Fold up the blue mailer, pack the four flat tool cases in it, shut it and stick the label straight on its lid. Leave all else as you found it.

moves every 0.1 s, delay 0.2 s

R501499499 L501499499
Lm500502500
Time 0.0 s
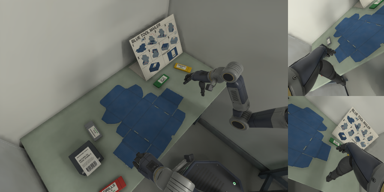C557 R565671379500600500429500571096t515488623i521606624m504606625r487607622l472604602e622682338 L505675281500600500570500429096t515512623i521394624m504394625r487393622l472396602e555690248

Li498500500m500519499r500511501l500502501
R501500500 L501500500i496500500m500544485r500542494l502524507
Li495500500m501555462r502563467l506554496
Lm502541456r503551448l507561468
Li498500500m502517469r502523457l505538455
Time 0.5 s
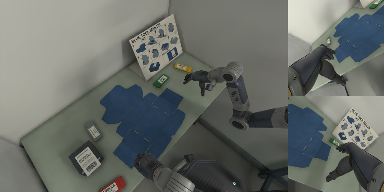C557 R565671379500600500429500571096t515488623i521606624m504606625r487607622l472604602e622682338 L505675281500600500571500429085t515512623i518395624m504428617r487423620l473411608e555690248

Ll501511465
Lm500501494l500500486
Lm500500496r500500498l501500497
Rm500498500 Lm500500497r500500498l501500498
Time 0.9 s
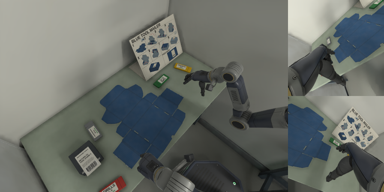C557 R565671380500600500429500571096t515488623i521606624m504606625r487607622l472604602e623682338 L505675281500600500570500429072t515512623i516395624m506456578r490460571l478462564e556690248

Ri498500500m500481499r500489501l500498501 Lr500500498
Ri496500500m500456485r500458494l502476507 Lr500500498l500500498
Ri495500500m502445462r502437467l506446496 Lr500500498
Rm502459456r503449447l507439468 Ll500500499
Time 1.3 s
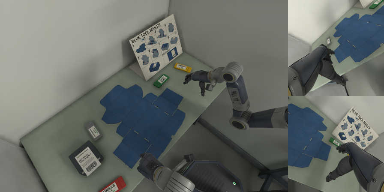C557 R565671379500600500429500571096t515488623i520606624m504594625r487599622l472602603e623682338 L505675281500600500570500429072t515512623i515394624m506456575r490461569l479462561e556690248

Ri498500500m502483469r502477457l505462455 Lr500499499l500499499
Rl501489465 Lr500499499
Rm500499494r500500496l500500486
Rt500501500i500499500m500500496r500501495l500501494 Lt500499500i500501500
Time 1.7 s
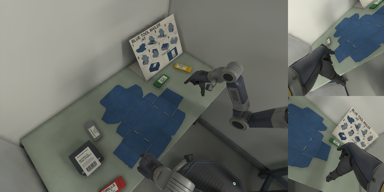C557 R565671379500600500429500571071t515488623i516605624m506544580r490539572l479538570e623682338 L505675281500600500570500429072t515512623i515394624m506456575r490460567l479461560e556690248

R499500502t500509501i500491501m500500497 L499500503t500491502i500509502
R496502505500498500500t500513501i500489501 L497501507t500488501i500512501
R492505509499497499500t500514499i500485495 L494503515499500499500t500486499i500515496
R489507513498496498500t500512493i500486489 L490505523498500498500t500489495i500512492
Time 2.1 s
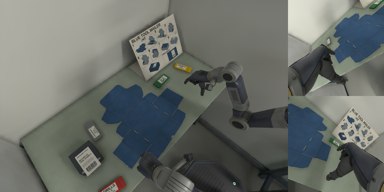C557 R565671380500600500429500570063t515493624i516599625m506544575r490540567l478539560e622682338 L504675282500600500570500429064t515507624i516400625m506456575r490460566l479461560e555690248

R485508518498495498500t500513486i500486483 L486507531498501498500t500489489i501514483
R482510520499494498500t500511485i499496493 L483509537498501498500t500488484
R480512523499494498500t500505491i500497494 L482509540497500498500t500495491i500503493
R478513525498493497500t500501498i500500499 L482509541497500498500t500495493i499501498
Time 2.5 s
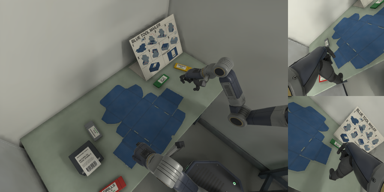C557 R559675387504600498424504565035t516512614i516579611m506544575r490540566l478539560e620679342 L499678293503600497570496428037t516490617i516421612m506456575r490460566l479461560e552688251

R477514527498492497500t500504500i501495498m500500498r500500499l501500498 L482510542498500498500t500497499i500502499m500500499r500500499l500500499
R477514527498492497500t500501499i500501500m500500499r501500500l501500500 L482510542498500498500t500498497i500501499l501500500
R478513525498493498500t500505499i500496499m500500499r500500499l500500499 L481509541498501499500t500496499i500504499l500500499
R480511523498494498500t500508498i501492498m500500497r500500497l500500497 L481509540498501499500t500500499i500499500l500500501
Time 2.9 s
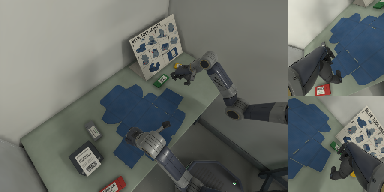C557 R549681398509599495418511556029t516516609i516577609m506544574r490540566l479539559e616673348 L490683312508599492569489429029t516484608i516423608m506456574r490460566l478461559e546683259

R482510520499494498500t501510498i502489497l501500497 L483509537498500498500m500500501
R484509518499495499500t501497499i500503500m500500502r500500501l500500501 L486507532499500498500
R488507513499496499500i499507500r500500502l500500502 L490505524r500500501l501500500
R492504509500497499500t500492500r500500502 L493503516500500500500
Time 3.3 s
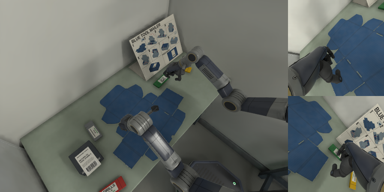C557 R540687408514599493413516547017t516525607i517569607m506544571r490540563l479539557e610663354 L483687329511599488568483429028t516483607i516423607m506456574r490460566l478461560e539675268

R495501505r500500501l500500501 L496501508
Ri500501500
hold
hold
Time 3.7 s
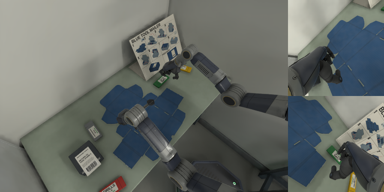C557 R537689412516598492412518544029t516516607i516577607m506544575r490540566l478539559e607657357 L480689335512598487568482429029t516483607i516423607m506456575r490460566l479461560e536670273

R501500499
hold
hold
R502499498
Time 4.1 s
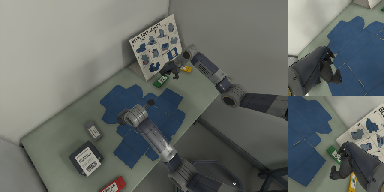C557 R537689412516598492412517544029t516516607i516577607m506544575r490540566l478539559e607657357 L480689335512599488568483429029t516483607i516423607m506456575r490460566l479461560e536671272

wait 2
L501499499
hold
B500502500
B497511500
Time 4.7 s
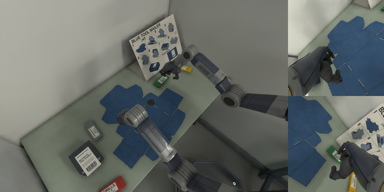C557 R537689412516598492412517544029t516516607i516577607m506544575r490540566l478539559e607657357 L480689335512599488568483429029t516483607i516423607m506456575r490460566l479461560e536671272

B493525500
L499499496 B489537499
B488541499
B490536500
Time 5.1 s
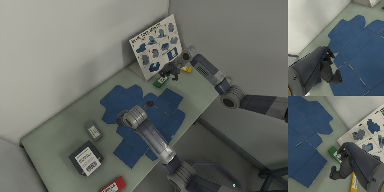C557 R535689409515598492412517544029t516516607i516577607m506544575r490540566l478539559e605657353 L478689332511598487568483429029t516483607i516423607m506456575r490460566l479461560e534671268

B493523500
hold
hold
hold
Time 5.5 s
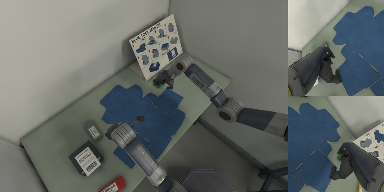C557 R526688392516598493412517545029t516516607i516577607m506544575r490540566l478539559e597657339 L468689315512599488568483428029t516483607i516423607m506456575r490460566l479461560e526671254

hold
R498497494500499500500
R499498496
hold
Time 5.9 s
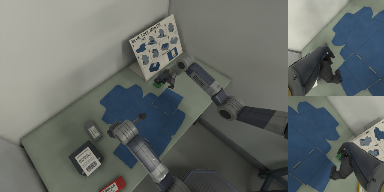C557 R528689395515598492412517545029t516516607i516577607m506544575r490540566l478539559e598657339 L470688318512598487568483428029t516483607i516423607m506456575r490460566l479461560e526671255

hold
hold
R501499499
R501500498 L501501499
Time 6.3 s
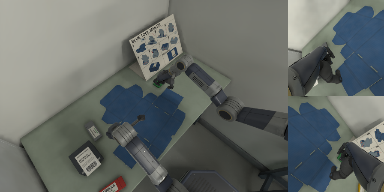C557 R527689394516598492412518544029t516516607i516577607m506544575r490540566l478539559e597657339 L470689317512599488568483428029t516483607i516423607m506456575r490460566l479461560e526671254

R501506498e499505501 L501507499e499506501
R501515499e499514501 L501515499e499515501
R501522500e499519501 L500521499e499520501
R500524500e499520500 L500524499e500521500
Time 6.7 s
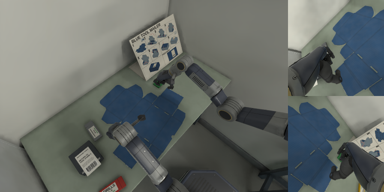C557 R527690394515598492412517544029t516516607i516577607m506544575r490540566l478539559e597658339 L470690317512599488568483428029t516483607i516423607m506456575r490460566l479461560e526672254

R501523499e499520500 L501523499e500521500
R501519499e499519501 L501518499e499519501
R501510499e498514502 L501510499e498514502
hold
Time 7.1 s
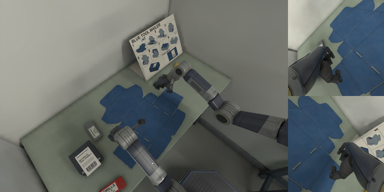C557 R527701394516598492412518544029t516516607i516577607m506544575r490540566l478539559e598668339 L470701317512598487568483428029t516483607i516423607m506456575r490460566l479461560e527682254

R501499499
hold
hold
hold
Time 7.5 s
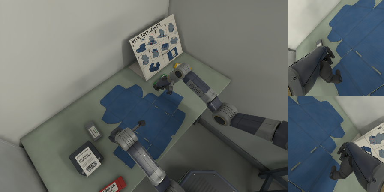C557 R527703394515598492412517544029t516516607i516577607m506544575r490540566l478539559e597672339 L470703317512599488568483428029t516483607i516423607m506456575r490460566l479461560e526685254

R501505499 L501506500
R501511499 L501511499
R501517498 L501517499
R501519498 L501520499
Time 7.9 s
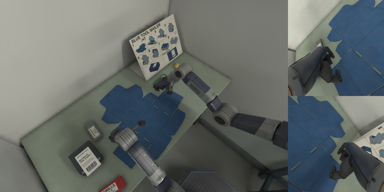C557 R527704394515598492412517544029t516516607i516577607m506544575r490540566l478539559e597672339 L470704317512599488568483428029t516483607i516423607m506456575r490460566l479461560e527686254

R501518498 L501520499
R501515499 L501516499
R501511499 L501512499
R501508499 L501508499
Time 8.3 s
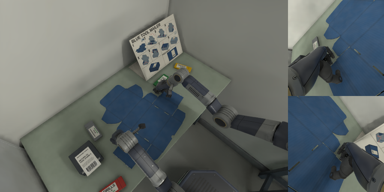C557 R527712394516598492412518544029t516516607i516577607m506544575r490540566l478539559e599675338 L470712317512598487568483428029t516483607i516423607m506456575r490460566l479461560e529689252

R501505499 L501505499
R501503499 L501503499
R501503499 L501503499
hold
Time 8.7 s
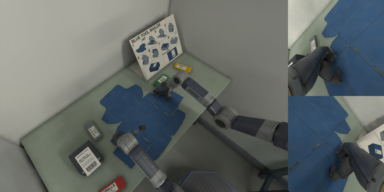C557 R527716394515599492412517544029t516516607i516577607m506544575r490540566l478539559e599676337 L470716317511599488568483428028t516483607i516423607m506456575r490460566l479461560e530690251

Ri500501501
Ri500501502
R502502498500501499500 Li499499502
R504502496 L503502497499501499500
R508501493 L506501495
R514501488499501499500i499501501 L510502492499502499500
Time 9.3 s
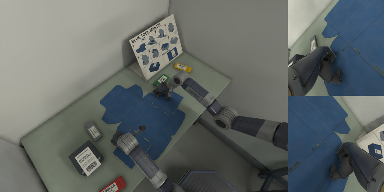C557 R527716394515599493412516545029t516516607i516577607m506544575r490540566l478539559e599676337 L470716317511599488568484428028t516483607i516423607m506456575r490460566l479461560e530690251

R520500484500503499500 L513501489
R526500479500504499500 L517501486499503499500
R530501476499504499500 L520501484499504499500
R531501476499504499500 L522501482499504499500
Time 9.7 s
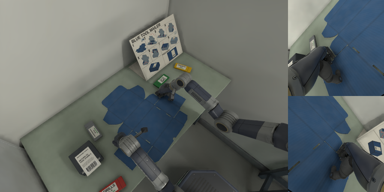C557 R532716389515599492413516547030t516516607i516578608m506544575r490540566l478539559e603683333 L473716315511599488566484427029t516483607i516422608m506456575r490460566l479461560e532692249

R531501476499504499500 L523501481499504499500
R531501476499503499500 L522501482499505500500
R531501476499503499500i500499500 L521501484499504500500
R528501478499504499500 L519501486499503499500
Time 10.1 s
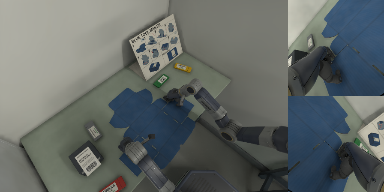C557 R544716379514599492416516552030t516516607i516578608m506544575r490540566l478539559e612694325 L482716308511599487562483423029t516483607i516422608m506456575r490460566l479461560e537698244

R524501481 L516501488499503499500
R518501487500502499500 L511501491i500500499
R512501491 L508501493499501499500
R507500495499501499500 L505501496500501499500
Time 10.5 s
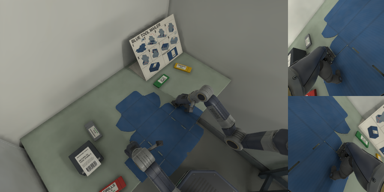C557 R556716370513599490418516555029t516516607i516578608m506544575r490540566l478539559e619701317 L489716302509599486558483420029t516483607i516422608m506456575r490460566l479461560e542701239

hold
hold
hold
R501496501t499494508i499509512 L498496499i500501501
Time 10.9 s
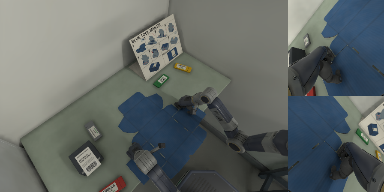C557 R559716368514599490419517557029t516516607i516577608m506544575r490540566l478539559e621702315 L491716300510599486556483419029t516483607i516422607m506456575r490460566l479461560e543702238

R501491502t499489515i498518519 L496492499
R501484502t499479516i499522515 L494488500501502501500
R500483500500499499500t497481509i501518507 L493486502503506501500
R495484493500495500500t502487502i503511499 L492486504506510502500
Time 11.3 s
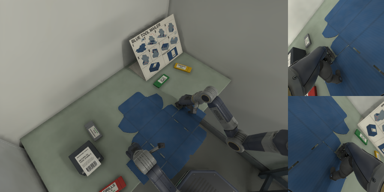C557 R559713368513599491419516557035t516511615i515578620m506544575r490540566l478539559e620701317 L490714300510599486556483419028t516483607i516423608m506456575r490460566l479461560e542701239

R490483480500492502500t501494499i501506499 L494488505509515503500i500499500
R486488465501488503500t501497499i499506498 L496492506512519505500
R482494455502485504500 L498496508514522505500
R479497453501484505500i499502499 L498499508514523505500
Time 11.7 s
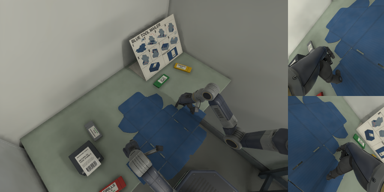C557 R557706365513599491416516551066t516491624i517600626m506544575r490540566l478539559e618699319 L487709302506600493544491410028t516483607i516423608m506456575r490460566l479461560e539700239

R478498452501484505500 L497499509514523505500
R479498452501484505500 L497499510515523505500
R479499452501483504500 L497499509515524505500
R480501454501484504500 L497499509515524506500
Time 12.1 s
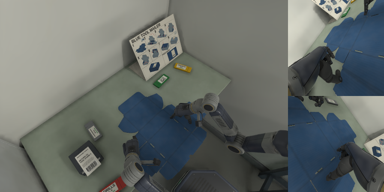C557 R547704345508600497405509530067t516489623i515600625m506544575r490540566l478539559e618702313 L485708307499599513511514401029t516483607i516422608m506456575r490460566l479461560e539701237

R483505459501486504500 L497499509515523505500
R488511470501490504500 L497499510514523505500
R492516481500494503500 L496499509514523506500
R497518491500497501500 L497499508513521505500
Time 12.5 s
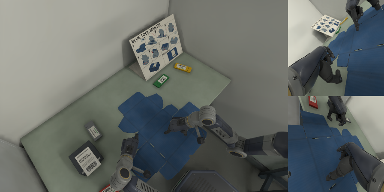C557 R538705325502600500400503507067t516489623i515600625m506544575r490540566l478539559e618703309 L484708312500593536474535410029t516483607i516422608m506456575r490460566l479461560e534699237

R500515497 L498499507511518504500
R501510500 L498499505508513503500
R501505500500500501500 L499499503505508502500
R502504499502500503500i500505498 L500499502502504501500
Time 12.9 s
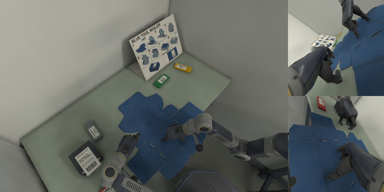C557 R536712320500600501400500501067t516489623i515600625m506544575r490540566l478539559e622705305 L482707317508585552445547431029t516483607i516422608m506456575r490460566l479461560e526693240

R503503499505500505500 L501500501
R504504498507500506500i500506498 L501500500
R504504498509500508500i500507498
R504505498509500509500t500502501
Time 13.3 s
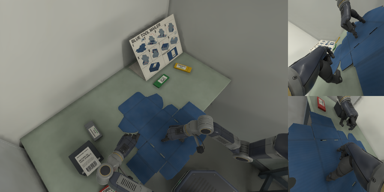C557 R536712320495600504400495501068t515489623i515600625m506544575r490540566l478539559e625706304 L482707318511583555440550438029t516483607i516422608m506456575r490460566l479461560e523690241

R504505499508500508500i501505498
R503506499505500506500
R502506500503500504500
Ri501501500
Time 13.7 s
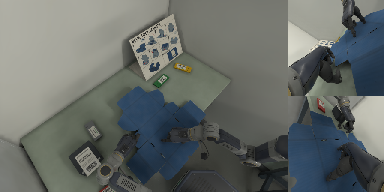C557 R536712319484597517401484499070t515489623i515606624m506544575r490540566l478539559e633708298 L482707318511583555440549438029t516483607i516422608m506456575r490460566l479461560e523690241

hold
Ri501500500
Rt502501500i501499500
L501499501
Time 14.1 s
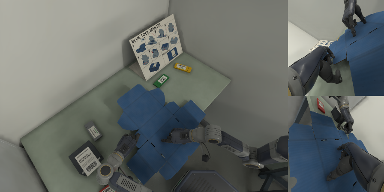C557 R536712319481596519402481499070t514489623i515606623m506544575r490540566l478539559e635708297 L482707318511583555440549437029t516483607i516422608m506456575r490460566l479461560e523690241

Ri501499501 L504499503
Ri501498501 L508499507
L513499511
Rt502503501i501498501 L516498515
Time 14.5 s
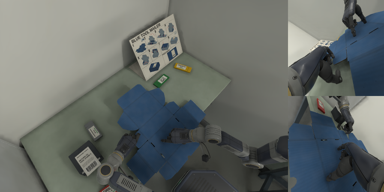C557 R536712319481596519402481499071t514489623i515606623m506544575r490540566l478539559e635708297 L482707318510583555440549437029t516483607i516422608m506456575r490460566l479461560e524691242

Ri501497501 L517495514498500500500
Rt503504501 L515490510496499501500
Rt503505501i501496501 L513483506495499502500
Ri501495501 L513478505494498503500
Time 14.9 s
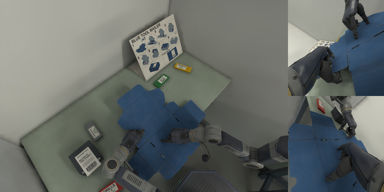C557 R536712319481596519402481499071t514489623i515605624m506544575r490540566l478539559e635708297 L489706324511584554440549437029t516483607i516422608m506456575r490460566l479461560e527692243

Ri501494502 L517478508494498504500
R501507501500500500500i501493502 L519482512494498504500
Ri501491503 L520489516494498504500t501500499
Ri501489503 L521495519494498505500
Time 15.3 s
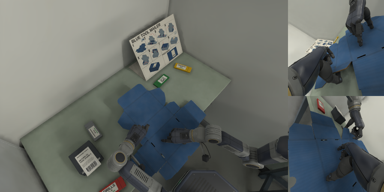C557 R537712319481596519402481499070t515489623i515605623m506544575r490540566l478539559e635708297 L494698326505588547439540431029t516484607i516422608m506456575r490460566l479461560e528692245

Ri502488503 L520501520494498505500t501499499
Ri502488503 L518507520494498504500
Ri501490502 L513513518494499503500
Ri501491502 L509516515495499502500
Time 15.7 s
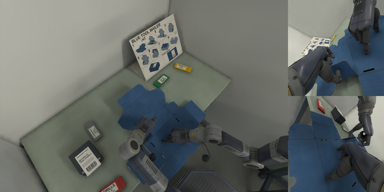C557 R537712319481596520402481499068t515489623i516601625m506544575r490540566l478539559e635708297 L503696334498592538439529426029t517484607i516422608m506456575r490460566l479461560e530692249

Ri500492502 L506514511497499501500t499500500
L503509506
L501504503499500500500t499501500
Rt502505501 L500501500
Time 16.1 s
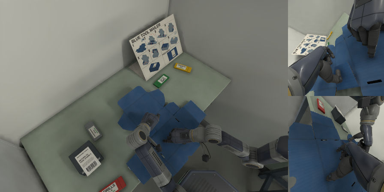C557 R537711319481596520402481499066t515489623i516596626m506544575r490540566l478539559e635708297 L507702340494595531440521423028t517483606i516422608m506456575r490460566l479461560e531691251

Ri500496500 L498496496
R501508502 L496491491501500501500
R500508503497500498500i499497500 L492483485502500501500
R499508503494500495500 L489478480
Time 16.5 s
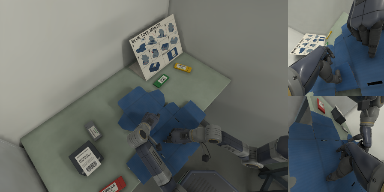C557 R537711319481596520402481499066t515489623i516596627m506544575r490540566l478539559e635708297 L507702340494595530440520423029t516483607i516422608m506456575r490460566l479461560e531691251

R498507504492501493500 L485476476499500498500
R498506505490501491500 L483476474497500494500
R499505504491500492500 L481479474495501489500
R499504503493500494500 L481483476493501486500
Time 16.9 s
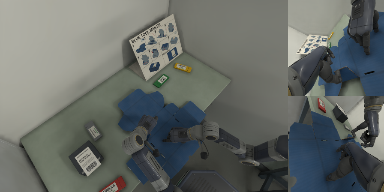C557 R536712319489599513401489500066t515489623i516596626m506544575r490540566l478539559e630707300 L502693332494595531440522423029t516484607i516422608m506456575r490460566l479461560e528690250

R500504502495501496500 L486487481493501488500
R501504501496501497500t500503501 L491491487495500491500
Rt499502500 L496496494
Rt499499500
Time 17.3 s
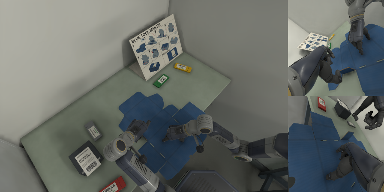C557 R536712320498600502400498500062t517492623i515594626m506544575r490540566l478539559e623705305 L495686321511597523443525422029t516484607i516422608m506456575r490460566l479461560e520683250

Rt499497500 L501500500
Rt499497500
Rt499497500
hold
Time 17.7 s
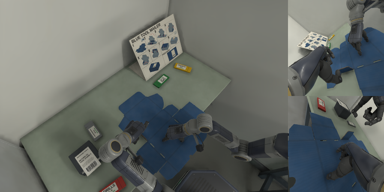C557 R536712320498600500400498500062t516492624i515594626m506544575r490540566l478539559e623705305 L494685320515597521444526421029t516484607i516422608m506456575r490460566l479461560e519682251

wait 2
L501500500
hold
Rt500500499
Ri501499500
L500500500
Rt500500501
hold
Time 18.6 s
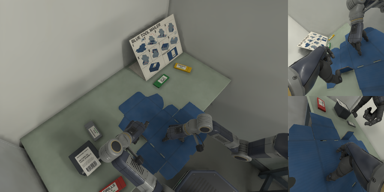C557 R536712320498600500400498501064t515489623i515594626m506544575r490540566l478539559e623705305 L494685320515597521444526421029t516484607i516422608m506456575r490460566l479461560e519682250

Ri500498501
hold
Ri500497501
L501500500
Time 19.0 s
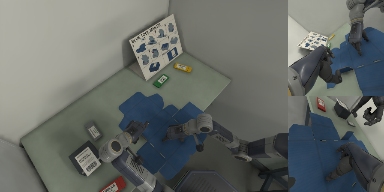C557 R536712320498600500400498501065t515489623i516595626m506544575r490540566l478539559e623705305 L494685320515597521444526421029t516484607i516422608m506456575r490460566l479461560e519682251

Ri500498500
Ri500499500
hold
Rt500501500i501500500
Ri501500500
Ri500501500
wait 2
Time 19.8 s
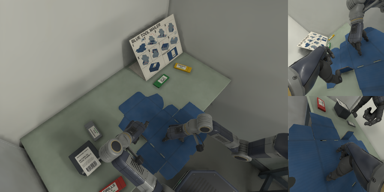C557 R536712320498600500400498501064t515490623i516595626m506544575r490540566l478539559e623705305 L494685320515597521444526421029t516484607i516422608m506456575r490460566l479461560e519682251

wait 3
Rt501501500i500501499
Ri500502499
Rt501502500
hold
Rt501502500i500501500
Rt501503500
Ri500500501
Rt500502501i500499500
Rt499500501
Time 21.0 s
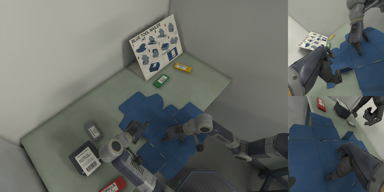C557 R536712320498600500400498501062t516492623i516595626m506544575r490540566l478539559e623705305 L494685320515597521444526421029t516484607i516422608m506456575r490460566l479461560e519682251

Rt499498501i500500499
Rt499497500
R502503500t499497499 L502500498
R502499501t499497498i500499501 L506501491501501499500
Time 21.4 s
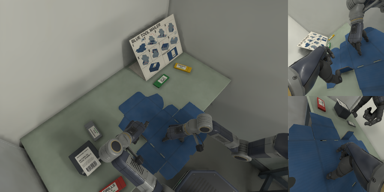C557 R536712320498600500400498501061t516493624i515595626m506544575r490540566l478539559e623705305 L494685320515597521444526421029t516484607i516422608m506456575r490460566l479461560e519682251

R502494502500498498500t499497498i500497501 L511504481502501498500
R501489508500492499500t499498500i500497501 L518508467504501497500e510524472
R500487515500486500500i500506499 L526510455506502496500e511529454
R500490523500479500500t500500501i500510498 L530512448506503495500e516529447
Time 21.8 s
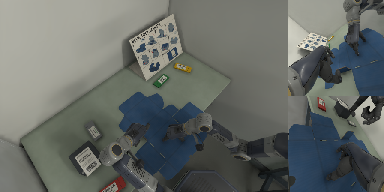C557 R536711320500600500400500499063t515490623i515594626m506544575r490540566l478539559e622705306 L496686316516596522444528422029t516484607i516422608m506456575r490460566l479461560e521685248

R500495529500474500500i500509498 L532514446506504494500e523526447
R500501528500475500500 L533516446506504494500e529523450
R500506522500480501500 L532518449506503495500e535520456
R501512512500488501500 L529525456504503496500e539517466
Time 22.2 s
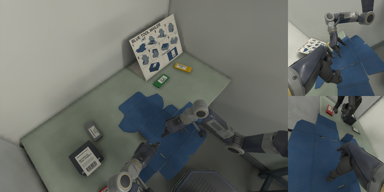C557 R535708330501600500405501470069t515489623i515602625m506544575r490540566l478539559e616700315 L508691295523592531443538427029t516484607i516422608m506456575r490460566l479461560e529698226

R501514504 L526531465502502497500e541513480
R501511501500499500500 L519528478501501498500
R501507500 L512522488
L505512495
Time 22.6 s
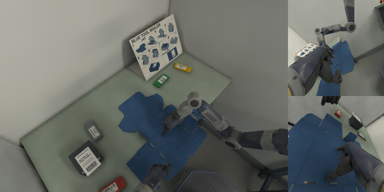C557 R535712336500600500413500451069t515489623i515604624m506544575r490540566l478539559e614698319 L521702276529589536444546432029t516484607i516422608m506456575r490460566l479461560e546706212

L502504498
hold
hold
Rt500501500 L501505501
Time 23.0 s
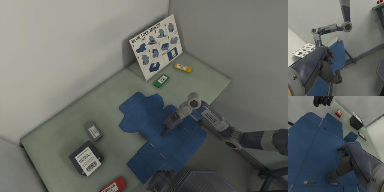C557 R535713336500600500413500451070t515489623i515604624m506544575r490540566l478539559e614698319 L524708273530588536444547432029t516484607i516422608m506456575r490460566l479461560e553707212

L502511502
Rt500502501 L503518503
L505522505500501500500
Ri499500500 L510519509
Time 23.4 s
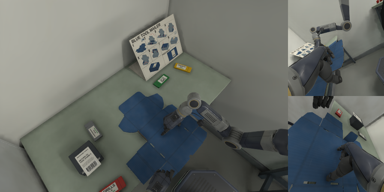C557 R535713336500600500413500451070t515489623i515604624m506544575r490540566l478539559e614698319 L524711273530588536444547432029t516484607i516422608m506456575r490460566l479461560e554708212

L514511514
L516502515
Rt500503500 L515495515499499501500
L512486513497499503500
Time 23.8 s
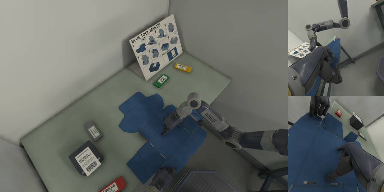C557 R535713336500600500413500451070t515489623i515604624m506544575r490540566l478539559e614698319 L529718278531588536443547432029t516484607i516422608m506456575r490460566l479461560e559708213

L509479510496500504500
L508477510495500504500
Ri500499500 L510479513495500505500t500499500
Rt500503500 L514483517495500505500
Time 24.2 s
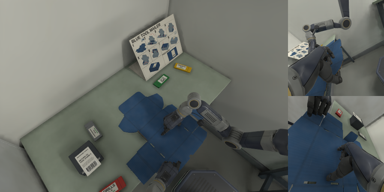C557 R535713336500600500413500451070t515489623i515604624m506544575r490540566l478539559e614698319 L533712283526591531441541430030t516484607i516422608m506456575r490460566l479461560e559708214

Rt500505501 L517488519494500505500t500499500
L518495520494500505500
Ri500498501 L517501520495500505500
Rt500506502 L516507519495500505500
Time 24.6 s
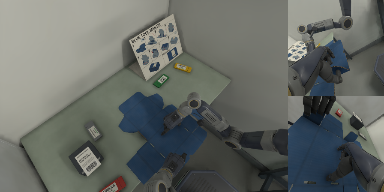C557 R535713336500600500413500451070t515489622i515605624m506544575r490540566l478539559e614698319 L539705290519596523439530427029t516484607i516422608m506456575r490460566l479461560e552707214

L515511517495500504500
Rt500505501 L511511512496500503500t500499499
L507509507498500502500e497499500
L503505504
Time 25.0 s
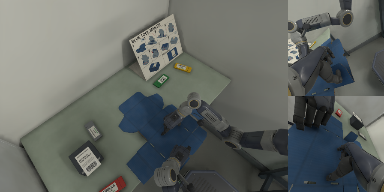C557 R535713336500600500413500451069t515489623i515604624m506544575r490540566l478539559e614698319 L546709298513598514437519425029t516483607i516422608m506456575r490460566l479461560e548706217

Ri500498501 L500501500t499500500
L498496496t499501500
L495492492
L490487486500499500500
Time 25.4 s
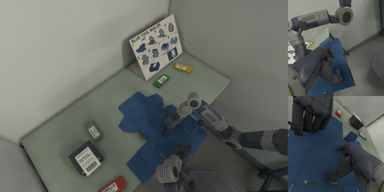C557 R535713336500600500413500451069t515490623i515605624m506544575r490540566l478539559e614698319 L547711299512598513437518425028t516483606i516422608m506456575r490460566l479461560e547706217

Ri500497501 L487482480501497500500t500501500
L485480476503492499500
L484481473505487497500
L484483471507482495500
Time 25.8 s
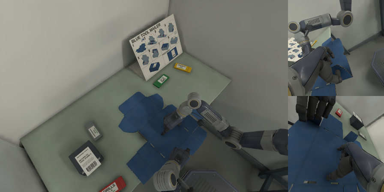C557 R535713336500600500413500451069t515490623i515605624m506544575r490540566l478539559e614698319 L542704292511598516440519423029t516483607i516422608m506456575r490460566l479461560e547706216

Ri500496501 L485485472508480495500
L489489479506483496500
L493493487504489497500
L497497494502494499500
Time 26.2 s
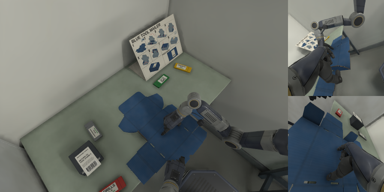C557 R535713336500600500413500451068t515490623i515604624m506544575r490540566l478539559e614698319 L535697281511595530464532412029t516484607i516422608m506456575r490460566l479461560e560708214

L499499498500498500500
hold
Ri499496501
hold
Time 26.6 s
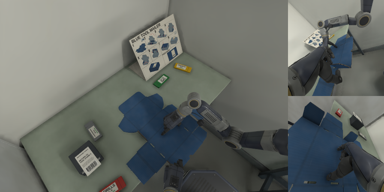C557 R535713336500600500413500451068t515490623i515604624m506544575r490540566l478539559e614698319 L533695278510594533471534411029t516484607i516422608m506456575r490460566l479461560e566709215

Ri500495501
Ri500494501
Ri500493502
Ri500491502
Ri500490503
Ri500489503
Ri500488503
Ri501488503 L499500499t499504505i499495506
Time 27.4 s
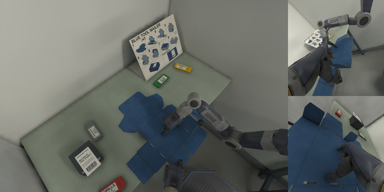C557 R535713336500600500413500451067t515491623i515602624m506544575r490540566l478539559e614698319 L533695278511594532471534411029t516484607i516422608m506456575r490460566l479461560e566709215

L493501497502497500500t500508512i499488516
L484502495504494500500t500517516i499480516
Ri500489502 L473503493507491499500t500517512
Ri500490502 L463505491509489499500t501512506
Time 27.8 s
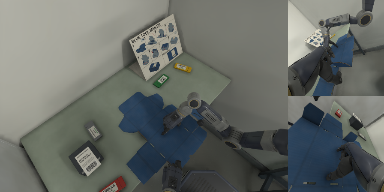C557 R535713336499600500413499451066t515491623i515600625m506544575r490540566l478539559e614698319 L531696278510593535474536410040t515490616i515412621m506456575r490460566l479461560e566709215

L459505489510487499500t501504501
L458505489510487499500t499502500
L459505489510487500500
L460506490509487500500
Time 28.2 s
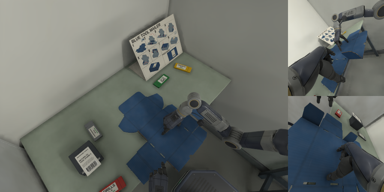C557 R535713336499600500413499451065t515491623i515599626m506544575r490540566l478539559e614698319 L514698274504587548490549413060t516504625i515401625m506456575r490460566l479461560e567709216

L466509492508488499500
L474513495506491499500
Ri501492501 L487519499504495500500
L496522502
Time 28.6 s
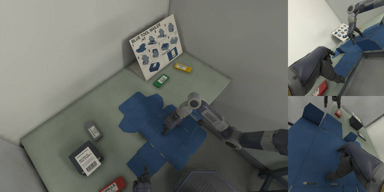C557 R535713336499600500413499451065t515491623i515599626m506544575r490540566l478539559e614698319 L498701270496580560506560420062t514506624i515401625m506456575r490460566l479461560e566709216

L501519506500499501500
L503514511
Ri501491502 L504507515
L503500518
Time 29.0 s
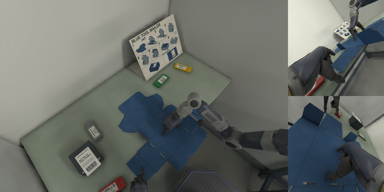C557 R535713336499600500413499451065t515491623i515599625m506544575r490540566l478539559e614698319 L495709272493579561508562422062t514506624i515401625m506456575r490460566l479461560e569709217

L504492517499500500500
L504483514
Ri501491502 L505473511498500500500
L507467509497500500500t501497501
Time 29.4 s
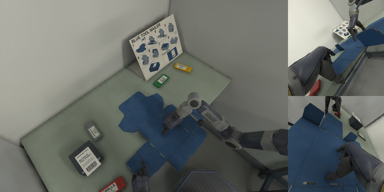C557 R535712336499600500413499451064t515492623i515598626m506544575r490540566l478539559e614698319 L497708279494579560508561421064t515508624i515401625m506456575r490460566l479461560e570709217

L509465510496500500500
L510465512496500499500t501496501
L513467514497500499500t500495501e477498493
Ri501493501 L515469517497500500500
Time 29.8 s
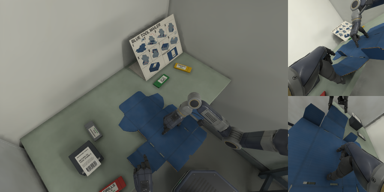C557 R535712336498600500413498451063t515492623i515597626m506544575r490540566l478539559e614698319 L500694283494583556509556418064t515508624i515401625m506456575r490460566l479461560e564709215

L518472519497500500500t499496501
Ri502494501 L521475521497500500500t499496501
L522479522497500500500
L523482524497500499500
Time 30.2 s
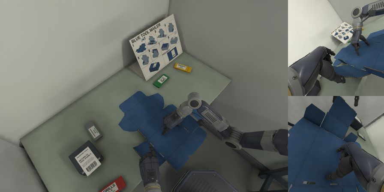C557 R535712336498600500413498451063t515492623i515596626m506544575r490540566l478539559e614698319 L507682291494585552509552415062t516506624i515401625m506456575r490460566l479461560e553707213

L525486526496500499500
L526490526496500500500
Ri502493501 L526495526497500500500t500499500
L525498524498500500500
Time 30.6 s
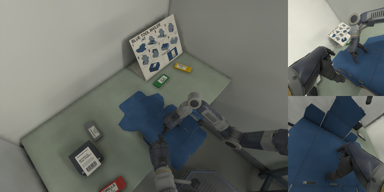C557 R535712336498600500413498451063t516492623i515597626m506544575r490540566l478539559e614698319 L517675301495588546509547412060t515504625i515401625m506456575r490460566l479461560e542705215

Ri502493502 L519500519498500500500
L512501511t501500500
L500501498e501500496
L488500484502500500500t501500500e507503488
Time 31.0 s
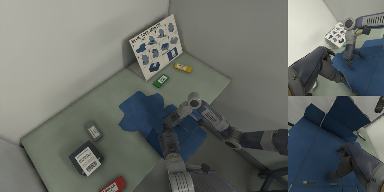C557 R535712336498600500413498452063t516492623i515597626m506544575r490540566l478539559e614698319 L526674311495590543509543410060t514504625i515401625m506456575r490460566l479461560e535702221

L477500471503500500500t501501500
Ri501495501 L472502463504500500500
L472508459505500500500t502501500
Ri501496500 L474511458505500501500
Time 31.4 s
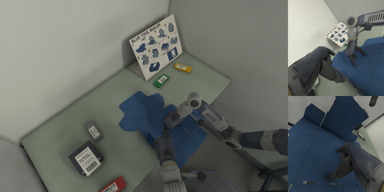C557 R535712336498600500413498452063t516492623i515596626m506544575r490540566l478539559e614698319 L519674302495589546509546412061t514505625i515401625m506456575r490460566l479461560e539703217

L479509456504500501500t501500500
Ri502497501 L484505457502500500500t499500500
L491500466501500500500
Ri502496501 L496497477
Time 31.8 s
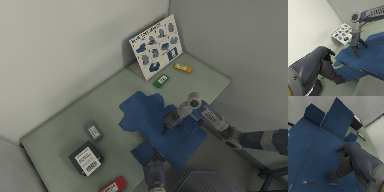C557 R535712336499600500413499451063t515492623i515597626m506544575r490540566l478539559e614698319 L509678283494585553509553416062t516505625i515401625m506456575r490460566l479461560e553707212

L499497488
hold
hold
hold
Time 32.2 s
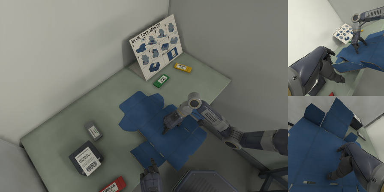C557 R535712336499600500413499452063t515492623i515597626m506544575r490540566l478539559e614698319 L507677275494584553509554416062t515505625i515401625m506456575r490460566l479461560e554707211

Ri502495501
hold
L500500500
Ri502494502
hold
Ri502493502
Ri502494501
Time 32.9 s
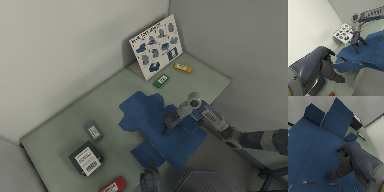C557 R535712336498600500413499452063t516492623i515597626m506544575r490540566l478539559e614698319 L506677275494585553509553416062t515505625i515401625m506456575r490460566l479461560e554707211

hold
Rt499503501i501495501 Lt500502500i500499500
R503504499t500513501i500492500 L505496501498501500500t500505499i500495499
R503500499t500516495i500490495 L511491503495501500500
R502493499t500515493 L519484508490502500500
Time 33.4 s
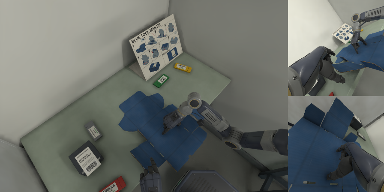C557 R535712336498600500413499452063t515492624i515597626m506544575r490540566l478539559e614698319 L507677275494585553509553416064t515507625i515400625m506456575r490460566l479461560e554707211

R501484500t500513486i500490486 L527477513486504499500
R502476505500500502500t500506490i501491485 L531479521485504499500e434472500
R505475512500499505500t500505491i499497492 L530487531485503500500e440468513
R508479522500498508500t500503495i500497495 L528496541487503500500e452470528
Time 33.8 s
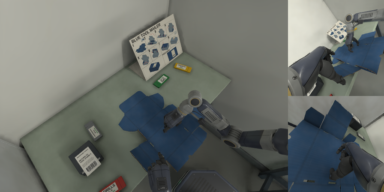C557 R535708336499600500413499451036t515512613i515582616m506544575r490540566l478539559e613697320 L516670279497593538505538408068t515510624i515397625m506456575r490460566l479461560e538703209

R510484531499498511500t500508497i500494500m500500498r500500499l501500499 L525503548489503499500
R512489537498497514500t500502499i500498498m500499500r500500501l501500500 L523507551490503499500
R513491540498497515500t501505499i501496498m500500499r500500499l500500499 L523508552490503500500
R512495539499497515500t500498500i500502499m500500501r500500501l500500501 L522509550490503500500
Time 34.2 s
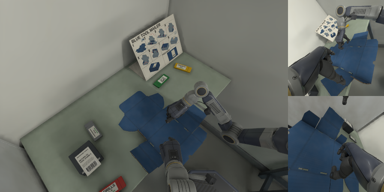C557 R538699347486599499415487449026t516518607i516575609m506544574r490540566l479539559e613695324 L527669297499598518501518402068t515510624i515397625m506456575r490460566l479461560e516689220

R510501537499497516500 L520511547491502499500
R509508533499497515500t500497500 L516518537493502499500
R507514529499497514500i500501500 L511527525496501500500
R504517524500497513500 L506535513498500500500e510514495
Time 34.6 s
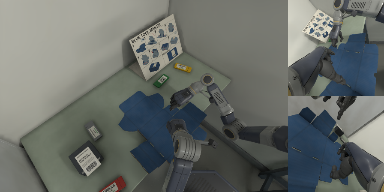C557 R542698364463593495423466445027t516518607i516577608m506544574r490540566l479539560e617694329 L536674318500600503497503400068t515510624i515397625m506456575r490460566l479461560e511679240

R503517519500498511500 L502541504e512521483
R502513514500499508500 L500544499
R501509509500499506500 L500544498
R501505504 L500542499
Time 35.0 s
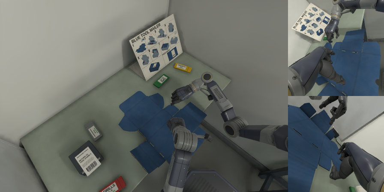C557 R543705375447584492433453443028t516517607i516577608m506544574r490540567l479539560e618693331 L539690323500600499496499400068t515510624i515397625m506456575r490460566l479461560e515683241

L500539499
R500499500500500500500 L501532499
R500499499 L501523499
L500514499
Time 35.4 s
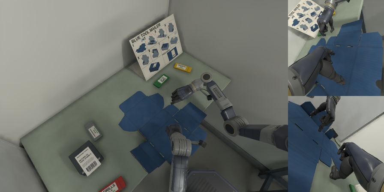C557 R543707377444582492435450443028t516517607i516577608m506544574r490540567l479539560e619692332 L538708323500600500496500400068t515510624i515397625m506456575r490460566l479461560e523693232

L500507499
L500504498502500501500
L501504498504500504500
L502504497506500507500i501498499e509507488
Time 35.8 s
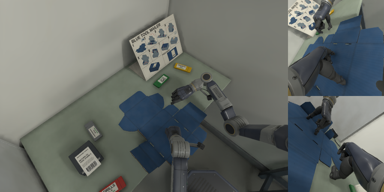C557 R543707377444582492435450443028t516517607i516577608m506544574r490540567l479539560e619692333 L539713323499600501496501400069t515511623i515397625m506456575r490460566l479461560e527696229

L502504496508500508500
L502505496509501508500
L502506496509501508500t501498501i501497499
L502507497507500507500
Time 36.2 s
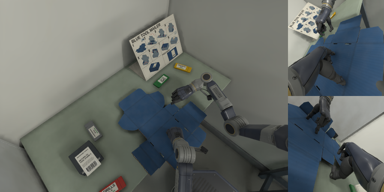C557 R543707377444582492435450443028t516517607i516577608m506544574r490540567l479539560e619692333 L539712323489599511496510401069t514512623i515398625m506456575r490460566l479461560e530699225

L501507498504500504500i501496499
L500507499502500502500
Lt502499501
L499507499501501500500
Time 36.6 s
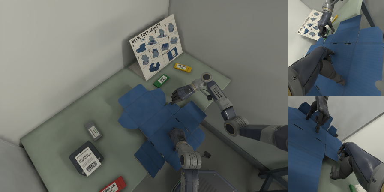C557 R543707377444582492435450443028t516517607i516577608m506544574r490540567l479539560e619692333 L540712322481596518495518402069t514511623i515396624m506456575r490460566l479461560e537703220

Lt503499501
L499507500i502499500
hold
hold
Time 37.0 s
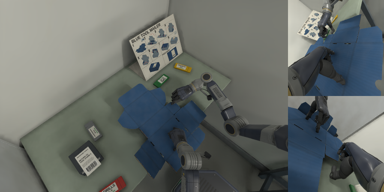C557 R543707377444582492435450443028t516517607i516577608m506544574r490540567l479539560e619692333 L540712322480596519494518402069t514510624i515395624m506456575r490460566l479461560e538703219

Lt502497501i501502501
R499500500 Lt501493502i500507502m500500498r500500498l500500498
Lm500500497r500500497
Lt501495501i500505501m500500497r500500497l500500497
Lt501496501i501503501m500500497r500500497
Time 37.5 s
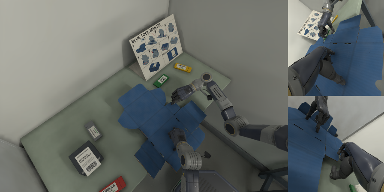C557 R543707377444582492435450443028t516517607i516577608m506544574r490540567l479539560e618692333 L540712322480596519494518402069t514511623i515396624m506456574r490460566l479461560e537703219

Lt501497501i501502501r500499498
R499499499 Lt501498501r500499500
R496499496 Li501502501m500500501
R492499492 Li501501501r500500501l500500501
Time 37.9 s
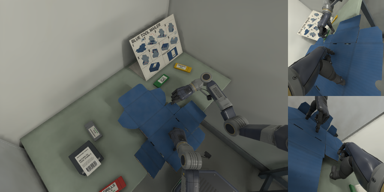C557 R543707377444582492435450443028t516517607i516577608m506544574r490540567l479539560e618692333 L540712322480596519494518402069t514511623i514396624m506456570r490460562l479461557e537703219

R488499488
R485498485500500499500 Lr500500501
R486494484500500498500
R489488485500501496500 Lm500500501
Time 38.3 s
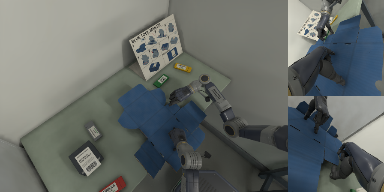C557 R539707373444582492435450443028t516517607i516577608m506544574r490540567l479539560e617693331 L540712323480596519494518402069t513511623i514397624m506456571r490459563l478461557e537703219

R493482487502502494500 Li501500500r500500501
R494478487503502494500 Lt502498501l501500501
R491479484504502494500
R487483481504502493500 Lm500500501
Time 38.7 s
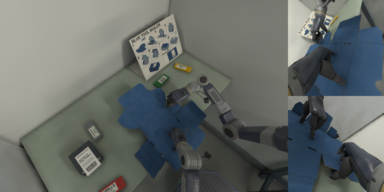C557 R535701367450586494431456443029t516516607i516577608m506544574r490540567l479539560e616693329 L540712323480596519494518402069t513511623i514397625m506456572r490459564l478461558e538703219

R483489480504502493500
R480495480504501494500
R479502482504501494500
R480508484504502494500
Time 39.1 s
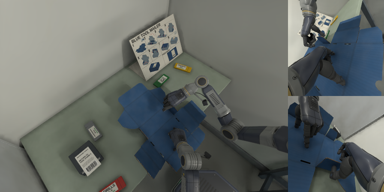C557 R529695360458591501425466443029t516516607i516577608m506544574r490540567l479539560e613693328 L540712323480596520494519402069t514511623i514397625m506456573r490459565l479461558e538703219

R481513487503502494500
R484515491502501495500
R489513495501501497500
R494509497
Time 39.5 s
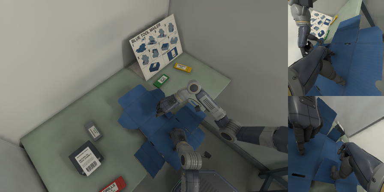C557 R521699354467594506421476443029t516516607i516577608m506544574r490540567l479539560e609692326 L540712323480596519494518402069t514511623i514398625m506456573r490459565l479461558e537703219

R498504499500500499500
R501500500
R505495502
R510490504501500501500
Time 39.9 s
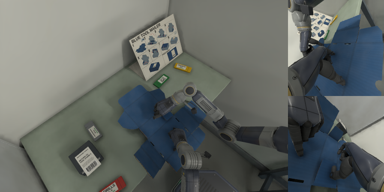C557 R519703353470595507420479443028t516517607i516577608m506544574r490540567l479539560e608691326 L540712323480596518494518402069t514511623i514398625m506456573r490459565l479461558e537703220

R516483507501500502500
R522477510501501503500
R527476512501502503500
R530477513500503503500
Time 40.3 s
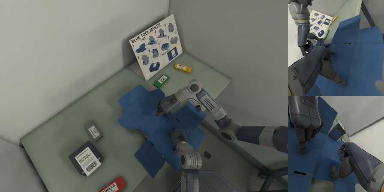C557 R524697355468594508421478443028t516517607i516577608m506544574r490540567l479539560e609692327 L540712323480596519494518402069t514511623i514398625m506456573r490459565l479461558e537703220

R532479514498505504500
R533481514497506504500
R532483514497506504500
R529485513497505504500
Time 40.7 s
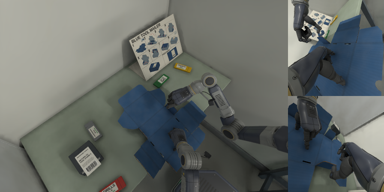C557 R538687361462592509419472449028t516517607i516577608m506544574r490540567l479539560e614693328 L540712323480596519494518402069t514511623i514398625m506456573r490459565l479461558e537703219

R522489510497504503500
R514493506498503502500
R506497502
hold
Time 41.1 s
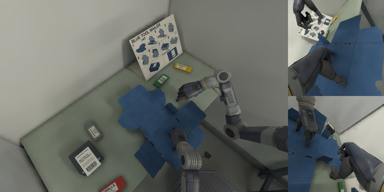C557 R549681367458590508417466456028t516517607i516577608m506544574r490540567l479539560e618694329 L540712323480596519494518402069t514511623i514398625m506456573r490459565l479461558e537703219

hold
hold
R500500499499501500500t500499500
R500502500496504499500t499493508i499509511
R500505502491507497500t500489515i499516517
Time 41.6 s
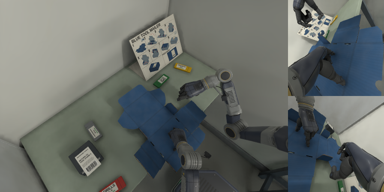C557 R550681367458590508417465457028t516517607i516577608m506544574r490540567l479539560e618694329 L540712323480596519494518402069t514511623i514398625m506456573r490459565l479461558e537703219

R501508504484512494500t499480516i499520514
R503511505479517492500t500485510
R503513506476519491500t502491503
R503514506475519491500t500497500
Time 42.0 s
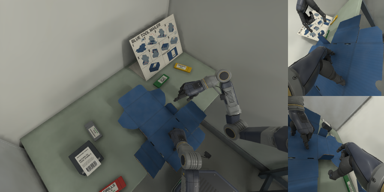C557 R550683368464593497410464476055t516500624i515597625m506544574r490540567l479539560e618694329 L540712323480596519494518402069t514511623i514398625m506456573r490459565l479461558e537703219

R503514506476519492500
R504515506476520492500
R504514506476520491500
R504514506475519491500
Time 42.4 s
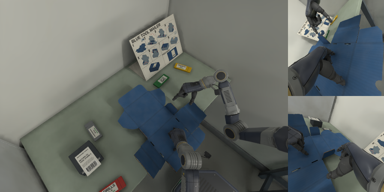C557 R552690370471591471404475516062t516495624i515599625m506544574r490540567l479539560e618695328 L540712323480596519494518402069t514511623i514398625m506456573r490459565l479461558e537703219

R504515506475519491500
R504515505476519491500
R505515505476519491500
R505516504476519491500
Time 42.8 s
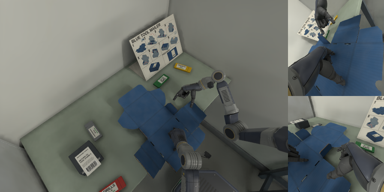C557 R554696372471579446412500548062t515494624i515599625m506544574r490540567l479539560e618695327 L540712323480596519494518402069t514511623i514398625m506456573r490459565l479461558e537703219

R503515503478518492500
R499512500481514493500
R491508494488506494500
R483504487496498497500
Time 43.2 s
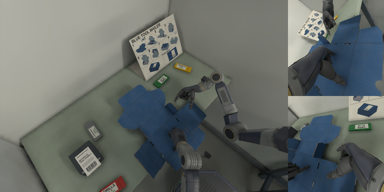C557 R556702373462561430430531565062t515494624i515599625m506544574r490540567l479539560e617696326 L540712323480596519494518402069t514511623i514398625m506456573r490459565l479461558e537703219

R478501483501493499500
R476500481503491499500
R476499481503490499500
R477499482503491500500
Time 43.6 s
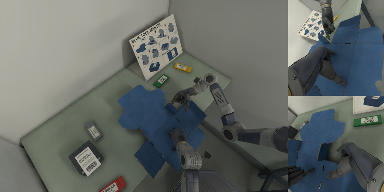C557 R548704367467558425429538560062t515494624i515599625m506544574r490540567l479539560e615695326 L540712323480596519494518402069t514511623i514398625m506456573r490459565l479461558e537703219

R482500485502493500500
R488501490501495500500 L498507499500500499500
R493504496497497503500 L498507500498500496500
R496507499493499506500i502499501 L497507501494500493500
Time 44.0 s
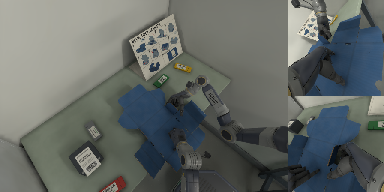C557 R540704361477561424423536552062t515494624i513600625m506544574r490540567l479539560e611693326 L540712323480596519494518402069t514512623i514398625m506456573r490459565l479461558e537703220

R498509501491500507500i503499501 L497507502491500491500
R499509501491500508500 L497506502491501490500
R499509501491500508500i504497501 L498506501491501490500
R499508500492500507500 L499505500492500492500
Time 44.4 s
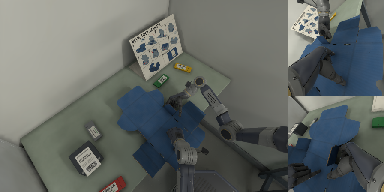C557 R538707361473551418420535548063t515494624i513601625m506544574r490540567l479539560e611693326 L539712323490599509496509400070t515512623i514398625m506456573r490459565l479461558e532700224

R499504500495499505500i504497501 L500505500495500495500
L500505499t500499500r500500501
L501501498500500502500
L502497498504501507500
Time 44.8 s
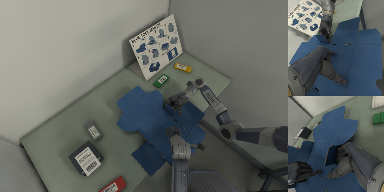C557 R538708362470542415417533546061t515494624i515599625m506544574r490540566l480538558e611692327 L538712323499600503496503400068t515510624i513398625m506456573r490459565l479461558e527697228

Rl499501502 L501491497508504511500i502498500m500500501l500500501
L497487497510507514500e504504486
Rl498501502 L486489499506514514500
Ri499500500 L477494501499521513500
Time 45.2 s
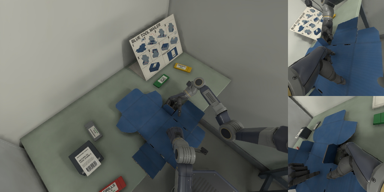C557 R538708362470543415417533546061t515494624i517598626m506544574r490540566l480538559e611693327 L538709323487598513492512401068t515510623i515398625m506456574r490459565l479461559e530699225

Ri499501500 L473499503495524511500
Rl499501502 L473502503494524509500
Rl498501502 L480507502495518507500
Ri499500500l499502503 L487512501497511504500
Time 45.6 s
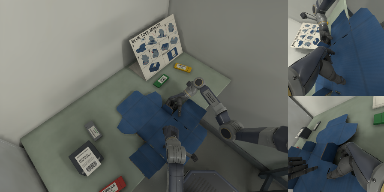C557 R538708362470542415417533546062t515494624i516599626m506544574r490540566l479538559e611693327 L528707324474595518460506409069t515510623i516396624m506456574r490459566l479461559e521693223

Rl498502502 L495515500499505502500
L499515500i500501500
L500513500
Ri502497501l499501502 L499511499
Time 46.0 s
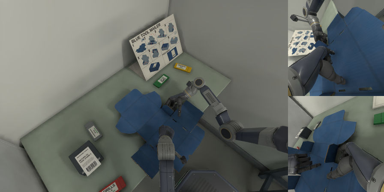C557 R538708361470543415417533546063t515494624i514601625m506544574r490540567l478539559e611693327 L523712325471594519447501416069t515510623i515395624m506456574r490459566l479461559e516690223

Ri503496501 L499510499
R500503499498500501500 Li502501501
Ri504496501l499500502 Lt503499501
Ri504495502 Li503501501
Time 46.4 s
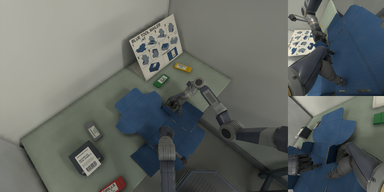C557 R538709361470543415417533546063t515494624i513601625m506544574r490540567l478539560e611692327 L523713325470594519447501415070t513511623i513396624m506456574r490459566l479461559e517690222

Lt504498501
R499501498498498501500i505495502l499501502 Li504501500
R496497497498497501500 Lt505498500
R494490494497495502500i505494502 Li504501501
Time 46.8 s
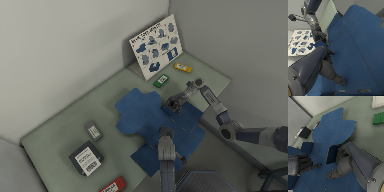C557 R538709362470543415418533546063t515494624i513601625m506544574r490540567l478539560e611693327 L523713325470594519447501415070t513511623i514396624m506456574r490459566l479461559e517690222

R494482491498494502500
R499477487499495502500i505493502l501500500 Lt504495502i505501501
R507476483499496502500i506492502l502499498 L502509498499501499500t503495501
R513478480i506492502 Lt503493501i506501500
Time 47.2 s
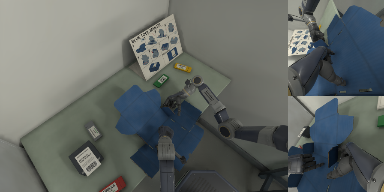C557 R536704360474542413416534541063t515494624i514602625m506544574r490540567l477540562e609691328 L522713325470594519447500415072t515513622i513397624m506456574r490459566l479461559e517690222

R517483480i505492502
R516488483i503494502 Li505504501
R513493487 Lt505494502i504507503
R506498494i501493502 Lt505494502i503510503
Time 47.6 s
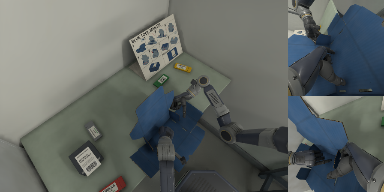C557 R542696353475541412415534540062t515494624i518599625m506544574r490540567l479539560e611694324 L523713324471594519447501415071t514511622i516394623m506456574r490459566l479461559e517690222

R498502501 Li502511504
R490507509i500492502 Li502512503
R484512515i500494501 Lt505494501i502513503
R484517518500501500500i498496500 Li502514503
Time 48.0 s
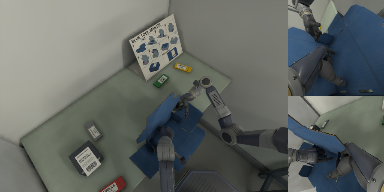C557 R543696352476541412414533539061t515494624i519597626m506544574r490540567l479539560e612695323 L523713325471594520446501416071t514512622i517396624m506456574r490459566l479461559e517690222

R489519520500504499500i497498500 Li502514503
R500516522499509497500i498500500
R512509523497514495500i498502500 Lt505494502
R519502523495516493500i498503499 Li501514503
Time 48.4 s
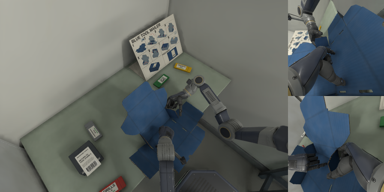C557 R537703360473540413416534542059t515494624i517594627m506544574r490540567l479539560e609691328 L523713325471594520446501416071t514512622i516396624m506456574r490459566l479461559e517690222

R523498524494517491500i499504499
R520496520495515491500 L499510499t506493502
R515496514496511493500
R510495507498506496500 Lt506494501
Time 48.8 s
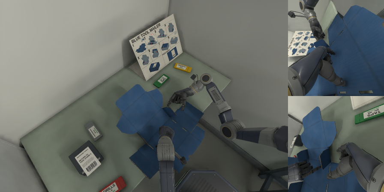C557 R545703370457538418433547557061t515494624i515598626m506544574r490540567l479539560e613693328 L523713325472594520446502416071t514513622i515397624m506456574r490459566l479461559e517691222

R508492502
R509486498 Lt506494501
R513478495500500500500
R516473494
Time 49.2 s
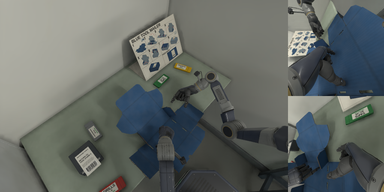C557 R550700373452538421440551561062t515494624i515599626m506544574r490540567l479539560e614693328 L523713325471594520446502416071t514513622i515397624m506456574r490459566l479461559e517690222

R517472495 Lt506494501
R514475496 Li501513503
R510482497 Lt507494501
R506490498
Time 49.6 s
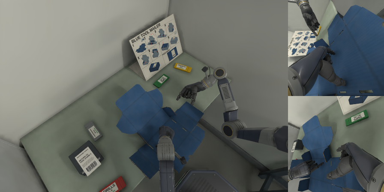C557 R557689371452538421440551562062t515494624i515599626m506544574r490540567l479539560e615693329 L523713325471594520446501416070t514512622i515397624m506456574r490459566l479461559e517690222

hold
hold
hold
hold
hold
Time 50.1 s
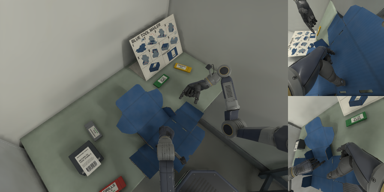C557 R559685370452538421440551561062t515494624i515599626m506544574r490540567l479539560e615692330 L523713325471594520446501416070t514512622i515397624m506456574r490459566l479461559e517690222

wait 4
R499500499502497502500t500504500i500498500 Lt506495501
R497500497506494504500t500509500i500490498
R495499496511489506500t500512495i500489496
R494499494516484509500t500511490i500490491
R494499493518481511500t501512483i501489483
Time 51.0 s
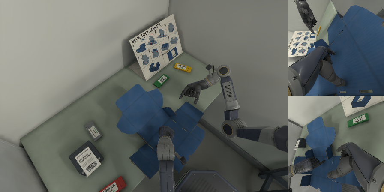C557 R558685370455540420436547560055t515499625i515594626m506544574r490540567l479539560e615692330 L523713325471594520446501416070t514512622i515397624m506456574r490459566l479461559e517690222

R493499492519480511500t500506489
R493499491520480511500t500505492i500497493 Lt506494501
R493499491520480511500t499502498i499500501r500500499 Lt505494501
R493498491519480511500t500506498i500496500m500500498r500500498l500500498
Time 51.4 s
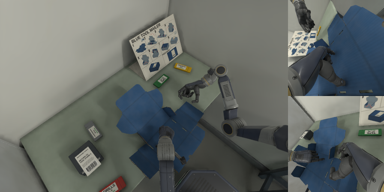C557 R556685367469555423415521549032t516514610i516578609m506544574r490540567l479539560e614691331 L523713325471594520446501416070t514512622i515397624m506456574r490459566l479461559e517690222

R494498491519480511500t499501500i500498499m500500499r500500499l500500499
R494499490520480511500t500504500i501496498m500500498r500501498l500500498
R494500491520480511500t500498499i500502499m500500501r500500501l500500501e505499505
R494499491520480511500e508498507
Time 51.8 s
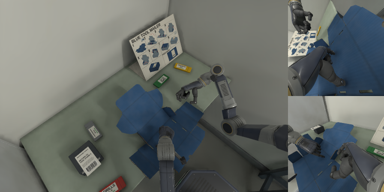C557 R554685363481573434403495522026t516518607i516576608m506544573r490540565l479539559e614690333 L523713325471594520446501416070t514512622i515397624m506456574r490459566l479461559e517690222

R494499491519480510500e509498508
R494499490520480510500t500499500e506498506 Li502513503
R495500490520480510500e503499503
R497500489519481510500e507499504
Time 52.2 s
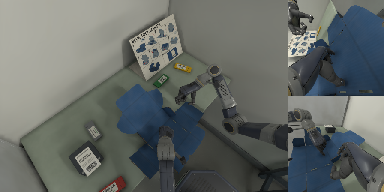C557 R551685360485588454404477487029t516517607i516577607m506544574r490540566l479539560e616689335 L523713325471594520446501416070t514512622i515397624m506456574r490459566l479461559e517690222

R501502489517482510500e510501503
R511505487512485510500e517508498 Lt505495501
R523508483507488509500e528514493
R537512480501492509500e541520487
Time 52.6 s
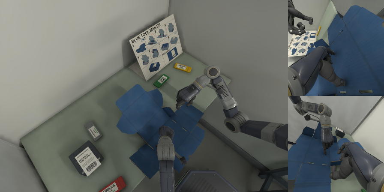C557 R550686356481595477416472453029t516516607i516577607m506544574r490540566l479539560e619689337 L523713325471594520446501416070t514512622i515397624m506456574r490459566l479461559e517690222

R546515477495495508500e548522479
R548519476493497507500e546522470
R546522476493497506500e540519464
R538528478495498505500e532516462
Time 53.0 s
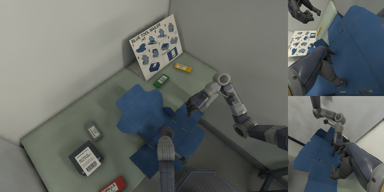C557 R565691347471593477428463441029t516516607i516578607m506544574r490540566l479539560e636697331 L523713325471594520446501416070t514512622i515397624m506456574r490459566l479461559e517690222

R529532481497499503500e522512463
R519527486e510508471
R510519491e502505482
R504510496499499499500
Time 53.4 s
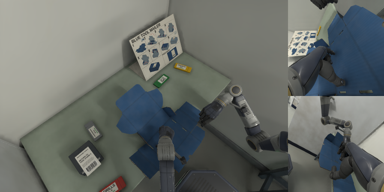C557 R581702337464588471433453442029t516516607i516578607m506544574r490540566l479539560e650704314 L523713325471594520446501416070t514512622i515397624m506456574r490459566l479461559e517690222

hold
hold
hold
hold
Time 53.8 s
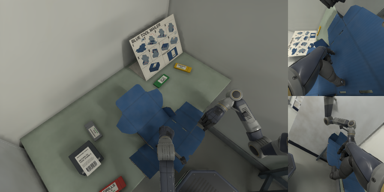C557 R584707335464588469434453442029t516516607i516578607m506544574r490540566l479539560e650706309 L523713325471594520446501416070t514512622i515397624m506456574r490459566l479461559e517690222

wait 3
R499506499
R498512498
R496519496
R495523494
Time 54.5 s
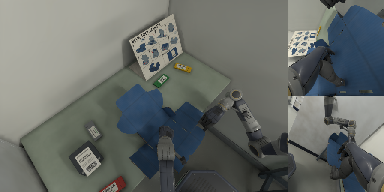C557 R584708335465588469434453442029t516516607i516578607m506544574r490540566l479539560e650706309 L523713325471594520446501416070t514512622i515397624m506456574r490459566l479461559e517690222

R491518490
R487511487
R485503484501500499500
R485495485
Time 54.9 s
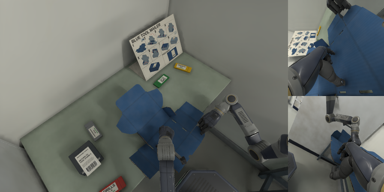C557 R581717332464588469434453442029t516516607i516578607m506544574r490540566l479539560e648707304 L523713325471594520446501416070t514512622i515397624m506456574r490459566l479461559e517690222

R487486489502500497500
R489480492504500496500
R489478492505500495500
R486479489505501495500
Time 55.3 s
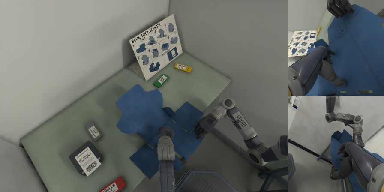C557 R575715326467590471432456441029t516516607i516578607m506544574r490540566l479539560e647708302 L523713325471594520446501416070t514512622i515397624m506456574r490459566l479461559e517690222

R483483486505501495500t500501500
R481488484505500494500
R480495483505500494500
R479502483505500495500
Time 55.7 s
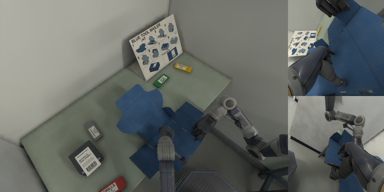C557 R570706322474594478429466438030t517516607i516578607m506544574r490540566l479539560e647706309 L523713325471594520446501416070t514512622i515397624m506456574r490459566l479461559e517690222

R480508483505500495500t499501499
R483512485504500495500e496497508
R488512490503500496500
R493509494502500498500
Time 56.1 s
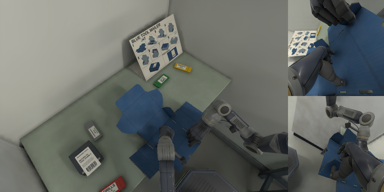C557 R561707314483597485427477436029t516516607i516578607m506544574r490540566l479539560e644705315 L523713325471594520446501416070t514512622i515397624m506456574r490459566l479461559e517690222

R496505497
R499501499
R503497503
R508492506
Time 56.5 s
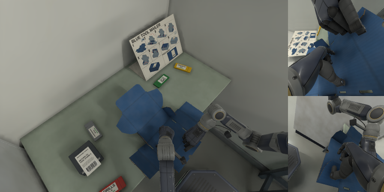C557 R558710311487598488426483435028t516517606i516578607m506544574r490540566l479539560e643704317 L523713325471594520446501416070t514512622i515397624m506456574r490459566l479461559e517690222

R514486510500501500500t500499500
R519482514500503500500
R523481516498508503500
R526482517497513505500
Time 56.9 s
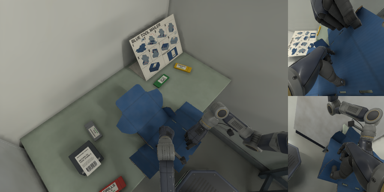C557 R561707314486598489425482436028t515517606i516578607m506544574r490540566l479539560e644704317 L523713325471594520446501416070t514512622i515397624m506456574r490459566l479461559e517690222

R528484516496518507500
R527485515495521508500
R521489511496517506500
R514494507497511504500
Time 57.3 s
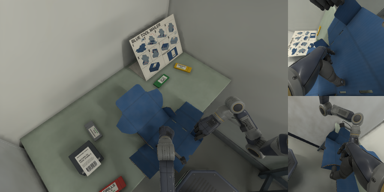C557 R572699321477597488416474452029t515517607i516578607m506544574r490540566l479539560e647707307 L523713325471594520446501416070t514512622i515397624m506456574r490459566l479461559e517690222

R506497504
hold
R500500501500500499500
R500501500 Li502513503
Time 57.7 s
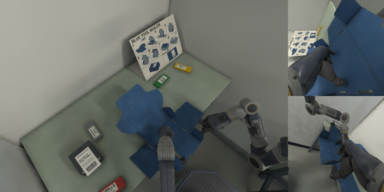C557 R578695325467594489411465469029t515517607i516578607m506544574r490540566l479539560e646708295 L523713325471594520446501416070t514512622i515397624m506456574r490459566l479461559e517690222

hold
hold
hold
hold
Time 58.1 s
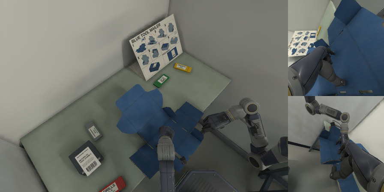C557 R578695325468594489411466469029t515517607i516578607m506544574r490540566l479539560e646708296 L523713325471594520446501416070t514512622i515397624m506456574r490459566l479461559e517690222

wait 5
R502501508500503502500t500494506i499506508
R504502516499506504500t500490514i499515518
R508504527499509507500t497481516i499518516
R511505536499511509500t499484511
R511505540499513510500t501490504i500506501
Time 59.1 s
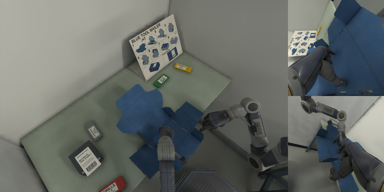C557 R580696330463592490411462475043t516509617i514590622m506544574r490540566l479539560e645708294 L523713325471594520446501416070t514512622i515397624m506456574r490459566l479461559e517690222

R511506542499514510500t502497501
R512506542499514510500t500498500
R512506540499513509500
R509509533500511508500
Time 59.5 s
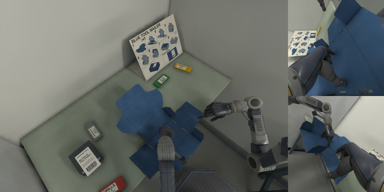C557 R584698348448585497415448493061t516496625i514600625m506544574r490540566l479539560e644708292 L523713325471594520446501416070t514512622i515397624m506456574r490459566l479461559e517690222

R505514525500509506500
R501519514500505504500
R497522504
R493520499
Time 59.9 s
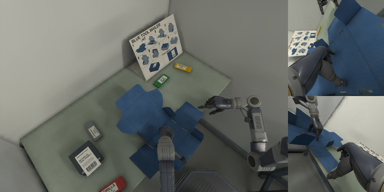C557 R587703362439579505421439506062t515494624i514600625m506544574r490540566l479539560e644708292 L523713325471594520446501416070t514512622i515397624m506456574r490459566l479461559e517690222

R489515498
R485507497
R482500497
R482492498500501499500
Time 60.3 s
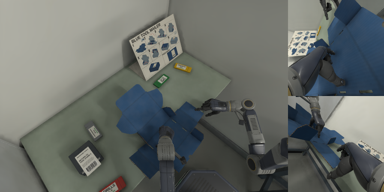C557 R584710362438579505422438506062t515494624i514600625m506544574r490540566l479539560e642708289 L523713325471594520446501416070t514512622i515397624m506456574r490459566l479461559e517690222

R484484498500501498500
R487475497500500497500
R489467496500500497500
R488465493499500497500t501503501e511499521
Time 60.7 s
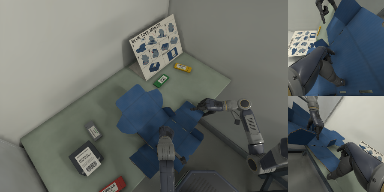C557 R577705361440580506420440507064t515492624i514600625m506544574r490540566l479539560e643708290 L523713325471594520446501416070t514512622i515397624m506456574r490459566l479461559e517690222

R487466491499500497500t501504501
R486468488500500497500t501506501
R483469485500500497500
R481472482500500497500t500506501 Li503513503
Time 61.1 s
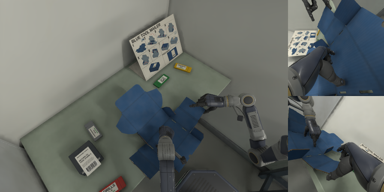C557 R572690357445583505417445508065t516491624i514600625m506544574r490540566l479539560e647708299 L523713325471594520446501416069t514511622i515398625m506456574r490459566l479461559e517690223

R479475480500500497500t499505501
R477479478500500497500
R475483477500500497500t499504501
R474487475499500497500 Li504513503
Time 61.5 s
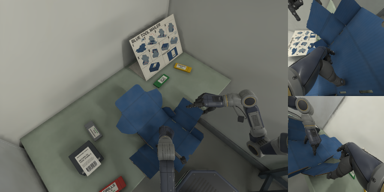C557 R564679349449586505414449508061t515495624i514600625m506544574r490540566l479539560e649706311 L523713325471594520446501416069t514511622i515398625m506456574r490459566l479461559e517690223

R474490474499500497500t500502501
R474495474500500497500
R475498475500500497500t501500500e487492518
R481500480500500498500
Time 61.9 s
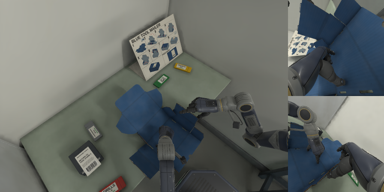C557 R553674338454589504412454508060t514496625i514600625m506544574r490540566l479539560e645702322 L523712325471594520446501416069t515511622i515398625m506456574r490459566l479461559e517690222

R489501488500500499500t501500500
R501501500
R513500511500500501500t502500500
R525501523500500502500t502499500
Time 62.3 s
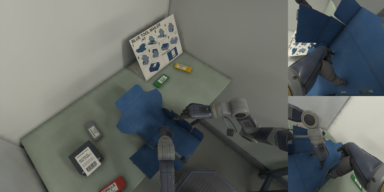C557 R546674331457590504410456507061t514496625i514600625m506544574r490540566l479539560e640699327 L523712325471594520446501416069t515511622i515398625m506456574r490459566l479461559e517690223

R534503530500500504500
R539507531500500505500
R541511528500500505500t501499500
R543510523500500504500t500499500
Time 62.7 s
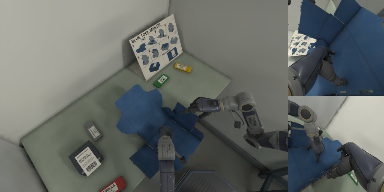C557 R558675342452588504413452508061t515495625i514600625m506544574r490540566l479539560e646702321 L523712325471594520446501416069t515511622i515398625m506456574r490459566l479461559e517690222

R542505517500500503500
R534500511
R524497506
R513498502
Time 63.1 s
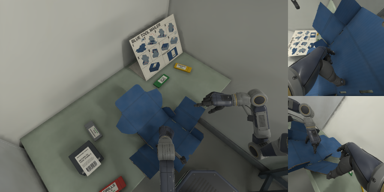C557 R576677351447584505416446508063t516494625i514600625m506544574r490540566l479539560e650706307 L523712325471594520446501416069t515511622i515398625m506456574r490459566l479461559e517690223

hold
hold
hold
Li503513503
hold
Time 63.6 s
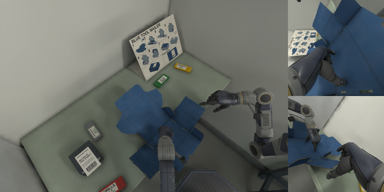C557 R581677352447585505416447508063t516494625i514600625m506544574r490540566l479539560e651706307 L523712325471594520446501416069t515511622i515398625m506456574r490459566l479461559e517690222

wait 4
Ri501500500
Rt499499499i502501500m500500508
Rt499497499i505504499m499510530
Rt500495499i507505499m499538547
Rt500495499i507505499m500559540
Rm501545520
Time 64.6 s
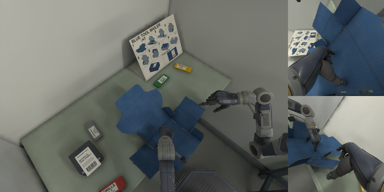C557 R581677352447585504415447508067t515492624i518602625m505547595r490540566l479539560e651706307 L523712325471594520446501416069t515511622i515398625m506456574r490459566l479461559e517690222

Rm501525502
Rm501511499
hold
hold
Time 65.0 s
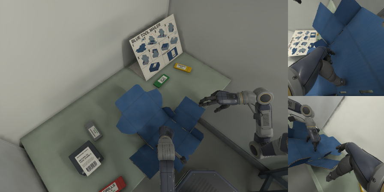C557 R581677352447585504415447508096t515488623i524606624m506601625r490540566l479539560e651706307 L523712325471594520446501416069t515511622i515398625m506456574r490459566l479461559e517690222

hold
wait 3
Re493501499
Re486502498
R499500500e485502498
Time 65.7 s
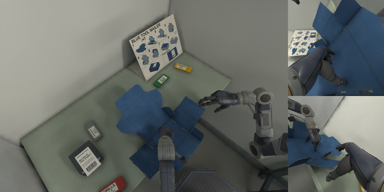C557 R581677352447585504415447508096t515488623i524606624m506606625r490540566l479539560e651706307 L523712325471594520446501416069t515511622i515398625m506456574r490459566l479461559e517690223

Re487502498
Re487501498
Re488501498
Re488501499
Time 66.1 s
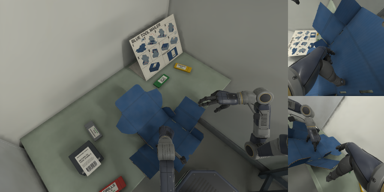C557 R581677352447585504415447508096t515488623i524606624m506606625r490540566l479539560e645707307 L523712325471594520446501416069t515511622i515398625m506456574r490459566l479461559e517690223

Re488501499
Re488500498
Rt500501500i500496501m500498500e489500498
R500501495501499500500t500509501i500487501m500490500 L499510498496500497500
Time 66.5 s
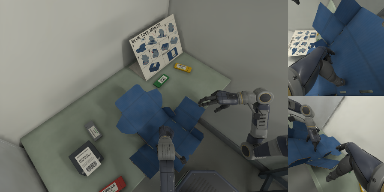C557 R581677352447585504415447508096t515488623i524606624m506606625r490540566l479539560e639707306 L523712325471594520446501416069t515511622i515398625m506456574r490459566l479461559e517690223

R500502488501498500500t500514501i500486501m500488500 L498510499494500493500
R500504479500497501500t500515501i500489500m500488500 L498509499493500490500t504496501i503513503
R500505471500495501500t500513500i500489500m500488500 L498509499492499490500
R500507464500494501500t500513500i500489500m500488500 L498509499492500490500
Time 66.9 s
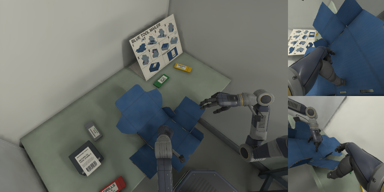C557 R581677349447585504415447506080t515499624i524592626m506596625r490540566l479539560e637707303 L523712325477596516446501416069t515511622i515398625m506456574r490459566l479461559e516689224

R500508460500493501500t500513500i500489500m500488500 L499509499492500490500
R500509457499492501500t500512500i500489500m500488500 L499508499492500490500
R499510456499492501500t500509500i500495500m500489500 L499508498492500490500
R496511458500492501500t500502500i500494500m500495500 L500508498494500493500i502512503
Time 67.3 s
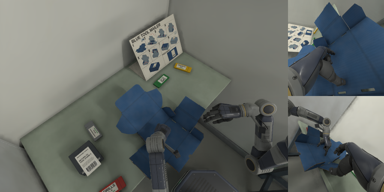C557 R581681332445584499416445498050t515515624i524579626m506581625r490540566l479539560e641709290 L522712325492599506446501416068t515511622i516398625m506456574r490459566l479461559e513686228

R493512460500493501500t500502500m500496500e522489459
R488515464500493501500t500502499 Le499500498
R481518469500493501500t500499500m500499500
R476521473499493501500t500503499i500498499m500498499 Li501512503
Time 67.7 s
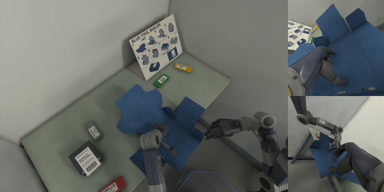C557 R579686314445583493418444489036t515520624i524572626m506573625r490540566l479539560e648705270 L522713325500600501446501416068t516510622i516399625m506456574r490459566l479461559e512684231

R475522474499493501500t500499500i500500499m500499500 Li501512502
R475521475500494502500t500503500i500499500m500499500 Li500512502
R475520476500495502500t500506500i500497500m500497500r500501498l500500498 Li500511502
R476519478500495501500t501510498i499495499m500495498r500500497l501500497
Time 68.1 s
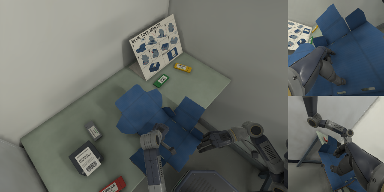C557 R568695302445582486420443480033t515522624i524571625m506571625r490540566l479539560e657701263 L522712325500600501446501416067t516510622i516399625m506456574r490459566l479461559e511683231

R478518480500495501500t500498500i500502500m500501500r500500501l500500501
R483514485500496501500r500500502l500500502
R488509490500497501500
R493509494
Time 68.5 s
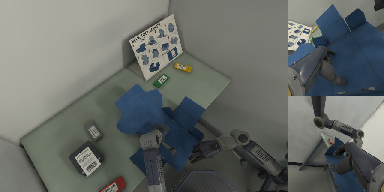C557 R558703292445581482423442474027t515527623i523569625m506569624r490540565l479539559e661701265 L522712325500600501446501416067t516510622i515399625m506456574r490459566l479461559e511683231

R497511498
R498516502
R496520505
R492517508
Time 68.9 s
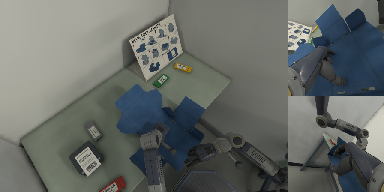C557 R555708290445581481424441473034t515522624i524572625m506571625r490540566l479539560e661701266 L522712325500600501446501416067t516510622i515399625m506456574r490459566l479461559e511683231

R488510511500501499500
R486500512501503496500
R487490510502506492500
R488481508504510487500
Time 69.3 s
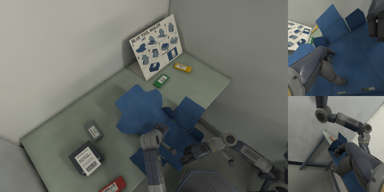C557 R551714294446582481422443474034t515522624i524572625m506571625r490540566l479539560e659703269 L522712325500600501446501416067t516510622i515399625m506456574r490459566l479461559e511683231

R487477507505514482500t499503500
R486477509504518481500
R485480512502522482500t497508500
R485485514500525483500t497509499
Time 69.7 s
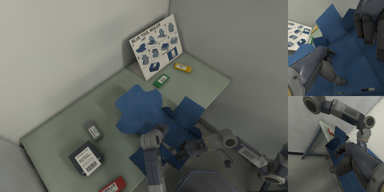C557 R546707298463593493408463485040t517516625i524572625m506571625r490540566l479539560e652707281 L522712325500600501446501416067t515510622i515400625m506456574r490459566l479461559e511683231

R486489515499527485500t497510499
R487492515498527487500t498510499 Li501510502
R488494514497526488500t499510499
R490496512497522490500t501509499
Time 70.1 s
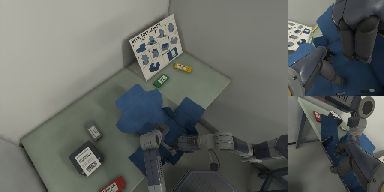C557 R541702304486599502403486521037t513519624i524572625m506571625r490540566l479539560e633708302 L522712325500600501446501416066t516509623i515401625m506456574r490459566l479461559e511683231

R493498508498515493500t501509499
R497499505499508495500t502509499
hold
Rt503508499
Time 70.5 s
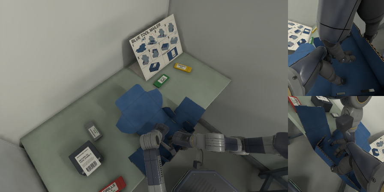C557 R538701309499600500412499548034t513521625i524572625m506571625r490540566l479539560e618703310 L522712325500600501446501416066t516509623i515401625m506456574r490459566l479461559e511683231

R499500500500500500500
hold
hold
Rt503507498
R500500500499500501500t502505499i500496500m500496500 Li502510502
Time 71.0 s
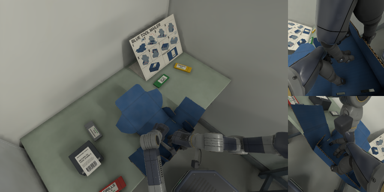C557 R538701309500600500413500549033t514522625i524572625m506571625r490540566l479539560e617702311 L522712325500600501446501416066t516509623i515401625m506456574r490459566l479461559e511683231

R501500500497500502500t501503499
R503501500495500504500t501501500i500496500m500496500
R504501500493501505500i500496500m500496500
R504501500492501506500t501502500i500496500m500496500
R505502499490501508500i500496500m500496500
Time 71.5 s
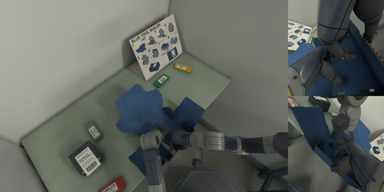C557 R539701309497600496413499550031t515521625i524568625m506567625r490540566l479539560e619703310 L522712325500600501446501416066t516509623i515400625m506456574r490459566l479461559e511683231

R507502500489501509500i500496500m500496500
R507502500488501510500i500496500m500496500
R506502500488501510500i500496500m500496500
R506502500490501508500i500495500m500496500
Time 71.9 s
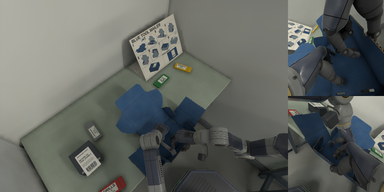C557 R540701308485597482414496552027t516521625i524563625m506562625r490540566l479539560e627706305 L522712325500600501446501416066t516509623i515400625m506456574r490459566l479461559e511683231

R505501500492501506500i500495500m500496500
R503501500493501506500t499501500i500495500m500495500
R503501500494501505500i500495500m500495500
Ri500495500m500495500
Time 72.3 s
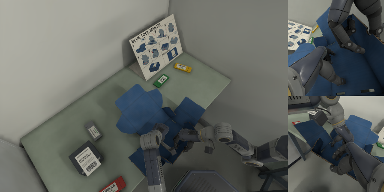C557 R542702307473591468416494554021t516521625i524557625m506557625r490540566l479539560e636708298 L522712325500600501446501416066t516509623i515400625m506456574r490459566l479461559e511683231

R501500500499500501500t499508499i499499499m500499499l500500499 Li501510502
Rt500519496i498495497m500496497r500500498l500500498
Rt502529491i498491495m499492494r500500497l501500497
Rt503532487i498488494m499489493
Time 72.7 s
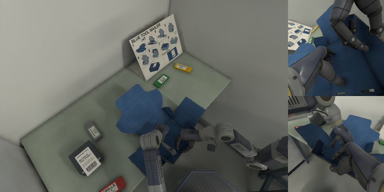C557 R543702307468587463417492555015t516521625i524552625m506552625r490540566l479539560e639709295 L522712325500600502446501416066t516509623i515400625m506456574r490459566l479461559e511683231

Rt503524490i498492496r500500497l501501497
Rt502525490i497489496m499490496r500500497
Rl500500498
Rt502527489i496488495m498488495r500500497l500500498
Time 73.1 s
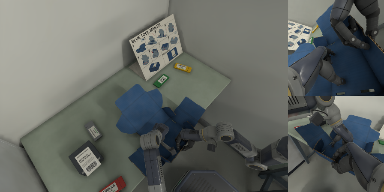C557 R543702307468587463417492555000t516534622i524548623m507548622r491540563l479539557e640709295 L522712325500600501446501416066t516509623i515401625m506456574r490459566l479461559e511683231

Rt502528488i494490495l500500498
hold
Rt503528488i498488495r499501497l500501498
hold
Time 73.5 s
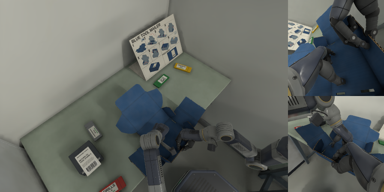C557 R543701307467587463417492555000t516533623i521547623m506547623r491540560l479540554e640709295 L522712325500600501446501416066t516509623i515401625m506456574r490459566l479461559e511683231

hold
hold
Ri496490494r500502499l500501499
hold
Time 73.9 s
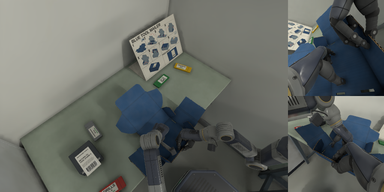C557 R543701307468587463417492555000t516533623i523546624m505546623r490541557l478541552e640709295 L522712325500600501446501416066t516509623i515401625m506456574r490459566l479461559e511683231

hold
hold
hold
hold
Li502510502
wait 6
Li501510502
Rt502530487i494489494m499491494
hold
hold
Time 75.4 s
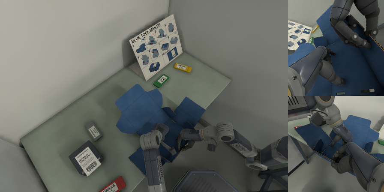C557 R543702307468587464417492555000t517533623i525545623m505546623r490543556l478542551e640709295 L522712325500600502446501416066t516509623i515401625m506456574r490459566l479461559e511683231

hold
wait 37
R502502496504501504500 Lt502493503i501515503
R506504491509501509500
R509507486513500514500 L502508497t502492503
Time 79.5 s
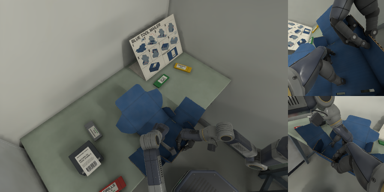C557 R543702307468587464417492555000t516533623i523546623m507546623r490543556l478542551e640709295 L522712325500600502446501416066t516509623i515401625m506456574r490459566l479461559e511683231

R511509484516500517500 L501507497t502492502i501513503
R510510485515500515500 L501501496t501493502i501507502
R508509489511500511500 L502491496t500492502i500505501m500500499l500500499
R505506494505500506500e518489484 L502475497t499489502i500506501m500500497r500500497l500500497
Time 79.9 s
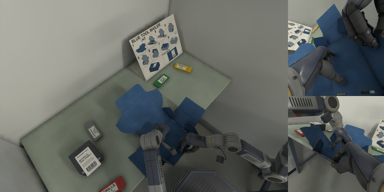C557 R546703304450584480422466552000t516533623i523546623m507547623r490543556l478542551e657706279 L522712325501600502446502416063t516508624i515403626m506456574r490459566l479461559e511683231

Re505495493 L503459498t499485502i500509501
L503452497500499500500t500485501i500510501m500500497r500500497l501500497
R501503499500499499500 L501452495499497499500t500508498i500486497m500500503r500500503l500500502
L493456492499493495500t500506499i500490499m500500501r500500502l500500502
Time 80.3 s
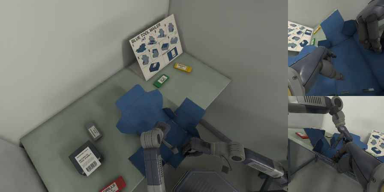C557 R547704302440579489427452549000t516533623i523546623m507547623r490543556l478542551e667701270 L523702324500600500446500416045t515496627i516415628m506456571r490459563l479461557e508679233

R501503499 L484462490498487490500t499516498i499484497m500500503r500500503l500500503
L473469486497481486500t500503500i500494499r500500501e491490488
L465474482497476483500t500495500i500502500m500500498r500500498l500500498
L462476481497474482500t500484501i500512502l501500497
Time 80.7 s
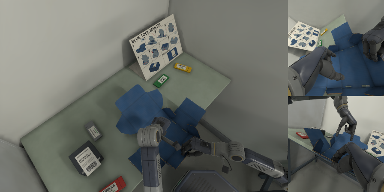C557 R547704302440579489427451548000t516533623i523546623m507547623r490543556l478542551e667701271 L520683321508600499456503410052t515499626i515408627m506456573r490459565l479461559e504672234

L461478481496474481500t500484501i500515502m500500497r500500497
L461484483496474481500t500511498i500491498m500500503r500500502l500500502
L473493489497482487500t500517498m500500502r500500502l500500502
Lm500500503
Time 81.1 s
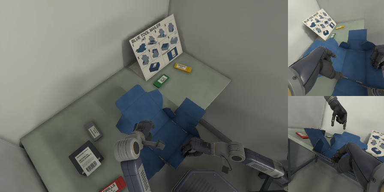C557 R547704302440579489427451548000t516533623i523546623m507547623r490543556l478542551e667700270 L504672313535594503494505400038t515489627i515415628m506456571r490460563l479461557e501670226

L500500500r500500501l500500501
hold
hold
R501500500500500500500 L501499500500500500500
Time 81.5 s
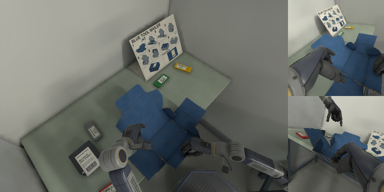C557 R547704302440579489427451548000t516533623i523546623m507547623r490543556l478542551e667700270 L497670311545589507511502401061t515505625i515401626m506456574r490460565l479461559e501670224

hold
Rt502528488m498489493
hold
hold
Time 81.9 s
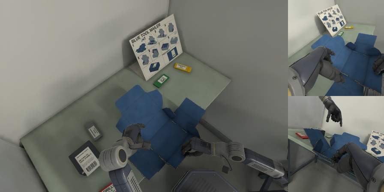C557 R547704302439579489428451548000t516533623i523546623m506547623r490543556l478542551e668700270 L497670311545589506510502401062t515506625i515401626m506456574r490460566l479461559e501670224

hold
R502502499 L495498497500496498500
R503504499499499498500 L487499494499490494500
L473510495498483488500
R501503500500500498500 L460524498497477484500
L455532500497475482500
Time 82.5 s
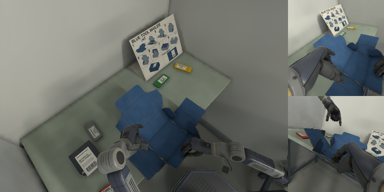C557 R548704302440579489427451548000t516533623i523546623m506547623r490543556l478542551e668700270 L495669310548587509517501402062t515506625i515401626m506456574r490460566l479461559e501671223

L457534500497476483500
L468528500497482488500
L480518501499488493500
L491508501499494497500
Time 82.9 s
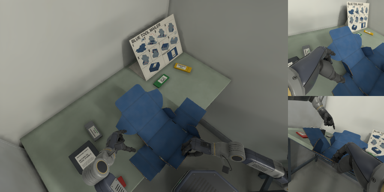C557 R548705302441580489427452548000t516533623i523546623m506547623r490543556l478542551e668700270 L477682310563573525549487414062t515506625i515401626m506456574r490460566l479461559e503674222

L498502500
hold
hold
hold
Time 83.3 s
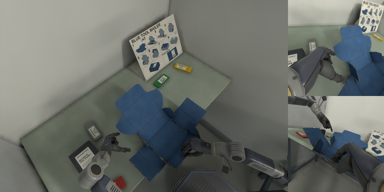C557 R548705302441580489427452548000t516533623i523546623m506547623r490543556l478542551e668700270 L471686310566569531557482420062t515506625i515401626m506456574r490460566l479461559e504675222

hold
L502499501
L502498501
hold
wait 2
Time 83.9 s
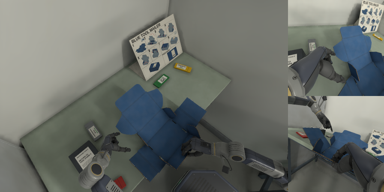C557 R548705302441580489427452548000t516533623i523546623m506547623r490543556l478542551e668700270 L471686311565569531557482420062t515506625i515401626m506456574r490460566l479461559e504675222

L501505499502500500500
L501512498504500500500
Rt503528488i495487493m499488493 L501521498505500501500e509513494
L500528497506501502500e511515493
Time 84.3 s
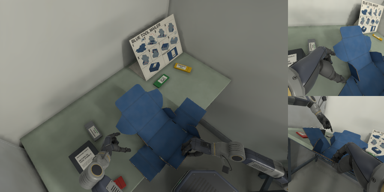C557 R548705302441580489427452548000t516533623i523546623m506547623r490543556l478542551e668700270 L471688310565568532557484419062t515506625i515401626m506456574r490460566l479461559e504676222

L500531496508501502500
L501531496508501501500
L506527496505501500500
L513520497502502498500
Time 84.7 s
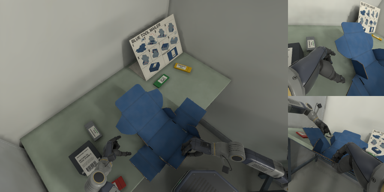C557 R548705302441580489427452548000t516533623i523546623m506547623r490543556l478542551e668700270 L471700309564566538556493418062t515506625i515401626m506456574r490460566l479461559e509682220

L521512497499504496500
L527505498496505495500
L529501504495507494500
L528500511496510494500
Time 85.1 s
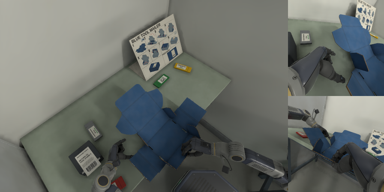C557 R548705302441580489427452548000t516533623i523546623m506547623r490543556l478542551e668700270 L478708308569563536552492415062t515506625i515401626m506456574r490460566l479461559e514688219

L526499517497511494500
L523498520498511495500
L518498517499509496500
L512499511499506498500e494492510
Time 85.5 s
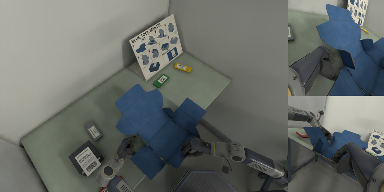C557 R548705302441580489427452548000t516533623i523546623m506547623r490543556l478542551e667700270 L490708313579558522538483409062t515506625i515401626m506456574r490460566l479461559e514687223

R501502499i495486492 L507499505
hold
hold
Ri496487493 L501499500500500500500
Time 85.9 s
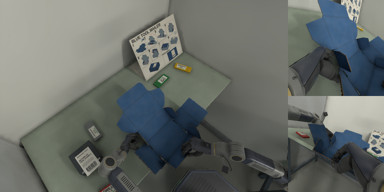C557 R548705302441580489427452548000t516533623i523546623m506547623r490543556l478542551e668700270 L494708317582556516531481407062t514506625i515401626m506456574r490460566l479461559e511684227

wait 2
R501501498 L503498501503501500500t501500499
R500501497499501499500i495486492 L504497502505501500500
R499500497 L505496502506501501500t502499499
R499500497500501499500 L504495502506501501500i500500499
R498499499499501498500 L503496500504500500500t502500500
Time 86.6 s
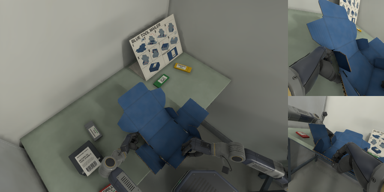C557 R548705301441580489427452549000t516533623i523546623m506547623r490543556l478542551e668700270 L495707317582555517530485406062t515506624i515401626m506456574r490460566l479461559e512685227

R498498502497500497500 L503497499501499499500t501500501
R498498503497499497500 L502497499500498499500i500498500
R497498503497500497500 L501496499
R497498503497500496500 L502496499499498499500
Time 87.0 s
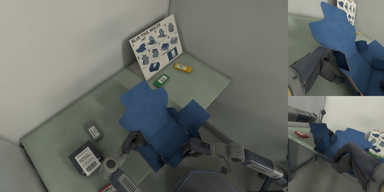C557 R547704301442581489427455551000t516533623i522546623m506546623r490543556l478542551e665701270 L496706317582554520529490405061t515505624i515402625m506456574r490460566l479461559e514686227

R497498504497500496500i497487493m499490494 L502496499499498499500t501501500
R496498505496500496500 L503496498499498499500i500501500
R495498505495500496500 L505495498498497498500
R495498505495499496500 L506495498498496498500
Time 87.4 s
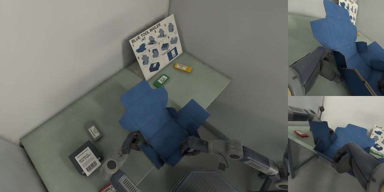C557 R545704303447583485425461553000t516533623i522546623m506546623r490543556l478542551e660704274 L496704317582553522532489406062t515505624i515399625m506456574r490460566l479461559e514687226

R495498505496500495500 L505494498498497498500i500502501
R495498505496500495500 L505494498497497497500t502500500
R495498505495500496500 L506494498497497497500
R494498506495500496500 L505495497498498498500i500503501
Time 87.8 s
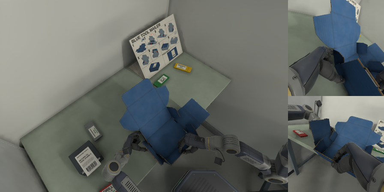C557 R543703304452585479422470555000t516533623i521546623m506546623r490543556l478542551e653707281 L497702316582551524536486408063t514506624i515399625m506456574r490460566l479461559e516689224

R494499507496500495500i498488494m499491495 L505496497498499498500i500504501
R494499507496500495500 L505497497497500497500i501504501
R494499507496500495500 L505497497497500497500t503501501i501504501
R494499506495500496500t502529487i497487493m500491493 L505497497498500498500
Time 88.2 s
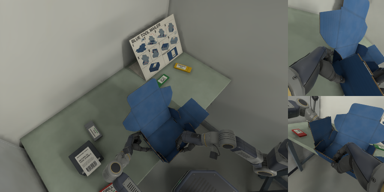C557 R541702306458587473420479557000t516533623i521546623m506545622r490543556l478542551e646708289 L499700316583549525539481410062t514505624i514399625m506456574r490460566l479461559e516690223

R494499506495500496500 L505498497498500498500
R494500506496500496500 L505498497497500498500i501504501
R494500506497501496500 L505499498497501497500
R494500506497501496500 L505499498498501497500t501500500
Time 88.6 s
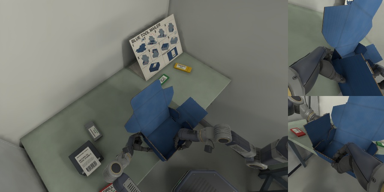C557 R539702309464587467419489558000t516533623i522545623m505545622r490543556l478542551e639708297 L500699314585546524539476411063t516506625i515400625m506456574r490460566l479461559e516690222

R493500506496500497500 L505499498498501498500
R494501506496500497500t502529488i496487493m500492496 L505500497498501498500i500506501
R494501506497500497500 L505500498498501497500
R496501505497500497500 L505501499497501497500t501500499i501509502
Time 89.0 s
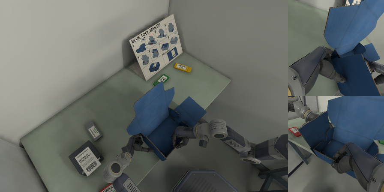C557 R537702311469587462419497559000t516533623i522545623m505544621r490543556l478542551e634707303 L501698313587544523538471412064t516506625i515398625m506456574r490460566l479461559e516689222

R497501503497500497500 L504502500495501498500i501511503
R498501502498501497500t502530487m500494496 L504503500495502498500t501500499i502511503
R499502501498501498500 L505503500495502498500i501512503
R499502501498500498500 L505503500495502498500t500501500i501513503
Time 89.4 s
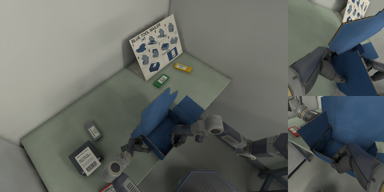C557 R535701312474587457419505558000t516532624i522544623m505544622r490543556l478542551e630706307 L501699313588542521537466414064t516505624i514396624m506456574r490460566l479461559e515689222

R500502500498500498500t502530487m500492495 L505503500496502498500t500500501i501514503
R500502500 L505503500i501514503
R499501500499500500500 Li502514503
Rm499495497 L505500499499501500500
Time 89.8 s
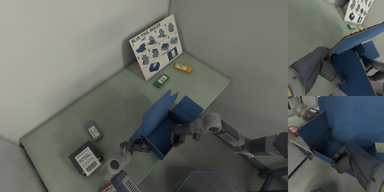C557 R535701313477586454419510558000t516532624i522545623m505544622r490543556l478542551e628705309 L501700313589541518536460416064t515507624i515398624m506456574r490460566l479461559e514687224

hold
Li501513503
Rm501491494 L505500500499502499500t501498500
Rt502530487m501490493 L504498500494502497500
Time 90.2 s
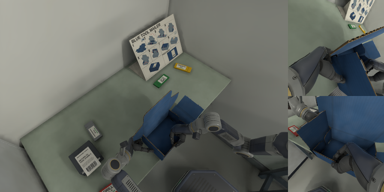C557 R535701312478586453419511558000t515532624i522544623m504544622r490543556l478542551e627705309 L501700313589542518536459416063t515507624i515400625m506456574r490460566l479461559e514687224

L503495501488500495500
Rm500494496 L504492501485495493500e489488504
Rm500496497 L506491500486490493500t501499500i501513502
L510495498493483497500
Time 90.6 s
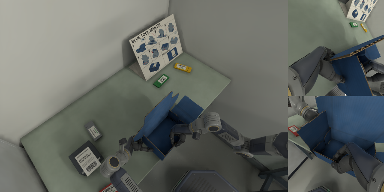C557 R535702312478586453419511558000t515532624i522544623m505544622r490543556l478542551e627705309 L501699313590540515535451420062t515506624i515401626m506456574r490460566l479461559e512685225

Ri497489494m499496498 L516500498502478502500i500513502
R499501500m499498500 L518505497510480507500t504498501
L519510497514485510500t505497501
Rt504531486i498491495m500494497 L516511498513493511500i499510501
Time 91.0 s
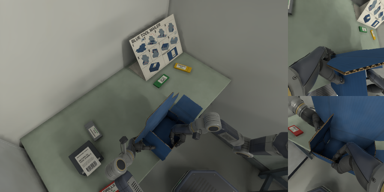C557 R536702312478586453419511558000t514531624i522543623m506544622r490543556l478542551e627705309 L502697313585539535552443436062t512507623i517403626m506456574r490460566l479461559e516690219

L512509499509499509500t498495501i499511502
Rm499496498 L509507500505502505500t493494501i499512502
L508506501t491494502
hold
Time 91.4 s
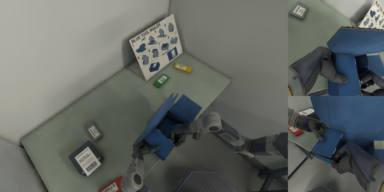C557 R536701313478586453419511558000t514532623i521544623m506545622r490543556l478542551e628705309 L505699313573541554568463436065t525508623i515401625m506456574r490460566l479461559e532700213

Rt504530487i497490494m499494496 Lt488495502
Rt503523492i498492496m500495497 Lt487495501
Rt501508498i499497499m500498499 L508504501500501502500t485494501
Rt500499500i500501500m499501500 Lt483494500
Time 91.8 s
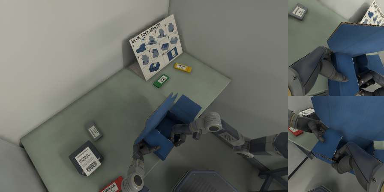C557 R536701313478586453419511558000t514532623i522544623m506545622r490543556l478542551e627705309 L505700313573541554567464435064t526507624i514400625m506456574r490460566l479461559e533701213

Rt500499499i499503500m499503500 Lt481493500i501514503
Rt500499499i501505501m499505501 L506505501t480492500
Rt500499499i501506501m500505501 Lt479492499
Rt501492500i502521502m500516502r500499502l500498504 Lt478491499i502510502
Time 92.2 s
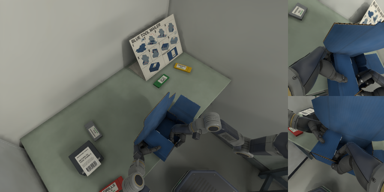C557 R535702313478586453419511558002t514528624i522544622m506545622r490543556l478542551e627705309 L506700313573541554568464435063t523507624i514402626m506456574r490460566l479461559e533701213

Rt501483500i502532501m500527502r500498506l500499503 Lt478490499
Rt501480500i500538500m500522502r500499504l501498506 Lt478489499i502509501
Rt501488500i499531498m500517501l501500503 Lt479489499i501506501
Rt500500501i499514499r500500502l500500503 Lt482488500
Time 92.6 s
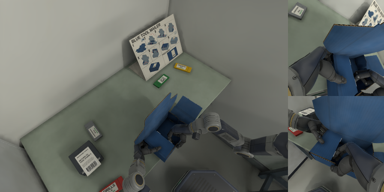C557 R535702313478586454420511558029t515518624i523562624m506562624r490541559l478540554e628705309 L506700313574541554567464436063t519508624i515405627m506456574r490460566l479461559e533701213

Rt500507500i500503500l500500502 Lt484488500i500503501
Rt500507500i501492502r500500502 Lt485488500i499503500m500501500
Rt500504500i501490502r500500502 Li499502500
Ri501492502m501500500r500500502l500500501 Lt486487500i499502500
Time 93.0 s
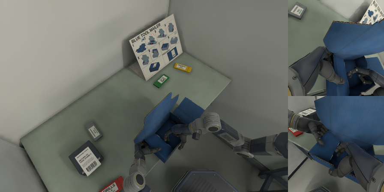C557 R535702313477586454419510558059t515510624i523590623m506579625r490541562l478540557e628705309 L507700313574541554567464435062t513508624i516405627m506456574r490460566l479461559e533701213

Ri501495501r500500502 Li500501500
Rt500503500i500499500m500499500r500499502 Lt487487500
Rt500508499i500497499m500496499r500499499l501500499 Lt487486500i499501500
Rt500510499i500497500m500495499r500500497l501501497 Lt488486500
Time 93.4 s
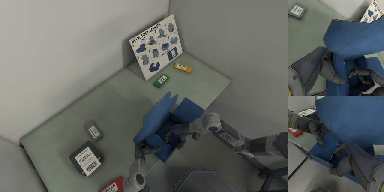C557 R535702313477586454419510558051t515514624i524581625m506579625r490541565l478540559e628705309 L507700313574542553567464435062t513507624i515403626m506457574r490460566l479461559e533701213

R502499500t500506499i500498500m500497499 Lm499500500
R503497501t500505500m500498500r500500497l500500498 Lt488487501i499502501
R504495502t500502500m500500501r500500497l500500498 Lt489487501
R505492503t500496500i500502500m500505501r500500502l500500502
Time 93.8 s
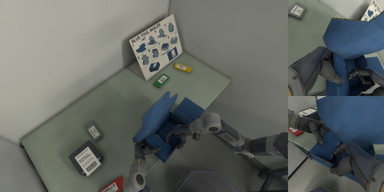C557 R535702312477586454419510558043t515518624i524578625m506575624r490541563l479540556e628705309 L507700313574542553567464435062t513506624i515402625m506457575r490460566l479461559e533701213

R507485506t500494500r500501504
R509480508 Lt489486501m500499500
R510476509t500498500r500500502 Li500503500
R511473512501500500500t500501500l500499501 Lt490486501i500503500m501499500
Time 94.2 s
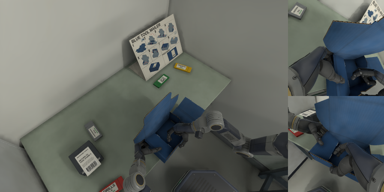C557 R538698314477586454420510559048t515515624i524579625m506578625r490541563l479540557e627705310 L507700313574542554567464435063t513507624i515401626m505457575r490460566l479461559e533701213

R515474517505499502500r500499501 Li500503500
R520477523510497505500 Li500501499
R527481532516495508500l501499501 Li500500498
R532485539521494511500 Lt491485501i500498498m500501500
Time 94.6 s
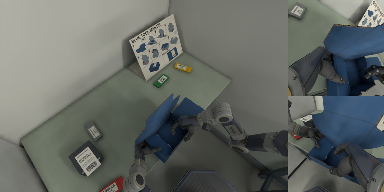C557 R543687320476587457419507559050t515514624i524579625m506579625r490541566l478540559e623702316 L507700313574542553567464435062t514507624i515403626m506456574r490460566l479461559e533701213

R535488543524493512500 Li500496497
R536489544525493513500
R535490544526493513500
R533492543525492512500 Li500501501
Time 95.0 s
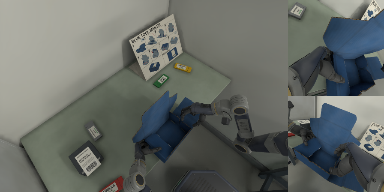C557 R555680337465592481416478549050t515515624i524579625m506579625r490540566l479539560e632704314 L507700313574542553567464435062t514505625i515400624m506456575r490460566l479461559e533701213

R529498540520487511500 Li500501502
R523504537514482509500 Li500502502
R516511532507477507500 Lt491488500
R510516526502473505500e505488535
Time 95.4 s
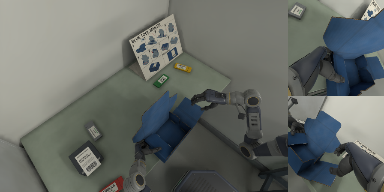C557 R569677357448585506418448524050t515515624i524579625m506579625r490540566l479539560e639707308 L507700313574542553567464435061t514504625i515399624m506457574r490460566l479461559e533701213

R506518523501471504500 Li500503501m499500500
R505517520501473503500
R504512515500480502500 Lt491488501i500503501
R502507509500487501500 Lt491488501i500504501m500499500
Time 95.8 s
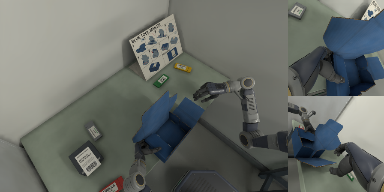C557 R574683369441580490421440488050t515515624i523579625m506579625r490540566l479539560e640702322 L507700313573542553567464435062t515505624i515399625m506457574r490460566l479461559e534701213

R501504504500493500500
Li500504501
hold
hold
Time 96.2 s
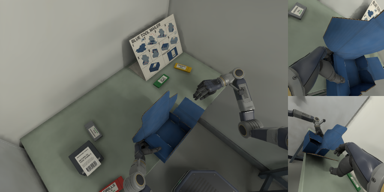C557 R575687373443579477427438471050t515515624i524579625m506579625r490540566l479539560e640697331 L507700313573542554568464435062t515506624i515400625m506456574r490460566l479461559e534701213

R507503496500502500500 Lt498495501i500502501
R514508492500503500500 Lt500485502i500514503m500500499r500500499l500500499
R518515492500504500500 Lt500471502i501528503m501500497r500500497l501500497
R518522493500503500500 Lt500462500i502536501
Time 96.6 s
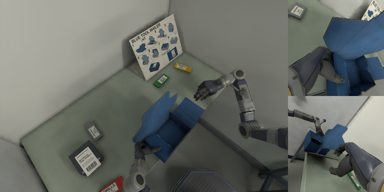C557 R577688372443579478426439472050t515515624i524579625m506579625r490540566l479539560e640698330 L507700313573542554567464435063t516507624i515400625m506456574r490460566l479461559e534701213

R511524494 Li502530499m500500497r500500497l501499497
R501522493 Lt497477497i502522497m500500497r500500497l500500498
R490512488500497500500 Lt496489497i500511496m500500497l500500498
R482501482501495500500 Lt496499498i500501498m500500497r499500497l500500498
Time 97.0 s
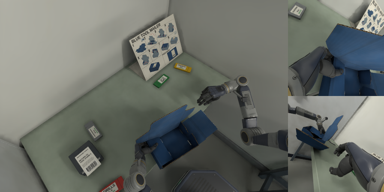C557 R583697369442579480425438475050t515515624i523579625m506579625r490540566l479539560e642702322 L507700313573542553567465435020t521477626i517429628m506456570r491460562l479460556e534701213

R479491480501493500500 Lt495504499i499496498m500500497l500499498
R478485480500492500500 Lt495508499i499491499m500500497r500499497l500499498
R478483481500490500500 Lt496509500i499491500m500500497l500499498
R477484481500488499500 Lt496512501i499488501
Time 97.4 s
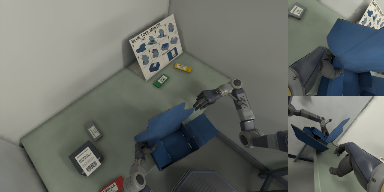C557 R575697362444579475428439468050t515515624i524579625m506579625r490540566l479539560e641703320 L507701313573542553567465435022t519479624i516427626m506456566r490460559l479460553e534701213

R476488480500486499500 Lt495521500i499484500m500500507r500501506l500501505
R475492479501486499500 Lt495521499
R474496478502486498500 Lt495517498i500493499m500501507
R474499477502487498500 Lm500500504r500500502
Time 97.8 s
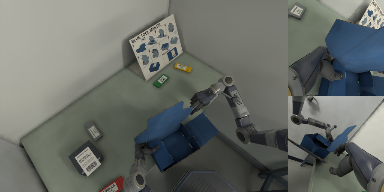C557 R565691353451580465434440455049t515515624i523579625m506579625r490540566l479539560e636700325 L507701313573542553568465435048t517496625i515410626m506456567r490460561l478460555e534701213

R475504477503490497500 Lm500499506r500500502l500500502
R477509478504492496500 Lt496500499m500499507
R482513481505495495500 Lt497497500r500500502
R485516484508498492500 Lt497495500m499499506l501501501
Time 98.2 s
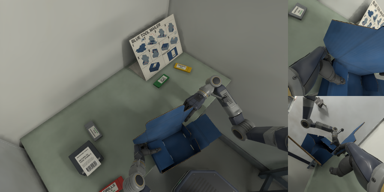C557 R554691344461583460441444442049t515515624i524579625m505579625r490540566l479539560e631697329 L506701313573542554568465435062t515509623i515406625m506456571r490460565l478460558e534701213

R486516484513499487500i499501501 Lt498494501
R485514485518500482500e493492510 Lt498494501m500501509
R485514487522501478500i497501500 Lt499494501
R486520488524502476500i495500500 Lt499493501m500503510
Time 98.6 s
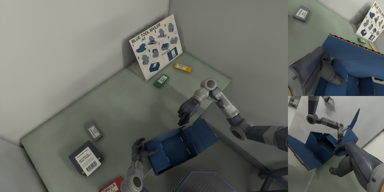C557 R551695339471590469439457433050t515515624i528579626m506579625r490540566l479539560e628696330 L503701311572543555569466437061t514506623i515406625m506454570r490460566l479461559e533701213

R499501500500500500500i493500500 L499501500500500500500t499493501
R499503502494501503500i492501500m501495500 Lt499493501m500504510
Ri494500500 Lt498493501m500503506
Ri495500500m500499500 Lm500502504
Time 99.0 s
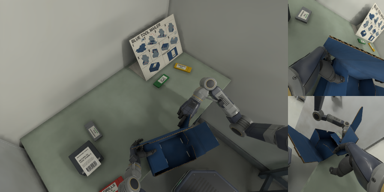C557 R551693339473593474441463428050t515515624i525580626m506581625r490540566l479539560e627694334 L500700310572542555569465436057t516503624i515406625m506456577r490460566l479461560e532700213

Ri495501499 Lt497492500
hold
Lm500502502
Lt496493501m500502501
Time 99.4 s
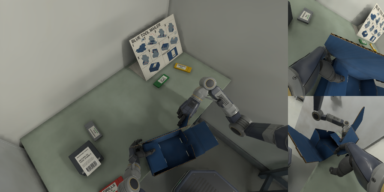C557 R551693339477594477440467427049t515515624i524578625m505580626r490540566l479539560e626694334 L500700310571543556570466437055t516501624i515406625m506457579r490460566l479461560e532700212

R497502499i496503500m501498499 L508503503
L508505503t495492501m500503500
R495502501m502498499 L508507503m500503499
R493502505502503497500i496503500 L508506504m500503498
R492502507m502497500 L508505505m500502498
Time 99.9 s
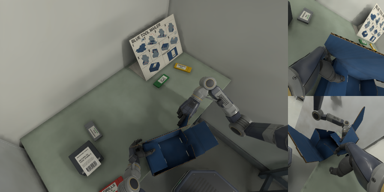C557 R551693339477595477440468427050t515515624i523578625m505580625r490540566l479539560e626693334 L500700310571543556570466437054t516501624i515406625m506457578r490460566l479461560e532700212

R491503507502503498500 L508504505t495491500m501501499
R491503507502504497500 L508504505m501500499
R491503507 L508503506
R490503509m501496499 L507503507t493491501
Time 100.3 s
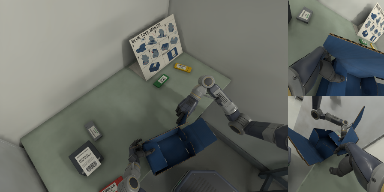C557 R549693343476594477439467428050t515515624i524580626m506581625r490540566l479539560e625692336 L499701311571543556570465437054t517501624i515406625m506458574r490460566l479461560e532700213

R488503513502503497500m501495499 L506502510m500501502
R486503515503504497500 L506502513t491492501
R485504516 L507502513t490492500
R485504516503504496500i496500499m501494499 L507502514t489492500
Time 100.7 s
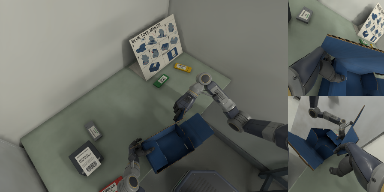C557 R546693348476594477438466429051t515515624i524580626m506581625r490540566l479539560e623689339 L499702312571542556570465438053t519500624i515406625m507457571r490460566l479461560e531700213

R484504516 L508502516t487493500m500501504
R484504516504504496500m501493499 L508501517t485493500
R484504516 L508501518t484494499
R485505515i495500500 L509501518t482494499m500502506
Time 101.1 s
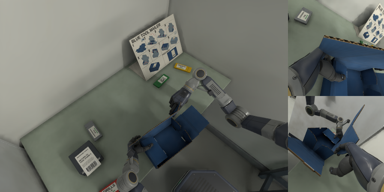C557 R541693356475594476437465431050t515515624i524580625m506581625r490540566l479539560e619684343 L497702316570543557571465439053t521499625i515406625m506455569r490460566l479461560e529699215

R486506513504503496500m501495499 L510501518m500503507
R487506511 L510501517t480496498m500503508
R487506511505504495500 L511501517t478496498
R488506508i495499500 L512501515t477496498m500503509
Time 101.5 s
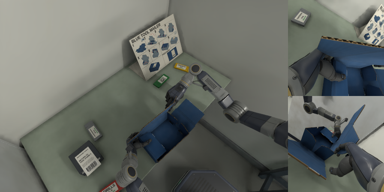C557 R536692363474593476436465432049t515515624i524580625m506579625r490540566l479539560e615677347 L495702321570543558572464440052t521498625i515406625m506455569r490460566l479461560e526697218

R491506503 Lt476497497m500503510
Rm501497500 L515501508t475497497
Lt473497497m500503511
Ri495498501 Lt472497497
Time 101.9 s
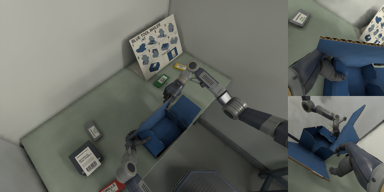C557 R533692368473593476435465432049t515515624i524581625m507578625r490540566l479539560e612673349 L494702324569543558572464441052t521498625i515406625m506455569r490460566l479461560e524696220

Rm500498499e502498502 Lt472497496m500503512
Ri495497500e508495507 Lt472497496
Ri495495500e511492510 Lt471497496m500502512
Rm500499500e511491511 Lt471497496m499502513
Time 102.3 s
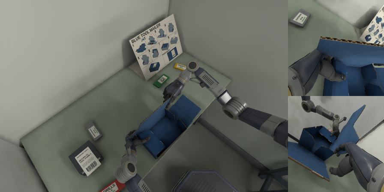C557 R533692368473593476435464432050t515515624i524582626m507578625r490540566l479539560e613672349 L494702324569543558572464441053t521499625i515406625m506457570r490460566l479461560e524695220

Re511489511 Lt471497495
Ri495494499m501500500e510487511 Lm500501513
Re509485511 Lm500501514
Ri495494499e509484510 Lm500500514
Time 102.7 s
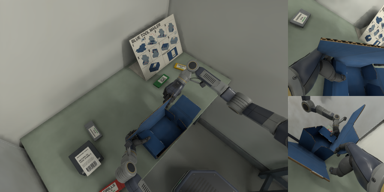C557 R533692368474593476435465433050t515515624i524582626m506578625r490540566l479539560e619668354 L494702324569543559573464442053t520500625i515406625m506458571r490460566l479461560e524695220

Re508482510 Lt471497496m500500514
Ri495496500e506481510
Rm500501500e505480509 Lt471498496m501499514
Re503478509
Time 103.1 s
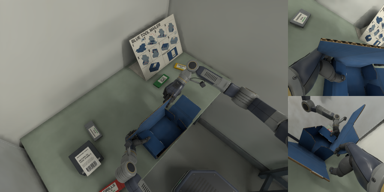C557 R533692368474594476435465433049t515515624i524579625m507578625r490540566l479539560e624662358 L494702324569543558573463442052t519500624i515406625m505458571r490460566l479461560e524695220

Re502477508 Lt471497495
Re502476507 Lm500499514
Re499474507 Lt471497495
Re498476505
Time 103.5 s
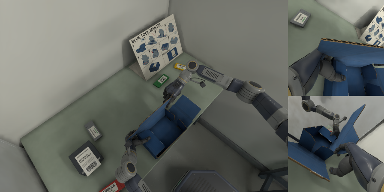C557 R533692368474594476435465433049t515515624i524579625m506579625r490540566l479539560e627654362 L494702324569543558573463442053t519501625i515406625m507458572r490460566l479461560e524695220

Re496475504 Lm499498514
R495505498e497479502
R497505500e497486501 Lt471498495
R501505505e497490501 Lm500498514
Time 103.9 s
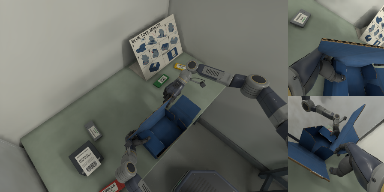C557 R533692368474594476435465433049t515515624i524579625m506579625r490540566l479539560e628645364 L494702324569543558573464442053t519500625i515406625m507458572r490460566l479461560e524695220

R505503511e498491501
R509500517e499492501 Lt472499495
R513497522e500493501
R518491524503504498500e507491503 Lt473500495m499499510
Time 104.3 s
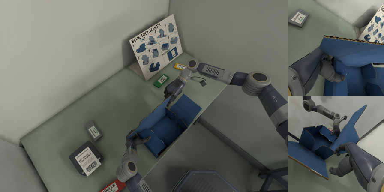C557 R535693371475594477435466432050t515514624i523579625m506580625r490540566l479539560e627643365 L495701325569543558572464441052t518499624i515406625m507457575r490460566l479461560e524695220

R522483525501506500500 Lt473500495m499499508
R529471521498510502500
R533463512496514503500 Lm500498504
R534462498496517505500i502502500e566486498 Lt477496496m500499500
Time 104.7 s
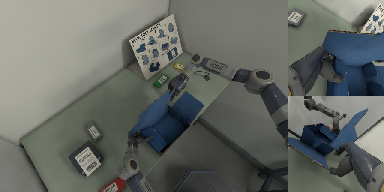C557 R542689379476595480432469433049t515515624i521577625m506580625r490540566l479539560e631639366 L497700327570543557571464439053t516500624i515406625m506458582r490460566l479461560e524695221

R533467485496519506500i503504500 Lt478495497m500499498
R529478472497520506500i504504500 Lt479495497m500499498
R524488462498519506500e566497476 Lt479494497m500500497
R521494455498519507500e558497472 Lt481493497m500501497
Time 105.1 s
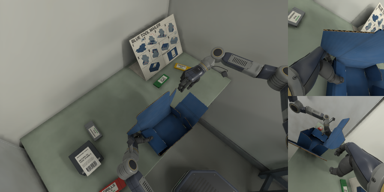C557 R556674380465592482420461454049t515515624i521577625m507580625r490540566l479539560e658634364 L497700326571542556570464438057t512503623i515406625m506457584r490460566l479461560e523695221

R520497450498520508500e554495467 Lm500501496
R519499447499520508500e546490465 Lt483493498m500501496
R511503446500518507500e531481473 Lt484493498m500501496
R502507446500517507500e510470487 Lm500500495
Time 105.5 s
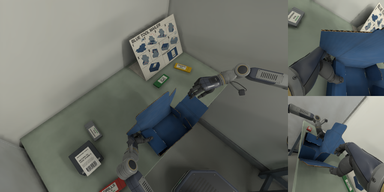C557 R566670362452587492415451481050t515515624i523579625m507580625r490540566l479539560e685632352 L497700326572542555569464438056t511503623i515406625m506457580r490460566l479461560e523694221

R492510450500515507500e484463508 Lt486491499
R485513455500513506500t502499501e461473528 Lt487490499m500499498
R481514458501512506500e448508539 Lt488489500
R481519457501512504500t505496501e441550542 Lt491489500
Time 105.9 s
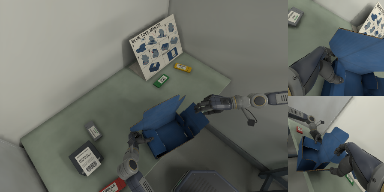C557 R568673340443582506418443504050t514515624i523579625m507580625r490540566l479539560e690619346 L498700326572543555569464437057t510504623i515406625m506457574r490460566l479461560e523695221

R480521457501512504500t506495501e429578537 Lt492488500
R478521458502512504500t504497500e418591521 Lt493487500
R476523459502511504500e415593498 Lt494487501
R473528461501510503500 Lt495487501
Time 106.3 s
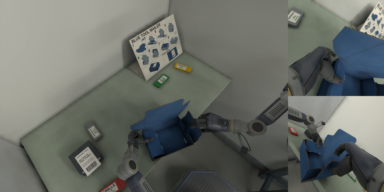C557 R560679322439577518425436517050t515514625i523579625m507580625r490540566l479539560e664635363 L498700326572543555569464437057t509504623i515406625m506456574r490460566l479461560e523695221

R468533464501509502500t500501500 L500506500t495487501
R465536468501507502500t498502500 Lt495487501
R465536471501505502500 Lt496486501
R471531477501504502500t498501500 Lt496487501
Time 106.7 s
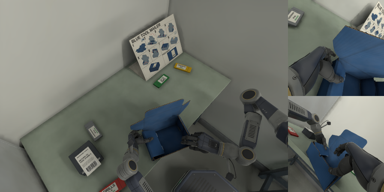C557 R548691306439574528431433527052t518513625i523579625m507580625r490540566l479539560e632671356 L498701326572543555569464437056t511502624i515406625m506456574r490460566l479461560e523695221

R480522484501503501500 Lt496488501
R489513491e490508487 Lt496492500
Ri502497501e495501496 Lt496496500
R497507499499499499500i502495501 Lt497498499
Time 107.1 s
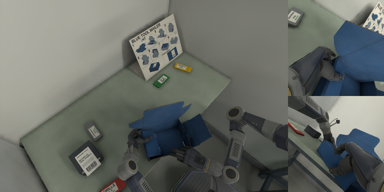C557 R536703296439571534435430531051t515514625i522582625m507580625r490540566l479539560e620686341 L497701326572543555569465437047t513494625i515406625m506456574r490460566l479461560e523695221

Ri502493501 Lt497499499
Ri502493500 Lt497501499m501501501
Ri503492500 Lt497502500
R497505499t500504500i503495500m500496500 Lt497502500
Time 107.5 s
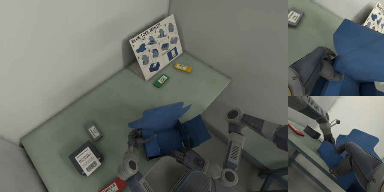C557 R536703295438570535437429531052t515514625i521584625m507580625r490540566l479539560e619686340 L498701326572543555569465437047t514494625i515406625m506456574r490460566l479461560e524695221

R497502498 Lt497502500
R498496497498499497500t500500499i502500500m499500500 L501502499t497502499
R499489498495501498500t500506499i502497500m500498499r500500499l500500499 L500500498t496502499
R500484500491504498500t501516497i500492499m500494498r500500497l500500498 L499499497t496502499m499500501
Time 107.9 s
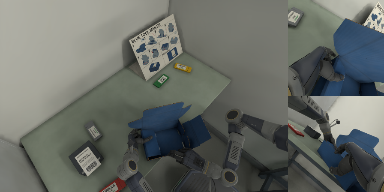C557 R535703295439571535437429531048t515517625i522583625m507577625r490540565l479539560e619687339 L497702326571543555570465437050t515497625i515406625m507457574r490460566l479461560e524695221

R501482503485508498500t502527494i499486499m500487497l501500497 L499497497t497502500
R502482505480510498500t502523494i499486498m499488497r500500497e510520477 L498496497
R502482507478512498500t499487503i501501501m500505502r500500502l500500502e514526466 L498496498
R501485508477513498500t498478505r500500502l500500502e509525461 L498497498m500500499
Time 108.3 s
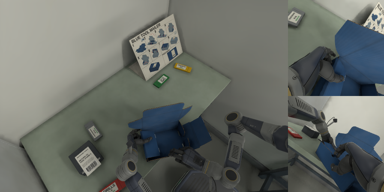C557 R535698295443577528437437545025t516532622i523574625m506570623r490540563l479539558e619690335 L497701325572543555569465437053t514500624i515406625m506457575r490460566l479461560e524695220

R501489509477513498500t498478504r500501503e501518465 Lt499499500
R501494508477513498500t499492501r500500502l500500501e496511471
R501499507478513498500e495507476 Lt500499500
R501503505482510498500e497506481 Lt500498500
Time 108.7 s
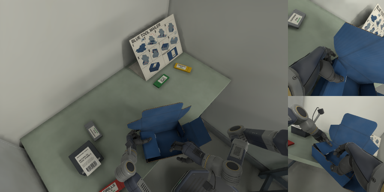C557 R536692297450586509446461575039t515520624i524575626m506575625r490540565l479539559e622700320 L496700325572543555569466437055t513501624i515406625m506457574r490460566l479461560e523695220

R501504504487507499500e499505485
R500503502493504499500e500503490
R500501501497502500500
R501500500 Lt500497500
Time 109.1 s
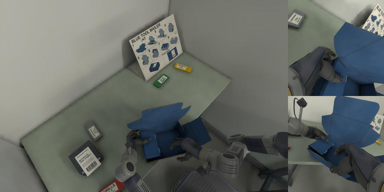C557 R536693299453588492458485589042t515518625i524575626m506575625r490540566l479539560e621703311 L496700325572542555569466437055t514501624i515406625m506457574r490460566l479461560e523695220

hold
hold
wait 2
R502499501 Lm501499500
hold
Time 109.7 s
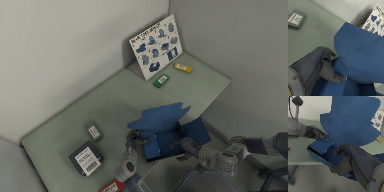C557 R536693299453588491459488591042t515518625i524575626m506575625r490540566l479539560e621703310 L496700325572542555569466437054t515500624i515406625m506457574r490460566l479461560e523695220

R502500500 Lt499498501
hold
Lm499501500
R501500499
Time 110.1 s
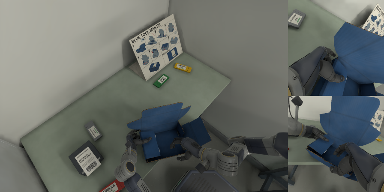C557 R536693299453588491459488591042t515518625i524575626m506575625r490540566l479539560e621703310 L496700325572543555569466437054t515500624i515406625m507456574r490460566l479461560e523695220

R500503494502501501500e502502494
R499508490503502502500e505504488
R499511492e509505489
R501513497500501501500 Lt499498500
R501513500
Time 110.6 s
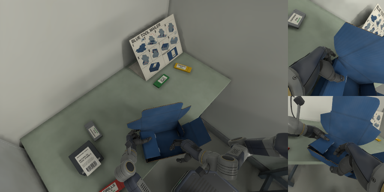C557 R535695297452587494461485591042t515518625i524575626m506575625r490540566l479539560e622704307 L496700325572542555569466437054t515500625i515406625m506457574r490460566l479461560e523695220

R501512501
R501507500
Lt499498500
R501502500
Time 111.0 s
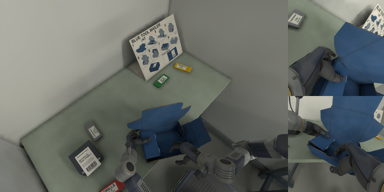C557 R535700297451587494462485591042t515518625i524575626m506575625r491540565l479539560e627706304 L496700325572542555569466437054t515500625i515406625m506457574r490460566l479461560e523695220

Rr499501502 Lt499497500
Rt500507500i500495500m500496500
Ri500494500m500495500
Rt500506500i500494500m500495500r500500501 Lt498496500
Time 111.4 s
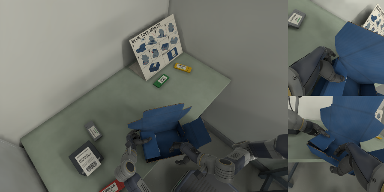C557 R535700297451587494462485591042t515518625i524575626m506575625r490540565l479539560e628706304 L496700325572542555569465437054t516501624i515406625m506457574r490460566l479461560e523695220

Rt500506500i500494500m500495500
Rt500505500i500494500m500495500
Rt500505500i500494500m500495500 Lt498496500
Rt500505500i500494500m500495500
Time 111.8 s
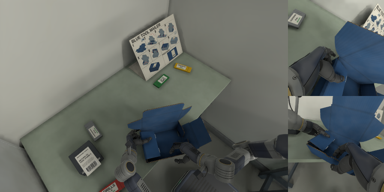C557 R535700297451587494462485591026t515527625i524567626m506569625r490540565l479539560e628706304 L496700325572542555569465437054t515501624i515406625m506457574r490460566l479461560e523695220

Rt500505500i500494500m500495500
Rt500505500i500494500m500495500
Rt500506500i500493500m500495500
Rt500506500i500493500m500495500 Lt498496501
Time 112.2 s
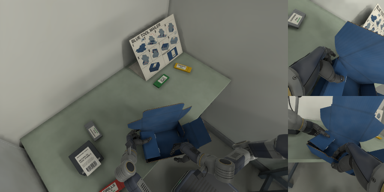C557 R535700297451587494462485591013t515533625i524560626m506562625r490540565l479539560e628706304 L496700325572542555569466437054t515501624i515406625m506457574r490460566l479461560e523695220

Rt500506499i500493499m500495500
Rt500506500i500498499m500495500
Rt500501500m500495500
Rt500503499i499496499m500499500 Lt499495500
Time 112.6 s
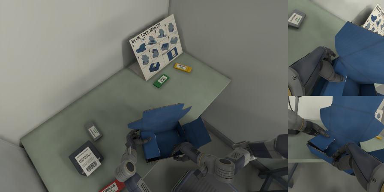C557 R535700297451587494462485591002t515538625i525554626m506556625r490540565l479539560e628706304 L496700325572542555569466437054t515501624i515406625m506457574r490460566l479461560e523695220

Rt501515494i497490497m499496497r500500499l500501499
Rt503527488i496484494m499491494r500500497l501500497
Rt504532485i495482492m499488493l501500497 Lt499500501i500496500
R501500504501499498500t503528487i495483493m500491495r500500497l501500497 L499500501500502500500t498503501i500494500
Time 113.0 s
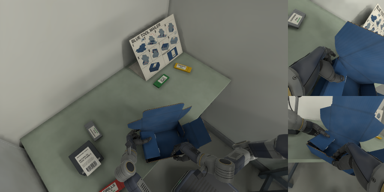C557 R535700297451587494462485591000t515539625i524554626m506553624r490541564l479539559e628706304 L496700325572542555569465437053t515500624i515406625m506457574r490460566l479461560e523695220

R501499508501499497500t502526488i495485493m500493496r500500497l501500497 L498500501499504499500t499504500
R501500512501499496500t502524489i497485494 L497499501498504499500t499504499
R500499514501498495500t502523490i500486494m499493497r500500497l500500498 L497499501499503499500t499503499
R500499516501497494500i497487495l500500498 L497499502499502499500
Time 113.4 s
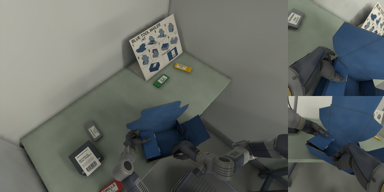C557 R535700299454589494460485591000t515540624i522553626m507552624r490541560l479539555e627706305 L495700325574542552567464435059t515503625i515400625m506457574r490460566l479461560e521693221

R500499516502497494500t500522491i496488495m498494497r500501497 L497499503499502499500t498502500
R499499518502497493500l500501498 L497499503499501499500
R499499519502497493500t500515494i498491496m499496497 L497499503499501499500m501500501
R499499519503497493500i498492497m500496498r499501499e492498503 L498500503499500499500
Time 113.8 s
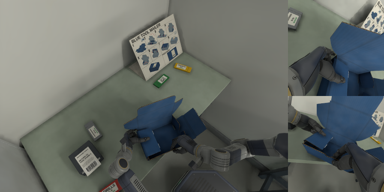C557 R535700306463593495456487589000t515540625i524553626m506553625r490541557l479539553e625705307 L493700326576542549564462433063t515506624i515400625m506457574r490460566l479461560e518691223

R499499520503497492500t501518493i498492497m500495497l500501499e491498499 L498500504499500499500
R499499519503496492500t501520492i498491497m500494497r499501499e491497500 L498499504499499499500
R498500520504496493500t501518493i498492497m500495497r500501499l500501499e492497500 L497499505499498500500t498499500
R498499520504497493500t501516495i498494498m500496498e491498500 L498500505499498500500
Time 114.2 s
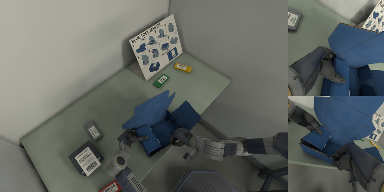C557 R535700315474597496450490586000t515539625i524552626m506553625r490542556l478541551e621703309 L491700327578541548563459434063t516507624i515400625m507456574r490460566l479461560e516689225

R499500520504497493500t501517494m499495498l500501500e490497500 L499499504499498499500t498499500m499500500
R498500518503497494500t501516494m499496498e491498499 L499499504
R498500517503497494500t502517494i499493497m499494497e492498498 L499499504t497499500
R499500516503497495500t502516494i499494497m500494497e494498497 L500499504499500500500
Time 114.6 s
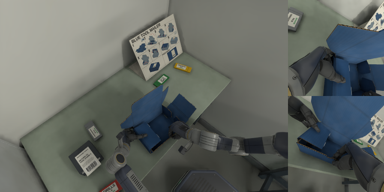C557 R534700323484599501444491582000t514539625i523552626m506554625r490543556l478542551e617702309 L490700329576541550564457437062t516506625i515400625m506456574r490460566l479461560e515687227

R499500514503497497500e496498499 L500499504499501499500
R499499512501496499500i498495498e498500498 L500499503499502499500
R499499511500496499500i498494498e498501495 L501499502499502499500
R499500507499498499500e495500493 L503500499t496499500
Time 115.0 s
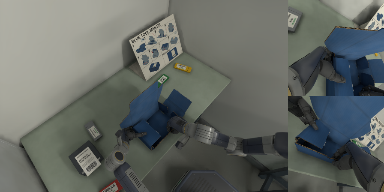C557 R533700330491600503440492579000t514539625i524551625m506554625r490543556l478542551e615701308 L489700331577540549563455437062t516506625i515400625m506456574r490460566l479461560e514686228

R499499504498499499500t503518493m499493496e493499493 L505500497
R498499503498500498500t503520492i498493497m499492495e491498495 L505501496500501501500
R498500502498500498500t503522491i498492497m499491495e491497496 L505501496t495500499i500502500
R498500502498500498500e491497496 L506501496t495501499
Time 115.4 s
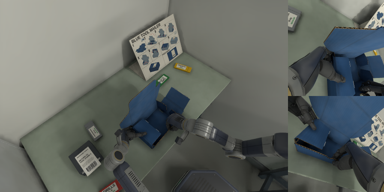C557 R533700333492600501437495577000t514539625i524551625m506554625r490543556l478542551e613701306 L489699331578540548562454436062t517505625i515399625m506456575r490460566l479461560e513685229

R498499502498500498500t504522491e492496496 L507501496501501500500
Re495497498 L507503497502501502500t494501499i500503501
R499500500 L507503499504499504500m501500500
L507504500504498504500i500505502
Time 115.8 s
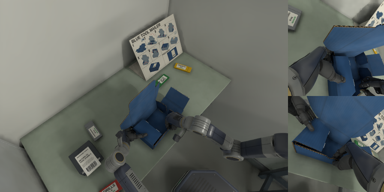C557 R532700334496600497437499578000t513540625i524551625m506554625r490543556l478542551e609700304 L490700329578540548562455436063t517505624i515398624m506456575r490460566l479461560e514686227

L507504499504499504500t492500500
L506504500503500503500i500506502
Lt490498500i500507502
Lt493495501i501504501m499500500
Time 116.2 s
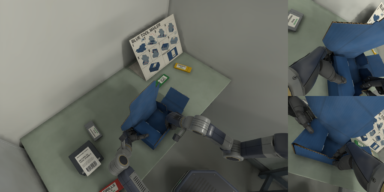C557 R532700334496600497437499578000t513540624i524550625m506554625r490543556l478542551e609700304 L491700329574542553567462436066t519508624i515398625m507456575r490460566l479461560e517690225

R500500499 L506503500t495490502i501506502m499500499r500499499l500499499
Rt506522491i498493497 Lt496484503i501511503m500500497r500500497l500500498
Lt496481502i500513502l501500497
Lt496482502i500513502m500500497r500500497l501500497
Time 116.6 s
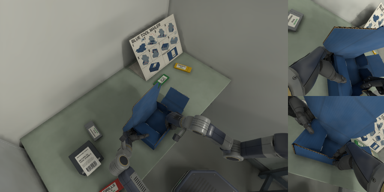C557 R532700334496600497437499578000t513540624i524550625m506554625r490543556l478542551e609700304 L491700329574542553567462436062t519506625i515402626m506456574r490460566l479461559e518690225

Lt496486501m500500497r500500497
Lm500500497r500500497l500500498
Lt495489500m500500497r499500497l500500498
Lt495484500i501514501m500500497r499500497l500500498
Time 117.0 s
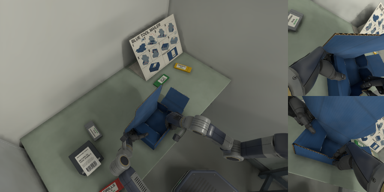C557 R532700334496600497437499578000t513540624i524551625m506554625r490543556l478542551e609700304 L492700329574542553567463436052t521498626i515407627m507456570r491460561l479461555e518690225

Lt495484500i501515501m500500497l500499498
Lt495484500i501516501m500500497r500499498l500499498
Lt495484499i501515500m500500497r500499498
Li501515500m500500497l500499499
Lt494485499i501515500m500500497r500499499l500499499
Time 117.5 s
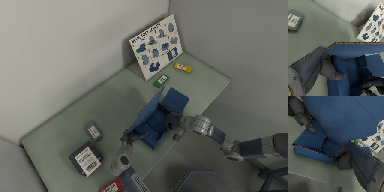C557 R532700334496600497437499578000t513540624i524551625m506554625r490543556l478542551e609700304 L492700329574542553567463436046t522494626i515410627m507455567r490460558l479460553e518690225

Lt494485499i501517499m500500497
Rt503511497i499497499m500495498 L503503500t494487499i501516499r500498499l500499499
Rt499500500i500499500m500499500 L503504500
Rt500499500i500502500m500502500 L503505500t493490500i500513500
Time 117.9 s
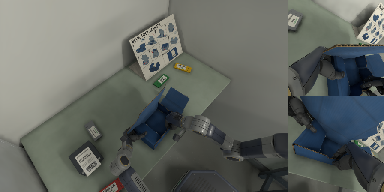C557 R532700334496600497437499578000t513540624i524551625m506554625r490543556l478542551e609700304 L492701329574542553567463436042t523490625i515411627m507455564r490459557l478459551e518690225

Rt500498499i500504500m500503499 Lt493494500i500509500
Rt501497500i500505500m500504500 Lt492497500i500505500
Rt502494499i500511500m500508500r500499502l500499501 Lt492499500i500502500
R500497500t503485499i500517500m500515500r500498506l501498505 Lt492501500i500501500m500500501r500500501l501501501
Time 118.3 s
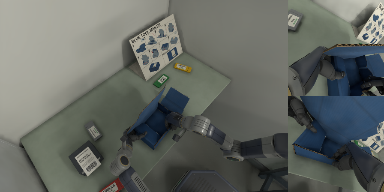C557 R532700334496600498437499578002t512537625i524552625m506556625r490543556l478542551e609700304 L492701329574542553567463436042t524490625i516411626m507455563r490458556l478458551e518690225

R501493500t504476498i500519500m500521500r500499504l501499503 Lt492501500i500499500m500501503r500500502l501501502
R502486499t502480499i500517500m500515500r500497504l501499505 Lt492502500i499500500m500501504r500501503l501501503
R504478499t500491500r500499505l501499504 Li499500500m500501505r500501504l500501503
R511472500502503501500t499501501 Lt492498500i499503500
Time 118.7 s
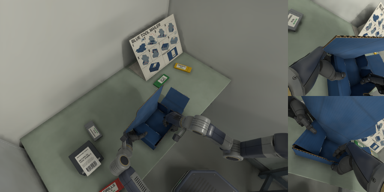C557 R532699334496600498437499578034t515521624i524569625m506571625r490541560l478540554e608700304 L492701329574542553567463436047t523494625i516408626m507456564r490458557l478459552e518690225

R521470503505507501500r500501503l500500502 Lt492497500i499504500r500500501
R531472505507511502500l500500501e496500493 Lt492496500m499499500
R538474506509514502500t500501500r500500501l500500501e501503491 Li500504500r500500499l501500499
R536479505509513502500 Lt492497500i500503500l501500500
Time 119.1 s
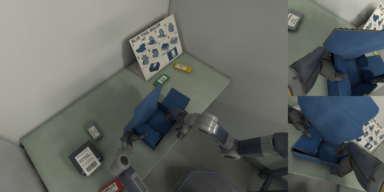C557 R536688334494600502441495580050t515513624i524579625m506579625r490540565l479539559e604697305 L492701329574542553567463436047t523495625i516408626m507457568r490459561l478460555e518690225

R527486505507510501500 Lt492499500i500502500m500500501
R517493504504506500500 Li499501500m500500502r500500501l500500501
R507497502 Lt492500500m500500503r500500502l500500502
Li499501500m500500503r500501503
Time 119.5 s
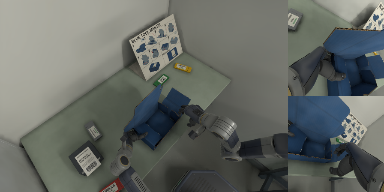C557 R550679337492599515456483588049t515514624i524579625m506579625r490540566l479539559e606699303 L492701329574542553567463436048t523495625i516408625m506456567r490459560l479460554e518690225

Lm500500503l500501502
Lt492500500
R500497508502502503500 Li500500501m500500502r500500501l500500502
R497493522505506508500 Lr500500501
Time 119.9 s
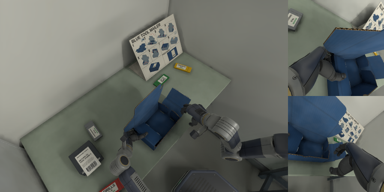C557 R552678338493598516458482589049t515514624i524579625m506579625r490540566l479539559e606699303 L492701329574542553567463436048t523496625i515407625m506457570r490460563l479460556e518690225

R496491532507509512500
R497490535509510513500 Lt492496500i500505500
R498488535509509513500 Lt492491500i500509500m500499498r500499498l501500498
R499486535509509513500 Lt493486500i501514500m500500497r500500497
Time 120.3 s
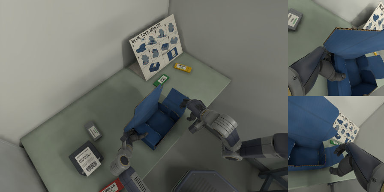C557 R550675346484596523468473591050t515514624i524579625m506579625r490540566l479539559e607699304 L492701329574542553567463436049t523496625i515407626m506457572r490460564l478460558e518690225

R500486535510508513500 Lt493488500i501512500m500500497l501500498
R502486535510507514500 Lt492492500i500508500m500500497r499500497l500500498
R504485534510507514500 Lt492495500i500504500m500500497l500500498
R505483534511506514500 Lt492497500i500502500m500500497r500499498l500500498
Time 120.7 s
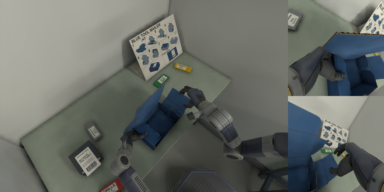C557 R549669363471587539487456589050t515514624i524579625m506579625r490540566l479539559e611700306 L492701329574542552567462436045t523494624i515411626m506457569r491460562l479460556e518690225

R506483533512505514500 Lt492498500i500501500m500500499r500499499l500499498
R508483531512504513500 Lt492499500i500501500m500500501r500499500l500499500
R509482530512503513500 Lt492499500i500501500m500500503r500500502l500500501
R510482529512502514500 Lt492499500i500501500m500500503r500500503l501501502
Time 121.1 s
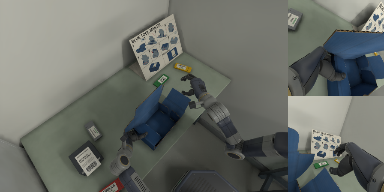C557 R550662379458572555505441581050t515514624i524579625m506579625r490540566l479539559e615702307 L492701329574542552567462436047t523495624i515409625m506456566r490459559l479460554e518690225

R511483527512501514500 Lt492500500i500501500m500500503r500501503l501501502
R512483525513500513500 Li500501500m500500503l501501502
R513483523513498513500 Lr500500502l500500502
R513484521513496512500 Lm500500502r500500502
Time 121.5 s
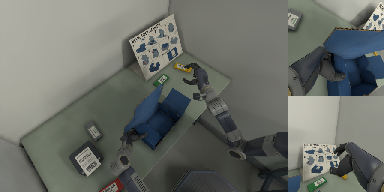C557 R553653392447551568521431569050t515514624i524579625m506579625r490540566l479539559e619703307 L492701329574542552567463436048t523495624i515408625m507457569r490459562l479460556e518690225

R514487518513494512500 Lt492500500i500500501l500500501
R515490514512492511500 Lm500499502
R514493510511489509500 Ll500500501
R514497507510487508500 Li500503500
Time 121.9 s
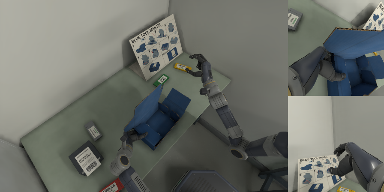C557 R558646402436527572531423556050t515514624i524579625m506579625r490540566l479539559e623704307 L492701329574542552567463436048t523495624i515407625m507457571r490459564l479461558e518690225

R514500504508487507500 Lt492494500i500507500m500500499r500500499l500500499
R513503500506488506500 Lt492491500i500510500m500500497r500500497l501500497
R512504498504489504500 Lt492492500i500507500
R511507497503489503500 Lt492495500i500504500m500500497r500500497l501499498
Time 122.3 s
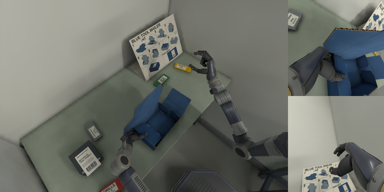C557 R563644405422509561531420551050t515514624i524579625m506579625r490540566l479539559e631706308 L492701329574542552567463436048t523496624i515408626m507456572r490459564l478461558e518690225

R512511496502488502500 Lt492497500i500502500m500500497r500499498l500499498
R511513494500487502500e530497505 Lt492498500i500501500l500499499
R512517492499485501500e526497500 Lt492499500i500501500m499500500r500500501
R513520488498483500500e521498495 Lm500501502l500501502
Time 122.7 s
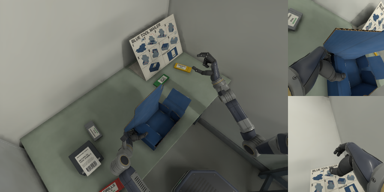C557 R568647403412501547526419552050t515514624i524579625m506579625r490540566l479539559e645705311 L492701329574542552567463435048t523495624i515409625m507456569r490459561l479460555e518690225

R515523486496483499500e518499492 Lt492499500i500501500r500500502
R516524485494483499500 Li500500501m500500503r500500502l500501502
R516524483493483499500 Lr500500502l500500502
R516524482492483499500 Lt492500500
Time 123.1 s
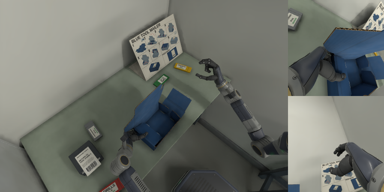C557 R573655398403502525514421559050t515514624i524579625m506579625r490540566l479539559e655705309 L492701329574542552567463436048t523496624i515408625m507457569r490459562l479460556e518690225

R512521484494485497500 Lt492498501i500503500
R506518487498487494500e515495505 Lt493493500i500507500m500500499r500500499l501500499
R498514492504489492500e516492516 Lt493489500i500511500m500500497r500500497l501499498
R492511497509491490500 Lt493491500i500508500
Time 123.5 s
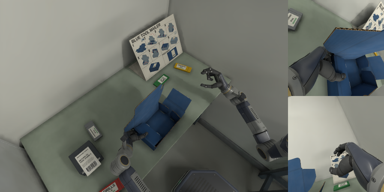C557 R579666389400505501497428569050t515514624i524579625m506579625r490540566l479539559e660705305 L492701329574542552567463436048t523496624i515408626m506457571r490459564l478460558e518690225

R487508499512492489500 Lt493495500i500505500m500500497r499500497l500500498
R487507499512493489500 Lt492497500i500502500m500500497r499500497l500500498
R488507499512492489500 Lt492498500i500501500r500499498
R489508499513492489500 Lt492498500i500501500m500500501r500499500
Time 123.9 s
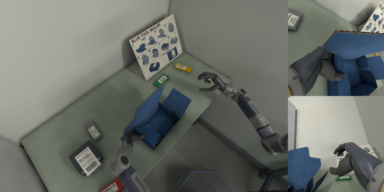C557 R576672387403520488476423559050t515514624i524579625m506579625r490540566l479539559e665701313 L492701329574542552567463436046t523495624i515410626m507456568r490459561l479460556e518690225

R490508500513492490500e506484526 Lt492499500i500501500r500500502l500500501
R492507500512492490500 Li500501500m500500503r500500503l500501502
R492507499512491490500 Li500501500m500500503r500501503l500501503
R493506499512491490500 Lt492499500i500500501m500500503r500500503
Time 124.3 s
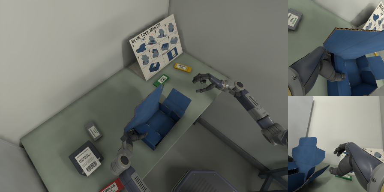C557 R571677387409538482457419539050t515514624i524579625m506579625r490540566l479539559e668695325 L492701329574542552567463436048t523495624i515408625m507456568r490459560l478460554e518690225

R494505500512491491500 Lt492500500m500500503
R495505500512491491500 Ll501500501
R496504500512490491500 Lt492497501i500503500
R497503501512489492500e497479524 Lt493493500i500507500m500500499r500500499l501500499
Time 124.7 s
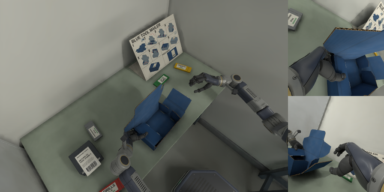C557 R569681387419555478441421518050t515514624i524579625m506579625r490540566l479539559e668688335 L492701329574542552567463436048t523496624i515408626m507457571r490459563l478461557e518690225

R497502501511489492500 Lt493489500i500511500m500500497r500500497l500500498
R498502500511489492500 Lt493491500i500508500
R499501500511489492500 Lt493494500i500505500m500500497r500500497l501499498
R500499500511489492500 Lt492496500i500502500m500500497r500500497l501499498
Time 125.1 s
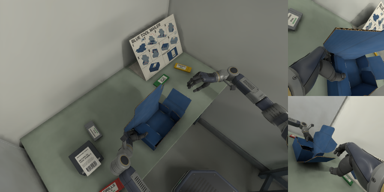C557 R567683387431569477431428494050t515514624i524579625m506579625r490540566l479539559e667679345 L492701330574542552567463436047t523495624i515409626m507457571r490459562l479461557e518691225

R501498500507492495500 Lt492497500i500501500r500499498l500499498
R500499499503497498500 Lt492498500i500501500m500500499r500499500l499500500
R500499499 Lt492499500i500501500m500500502r500500502l500500501
Lr500501503l501501502
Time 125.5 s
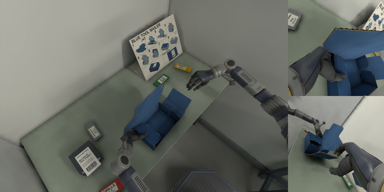C557 R568684388442578478426438473050t515514624i524579625m506579625r490540566l479539559e664672352 L492701330574542552567463436047t523495624i515409626m507456567r490459559l479460554e518691225

Li500501500m499500503l501501502
Lt492499500i500500501m499500503r500500502l500501502
R500500498 Lt492500500r500500502l500500502
R499500498 Lm500500502
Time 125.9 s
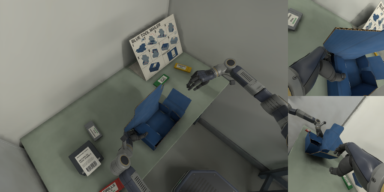C557 R568684388442579479426439472050t515514624i524579625m506579625r490540566l479539559e664671352 L492701329574542552567463436048t523496624i515408625m506457569r490459562l479461556e518691225

R499500498 Lt492497501i500504500
Lt493492500i500508500m500499499r500500499l500500499
Lt493488500i500512500m500500497r500500497l500500498
Lt493490500i500509500
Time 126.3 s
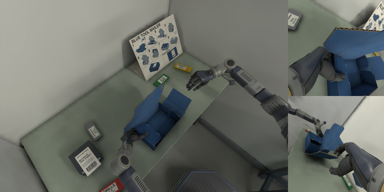C557 R567684388442579479426438472050t515514624i524579625m506579625r490540566l479539559e664672352 L492701329574542552567463436048t523496624i515409626m506457571r490459564l479461558e518691225

R500500499 Lt492495500i500504500m500500497r500500497l501499498
R500505497 Lt492497500i500502500m500500497r499500497l501499498
R499512495e501504496 Lt492498500i500501500m500499498r499499498l500499498
R498520493500501500500e501508494 Lt492498500i500501500m500500501r500499500l500499500
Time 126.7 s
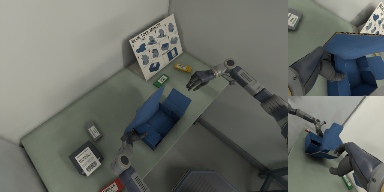C557 R567684388442579479426438472050t515514624i524579625m506579625r490540566l479539559e664672352 L492701330574542552567463436046t523495624i515410626m506457568r490459560l479460555e518691225

R498525492e499512492 Lt492499500i500501500m500500502r500500502l500500502
R494522489500499500500 Li500501500m500500503r500500503
R490514487500498500500 Li500501500m500500503r500501503l500501502
R489508488 Lt492500500i500500501m500500503l501501502
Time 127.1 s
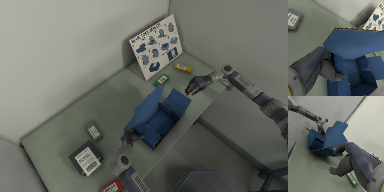C557 R566693385442579479426438473050t515514624i524579625m506579625r490540566l479539559e664675349 L492701329574542552567463436048t523495624i515408625m506457568r490459560l478459555e518691225

R491504490500499500500 Li500499500m500500503r500500502
R495500493 Lr500500502
R498499497500499500500 Lt492498501i500504500r500500501
Lm500499499r500500499l500500499
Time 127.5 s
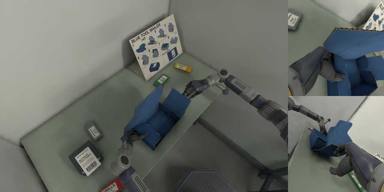C557 R562697380443579478427438471050t515514624i524579625m506579625r490540566l479539559e662678347 L492701329574542552567463436048t523496624i515408626m506457571r490459563l479461557e518691225

Lt492497500i500503500m500499498r500500498
Lt493497500i500501500
Lt493498500
Lm500501501r500500501
Li500501500l500500501
Li500500501m500500502
Lt492499500i500499500r500500501
Lr500500501
Lt492498501i500504500
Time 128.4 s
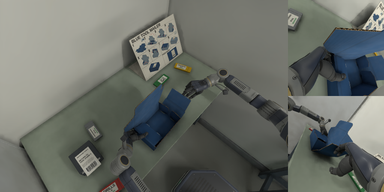C557 R562697380443579477427438471050t515514624i524579625m506579625r490540566l479539559e661678348 L492701329574542552567463435049t523496624i515408626m507456571r490460563l478461557e518690225

R499498499500499500500 Lt493496500i500505500m500500498r500500498l500500499
R495496496500497500500 Li500504500m500500497l500499498
R489493493501495500500 Li500502500r500499498
R483489491501492500500 Lt493497500i500501500m500500499
R479487488500489500500e478484517 Lt493498500m500500501r500500501l501501501
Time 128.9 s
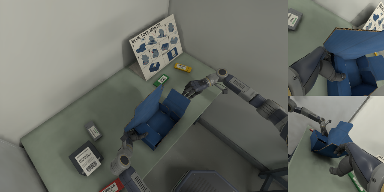C557 R560696379443579475428438469050t515514624i524579625m506579625r490540566l479539559e660678348 L492701330574542552567462436049t523496624i515409625m507456570r490460562l478460556e518690225

R477488486500488500500 Li500500501
R477490485500488499500 Lm500500502
R477493484501487499500 Lt492499500r500500501l500500501
R477496482502487499500 Lt492497500i500502500
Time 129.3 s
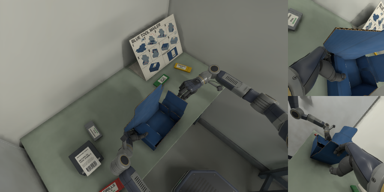C557 R551691374448579467434439457049t515514624i524579625m506579625r490540566l479539559e652672354 L492701330574542552567463436049t523496624i515408626m507456570r490459563l479461557e518691225

R478498481502488498500m500501501 Lt493492500i500507500m500500499r499500500l500499500
R481499482502490498500 Lt493489500i500510500m500500497r500500497l500500498
R486500485501494498500e482491503 Lt493490500i500508500l501499498
R492501490501497499500 Lt493494500i500505500m500500497l501499498
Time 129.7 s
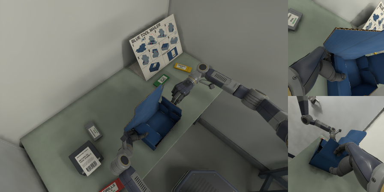C557 R542689366457581460442441444050t515514624i524579625m506580626r490540566l479539559e638667358 L492701330574542552567463436048t523496624i515409626m507456571r490459563l479460557e518691225

R497500495m500499499 Lt492496500i500502500m500500497r500499497l500499498
R499500498500499500500 Lt492497500i500501500m500500498r499499498
Lt492498500i500501500m499500500r499499500
Lt492499500i500501500m500500502r500500502l500501501
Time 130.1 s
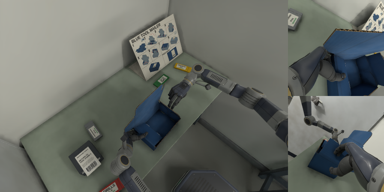C557 R539690363460582459444443440049t515514624i524579625m506579625r490540566l479539559e634665359 L492701330574542552567463435048t523495624i515409626m507456567r490459559l479459554e518690225

R499501497501500499500 Li500501500m500500503r500501503l501501502
R495503493502500499500 Lt492499500i500500501m500500504r500501503l501501503
R491507489503499498500 Li500500501
R489512485504499496500 Li500501500m500500503r500500502l500500502
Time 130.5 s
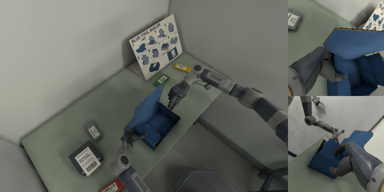C557 R538690362461582459444443440049t515514624i524579625m506579625r490540566l479539559e633665359 L492701329574542552567463436048t523496624i515408625m507456569r490459561l479460555e518690225

R490515484506499494500i500502500 Lt492496501i500504500
R491513484511500490500 Lt493492500i500508500m500500499r500500499l500500499
R493510486517500485500m500502501e495480508 Lm500500497r500500497l501500498
R495507489521500481500e490469511 Lt493494500i500504500
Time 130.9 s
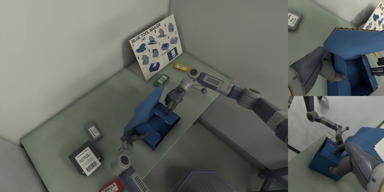C557 R534696357468588465441452435049t515514624i524579625m506578624r490540566l479539559e630665358 L492701330574542552567463436048t523496624i515409626m507456572r490459564l478460558e518690225

R496506492521500481500i500499500m501501501e484468508 Lt493497500i500503500m500500497r500499497l500499498e499500498
R497506495517501485500e483473505 Lt493498500i500501500
R498506498512501490500e486482502 Li500501500m500500499r500499500
R500503499506500495500m500500501e491493500 Lt492499500m500500502r500500502l501501501
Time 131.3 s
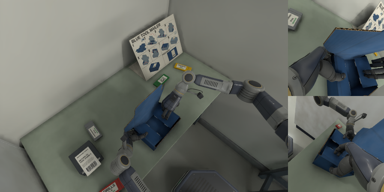C557 R533699353493599493433490426050t515514624i524580625m506580625r490540566l479539559e626654362 L492701329574542552567463435047t523495624i515409626m507456568r490459560l479460555e518690224

Li499500500l501501502
Lm500500503r500501502
Rm500499500 Lr500501502l500500502
R501501500t500505500i500495500 Lm500500502
R501502501502500498500 Lt493499500i501500500m500500502r500500502
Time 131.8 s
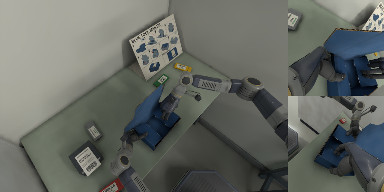C557 R533700354500600500433500426050t515514624i524579625m507581626r490540566l479539559e623649363 L492701329574542552567463435048t523496624i514408626m507456570r490459562l479460556e517690224

R502503501503500497500t500505500i500495500 Ll500500501
R503504502504500497500t500504500i500501500
R503504502504500497500t501506499i499496500m499496499 Lt493501501
R503504502503500497500r500501498l500500499 Lm500500501
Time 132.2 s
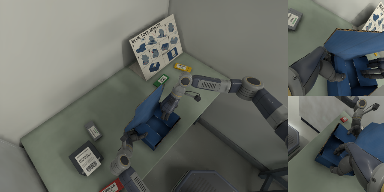C557 R533701354503600503433504426044t515519624i524577625m507580626r490540566l479539559e623649363 L492701329574542552567463435048t523496624i515408626m507457572r490460564l478460558e517690224

R503504502503500497500t500505499i500494500m500494499l500500498
R503503502504500497500i500495499
R503503502504500497500t500503499i500495499m500496499r500500499 Lr500500501
R503504502504500496500t500503500i500495500r500500499l501500499 Lt493496500i500503500
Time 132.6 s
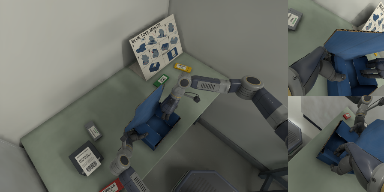C557 R534703355507599508433511427035t516525623i524575626m506576625r490541564l478539558e621648363 L492701329574542552566462435051t522498625i515408626m507457573r490460564l478460558e517690224

R503503502503500496500i500496500m500497500 Lt493493500i500505500m500500498r500500498l501500499
R503503503503500497500i500496499 Lm500500497r500500497l500500498
R503503502503500498500t500502500i500495499m500497500 Lt493493498i500503500m500500497
R502502501t500502500 Lt493494498i500501500m500500498r500499498l500500498
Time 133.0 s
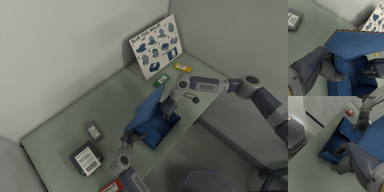C557 R535704356512598513434518427029t516528623i524572626m506573624r490541563l479539557e620646362 L492701329574542552566463435050t522498624i515410625m507456572r490460564l479460558e517690224

Rt500502500m500498500 Lt493496498l501500500
Rt500502500i499496500m500498500 Lm500500501r500500501
R501500500t500502500m500498500 L501500500500500500500
Rt500502500i499496500m500497500 Lt493498499l500500501
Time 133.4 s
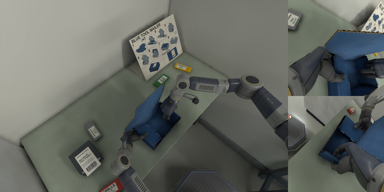C557 R535705357514598516434521428025t516530623i524570625m506571625r490541562l479539557e619645362 L492701329574542552567463435046t522495622i516410625m507456570r490459562l479460556e518690224

Rt500502500i500495500 L501500500
Rt500503499i500495499m500497499 Lm499500501l500500501
Rt500505499i500495499m500496499r500500499
Rt500507498i499494498l500501499 Lr500500501
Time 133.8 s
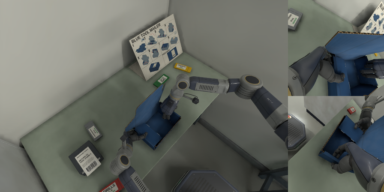C557 R535705357514598515434521428022t516531624i524568626m506568625r490541563l479539557e619645362 L492701330574542552567462436046t521494622i515410625m507457571r490459563l479460557e517690224

R501500500t500508498m500497500 Lt494499500i499500500m500500501
R501502500t500509498i499494499m500497500r500500499 Ll500500501
Rt500509497m500496499l500500499 Lm500500501
Rt501511497i499493499m500496499r500500499
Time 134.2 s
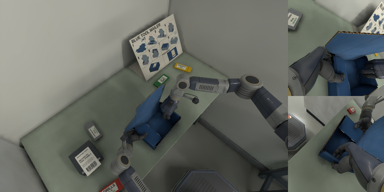C557 R536705357514598515434521428018t516532623i524566625m506566624r490541562l479540556e619646362 L492701330574542553567462436046t521494622i515409625m506457571r490459564l479460558e517690224

Rt501513496i499492498m500495498l500500499 Lm500500501r500500501
Rt501514496m499494498r500501499
Rt501515496i499491498m499493498l500500499
Rt501516495r500501499
Rt501517494i499490497m500492498
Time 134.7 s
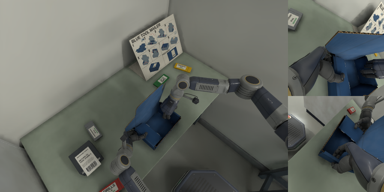C557 R536705357513598515434520428017t516533623i524565625m506566624r490541561l478540555e619646362 L492701330574542553567462436046t521494622i515409625m507457572r490459565l479460558e517690224

Rt502519493i499489497m500492497r499500499l500501499
hold
Rt502521493i498489497m500491497r500500499
Rt502521492i498489497r500500499l501500499
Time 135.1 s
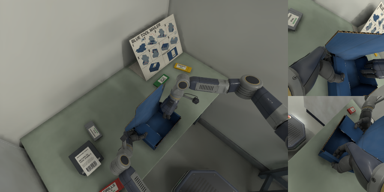C557 R536705357513598515434520428015t516534623i524564625m506564624r490542560l478541554e619646362 L492701330574542553567462436046t521494622i515409625m507457572r490459565l479460558e517690224

Rt502522491i498489496m499491497r500500499
Rt502524490i498488496m499491497r500500499
hold
Rt503525489r500500499l500500499
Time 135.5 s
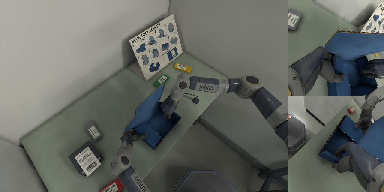C557 R536705357514598515434521428010t516535623i523561625m506561624r490542558l479541553e619646362 L492701330574542553567462436046t521494622i515409625m507457572r490459565l479460558e517690224

Rt503526488i499490496m500493496
Rt503527488i499490496m500493496r500500499
Rt503527488l500501499
Rm500494498
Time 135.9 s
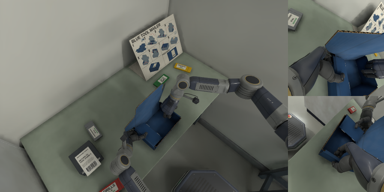C557 R536705357514598516434521428006t516537622i523558624m506558623r490543557l478541552e619646362 L492701330574542553567462436046t521494622i515409625m507457572r490459565l479460558e517690224

Rr500500499
Rt501514495i499496499m500497499
Rt500499500i500499500m500500499r500500501l500499500
Rt500498500i500501500m500501500r500500501
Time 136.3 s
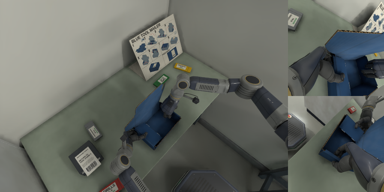C557 R536705358514598516434521428004t516538623i523557624m506558623r490543556l478542551e619645362 L492701330574542553567462436046t521494622i515409625m507457572r490459565l479460558e517690224

Rt500498500i500503500m500503500
R500501498t500498500i500504500m500504500
Rt500498500m500503500
Rt500499499i500501500m500501500
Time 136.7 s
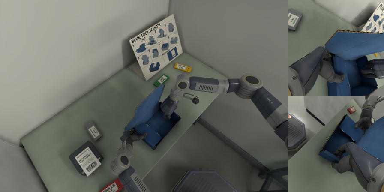C557 R536705357514598515434521428011t516534623i523559624m506560622r490543557l478541551e619646362 L492701330574542553567462436046t521494622i515409625m507457572r490459565l479460558e517690224

Rt500499499
R501502499502500498500
R501506500504500496500
R501510500506500495500t500501500
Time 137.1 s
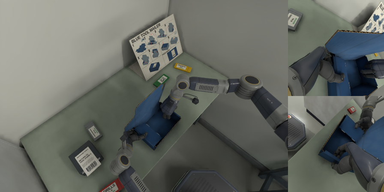C557 R536706357514598516434521428014t516532622i523561624m506561622r490543557l478541551e619646362 L492701330574542553567462436046t521494622i515409625m507457572r490459565l479460558e517690224

R502512501507500494500
R503510502505500495500
R502505502r500499501
R502501501501501499500
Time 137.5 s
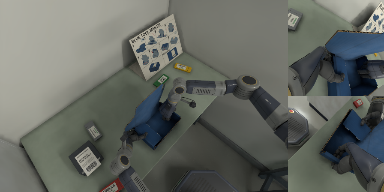C557 R536709357522595524437533430014t516532622i523561624m506561622r490544556l478541551e616645361 L492701330574542553567462436046t521494622i515409625m506457572r490459565l479460558e517690224

hold
hold
Rt499500502i501500502m500500503r500497510l501498509
hold
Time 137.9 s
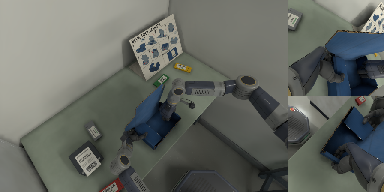C557 R536710357523594526437535431014t516532622i523561624m506561622r490544557l478541551e614644361 L492701330574542552567462436046t521494622i515409625m506457573r490459565l479460558e517690224

Rt499498502i500498501m500499502l501499507
Rt500497500i500494499m500496500
Ri500494500m500495500
Ri500499500m500495500
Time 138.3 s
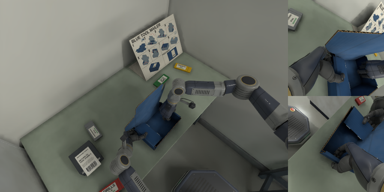C557 R536710357523594526437535431015t515530625i524561626m506561625r490541566l479539560e614644361 L492701330574542552567462436046t521494622i515409625m506457573r490459565l479460558e517690224

Rt500508499i499497499m500498499r500500499l500500499
Rt502521494i498491496m499493495r500500497l500500498
Rt503530489i497486494m499487493l501500497
Rt503526488i497484493m499485492r500500497
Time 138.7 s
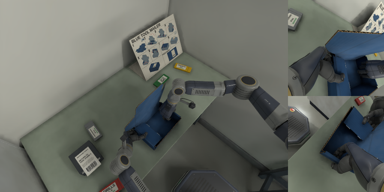C557 R536710357523594525436534431011t515532624i524559626m507559626r490541566l479539559e614644361 L492701330574542552567462436046t521495622i515409625m506457573r490459565l479460558e517690224

Rt503526489i497484493r500500497l501501497 Lm500500501
hold
Rr500500497l500500498
Rr500500497l500500498
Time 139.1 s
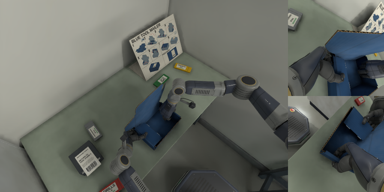C557 R536710357523594525436534430006t516536623i524557625m507558624r490542564l479540556e615645361 L492701330574542552567462436046t521494622i515409625m506457573r490459565l479460558e517690224

hold
Rr500500497l500501498
hold
hold
Rr500501497l500501498
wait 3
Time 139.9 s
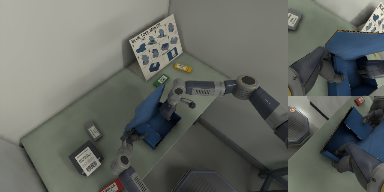C557 R536710357522594525436534430006t516536623i524557625m508558624r490544560l479541552e615645361 L492701330574542552567462436046t521494622i515409625m507457573r490459565l479460558e517690224

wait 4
R502502500t501520492i498489496m498490496r500499498
R502503500t501516494i498491497m498492497
R502505499t500514495i498492497m498493497
R502506499t501512496i498493497m499493497
Rt501511497m500494498
Rt501510497i499494498m500495498r500499498
Rt501509497i499495498m500496498
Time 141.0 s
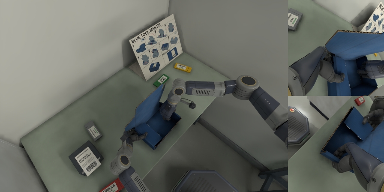C557 R536710357523594525436534431006t515535623i523557625m506557624r490544557l478541551e615645361 L492701330574542552567462436046t521494622i515409625m506457573r490459565l479460558e517690225

hold
Rt501507498i499496499m500497499
Rt500503500i500499500m500499500r500500501
Rt500499500i500501500m500501500
Rt500498500i500502500m500502500
Rt500497500i500504500m500504500
Rm500504500
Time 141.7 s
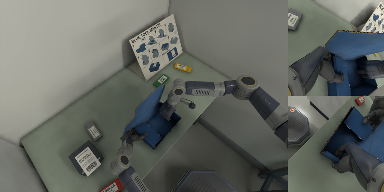C557 R536710357523594525436534431009t515533623i523557625m506557624r490544557l478541551e615645361 L492701330574542552567462436046t521494622i515409625m506457573r490459565l479460558e517690225

Rt500499500i500503500
hold
R501501500t501500500r500499500
R501493500499500501500
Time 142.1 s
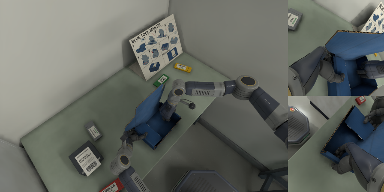C557 R536711357523594526437534431017t514530623i523561625m506562624r490544557l478541551e615645361 L492701330574542552567462436046t521494622i515409625m507457573r490459565l479460558e517690224

R502484500498501502500
R502479500497501503500r500500499e506490504
R502479501496500504500 Lt495501502
R502485502492500507500 Lt494503503
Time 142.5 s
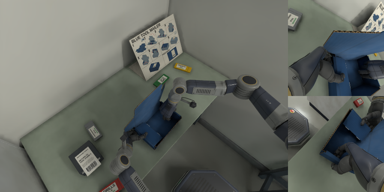C557 R536707357522595524436532430017t515529623i523562625m506562624r490544558l478541551e616644361 L492701330574541552566462436047t521495622i515409625m506457573r490459565l479460558e517690224

R503491503488501511500
R504495504486501514500t500505499 Lt496502501i501499500m500500501r500500501l500500501
R503496505486501514500t499509498 Lt493501500
R502497504490501510500t499513497r500499498 Lt490501500i500499500
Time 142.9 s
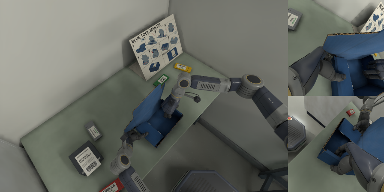C557 R537702357511599511434516427025t515522625i523562625m506562624r490545558l479542552e621645363 L492701330574541552566462436050t523498625i515409625m506457573r490459565l479460558e517691224

R501497502t499518497 Lt488501499
Rt499521496r500499498l500499499 Lt486500499
Rt499523495 Lt484500499
Rt499526494l500498498 Lt482499499
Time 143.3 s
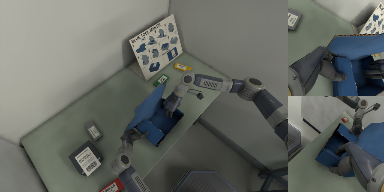C557 R537702357502600501434502425030t516517625i523562625m506562624r490545558l478542552e626651363 L492700330574541553567462436051t525499624i515408625m506457574r490459566l478460559e517691225

Rt499528493r500498498 Lt481499499
Rt499530492r500498497 Lt480499499
Rt499532491 Lt479498499
Rt499513498i500497501m500497501r500495508l501497509 Lt478498498
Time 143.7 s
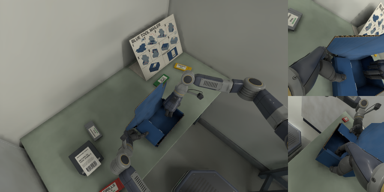C557 R537702357502600502434503425029t516518625i523562625m506562624r490544558l478541550e626651363 L492700330574541553567462436051t522499624i515408625m506457574r490459566l478460559e517690225

Rt499508499r500496508l501498510 Lt477497498
Rt500506499i500496500m500496500r500497507 Lt477497497
Rt501504500i500494500m500495500 Lt477496497
Ri500494500m500495500 Lt476495497
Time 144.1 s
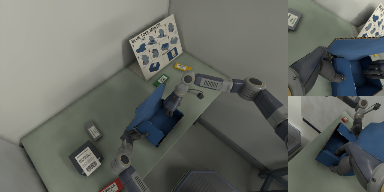C557 R537702357501600502433502425024t514520625i523560626m506560625r490541565l479539558e626651363 L492700330574541553567462436053t519500624i515408625m506457574r490459566l478460559e517690225

Ri500495500m500496501
Ri500495499m500495500 Lt476494497
Rt501509498i500498499m500499499 Lt475493497
Rt501515497i499497498m500498497r500499498l500500498
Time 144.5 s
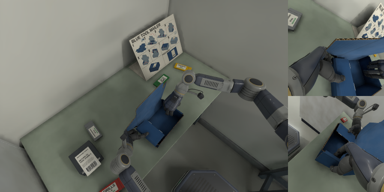C557 R537702357500600501433500426019t515520625i523553626m506554626r490541566l479539560e626651363 L492699330574541553566461436053t518501624i515408625m506457574r490459566l478460559e517690225

Rt502521495i499495498m500496497r500500497l500500497
Rt502523495i499494498m499495498r500500497l501500497 Lt476492497
Rr500500497l501501497
Ri499498499r500500497
Rm500500499r500500497l500500498 Lt477491497
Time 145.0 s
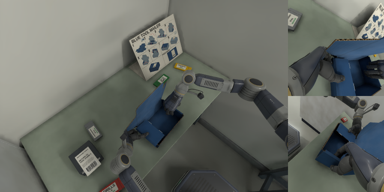C557 R537702357500600501433501426010t515522625i522547623m506549622r490543565l479539557e626651363 L492699330575541553566461436052t517500624i515408625m506457574r490459566l478460559e517690225

Rr500500497l500500498
Rr500500497l500500498
R499500499r500500497l500501498
R499503499r500500497l500501498 Lt478490498
R499505499r500500497l500501498 Lt479490498
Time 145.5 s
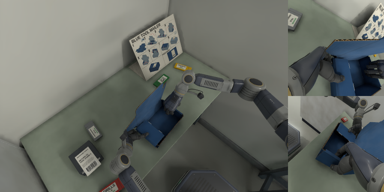C557 R537702357501600501433501426007t515524625i522546623m505548621r489545564l479540554e626651363 L492699330575541553566461436052t516500624i515408625m506457574r490459566l478460559e517690225

R499506499
R499506499t501518495i500498499l500501499 Lt480489498
R500506499
hold
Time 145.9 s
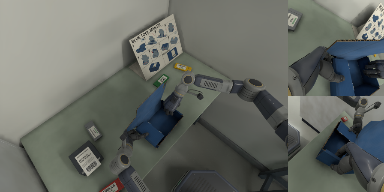C557 R537704358500600501433501426006t515526625i522546623m505548621r489547563l478541552e626652363 L492699330575541553566461436052t516500624i515408625m506457574r490459566l478460559e517690225

R499498498 Lt480489498
R499495499e500495501 Lt481489498
R499496499t501516496
Lt482488498
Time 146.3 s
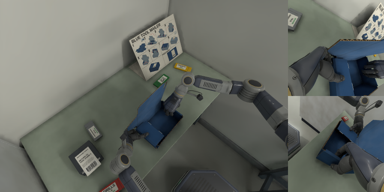C557 R537705357500600501433501426005t515526624i522546623m505548621r489547562l478542551e626653362 L492699330575541553566461436052t516500624i515408625m506457574r490459566l478460559e517690225

hold
Lt482488498
hold
Lt483488498
R499498500
R498498500
hold
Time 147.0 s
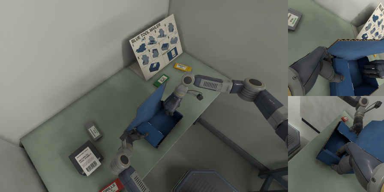C557 R537704357500600501433501426006t515526624i522546623m505548621r489547562l478542551e626652363 L492699330575541552566461436051t516499624i515408625m506457574r490459566l478460559e517690225

Lt484487499
hold
Lt484489499i500499500
R500501499 Lt483496500i500492500
R500504499 Lt483497500i500493500
R500505499i499497499 L499504497498502500500t483498499
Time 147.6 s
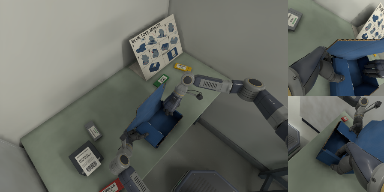C557 R536704357500600501433501426006t515526624i522546623m505548621r489547562l478542551e626652363 L492699330575541552566461436052t516499624i515407625m506457574r490459566l478460559e517690225

R499505499 L498501495496504498500t484498498
R500503499 L493498491497507501500t484499498
Ri499496498m500499500 L487496486499509507500t486500498
L483498481505511515500t488501498
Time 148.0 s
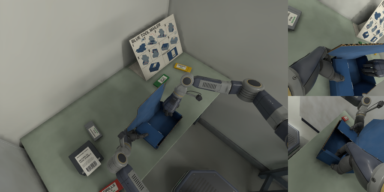C557 R536706357500600501433501426005t515527624i522547623m505548621r489547562l478542551e626653362 L491699329578541548563456435057t514501625i515401625m506457574r490459566l478460559e515688226

L482502479511513523500
L482504479514514527500t492500499m499499500
L482503479515514528500t498500500
L483501479515513528500t501500500
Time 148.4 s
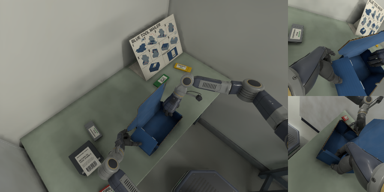C557 R536706357500600501433501426005t515527624i522546623m505548622r489547562l478542551e626653362 L483699321573556540559478422059t504504623i515401625m506457574r490459566l478460559e512685224

Rt501518495i498493497m500496499 L485499478514512528500t508502501e504504487
Ri498491497r500499498 L488497478514512527500t510502501e505504487
L491496477514513527500t509502501m501501500e507505489
L495495476514513527500e509507489
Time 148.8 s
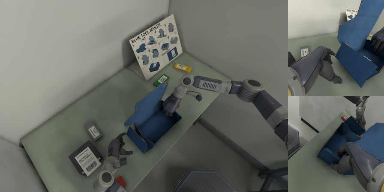C557 R536706357500600500432500426004t516528624i522548624m506547622r489546561l478542551e626653362 L475700312552574541543519412061t508505624i515401625m506456574r490459566l478460559e514688219

L500494474514513527500
L511492471514513527500
L523490469514513526500
L525490474511510521500
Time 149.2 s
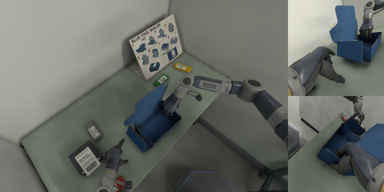C557 R536706357500600500432500426004t516527625i523547624m506546622r489546560l478542551e626653362 L473698301529581550512549414062t514506625i515401625m507457574r490459566l478460559e519691213

L520492481507507514500
L512496489504505507500
L505499496501502502500
hold
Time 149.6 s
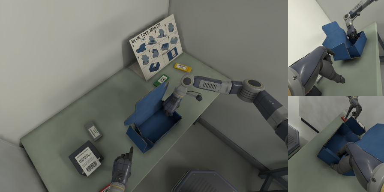C557 R536706357500600500432500426004t516527625i523547624m506546622r489546560l478542551e626653362 L481694291513579560485561422062t514506625i515401625m507457574r490459566l478460559e529698208

hold
L501499500
hold
R502500500
hold
Rt499518496i497491496r500499499
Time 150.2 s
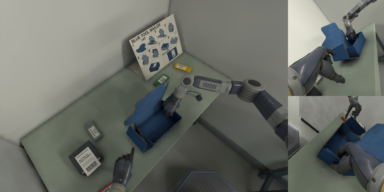C557 R536706357500600500432500426004t516527625i523547624m506546622r489546560l478542551e626653362 L482694291513579560484561422062t514506625i515401625m507457574r490459566l478460559e530699208

hold
hold
hold
Li501499500m499500502
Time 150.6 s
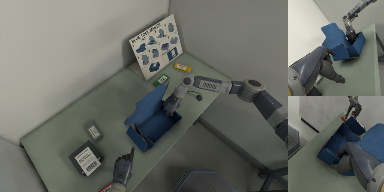C557 R537706357500600500432500426004t516527625i521547624m506546622r489546559l478542551e626653362 L482694291513579560484561422062t514506625i515401625m507457574r490459566l478460559e530699208

Lt501502500i504497500m499498517
Lt501504499i507495499m498479540
Lt501505499i507495499m500455545
Lt500504499i505496499m501446532
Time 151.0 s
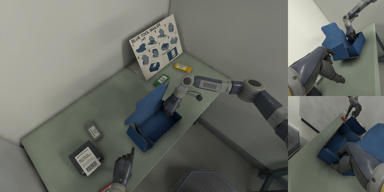C557 R537706357500600500432500426004t516527625i520547624m506546622r489545559l478542551e626653362 L482694291513579560484561422063t515507625i516400625m506457579r490459566l478460559e530699208

hold
Lm501477501
Rt499518495i500490495r500499499
Lt500498500i500505501m500501499
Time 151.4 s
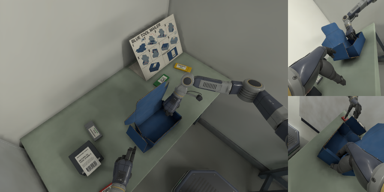C557 R537706357500600500432500426004t516527625i520547624m506546622r489545559l478542551e626653362 L482694291513579560484561422096t515512623i523394624m506404626r490459566l478460559e530699208

L500499503500502500500t500490501i500515501m500511499
Rt498520494i495494497r500499499 L499499506500505500500t500484501i500515501m500512500
L498499508500506501500t500485501i500512500m500512500
L498499508501506501500t500487500i500512500m500512500
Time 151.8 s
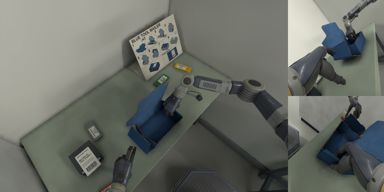C557 R537706358500600500432500426004t516526625i525545623m506546622r489545559l478542551e626653362 L482694291514579560483561423092t515508624i523401625m506401625r490459566l478460559e529698208

Rt499518495i498492496m500498499r500499499 L498498508501505500500t500489500i500511500m500512500
L498498508500505500500t500494500i500505500m500505500
L498499508500506500500t500496500i500503500m500504500
L498499508500506500500t500496500i500503500
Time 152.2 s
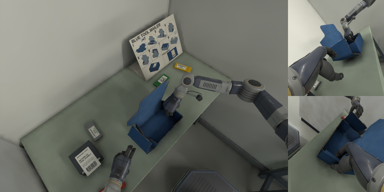C557 R537706357500600500432500426004t515527625i522546624m506546622r489545558l478542551e626653362 L481694295519579559476562425058t515490624i523418625m506416625r490459566l478460559e524695210

R501500499 L498499508500505500500t499500500i500501500
L498498508500505501500t500496500i500502500m500502500
L502500508500505501500t499500500i500499500m500501500
L508503509500504500500t501500500
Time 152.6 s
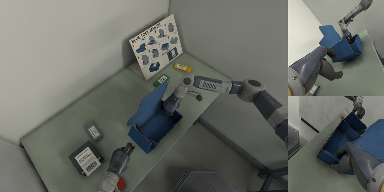C557 R537706357500600500432500426004t515526625i524545623m506546622r489544558l478542551e626653362 L479694299524579557470561427050t515486624i523422625m506420625r490459566l478460559e518691213

L515504515500507500500t500501500e495496507
L520505521500510500500
L522503524500513500500
Rt500520494r500499499 L523501526500515500500
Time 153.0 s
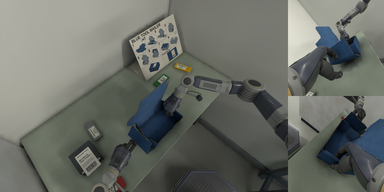C557 R537706357500600500432500426004t515526625i524545623m506546622r489544558l478542551e626653362 L483695304528579554463561430049t515485624i523421625m506421625r490459566l478460559e515689216

L524500527499515501500
L524499527497515503500
Rm500500501 L523499524495512505500
L521500520493508508500
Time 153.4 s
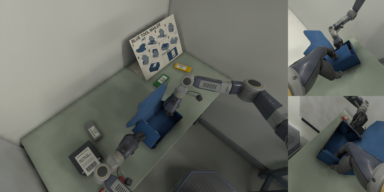C557 R537706357500600501433501426005t515525625i523545623m506545622r489545558l478542551e626653362 L492696315539579547449561439049t515485625i523421625m506421625r490459566l478460559e511684226

L516501515489505513500e492485512
Rm500499499 L512503511484502517500e489482509
L509505508481500520500m500499501
L508507506481500522500
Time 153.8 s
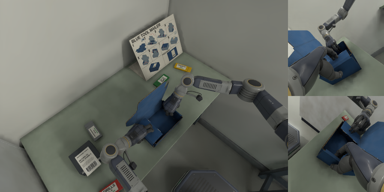C557 R537706357500600501433501426005t516525625i523545623m506546623r489545558l478542551e626653362 L501697324534589531434546441050t515486625i523421625m506421625r490459566l478460559e508678235

L505506504485500518500
L503505501489500513500m501501500
L502503500494500507500
Rt500520495i496492496
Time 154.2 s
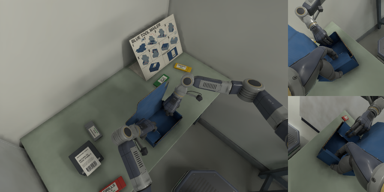C557 R537706357500600501433501426005t516525625i523545623m506546622r489545558l478542551e626653362 L503700326506600506425508434050t515486624i523421625m506420626r490459566l478460559e504670239

hold
Lm500501499
hold
Lm499501499
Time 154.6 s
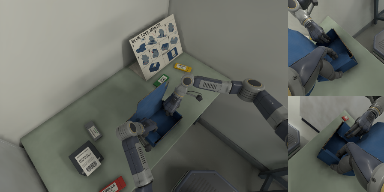C557 R537706357501600501433501426005t515525625i520545623m506546622r489545558l478542551e626653362 L503701326500600500425500434050t515486624i523421625m507420626r490459566l478460559e504669241

L500500498
L500501497m499501500
hold
hold
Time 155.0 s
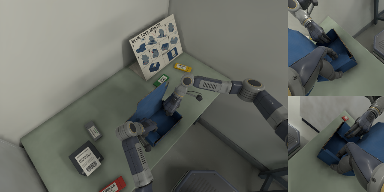C557 R537706357501600501433501426004t515526625i519545623m506546622r489545558l478542551e626653362 L503701326500600500425500434050t515486624i523420625m506420625r490459566l478460559e504669241

Li501501500m500502500
hold
L500500499499500501500t500495500i501500500m501500500
L500502498498500502500i499500500
Rt499520495m500498499 L499503497497499503500t500495500i499500500
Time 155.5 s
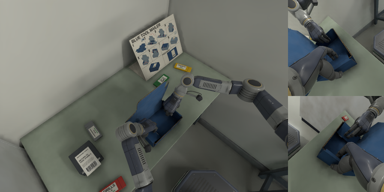C557 R537706357501600501433501426004t515526625i519545623m506546622r489545558l478542551e626653362 L503701325500600500425500434050t515486624i524420625m506420625r490459566l478460559e504669240

L499503497497499504500t500496500
L499503497497500504500t500496500
L499503497497500503500t500496500
L499504497497499503500t500496500
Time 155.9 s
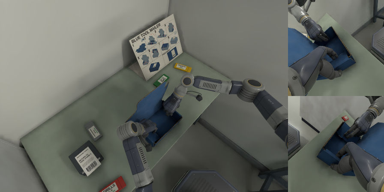C557 R537706357501600501433501426004t515526625i519545623m506545622r489545558l478542551e626653362 L502702324496600497426495433046t515480625i523420625m507419625r490459566l478460559e504669240

L500504497497499504500t500496500
L500503497497500504500t500496500
L499503497497500504500t500496500
L499504496497500503500t500496500
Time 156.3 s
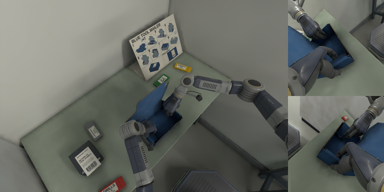C557 R537706357501600501433501426004t515525625i519545623m506545622r489545558l478542551e626653362 L502704323491599492427488433041t515476625i523419625m507419625r490459566l478460559e504668241

L499505496496499503500t500496500
L498505496497499503500t500496500
Rt498520494m499498498
L499504496t500497500
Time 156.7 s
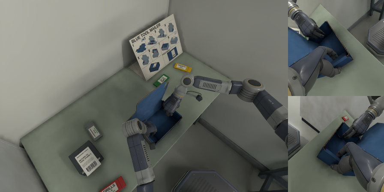C557 R537706357501600501433501426004t515525625i519545623m506545622r489545558l478542551e626653362 L501705323486598487428481433036t515471625i523420625m507420625r490459565l478460559e503667242

Lt499501500
Lt500491497i500505500m499505500r500501501
Lt502479492i499511499m499511498r500501498l501500498
Lt502478492i499512499r500500497
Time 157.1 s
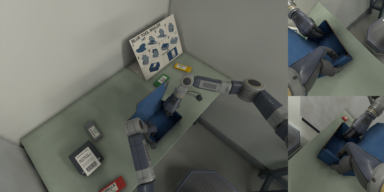C557 R537706357501600501433501426004t515526625i519545623m505545621r489545558l478542551e626653362 L501705323484598487428479434034t515469625i523420625m507420625r490459564l478460559e503667242

Lt502477491i499511498m500509498r500500498l501500497
Ri502493497m500499500 L499502498500499499500t503475490m500506499r500500498
Lt503473489i500506498r500500498l500500498
Lt503473489i500505499m500504499l500500498
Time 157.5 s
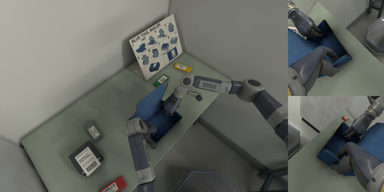C557 R536706357501600501433501426004t515525625i519545623m505545621r489545558l478542551e626653362 L501705322483598486428478434021t515465624i523429625m506429623r490457563l479460557e503667242

Ri499496499m500498499 Lt503473488i500505499r500501498l500500498
Lt502482493i500503499m500502499r500501499
Lt500496499i500499500m500499500r500501500l500500501
L500503499501498499500t500501500
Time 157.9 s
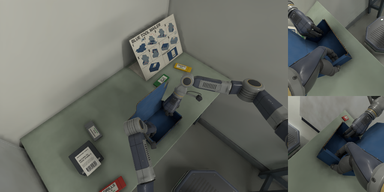C557 R536706357500600501433501426005t515525625i524545624m505545622r489545558l478542551e626653362 L501705322483597485428477435016t515463623i523432624m506433623r490454562l479460555e503667242

L500507499498498502500
L500511500495499504500
L500512500494499505500
L500511499495499505500t500498499r500500501
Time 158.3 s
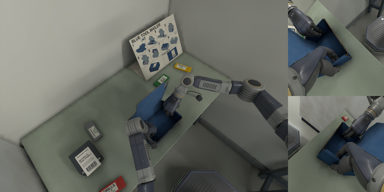C557 R536706357500600501433501426005t515525625i523545624m505545622r489545558l478542551e626653362 L501706322481597483429475434019t515466624i523431624m506432623r489454561l479460555e503666243

Lt500497499m500502500
Rt499520495i498495497 L499504498499500502500t501500500i501497501m500498502r500502502l500500502
L499504498t501498500i501498501r500505503l500500504
Lt501494499i500501501m500501501r500504501l500500501
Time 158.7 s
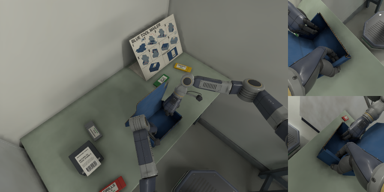C557 R536706357500600501433501426005t515526625i523545624m505545622r489545557l478542551e626653362 L501709322476594477431467436022t515467624i523430624m506429623r490455562l479460556e504666245

Lt501489497i499506499m500505498r500501499l500499498
Lt502480493i499510498m500510497r500500498
Lt503472488i499514496m500513495r500500497l501499498
Lr500500498l501499498
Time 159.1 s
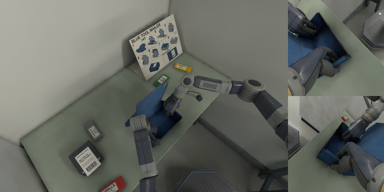C557 R536706357500600501433501426004t515525625i523545624m505545622r489545557l478542551e626653362 L501709322474594477431466436022t515466623i523429625m506429625r490457564l478460557e504666245

Lt503474489i499510498m500509497r500499498l501499498
Lt503475489r500500498l500500498
Lr500500498l500500498
Ll500500498
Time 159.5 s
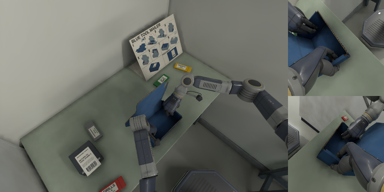C557 R536706357500600501433501426004t515525625i523544624m505545622r489545557l478542551e626653362 L500710322474593476431465437006t515460622i523439622m506439621r489455561l479459554e504666245

Lt503475488m499505499l500499498
hold
hold
Rt500521494i498495497m500499499r501499499 Ll500500499
hold
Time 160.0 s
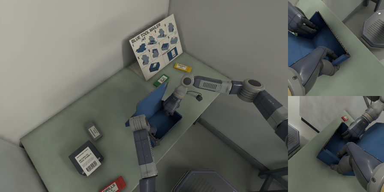C557 R537706357500600501433501426004t515525625i523544624m505545622r489545557l478542551e626653362 L500709322474594476431465436006t515460622i522439623m506439622r489454561l478458551e504665245

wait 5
L501504500t503478490i500504499m500504499
L501506500501499499500t502482493i500501500m500502500
Rt501520495i498495497r500499499 L501508501t502486494i500499500m501500500e500500499
L500509501500498500500t501488496i500498501m500499501
Lt501489496i500497501m500497501r500501499
Lt500490497
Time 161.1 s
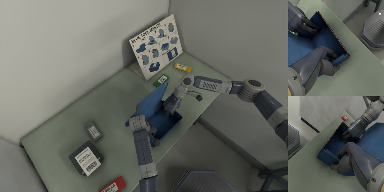C557 R537706357500600501433501426004t515525625i522544623m505545622r490544557l478542551e626653362 L500710322475594477431466436006t515461623i523439623m506439622r489454560l478458551e504665245

Lt501491497m500497501r500501499
Lt501492498
Li500499500
hold
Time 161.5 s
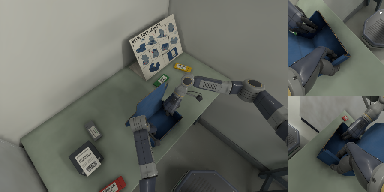C557 R537706357500600501433501426005t515525625i522544623m505545622r490544556l478542551e626653362 L500710322474594477432465436011t516462623i523436624m506435623r489454559l478458551e504665245

Lt500494498r500502500l500500501
Lt500501500i501500501m500500501r500502502l500501503
L500500499500499498500t499508501i501500501m500499502r500504505l500501505
L500491499501499497500t499509502i501500501l501502505
L500483499502499497500t499508501r500502504
L499479498503499497500r500502503l500500502
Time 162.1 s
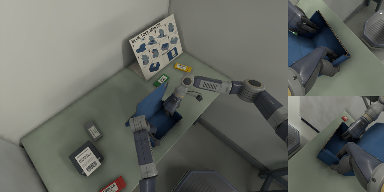C557 R537706357500600501433501426005t515525625i522544623m505545622r490544556l478542551e626653362 L501710322475594477432466435015t515465623i523435625m506435624r489456560l478459553e504665245

L498483497506499494500t500501500r501502502l500500502
L497489497511500489500r501503502l500500502
L496494496514499486500r501504502
L495496495514499485500l501501502
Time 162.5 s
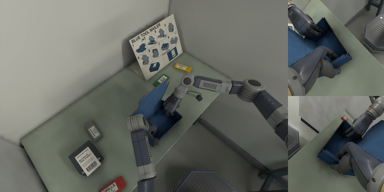C557 R536706357500600500432500426004t515527625i522546624m506546622r490544556l478542551e626653362 L501703322481596482430473434023t514473624i524435625m506434625r490458566l478460558e503664244

L495497495510499489500t501499500r500503500l501501501
Rt502518495i498492496 L496499497505498495500t501498500r500503499
hold
L497499498
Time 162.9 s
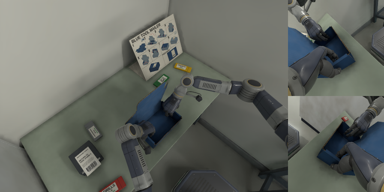C557 R536706356500600501433500426004t515526625i522546624m506546622r490544556l478542551e626653362 L501702322498600498426498432023t515473625i524435625m506434625r490459571l479461560e504670238

Li500502500m500502500r500502493
Li500505500m500505500r500501494
Li500506500r500500495
Li500506500m500505500
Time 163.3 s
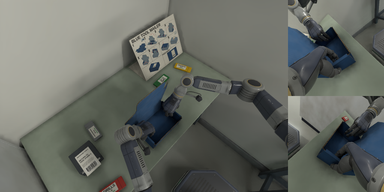C557 R536706356500600501433501426005t516526625i524546624m506546622r490544556l478542551e626653362 L501702322499600499427499432022t515473625i524435626m506435625r490460571l479461560e504670238

Li500506500m500505500
Li500502500m500505500
Lt500498500i499502500m500501500
Lt500493498i499504498m500502498r500500499l500500499
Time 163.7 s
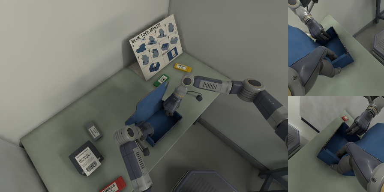C557 R537706357500600501433501426005t516526625i523546624m506546622r490544556l478542551e626653362 L500702322500600500428500431015t515471625i524441626m506441626r490460566l479461560e504671237

Lt501488496i499507497m500504497r500500497l500500498
Rt501519495i496491495m500499500 Lt501483494i498509496m500508496l501500497
Lt501488496r500500497
Li498508497r500500497l501499497
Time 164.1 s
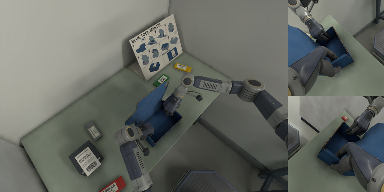C557 R537706357500600501433501426005t516526625i524546624m506546622r490544556l478542551e626653362 L500702322500600500428500431007t515465623i524443625m506442625r490460565l479461559e504671237

hold
L500502499r500500497l500500498
L500505498r500500497l500500498
L500506498
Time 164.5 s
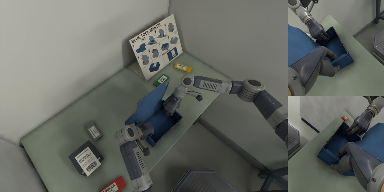C557 R537706357500600501433501426004t515526625i520546624m506546622r490544556l478542551e626653362 L500702322500600500428500431005t515464623i523444625m506443624r490460561l479460555e504671237

L500507499r500499497l500499498
L501509499
L501511499
Lr500499499l500499499
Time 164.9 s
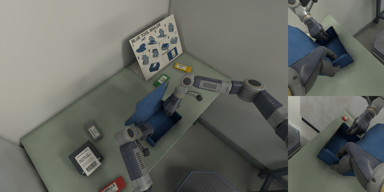C557 R537706357500600501433501426005t515526625i519546623m506546622r490544556l478542551e626653362 L500703322500600501428500431004t515464622i523444625m506444624r490460558l479460553e504671237

L500507498
hold
Rt500519495m500499499 Li499507498m499504499r499498499l500499499
hold
hold
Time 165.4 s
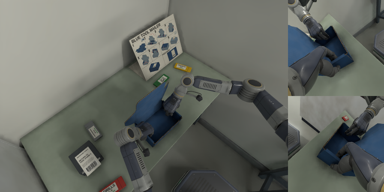C557 R537706357500600501433501426005t515526625i519546623m506546622r490544556l478542551e626653362 L500704322500600501428500431004t515464623i523445625m506444624r490457556l478458551e505672237

R501502500t500523493i500489494m500497498
R501504500t502533488i498485492m499493496r500499500 L500506499
R501505500t502534487i498485491m499492495
R501506501
Ri496487493
Rm499494496
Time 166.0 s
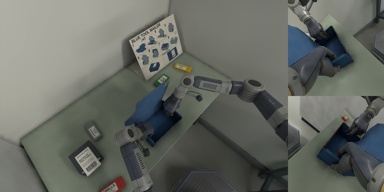C557 R536706357500600501433501426003t515526625i522545623m506544621r490544556l478542551e626653362 L500704322500600501428500431004t515464622i523445625m505444624r490457556l478458551e505672237

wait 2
R501504500t500518495i498493496m500497498 L500504499t501494499i499504499m500502499
R501503500t499500500i499500500m500499500r500500501 L500503499t499500500i500501500m500501500
R502502500t500499500i500502500m500502500r500500501 L500503499t500502500i500499500m500499500
R502502500t500498500i500503500m500503500r500500501 L501502499t500503500i500497500m500497500
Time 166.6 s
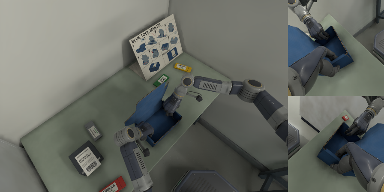C557 R536706357500600502433501426004t516525625i524545623m506544621r490544556l478542551e626653362 L500704322500600501428500431005t515464623i523444625m505443624r490457556l478458551e505671237

R501500500t500497500i501505501m500504500r499500500 L501500499t500503500i500496500m500496500
R500498499t500495499i501513501m500513501r500498502l500499501 L502498500t500508501i501489500m500490501r500502502l500501501
R499497498t500490499i502522502m500520503r500499504l501498505 L503496501t500517501i500481500m500482501r500503505l501503503
R499495497t500488499i501523501m500523503r500498505l500499503 L504495502t500516501i500482500m500483501r500502507l500501504
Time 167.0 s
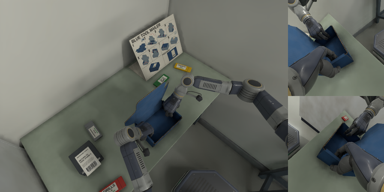C557 R536706357500600501433500426012t516522625i524550624m506548622r490544556l478542551e626653362 L500704322500600500428500431012t515468623i524440625m506440624r490457556l478458551e505672237

R499496497t499493500i499518501m500520503r500496505l501498503 L503496501m501489500r500500505l501501503
Rt499500500i499511500m500513501r500498504l501498503 Lr500500502l501501505
Rr500498503 Lt500502500r500500502
Rr500500502 Lr500500502l500500504
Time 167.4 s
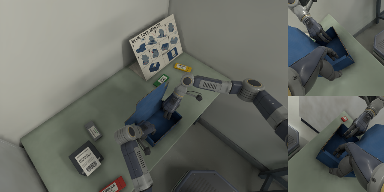C557 R536705357500600500432500426049t515511624i524575626m506575625r490540562l478539555e626653362 L501702323500600500428500431047t515484624i524421626m506422625r490459562l478460555e504671238

R501499499t500501500i500501500m500501500r500500502l500500502 Lr500500502l500500502e497496500
R501496499e498495500 L501496499r500500502e497493500
R501489500e498488500 L500489499e499489501
R501482500r500500501l500501501e498483500 L501482499e500483502
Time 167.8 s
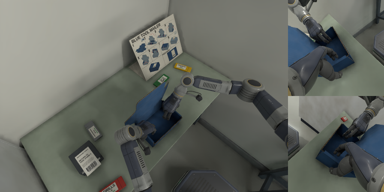C557 R536705356500600500432500426050t515514624i524579626m506579625r490540565l479538558e626653362 L501702323500600500428500431049t515485624i524421626m506421625r490459565l478461559e504671238

R501477499e498480500 L501477499e500479502
R501475499e498479500 L501475499e500478502
R500476499e498480500 L501477499e500478502
R500479499e498480499 L501479499e500479502
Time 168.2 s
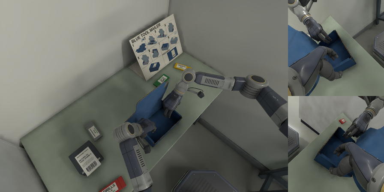C557 R536696357500600500432500426050t515514624i524579626m506579625r490540566l478539560e626646363 L501694323500600500428500431049t515485624i524421626m506421625r490459566l478461559e503664237

R501480499e498480499 L500480499e500479502
R501480499e498480499 L501480499e500479502
R501479499e498480499 L501479499e500479502
R501479499e498480499 L501479499e500479502
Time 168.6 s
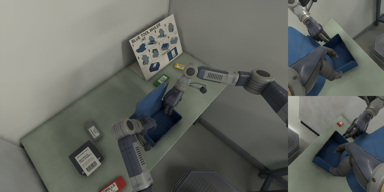C557 R536687357500600500432500426050t515514624i524579626m506579625r490540566l478539560e626637363 L501684323500600500428500431049t515485624i524421626m506421625r490459566l478461559e503655238

R501480499e498480499 L501480499e500479502
R501480499e498480499 L501480499e500479502
R500481499e497480499 L501481499e500479502
R500485499e497482499 L501485499e501481501
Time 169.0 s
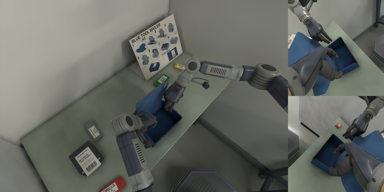C557 R536678356500600500432500426050t515514624i524579626m506579625r490540566l478539560e626628363 L501675323500600500428500431049t515485624i524421626m506421625r490459566l478461559e503646237

R501492499e498490499 L500492499e501488501
hold
hold
hold
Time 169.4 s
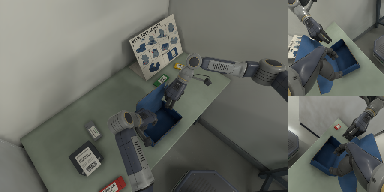C557 R536673356500600500432500426050t515514624i524579626m506579625r490540566l478539560e626620362 L501670323500600500428500431049t515485624i524421626m506421625r490459566l478461559e504638237

hold
hold
Re497507497
Re495519493 L501499499
Re494523491
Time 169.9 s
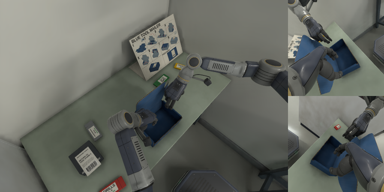C557 R536673357500600500432500426050t515514624i524579626m506579625r490540566l478539560e626620362 L501670323500600500428500431049t515485624i524421626m506421625r490459566l478461559e504638237

Re492524489
Re491523488
Re490522487
Re488521486
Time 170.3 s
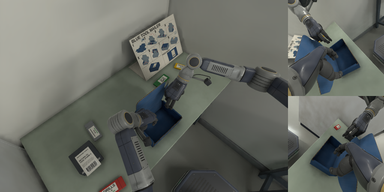C557 R536673357499600500432499426050t515514624i524579626m506579625r490540566l478539560e625630359 L501670323500600500428500431049t515485624i524421626m506421625r490459566l478461559e504638237

Re487519485
Re486517484
Re486516484
Re485514484
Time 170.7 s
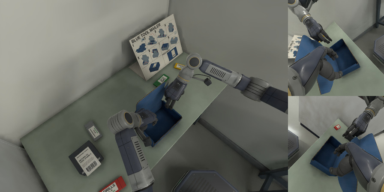C557 R536673357499600500432499426050t515514624i524579626m506579625r490540566l478539560e621639353 L501670323500600500428500431049t515485624i524421626m506421625r490459566l478461559e504638237

Re485512484
Re484510484
Re487506488
R501500499
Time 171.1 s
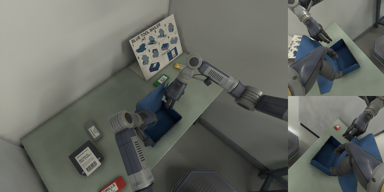C557 R536673357499600500432499426050t515514624i524579626m506579625r490540566l478539560e615646345 L501670323500600500428500431049t515485624i524421626m506421625r490459566l478461559e504638237

hold
hold
R505499501500504500500t500499500i500502500m500502500 L497500494t500502500i500499500m500498500
R510500502500509500500t500490500i500510500m500510500 L491500488501498501500t500510500i500490500m500490500
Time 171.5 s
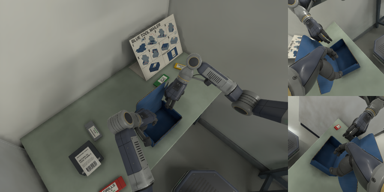C557 R536673357500600500432500426050t515514624i524579626m506579625r490540566l478539560e612648342 L501670323500600500428500431049t515485624i524421626m506421625r490459566l478461559e504638237

R517501504500515500500 L485500480502496502500m500490500
R524502506500520500500 L479500472502495503500
R531503509500526500500 L473501466502495503500
R535503511500530500500 L469502463502494503500
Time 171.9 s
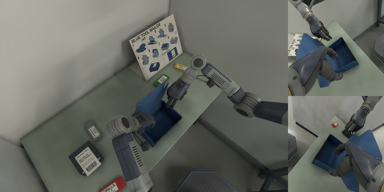C557 R540673358500600500423500436065t515507625i524587626m506587625r490540566l478539560e617653340 L497670318498600501430500429065t515493624i524413626m507413625r490459566l478461559e503640233

R540504510500531500500 L465504462503493504500e500504470
R544504509500531499500 L463506462503493504500
R549503509500531499500 L461509464502493504500
R553503508500531499500 L460511466502493504500
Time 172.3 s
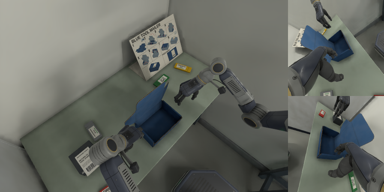C557 R555675362499600500403499474070t515504624i524589626m506589625r490540566l478539560e629664331 L483672303493600505437499422069t515495624i524411626m507411625r490459566l478461559e504643219

R556504507500531499500 L460512470503493504500
R556503506500530499500 L461513472503494504500
R551503506500527499500 L465513476502495503500e497494492
R543503505500523499500 L470511480501495503500
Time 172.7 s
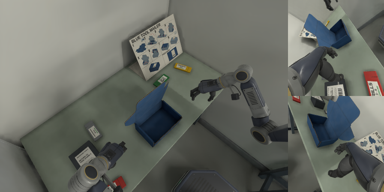C557 R577676366500600500402500522070t515504624i524589626m506589625r490540566l478539560e639672315 L465676288487599508446500416069t515495624i524411626m507411625r490459566l478461559e505645211

R531502504500516499500 L478508485501496503500
R520501503500510499500 L486504490501497502500
R510501501500505499500 L494501495
R503500500
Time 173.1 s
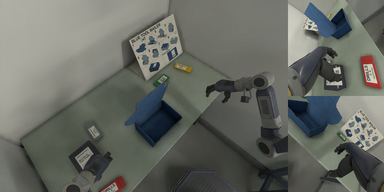C557 R596677368500600500416500554070t515504624i524589626m506589625r490540566l478539560e642675303 L451682279482598510452500412069t515495624i524411626m507411625r490459566l478461559e504643208

hold
hold
hold
hold
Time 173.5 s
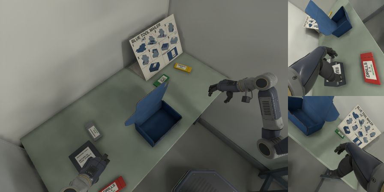C557 R598678369501600500419500558070t515504624i524589626m506589625r490540566l478539560e642676301 L449682278481598510453500412069t515495624i524411626m507411625r490459566l478461559e504643208

hold
L502498501
hold
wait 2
B502503496
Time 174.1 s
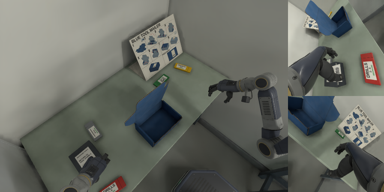C557 R598678369501600500418500558070t515504624i524589626m506589625r490540566l478539560e642675302 L449682278481598510453500412069t515495624i524411626m507411625r490459566l478461559e504643208

B507511486
B514523471
R498500499500500500500 B522534457
B528543446
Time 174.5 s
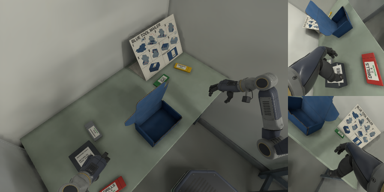C557 R599678369500600500420500559070t515504624i524589626m506589625r490540566l478539560e641675301 L449681281481598510451500413069t515495624i524411626m507411625r490459566l478461559e501643210

B532548439
B533549436
B532547438
B529543444
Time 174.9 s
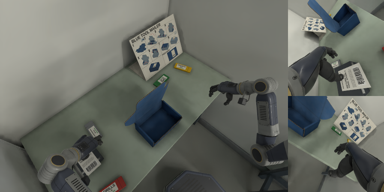C557 R597678366500600500430500571070t515504624i524589626m506589625r490540566l478539560e629675293 L435682303483598513438500421069t515495624i524411626m507411625r490459566l478461559e477643225

B524536453
B518526465
B510515480
hold
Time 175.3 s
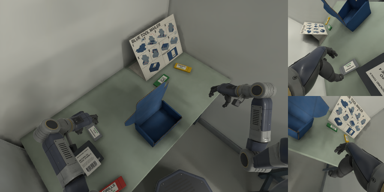C557 R597678364501600500443500582070t515504624i524589626m506589625r490540566l478539560e615676286 L426682330486598515426500433069t515495624i524411626m507411625r490459566l478461559e454643245

hold
hold
hold
hold
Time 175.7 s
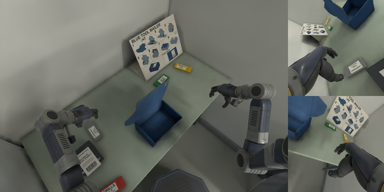C557 R597678364500600500446500584070t515504624i524589626m506589625r490540566l478539560e612676285 L425682336486598516423500436069t515495624i524411626m507411625r490459566l478461559e450643250

hold
hold
hold
hold
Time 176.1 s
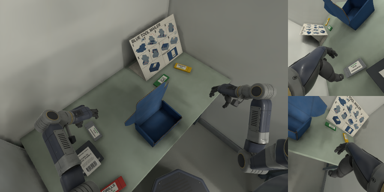C557 R597678364501600500446500584070t515504624i524589626m506589625r490540566l478539560e613676285 L425682336486598516423500436069t515495624i524411626m507411625r490459566l478461559e450643250

hold
L500505499
L499513499
L499522499
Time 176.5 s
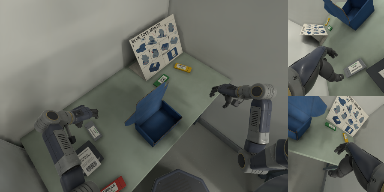C557 R597678364500600500446500584070t515504624i524589626m506589625r490540566l478539560e612676285 L425682336486598516423500436069t515495624i524411626m507411625r490459566l478461559e450643250

L498530499
L498535498
L498536499
L499532499
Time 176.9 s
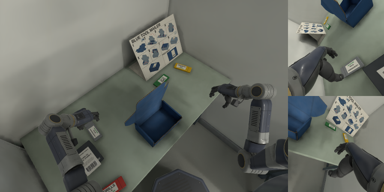C557 R597678364500600500446500584070t515504624i524589626m506589625r490540566l478539560e612676285 L424691335487598516423500436069t515495624i524411626m507411625r490459566l478461559e452645251

L499527499
L500522499
L501517499
L501512499
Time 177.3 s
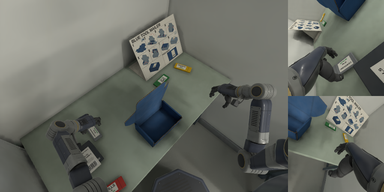C557 R597678364500600500446500584070t515504624i524589626m506589625r490540566l478539560e612676285 L423706335487598516423500436069t515495624i524411626m507411625r490459566l478461559e454648254

L501507499
L501503499
L501501499
hold
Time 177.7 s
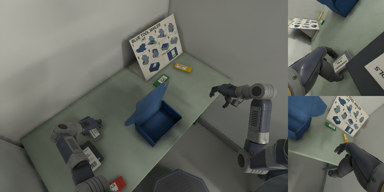C557 R597678364500600500446500584070t515504624i524589626m506589625r490540566l478539560e612676285 L423712335486598516423500436069t515495624i524411625m507411625r490459566l478461559e456648255

hold
Lt500489500i500508500m500508500
Lt500486500i500512500m500512500
Lm500512500
Lt500502500i500511500m500505500
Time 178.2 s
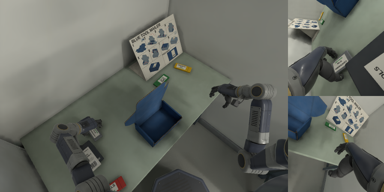C557 R597678364500600500446500584070t515504624i524589626m506589625r490540566l478539560e612676285 L423712335487598516423501436066t515493624i524411625m507412625r490459566l478461559e456648256

Li500505500m500499500
Li500505500
Lt501493500i500503500m500503500
Lt502479498i499509499m499511498r500500498l501499498
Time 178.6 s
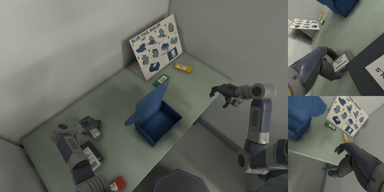C557 R597678364500600500446500584070t515504624i524589626m506589625r490540566l478539560e612676285 L423712335487598517423501436051t514488624i523421626m507421625r490459566l478461559e456648256

Lt503468493i499515497m499516496r500500497l501500497
Lt502468492i499518497m499516495l501500497
L500498499i499519497m500518495r500500497l501500497
L500493498t502471492i499518496m500517495r500500497
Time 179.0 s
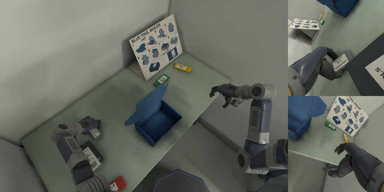C557 R597678364500600500446500584070t515504624i524589626m506589625r490540566l478539560e612676285 L423712335487598517423501436046t515484624i523422625m506422625r490459564l479461558e456648256

L500483499t502473494i499516497m500515496l500500498e495496494
L501472499t501476495i499513498m499513497r500499497l500500498
L504464497500498500500t501478496i499511498m499511497l500500498
L508461495500496500500t501481497i499509499m500509498r500499497l500499498
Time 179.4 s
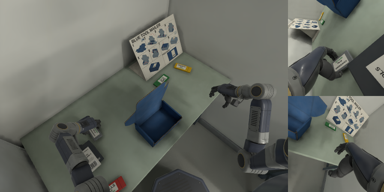C557 R597678364501600500446500584070t515504624i524589626m506589625r490540566l478539560e612676285 L423709335486598516423500436046t515485624i524424625m507423625r490460561l479461555e455648254

L516465490500492500500t501483497i499508499m500508498l500499498
L525472485500487500500t501484498r500499498
L534480479499482500500t501485498l500499499
L542487474499477500500t501483497m500509498r500499499
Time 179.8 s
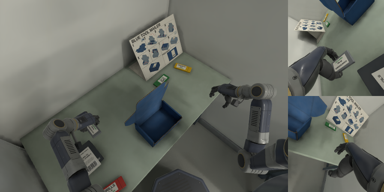C557 R597678364500600500446500584070t515504624i524589626m506589625r490540566l478539560e612676285 L426694333485598515428500431047t515485624i524423626m507423625r490458557l479460552e454650246

L548491471500474500500t501481497i499509499l500499499e545535467
L550491471501473500500t501480497m499510498
L548491472501474500500t501480496i499510498
L542493475500477499500
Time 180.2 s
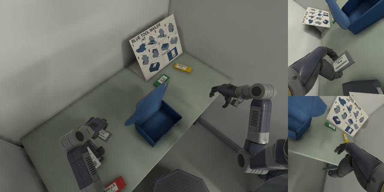C557 R597678364500600500446500584070t515504624i524589626m506589625r490540566l478539560e612676285 L443688322481598509455499411047t515485624i524423626m507423625r490458556l478459551e469664231

L538494477499479499500
L534495481499481500500m500510497
L531495485500483500500
L531495486500484500500t501479496
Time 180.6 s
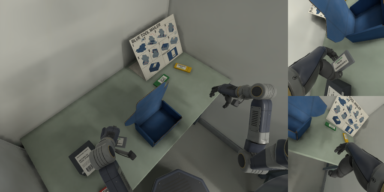C557 R597678364500600500446500584070t515504624i524589626m506589625r490540566l478539560e613676286 L462684310479598503490501401046t515485624i523423625m506423626r490457556l478458551e500675228

L533497488499484500500e575482511
L538499496498482500500
L542500508498481500500
L541501523499483500500e534482499
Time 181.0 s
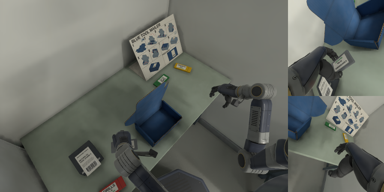C557 R597678364500600500446500584070t515504624i524589626m506589625r490540566l478539560e613676286 L475682305480598498517501401046t515485624i523423625m506424625r490457556l478458551e536672236

L539502535500485500500e527484511
L538502542500485501500e525483521
L538502544500486501500
L537501544500486500500
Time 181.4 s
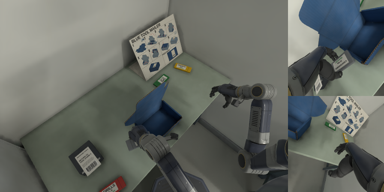C557 R597678364500600500446500584070t515504624i524589626m506589625r490540566l478539560e612675285 L493683313482598491542500409046t515485624i523424625m506424625r490457556l478458551e553664237

L535501541501487500500
L530501536501489501500
L524501528501491501500
L516500519501493500500
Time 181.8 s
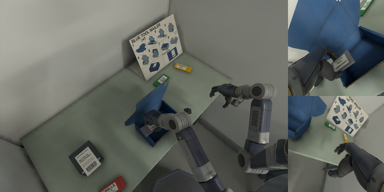C557 R597678364500600500446500584070t515504624i524589626m506589625r490540566l478539560e613676286 L510684333484598487561499420046t515485624i523424625m506424625r490457556l478458551e563654249

L509500511
L504500504500499500500
hold
hold
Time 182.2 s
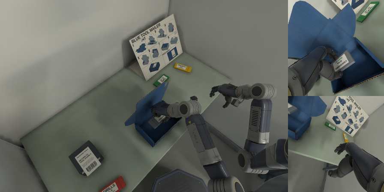C557 R597678364500600500446500584070t515504624i524589626m506589625r490540566l478539560e612676285 L518684343484598486568500427046t515485624i523424625m506424625r490457556l478458551e565649256

L499499498501500499500
hold
L499502499500500500500
L500509499
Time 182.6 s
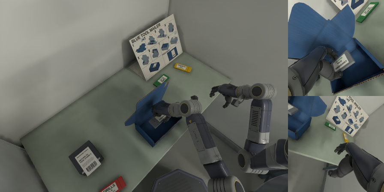C557 R597678364500600500446500584070t515504624i524589626m506589625r490540566l478539560e612676285 L518684343485598486569500427046t515485624i523424625m506424625r490457556l478458551e565649257

L500518499
L500530498
L500538499
L499539499
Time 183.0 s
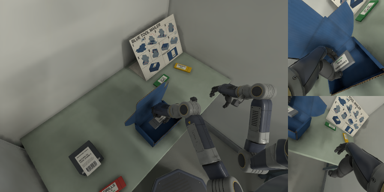C557 R597678364500600500446500584070t515504624i524589626m506589625r490540566l478539560e613676286 L518689343485598486569500427046t515485624i523424625m506424625r490457556l478458551e564650256

L499534499
L500527499
L500519498
L499511498
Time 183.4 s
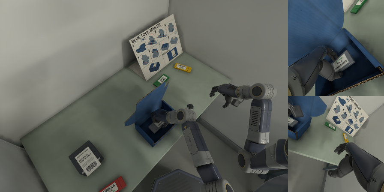C557 R597678364500600500446500584070t515504624i524589626m506589625r490540566l478539560e613676286 L518705343485598485569500427046t515485624i523423625m506423625r490457556l478458551e560655254

L500505499
L500502499
Lt501478496i499510498m500511497
Lt502477496
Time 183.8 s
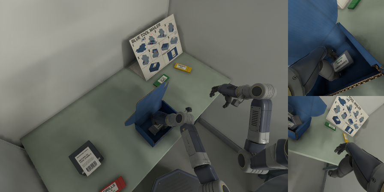C557 R597678364500600500446500584070t515504624i524589626m506589625r490540566l478539560e613676286 L518711343485598486569500427046t515485624i523424625m506424625r490457556l478458551e558657253

hold
Lt501486498i500506499m500507498
Lt500498500i500501500m500501500
Lt500501500i500499500m500499500
Lt500502500i500497500m500497500
Lt500503500i500496500m500496500
Lt500505500i500493500m500493500r500501501l500501501
L499501499t501509500i500487500m500490500r500503503l501503503
Lt501507500i501485500r500502506l500501504
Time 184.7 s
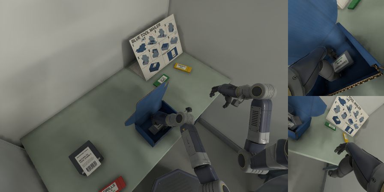C557 R597678364500600500446500584070t515504624i524589626m506589625r490540566l478539560e613676286 L518711343485598486569500427052t514488624i523422625m507420625r490457556l478458551e558657253

Lt501504500i501487500l501501503
Li501492500r500500503l501500505
L499498499i501496500r500500502
L499493499i501498500r500500502l500500504
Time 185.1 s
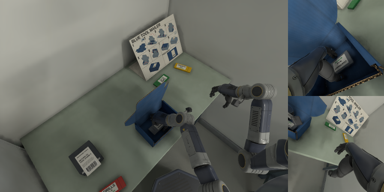C557 R597678364500600500446500584070t515504624i524589626m506589625r490540566l478539560e613676286 L518712343485598486569500427071t515496624i523408625m507411625r490460561l478460554e558657253

L500485499t500499500i500503500r500500502e501498501
L500475499i500506500r500500502
L499467498r500500502
L499460497
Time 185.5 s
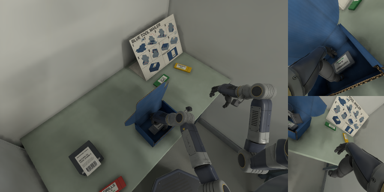C557 R597678364500600500446500584070t515504624i524589626m506589625r490540566l478539560e612676285 L518709343485598486569500427073t515496624i524405625m507411625r490460564l479461559e558657253

L496459494
L490464487500501500500
L482473479500502499500
L474482469501503499500
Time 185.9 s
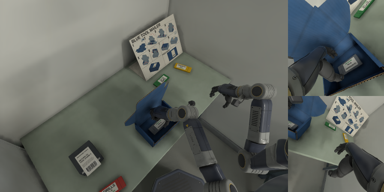C557 R597678364500600500446500584070t515504624i524589626m506589625r490540566l478539560e612675285 L517692342485598486569500427070t515496624i524410625m507411625r490460566l479461559e563652254

L469489462501504499500
L465494457501505499500e488517477
L462497455501505498500e484519477
L462498454501504498500
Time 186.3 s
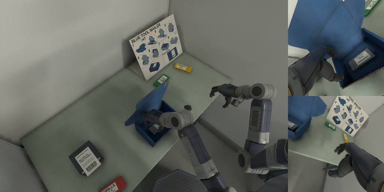C557 R597678364500600500446500584070t515504624i524589626m506589625r490540566l478539560e612675285 L507684330485598488565500424070t515496624i524410625m507411625r490460566l479461559e563654248

L461497456501504498500
L460498459500506498500
L457498464500507498500
L453499472501508497500
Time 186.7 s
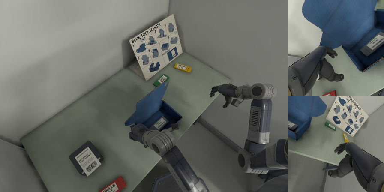C557 R597678364500600500446500584070t515504624i524589626m506589625r490540566l478539560e613676286 L490683310487599491560500420070t515496624i524410625m507411625r490460566l479461559e555662238

L452499480502509497500
L455499488502509497500
L460500493502509497500
L461502493501509496500
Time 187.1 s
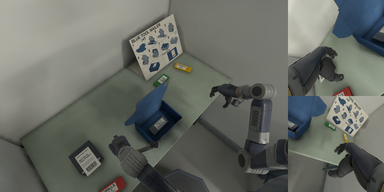C557 R597678364500600500446500584070t515504624i524589626m506589625r490540566l478539560e613676286 L470682298490599494549500413070t515496624i524410625m507411625r490460566l479461559e539671240

L459502493501510496500e424501465
L455501493502510496500e436493475
L456499496503510496500e445489482
L459499496502509497500e453486485
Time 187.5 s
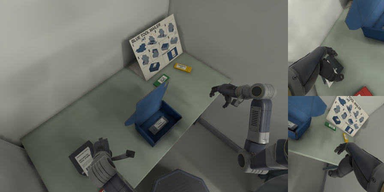C557 R597678364500600500446500584070t515504624i524589626m506589625r490540566l478539560e612675285 L452683295494600496536498407070t515496624i524410625m507411625r490460566l479461559e506676228

L469499497502506498500e466488490
L480499497502504498500
L490499498
L497499499
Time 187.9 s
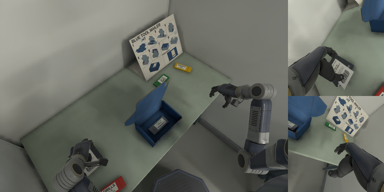C557 R597678364500600500446500584070t515504624i524589626m506589625r490540566l478539560e612675285 L435683294499600499524499403070t515496624i524410625m507411625r490460566l479461559e485670222

hold
hold
B500498503
B500490513
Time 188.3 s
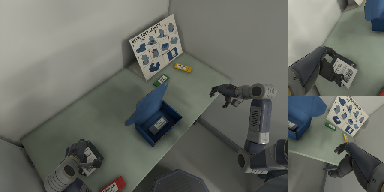C557 R597678364500600500446500584070t515504624i524589626m506589625r490540566l478539560e612676285 L432682294500600500522500402070t515496624i524410625m507411625r490460566l479461559e482669221

B500478528
B500466543
B500456555
B501450564
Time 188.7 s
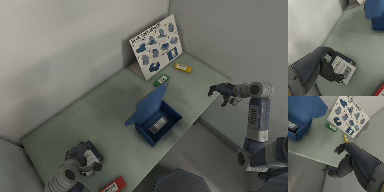C557 R595677366501600500442500582070t515504624i524589626m506589625r490540566l478539560e615676289 L433683289501600500526500404070t515496624i524410625m507411625r490460566l479461559e487669219

B501447568
B501448567
B501452561
B501460552
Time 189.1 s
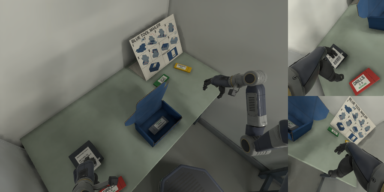C557 R591678379500600500428500570070t515504624i524589626m506589625r490540566l478539560e623676306 L446682273500600500544500410070t515496624i524410625m507411625r490460566l479461559e511669214

B501470540
L499501498 B500482524
hold
hold
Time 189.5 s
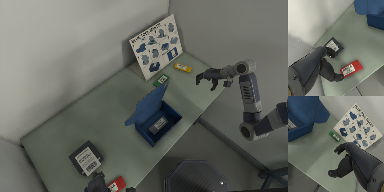C557 R584678389500600500418500557070t515504624i524589626m506589625r490540566l478539560e628676322 L458682261500600500558500418070t515496624i524410625m507411625r490460566l479461559e532669213

hold
hold
hold
L502504502
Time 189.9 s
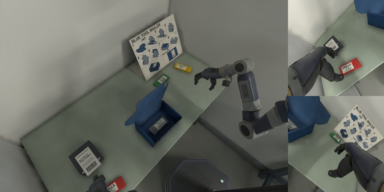C557 R582678389501600500417500556070t515504624i524589626m506589625r490540566l478539560e628676324 L459683259500600500559500419070t515496624i524410625m507411625r490460566l479461559e534669213

L502512501
L502522501500501500500
L501529503
L501534504500502501500
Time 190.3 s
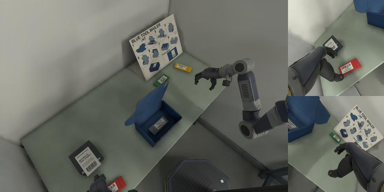C557 R583678390500600500417500556070t515504624i524589626m506589625r490540566l478539560e628676324 L459685260500600500559500419070t515496624i524410625m507411625r490460566l479461559e535670214

L502535504
L503532503500501500500
L502528502500501500500
L501522501
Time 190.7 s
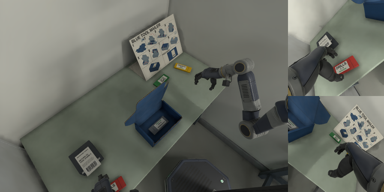C557 R583678390500600500417500556070t515504624i524589626m506589625r490540566l478539560e628676324 L459700262500600500557500418070t515496624i524410625m507411625r490460566l479461559e542673220

L501517500
L501512499
L500507499
L500502499
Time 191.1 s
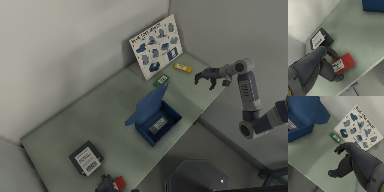C557 R583678390500600500417500556070t515504624i524589626m506589625r490540566l478539560e628676324 L460710263500600500556500417070t515496624i524410625m507411625r490460566l479461559e545674223

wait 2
L501500500
R500500500 Lt500496500i500505500m500504500
R495501504 Lt500488500i500513500m500512500
R489502509499501501500 L501499500t500488500i500513500m500512500
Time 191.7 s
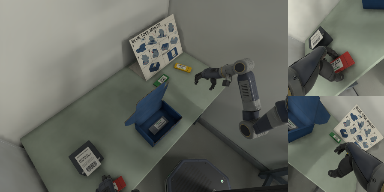C557 R583678390500600500417500556070t515504624i524589626m506589625r490540566l478539560e628676324 L460712262500600500556500417070t515496624i524410625m507411625r490460566l479461559e545674223

R479504517498502502500 L501494500t500489500i500505500m500511500
R470506525497502503500 L501487499t500502500i500501500e496498494
R462508531496502503500 L500476499t500491499i499505500m500504499r500500499l500500499e493497491
R457509535496503503500 L501467500t501477496i499512499m499510497r500500497l500500497e490496490
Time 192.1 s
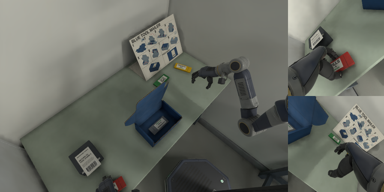C557 R577679394499600498418500557070t515504624i524589626m506589625r490540566l478539560e627675328 L460712262500600500556500417049t515486625i524422625m507422626r490460566l479461559e545674223

R454509537497504504500 L505462505t502466491i498516497m499513495l501500497
R454509537497504505500 L510463510t502468492m499514495r500500497
R454509537496503505500 L518470520i499517496m500516495r500500497l501499498
R455508537496503504500 L525478529500499500500t502471493i499516497m500515496l501499498
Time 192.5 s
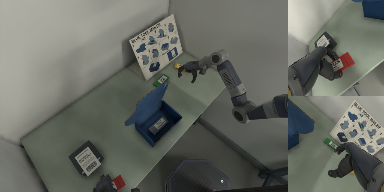C557 R559683409495600492420501561070t515504624i524589626m506589625r490540566l478539560e622669344 L460699263500600500556500417046t515484624i524423625m506423625r490460563l479461557e542673219

R459507533497504504500 L532486537t502474494i499515498m500514497r500500497l500500498
R466507528498503504500 L537491543t502477495i499512498m499512497r500500497l500500498
R476505520499502503500 L539494546500499500500t502480496i499511498m500510497l500500498e513504514
R485502512500502502500 L539494546t502482497i499510498m500509498r500499498l500499498
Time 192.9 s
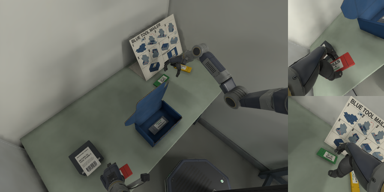C557 R539687424489598485423501564070t515504624i524589626m506589625r490540566l478539560e611659358 L470689275500600500557500418046t515484624i524423625m506423625r490460560l479460555e544674223

R493500505 L540494545t502483497i499509498m500508498l500499498
L540495545i499508499r499499499
L539495545500499500500i499509499r499499499l500499499
L538494545t501479497i499511499m499510498
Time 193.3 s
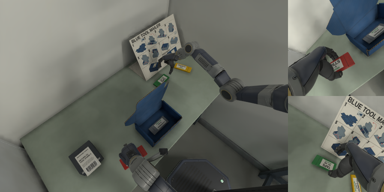C557 R531689431486598484425500566070t515504624i524589626m506589625r490540566l478539560e606653363 L487686296500600500558500419047t515485624i524423625m507423625r491459558l479459552e549676229

L538495545501499500500t501478496i499512498r500499499e453492507
L538495545501499499500m500511497r500498499e451489519
L536496545501498499500e456486532
L532497545501497500500t501479496i499511498m500510497
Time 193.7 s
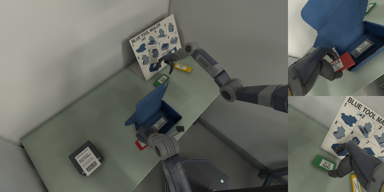C557 R531689431486598484425500566070t515504624i524589626m506589625r490540566l478539560e606653363 L504684316499600499559500419046t515485624i524423626m506423625r490458557l478458551e535674231

L524498540501495500500
L515500533501494500500
L505502522501494500500
L498502513501495500500
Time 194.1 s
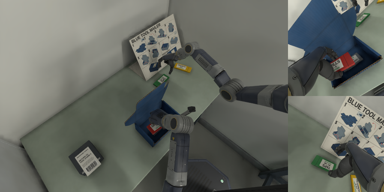C557 R531689431486598485425500566070t515504624i524589626m506589625r490540566l478539560e606654363 L518683336500600499563500422046t515485624i524424625m507423625r490457556l478458551e520668247

L497501505501497499500
hold
hold
L501499499500500501500
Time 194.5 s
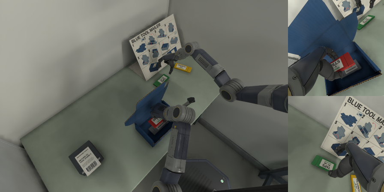C557 R531689431486598484425500566070t515504624i524589626m506589625r490540566l478539560e606654363 L518684343500600500568500427046t515485624i524424625m506423625r490457556l478458551e518665254

hold
hold
R500498498
hold
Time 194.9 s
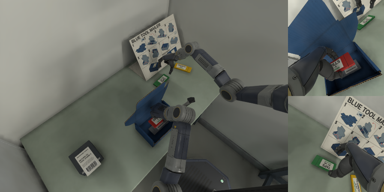C557 R531689431486598484425500566070t515504624i524589626m506589625r490540566l478539560e606654363 L518684343500600500569500427046t515485624i524424625m506423625r490457556l478458551e518665254

R500499498
hold
hold
L500506499
L500514499
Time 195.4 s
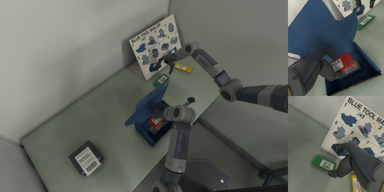C557 R531689431486598484425500566070t515504624i524589626m506589625r490540566l478539560e606654363 L518684343499600500569500427046t515485624i524424625m506423625r490457556l478458551e518665254

L500525499
L500534499e509507488
L500535499
R500499499 L501532499
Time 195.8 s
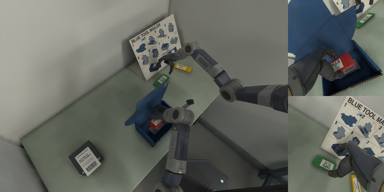C557 R531689431486598484425500566070t515504624i524589626m506589625r490540566l478539560e606654363 L518691343500600500568500427046t515485624i524424625m506423625r490457556l478458551e520667252

L501526499
L500519498
L500512498
L500507499
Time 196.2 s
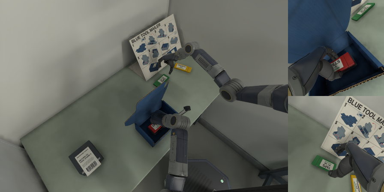C557 R531689431486598484425500566070t515504624i524589626m506589625r490540566l478539560e606653363 L518705344500600500569500427046t515485624i524424625m506423625r490457556l478458551e525670247

hold
hold
Lt502484498i499508499m500507499
Lt501495500i500503500m500502500
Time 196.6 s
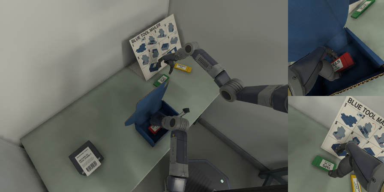C557 R531689431486598484425500566070t515504624i524589626m506589625r490540566l478539560e606653363 L518709344499600500569500427046t515485624i524424625m506424625r490457556l478458551e526670246

Lt500501500i500499500m500499500
L501501499t500502500i500498500m500498500
Lt500503500i500497500m500497500
Lt500504500i500496500m500496500
Lt500509500i500489500m500489500r500502503l501502502
Lt500507500r500503504l500502505
Lt500504500r500501505l500501504
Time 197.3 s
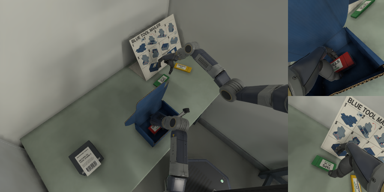C557 R531689431486598484425500566070t515504624i524589626m506589625r490540566l478539560e606653363 L518709344499600500569500427054t515489624i524420625m507420626r490457556l478458551e526670246

Lr500501503l500501503
L500498499r500500502l500500502
L500494499r500500502
L500487499r500500502l501500502
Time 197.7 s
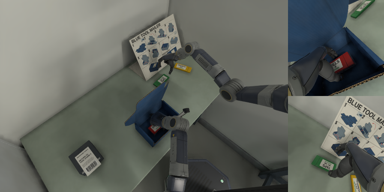C557 R531689431486598484425500566070t515504624i524589626m506589625r490540566l478539560e606653363 L518709344499600500569500427070t515496624i524411625m507411626r490459561l478460556e526670246

L500477499r500500502l501500502
L500469498r500500502e487493508
L502462497500502500500r500500502l500500502
L503458494500503500500r500500502
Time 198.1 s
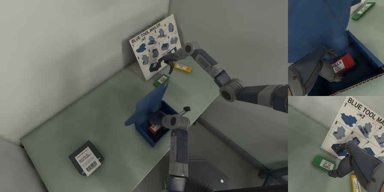C557 R531689431486598484425500566070t515504624i524589626m506589625r490540566l478539560e606653363 L518703344499600500569500427070t515496624i524411625m507410626r490459563l479461558e525670248

L501462487500505500500
L497470479499507500500
L487479471499507499500e499502479
L478488464500506499500e506506469
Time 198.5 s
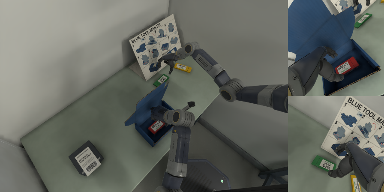C557 R531689431486598484425500566070t515504624i524589626m506589625r490540566l478539560e606653363 L519687341499600500565501424070t515496624i524411625m507410626r490459566l478461560e520667250

L469495460500504500500e513508465
L462498460500503500500
L458499460
L457500459499501500500
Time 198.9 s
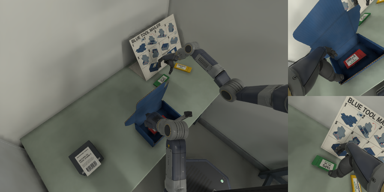C557 R531689431486598484425500566070t515504624i524589626m506589625r490540566l478539560e606653363 L509680326500600500558500419070t515496624i524411625m507410626r490459566l478461560e523670237

L458500459499501500500
L459500460500502500500e503499483
L463500464e498497485
L469499469e495496488
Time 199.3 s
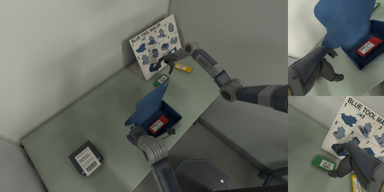C557 R531689431486598484425500566070t515504624i524589626m506589625r490540566l478539560e606653363 L491680309500600500556500417070t515496624i524411625m507410626r490459566l478461560e531672227

L479499478
L487500486499501500500
L494500493
hold
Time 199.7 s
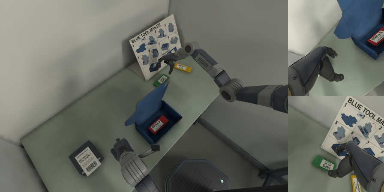C557 R530689431486598485425500566070t515504624i524589626m506589625r490540566l478539560e606653363 L477680296500600501555501417070t515496624i524411625m507410626r490459566l478461560e530671222

hold
hold
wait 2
L500500499
hold
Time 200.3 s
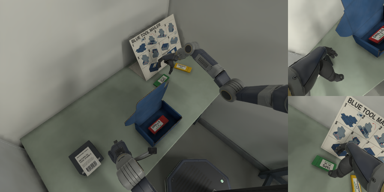C557 R531689431486598485425500566070t515504624i524589626m506589625r490540566l478539560e606653363 L475680294500600500555500416070t515496624i524411625m507410626r490459566l478461560e529670221

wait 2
R501505499
R501513499
R502523499
R503531500
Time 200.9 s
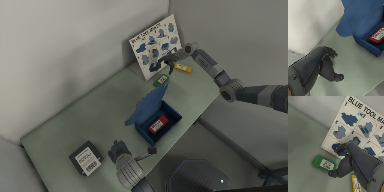C557 R531691431486598484425500566070t515504624i524589626m506589625r490540566l478539560e606654363 L475680294500600500555500416070t515496624i524411625m507410626r490459566l478461560e529670221

R502533500
R502530499
R501525499
R501520499
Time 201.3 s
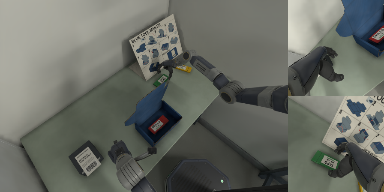C557 R531704431486598484425500566070t515504624i524589626m506589625r490540566l478539560e606655361 L475680294500600500555500416070t515496624i524411625m507410626r490459566l478461560e529670221

R500513499
R500507499
R501502499
hold
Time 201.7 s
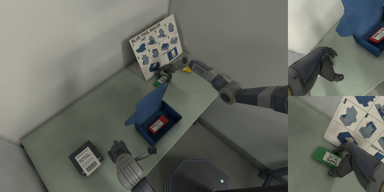C557 R531712431486598484425500566070t515504624i524589626m506589625r490540566l478539560e605655361 L475680294500600500555500416070t515496624i524411625m507410626r490459566l478461560e529670221

R501501499
Rm500501501
Rt500504500i500496500m500496501
Rt500512500i500489500m500488500
Rt500512500i500489500m500488500
Rt500511500i500490500m500489500
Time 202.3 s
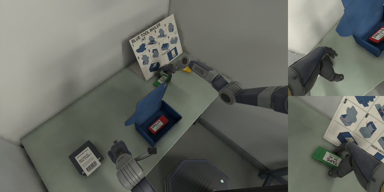C557 R531712431486598485425499566068t515505624i524588626m506588625r490540566l478539560e605655360 L475680294500600500555500416070t515496624i524411625m507410626r490459566l478461560e529670221

Ri499496500m500497500r500500499l501500499
Rt501518497i499492499m499493498r500500497l501500497
Rt503530493i498486497m499487496
Rt503531492i499485497m499486496r500500497l501500497
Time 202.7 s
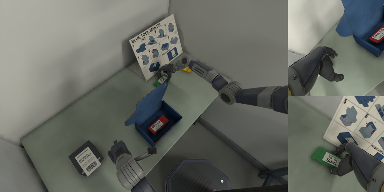C557 R531712431486598485425499566049t515514625i524578626m507579625r490540566l479539559e605655360 L475680294500600500555500416070t515496624i524411625m507410626r490459566l478461560e529670221

R501500499t503532491i499482496m500483496r500500497l501500497
R501495499t503530492m500484496
R502487499t502528493i498483497m500485497r500500497l500500498
R501474500t502526494i498486498m499487497r500501497l500500498
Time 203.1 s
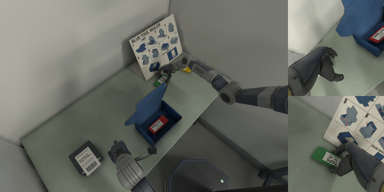C557 R531712431486598485425500566046t515517624i524578625m507578625r490540562l479539555e605655360 L475680294500600500555500416070t515496624i524411625m507410626r490459566l478461560e529670221

R501465499t502523495i499488498m499489498l500501498
R505460494500501500500t502520496i499489498m499490498r500501498l500501498
R511461487t501518497m500491498r500501498
R519469478t501517497i499490499l500501499e516513490
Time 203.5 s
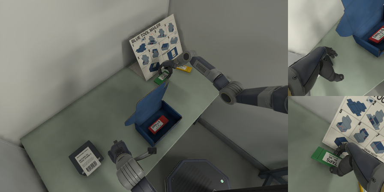C557 R532701430486598485425500566046t515516624i524578625m506578625r490540559l479540553e606656360 L475680294500600500555500416070t515496624i524411625m507410626r490459566l478461560e529670221

R526477469499501500500m500492498r500501499
R533484460t501518497l500501499
R537489454499501500500t501519496i499489498m500491498r499501499
R539492452499502500500
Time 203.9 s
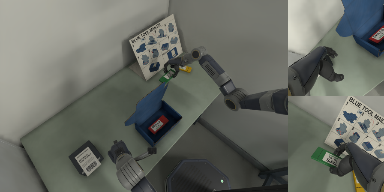C557 R541688419486598485426499568047t515516624i524577626m506578625r490541557l478541551e612662355 L475680294500600500555500416070t515496624i524411625m507410626r490459566l478461560e529670221

R539492451
R537492452499501500500t502522496m499490498r500501499
R532493453499502499500t502523496i499489498
R518495454t503524495i499488498m499489497
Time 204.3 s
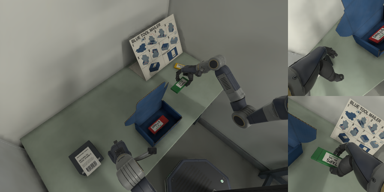C557 R557684399485598486428499570046t514515624i524577625m507577625r490542556l478541551e622672337 L475680294500600500555500416070t515496624i524411625m507410626r490459566l478461560e529670221

R502497456
R482499458499500500500
R467501460500501500500
R457502461t502523496m500490498
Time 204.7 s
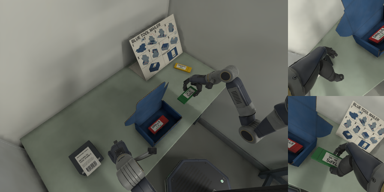C557 R562682379485598486430500571046t515515624i524577625m506577625r490543556l478541551e627676320 L475680294500600500555500416070t515496624i524411625m507410626r490459566l478461560e529670221

R453502463499501500500
R452502463
R453501463
R458501467t501521496i499489498
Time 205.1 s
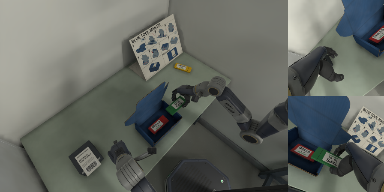C557 R542683362485598485431500572046t515515624i524577625m506577625r490543556l478541551e626676319 L475680294500600500555500416070t515496624i524411625m507410626r490459566l478461560e529670221

R464501472500501501500
R475500479i499490498m500491498
R485499487e490496510
R494499494
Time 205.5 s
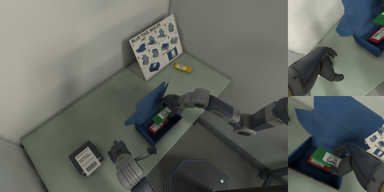C557 R524684349485598485431500573046t515515624i524577625m506577625r490543556l478541551e618675327 L475681294500600500555500416070t515496624i524411625m507410626r490459566l478461560e529670221

hold
R501500500
hold
R501500500
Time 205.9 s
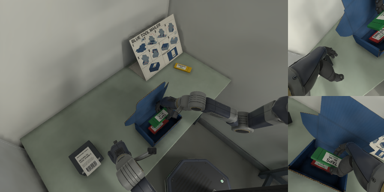C557 R522684346485598485431500573046t514515624i524577625m507577625r490543556l478541551e616674329 L475681294500600500555500416070t515496624i524411625m507410626r490459566l478461560e530670221

R502505500
R502512500
R501521499
R501528499
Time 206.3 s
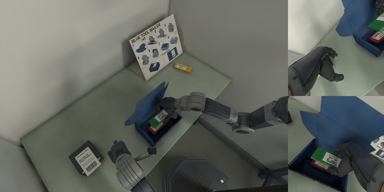C557 R522686346485598485431500573046t514515624i524577625m507577625r490543556l478541551e616674329 L475681294500600500555500416070t515496624i524411625m507410626r490459566l478461560e529670221

R501531500
R501528500
R501522500
R501516500
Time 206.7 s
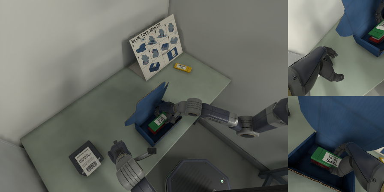C557 R521699346485598485431500573046t514515624i524577625m507577625r490543556l478541551e621675325 L475680294500600500555500416070t515496624i524411625m507410626r490459566l478461560e529670221

R501510500
R501506499
hold
hold
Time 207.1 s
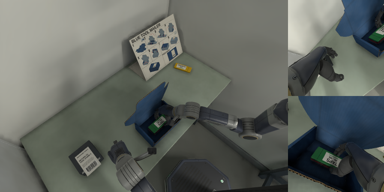C557 R521705346485598485431500573046t514515624i524577625m507577625r490543556l478541551e623676322 L475681294500600500555500416070t515496624i524411625m507410626r490459566l478461560e529670221

Rt502522496i499489499m499490498
hold
R501501500t502517497i499492499m500492498
Rt501506499i500497499m500497499
Rt500499500i500501500m500501500
Rt500498500i500502500m500502500
Rt500497500i500503500m500503500
Rt500496500i500504500m500504500
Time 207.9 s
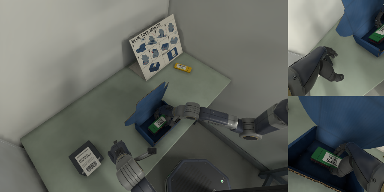C557 R521705346484598485431500573049t515514624i524578625m506578625r490543556l478541551e623676322 L475681294500600500555500416070t515496624i524411625m507410626r490459566l478461560e529670221

Rt500490500i500510500m500510500r500498504l500499504
R501499500501500500500t500492500r500499504l500499503
Rr500498507l501498506
R501499499500500500500l500500503
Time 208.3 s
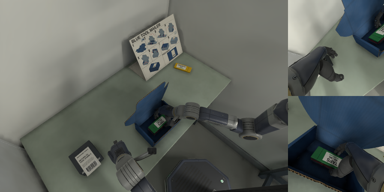C557 R521706346485598485431500573064t514507624i524586626m506586625r490542558l478541553e623676322 L475681294500600500555500416070t515496624i524411625m507410626r490459566l478461560e529670221

R501498500t501500500r500500504l500500503
R501493500r500500502l500500502
R501487500r500500502
R501477500r500500502
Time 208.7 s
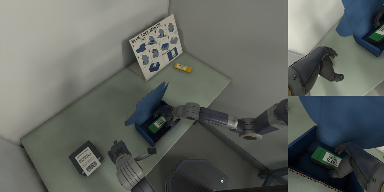C557 R521705346485598486431500573070t515504624i524589625m506589625r490541564l478540557e623676322 L475681294500600500555500416070t515496624i524411625m507410626r490459566l478461560e529670221

R502468500l501500501
R507464504500501500500r500500501
R515466510500503499500
R525473518500505499500
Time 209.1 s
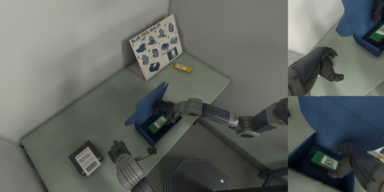C557 R522694346484598486431500573070t515504624i524589625m506589625r490541566l479540559e621675324 L475681294500600500555500416070t515496624i524411625m507410626r490459566l478461560e529670221

R533482524501507499500l500499501
R542490530501509499500
R547495534501509498500
R549497535501510498500
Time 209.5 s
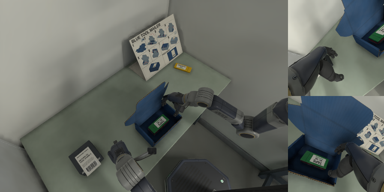C557 R534684355484598488438500579070t515504624i524589625m506589625r490540566l479539559e621675324 L475681294500600500555500416070t515496624i524411625m507410626r490459566l478461560e529670221

R549498535501510498500
R547498537501510498500
R544499539501511498500
R536500542501513497500
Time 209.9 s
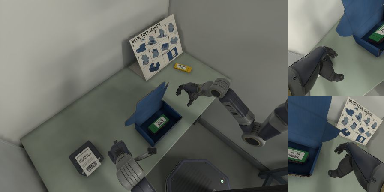C557 R555683371485599492451500587070t515504624i524589625m506589625r490540566l479539560e628676316 L475680294500600500555500416070t515496624i524411625m507410626r490459566l478461560e529670221

R528501546501515497500
R518502552500517497500
R510504556500518497500e489495540
R506505558501519496500
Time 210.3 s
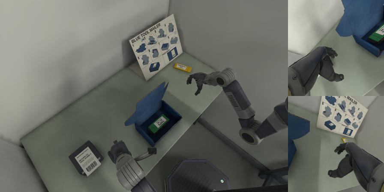C557 R569683391487599495470501595070t515504624i524589625m506589625r490540566l479539560e626676318 L475680294500600500555500416070t515496624i524411625m507410626r490459566l478461560e529670221

R505505559501519496500
R503504559501519497500
R502504559501520497500
R502505559501520496500
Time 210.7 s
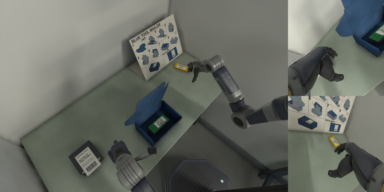C557 R572685418492600498498502600070t515504624i524589625m506589625r490540566l479539560e621672336 L475680294500600500555500416070t515496624i524411625m507410626r490459566l478461560e529670221

R502505557501519496500
R502504551501517497500
R502503543501514498500
R501502531501510498500
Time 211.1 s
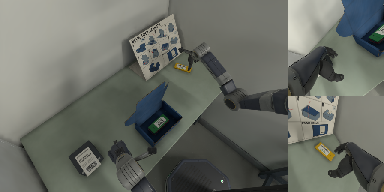C557 R573688443497600499527502596070t515504624i524589625m506589625r490540566l479539560e612662355 L475680294500600500555500416070t515496624i524411625m507410626r490459566l478461560e529670221

R500501519501507498500
R500500508
hold
hold
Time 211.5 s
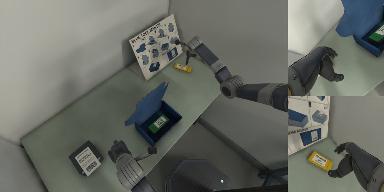C557 R574689456500600499541501591070t515504624i524589625m506589625r490540566l479539560e606651366 L475680294500600500555500416070t515496624i524411625m507410626r490459566l478461560e530670221

R500506499
R500513500
R500523499
R501531499501501500500
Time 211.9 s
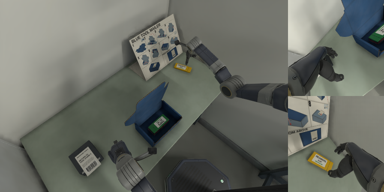C557 R574691456500600499541500591070t515504624i524589625m506589625r490540566l479539560e606650366 L475680294500600500555500416070t515496624i524411625m507410626r490459566l478461560e529670221

R501533499
R501530499
R500524499500500501500
R500519499
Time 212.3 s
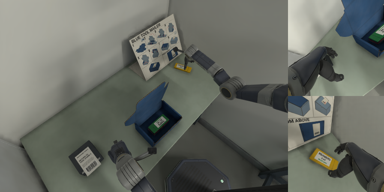C557 R574704456500600500541500591070t515504624i524589625m506589625r490540566l479539560e605652365 L475680294500600500555500416070t515496624i524411625m507410626r490459566l478461560e529670221

R500513499
R501508499
R501503499
hold
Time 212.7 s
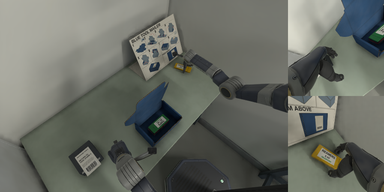C557 R574712456500600500541501591070t515504624i524589625m506589625r490540566l479539560e605651365 L475680294500600500555500416070t515496624i524411625m507410626r490459566l478461560e529670221

hold
Rt500509500i500492500m500491501
Rt500513500i500488500m500488501
Rt500512500i500488500m500488500
Rt500502500i500499500m500499500
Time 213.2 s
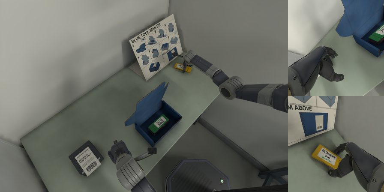C557 R574712456500600500541500591062t515508624i524585625m506586625r490540566l479539560e605651365 L475680294500600500555500416070t515496624i524411625m507410626r490459566l478461560e529670221

Rt500512499i499495500m500495499r500500498l500501498
Rt501525495i499489498m500490497r500500497l501500497
Rt502532492i498483497m499485496l501500497
Rr500500497l501501497
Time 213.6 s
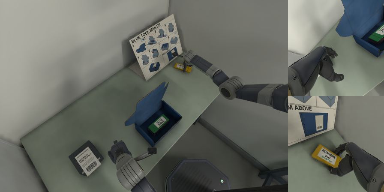C557 R574713456500600500541500591048t515516624i524579626m506580625r490540565l479539559e605651365 L475680294500600500555500416070t515496624i524411625m507410626r490459566l478461560e529670221

R501497499t503531492i499481497m499483496r500500497l501500497
R501492498t503530492i499482497l500500498
R501481499t503528493i499483497m500485497r500500497l500500498
R501469500t502526494i499486498m500487497l500500498
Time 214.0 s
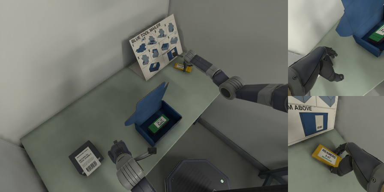C557 R574712456500600500541500591046t515517624i524578625m506578625r490540561l479539555e605651365 L475681294500600500555500416070t515496624i524411625m507410626r490459566l478461560e529670221

R500462496500499500500t502523495i499488498m500489498r500501497l500501498
R500460489500497500500t502520496i499489498m500490498l500501498
R500465479500493500500t502518496m500491498r500501498
R499473467500489500500t501517497i499490499l500501499e514520482
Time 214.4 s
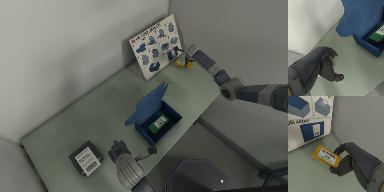C557 R574699455500600500540500592046t515517624i524578625m506579625r490541558l479540553e606652364 L475680294500600500555500416070t515496624i524411625m507410626r490459566l478461560e529670221

R498481455500486500500r499501499l500501499e518525474
R498488445500483500500t501521496i499489498m499490498
R498492440499481500500t502522496i499488498r500501499
R497493438499480500500r500501499
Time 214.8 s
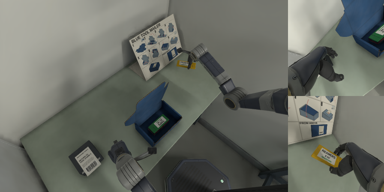C557 R573688439499600501523499597047t515516624i524578626m507578625r490542557l478541551e612661356 L475680294500600500555500416070t515496624i524411625m507410626r490459566l478461560e529670221

R497493438499480499500
R497494438500480499500
R496494439499480500500
R494494440499480500500
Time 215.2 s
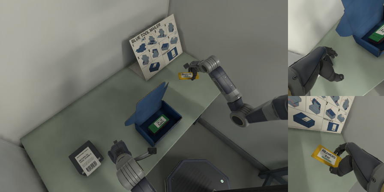C557 R572685412500600501494499600046t515516624i524578625m506578625r490543556l478541551e619672338 L475680294500600500555500416070t515496624i524411625m507410626r490459566l478461560e529670221

R489495443499481500500
R481496446499483500500
R471498451499485500500
R462501457499487500500
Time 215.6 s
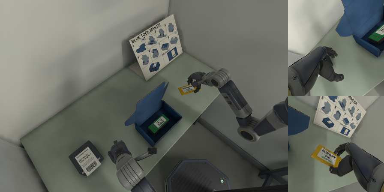C557 R568682387500600500466500594046t515516624i524578625m506578625r490543556l478541551e625676322 L475680294500600500555500416070t515496624i524411625m507410626r490459566l478461560e529670221

R456502461500488500500
R454501463500489500500
R453501463499490501500
R452502463499490501500
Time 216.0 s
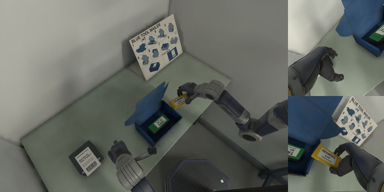C557 R550683368500600500448500585046t515516624i524578625m506578625r490543556l478541551e625676321 L475681294500600500555500416070t515496624i524411625m507410626r490459566l478461560e529670221

R455502465500490501500e476493521
R461501469500491501500
R470500476500494501500
R480500483500496501500
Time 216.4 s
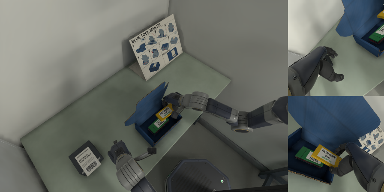C557 R530684353500600500436500577046t515516624i524578625m506578625r490543556l478541551e615674330 L475681294500600500555500416070t515496624i524411625m507410626r490459566l478461560e529670221

R490499491500497500500
R497499497
R500499500499500501500
hold
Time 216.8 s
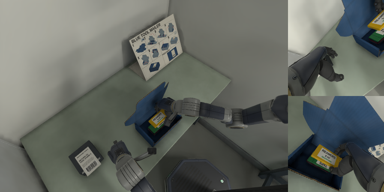C557 R521684346501600501431500573046t515516624i524578625m506578625r490543556l478541551e608671333 L475681294500600500555500416070t515496624i524411625m507410626r490459566l478461560e529670221

hold
R502499500
R502500500
R501504500t501522495i499489498r500501500
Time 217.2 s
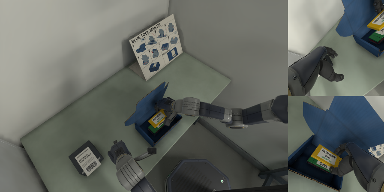C557 R521684346500600500432500573046t515516624i524578625m506578625r490543556l478541551e608671333 L475681294500600500555500416070t515496624i524411625m507410626r490459566l478461560e529670221

R501510500
R501519499
R501525499
R501526500t501523495i499488498
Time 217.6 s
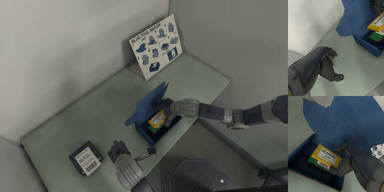C557 R521688346500600500432500573046t515516624i524578625m506578625r490543556l478541551e609672333 L475681294500600500555500416070t515496624i524411625m507410626r490459566l478461560e529670221

R502524500
R502519500
R501514500
R501509500
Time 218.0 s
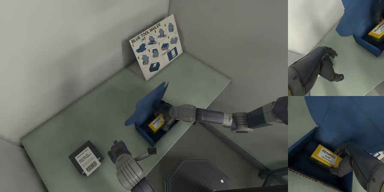C557 R522699346500600499432500573046t515516624i524578625m506578625r490543556l478541551e614674329 L475681294500600500555500416070t515496624i524411625m507410626r490459566l478461560e529670221

R501505500
hold
hold
Rt501517497i499491499m500492498
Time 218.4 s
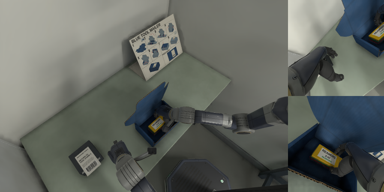C557 R521703346500600500432500573046t515516624i524578625m506578625r490543556l478541551e615674328 L475681294500600500555500416070t515496624i524411625m507410626r490459566l478461560e529670221

Rt500506500i500497500m500497500
Rt500499500i500501500m500501500
Rt500498500i500502500m500502500
Rt500497500i500503500m500503500
Rt500496500i500504500m500504500
Rt500490500i500509500m500509500r500498503l500500503
Rr500499503l500499503
Rt500494500r500498506l501498506
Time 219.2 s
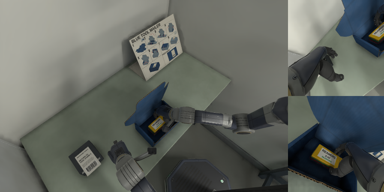C557 R521703346500600500432500573056t515511624i524582626m506583625r490543556l478541551e616674328 L475681294500600500555500416070t515496624i524411625m507410626r490459566l478461560e529670221

Rr500499504l500499503
hold
R501494500r500500502l500500502
R501488499r500500502
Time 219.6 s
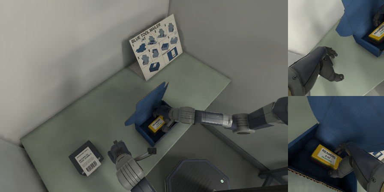C557 R521703346500600500432500573070t515504624i524589625m506589625r490541562l478540556e616674328 L475681294500600500555500416070t515496624i524411625m507410626r490459566l478461560e529670221

R501478499r500500502
R502469499r500500502l501500502
R504460498498500502500
R506454497496500505500
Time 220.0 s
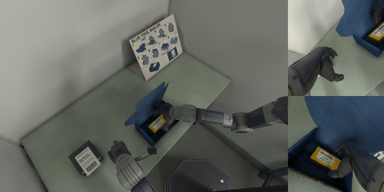C557 R521696346500600500432500573070t515504624i524589625m506589625r490541564l478540558e614674329 L475681294500600500555500416070t515496624i524411625m507410626r490459566l478461560e529670221

R511452496494499508500r500499501
R516455499493499509500e501498507
R522463506492500509500
R527473515492500509500
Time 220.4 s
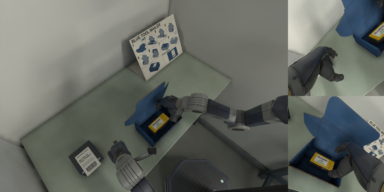C557 R524676344490599493431499573070t515504624i524589625m506589625r490540566l479540559e611672332 L475681294500600500555500416070t515496624i524411625m507410626r490459566l478461560e529670221

R529485521494499508500
R527493523496499506500
R521498519497500503500
R514500514498500502500
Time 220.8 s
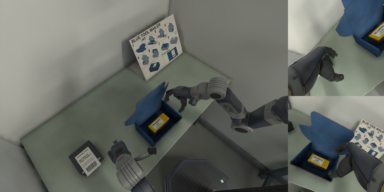C557 R535666351478596483431497572070t515504624i524589625m506589625r490540566l479540559e617674330 L475681294500600500555500416070t515496624i524411625m507410626r490459566l478461560e529670221

R507500507
hold
hold
hold
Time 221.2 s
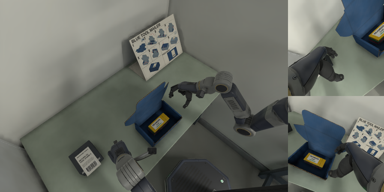C557 R540666356475595481431497572070t515504624i524589625m506589625r490540566l479540559e621675327 L475681294500600500555500416070t515496624i524411625m507410626r490459566l478461560e529670221

hold
R502500500
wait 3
B497503499
B489509497
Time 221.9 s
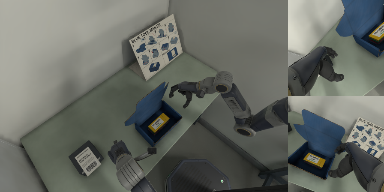C557 R540666356475595481431497572070t515504624i524589625m506589625r490540566l479540559e621675327 L475680294500600500555500416070t515496624i524411625m507410626r490459566l478461560e529670221

B481514495
B481514496
B489508498
hold
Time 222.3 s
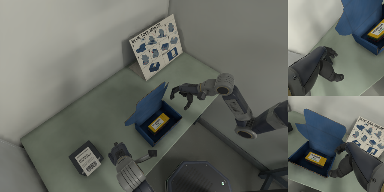C557 R541666352475595481432497573070t515504624i524589625m506589625r490540566l479540559e622675322 L476681290500600499554499416070t515496624i524411625m507410626r490459566l478461560e530670216

hold
hold
hold
hold
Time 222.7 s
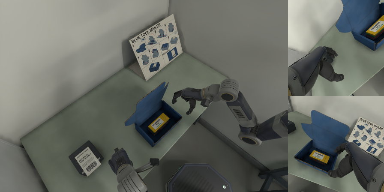C557 R543666348475595481432497573070t515504624i524589625m506589625r490540566l479540559e623675318 L477680286500600500554500416070t515496624i524411625m507410626r490459566l478461560e530670213

R502498496
hold
hold
hold
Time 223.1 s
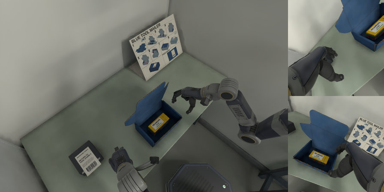C557 R543665348475595481432497573070t515504624i524589625m506589625r490540566l479540559e623675318 L477680286500600500554500416070t515496624i524411625m507410626r490459566l478461560e530670213

R501493503499500502500t500503500i500497500m500497500 L503499504502499497500t500497500i500503500m500503500
R501484507497500504500t500512500i500489500m500488500 L505499509505497493500t500490500i500505500m500510500
R501475513494499507500i500488500m500488500 L508500518509494489500i500505500m500505500
R500469518492499509500t500511500i500488500m500488500 L511500526512492484500t500496500i500505500m500505500
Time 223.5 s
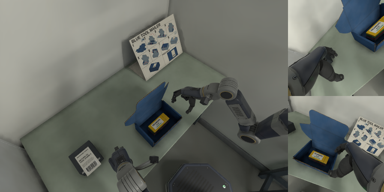C557 R542665349474595480432497573069t515504624i524588625m506589625r490540566l479540559e622675319 L477680287502600501554500416069t515496624i524411625m507411626r490459566l478461560e530670214

R498465522492499511500t500510500i500489500m500490500 L513500531514491481500t500497500i500505500m500503500
R495464524491500512500t500509500i500494500m500495500 L514501533515491479500i500501500m500503499
R491467525491500512500t500503500i500496500m500496500 L515504533515491480500t501488499i499505500m500506499r500500498l500500498
R486473526492499511500t500503500 L516507531514491482500t500498500i500502500m500502500r500501500l501500500
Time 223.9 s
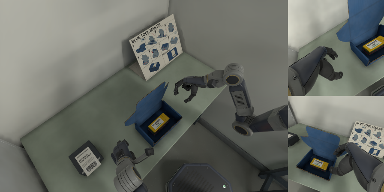C557 R541652356463588471432495573040t515518625i524573626m506574626r490540566l479540559e618671329 L482681299523595519563500422054t515487625i524418625m507419626r490459566l478461560e529671217

R481481525493499510500t501503499i500496499m500496499r500500499 L517512528511493486500t500502500m500499500r500500501
R479487523493500509500t500502500i500499500m500499500r500501500 L517517523508495491500m500498500r500500501l500500501
R481493517495500507500 L515517516504498496500
R487496512497500504500i500502500 L511514509
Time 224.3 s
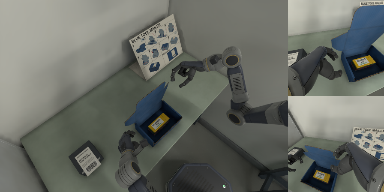C557 R534640367450576460432494573030t515524624i524569625m506569625r490540566l479540559e612666339 L489683314544580540572496430046t515483624i524421625m507422625r490460566l479461559e534673221

R493498506i500501500l500499500 L506507504500500500500
R498499501500501501500r500499500
hold
hold
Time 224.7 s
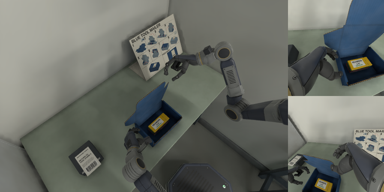C557 R528637373445571455432493573030t515524625i524569625m506569625r490541566l479539560e609663342 L494689319547577544573495431050t515486624i524421625m507421625r490460566l478461560e539674223

hold
hold
R497505496 L503504502
R493511492 L506509505
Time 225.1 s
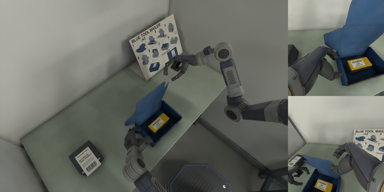C557 R528637373444570456432493573030t515524625i524569625m506569625r490540566l479539560e610663341 L494689319547577544573495431050t515486624i524421625m507421625r490460566l478461560e539674223

R487517488 L508511506
R484521486 L507510505
R484520486 L506508504
R487517488 L505506503
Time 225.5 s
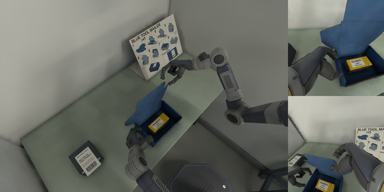C557 R523643370445570455432493573030t515524625i524569625m506569625r490540566l479539560e610665338 L496693321547577544573495431050t515486624i524421625m507421625r490460566l478461560e540675224

R491513492
R495508496 Lt498499500
R498504498
hold
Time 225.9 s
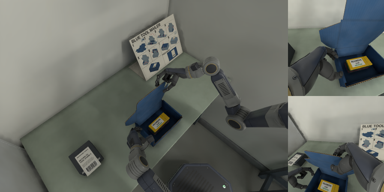C557 R518650365445570456432493573030t515524625i524569625m506569625r490540566l479539560e611668333 L497694322547577544573495432050t517487624i524421625m507421625r490460566l478461560e540675224

L504506501t497498500i499499500
Rr500501500
R500499500t500505500i500496500m500495500
Rt500506500i500495500 Lt496497500
Ri500495500m500494500
Rt500505500i500495500m500494500
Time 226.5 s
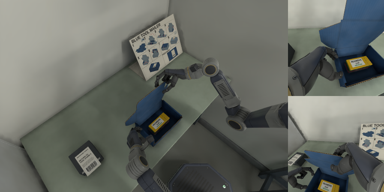C557 R517651365444570456432493573028t515525625i524569625m506568626r490540566l479539560e611668332 L497694322547577544573495431051t516487624i524421625m507421625r490460566l478461560e540675224

Rt500504500i500495500m500495500 Lt496497500i500499500
Rt500505500i500495500m500494500 Li500499501
Rt500505500i500494500m500494500 Lt495497500
Rt500505500i500494500m500500499
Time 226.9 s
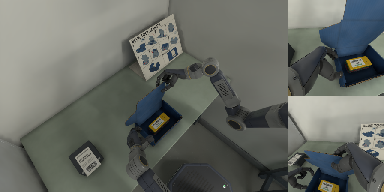C557 R517651365444570456432493573014t515532625i524562626m506561626r490541566l479539560e611668333 L497694322547576544573495432050t516487624i523421625m507421625r490460566l478461560e540675224

Rt500505500i500494500 Li500498500
Rt500505500i500494500 Lt496496500
R500500501t500505499i500500499
R496501505t501506497i499496498m500497499
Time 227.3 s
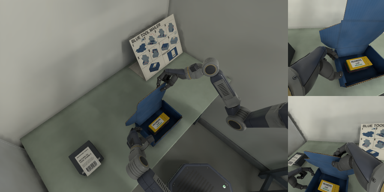C557 R517650365444570456432493573004t515538625i524556626m506559625r490541566l479539560e611668333 L497693322547576545573495432050t515486625i524421626m507421625r490460566l478461560e541675224

R492502510501500501500t502518493i497491496m500491497r500500497l500501498 Lt495497499
R487504516503500502500t502521491i497487495m499489496l501500497
R484505521504499503500t502521490i497486494m499492496r500500497l501501497
R486507519507500506500t502523489i496483493m499492496r500500497l501501497
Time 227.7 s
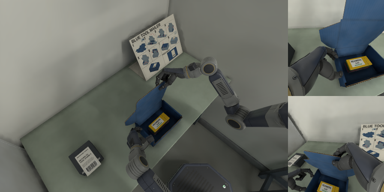C557 R515651367444570456432492573000t516541624i524555626m506556624r490541565l479539559e610667334 L497693322547576544573495432050t515486625i524421625m507421625r490460566l478461560e540675224

R490509513512500511500t501526486i495481491m500492495
R498510504518500517500t500526486i495479490m500492495r500500497l500500498
R505512498522500520500t500525488i496478490r500500497l500500498 Lt497497500
R508513494522500520500i499477490l500500498
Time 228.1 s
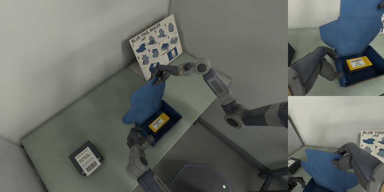C557 R509652374437569463433477571000t518543623i523557626m506553623r490541561l479540555e609667334 L497694322547576545573495432049t514486624i524421625m507421625r490460566l478461560e541675224

R508514493520500519500t498523488r499501497l500501498e527512472 Lt497498500
R507514493518501517500t495523488i495478490m499492496l500501498
R506516494516501515500i495477489
R506516495516500514500
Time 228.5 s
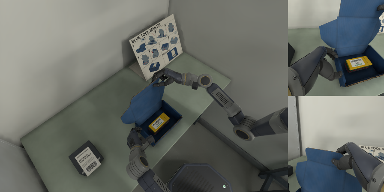C557 R511654373418555483446438556000t520545622i523558627m506554623r490541558l479540553e620674322 L497694322547577544573495432049t514485624i524420625m507421625r490460566l478461560e541675224

R506516495516500515500t495521490i496476489m500490495r500502499l500501499 Lt497499500
R505514494517500516500t494521489i493480492
R505514494518500516500t494522489i493478491
R505514495520500518500
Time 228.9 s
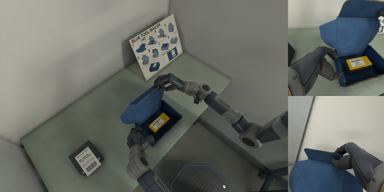C557 R513657370407537494464415539000t520544623i526557626m505555623r490542556l478541551e624675314 L497694322547576544573495432049t514485624i524420625m507421625r490460566l478461560e540675224

R505515495522500521500
R504514497521501520500t495522489i495478489m500489494 Lt498500500
R503512499517501516500 Lt498500501
R502508499511500510500
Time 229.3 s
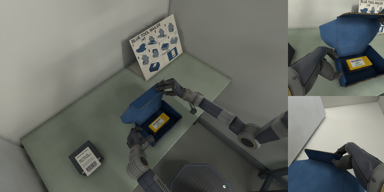C557 R515661368401510502490401511000t518544623i523557627m506555624r490543556l478542551e621675315 L497694322547577544573495432049t514485624i524421625m507421625r490460566l478461560e540675224

Rt494524488i493481491m499490495
R501501500501500501500
hold
Ri496480490m498491495 Li499500500
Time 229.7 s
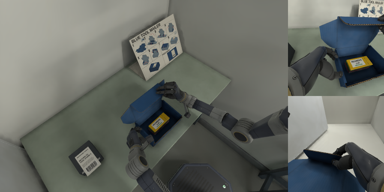C557 R515663368400494503506400494000t518543623i526555626m507554623r490543556l478542551e616673320 L496694322547577544573495432050t515486625i524420625m507421625r490460566l478461560e540674224

hold
R502500501498500498500t497514494i498487495m499494497 Lt499493499i500507500m500506500
R502497500493500493500t498503499i496497499m501499500 Lt500488499i500512500m500512500
R502492499487499487500t499500499i495502500m501501500 Li500512500m500512500
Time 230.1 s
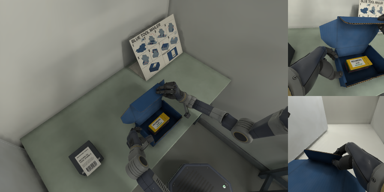C557 R515663368400493503507400494000t517543623i527555626m506554623r490543556l478542551e615673320 L496694322547577544573495431050t515485625i523419625m507421625r490460566l478461560e540674224

R502488497481499481500t499498500i497503500m501502500 Lt500495499i500512499m500505500
R502486497477499477500t499497500i499503500m501503500 Lt500497500i499508499m500503500
R503487498479500480500t499492501i500506500m500506500r500499501l500499501 Lt500497500i499508499
R504488500483501484500t499488500i500509499m500511500r500499502 Li499504500m500501500
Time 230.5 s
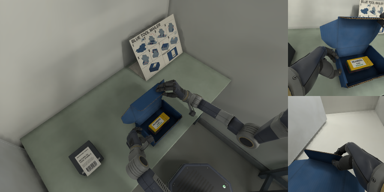C557 R516660367401513501488402513001t517542623i522558626m507557624r490543556l478542551e623676312 L496694322546577545573496432032t515477624i525425626m507433625r490460566l478461560e541675224

R504489500484501486500t499490501i501507499m499508501r500498506l501498505 Lt500496499m500503499
R507486500485500487500t499493500i501503499m499503501r500499504l501499504 L503502499t501485496i498509498m499508497r500500497l501500498e497499497
R516483500487500488500i501500500r500499507l501499506 L502499498t502478493i498513497m499511496l501500497
R525480502490501490500t500498500r500499505 L499494495t501485495i498512497m500506498r500500497
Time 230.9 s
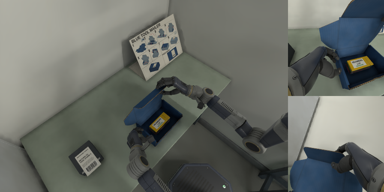C557 R517656366408538494463416539020t515531624i522566625m507567624r490542558l478541553e627676309 L497694322546577545573496432026t515473624i525431626m507434625r490460566l478461560e541675224

R531480502493500493500r500499503l500499503 L494486492500499500500t499511503i501496501m501493503r500500502l500500502
R531482502r500500502 L492483491r500500502l500500502
R524486501498500499500r500500501l500500501 L494487493i501493502r500500502
R516491501499500499500 L496492495r500500501
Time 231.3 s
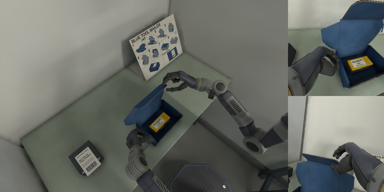C557 R527648367414550488452429551024t515528624i523567625m506566625r490540565l479539558e628676308 L495691320546577545573495432002t516458620i523441623m506441623r490460563l479461558e540674223

R507496500
L500498499
L501499500
hold
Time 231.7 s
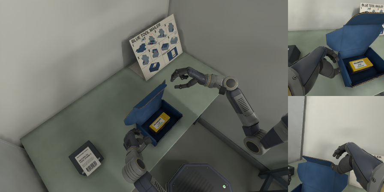C557 R534644368415551487451430552024t515527624i523566625m506566625r490540566l478539559e628676307 L493688318546577545573495432023t515472624i524434625m507434625r490460566l479461559e538674222

hold
R502502506498498496500 L496492500
R503505514495496491500 L490483500499500501500
R504510526492493484500 L482470500498501501500
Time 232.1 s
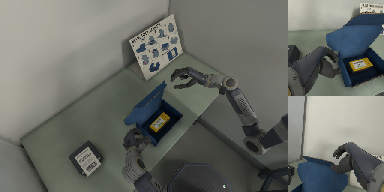C557 R534644368415551486450431552024t515527624i523566625m506566625r490540566l478539559e628676307 L493687318546577545573495432023t515472624i524434625m507434625r490460566l479461559e538674222

R504515536489491477500 L476459501497501501500
R503516542488490473500 L472453502497501501500e446474502
R501517541487489472500 L471453504498501501500e448470505
R491516531487489473500 L476462512498501501500
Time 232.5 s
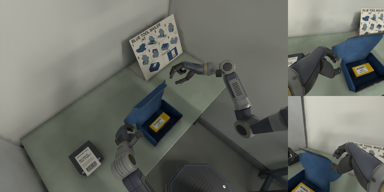C557 R536651380435569469428455553024t515527624i523566625m506566625r490540566l478539559e621673325 L484672319545579542573494432023t515472624i524434625m507434625r490460566l479461559e523669223

R479514520489490476500 L484474521498501501500
R473513507492492481500 L494491527498500501500
R474514497495495486500 L502505529499500501500
R482516490498498493500 L507514522
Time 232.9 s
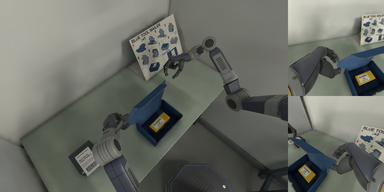C557 R531658392471580447410496544024t515527624i523566625m506566625r490540566l478539559e611657351 L475658326545581538572493431023t515472624i524434625m507434625r490460566l479461559e504656227

R492517489500500498500 L509517512500500501500
R497517488500500500500 L510517506
R498514490 L509516505
R499511492 L507513503
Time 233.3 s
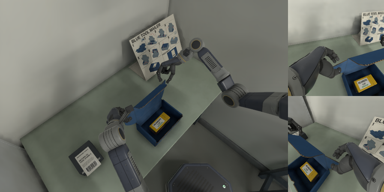C557 R524666388481580443409507541024t515527624i523566625m506566625r490540566l478539559e606652354 L477665334544582537571492431023t515472624i524434625m507434625r490460566l479461559e503656233

R499507495 L505508502
R500504497
L501501500
hold
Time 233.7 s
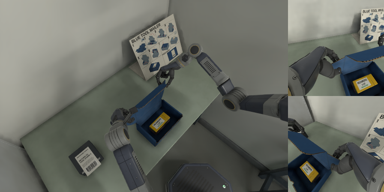C557 R524670385480580443409507541024t515527624i523566625m506566625r490540566l478539559e606655351 L480670336544582537572492431023t515472624i524434625m507434625r490460566l479461559e506658233

L501499499
Rt500503500i500496500m500496500 Lt500497500i500504500m500504500
Rt500504500i500495500m500495500 Lt500496500i500505500m500505500
Rt500504500i500495500m500495500 Li500505500m500505500
Rt500504500i500495500m500495500 Lt500497500i500505500m500505500
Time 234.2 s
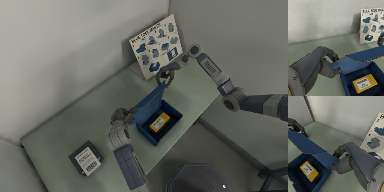C557 R524670385480580443409507541022t515528624i523566625m506565625r490540566l478539559e606656351 L480670336544582537572493431022t515472624i524434625m507435625r490460566l479461559e507658233

Rt500503500i500495500m500495500 Lt500497500i500505500m500505500
Rt500503500i500495500m500495500 Li500505500m500506500
Rt500504500i500494500m500495500 Lt499497501i500505500m499506500
Rt500504500i500494500m500495500 Lt499497501i500505500m499506500
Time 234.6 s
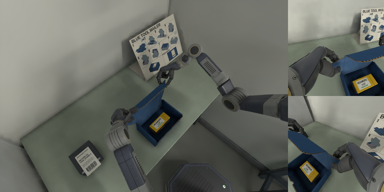C557 R524670385480580443409507541011t515533624i524559626m506559625r490540566l478539559e606656351 L480670336544582537572493431011t516468624i524441625m507442626r490460566l479461559e507658233

Rt500504500i500494500m500495500 Lt500496500i500506500m500501500
Rt500504500 Lt500494500
Rt500503499i499497499m500499499 Lt500493499m500499499
Rt501509496i498495497m499496497r500500498l501500498 Lt501493498i499504498m500505498
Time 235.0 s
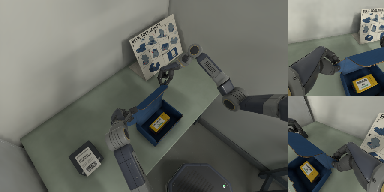C557 R524670385480580443409507541001t515536624i524553626m507553626r490540566l478539559e606656351 L480670336544582537572493431002t515464625i524447626m506447626r490460566l479461559e507658233

Rt501516494i498492496m499493496r500500497 Lt501488495i497507497m499508497r500500497l500500498
Rt502516494l501500497 Lt502483493i497510496m499510496
R501499500500501500500i498492497r500500497 L501499499500499500500m499508496r500500497l501500497
R503498499500505500500r500500497l500500498 L502499498500496500500t502482493i498510496m499508496r500500497
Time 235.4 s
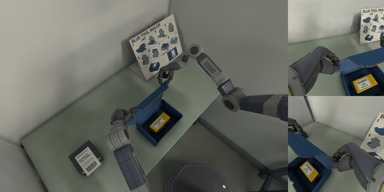C557 R524670385480580443409507541000t515538624i523551625m506552625r490540564l479539558e606656351 L480670336544582537572493431000t515462625i524448626m507448625r490460565l479461559e507658233

R505498498501510499500r500500497l500500498 L503499497499492501500r500500497l501499498e503503497
R507499496501517499500r500500497l500500498 L506499496499486501500r500500497l500500498
R509498495501524499500 L507499495499482501500
R509498493501527498500m499493496r500501497l500501498 L509499496499479501500m500509496r500499497l500500498
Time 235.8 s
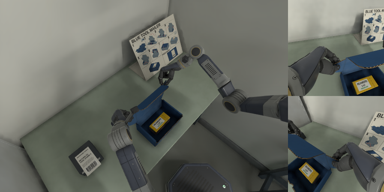C557 R524670385477581445413507548000t515538624i523551625m506552625r490540561l479539555e608658349 L480670336541582539576492435000t515462624i525449626m506448625r490460561l479460556e508659233

R508498492501528498500 L509499496498478501500
R507498491501528498500 L509499497498477501500
R505499490502528498500i499494498m500490495r500501498l500501498 L510499498499476501500i497507497m499511494r499499498l500499498
R503499489502528498500 L511498499499476501500e505501513
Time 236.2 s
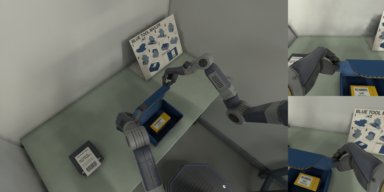C557 R527670383460582460438508578000t514538624i523550625m506553625r490541558l479540553e613667337 L482670334527584548592493462000t514461624i525451625m506447626r491459558l479460553e514664233

R502498488501528499500 L511498500499477500500t505483494m499513493e500498516
R501498487500528499500r499502499l500501500 L511498501499478497500t506484494r500498499l500499499e498496520
R499499486498527498500 L512500503500479493500e498494523
R497500486495526498500 L512500505501481490500
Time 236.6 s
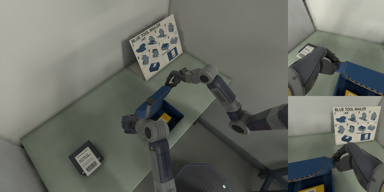C557 R529669381448584482477506597000t513539623i524550625m508554626r490541556l478541551e615671328 L484669333507585553600494498000t512460624i524451625m506445627r490459556l478459552e517665238

R495499486491524500500 L512500505502484487500
R494499486485520502500t504513495i497492496 L512500506503486485500
R493500487481517503500 L511499507504487485500
R492500488482515504500e482491510 L510499508504489486500i497510496m499510495
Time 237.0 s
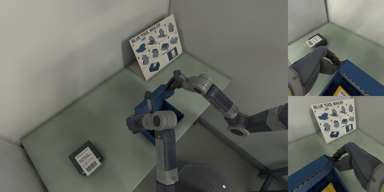C557 R529669377446584498517514598000t515539623i524552626m507553625r490543556l478542551e610670326 L488669334502583555594480527000t514461624i524449626m506447626r490457556l478458551e516663247

R491500488484512504500 L510500508504492488500
R491500489489508503500 L510500508503495492500
R492501489494503502500 L510501507503498496500
R497503487499499504500 L512503502504501500500
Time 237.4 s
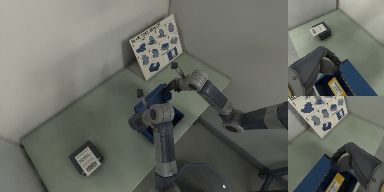C557 R527669374440579493540538584001t516537624i523553626m508554625r490543556l478542551e603667329 L490669336506580560582461543000t515462624i524447626m507446626r490457556l478458551e517662253

R503505484503496507500 L516505496507504504500
R510510479508495510500 L521509490511505508500
R514514476511495513500 L525514485514505511500
R515519474512495515500 L526519484514505513500
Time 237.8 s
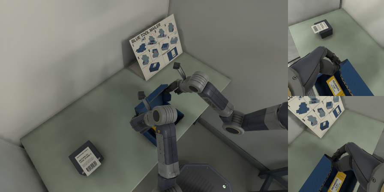C557 R528669372435576497542540582003t516536624i524554626m508555625r490543556l478542551e605669326 L492669335502576564581461544001t515462624i525447626m507445626r490457556l478458551e520664250

R514522475513496515500 L525523486514504513500
R511525478512496514500 L523525489514503512500
R508527480511496513500 L520526492513503511500m498514493
R507530482511497512500m497487494 L518529493512503511500t502482494m498512495e581488473
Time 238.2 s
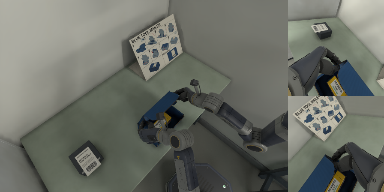C557 R536674364421560510533529590002t515537624i524554626m508555626r490543556l478542551e628676307 L499674327488560579589471535001t514462624i525448626m507445626r490457556l478458551e544676231

R506531484511498512500t500517494m498490495 L515531493512502512500
R503530487511497512500 L513530496512502511500
R500526489508497509500 L511526499509503508500t504480493i497511496
R497521490505497506500 L509521501505504505500
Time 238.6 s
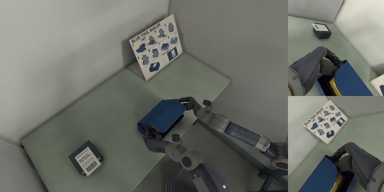C557 R541682359410540520528516595002t515537624i524553626m507554626r490543556l478542551e647673290 L505682322478540589594484530002t514464625i525447626m505446626r490457556l478458551e578672218

R495514493t504517494 L507514504502504502500
hold
Lt506480493i495512495
hold
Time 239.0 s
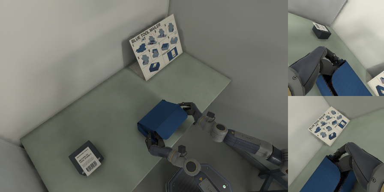C557 R543688357407527523526509596002t514537624i524554626m508555626r490543556l478542551e651670284 L507688320475528593595491529002t514464625i526447626m505446627r490457556l478458551e587668217

Rt503511497i499493498m498493497
Rt501503499i500498499m500498499
Rt500499500i500501500m500501500
Rt499498500i499502500m501503500
Rt499497500i499502500m500504500
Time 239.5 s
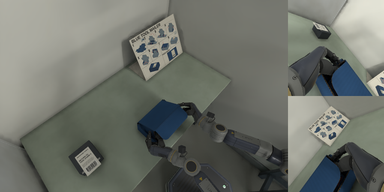C557 R543689357407528523526510596003t515536624i525555626m507555626r490543556l478542551e651670284 L507688320475528593595491529002t514464625i525447626m505446627r490457556l478458551e587668217

Rt499495500i499504499m500507500r500499501l500500501
Rt500487500i499513500m500513500r500498504l501498503
Rt500487500i500515499m499510500l501497504
Rt500489500i499512498r500499506l500499504 Lt507480493
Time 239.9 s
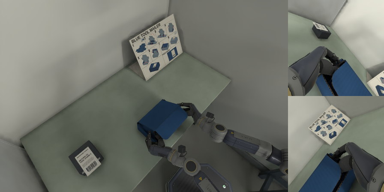C557 R542689356406528521525510596012t515532624i524560626m508559626r490543556l478542551e651670284 L507689321475528593595491528002t514464625i525447626m505446627r490457556l478458551e587668217

Rt500493499i500504498m499502499r500499505l500500502
R500501498500499499500i500497499m499501499r500499504l500500502
R503501497500499498500t500503500i500497501m499499500r500500504l501499504
R507500495500500497500t500505501i500498501m499500500
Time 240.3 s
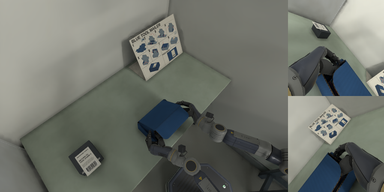C557 R541689356406528520524510597038t515519624i523574624m507570626r490541562l478540555e651670284 L507689321475528593596491528002t515463625i525447626m505446627r490457556l478458551e587668217

R514498491500500494500i500498501
R519496488500499492500t500501500i500499500m500498499
R521494489500499490500t501507499i500495499m500495499r500500498l500500499
R523493493502499488500t501509498i500495499r500500497l500500498
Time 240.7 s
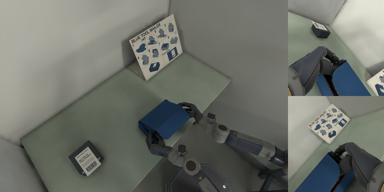C557 R545689354408534520524509597034t515522625i524572626m506570625r490540566l479539559e654668282 L507689322476528593596491527001t516463625i524447626m505447626r490457556l478458551e587668217

R525493503507499487500t500500501i500499500m501501500r500499500l501500500
R525491514511497485500t499497501r500500501l500500502
R520486520513493483500m500503501l500500502
R512482521513488481500t500499500
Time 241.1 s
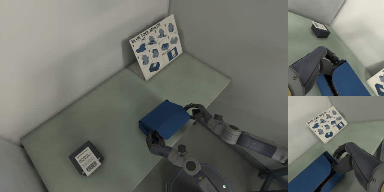C557 R555687351415548520523500597023t516528624i524567625m506566624r490540565l479539558e661664278 L508689322476528593596491527001t516463625i524447626m505447627r490457556l478458551e587668217

R502478518509484480500i500501500
R493475512506482479500
R488474507504481478500
R485475504503480477500
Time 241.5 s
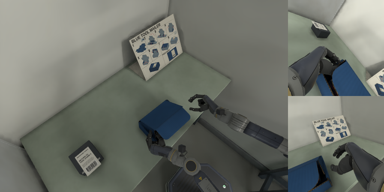C557 R561680360428567517504479598030t515524625i524569625m506570625r490540566l478539560e664665286 L508689322476528593596491527001t516463625i525447626m505447627r490457556l478458551e587668217

R482475500503479476500
R477479490503478476500
R472484477503477475500e415505512
R467491465503478475500e424496505
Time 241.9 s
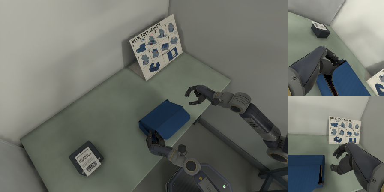C557 R556670362451587503467479592030t515524625i524569625m506569625r490540566l478539560e643675299 L508689322476528593596491527001t516463625i524447626m505447626r490457556l478458551e587668217

R464496456502480477500
R467501457502484481500
R472505462502487485500
R479510472501491490500
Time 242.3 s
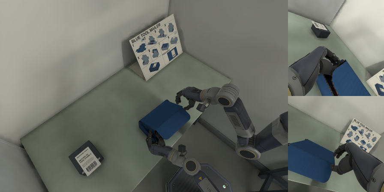C557 R543666348486599496434494575030t515524625i524569625m506569625r490540566l478539560e611674302 L508689322477528593596491527001t516463625i524447626m505447626r490457556l478458551e587668217

R485514482501495495500
R491514490
R496510494
R499506497
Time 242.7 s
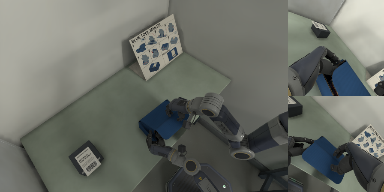C557 R533670335503600498424504565030t515524625i524569625m506569625r490540566l478539560e604672301 L508689322477528593596491527001t516463625i524447626m505447626r490457556l478458551e587668217

hold
L502503501500501499500
hold
Rm501500500
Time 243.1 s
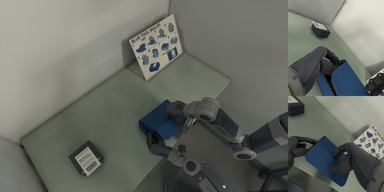C557 R532673334503600498424503565030t515524625i523570625m506569625r490540566l478539560e605672300 L508689322477529593596491527001t516463625i524447626m505447626r490457556l478458551e587668217

Rt500498500i500501501m501501500 Lt504483494
R501500499499501500500t500490500i501511501m501511500 Lt502492498i498505498m500505498
R502501499499502499500t500483500i501521500m500520500 L502502501t500501500i500499500m500499500
R503502500500503499500m500516500 L504501499498502499500t500502500i500498500m500498500
R503502500500504500500i499508499m499507500 L506499497497504500500t500503500i500497500m500497500
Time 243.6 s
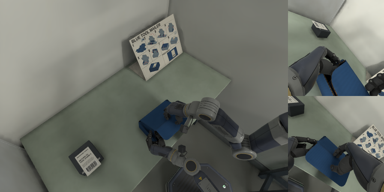C557 R532673333503600497424504565036t515522625i524572626m507572625r490540566l478539560e605672300 L508689322476528593596491527001t516463625i524447626m505447626r490457556l478458551e587668217

R503501499499504500500i499499500 L510496492495505500500t500504500i500497500m499497500
R504501499499504499500 L514493487492506500500t500509500i499491499m500490499r500501502l500501501
R503501499 L514490483490506500500t500515500i500484499m500483498r500502506l501502505
Ri500499500 L510490480488504501500t500519500i499477498m501483499r500501504l500501504
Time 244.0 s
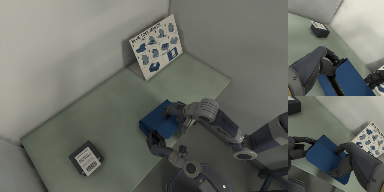C557 R532674333503600496428505569065t515507625i524588625m506588626r490540566l478539560e606673300 L510689320481532593597491523009t515466625i525442627m505443627r490457556l478458551e590666215

L500491478487503505500t500512499i499483499m501486499r500503504l500501503
L489491476487503510500i499493500r500502504l501502503
Rm500498500 L479493479486507514500
L472493486484512515500m501499500l501501502
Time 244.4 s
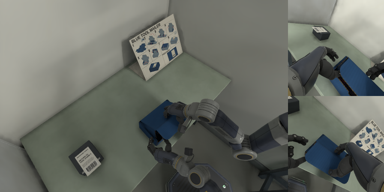C557 R533674333504600496429506570065t515507625i524587626m506588626r490540566l478539560e606672300 L513685311486548587598498518047t515484625i524421625m505424625r490459561l478460555e590664207

L472493496484516512500r500500502l500500501
Ri500499499m500498499 L477495505484518507500
L480497510484519504500r500499501l500499501
L481497512484520503500r500499501
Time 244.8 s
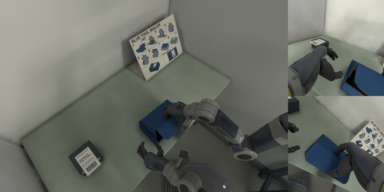C557 R533674333504600496429506570065t515507625i524587626m506587626r490540566l478539560e606672300 L502683305488563576598519499050t515485624i523420625m506421625r490461564l479462558e578667201

L480496515482522503500l500499501
Ri500500501 L480496517481525503500
L480497519481527504500
L479498520480528504500
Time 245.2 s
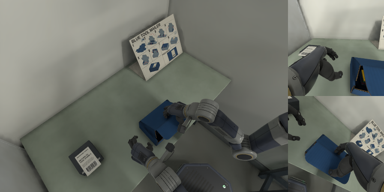C557 R533675333504600496429506570065t515507625i524587625m506587625r490540566l478539560e606672300 L493683310506581559591519465050t515486624i523420625m506421625r490460566l479461559e563674214

Rm501499501 L478498522480530506500e456487571
L478498525484534510500
L480500527489537512500
L485502530495540514500
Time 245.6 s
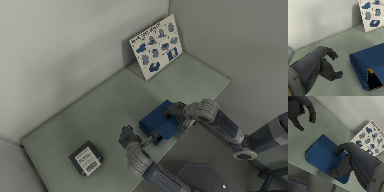C557 R533674333504600496429506570064t515507625i524587626m506586625r490540566l478539560e606672300 L485683318520594527566508426050t515486624i523420625m506421625r490460566l478461559e548674248

R501500499500500500500 L490504531500541515500
L498507531502541515500
Rm499500500 L506510531502540515500
L514513530502540515500
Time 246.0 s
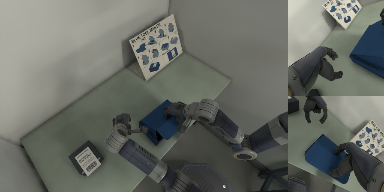C557 R533674333504600496429506571064t515507625i524587626m507586625r490540566l478539560e606673300 L477684331510599508511507401050t515486624i523420625m506421625r490460566l478461559e531664262

L520514528502538514500
L523515525502532511500
R502500500 L524515522502523508500
L524514520501513504500
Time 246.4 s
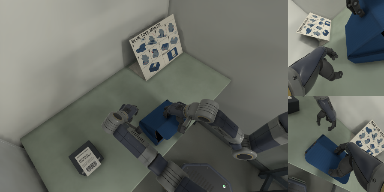C557 R533674333504600496429506571065t515507625i524587626m506587625r490540566l478539560e606673300 L481690344494599509451505413050t515486624i523420625m506421625r490460566l478461559e523657269

L523513518501506502500
L522513515
L520512512
L515507509
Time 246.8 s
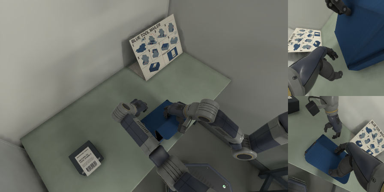C557 R533674333504600496429506570065t515507625i524587626m506587625r490540566l478539560e606673300 L491696353489599513432502427050t515486624i523420625m506421625r490460566l478461559e525655273

Ri500500499 L509504505
L505502502
L502500500
hold
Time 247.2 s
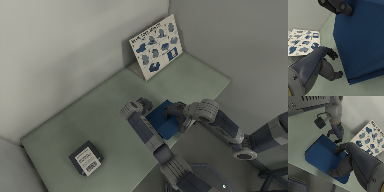C557 R533675333504600496429506570065t515507625i524587625m506587625r490540566l478539560e606673300 L497700358489598513431502427050t515486624i523420625m506421625r490460566l478461559e527655273

Ri500500501
L501499499
R501500499501500501500 L504500499
Rm500499500 L509501498
L513502497
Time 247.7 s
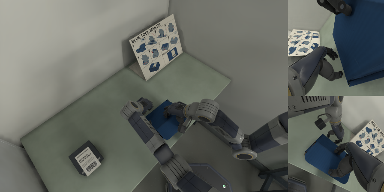C557 R533675333504600496429506570065t515507625i524587625m506587625r490540566l478539560e606673300 L498700358489598513432502427050t515486624i523420625m506421625r490460566l478461559e528656273

L514502497500499500500
L512502498
R501501499502500502500 L508501499
R501505500507500507500
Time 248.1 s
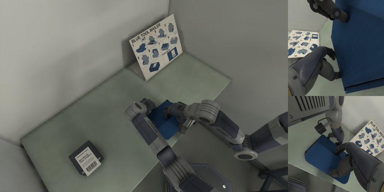C557 R533675333503600497429505571065t515507625i524587626m506587625r490540566l478539560e607673300 L502701357489598513432502427050t515486624i523420625m506421625r490460566l478461559e531659271

R500510501512500512500m500501500 L503500499t500500501
R498514504514500515500 Li501501500
R494515508512500513500
R489515513505500505500 Lt502499500
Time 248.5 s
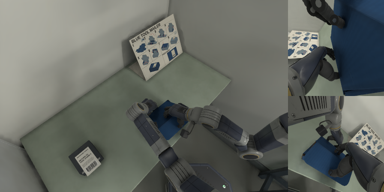C557 R533677334494600507429491570065t515506625i524587626m506586625r490540566l478539560e616675301 L504702357489599513432502427050t514486624i523420625m506421625r490460566l478461559e532659271

R487513516499500499500t500503500m500499500
R488509514495500496500t500509500i500498500m500496500r500500498l500500499 Lt502498500i501499500
R492506510495500495500i500497500r500500497l501500497 Lt502499500
R496502505 Lt502499500
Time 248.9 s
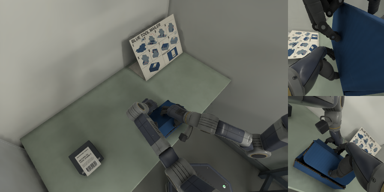C557 R528683339485598515431479569069t515502624i524587626m506587625r490540565l478539560e622676302 L504701357489599513432502426050t514486625i524422625m506421625r490460566l478461559e532659271

Rr500500497l501500497 Lt502499500
Rr500501497l500500498 Lt502499500
Rt500505500i500501500l500500498
R502501499t500503500m500501500l500501498
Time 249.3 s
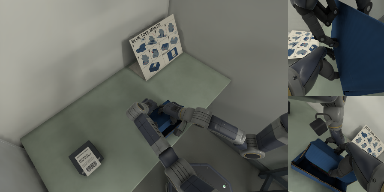C557 R526685342489599511430485570063t515506624i524585626m506584625r490540562l479539557e617675301 L504701357489599513432502426050t514486624i524421625m506421625r490460566l478461559e532659271

R503502498501500501500t500502500i500502500l500501500
R505504496t500501500m500501500r500500501 Lt502499500i500499500
R507507495502500501500m500501500r500500502l500500502
R507508494t500501500r500499503
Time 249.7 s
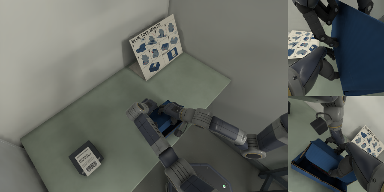C557 R526685341488599512430483570065t515506624i524586626m506586625r490541560l478540555e618675301 L504701357489599513432502427049t515485624i524421625m506421625r490460566l478461559e532659271

R507508495t500504500i500498500m500497500 L501500499t502500500
R505507495497501497500t499509501i499495500m500493500r499500500l501500500
R501504494492501492500r500501498l501500499
R499503493487500487500t500508500
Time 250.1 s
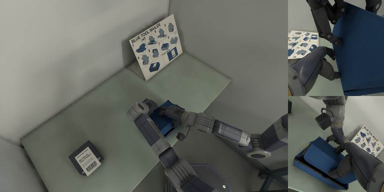C557 R528687339487598513430481569070t515503624i524589625m507589625r490540563l478540556e623676302 L504702357489599513432502427050t516485624i524420625m506421625r490460566l478461559e532659271

R499506491484499484500t501508500i500496500m500493500
R500509491484499485500t501509500 L499498499t501500500
R501510493489499489500t501509500i500497500m501492500r500500499l500500499 L496494498t499500500i500501500
R502508496494499494500t500496500i500502500m500501500r500499504l500499503 L491488496
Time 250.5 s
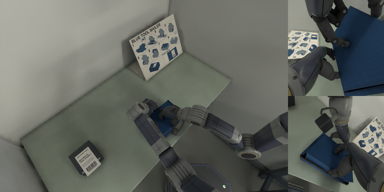C557 R528689337504600496430506571064t515508625i523585625m506588625r490541561l479540555e612674301 L504702357489599513432502427050t516486624i524420625m506421625r490460566l478461559e532659271

Rm500503500r500499505l500499504 L486481495
R502501498499500499500i501502500l500499504 L489485496
hold
Ri501501500 L500499499
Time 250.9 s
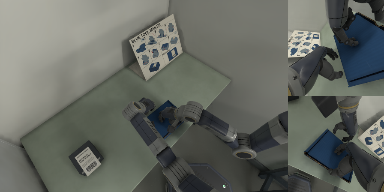C557 R529691335511599488430516570063t515508625i523586625m506586625r490540565l479539558e607673301 L500696356488598513432502427049t516486624i524421625m506421625r490460566l478461559e530658271

Rm500501500
R501500500500500500500
hold
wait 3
R500500499
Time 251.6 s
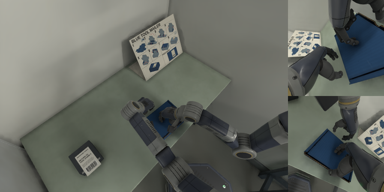C557 R529691335511599488430517570065t515507625i524587625m506587625r490540566l478539559e607673301 L499696355489598513432502427049t516486624i524421625m506421625r490460566l478461559e529658272

R500500498 L498497498
R500500498500500499500 L494493496
R500501498m501501501 L486485490
L478479482500501500500
R501501498m500500501 L473477473
L472478467
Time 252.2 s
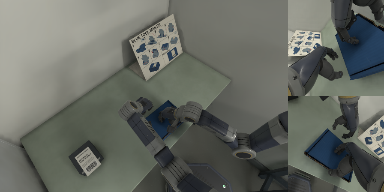C557 R529691335512599488431517570065t515507625i524587625m506587625r490540566l478539559e606673301 L496692354489598513432502427049t516486624i524421625m506421625r490460566l478461559e527657272

Ri500499500m501500500 L473479465
Rm501500500 L475480467
L481485474
L488490483
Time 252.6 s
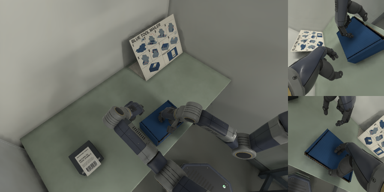C557 R529691335512599489431517570065t515507625i524587625m506587626r490540566l478539559e606673301 L483683340489598513432502427049t516486624i524421625m506421625r490460566l478461559e521656268

L494495492
hold
hold
Ri499500500
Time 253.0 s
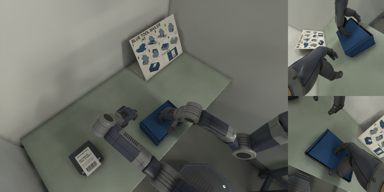C557 R529691335512599489431517570065t515507625i524587625m507587625r490540566l478539559e606673301 L477678332489598513431502427049t516486624i524421625m506421625r490460566l478461559e518655266

R501500499t500503500i499495500m500496500 L501499499500499500500t499496500i500504500m500504500
R501497499t500504500i500494500m500495500 L500498495501496499500t499495500i500505500
R501494500m500495500 L498498489502492497500t500495500i500505500m500505500
R501489500t500504500i500495500m500495500 L495496480503487494500t500496500i500504500m500504500
R500485499500499501500t500504500i500495500m500495500 L493494472505481492500t500496500m500502500
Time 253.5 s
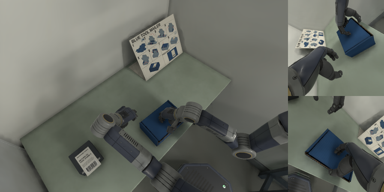C557 R529691335513599488431517570059t515509625i523583625m507584625r490540566l478539559e606673301 L477678332489598513433503425044t515483624i524424625m506424625r490460566l478461559e518656266

R498482498500497502500t500504500i500495500m500495500 L490493465507475491500t501488498i499507499m500505499r500500498l501500498
R497482498501495503500t500504500i500495500m500495500 L488493460507472490500t500498500i500502500m500501500r499500500l501500500
R495483498502492505500t500504500i500495500m500495500 L487494458510471491500t500502500i500499500r500500501l500500501
R492484497503488507500t500504500i500495500m500495500 L485497458513471493500m500499501r500500501
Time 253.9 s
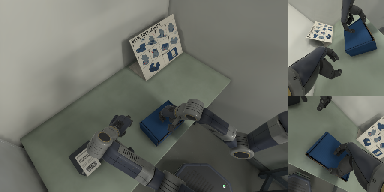C557 R528685335511599488429516568049t515513625i524577625m507578625r490540566l478539559e603672301 L473676320496598519458515411033t515476624i524429625m506428625r490460566l479461559e523662259

R488488495504484510500t499504500i500495500m500495500 L483500459516473497500
R485492494505481513500t499505500i500495500m500495500 L481502460518474502500
R484495494505479514500t500505500i500495500m500495500 L480504461519475505500
R483496494505478515500t500506500i500495500m500495500 L479505462520475507500
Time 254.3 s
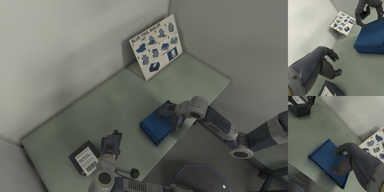C557 R524678333502600494417505555038t515518625i524571625m507572625r490540566l478539559e603672302 L466674302494593536501536407034t515478624i524428625m506428625r490460566l478461560e533670249

R484497494505478514500t500506500i500495500m500495500 L479506462521475508500
R485498495505480513500t500506500i500495500m500495500 L480506463521475508500
R487498496504482512500t500506500i500495500m500495500 L482506468519478507500
R489498497503485510500t500506500i500495500m500495500 L485505474515482506500
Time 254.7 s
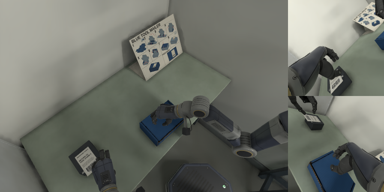C557 R515676331483598500404483524025t515524625i524564625m507565625r490540566l478539559e609674303 L456676286468577555529563428035t515478624i524428625m506428625r490460566l478461560e549676238

R492499498503489508500t500506500i500495500m500494500 L489504481510486505500
R495499498502493506500t500506500i500495500m500494500 L493503489507491503500
R498499499501496503500t500506500i500495500m500494500 L498501495
Rt500506500i500495500m500494500 L501500499501499501500
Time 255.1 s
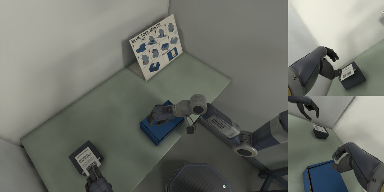C557 R509676329468595500405468501012t515532625i524558625m507559626r490540566l478539559e611674304 L448677274446560559540580455035t515478624i524428625m506428625r490460566l478461560e559676231

Rt500506500i500495500 L501499500
Rt500506500
Rt500509497i499495498m499495498
Rt501517493i498491496m499492495r500500497l501501498
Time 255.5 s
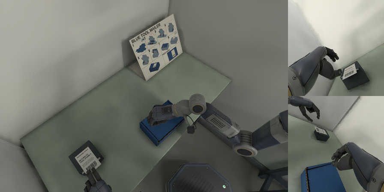C557 R508676329466594499406466497000t515539625i524553626m507552626r490540566l478539559e611674305 L447678272443557559540582459035t515478624i524428625m506428625r490460566l478461560e560676230

R502500499t502517493l501501497 L502499501
Rt501512495i498495498m500495497r500500497
Rt500502499i499499500m500499500r500500497l501500498
Rr500500497l500500498
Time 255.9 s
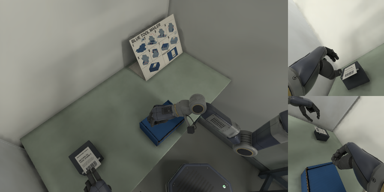C557 R508676329466594499406466497000t515543624i524549625m506549624r490540564l479540558e611674305 L447678272443557559540582459035t515478624i524428625m506428625r490460566l478461560e560676230

Rm499499500r500500497l500500498
Rt501503499r500501498l500501498
Rl500501499 L501502500
Rr499501500 L501508501
Rl500500501 L501519501
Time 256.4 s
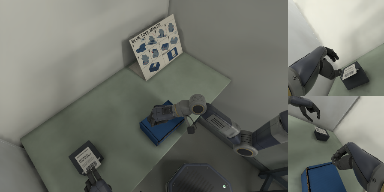C557 R508676329466594499406466497000t515542624i524550625m506550625r491541559l479540554e611674305 L447678273443557559540582459035t515478624i524428625m506428625r490460566l478461560e560676230

Rr500500501 L500530501
Rt500504499m500498499 L498533503
L496530505
Rt501504499 L493522508
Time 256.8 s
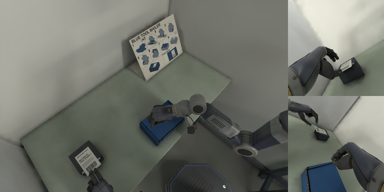C557 R508676329466594499406466497000t515542624i524550625m506550625r490541560l478541555e611674305 L446688273443557559540582459035t515478624i524428625m506428625r490460566l478461560e560676230

Rt500504499 L490511510
L489503512
L489500513
L491499511
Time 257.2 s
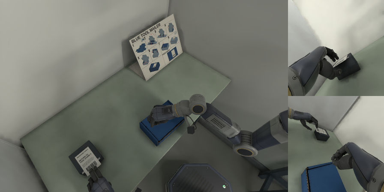C557 R508676329466594499406466497000t515542624i524550626m506550625r490541560l478541555e611674305 L442696277443557559540582459035t515478624i524428625m506428625r490460566l478461560e555676234

L494498507
L497499504
hold
hold
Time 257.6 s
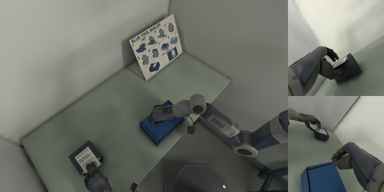C557 R508676329466594499406466497000t515542624i524550626m506550625r490541560l478541555e611674305 L438696281443557559540582459035t515478624i524428625m506428625r490460566l478461560e551676237

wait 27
Lt500495500i500505500m500505500
hold
Li500505500m500505500
Lt500496500i500505500m500505500
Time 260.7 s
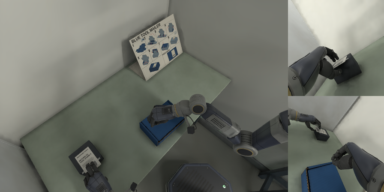C557 R508676329466594499406466497000t515542624i524550626m506550625r490541560l478541555e611674305 L438696282443557559540582459030t515476624i524431625m506431625r490460566l478461560e551676237

Li500505500m500505500
Lt500497500i500505500m500505500
Lt500496500i500505500m500505500
Li500505500m500505500
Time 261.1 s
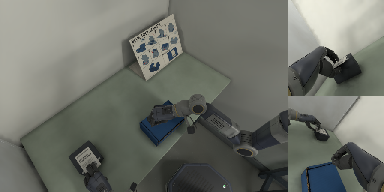C557 R508676329466594499406466497000t515542624i524550626m506550625r490541560l478541555e611674305 L438696282443557559540582459019t515471624i524437625m506437625r490460566l478461560e551676237

Lt500496500i500505500m500506500
Lt500496500i500505500m500506500
Lt500496500i500505500m500506500
Lt500496500i500506500m500505500
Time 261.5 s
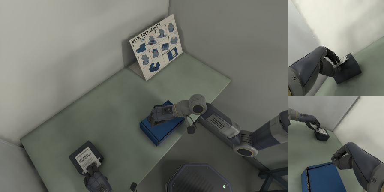C557 R508676329466594499406466497000t515542624i524550626m506550625r490541560l478541555e611674305 L438696282443557559540582459009t515467624i524443626m506444626r490460566l478461560e551676237

Lt500495500m500501499
Li500502500
Lt501489496i498506497m499507496r500500499l501500499
Lt502478490i497512494m499513494r500500497l501500497
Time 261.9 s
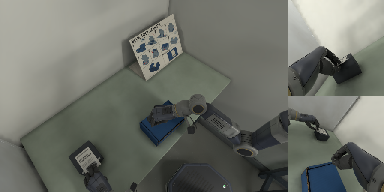C557 R508676329466594499406466497000t515542624i524550626m506550625r490541560l478541555e611674305 L438696281443557559540582459003t515465625i524447626m507446626r490460566l478461560e551676237

Lt504469485i495518492m498518491
Lt503472487i495517492r500500497l501500497
Lr500500497l501500498
Lm497517490l500500498
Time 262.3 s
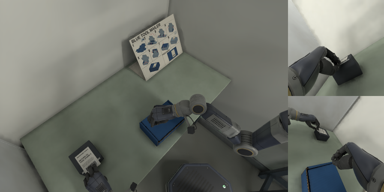C557 R508676329466594499406466497000t515542624i524550626m506550625r490541560l478541555e611674305 L438695281442556559540583460000t516460623i525449625m508448625r490460563l479461557e550676237

Lr500500497l500500498
Ll500500498
Lr500499497l500499498
hold
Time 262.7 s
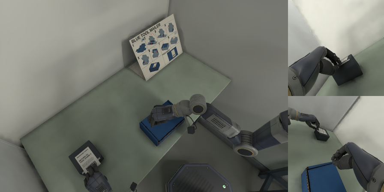C557 R508676329466594499406466497000t515542624i524550626m506550625r490541560l478541555e611674305 L438695282442556559539583460000t516461623i527450625m507449625r490460560l479461554e550676237

hold
Lt504473487m497516491r500499498l500499498
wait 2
Lr499499499l500499499
hold
L502501500
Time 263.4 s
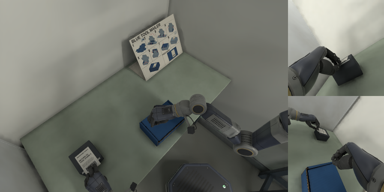C557 R508676329466594499406466497000t515542624i524550626m506550625r490541560l478541555e611674305 L438695281442556559539583460000t516461623i527450625m508448626r490459556l478459551e550676238

L502496500
L502488500
L503479500i492516492m497514491r500499500
L503471499
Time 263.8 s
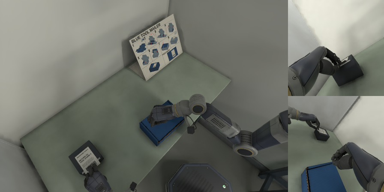C557 R508676329466594499406466498000t515542624i524550626m506550625r490541560l478541555e611674305 L438693282443557559540582459000t516460623i526450625m508450625r490458556l478458551e551676237

L503466499
L505466501
L509469503501500501500
L518475506502500502500
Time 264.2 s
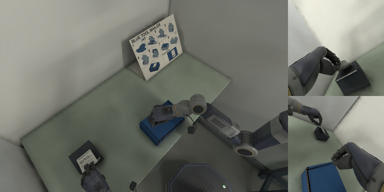C557 R508676329466594499406466497000t515542624i524550626m506550625r490541560l478541555e611674305 L439681281443557559540582459000t515460623i525451625m506450625r490457556l478458551e552676236

L529482509503501502500
L540489512504501503500
L549494516504501505500
L553498517504502505500
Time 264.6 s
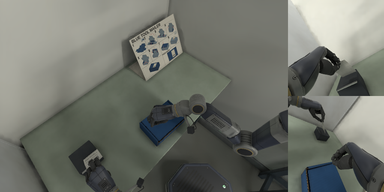C557 R508676329466594499406466497000t515542624i524550626m506550625r490541560l478541555e611674305 L448671285442554561538584461000t515460623i525451625m506450625r490457556l478458551e558676231

L553500517505502504500
L553500517505501504500
L552500517505502504500t506474487
L548499515504502504500
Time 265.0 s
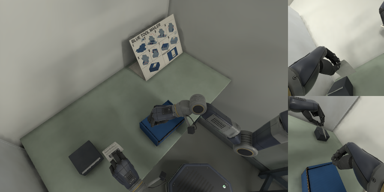C557 R508676329466594499406466497000t515542624i524550626m506550625r490541560l478541555e611674305 L471670292440546565532589466000t515460623i525451625m506450625r490457556l478458551e573672214

L541499513504501504500e531488507
L531499510503501503500e525490512
L520499507502501502500e517493511
L511499504e508497507
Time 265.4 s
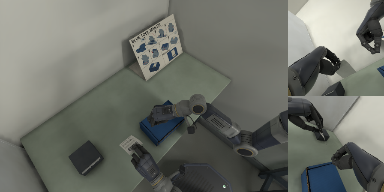C557 R508676329466594499406466497000t515542624i524550626m506550625r490541560l478541555e611674305 L490670299439539569527592471000t516460623i525451625m506450625r490457556l478458551e588666213

Le502499502
hold
hold
hold
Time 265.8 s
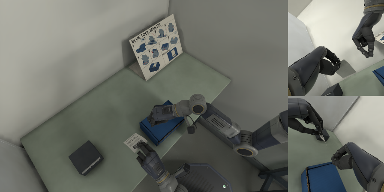C557 R508676329466594499406466498000t515542624i524550626m506550625r490541560l478541555e611674305 L494670300439538569525593472000t516460623i525451625m506450625r490457556l478458551e594664216

hold
Li494516491
L501500499
hold
hold
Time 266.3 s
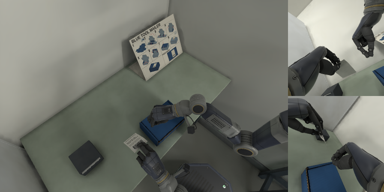C557 R508676329466594499406466497000t515542624i524550626m506550625r490541560l478541555e611674305 L494670300439538570525593472000t516460623i524451625m506450625r490457556l478458551e593664216

hold
hold
hold
hold
hold
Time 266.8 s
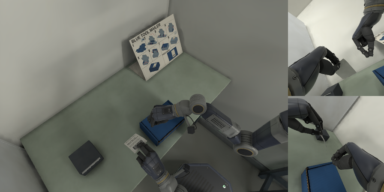C557 R508676329466594499406466497000t515542624i524550626m506550625r490541560l478541555e611674305 L494670300439538570525593472000t515459623i523450625m506450625r490457556l478458551e593664216

hold
B500494500
B499483500
L502499501 B498470500
B497457499
Lt505475488i496516492 B497447499
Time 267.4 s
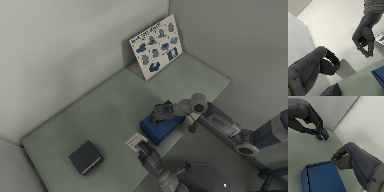C557 R511676331466594500406466497000t515542624i524550626m506550625r490541560l478541555e613674307 L496670302439538570526593472000t515459623i523450625m506450625r490457556l478458551e596664218

B496442499
B496440499
B497441499
B497446499
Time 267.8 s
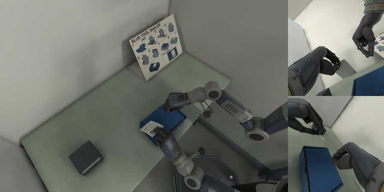C557 R530676349466594499406466498000t515542624i524550626m506550625r490541560l478541555e630674321 L515670320439538570525593472000t516459623i524450625m506450625r490457556l478458551e612664232

B497455499
B498465499
B499477500
hold
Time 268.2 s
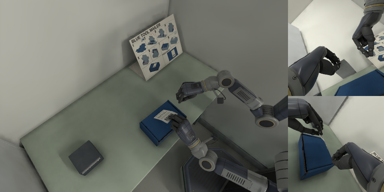C557 R547676364466594499406466498000t515542624i524550626m506550625r490541560l478541555e648674337 L532670335439538570525593472000t516460623i525450625m506450625r490457556l478458551e630664248

hold
hold
hold
Lt504475488i494517491
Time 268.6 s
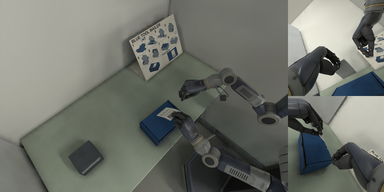C557 R549676366466594499406466498000t515542624i524550626m506550625r490541560l478541555e652674341 L534670337439538570525593472000t516460623i525450625m506450625r490457556l478458551e634664252

hold
hold
hold
hold
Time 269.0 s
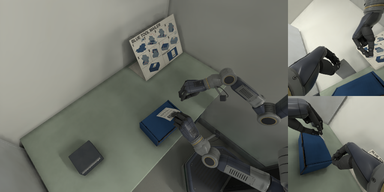C557 R550676366466594499406466498000t515542624i524550626m506550625r490541560l478541555e652674341 L535670337439538570525593472000t516459623i523450625m506450625r490457556l478458551e634664252

hold
hold
hold
hold
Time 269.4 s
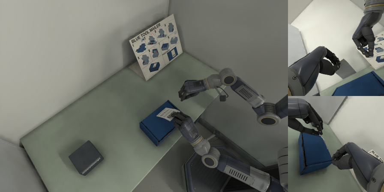C557 R549676366466594500406466498000t515542624i524550626m506550625r490541560l478541555e652674341 L534670337439538570525593472000t515459623i523450625m506450625r490457556l478458551e634664252

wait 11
Lt503475488m499513492
hold
hold
R497501500500498501500 L501503501501500501500
R493502500500496503500 L500508503503501502500m501514491
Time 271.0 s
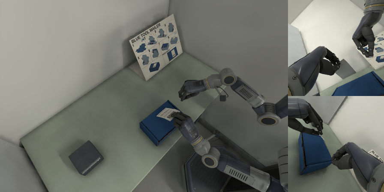C557 R549676366466594500406466498000t515542624i524550626m506550625r490541560l478541555e652674341 L534670337439538570525593472000t515459623i523450625m504450625r490457556l478458551e634664252

R491503499499494503500 L499515506504501502500
R489505498499493503500 L499519507505502503500
R486505499499492505500 L500520505505502503500
R484506499499491506500 L501519503504501502500
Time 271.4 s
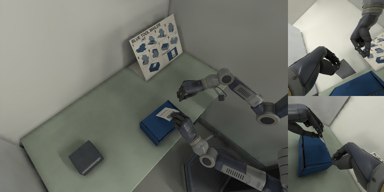C557 R547677366463593497407463493000t515542624i524550626m506550625r490541560l478541555e650674342 L534674339439534572523594475000t515459623i523450625m505450625r490457556l478458551e632666255

R485506499500491505500 L502517501
R488504499500493504500 L502514499
R491503499499494504500 L502512499
R492502499499495503500 L502509498
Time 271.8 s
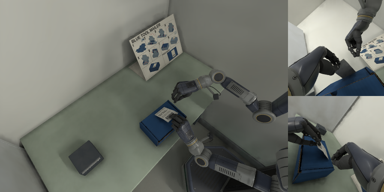C557 R539679365458590491412457482000t515542624i524550626m506550625r490541560l478541555e646672344 L534682340439528575519596480000t515459623i523450625m505450625r490457556l478458551e629668258

R496501500 L502506498
L501504499e501500506
L501502499
hold
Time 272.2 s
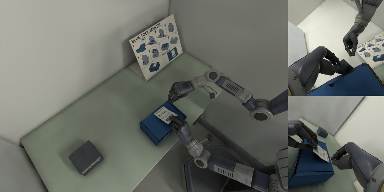C557 R536681365455588487415453476000t515542624i524550626m506550625r490541560l478541555e643671345 L535686340439528575519596480000t515459623i523450625m505450625r490457556l478458551e628668259

hold
hold
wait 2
Lt503476489m500514492
hold
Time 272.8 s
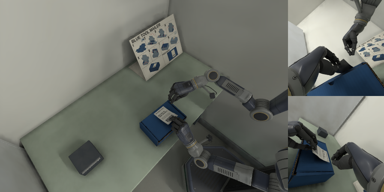C557 R536681365455588487415453476000t515542624i524550626m506550625r490541560l478541555e643671345 L535687340439528575520596480000t515459623i523450625m505450625r490457556l478458551e629668260

hold
hold
hold
hold
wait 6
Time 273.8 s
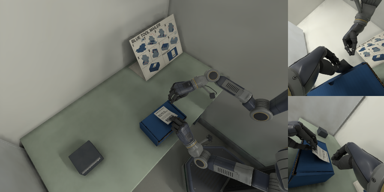C557 R536681365455588487415453476000t515542624i524550626m506550625r490541560l478541555e643671345 L535687340439528575520596480000t515460623i523451625m506450625r490457556l478458551e629668260

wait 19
R495502494
R488505488
R480508482
R475511477
R477514478
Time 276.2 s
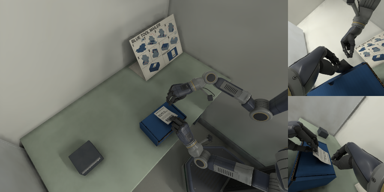C557 R532682362455588487415453476000t515542624i524550626m506550625r490541560l478541555e642671345 L535687340439528575520596480000t515460623i523451625m506450625r490457556l478458551e629668260

R484516484
R492515492
R498514497
R501512499
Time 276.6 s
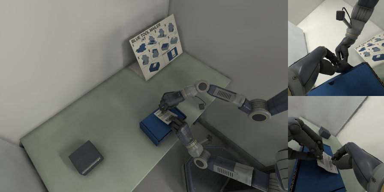C557 R523689354455589487415454476000t515542624i524550626m506550625r490541560l478541555e638669343 L535687340439528575520596480000t515460623i523451625m506450625r490457556l478458551e629668260

R501508500
Rt501505498i499497498m500497498r500501499l500500499
Rt501514494i497491496m500492496
Rt503525487i496486493m499487492
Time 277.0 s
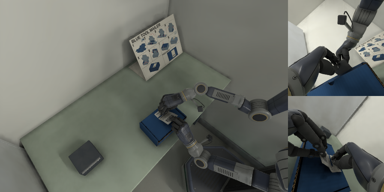C557 R522692354455588487415453476000t515544624i524551626m506551625r490541560l478541555e638669343 L535687340439528574520596480000t515460623i523451625m506450625r490457556l478458551e629668260

Rt504528485i495484493m498485491r499501498l500501498
R501503499t503523488i495487494m498488493r499501497 Lt502481492i497513494m499510494
Rt502521489i494490495l500501498 Lt500494498i499505498m500504498
Rt503525486i494487493m498487492r500501498l500501498 Lt500501500i499499500m500499500
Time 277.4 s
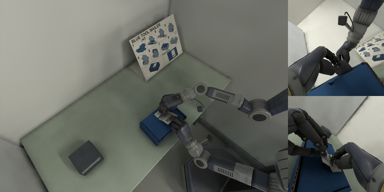C557 R522693354455588487415453476000t516548622i526548625m507549624r490542558l478541553e638669343 L535687340439528575520596480000t515460623i523451625m505450625r490457556l478458551e629668260

Ri495485493 Lt500502500i497497500m502498500
Lt501503500i499496500m501497500
Lt500504500i500496500m501496500
Rt504524487i496484493 Lt500509500i500491500m501490500r500502504l500502504
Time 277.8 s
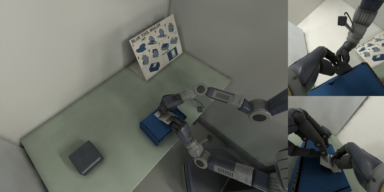C557 R522693353455588487415453476000t515549622i524550625m505549624r490543556l478542551e638669343 L535687340439528575520596480000t514462623i523449625m505449625r490457556l478458551e629668260

Lt500510501i500492501r500501504l500501503
Lt500509501i500493501r500502507l501502505
Ri495486493 Lt501506501l501501502
Rt504523487 Lm500499500r500500503l500500502
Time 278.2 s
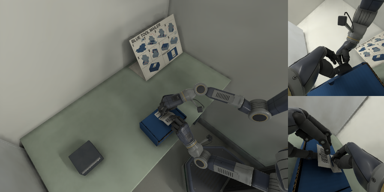C557 R522693353455588487415453476000t515549622i524549625m505549624r490543556l478542551e638669343 L535687340439528575520596480016t515471624i523440625m506439625r490459559l478459554e629668260

Rt502515492i496491496m499491496r500501498l500500499 Lr500500502l500500502
R502501501t500508496i497497499m500495498l500501498 Lt501500500r500500502
R502496501t499497500i499501501m501500501r500501498 Lt500499500r500500502
R502491501t499492502i500502501m503503502r499500500l501500500 Lt500498500l500500502
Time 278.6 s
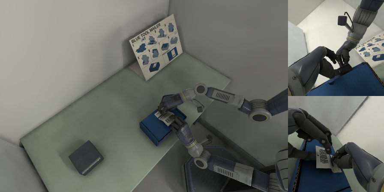C557 R522693353455588487415453476000t515553620i525547624m503546623r490544555l478543550e638669343 L535687340439528575520596480022t515475624i524438626m506438625r490459564l478460557e629668260

R501492500r500499503l501498503 Lt500497500r500500501e503499508
R501496499t498493502m500503501r500498504l501498504 Le506498515
Ri501500500r500498504l501498504 Lt501498500l501501501e506498518
Rt497493501m500503502r500499503 Lt500498500e505497519
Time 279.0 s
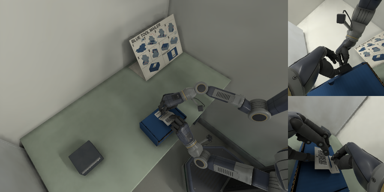C557 R522691354455588487415453476000t516550620i525550626m505547624r490543556l478542551e638669343 L535687340439528575520596480020t515473624i524438626m506438625r490459566l478460559e629668261

Rt497493501i501501500m500503502 Le505497519
Rl500500501 Le504497520
Rt496494501 Le504496521
Ri501503501m499504502 Le503495522
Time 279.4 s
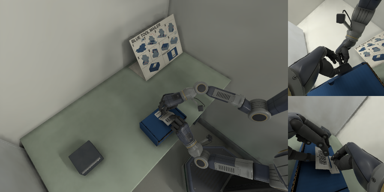C557 R522691354455588487415453476000t516549619i526549625m505546623r490542560l478540554e638669343 L535687340439528574520596480018t515471624i524438626m506438625r490460566l479461560e632667269

R507499492t496494501 Le502496516
R517499481i502503501 L502499498
R518501480m500505503 L503499497
R510505489m500504503 L503499497t501501501
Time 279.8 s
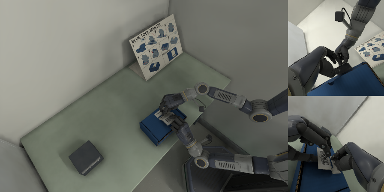C557 R524690351455588487415453476000t515548619i526550626m504546623r490542560l478540554e639670343 L535687340439528574520596480018t515471624i524438626m506438625r490460566l479461560e634665278

R502507498m500505503 L502499498
R500508501
R500505500i499500500
Ri499499500m499503502 Lt500499499
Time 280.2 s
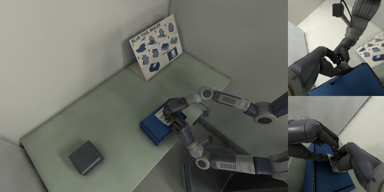C557 R528693347455588487415453476000t516547619i528552626m504546624r490542560l478540554e645672341 L536686339439528575520596480019t515472625i524438626m506438625r490460566l479461560e635664278

Ri499500500m499505502 L503499497t500498499
R501503500i500499499m499503502 L506499494e504497505
Ri500499500 L508499491t500497499e506495508
L508498490e506494508
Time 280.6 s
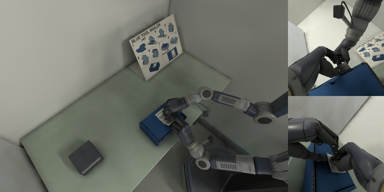C557 R528693347455588487415453476000t515547619i527551626m504546624r490542560l478540554e645672341 L536687338439528575520596480021t515474625i524438626m506438625r490460566l479461560e635664278

Rt496496501 L509498490t500496499e506494508
L509498490t500496499e506494507
L508499491t500496499e505495507
L508499491e504495507
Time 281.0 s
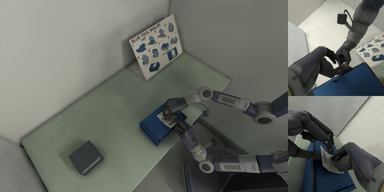C557 R528693347455588487415453476000t515546619i527551626m504547624r490542560l478540554e645672341 L540686334439528575519596480019t515472625i524438626m506438625r490460566l479461560e638662282

Ri499500500m500504502 L506499493e503496505
Ri499499500m500504502 Le501498502
L502499498
hold
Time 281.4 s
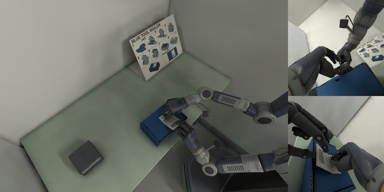C557 R528693347455588487415453476000t515546619i527551626m504547624r490542560l478540554e645672341 L542686332439528575519596480018t515471624i524438626m506438625r490460566l479461560e640659284

Ri499499500 Li500502500
L500502500t500494500i500506500m500505500
L497505502t500495500
L497507502t500496500i500506499m500505500
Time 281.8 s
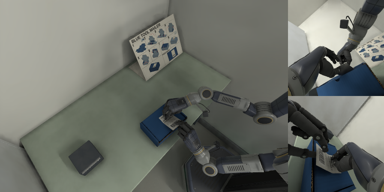C557 R528693347455588487415453476000t515546619i526550626m504547624r490542560l478540554e645672341 L542686331439528575519596480017t515470624i524439626m506438625r490460566l479461560e640659284

L498507501t500496500i500506500m500505500
L499504501i500505500m500505500
Lt500496500i500504500m500505500
Ri499498499 Lt500496500m500504500
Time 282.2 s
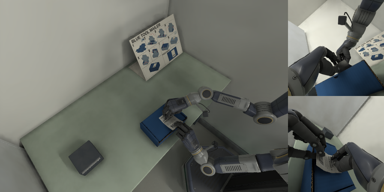C557 R528693347455588487415453476000t515546619i526550626m504547624r490542560l478540554e645672341 L541689332439528575519596480003t515464624i524446626m506445625r490460566l479461560e638661284

L501500499t500496500
Lt500495500m500501500
Lt500493498i499505498m500504498
Lt502482493i497511496m499510495r500500497l500499498
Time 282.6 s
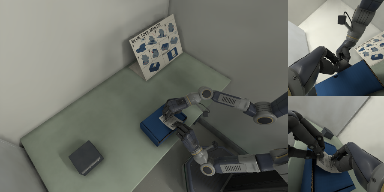C557 R528693347455588487415453476000t515546619i525550625m504547624r490542560l478540554e645672341 L541689332439528575519596480000t515462625i524448626m506448626r490460566l479461560e638661284

Lt503471486i495516493m498515491l501500497
Lt504469483i495516492m498516490r500500497l501500497
R501500499 Lt504468484i494516493m498516491r500500497l501500497
R501496499 Lr500500497
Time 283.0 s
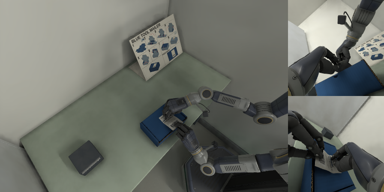C557 R528693347455588487415453476000t515546619i525550625m504547624r490542560l478540554e645672341 L541689332439528574520596480000t516460624i526451625m508450625r490460564l479461557e638661284

R501490499 Lr500500497l500500498
R501483500 Lt505468484r500500497l500500498
R502480503t496488503i499500500m501504502r500498506l501499505 Ll500499498
R505481508t496489503 Lr500499497l500499498
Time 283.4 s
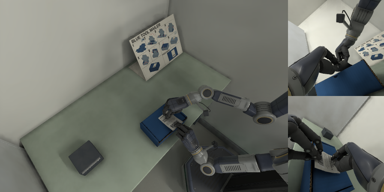C557 R528690347455588487415453476000t515546619i525550625m504548625r490542560l478540554e645672341 L541689332439528575520596480000t515460624i523451625m506450625r490460560l479461554e638661284

R511484520r500499505
R518488533
R519491535t501499501m500500499e500500504 Lr500499499l500499499
R516494528
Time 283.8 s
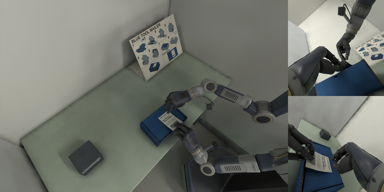C557 R531683354455588487415453476001t511535622i524550625m505552627r490540566l479539559e644672342 L541689332439528575520596480000t515460624i523451625m506450625r490459557l479460552e638661284

R509496516t503502499i499497499m500496497r500500499
R504498506t503515495i497491497m500491495r500500497l500500498 Lr499499499l500499499
Rt504525489i495487494m499486492
Rt504523490i496488494m499488493r500500497l501500497
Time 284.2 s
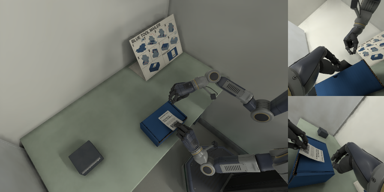C557 R537681364455588487415453476000t513536622i524548625m505549624r490540566l479539559e644672344 L541689332439528575520596480000t515460624i523451625m506450625r490458557l478459551e638661284

Rt503514494i499493496m499493496r500500497
Rt502506498i502496498m497497498r500500497l501501498
Rt501497501i502501501m499501501r500500497l500500498
R500500499t500493502i501503502m501503502r500500497l500500498
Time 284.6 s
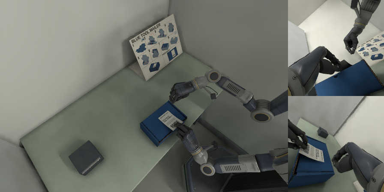C557 R537681364455588487415453476000t514542620i522546624m505547624r490540562l479540556e644672344 L541689332439528575520596480000t515460624i523451625m506450625r490458556l478458551e638661284

Rr500501498l500500498
Rm500501500l500501499
R500499500t502511496i498495497m500494496r500502500l500501500
Rt503523491i497490495m499489493
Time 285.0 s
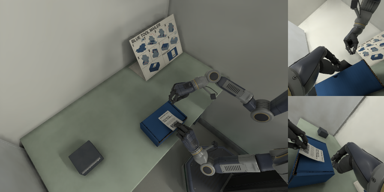C557 R536681364455588487415453476000t514536622i524548625m505550625r490540559l479540553e644672344 L541689332439528575520596480000t515460624i523451625m506450625r490458556l478458551e638661284

Rt504526488i497489494m499488492r499501499l500501499 L500499500
Rt503516493i498495497m498494496r499501497l500501498 L500496501
Rt502508497i500500499m498498499 L499492502
Rt501499500i504502500m499502501r500501498l500501498 L497488503
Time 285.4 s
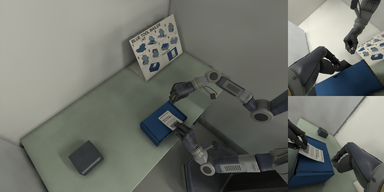C557 R536681364455588487415453476000t513539621i520545623m507546623r490542558l478541553e644671344 L541689333439528575520596480000t515460624i523451625m506450625r490458556l478458551e638661284

Rt500494502i502503501m501504502 L496485505
Rr500500501l501499501 L495485507
Rm500501501r500499503l501498502 L494486507
Rt502511496i498494498m499494497r500499503l501498503 L493486507
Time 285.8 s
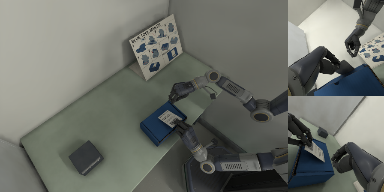C557 R536681364455588487415453476000t514537622i524549625m506550625r490543556l478542551e644671344 L539684335440528575520596480000t515460624i523451625m506450625r490458556l478458551e639660284

Rt503523490i496489495m499488493l500500501 L493487507
Rt504526488i496488493m499488492r500501499l500501499 L495490506
Rt503518492i497491495m499491495r500501497l500501498 L497493504
Rt502509497i500495498m497496498l500501498 L499496502
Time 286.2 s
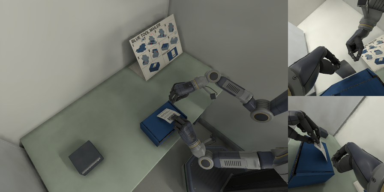C557 R536681364455588487415453476000t515542620i523547624m507547623r490542559l478541553e644671344 L536678338440528575520596480000t515460624i523451625m506450625r490458556l478458551e638660285

Rt501500500i501498500m497500500r500501498l500501498
Rt500492502i501502501m498503502r500501498l500501498
Ri500502501r500501500l501500500
Rr500499502l501499502
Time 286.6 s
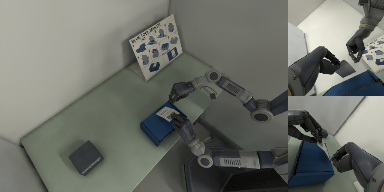C557 R536681364455588487415453476000t515542621i524549625m505548624r490543556l478542551e644671344 L535677339439528575520596480000t515460624i523451625m506450625r490458556l478458551e638660285

Rt501504499i499497499m500498498r500498504l501498504 L501503499
Rt502518493i497490495m500491494 L501507499
Rt503527488i496486493m499487492r500500501l500500501 L501511499
Rt502519492i497490495m500491495r500501498l500501498 L501514500
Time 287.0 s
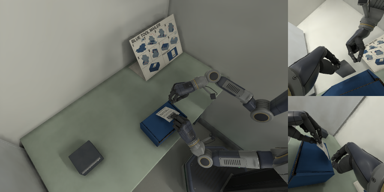C557 R536681364455588487415453476000t516538622i523548625m505549624r490542558l479541553e644671344 L535678339439528575520596480000t515460624i523451625m506450625r490458556l478458551e638661285

Rt501509497i499494498m499497499 L501514499
Rt500499500i501498499m499501501r500501497l500501498 L501513499
Rt499492502i501502500m500505502l500501498 L501513499
Rr499501499l500500499 L502512499
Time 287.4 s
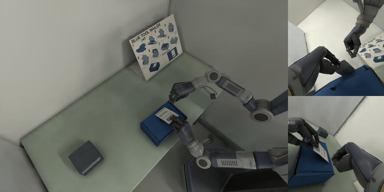C557 R536681364455588487415453476000t516543620i524549625m505545623r490542557l478541552e644671344 L535684339439528575520596480000t515460624i523451625m506450625r490458556l478458551e636662285

Ri500501501r500499502l501499502 L502509499
Rt500504499i499497499m500498499r500499504l501498503 L501505499
Rt502517494i497490496m500491496r500499503 L500502499
Rt504527488i496486493m499487492r499500500l500500501
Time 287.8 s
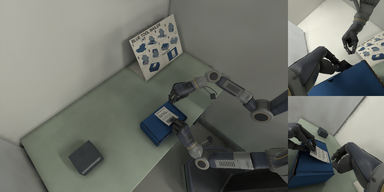C557 R536681364455588487415453476000t515536622i524551626m505550625r490542557l478541552e644671344 L536689339439528575520596480000t515460624i523451625m506450625r490458556l478458551e634663285

Rt503519492i497491496m500491495r500501497l500501498
Rt501509497i498495498m499496498
R500500498t500499500i499499500m498501501l500501498
R494501493t499492502i500502501m499504502r500501498l500501498
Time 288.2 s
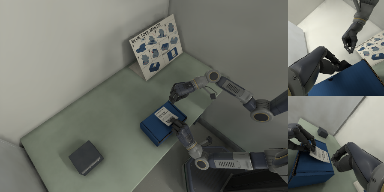C557 R536681364455588487415453476000t516543620i524548625m507546623r490542557l478541552e644671344 L535689339439528575520596480000t515460624i523451625m506450625r490458556l478458551e633663285

R486503486r499500500l501500500
R476505479r500499502l501499502
R472509475t501504499i499497499m500498499r500499504l501499503
R478513480t502518494i497491496m499491495
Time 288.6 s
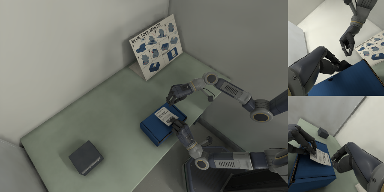C557 R532682360455588487415453476000t515536622i524550626m505550625r490543556l478542551e643671344 L536689339439528575520596480000t515460624i523451625m506450625r490458556l478458551e634663285

R487518488t504527488i496486493m499487492r499500500
R495519494t503519491i497490494m500491494r500501497l500501498
R500517498t502508496i500493497m501497498
R502512500t500499500i502497499m499501501 Li496514493r500499500
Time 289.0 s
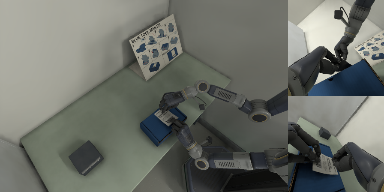C557 R523689353455589487415454476000t515543621i521549625m505545623r490542559l479541553e638669343 L535689339439528575520596480000t515460624i523451625m506450625r490458556l478458551e634663285

R501507500t498492502i501501501m498504502r500501498l500501498
Rr499500500l501500500
Rt500505498i498494497m500498498r500499502l501499502 Li494512494m499514491
Rt501517493i496487494m500490494
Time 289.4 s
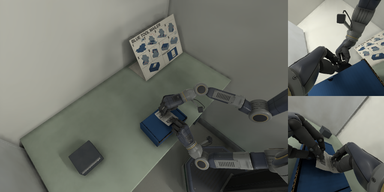C557 R523693353455588487415453476000t516541620i524551626m505547624r490543556l478542550e639669343 L535689339439528574520596480000t515460624i526451625m506451625r490457556l478458551e634663285

Rt502521490i496486493m499488493r500500501l500500501
R501502500r500501499l500500499 Lt503476490i495509497m499510495
Rt503518491r500501498 Lt501493498i498502499m500503499
Rt503519491i500485493l500500499 L501498499t500501500i500499500m500499500
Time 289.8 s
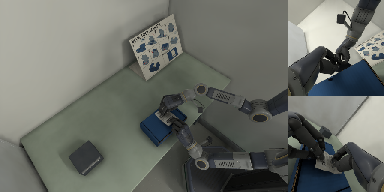C557 R523693353455588487415453476000t515544620i520550625m506546623r490542558l478541552e639669343 L535689339439528574520596480000t515460624i527451625m505450625r490457556l478458551e634663285

L501498499t501502500i501498500m502498500
Rt503520491i499484492m498491494 L502497498t500503500i501497500m501497500
Ri494488494 Lt500504500i501495500m501495500
Rt501516492i495490495m498492495r499501499l500501499 L502499498t500508499i500489500m501490500r500500503l500501501
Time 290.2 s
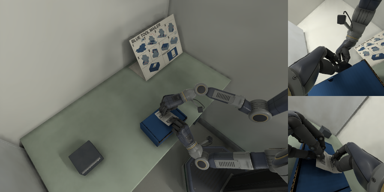C557 R523693353455588487415453476000t517545620i526547624m507546623r490543556l478541551e639669343 L536689339439528575520596480000t515463625i527449625m505449626r490457556l478458551e634663285

Rt501508496i500491496m499496498r499501498l500501498 Lt500507499r500501504l501502505
R501499500500500500500t500499499i502495498m499500500 L501499500t500506499i498493500m500494500r500502507l501503505
Rt498490503i500500501m499504503r500501498l500501498 Li498498500r500501504l501502506
Ri500501501r500500501l501500501 Lt501501499i497499500m500499500r500500503
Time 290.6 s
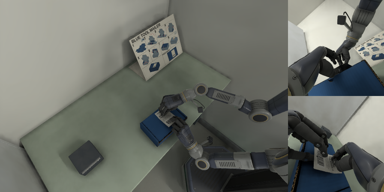C557 R523693353455588487415453476000t516545620i524549625m505546622r489544555l478542550e639670343 L536689338439528575520596480018t515472624i527439625m506439626r490458559l478460553e634663285

Rt499492502r500499503l501499503 Lr500500502l500500503
Rr500498504l501498504 Lr500500502
Rt499500500i499497498m500498498r500498504l501498504 Lt501500500
Rt501512496i497491496m500492495 L503500497t500500501r500501501
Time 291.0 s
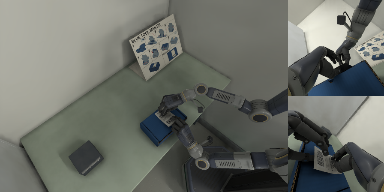C557 R523692353455588487415453476000t515540621i524551626m505549625r490543556l478542551e639669343 L536688339439528575520596480019t515472623i524438625m506438626r490458564l478461558e634663285

Rt503522490i496487493m499487492r501500500l501500500 L506500494r500501501
Rt502519492i497489495m500490494r500501497l500501498 L509500491
Rt503519491i495489495m499490494 L511499488r500501501
Rl500501498 L513499485
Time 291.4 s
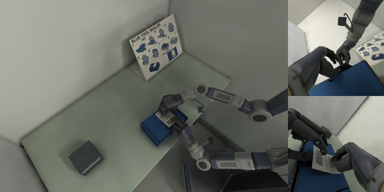C557 R523693353455588487415453476000t516544620i526547624m506546623r490542559l479540553e639670343 L537689337439528574520596480019t515472624i524438625m506438626r490459565l478461559e635662285

Rr500501499 L515498483t500499500
Rt502519491i497485493r500501499 L515497483
Ri498484492m498491494 L514496484
L509497490t500498500
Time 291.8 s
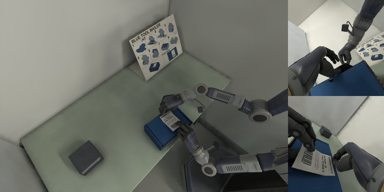C557 R523693353455588487415453476000t516544620i521550625m507545623r490543556l478542551e639670343 L543688331439528574520596480020t515472625i524438625m506438626r490460566l478461559e639660285

Rt502513494i499488495m498494496r500501498l500501499 Lt500497500
Rt501504498i500493497m499498499l500501498
Rt500495501i501498499m501502501r500501498
Rt500490503i501501501m502505503l500500499
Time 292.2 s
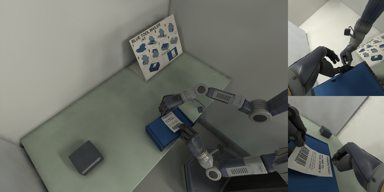C557 R523693353455588487415453476000t515545620i523550625m503545622r490544555l478542550e639669343 L545687327439528575520596480017t515470625i524438625m506438626r490460566l478461559e642658285

Rt499492502r500499502l501499502
R501497499r500498504l501498504
R501492499t499499500i499497499m500499500r500498505l501498505
R503485497t502513495i498491496m499493496
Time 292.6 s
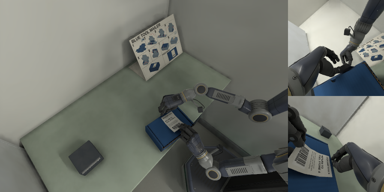C557 R523693353455588487415453476000t515539622i524551626m505549625r490543555l478542550e639669343 L545687327439528575520596480016t515469625i524438625m506438626r490460566l478461559e641658285

R506481494500501500500t503525489i496486493m499487492r500500501l500500501
R511485488500502500500t503522490i497489494m500489493r499501498l500501498
R518492481500503500500t502511496i497495498m500495497
R523498476500504500500t500501499i498501500m499499499r500501497l500501498
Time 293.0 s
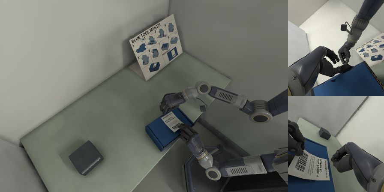C557 R524686351455588488415453477000t515543620i525546624m506546623r490542559l478541554e639670342 L545687327439528575520596480016t515469625i524438625m506438626r490460566l478461559e641658285

R524499474500504500500t499492502i499504502m500503502l500501498
R522502476500503500500l500500499
R517507482500503500500r500499501l501499501
R510512488t500501500i499498499m500499499r500499503l501499503
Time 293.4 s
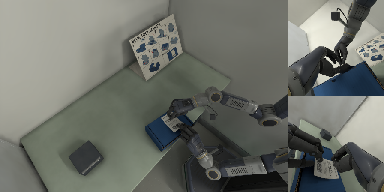C557 R534685341454588490414453482000t515540621i525550625m505548624r490543556l478542551e650674339 L545687327439528575520596480016t515469625i524438625m506438626r490460566l478461559e641658285

R504515494t502515495i497492496m499493496l501499503
R502515499t503526489i496487493m499488492r500500501l500500501
R501510500t503522490r500501498l500501498
R501506500t501511496i497495498m500495497 L501499499
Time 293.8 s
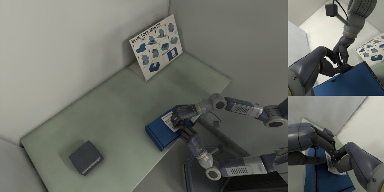C557 R537691337454588491413453484000t515541621i524547624m505547624r490542559l479541553e657675338 L545687327439528575520596480016t515469625i524438625m506438626r490460566l478461559e641658285

Rt500500499i497497500m499497500r499501498l500501498
R501502499t499492502i498501501m500501502r499501498l500501498
Rt499492502i499502501m500504502r500500499l500500499
Rr500499501l501499502
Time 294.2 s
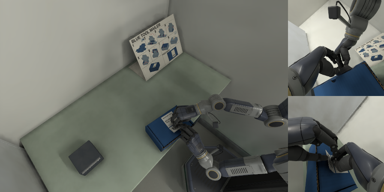C557 R537693337454588491413453484000t515543621i525548625m505545623r490543557l478542551e658675339 L545687327439528575520596480016t515469625i524438625m506438626r490460566l478461559e641658285

Rt500501500i499498499m500501499r500498503l501498503 Lt500506500i500494500m500494500
Rt500502500i498496498m500498498r500499504l501499504 Lt500507500
Rt501503500m500497498r500499503 Lt500508500
Rt501504499i499496498m500497498
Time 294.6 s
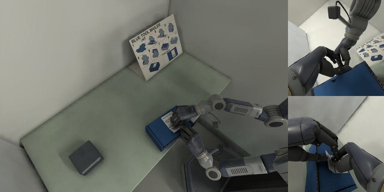C557 R537693337454588491413453484000t515541621i524549625m505548624r490542558l479541553e658675339 L545687327439528575520596480021t515471624i524435625m506435626r490460566l478461559e641658285

Rt501505499i499495498m500496498 Lt500504500
Rt501506499i498494498m501495498
Rt501507498i497494497m500495497 L501499499t500501500
Rt501507498i497493497m500494497r500500499l500500499 L502498498t500499500
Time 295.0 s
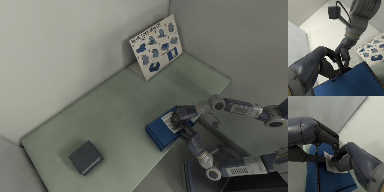C557 R537693337454588491413453484000t515543621i524549625m505548624r490541560l479541555e658675339 L545687327439528575520596480030t515477624i524432625m506432626r490460566l478461559e641658285

Rt501508497 L503497496t500498500
Rt502509496i498491496m500494496 L503497495t500497500e502497505
Rt502510496m500493496r500501499 L503497496e501497508
Rt502511496i497491496m499493496 L503497496e500497508
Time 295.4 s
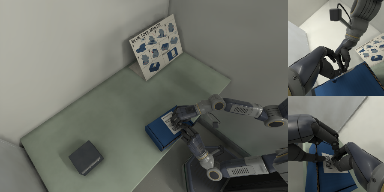C557 R537693337454588491413453484000t516544621i524549625m506547624r490541560l478541554e658675339 L546686326440528575520596480030t515477624i524432625m506432626r490460566l478461559e642657285

Rt501512495i496491496l501500499 L503497496e500497507
Rt501513494m498492495r500500499 Le500498503
Rt502513494i496489495
Rt503514494i497488495m500491495r500500499l500501499
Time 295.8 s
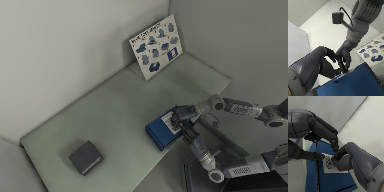C557 R537693337454588491413453484000t515545621i524549625m505547623r490542559l479541553e658675339 L547685325439528574520596480028t515475624i524432625m506432626r490460566l478461559e642656288

Rt503515493i497487494
Rm500491495r500501499 L500498496499500500500
Rt502518491 L500494488498501500500
R501496499t502519491m498490494r500501499l500500499 L495490478495502498500
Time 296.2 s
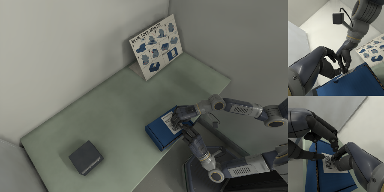C557 R537693337454588491413453484000t517545621i526548625m507546623r490542558l478541552e658675339 L547685325439528574520596480028t515475624i524432625m506432626r490460566l478461559e642656288

R501486499t501512495i495493497m500494496r499501498l500501498 L487486468492503495500
R504481504t500503499i496496498m501498499 L477484464489502493500
R511489512t499494501i498500500m500503501r500501498l500501498 L466485464488501491500
R513499515t498492502i499500500m500504502l500500499 L458487468487501490500
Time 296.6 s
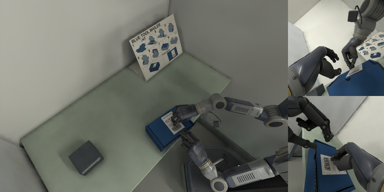C557 R538689337454588491413453484000t516546621i526548625m506545622r490543556l478542551e658675338 L543681314444538573524592470028t515475624i524432625m506432626r490460566l478461559e642657285

R508508508t498492502r500499501l501499502 L454488472485501489500
R503512502m500504502r500498503l501498503 L452487475484501489500
R501512499r500498504l501498504 L450487477484501489500
R501509499r500499503 L450488478484501488500
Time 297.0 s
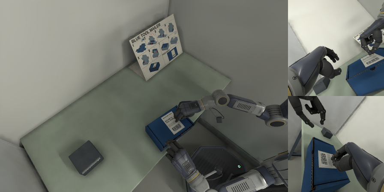C557 R541690342454588491413453484000t516543621i525550626m506546623r490543556l478542551e660676339 L524676300453561564536579451028t515475624i524432625m506432626r490460566l478461559e630667277

L452489479484501488500
R501498500t500507498i498495498m499495498r500500501l500500501 L458490482486500490500
R500488500t502517492i497489495m499490494 L470492487490500493500
R495482507t503522489i496487494m499488493r500501498l500501498 L483495492494500496500
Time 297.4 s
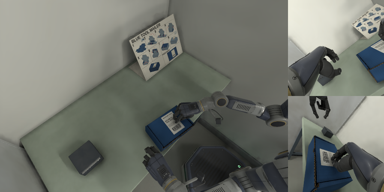C557 R541692342454588491413453484000t515541622i524550625m505549625r490542560l479540554e661676339 L503672290467582547547558433028t515475624i524432625m506432626r490460566l478461559e600676268

R484488522t502512495i497493497m501494497 L495497497
R481499528t500499501i497499500m501501501r500501497 L501498500
R489508516t498490503i498503501m500505502r500501498l500501498
R498512504m501505502 L501499500
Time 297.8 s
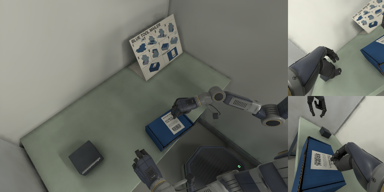C557 R536688348454588491413453484000t516547620i526547624m505544622r490542558l478541552e656675340 L496671287472587541550550429028t515475624i524432625m506432626r490460566l478461559e585675264

R502511499m500504502r500499501l501500501
R502507499i501500500r500499502l501499502
R501503499t498492502i500499500m500504502r500499503l501499503
R501497500
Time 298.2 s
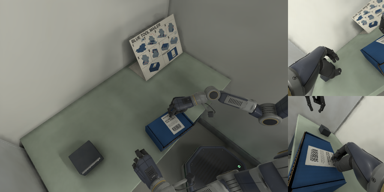C557 R535693350454588491413453484000t516544620i524550625m505546623r490542557l478541552e653674340 L496671287471587541550550429028t515475624i524432625m506432626r490460566l478461559e585675264

R501487500t500503499i498494498m500499500r500499502
R493483494t501517493i496489495m499491495r500499500e489498496
R477488482t503525488i495487493m499488492r500500498l500500499
R473499479t503522489l500501498
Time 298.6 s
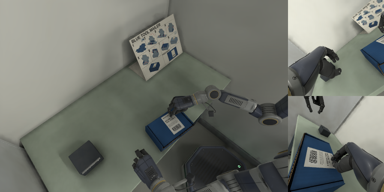C557 R534689350454588491413453484000t515540621i524548625m505548624r490541560l479541554e653674340 L496671287471587541550550429028t515475624i524432625m506432626r490460566l478461559e585675264

R485507488t503519491m501492495r500501498
R497512498i495489495r499501498l500501498
R502511501t502519491m498491494
R503508501t501516492i494491495m497492495r500501498l500500498
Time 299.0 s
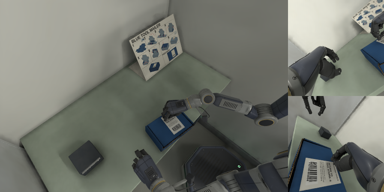C557 R525690343454588491413453484000t517546620i525547624m507545623r490542558l478542552e645672339 L496671287471587541550550429028t515475624i524432625m506432626r490460566l478461559e585676264

Rt500508496i496495497m498496497r500501498l500501498
R501497499t499499499i498498499m498500500r500501498
R501487499t498490502i500500501m498504502r500501498l500501498
R506481492t498490503r500500501l500499501
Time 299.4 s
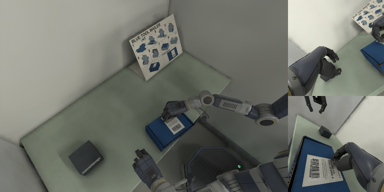C557 R526693344454588491413453484000t516546620i525549625m506546623r490543555l478542550e646672339 L496671287471586541550550429028t515475624i524432625m506432626r490460566l478461559e585676264

R517488476r500499503l501498503
R521500471r500498504l501498504
R512508483t501509497i498495498m500496498r500499504l501499504
R503512496t503521491i496489495m499490494r500500502l501500502
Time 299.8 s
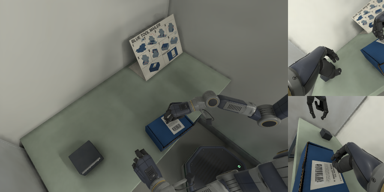C557 R530688337454588491413453484000t515537622i525550626m505550625r490543557l478541551e649673338 L496671287471587541550550429028t515475624i524432625m506432626r490460566l478461559e585676264

R501513501t504526487i495487493m499487492r500500499l500501500
R501508501t502516493i497492496m501493496r500501497l500501498
R501503500t501504499i498496499m502499500
R502496500t499495502i499501501m501502502r500501498l500501498
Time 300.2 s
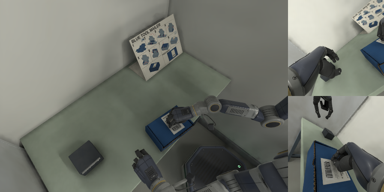C557 R532693335454588491413453484000t515546619i525547624m504545622r490542559l478541553e653674338 L496671287471587541550550429028t515475624i524432625m506432626r490460566l478461559e585676264

R502486500t499491503i500502501m502505503r499501498l500501498
R506482493r499500500l501500500
R518488478r500499502l501499502
R522499473i500499500r500499503l501498503
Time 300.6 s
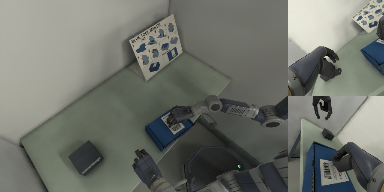C557 R532689334454588491413453484000t516542621i525550626m505547624r490543556l478542551e653674338 L496671287471586541550550429028t515475624i524432625m506432626r490460566l478461559e585676264

R514508484t501509497i498495498m500495498r500499503l500498503
R504512496t503521491i496489495m499490494l500499501
R501512500500500500500t503526487i495487493m499487492r500500499l500501499
R501509501t502517493i497492496m501492495r500501497l501501498
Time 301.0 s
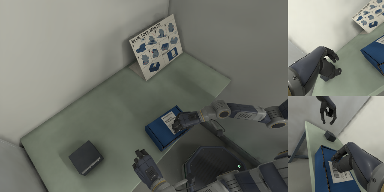C557 R538690326454588491413453484000t515540622i524548625m505548624r490542559l478540554e659675337 L496671287471586541550550429028t515475624i524432625m506432626r490460566l478461559e585676264

Rt501505498i498496498m502499499
R501495500t499496501i499500500m500502501r500501498l500501498
R501485499t498492502i500501501m499504502r500501498
R508481505i500501501r500501500l500501500
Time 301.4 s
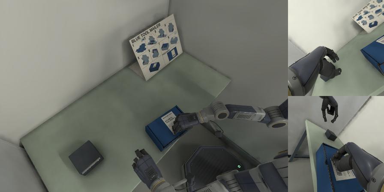C557 R538693326454588491413453484000t516545620i524549625m506546623r490542557l479541552e660676338 L496671287471586541550550429028t515475624i524432625m506432626r490460566l478461559e585676264

R525489518r500499502l501499502
R531500522t499496501r500499503
R519508512t501508497i498495498m499496498r500499503l501498503
R505512503t503521491i497490495m499490494l500499501
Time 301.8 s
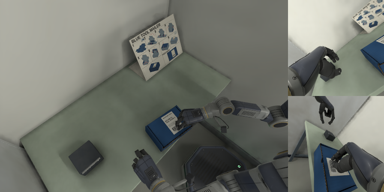C557 R544688331454588491413453484000t515537622i524550626m505549625r490542557l478541552e663676338 L496671287471586541550550429028t515475624i524432625m506432626r490460566l478461559e585676264

R500512499t503526488i496488493m499488492r500500499l500500499
R500509499t503517493i498493496m501493496r500501497
Rt502507497i499499499m501498499l500501498
R502498500t500498500i501502500m500502501r500501498l500501498
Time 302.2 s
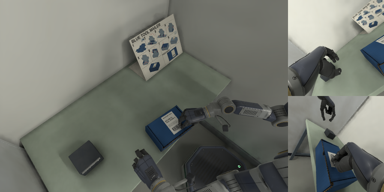C557 R547693333454588491413453484000t514543620i523545624m505545623r490542559l478540553e668676339 L496671287471587541550550429028t515475624i524432625m506432626r490460566l478461559e585676264

R502493500t501505498i498497499m502499499r500501498l500501498
R503487497500502500500t503517492i497490495m501492495r500500499l500501499
R506482491501507501500t503521490i495488494m500489493
R510484485501511502500
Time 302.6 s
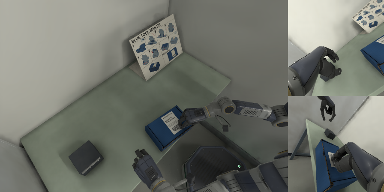C557 R547691333454588491413453484000t515543620i524548625m505547623r490543556l478542551e668676339 L496671287471586541550550429028t515475624i524432625m506432626r490460566l478461559e585676264

R512490481500514503500t502519491i495490495
R513495479500515504500t503519491i497487494
R512496479501515505500t502513494i497491496m498493496r499501498l500501499
R510496482500515504500t500504498i498496498m499497498l500501498
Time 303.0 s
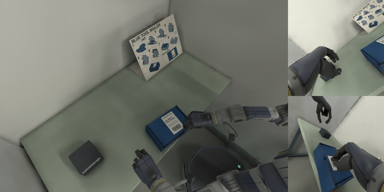C557 R551686326450587500413450499000t516545620i525547624m506547623r490543556l478542551e672676340 L496671287471586541550550429028t515475624i524432625m506432626r490460566l478461559e585676264

R508497485500512503500t500496501i503498499m500501501r500501498
R505498492500507502500t500490503i501502501m502504503r500501500l501500500
Rt499491502m501503502r500499503l501498503
Rr500498504l501498504
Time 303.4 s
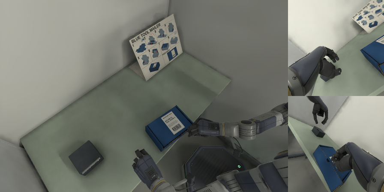C557 R555685319447584510417446515000t515544620i524549625m505547624r490544554l477543549e673676342 L496671287471586541550550429028t515475624i524432625m506432626r490460566l478461559e585676264

Rt500504499i499496499m500498499r500498504l501498504
R501499500t502517494i497491496m499491495
Rt504527488i495486493m499487492l501500500
R501503499500501501500t503519491i497491495m500490494r500501498l500501498
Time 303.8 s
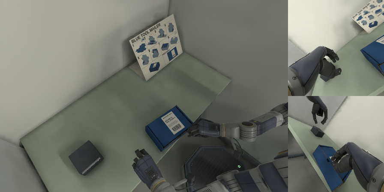C557 R555685319447584511417446516000t514539621i524548625m505549625r490542558l478541553e673676342 L496671287471586541550550429028t515475624i524432625m506432626r490460566l478461559e585676264

R501510497500504501500t501508497i498495498m501496498
R500519495500508502500t500499500i499499500m498500500r500501497l500501498
R497526493501511503500t498492502i499502501m498504502l500501498
R496529496501509502500r500500499l501500500
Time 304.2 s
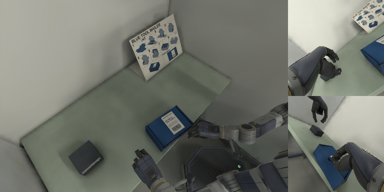C557 R555688318447583513419445519000t516544620i525548625m506546624r490543557l478541552e673676342 L496671287471586541550550429028t515475624i524432625m506432626r490460566l478461559e585676264

R495527500500505501500m500503501r500499502l501499502
R494521504r500499503l501499503
R492513507t502512496i498494497m500494496r500499503l500499503
R492506510500500501500t503523490i497488494m499488493l500500501
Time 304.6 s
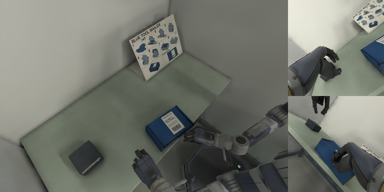C557 R552700317446582520423443528000t514537622i524550626m505550625r490542557l479541552e669676340 L496671287471586541550550429028t515475624i524432625m506432626r490460566l478461559e585676264

R491502511t504526488i496487493m499488492r500501499l500500499
R490500511500500500500t502515494i497493497m498494497r500501497l500501498
R490499511t500505498i498498499m498499499l500501498
R491499511t500496501i501500501m499503502r499501498l500501498
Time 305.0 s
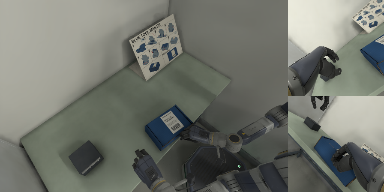C557 R548703321446582520423442528000t516543621i523548624m507546623r490542558l478541553e667676339 L496671287471586541550550429028t515475624i524432625m506432626r490460566l478461559e585676264

R492499510t500493502i501502501m501504503r499501498
R494499509m500503502r500500501l501500501
R495499506r500499503l501499502
R497499503t501511496i498494497m499496497r500499504l501499503
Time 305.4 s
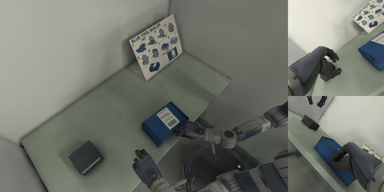C557 R543703326446582520423443528000t516539622i524550626m505548625r490543556l478542551e665676338 L496671287471586541550550429028t515475624i524432625m506432626r490460566l478461559e585676264

Rt503523490i496488494m500490493r500499502
Rt503526488i495487494m499489493r500500499l500500499
Rt502514494i497493497m500495497r500501497
Rt500503499i497497499m499500500
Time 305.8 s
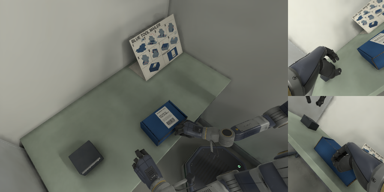C557 R542703327446582520423442528000t516544620i525547624m505545622r490542559l479541554e664676338 L496671287471586541550550429028t515475624i524432625m506432626r490460566l478461559e585676264

Rt499495501i499501500m499504502r500501498l500501498
Rt499492502i500501501m501505503r500501498
R502499500r500500501l500500501
Rr500499502l501499502
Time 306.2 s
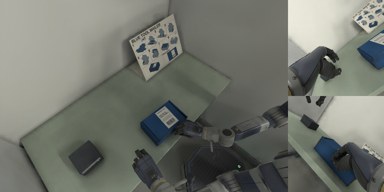C557 R542703327446582520423442528000t516542621i524550625m505546623r490543556l478542551e664676338 L496671287471586541550550429028t515475624i524432625m506432626r490460566l478461559e585676264

Rt500504498i499496498m500499499r500498504l501499503
Rt501517494i497491496m499493496r500499502
Rt503526488i495487493m499488492r499500500l500500501
R502499499t503522490i496490495r500501499l500500499
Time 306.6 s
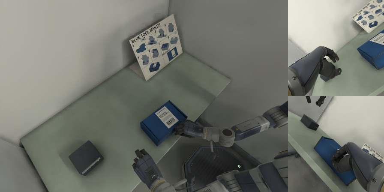C557 R542703327446582520423443528000t515539621i524548625m505548624r490542559l479541553e664676338 L496671287471586541550550429028t515475624i524432625m506432626r490460566l478461559e585676264

R505498497t501507496i499500499m500501498r500500501l501500501
R509496494t499483503i501519503m500519503r500498503l501498503
R515491491t498468504i501529502m501529504r500499503l500499503
R521485492t499470504i500527501m500530503l501498503
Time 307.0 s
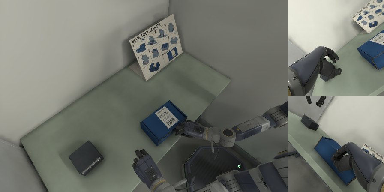C557 R543702326446582520423443528000t516545619i525550625m505548623r490542559l479541554e665676338 L496671287471587541550550429028t515475624i524432625m506432626r490460566l478461559e585676264

R526476502t499482501i499517499r500500502l500499503
R529470513t500494500m500508499r500500502
R530467524499501499500m500502500r500500502
R531467532499501498500i499501500r500500502l500501501
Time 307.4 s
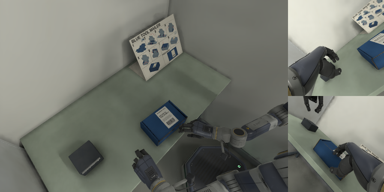C557 R553694325446582519423442528049t514515624i525579626m505579626r490541563l479538558e671676341 L496671287471586541550550429028t515475624i524432625m506432626r490460566l478461559e585676264

R532472538499502496500i499500500r500500502e528495512
R532477542498503495500t501501501i499499500m501499500
R531479544498503495500
R531481545498503494500
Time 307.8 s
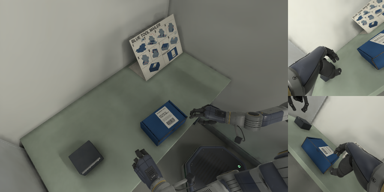C557 R566681340450584519421446531052t514513624i524580626m506580626r490541565l478539559e683675346 L496671287471586541550550429028t515475624i524432625m506432626r490460566l478461559e585675264

R529482542498503494500m500500499
R526484538498503495500
R520488528499502496500
R513492517499502497500
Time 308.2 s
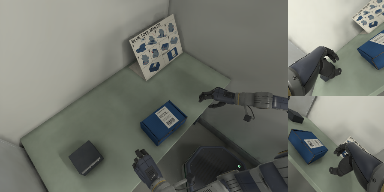C557 R579673359458589518419454536050t515514625i524579626m506579625r490541566l478539559e693672347 L496671287471586541550550429028t515475624i524432625m506432626r490460566l478461559e585675264

R507496508
hold
R501500500
hold
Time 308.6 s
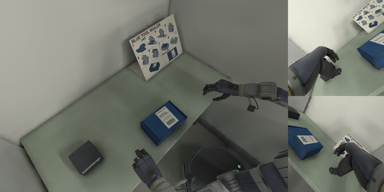C557 R584670366462591518418458538050t515514625i524579626m506580625r490541566l478539559e695672345 L496671287471586541550550429028t515475624i524432625m506432626r490460566l478461559e585675264

hold
hold
hold
hold
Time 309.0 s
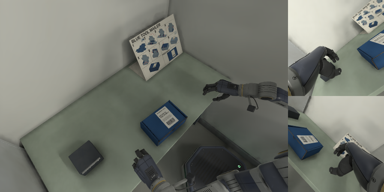C557 R584670366462591518418458538050t515514625i524579626m506580625r490541566l478539559e695672345 L496671287471586541550550429028t515475624i524432625m506432626r490460566l478461559e585675264

hold
hold
hold
hold
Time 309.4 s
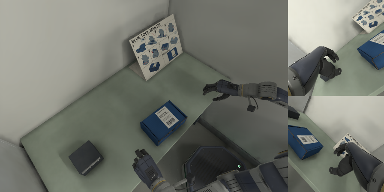C557 R584670366462591518418458538050t515514625i524579626m506580625r490541566l478539559e695672345 L496671287471586541550550429028t515475624i524432625m506432626r490460566l478461559e585675264

done
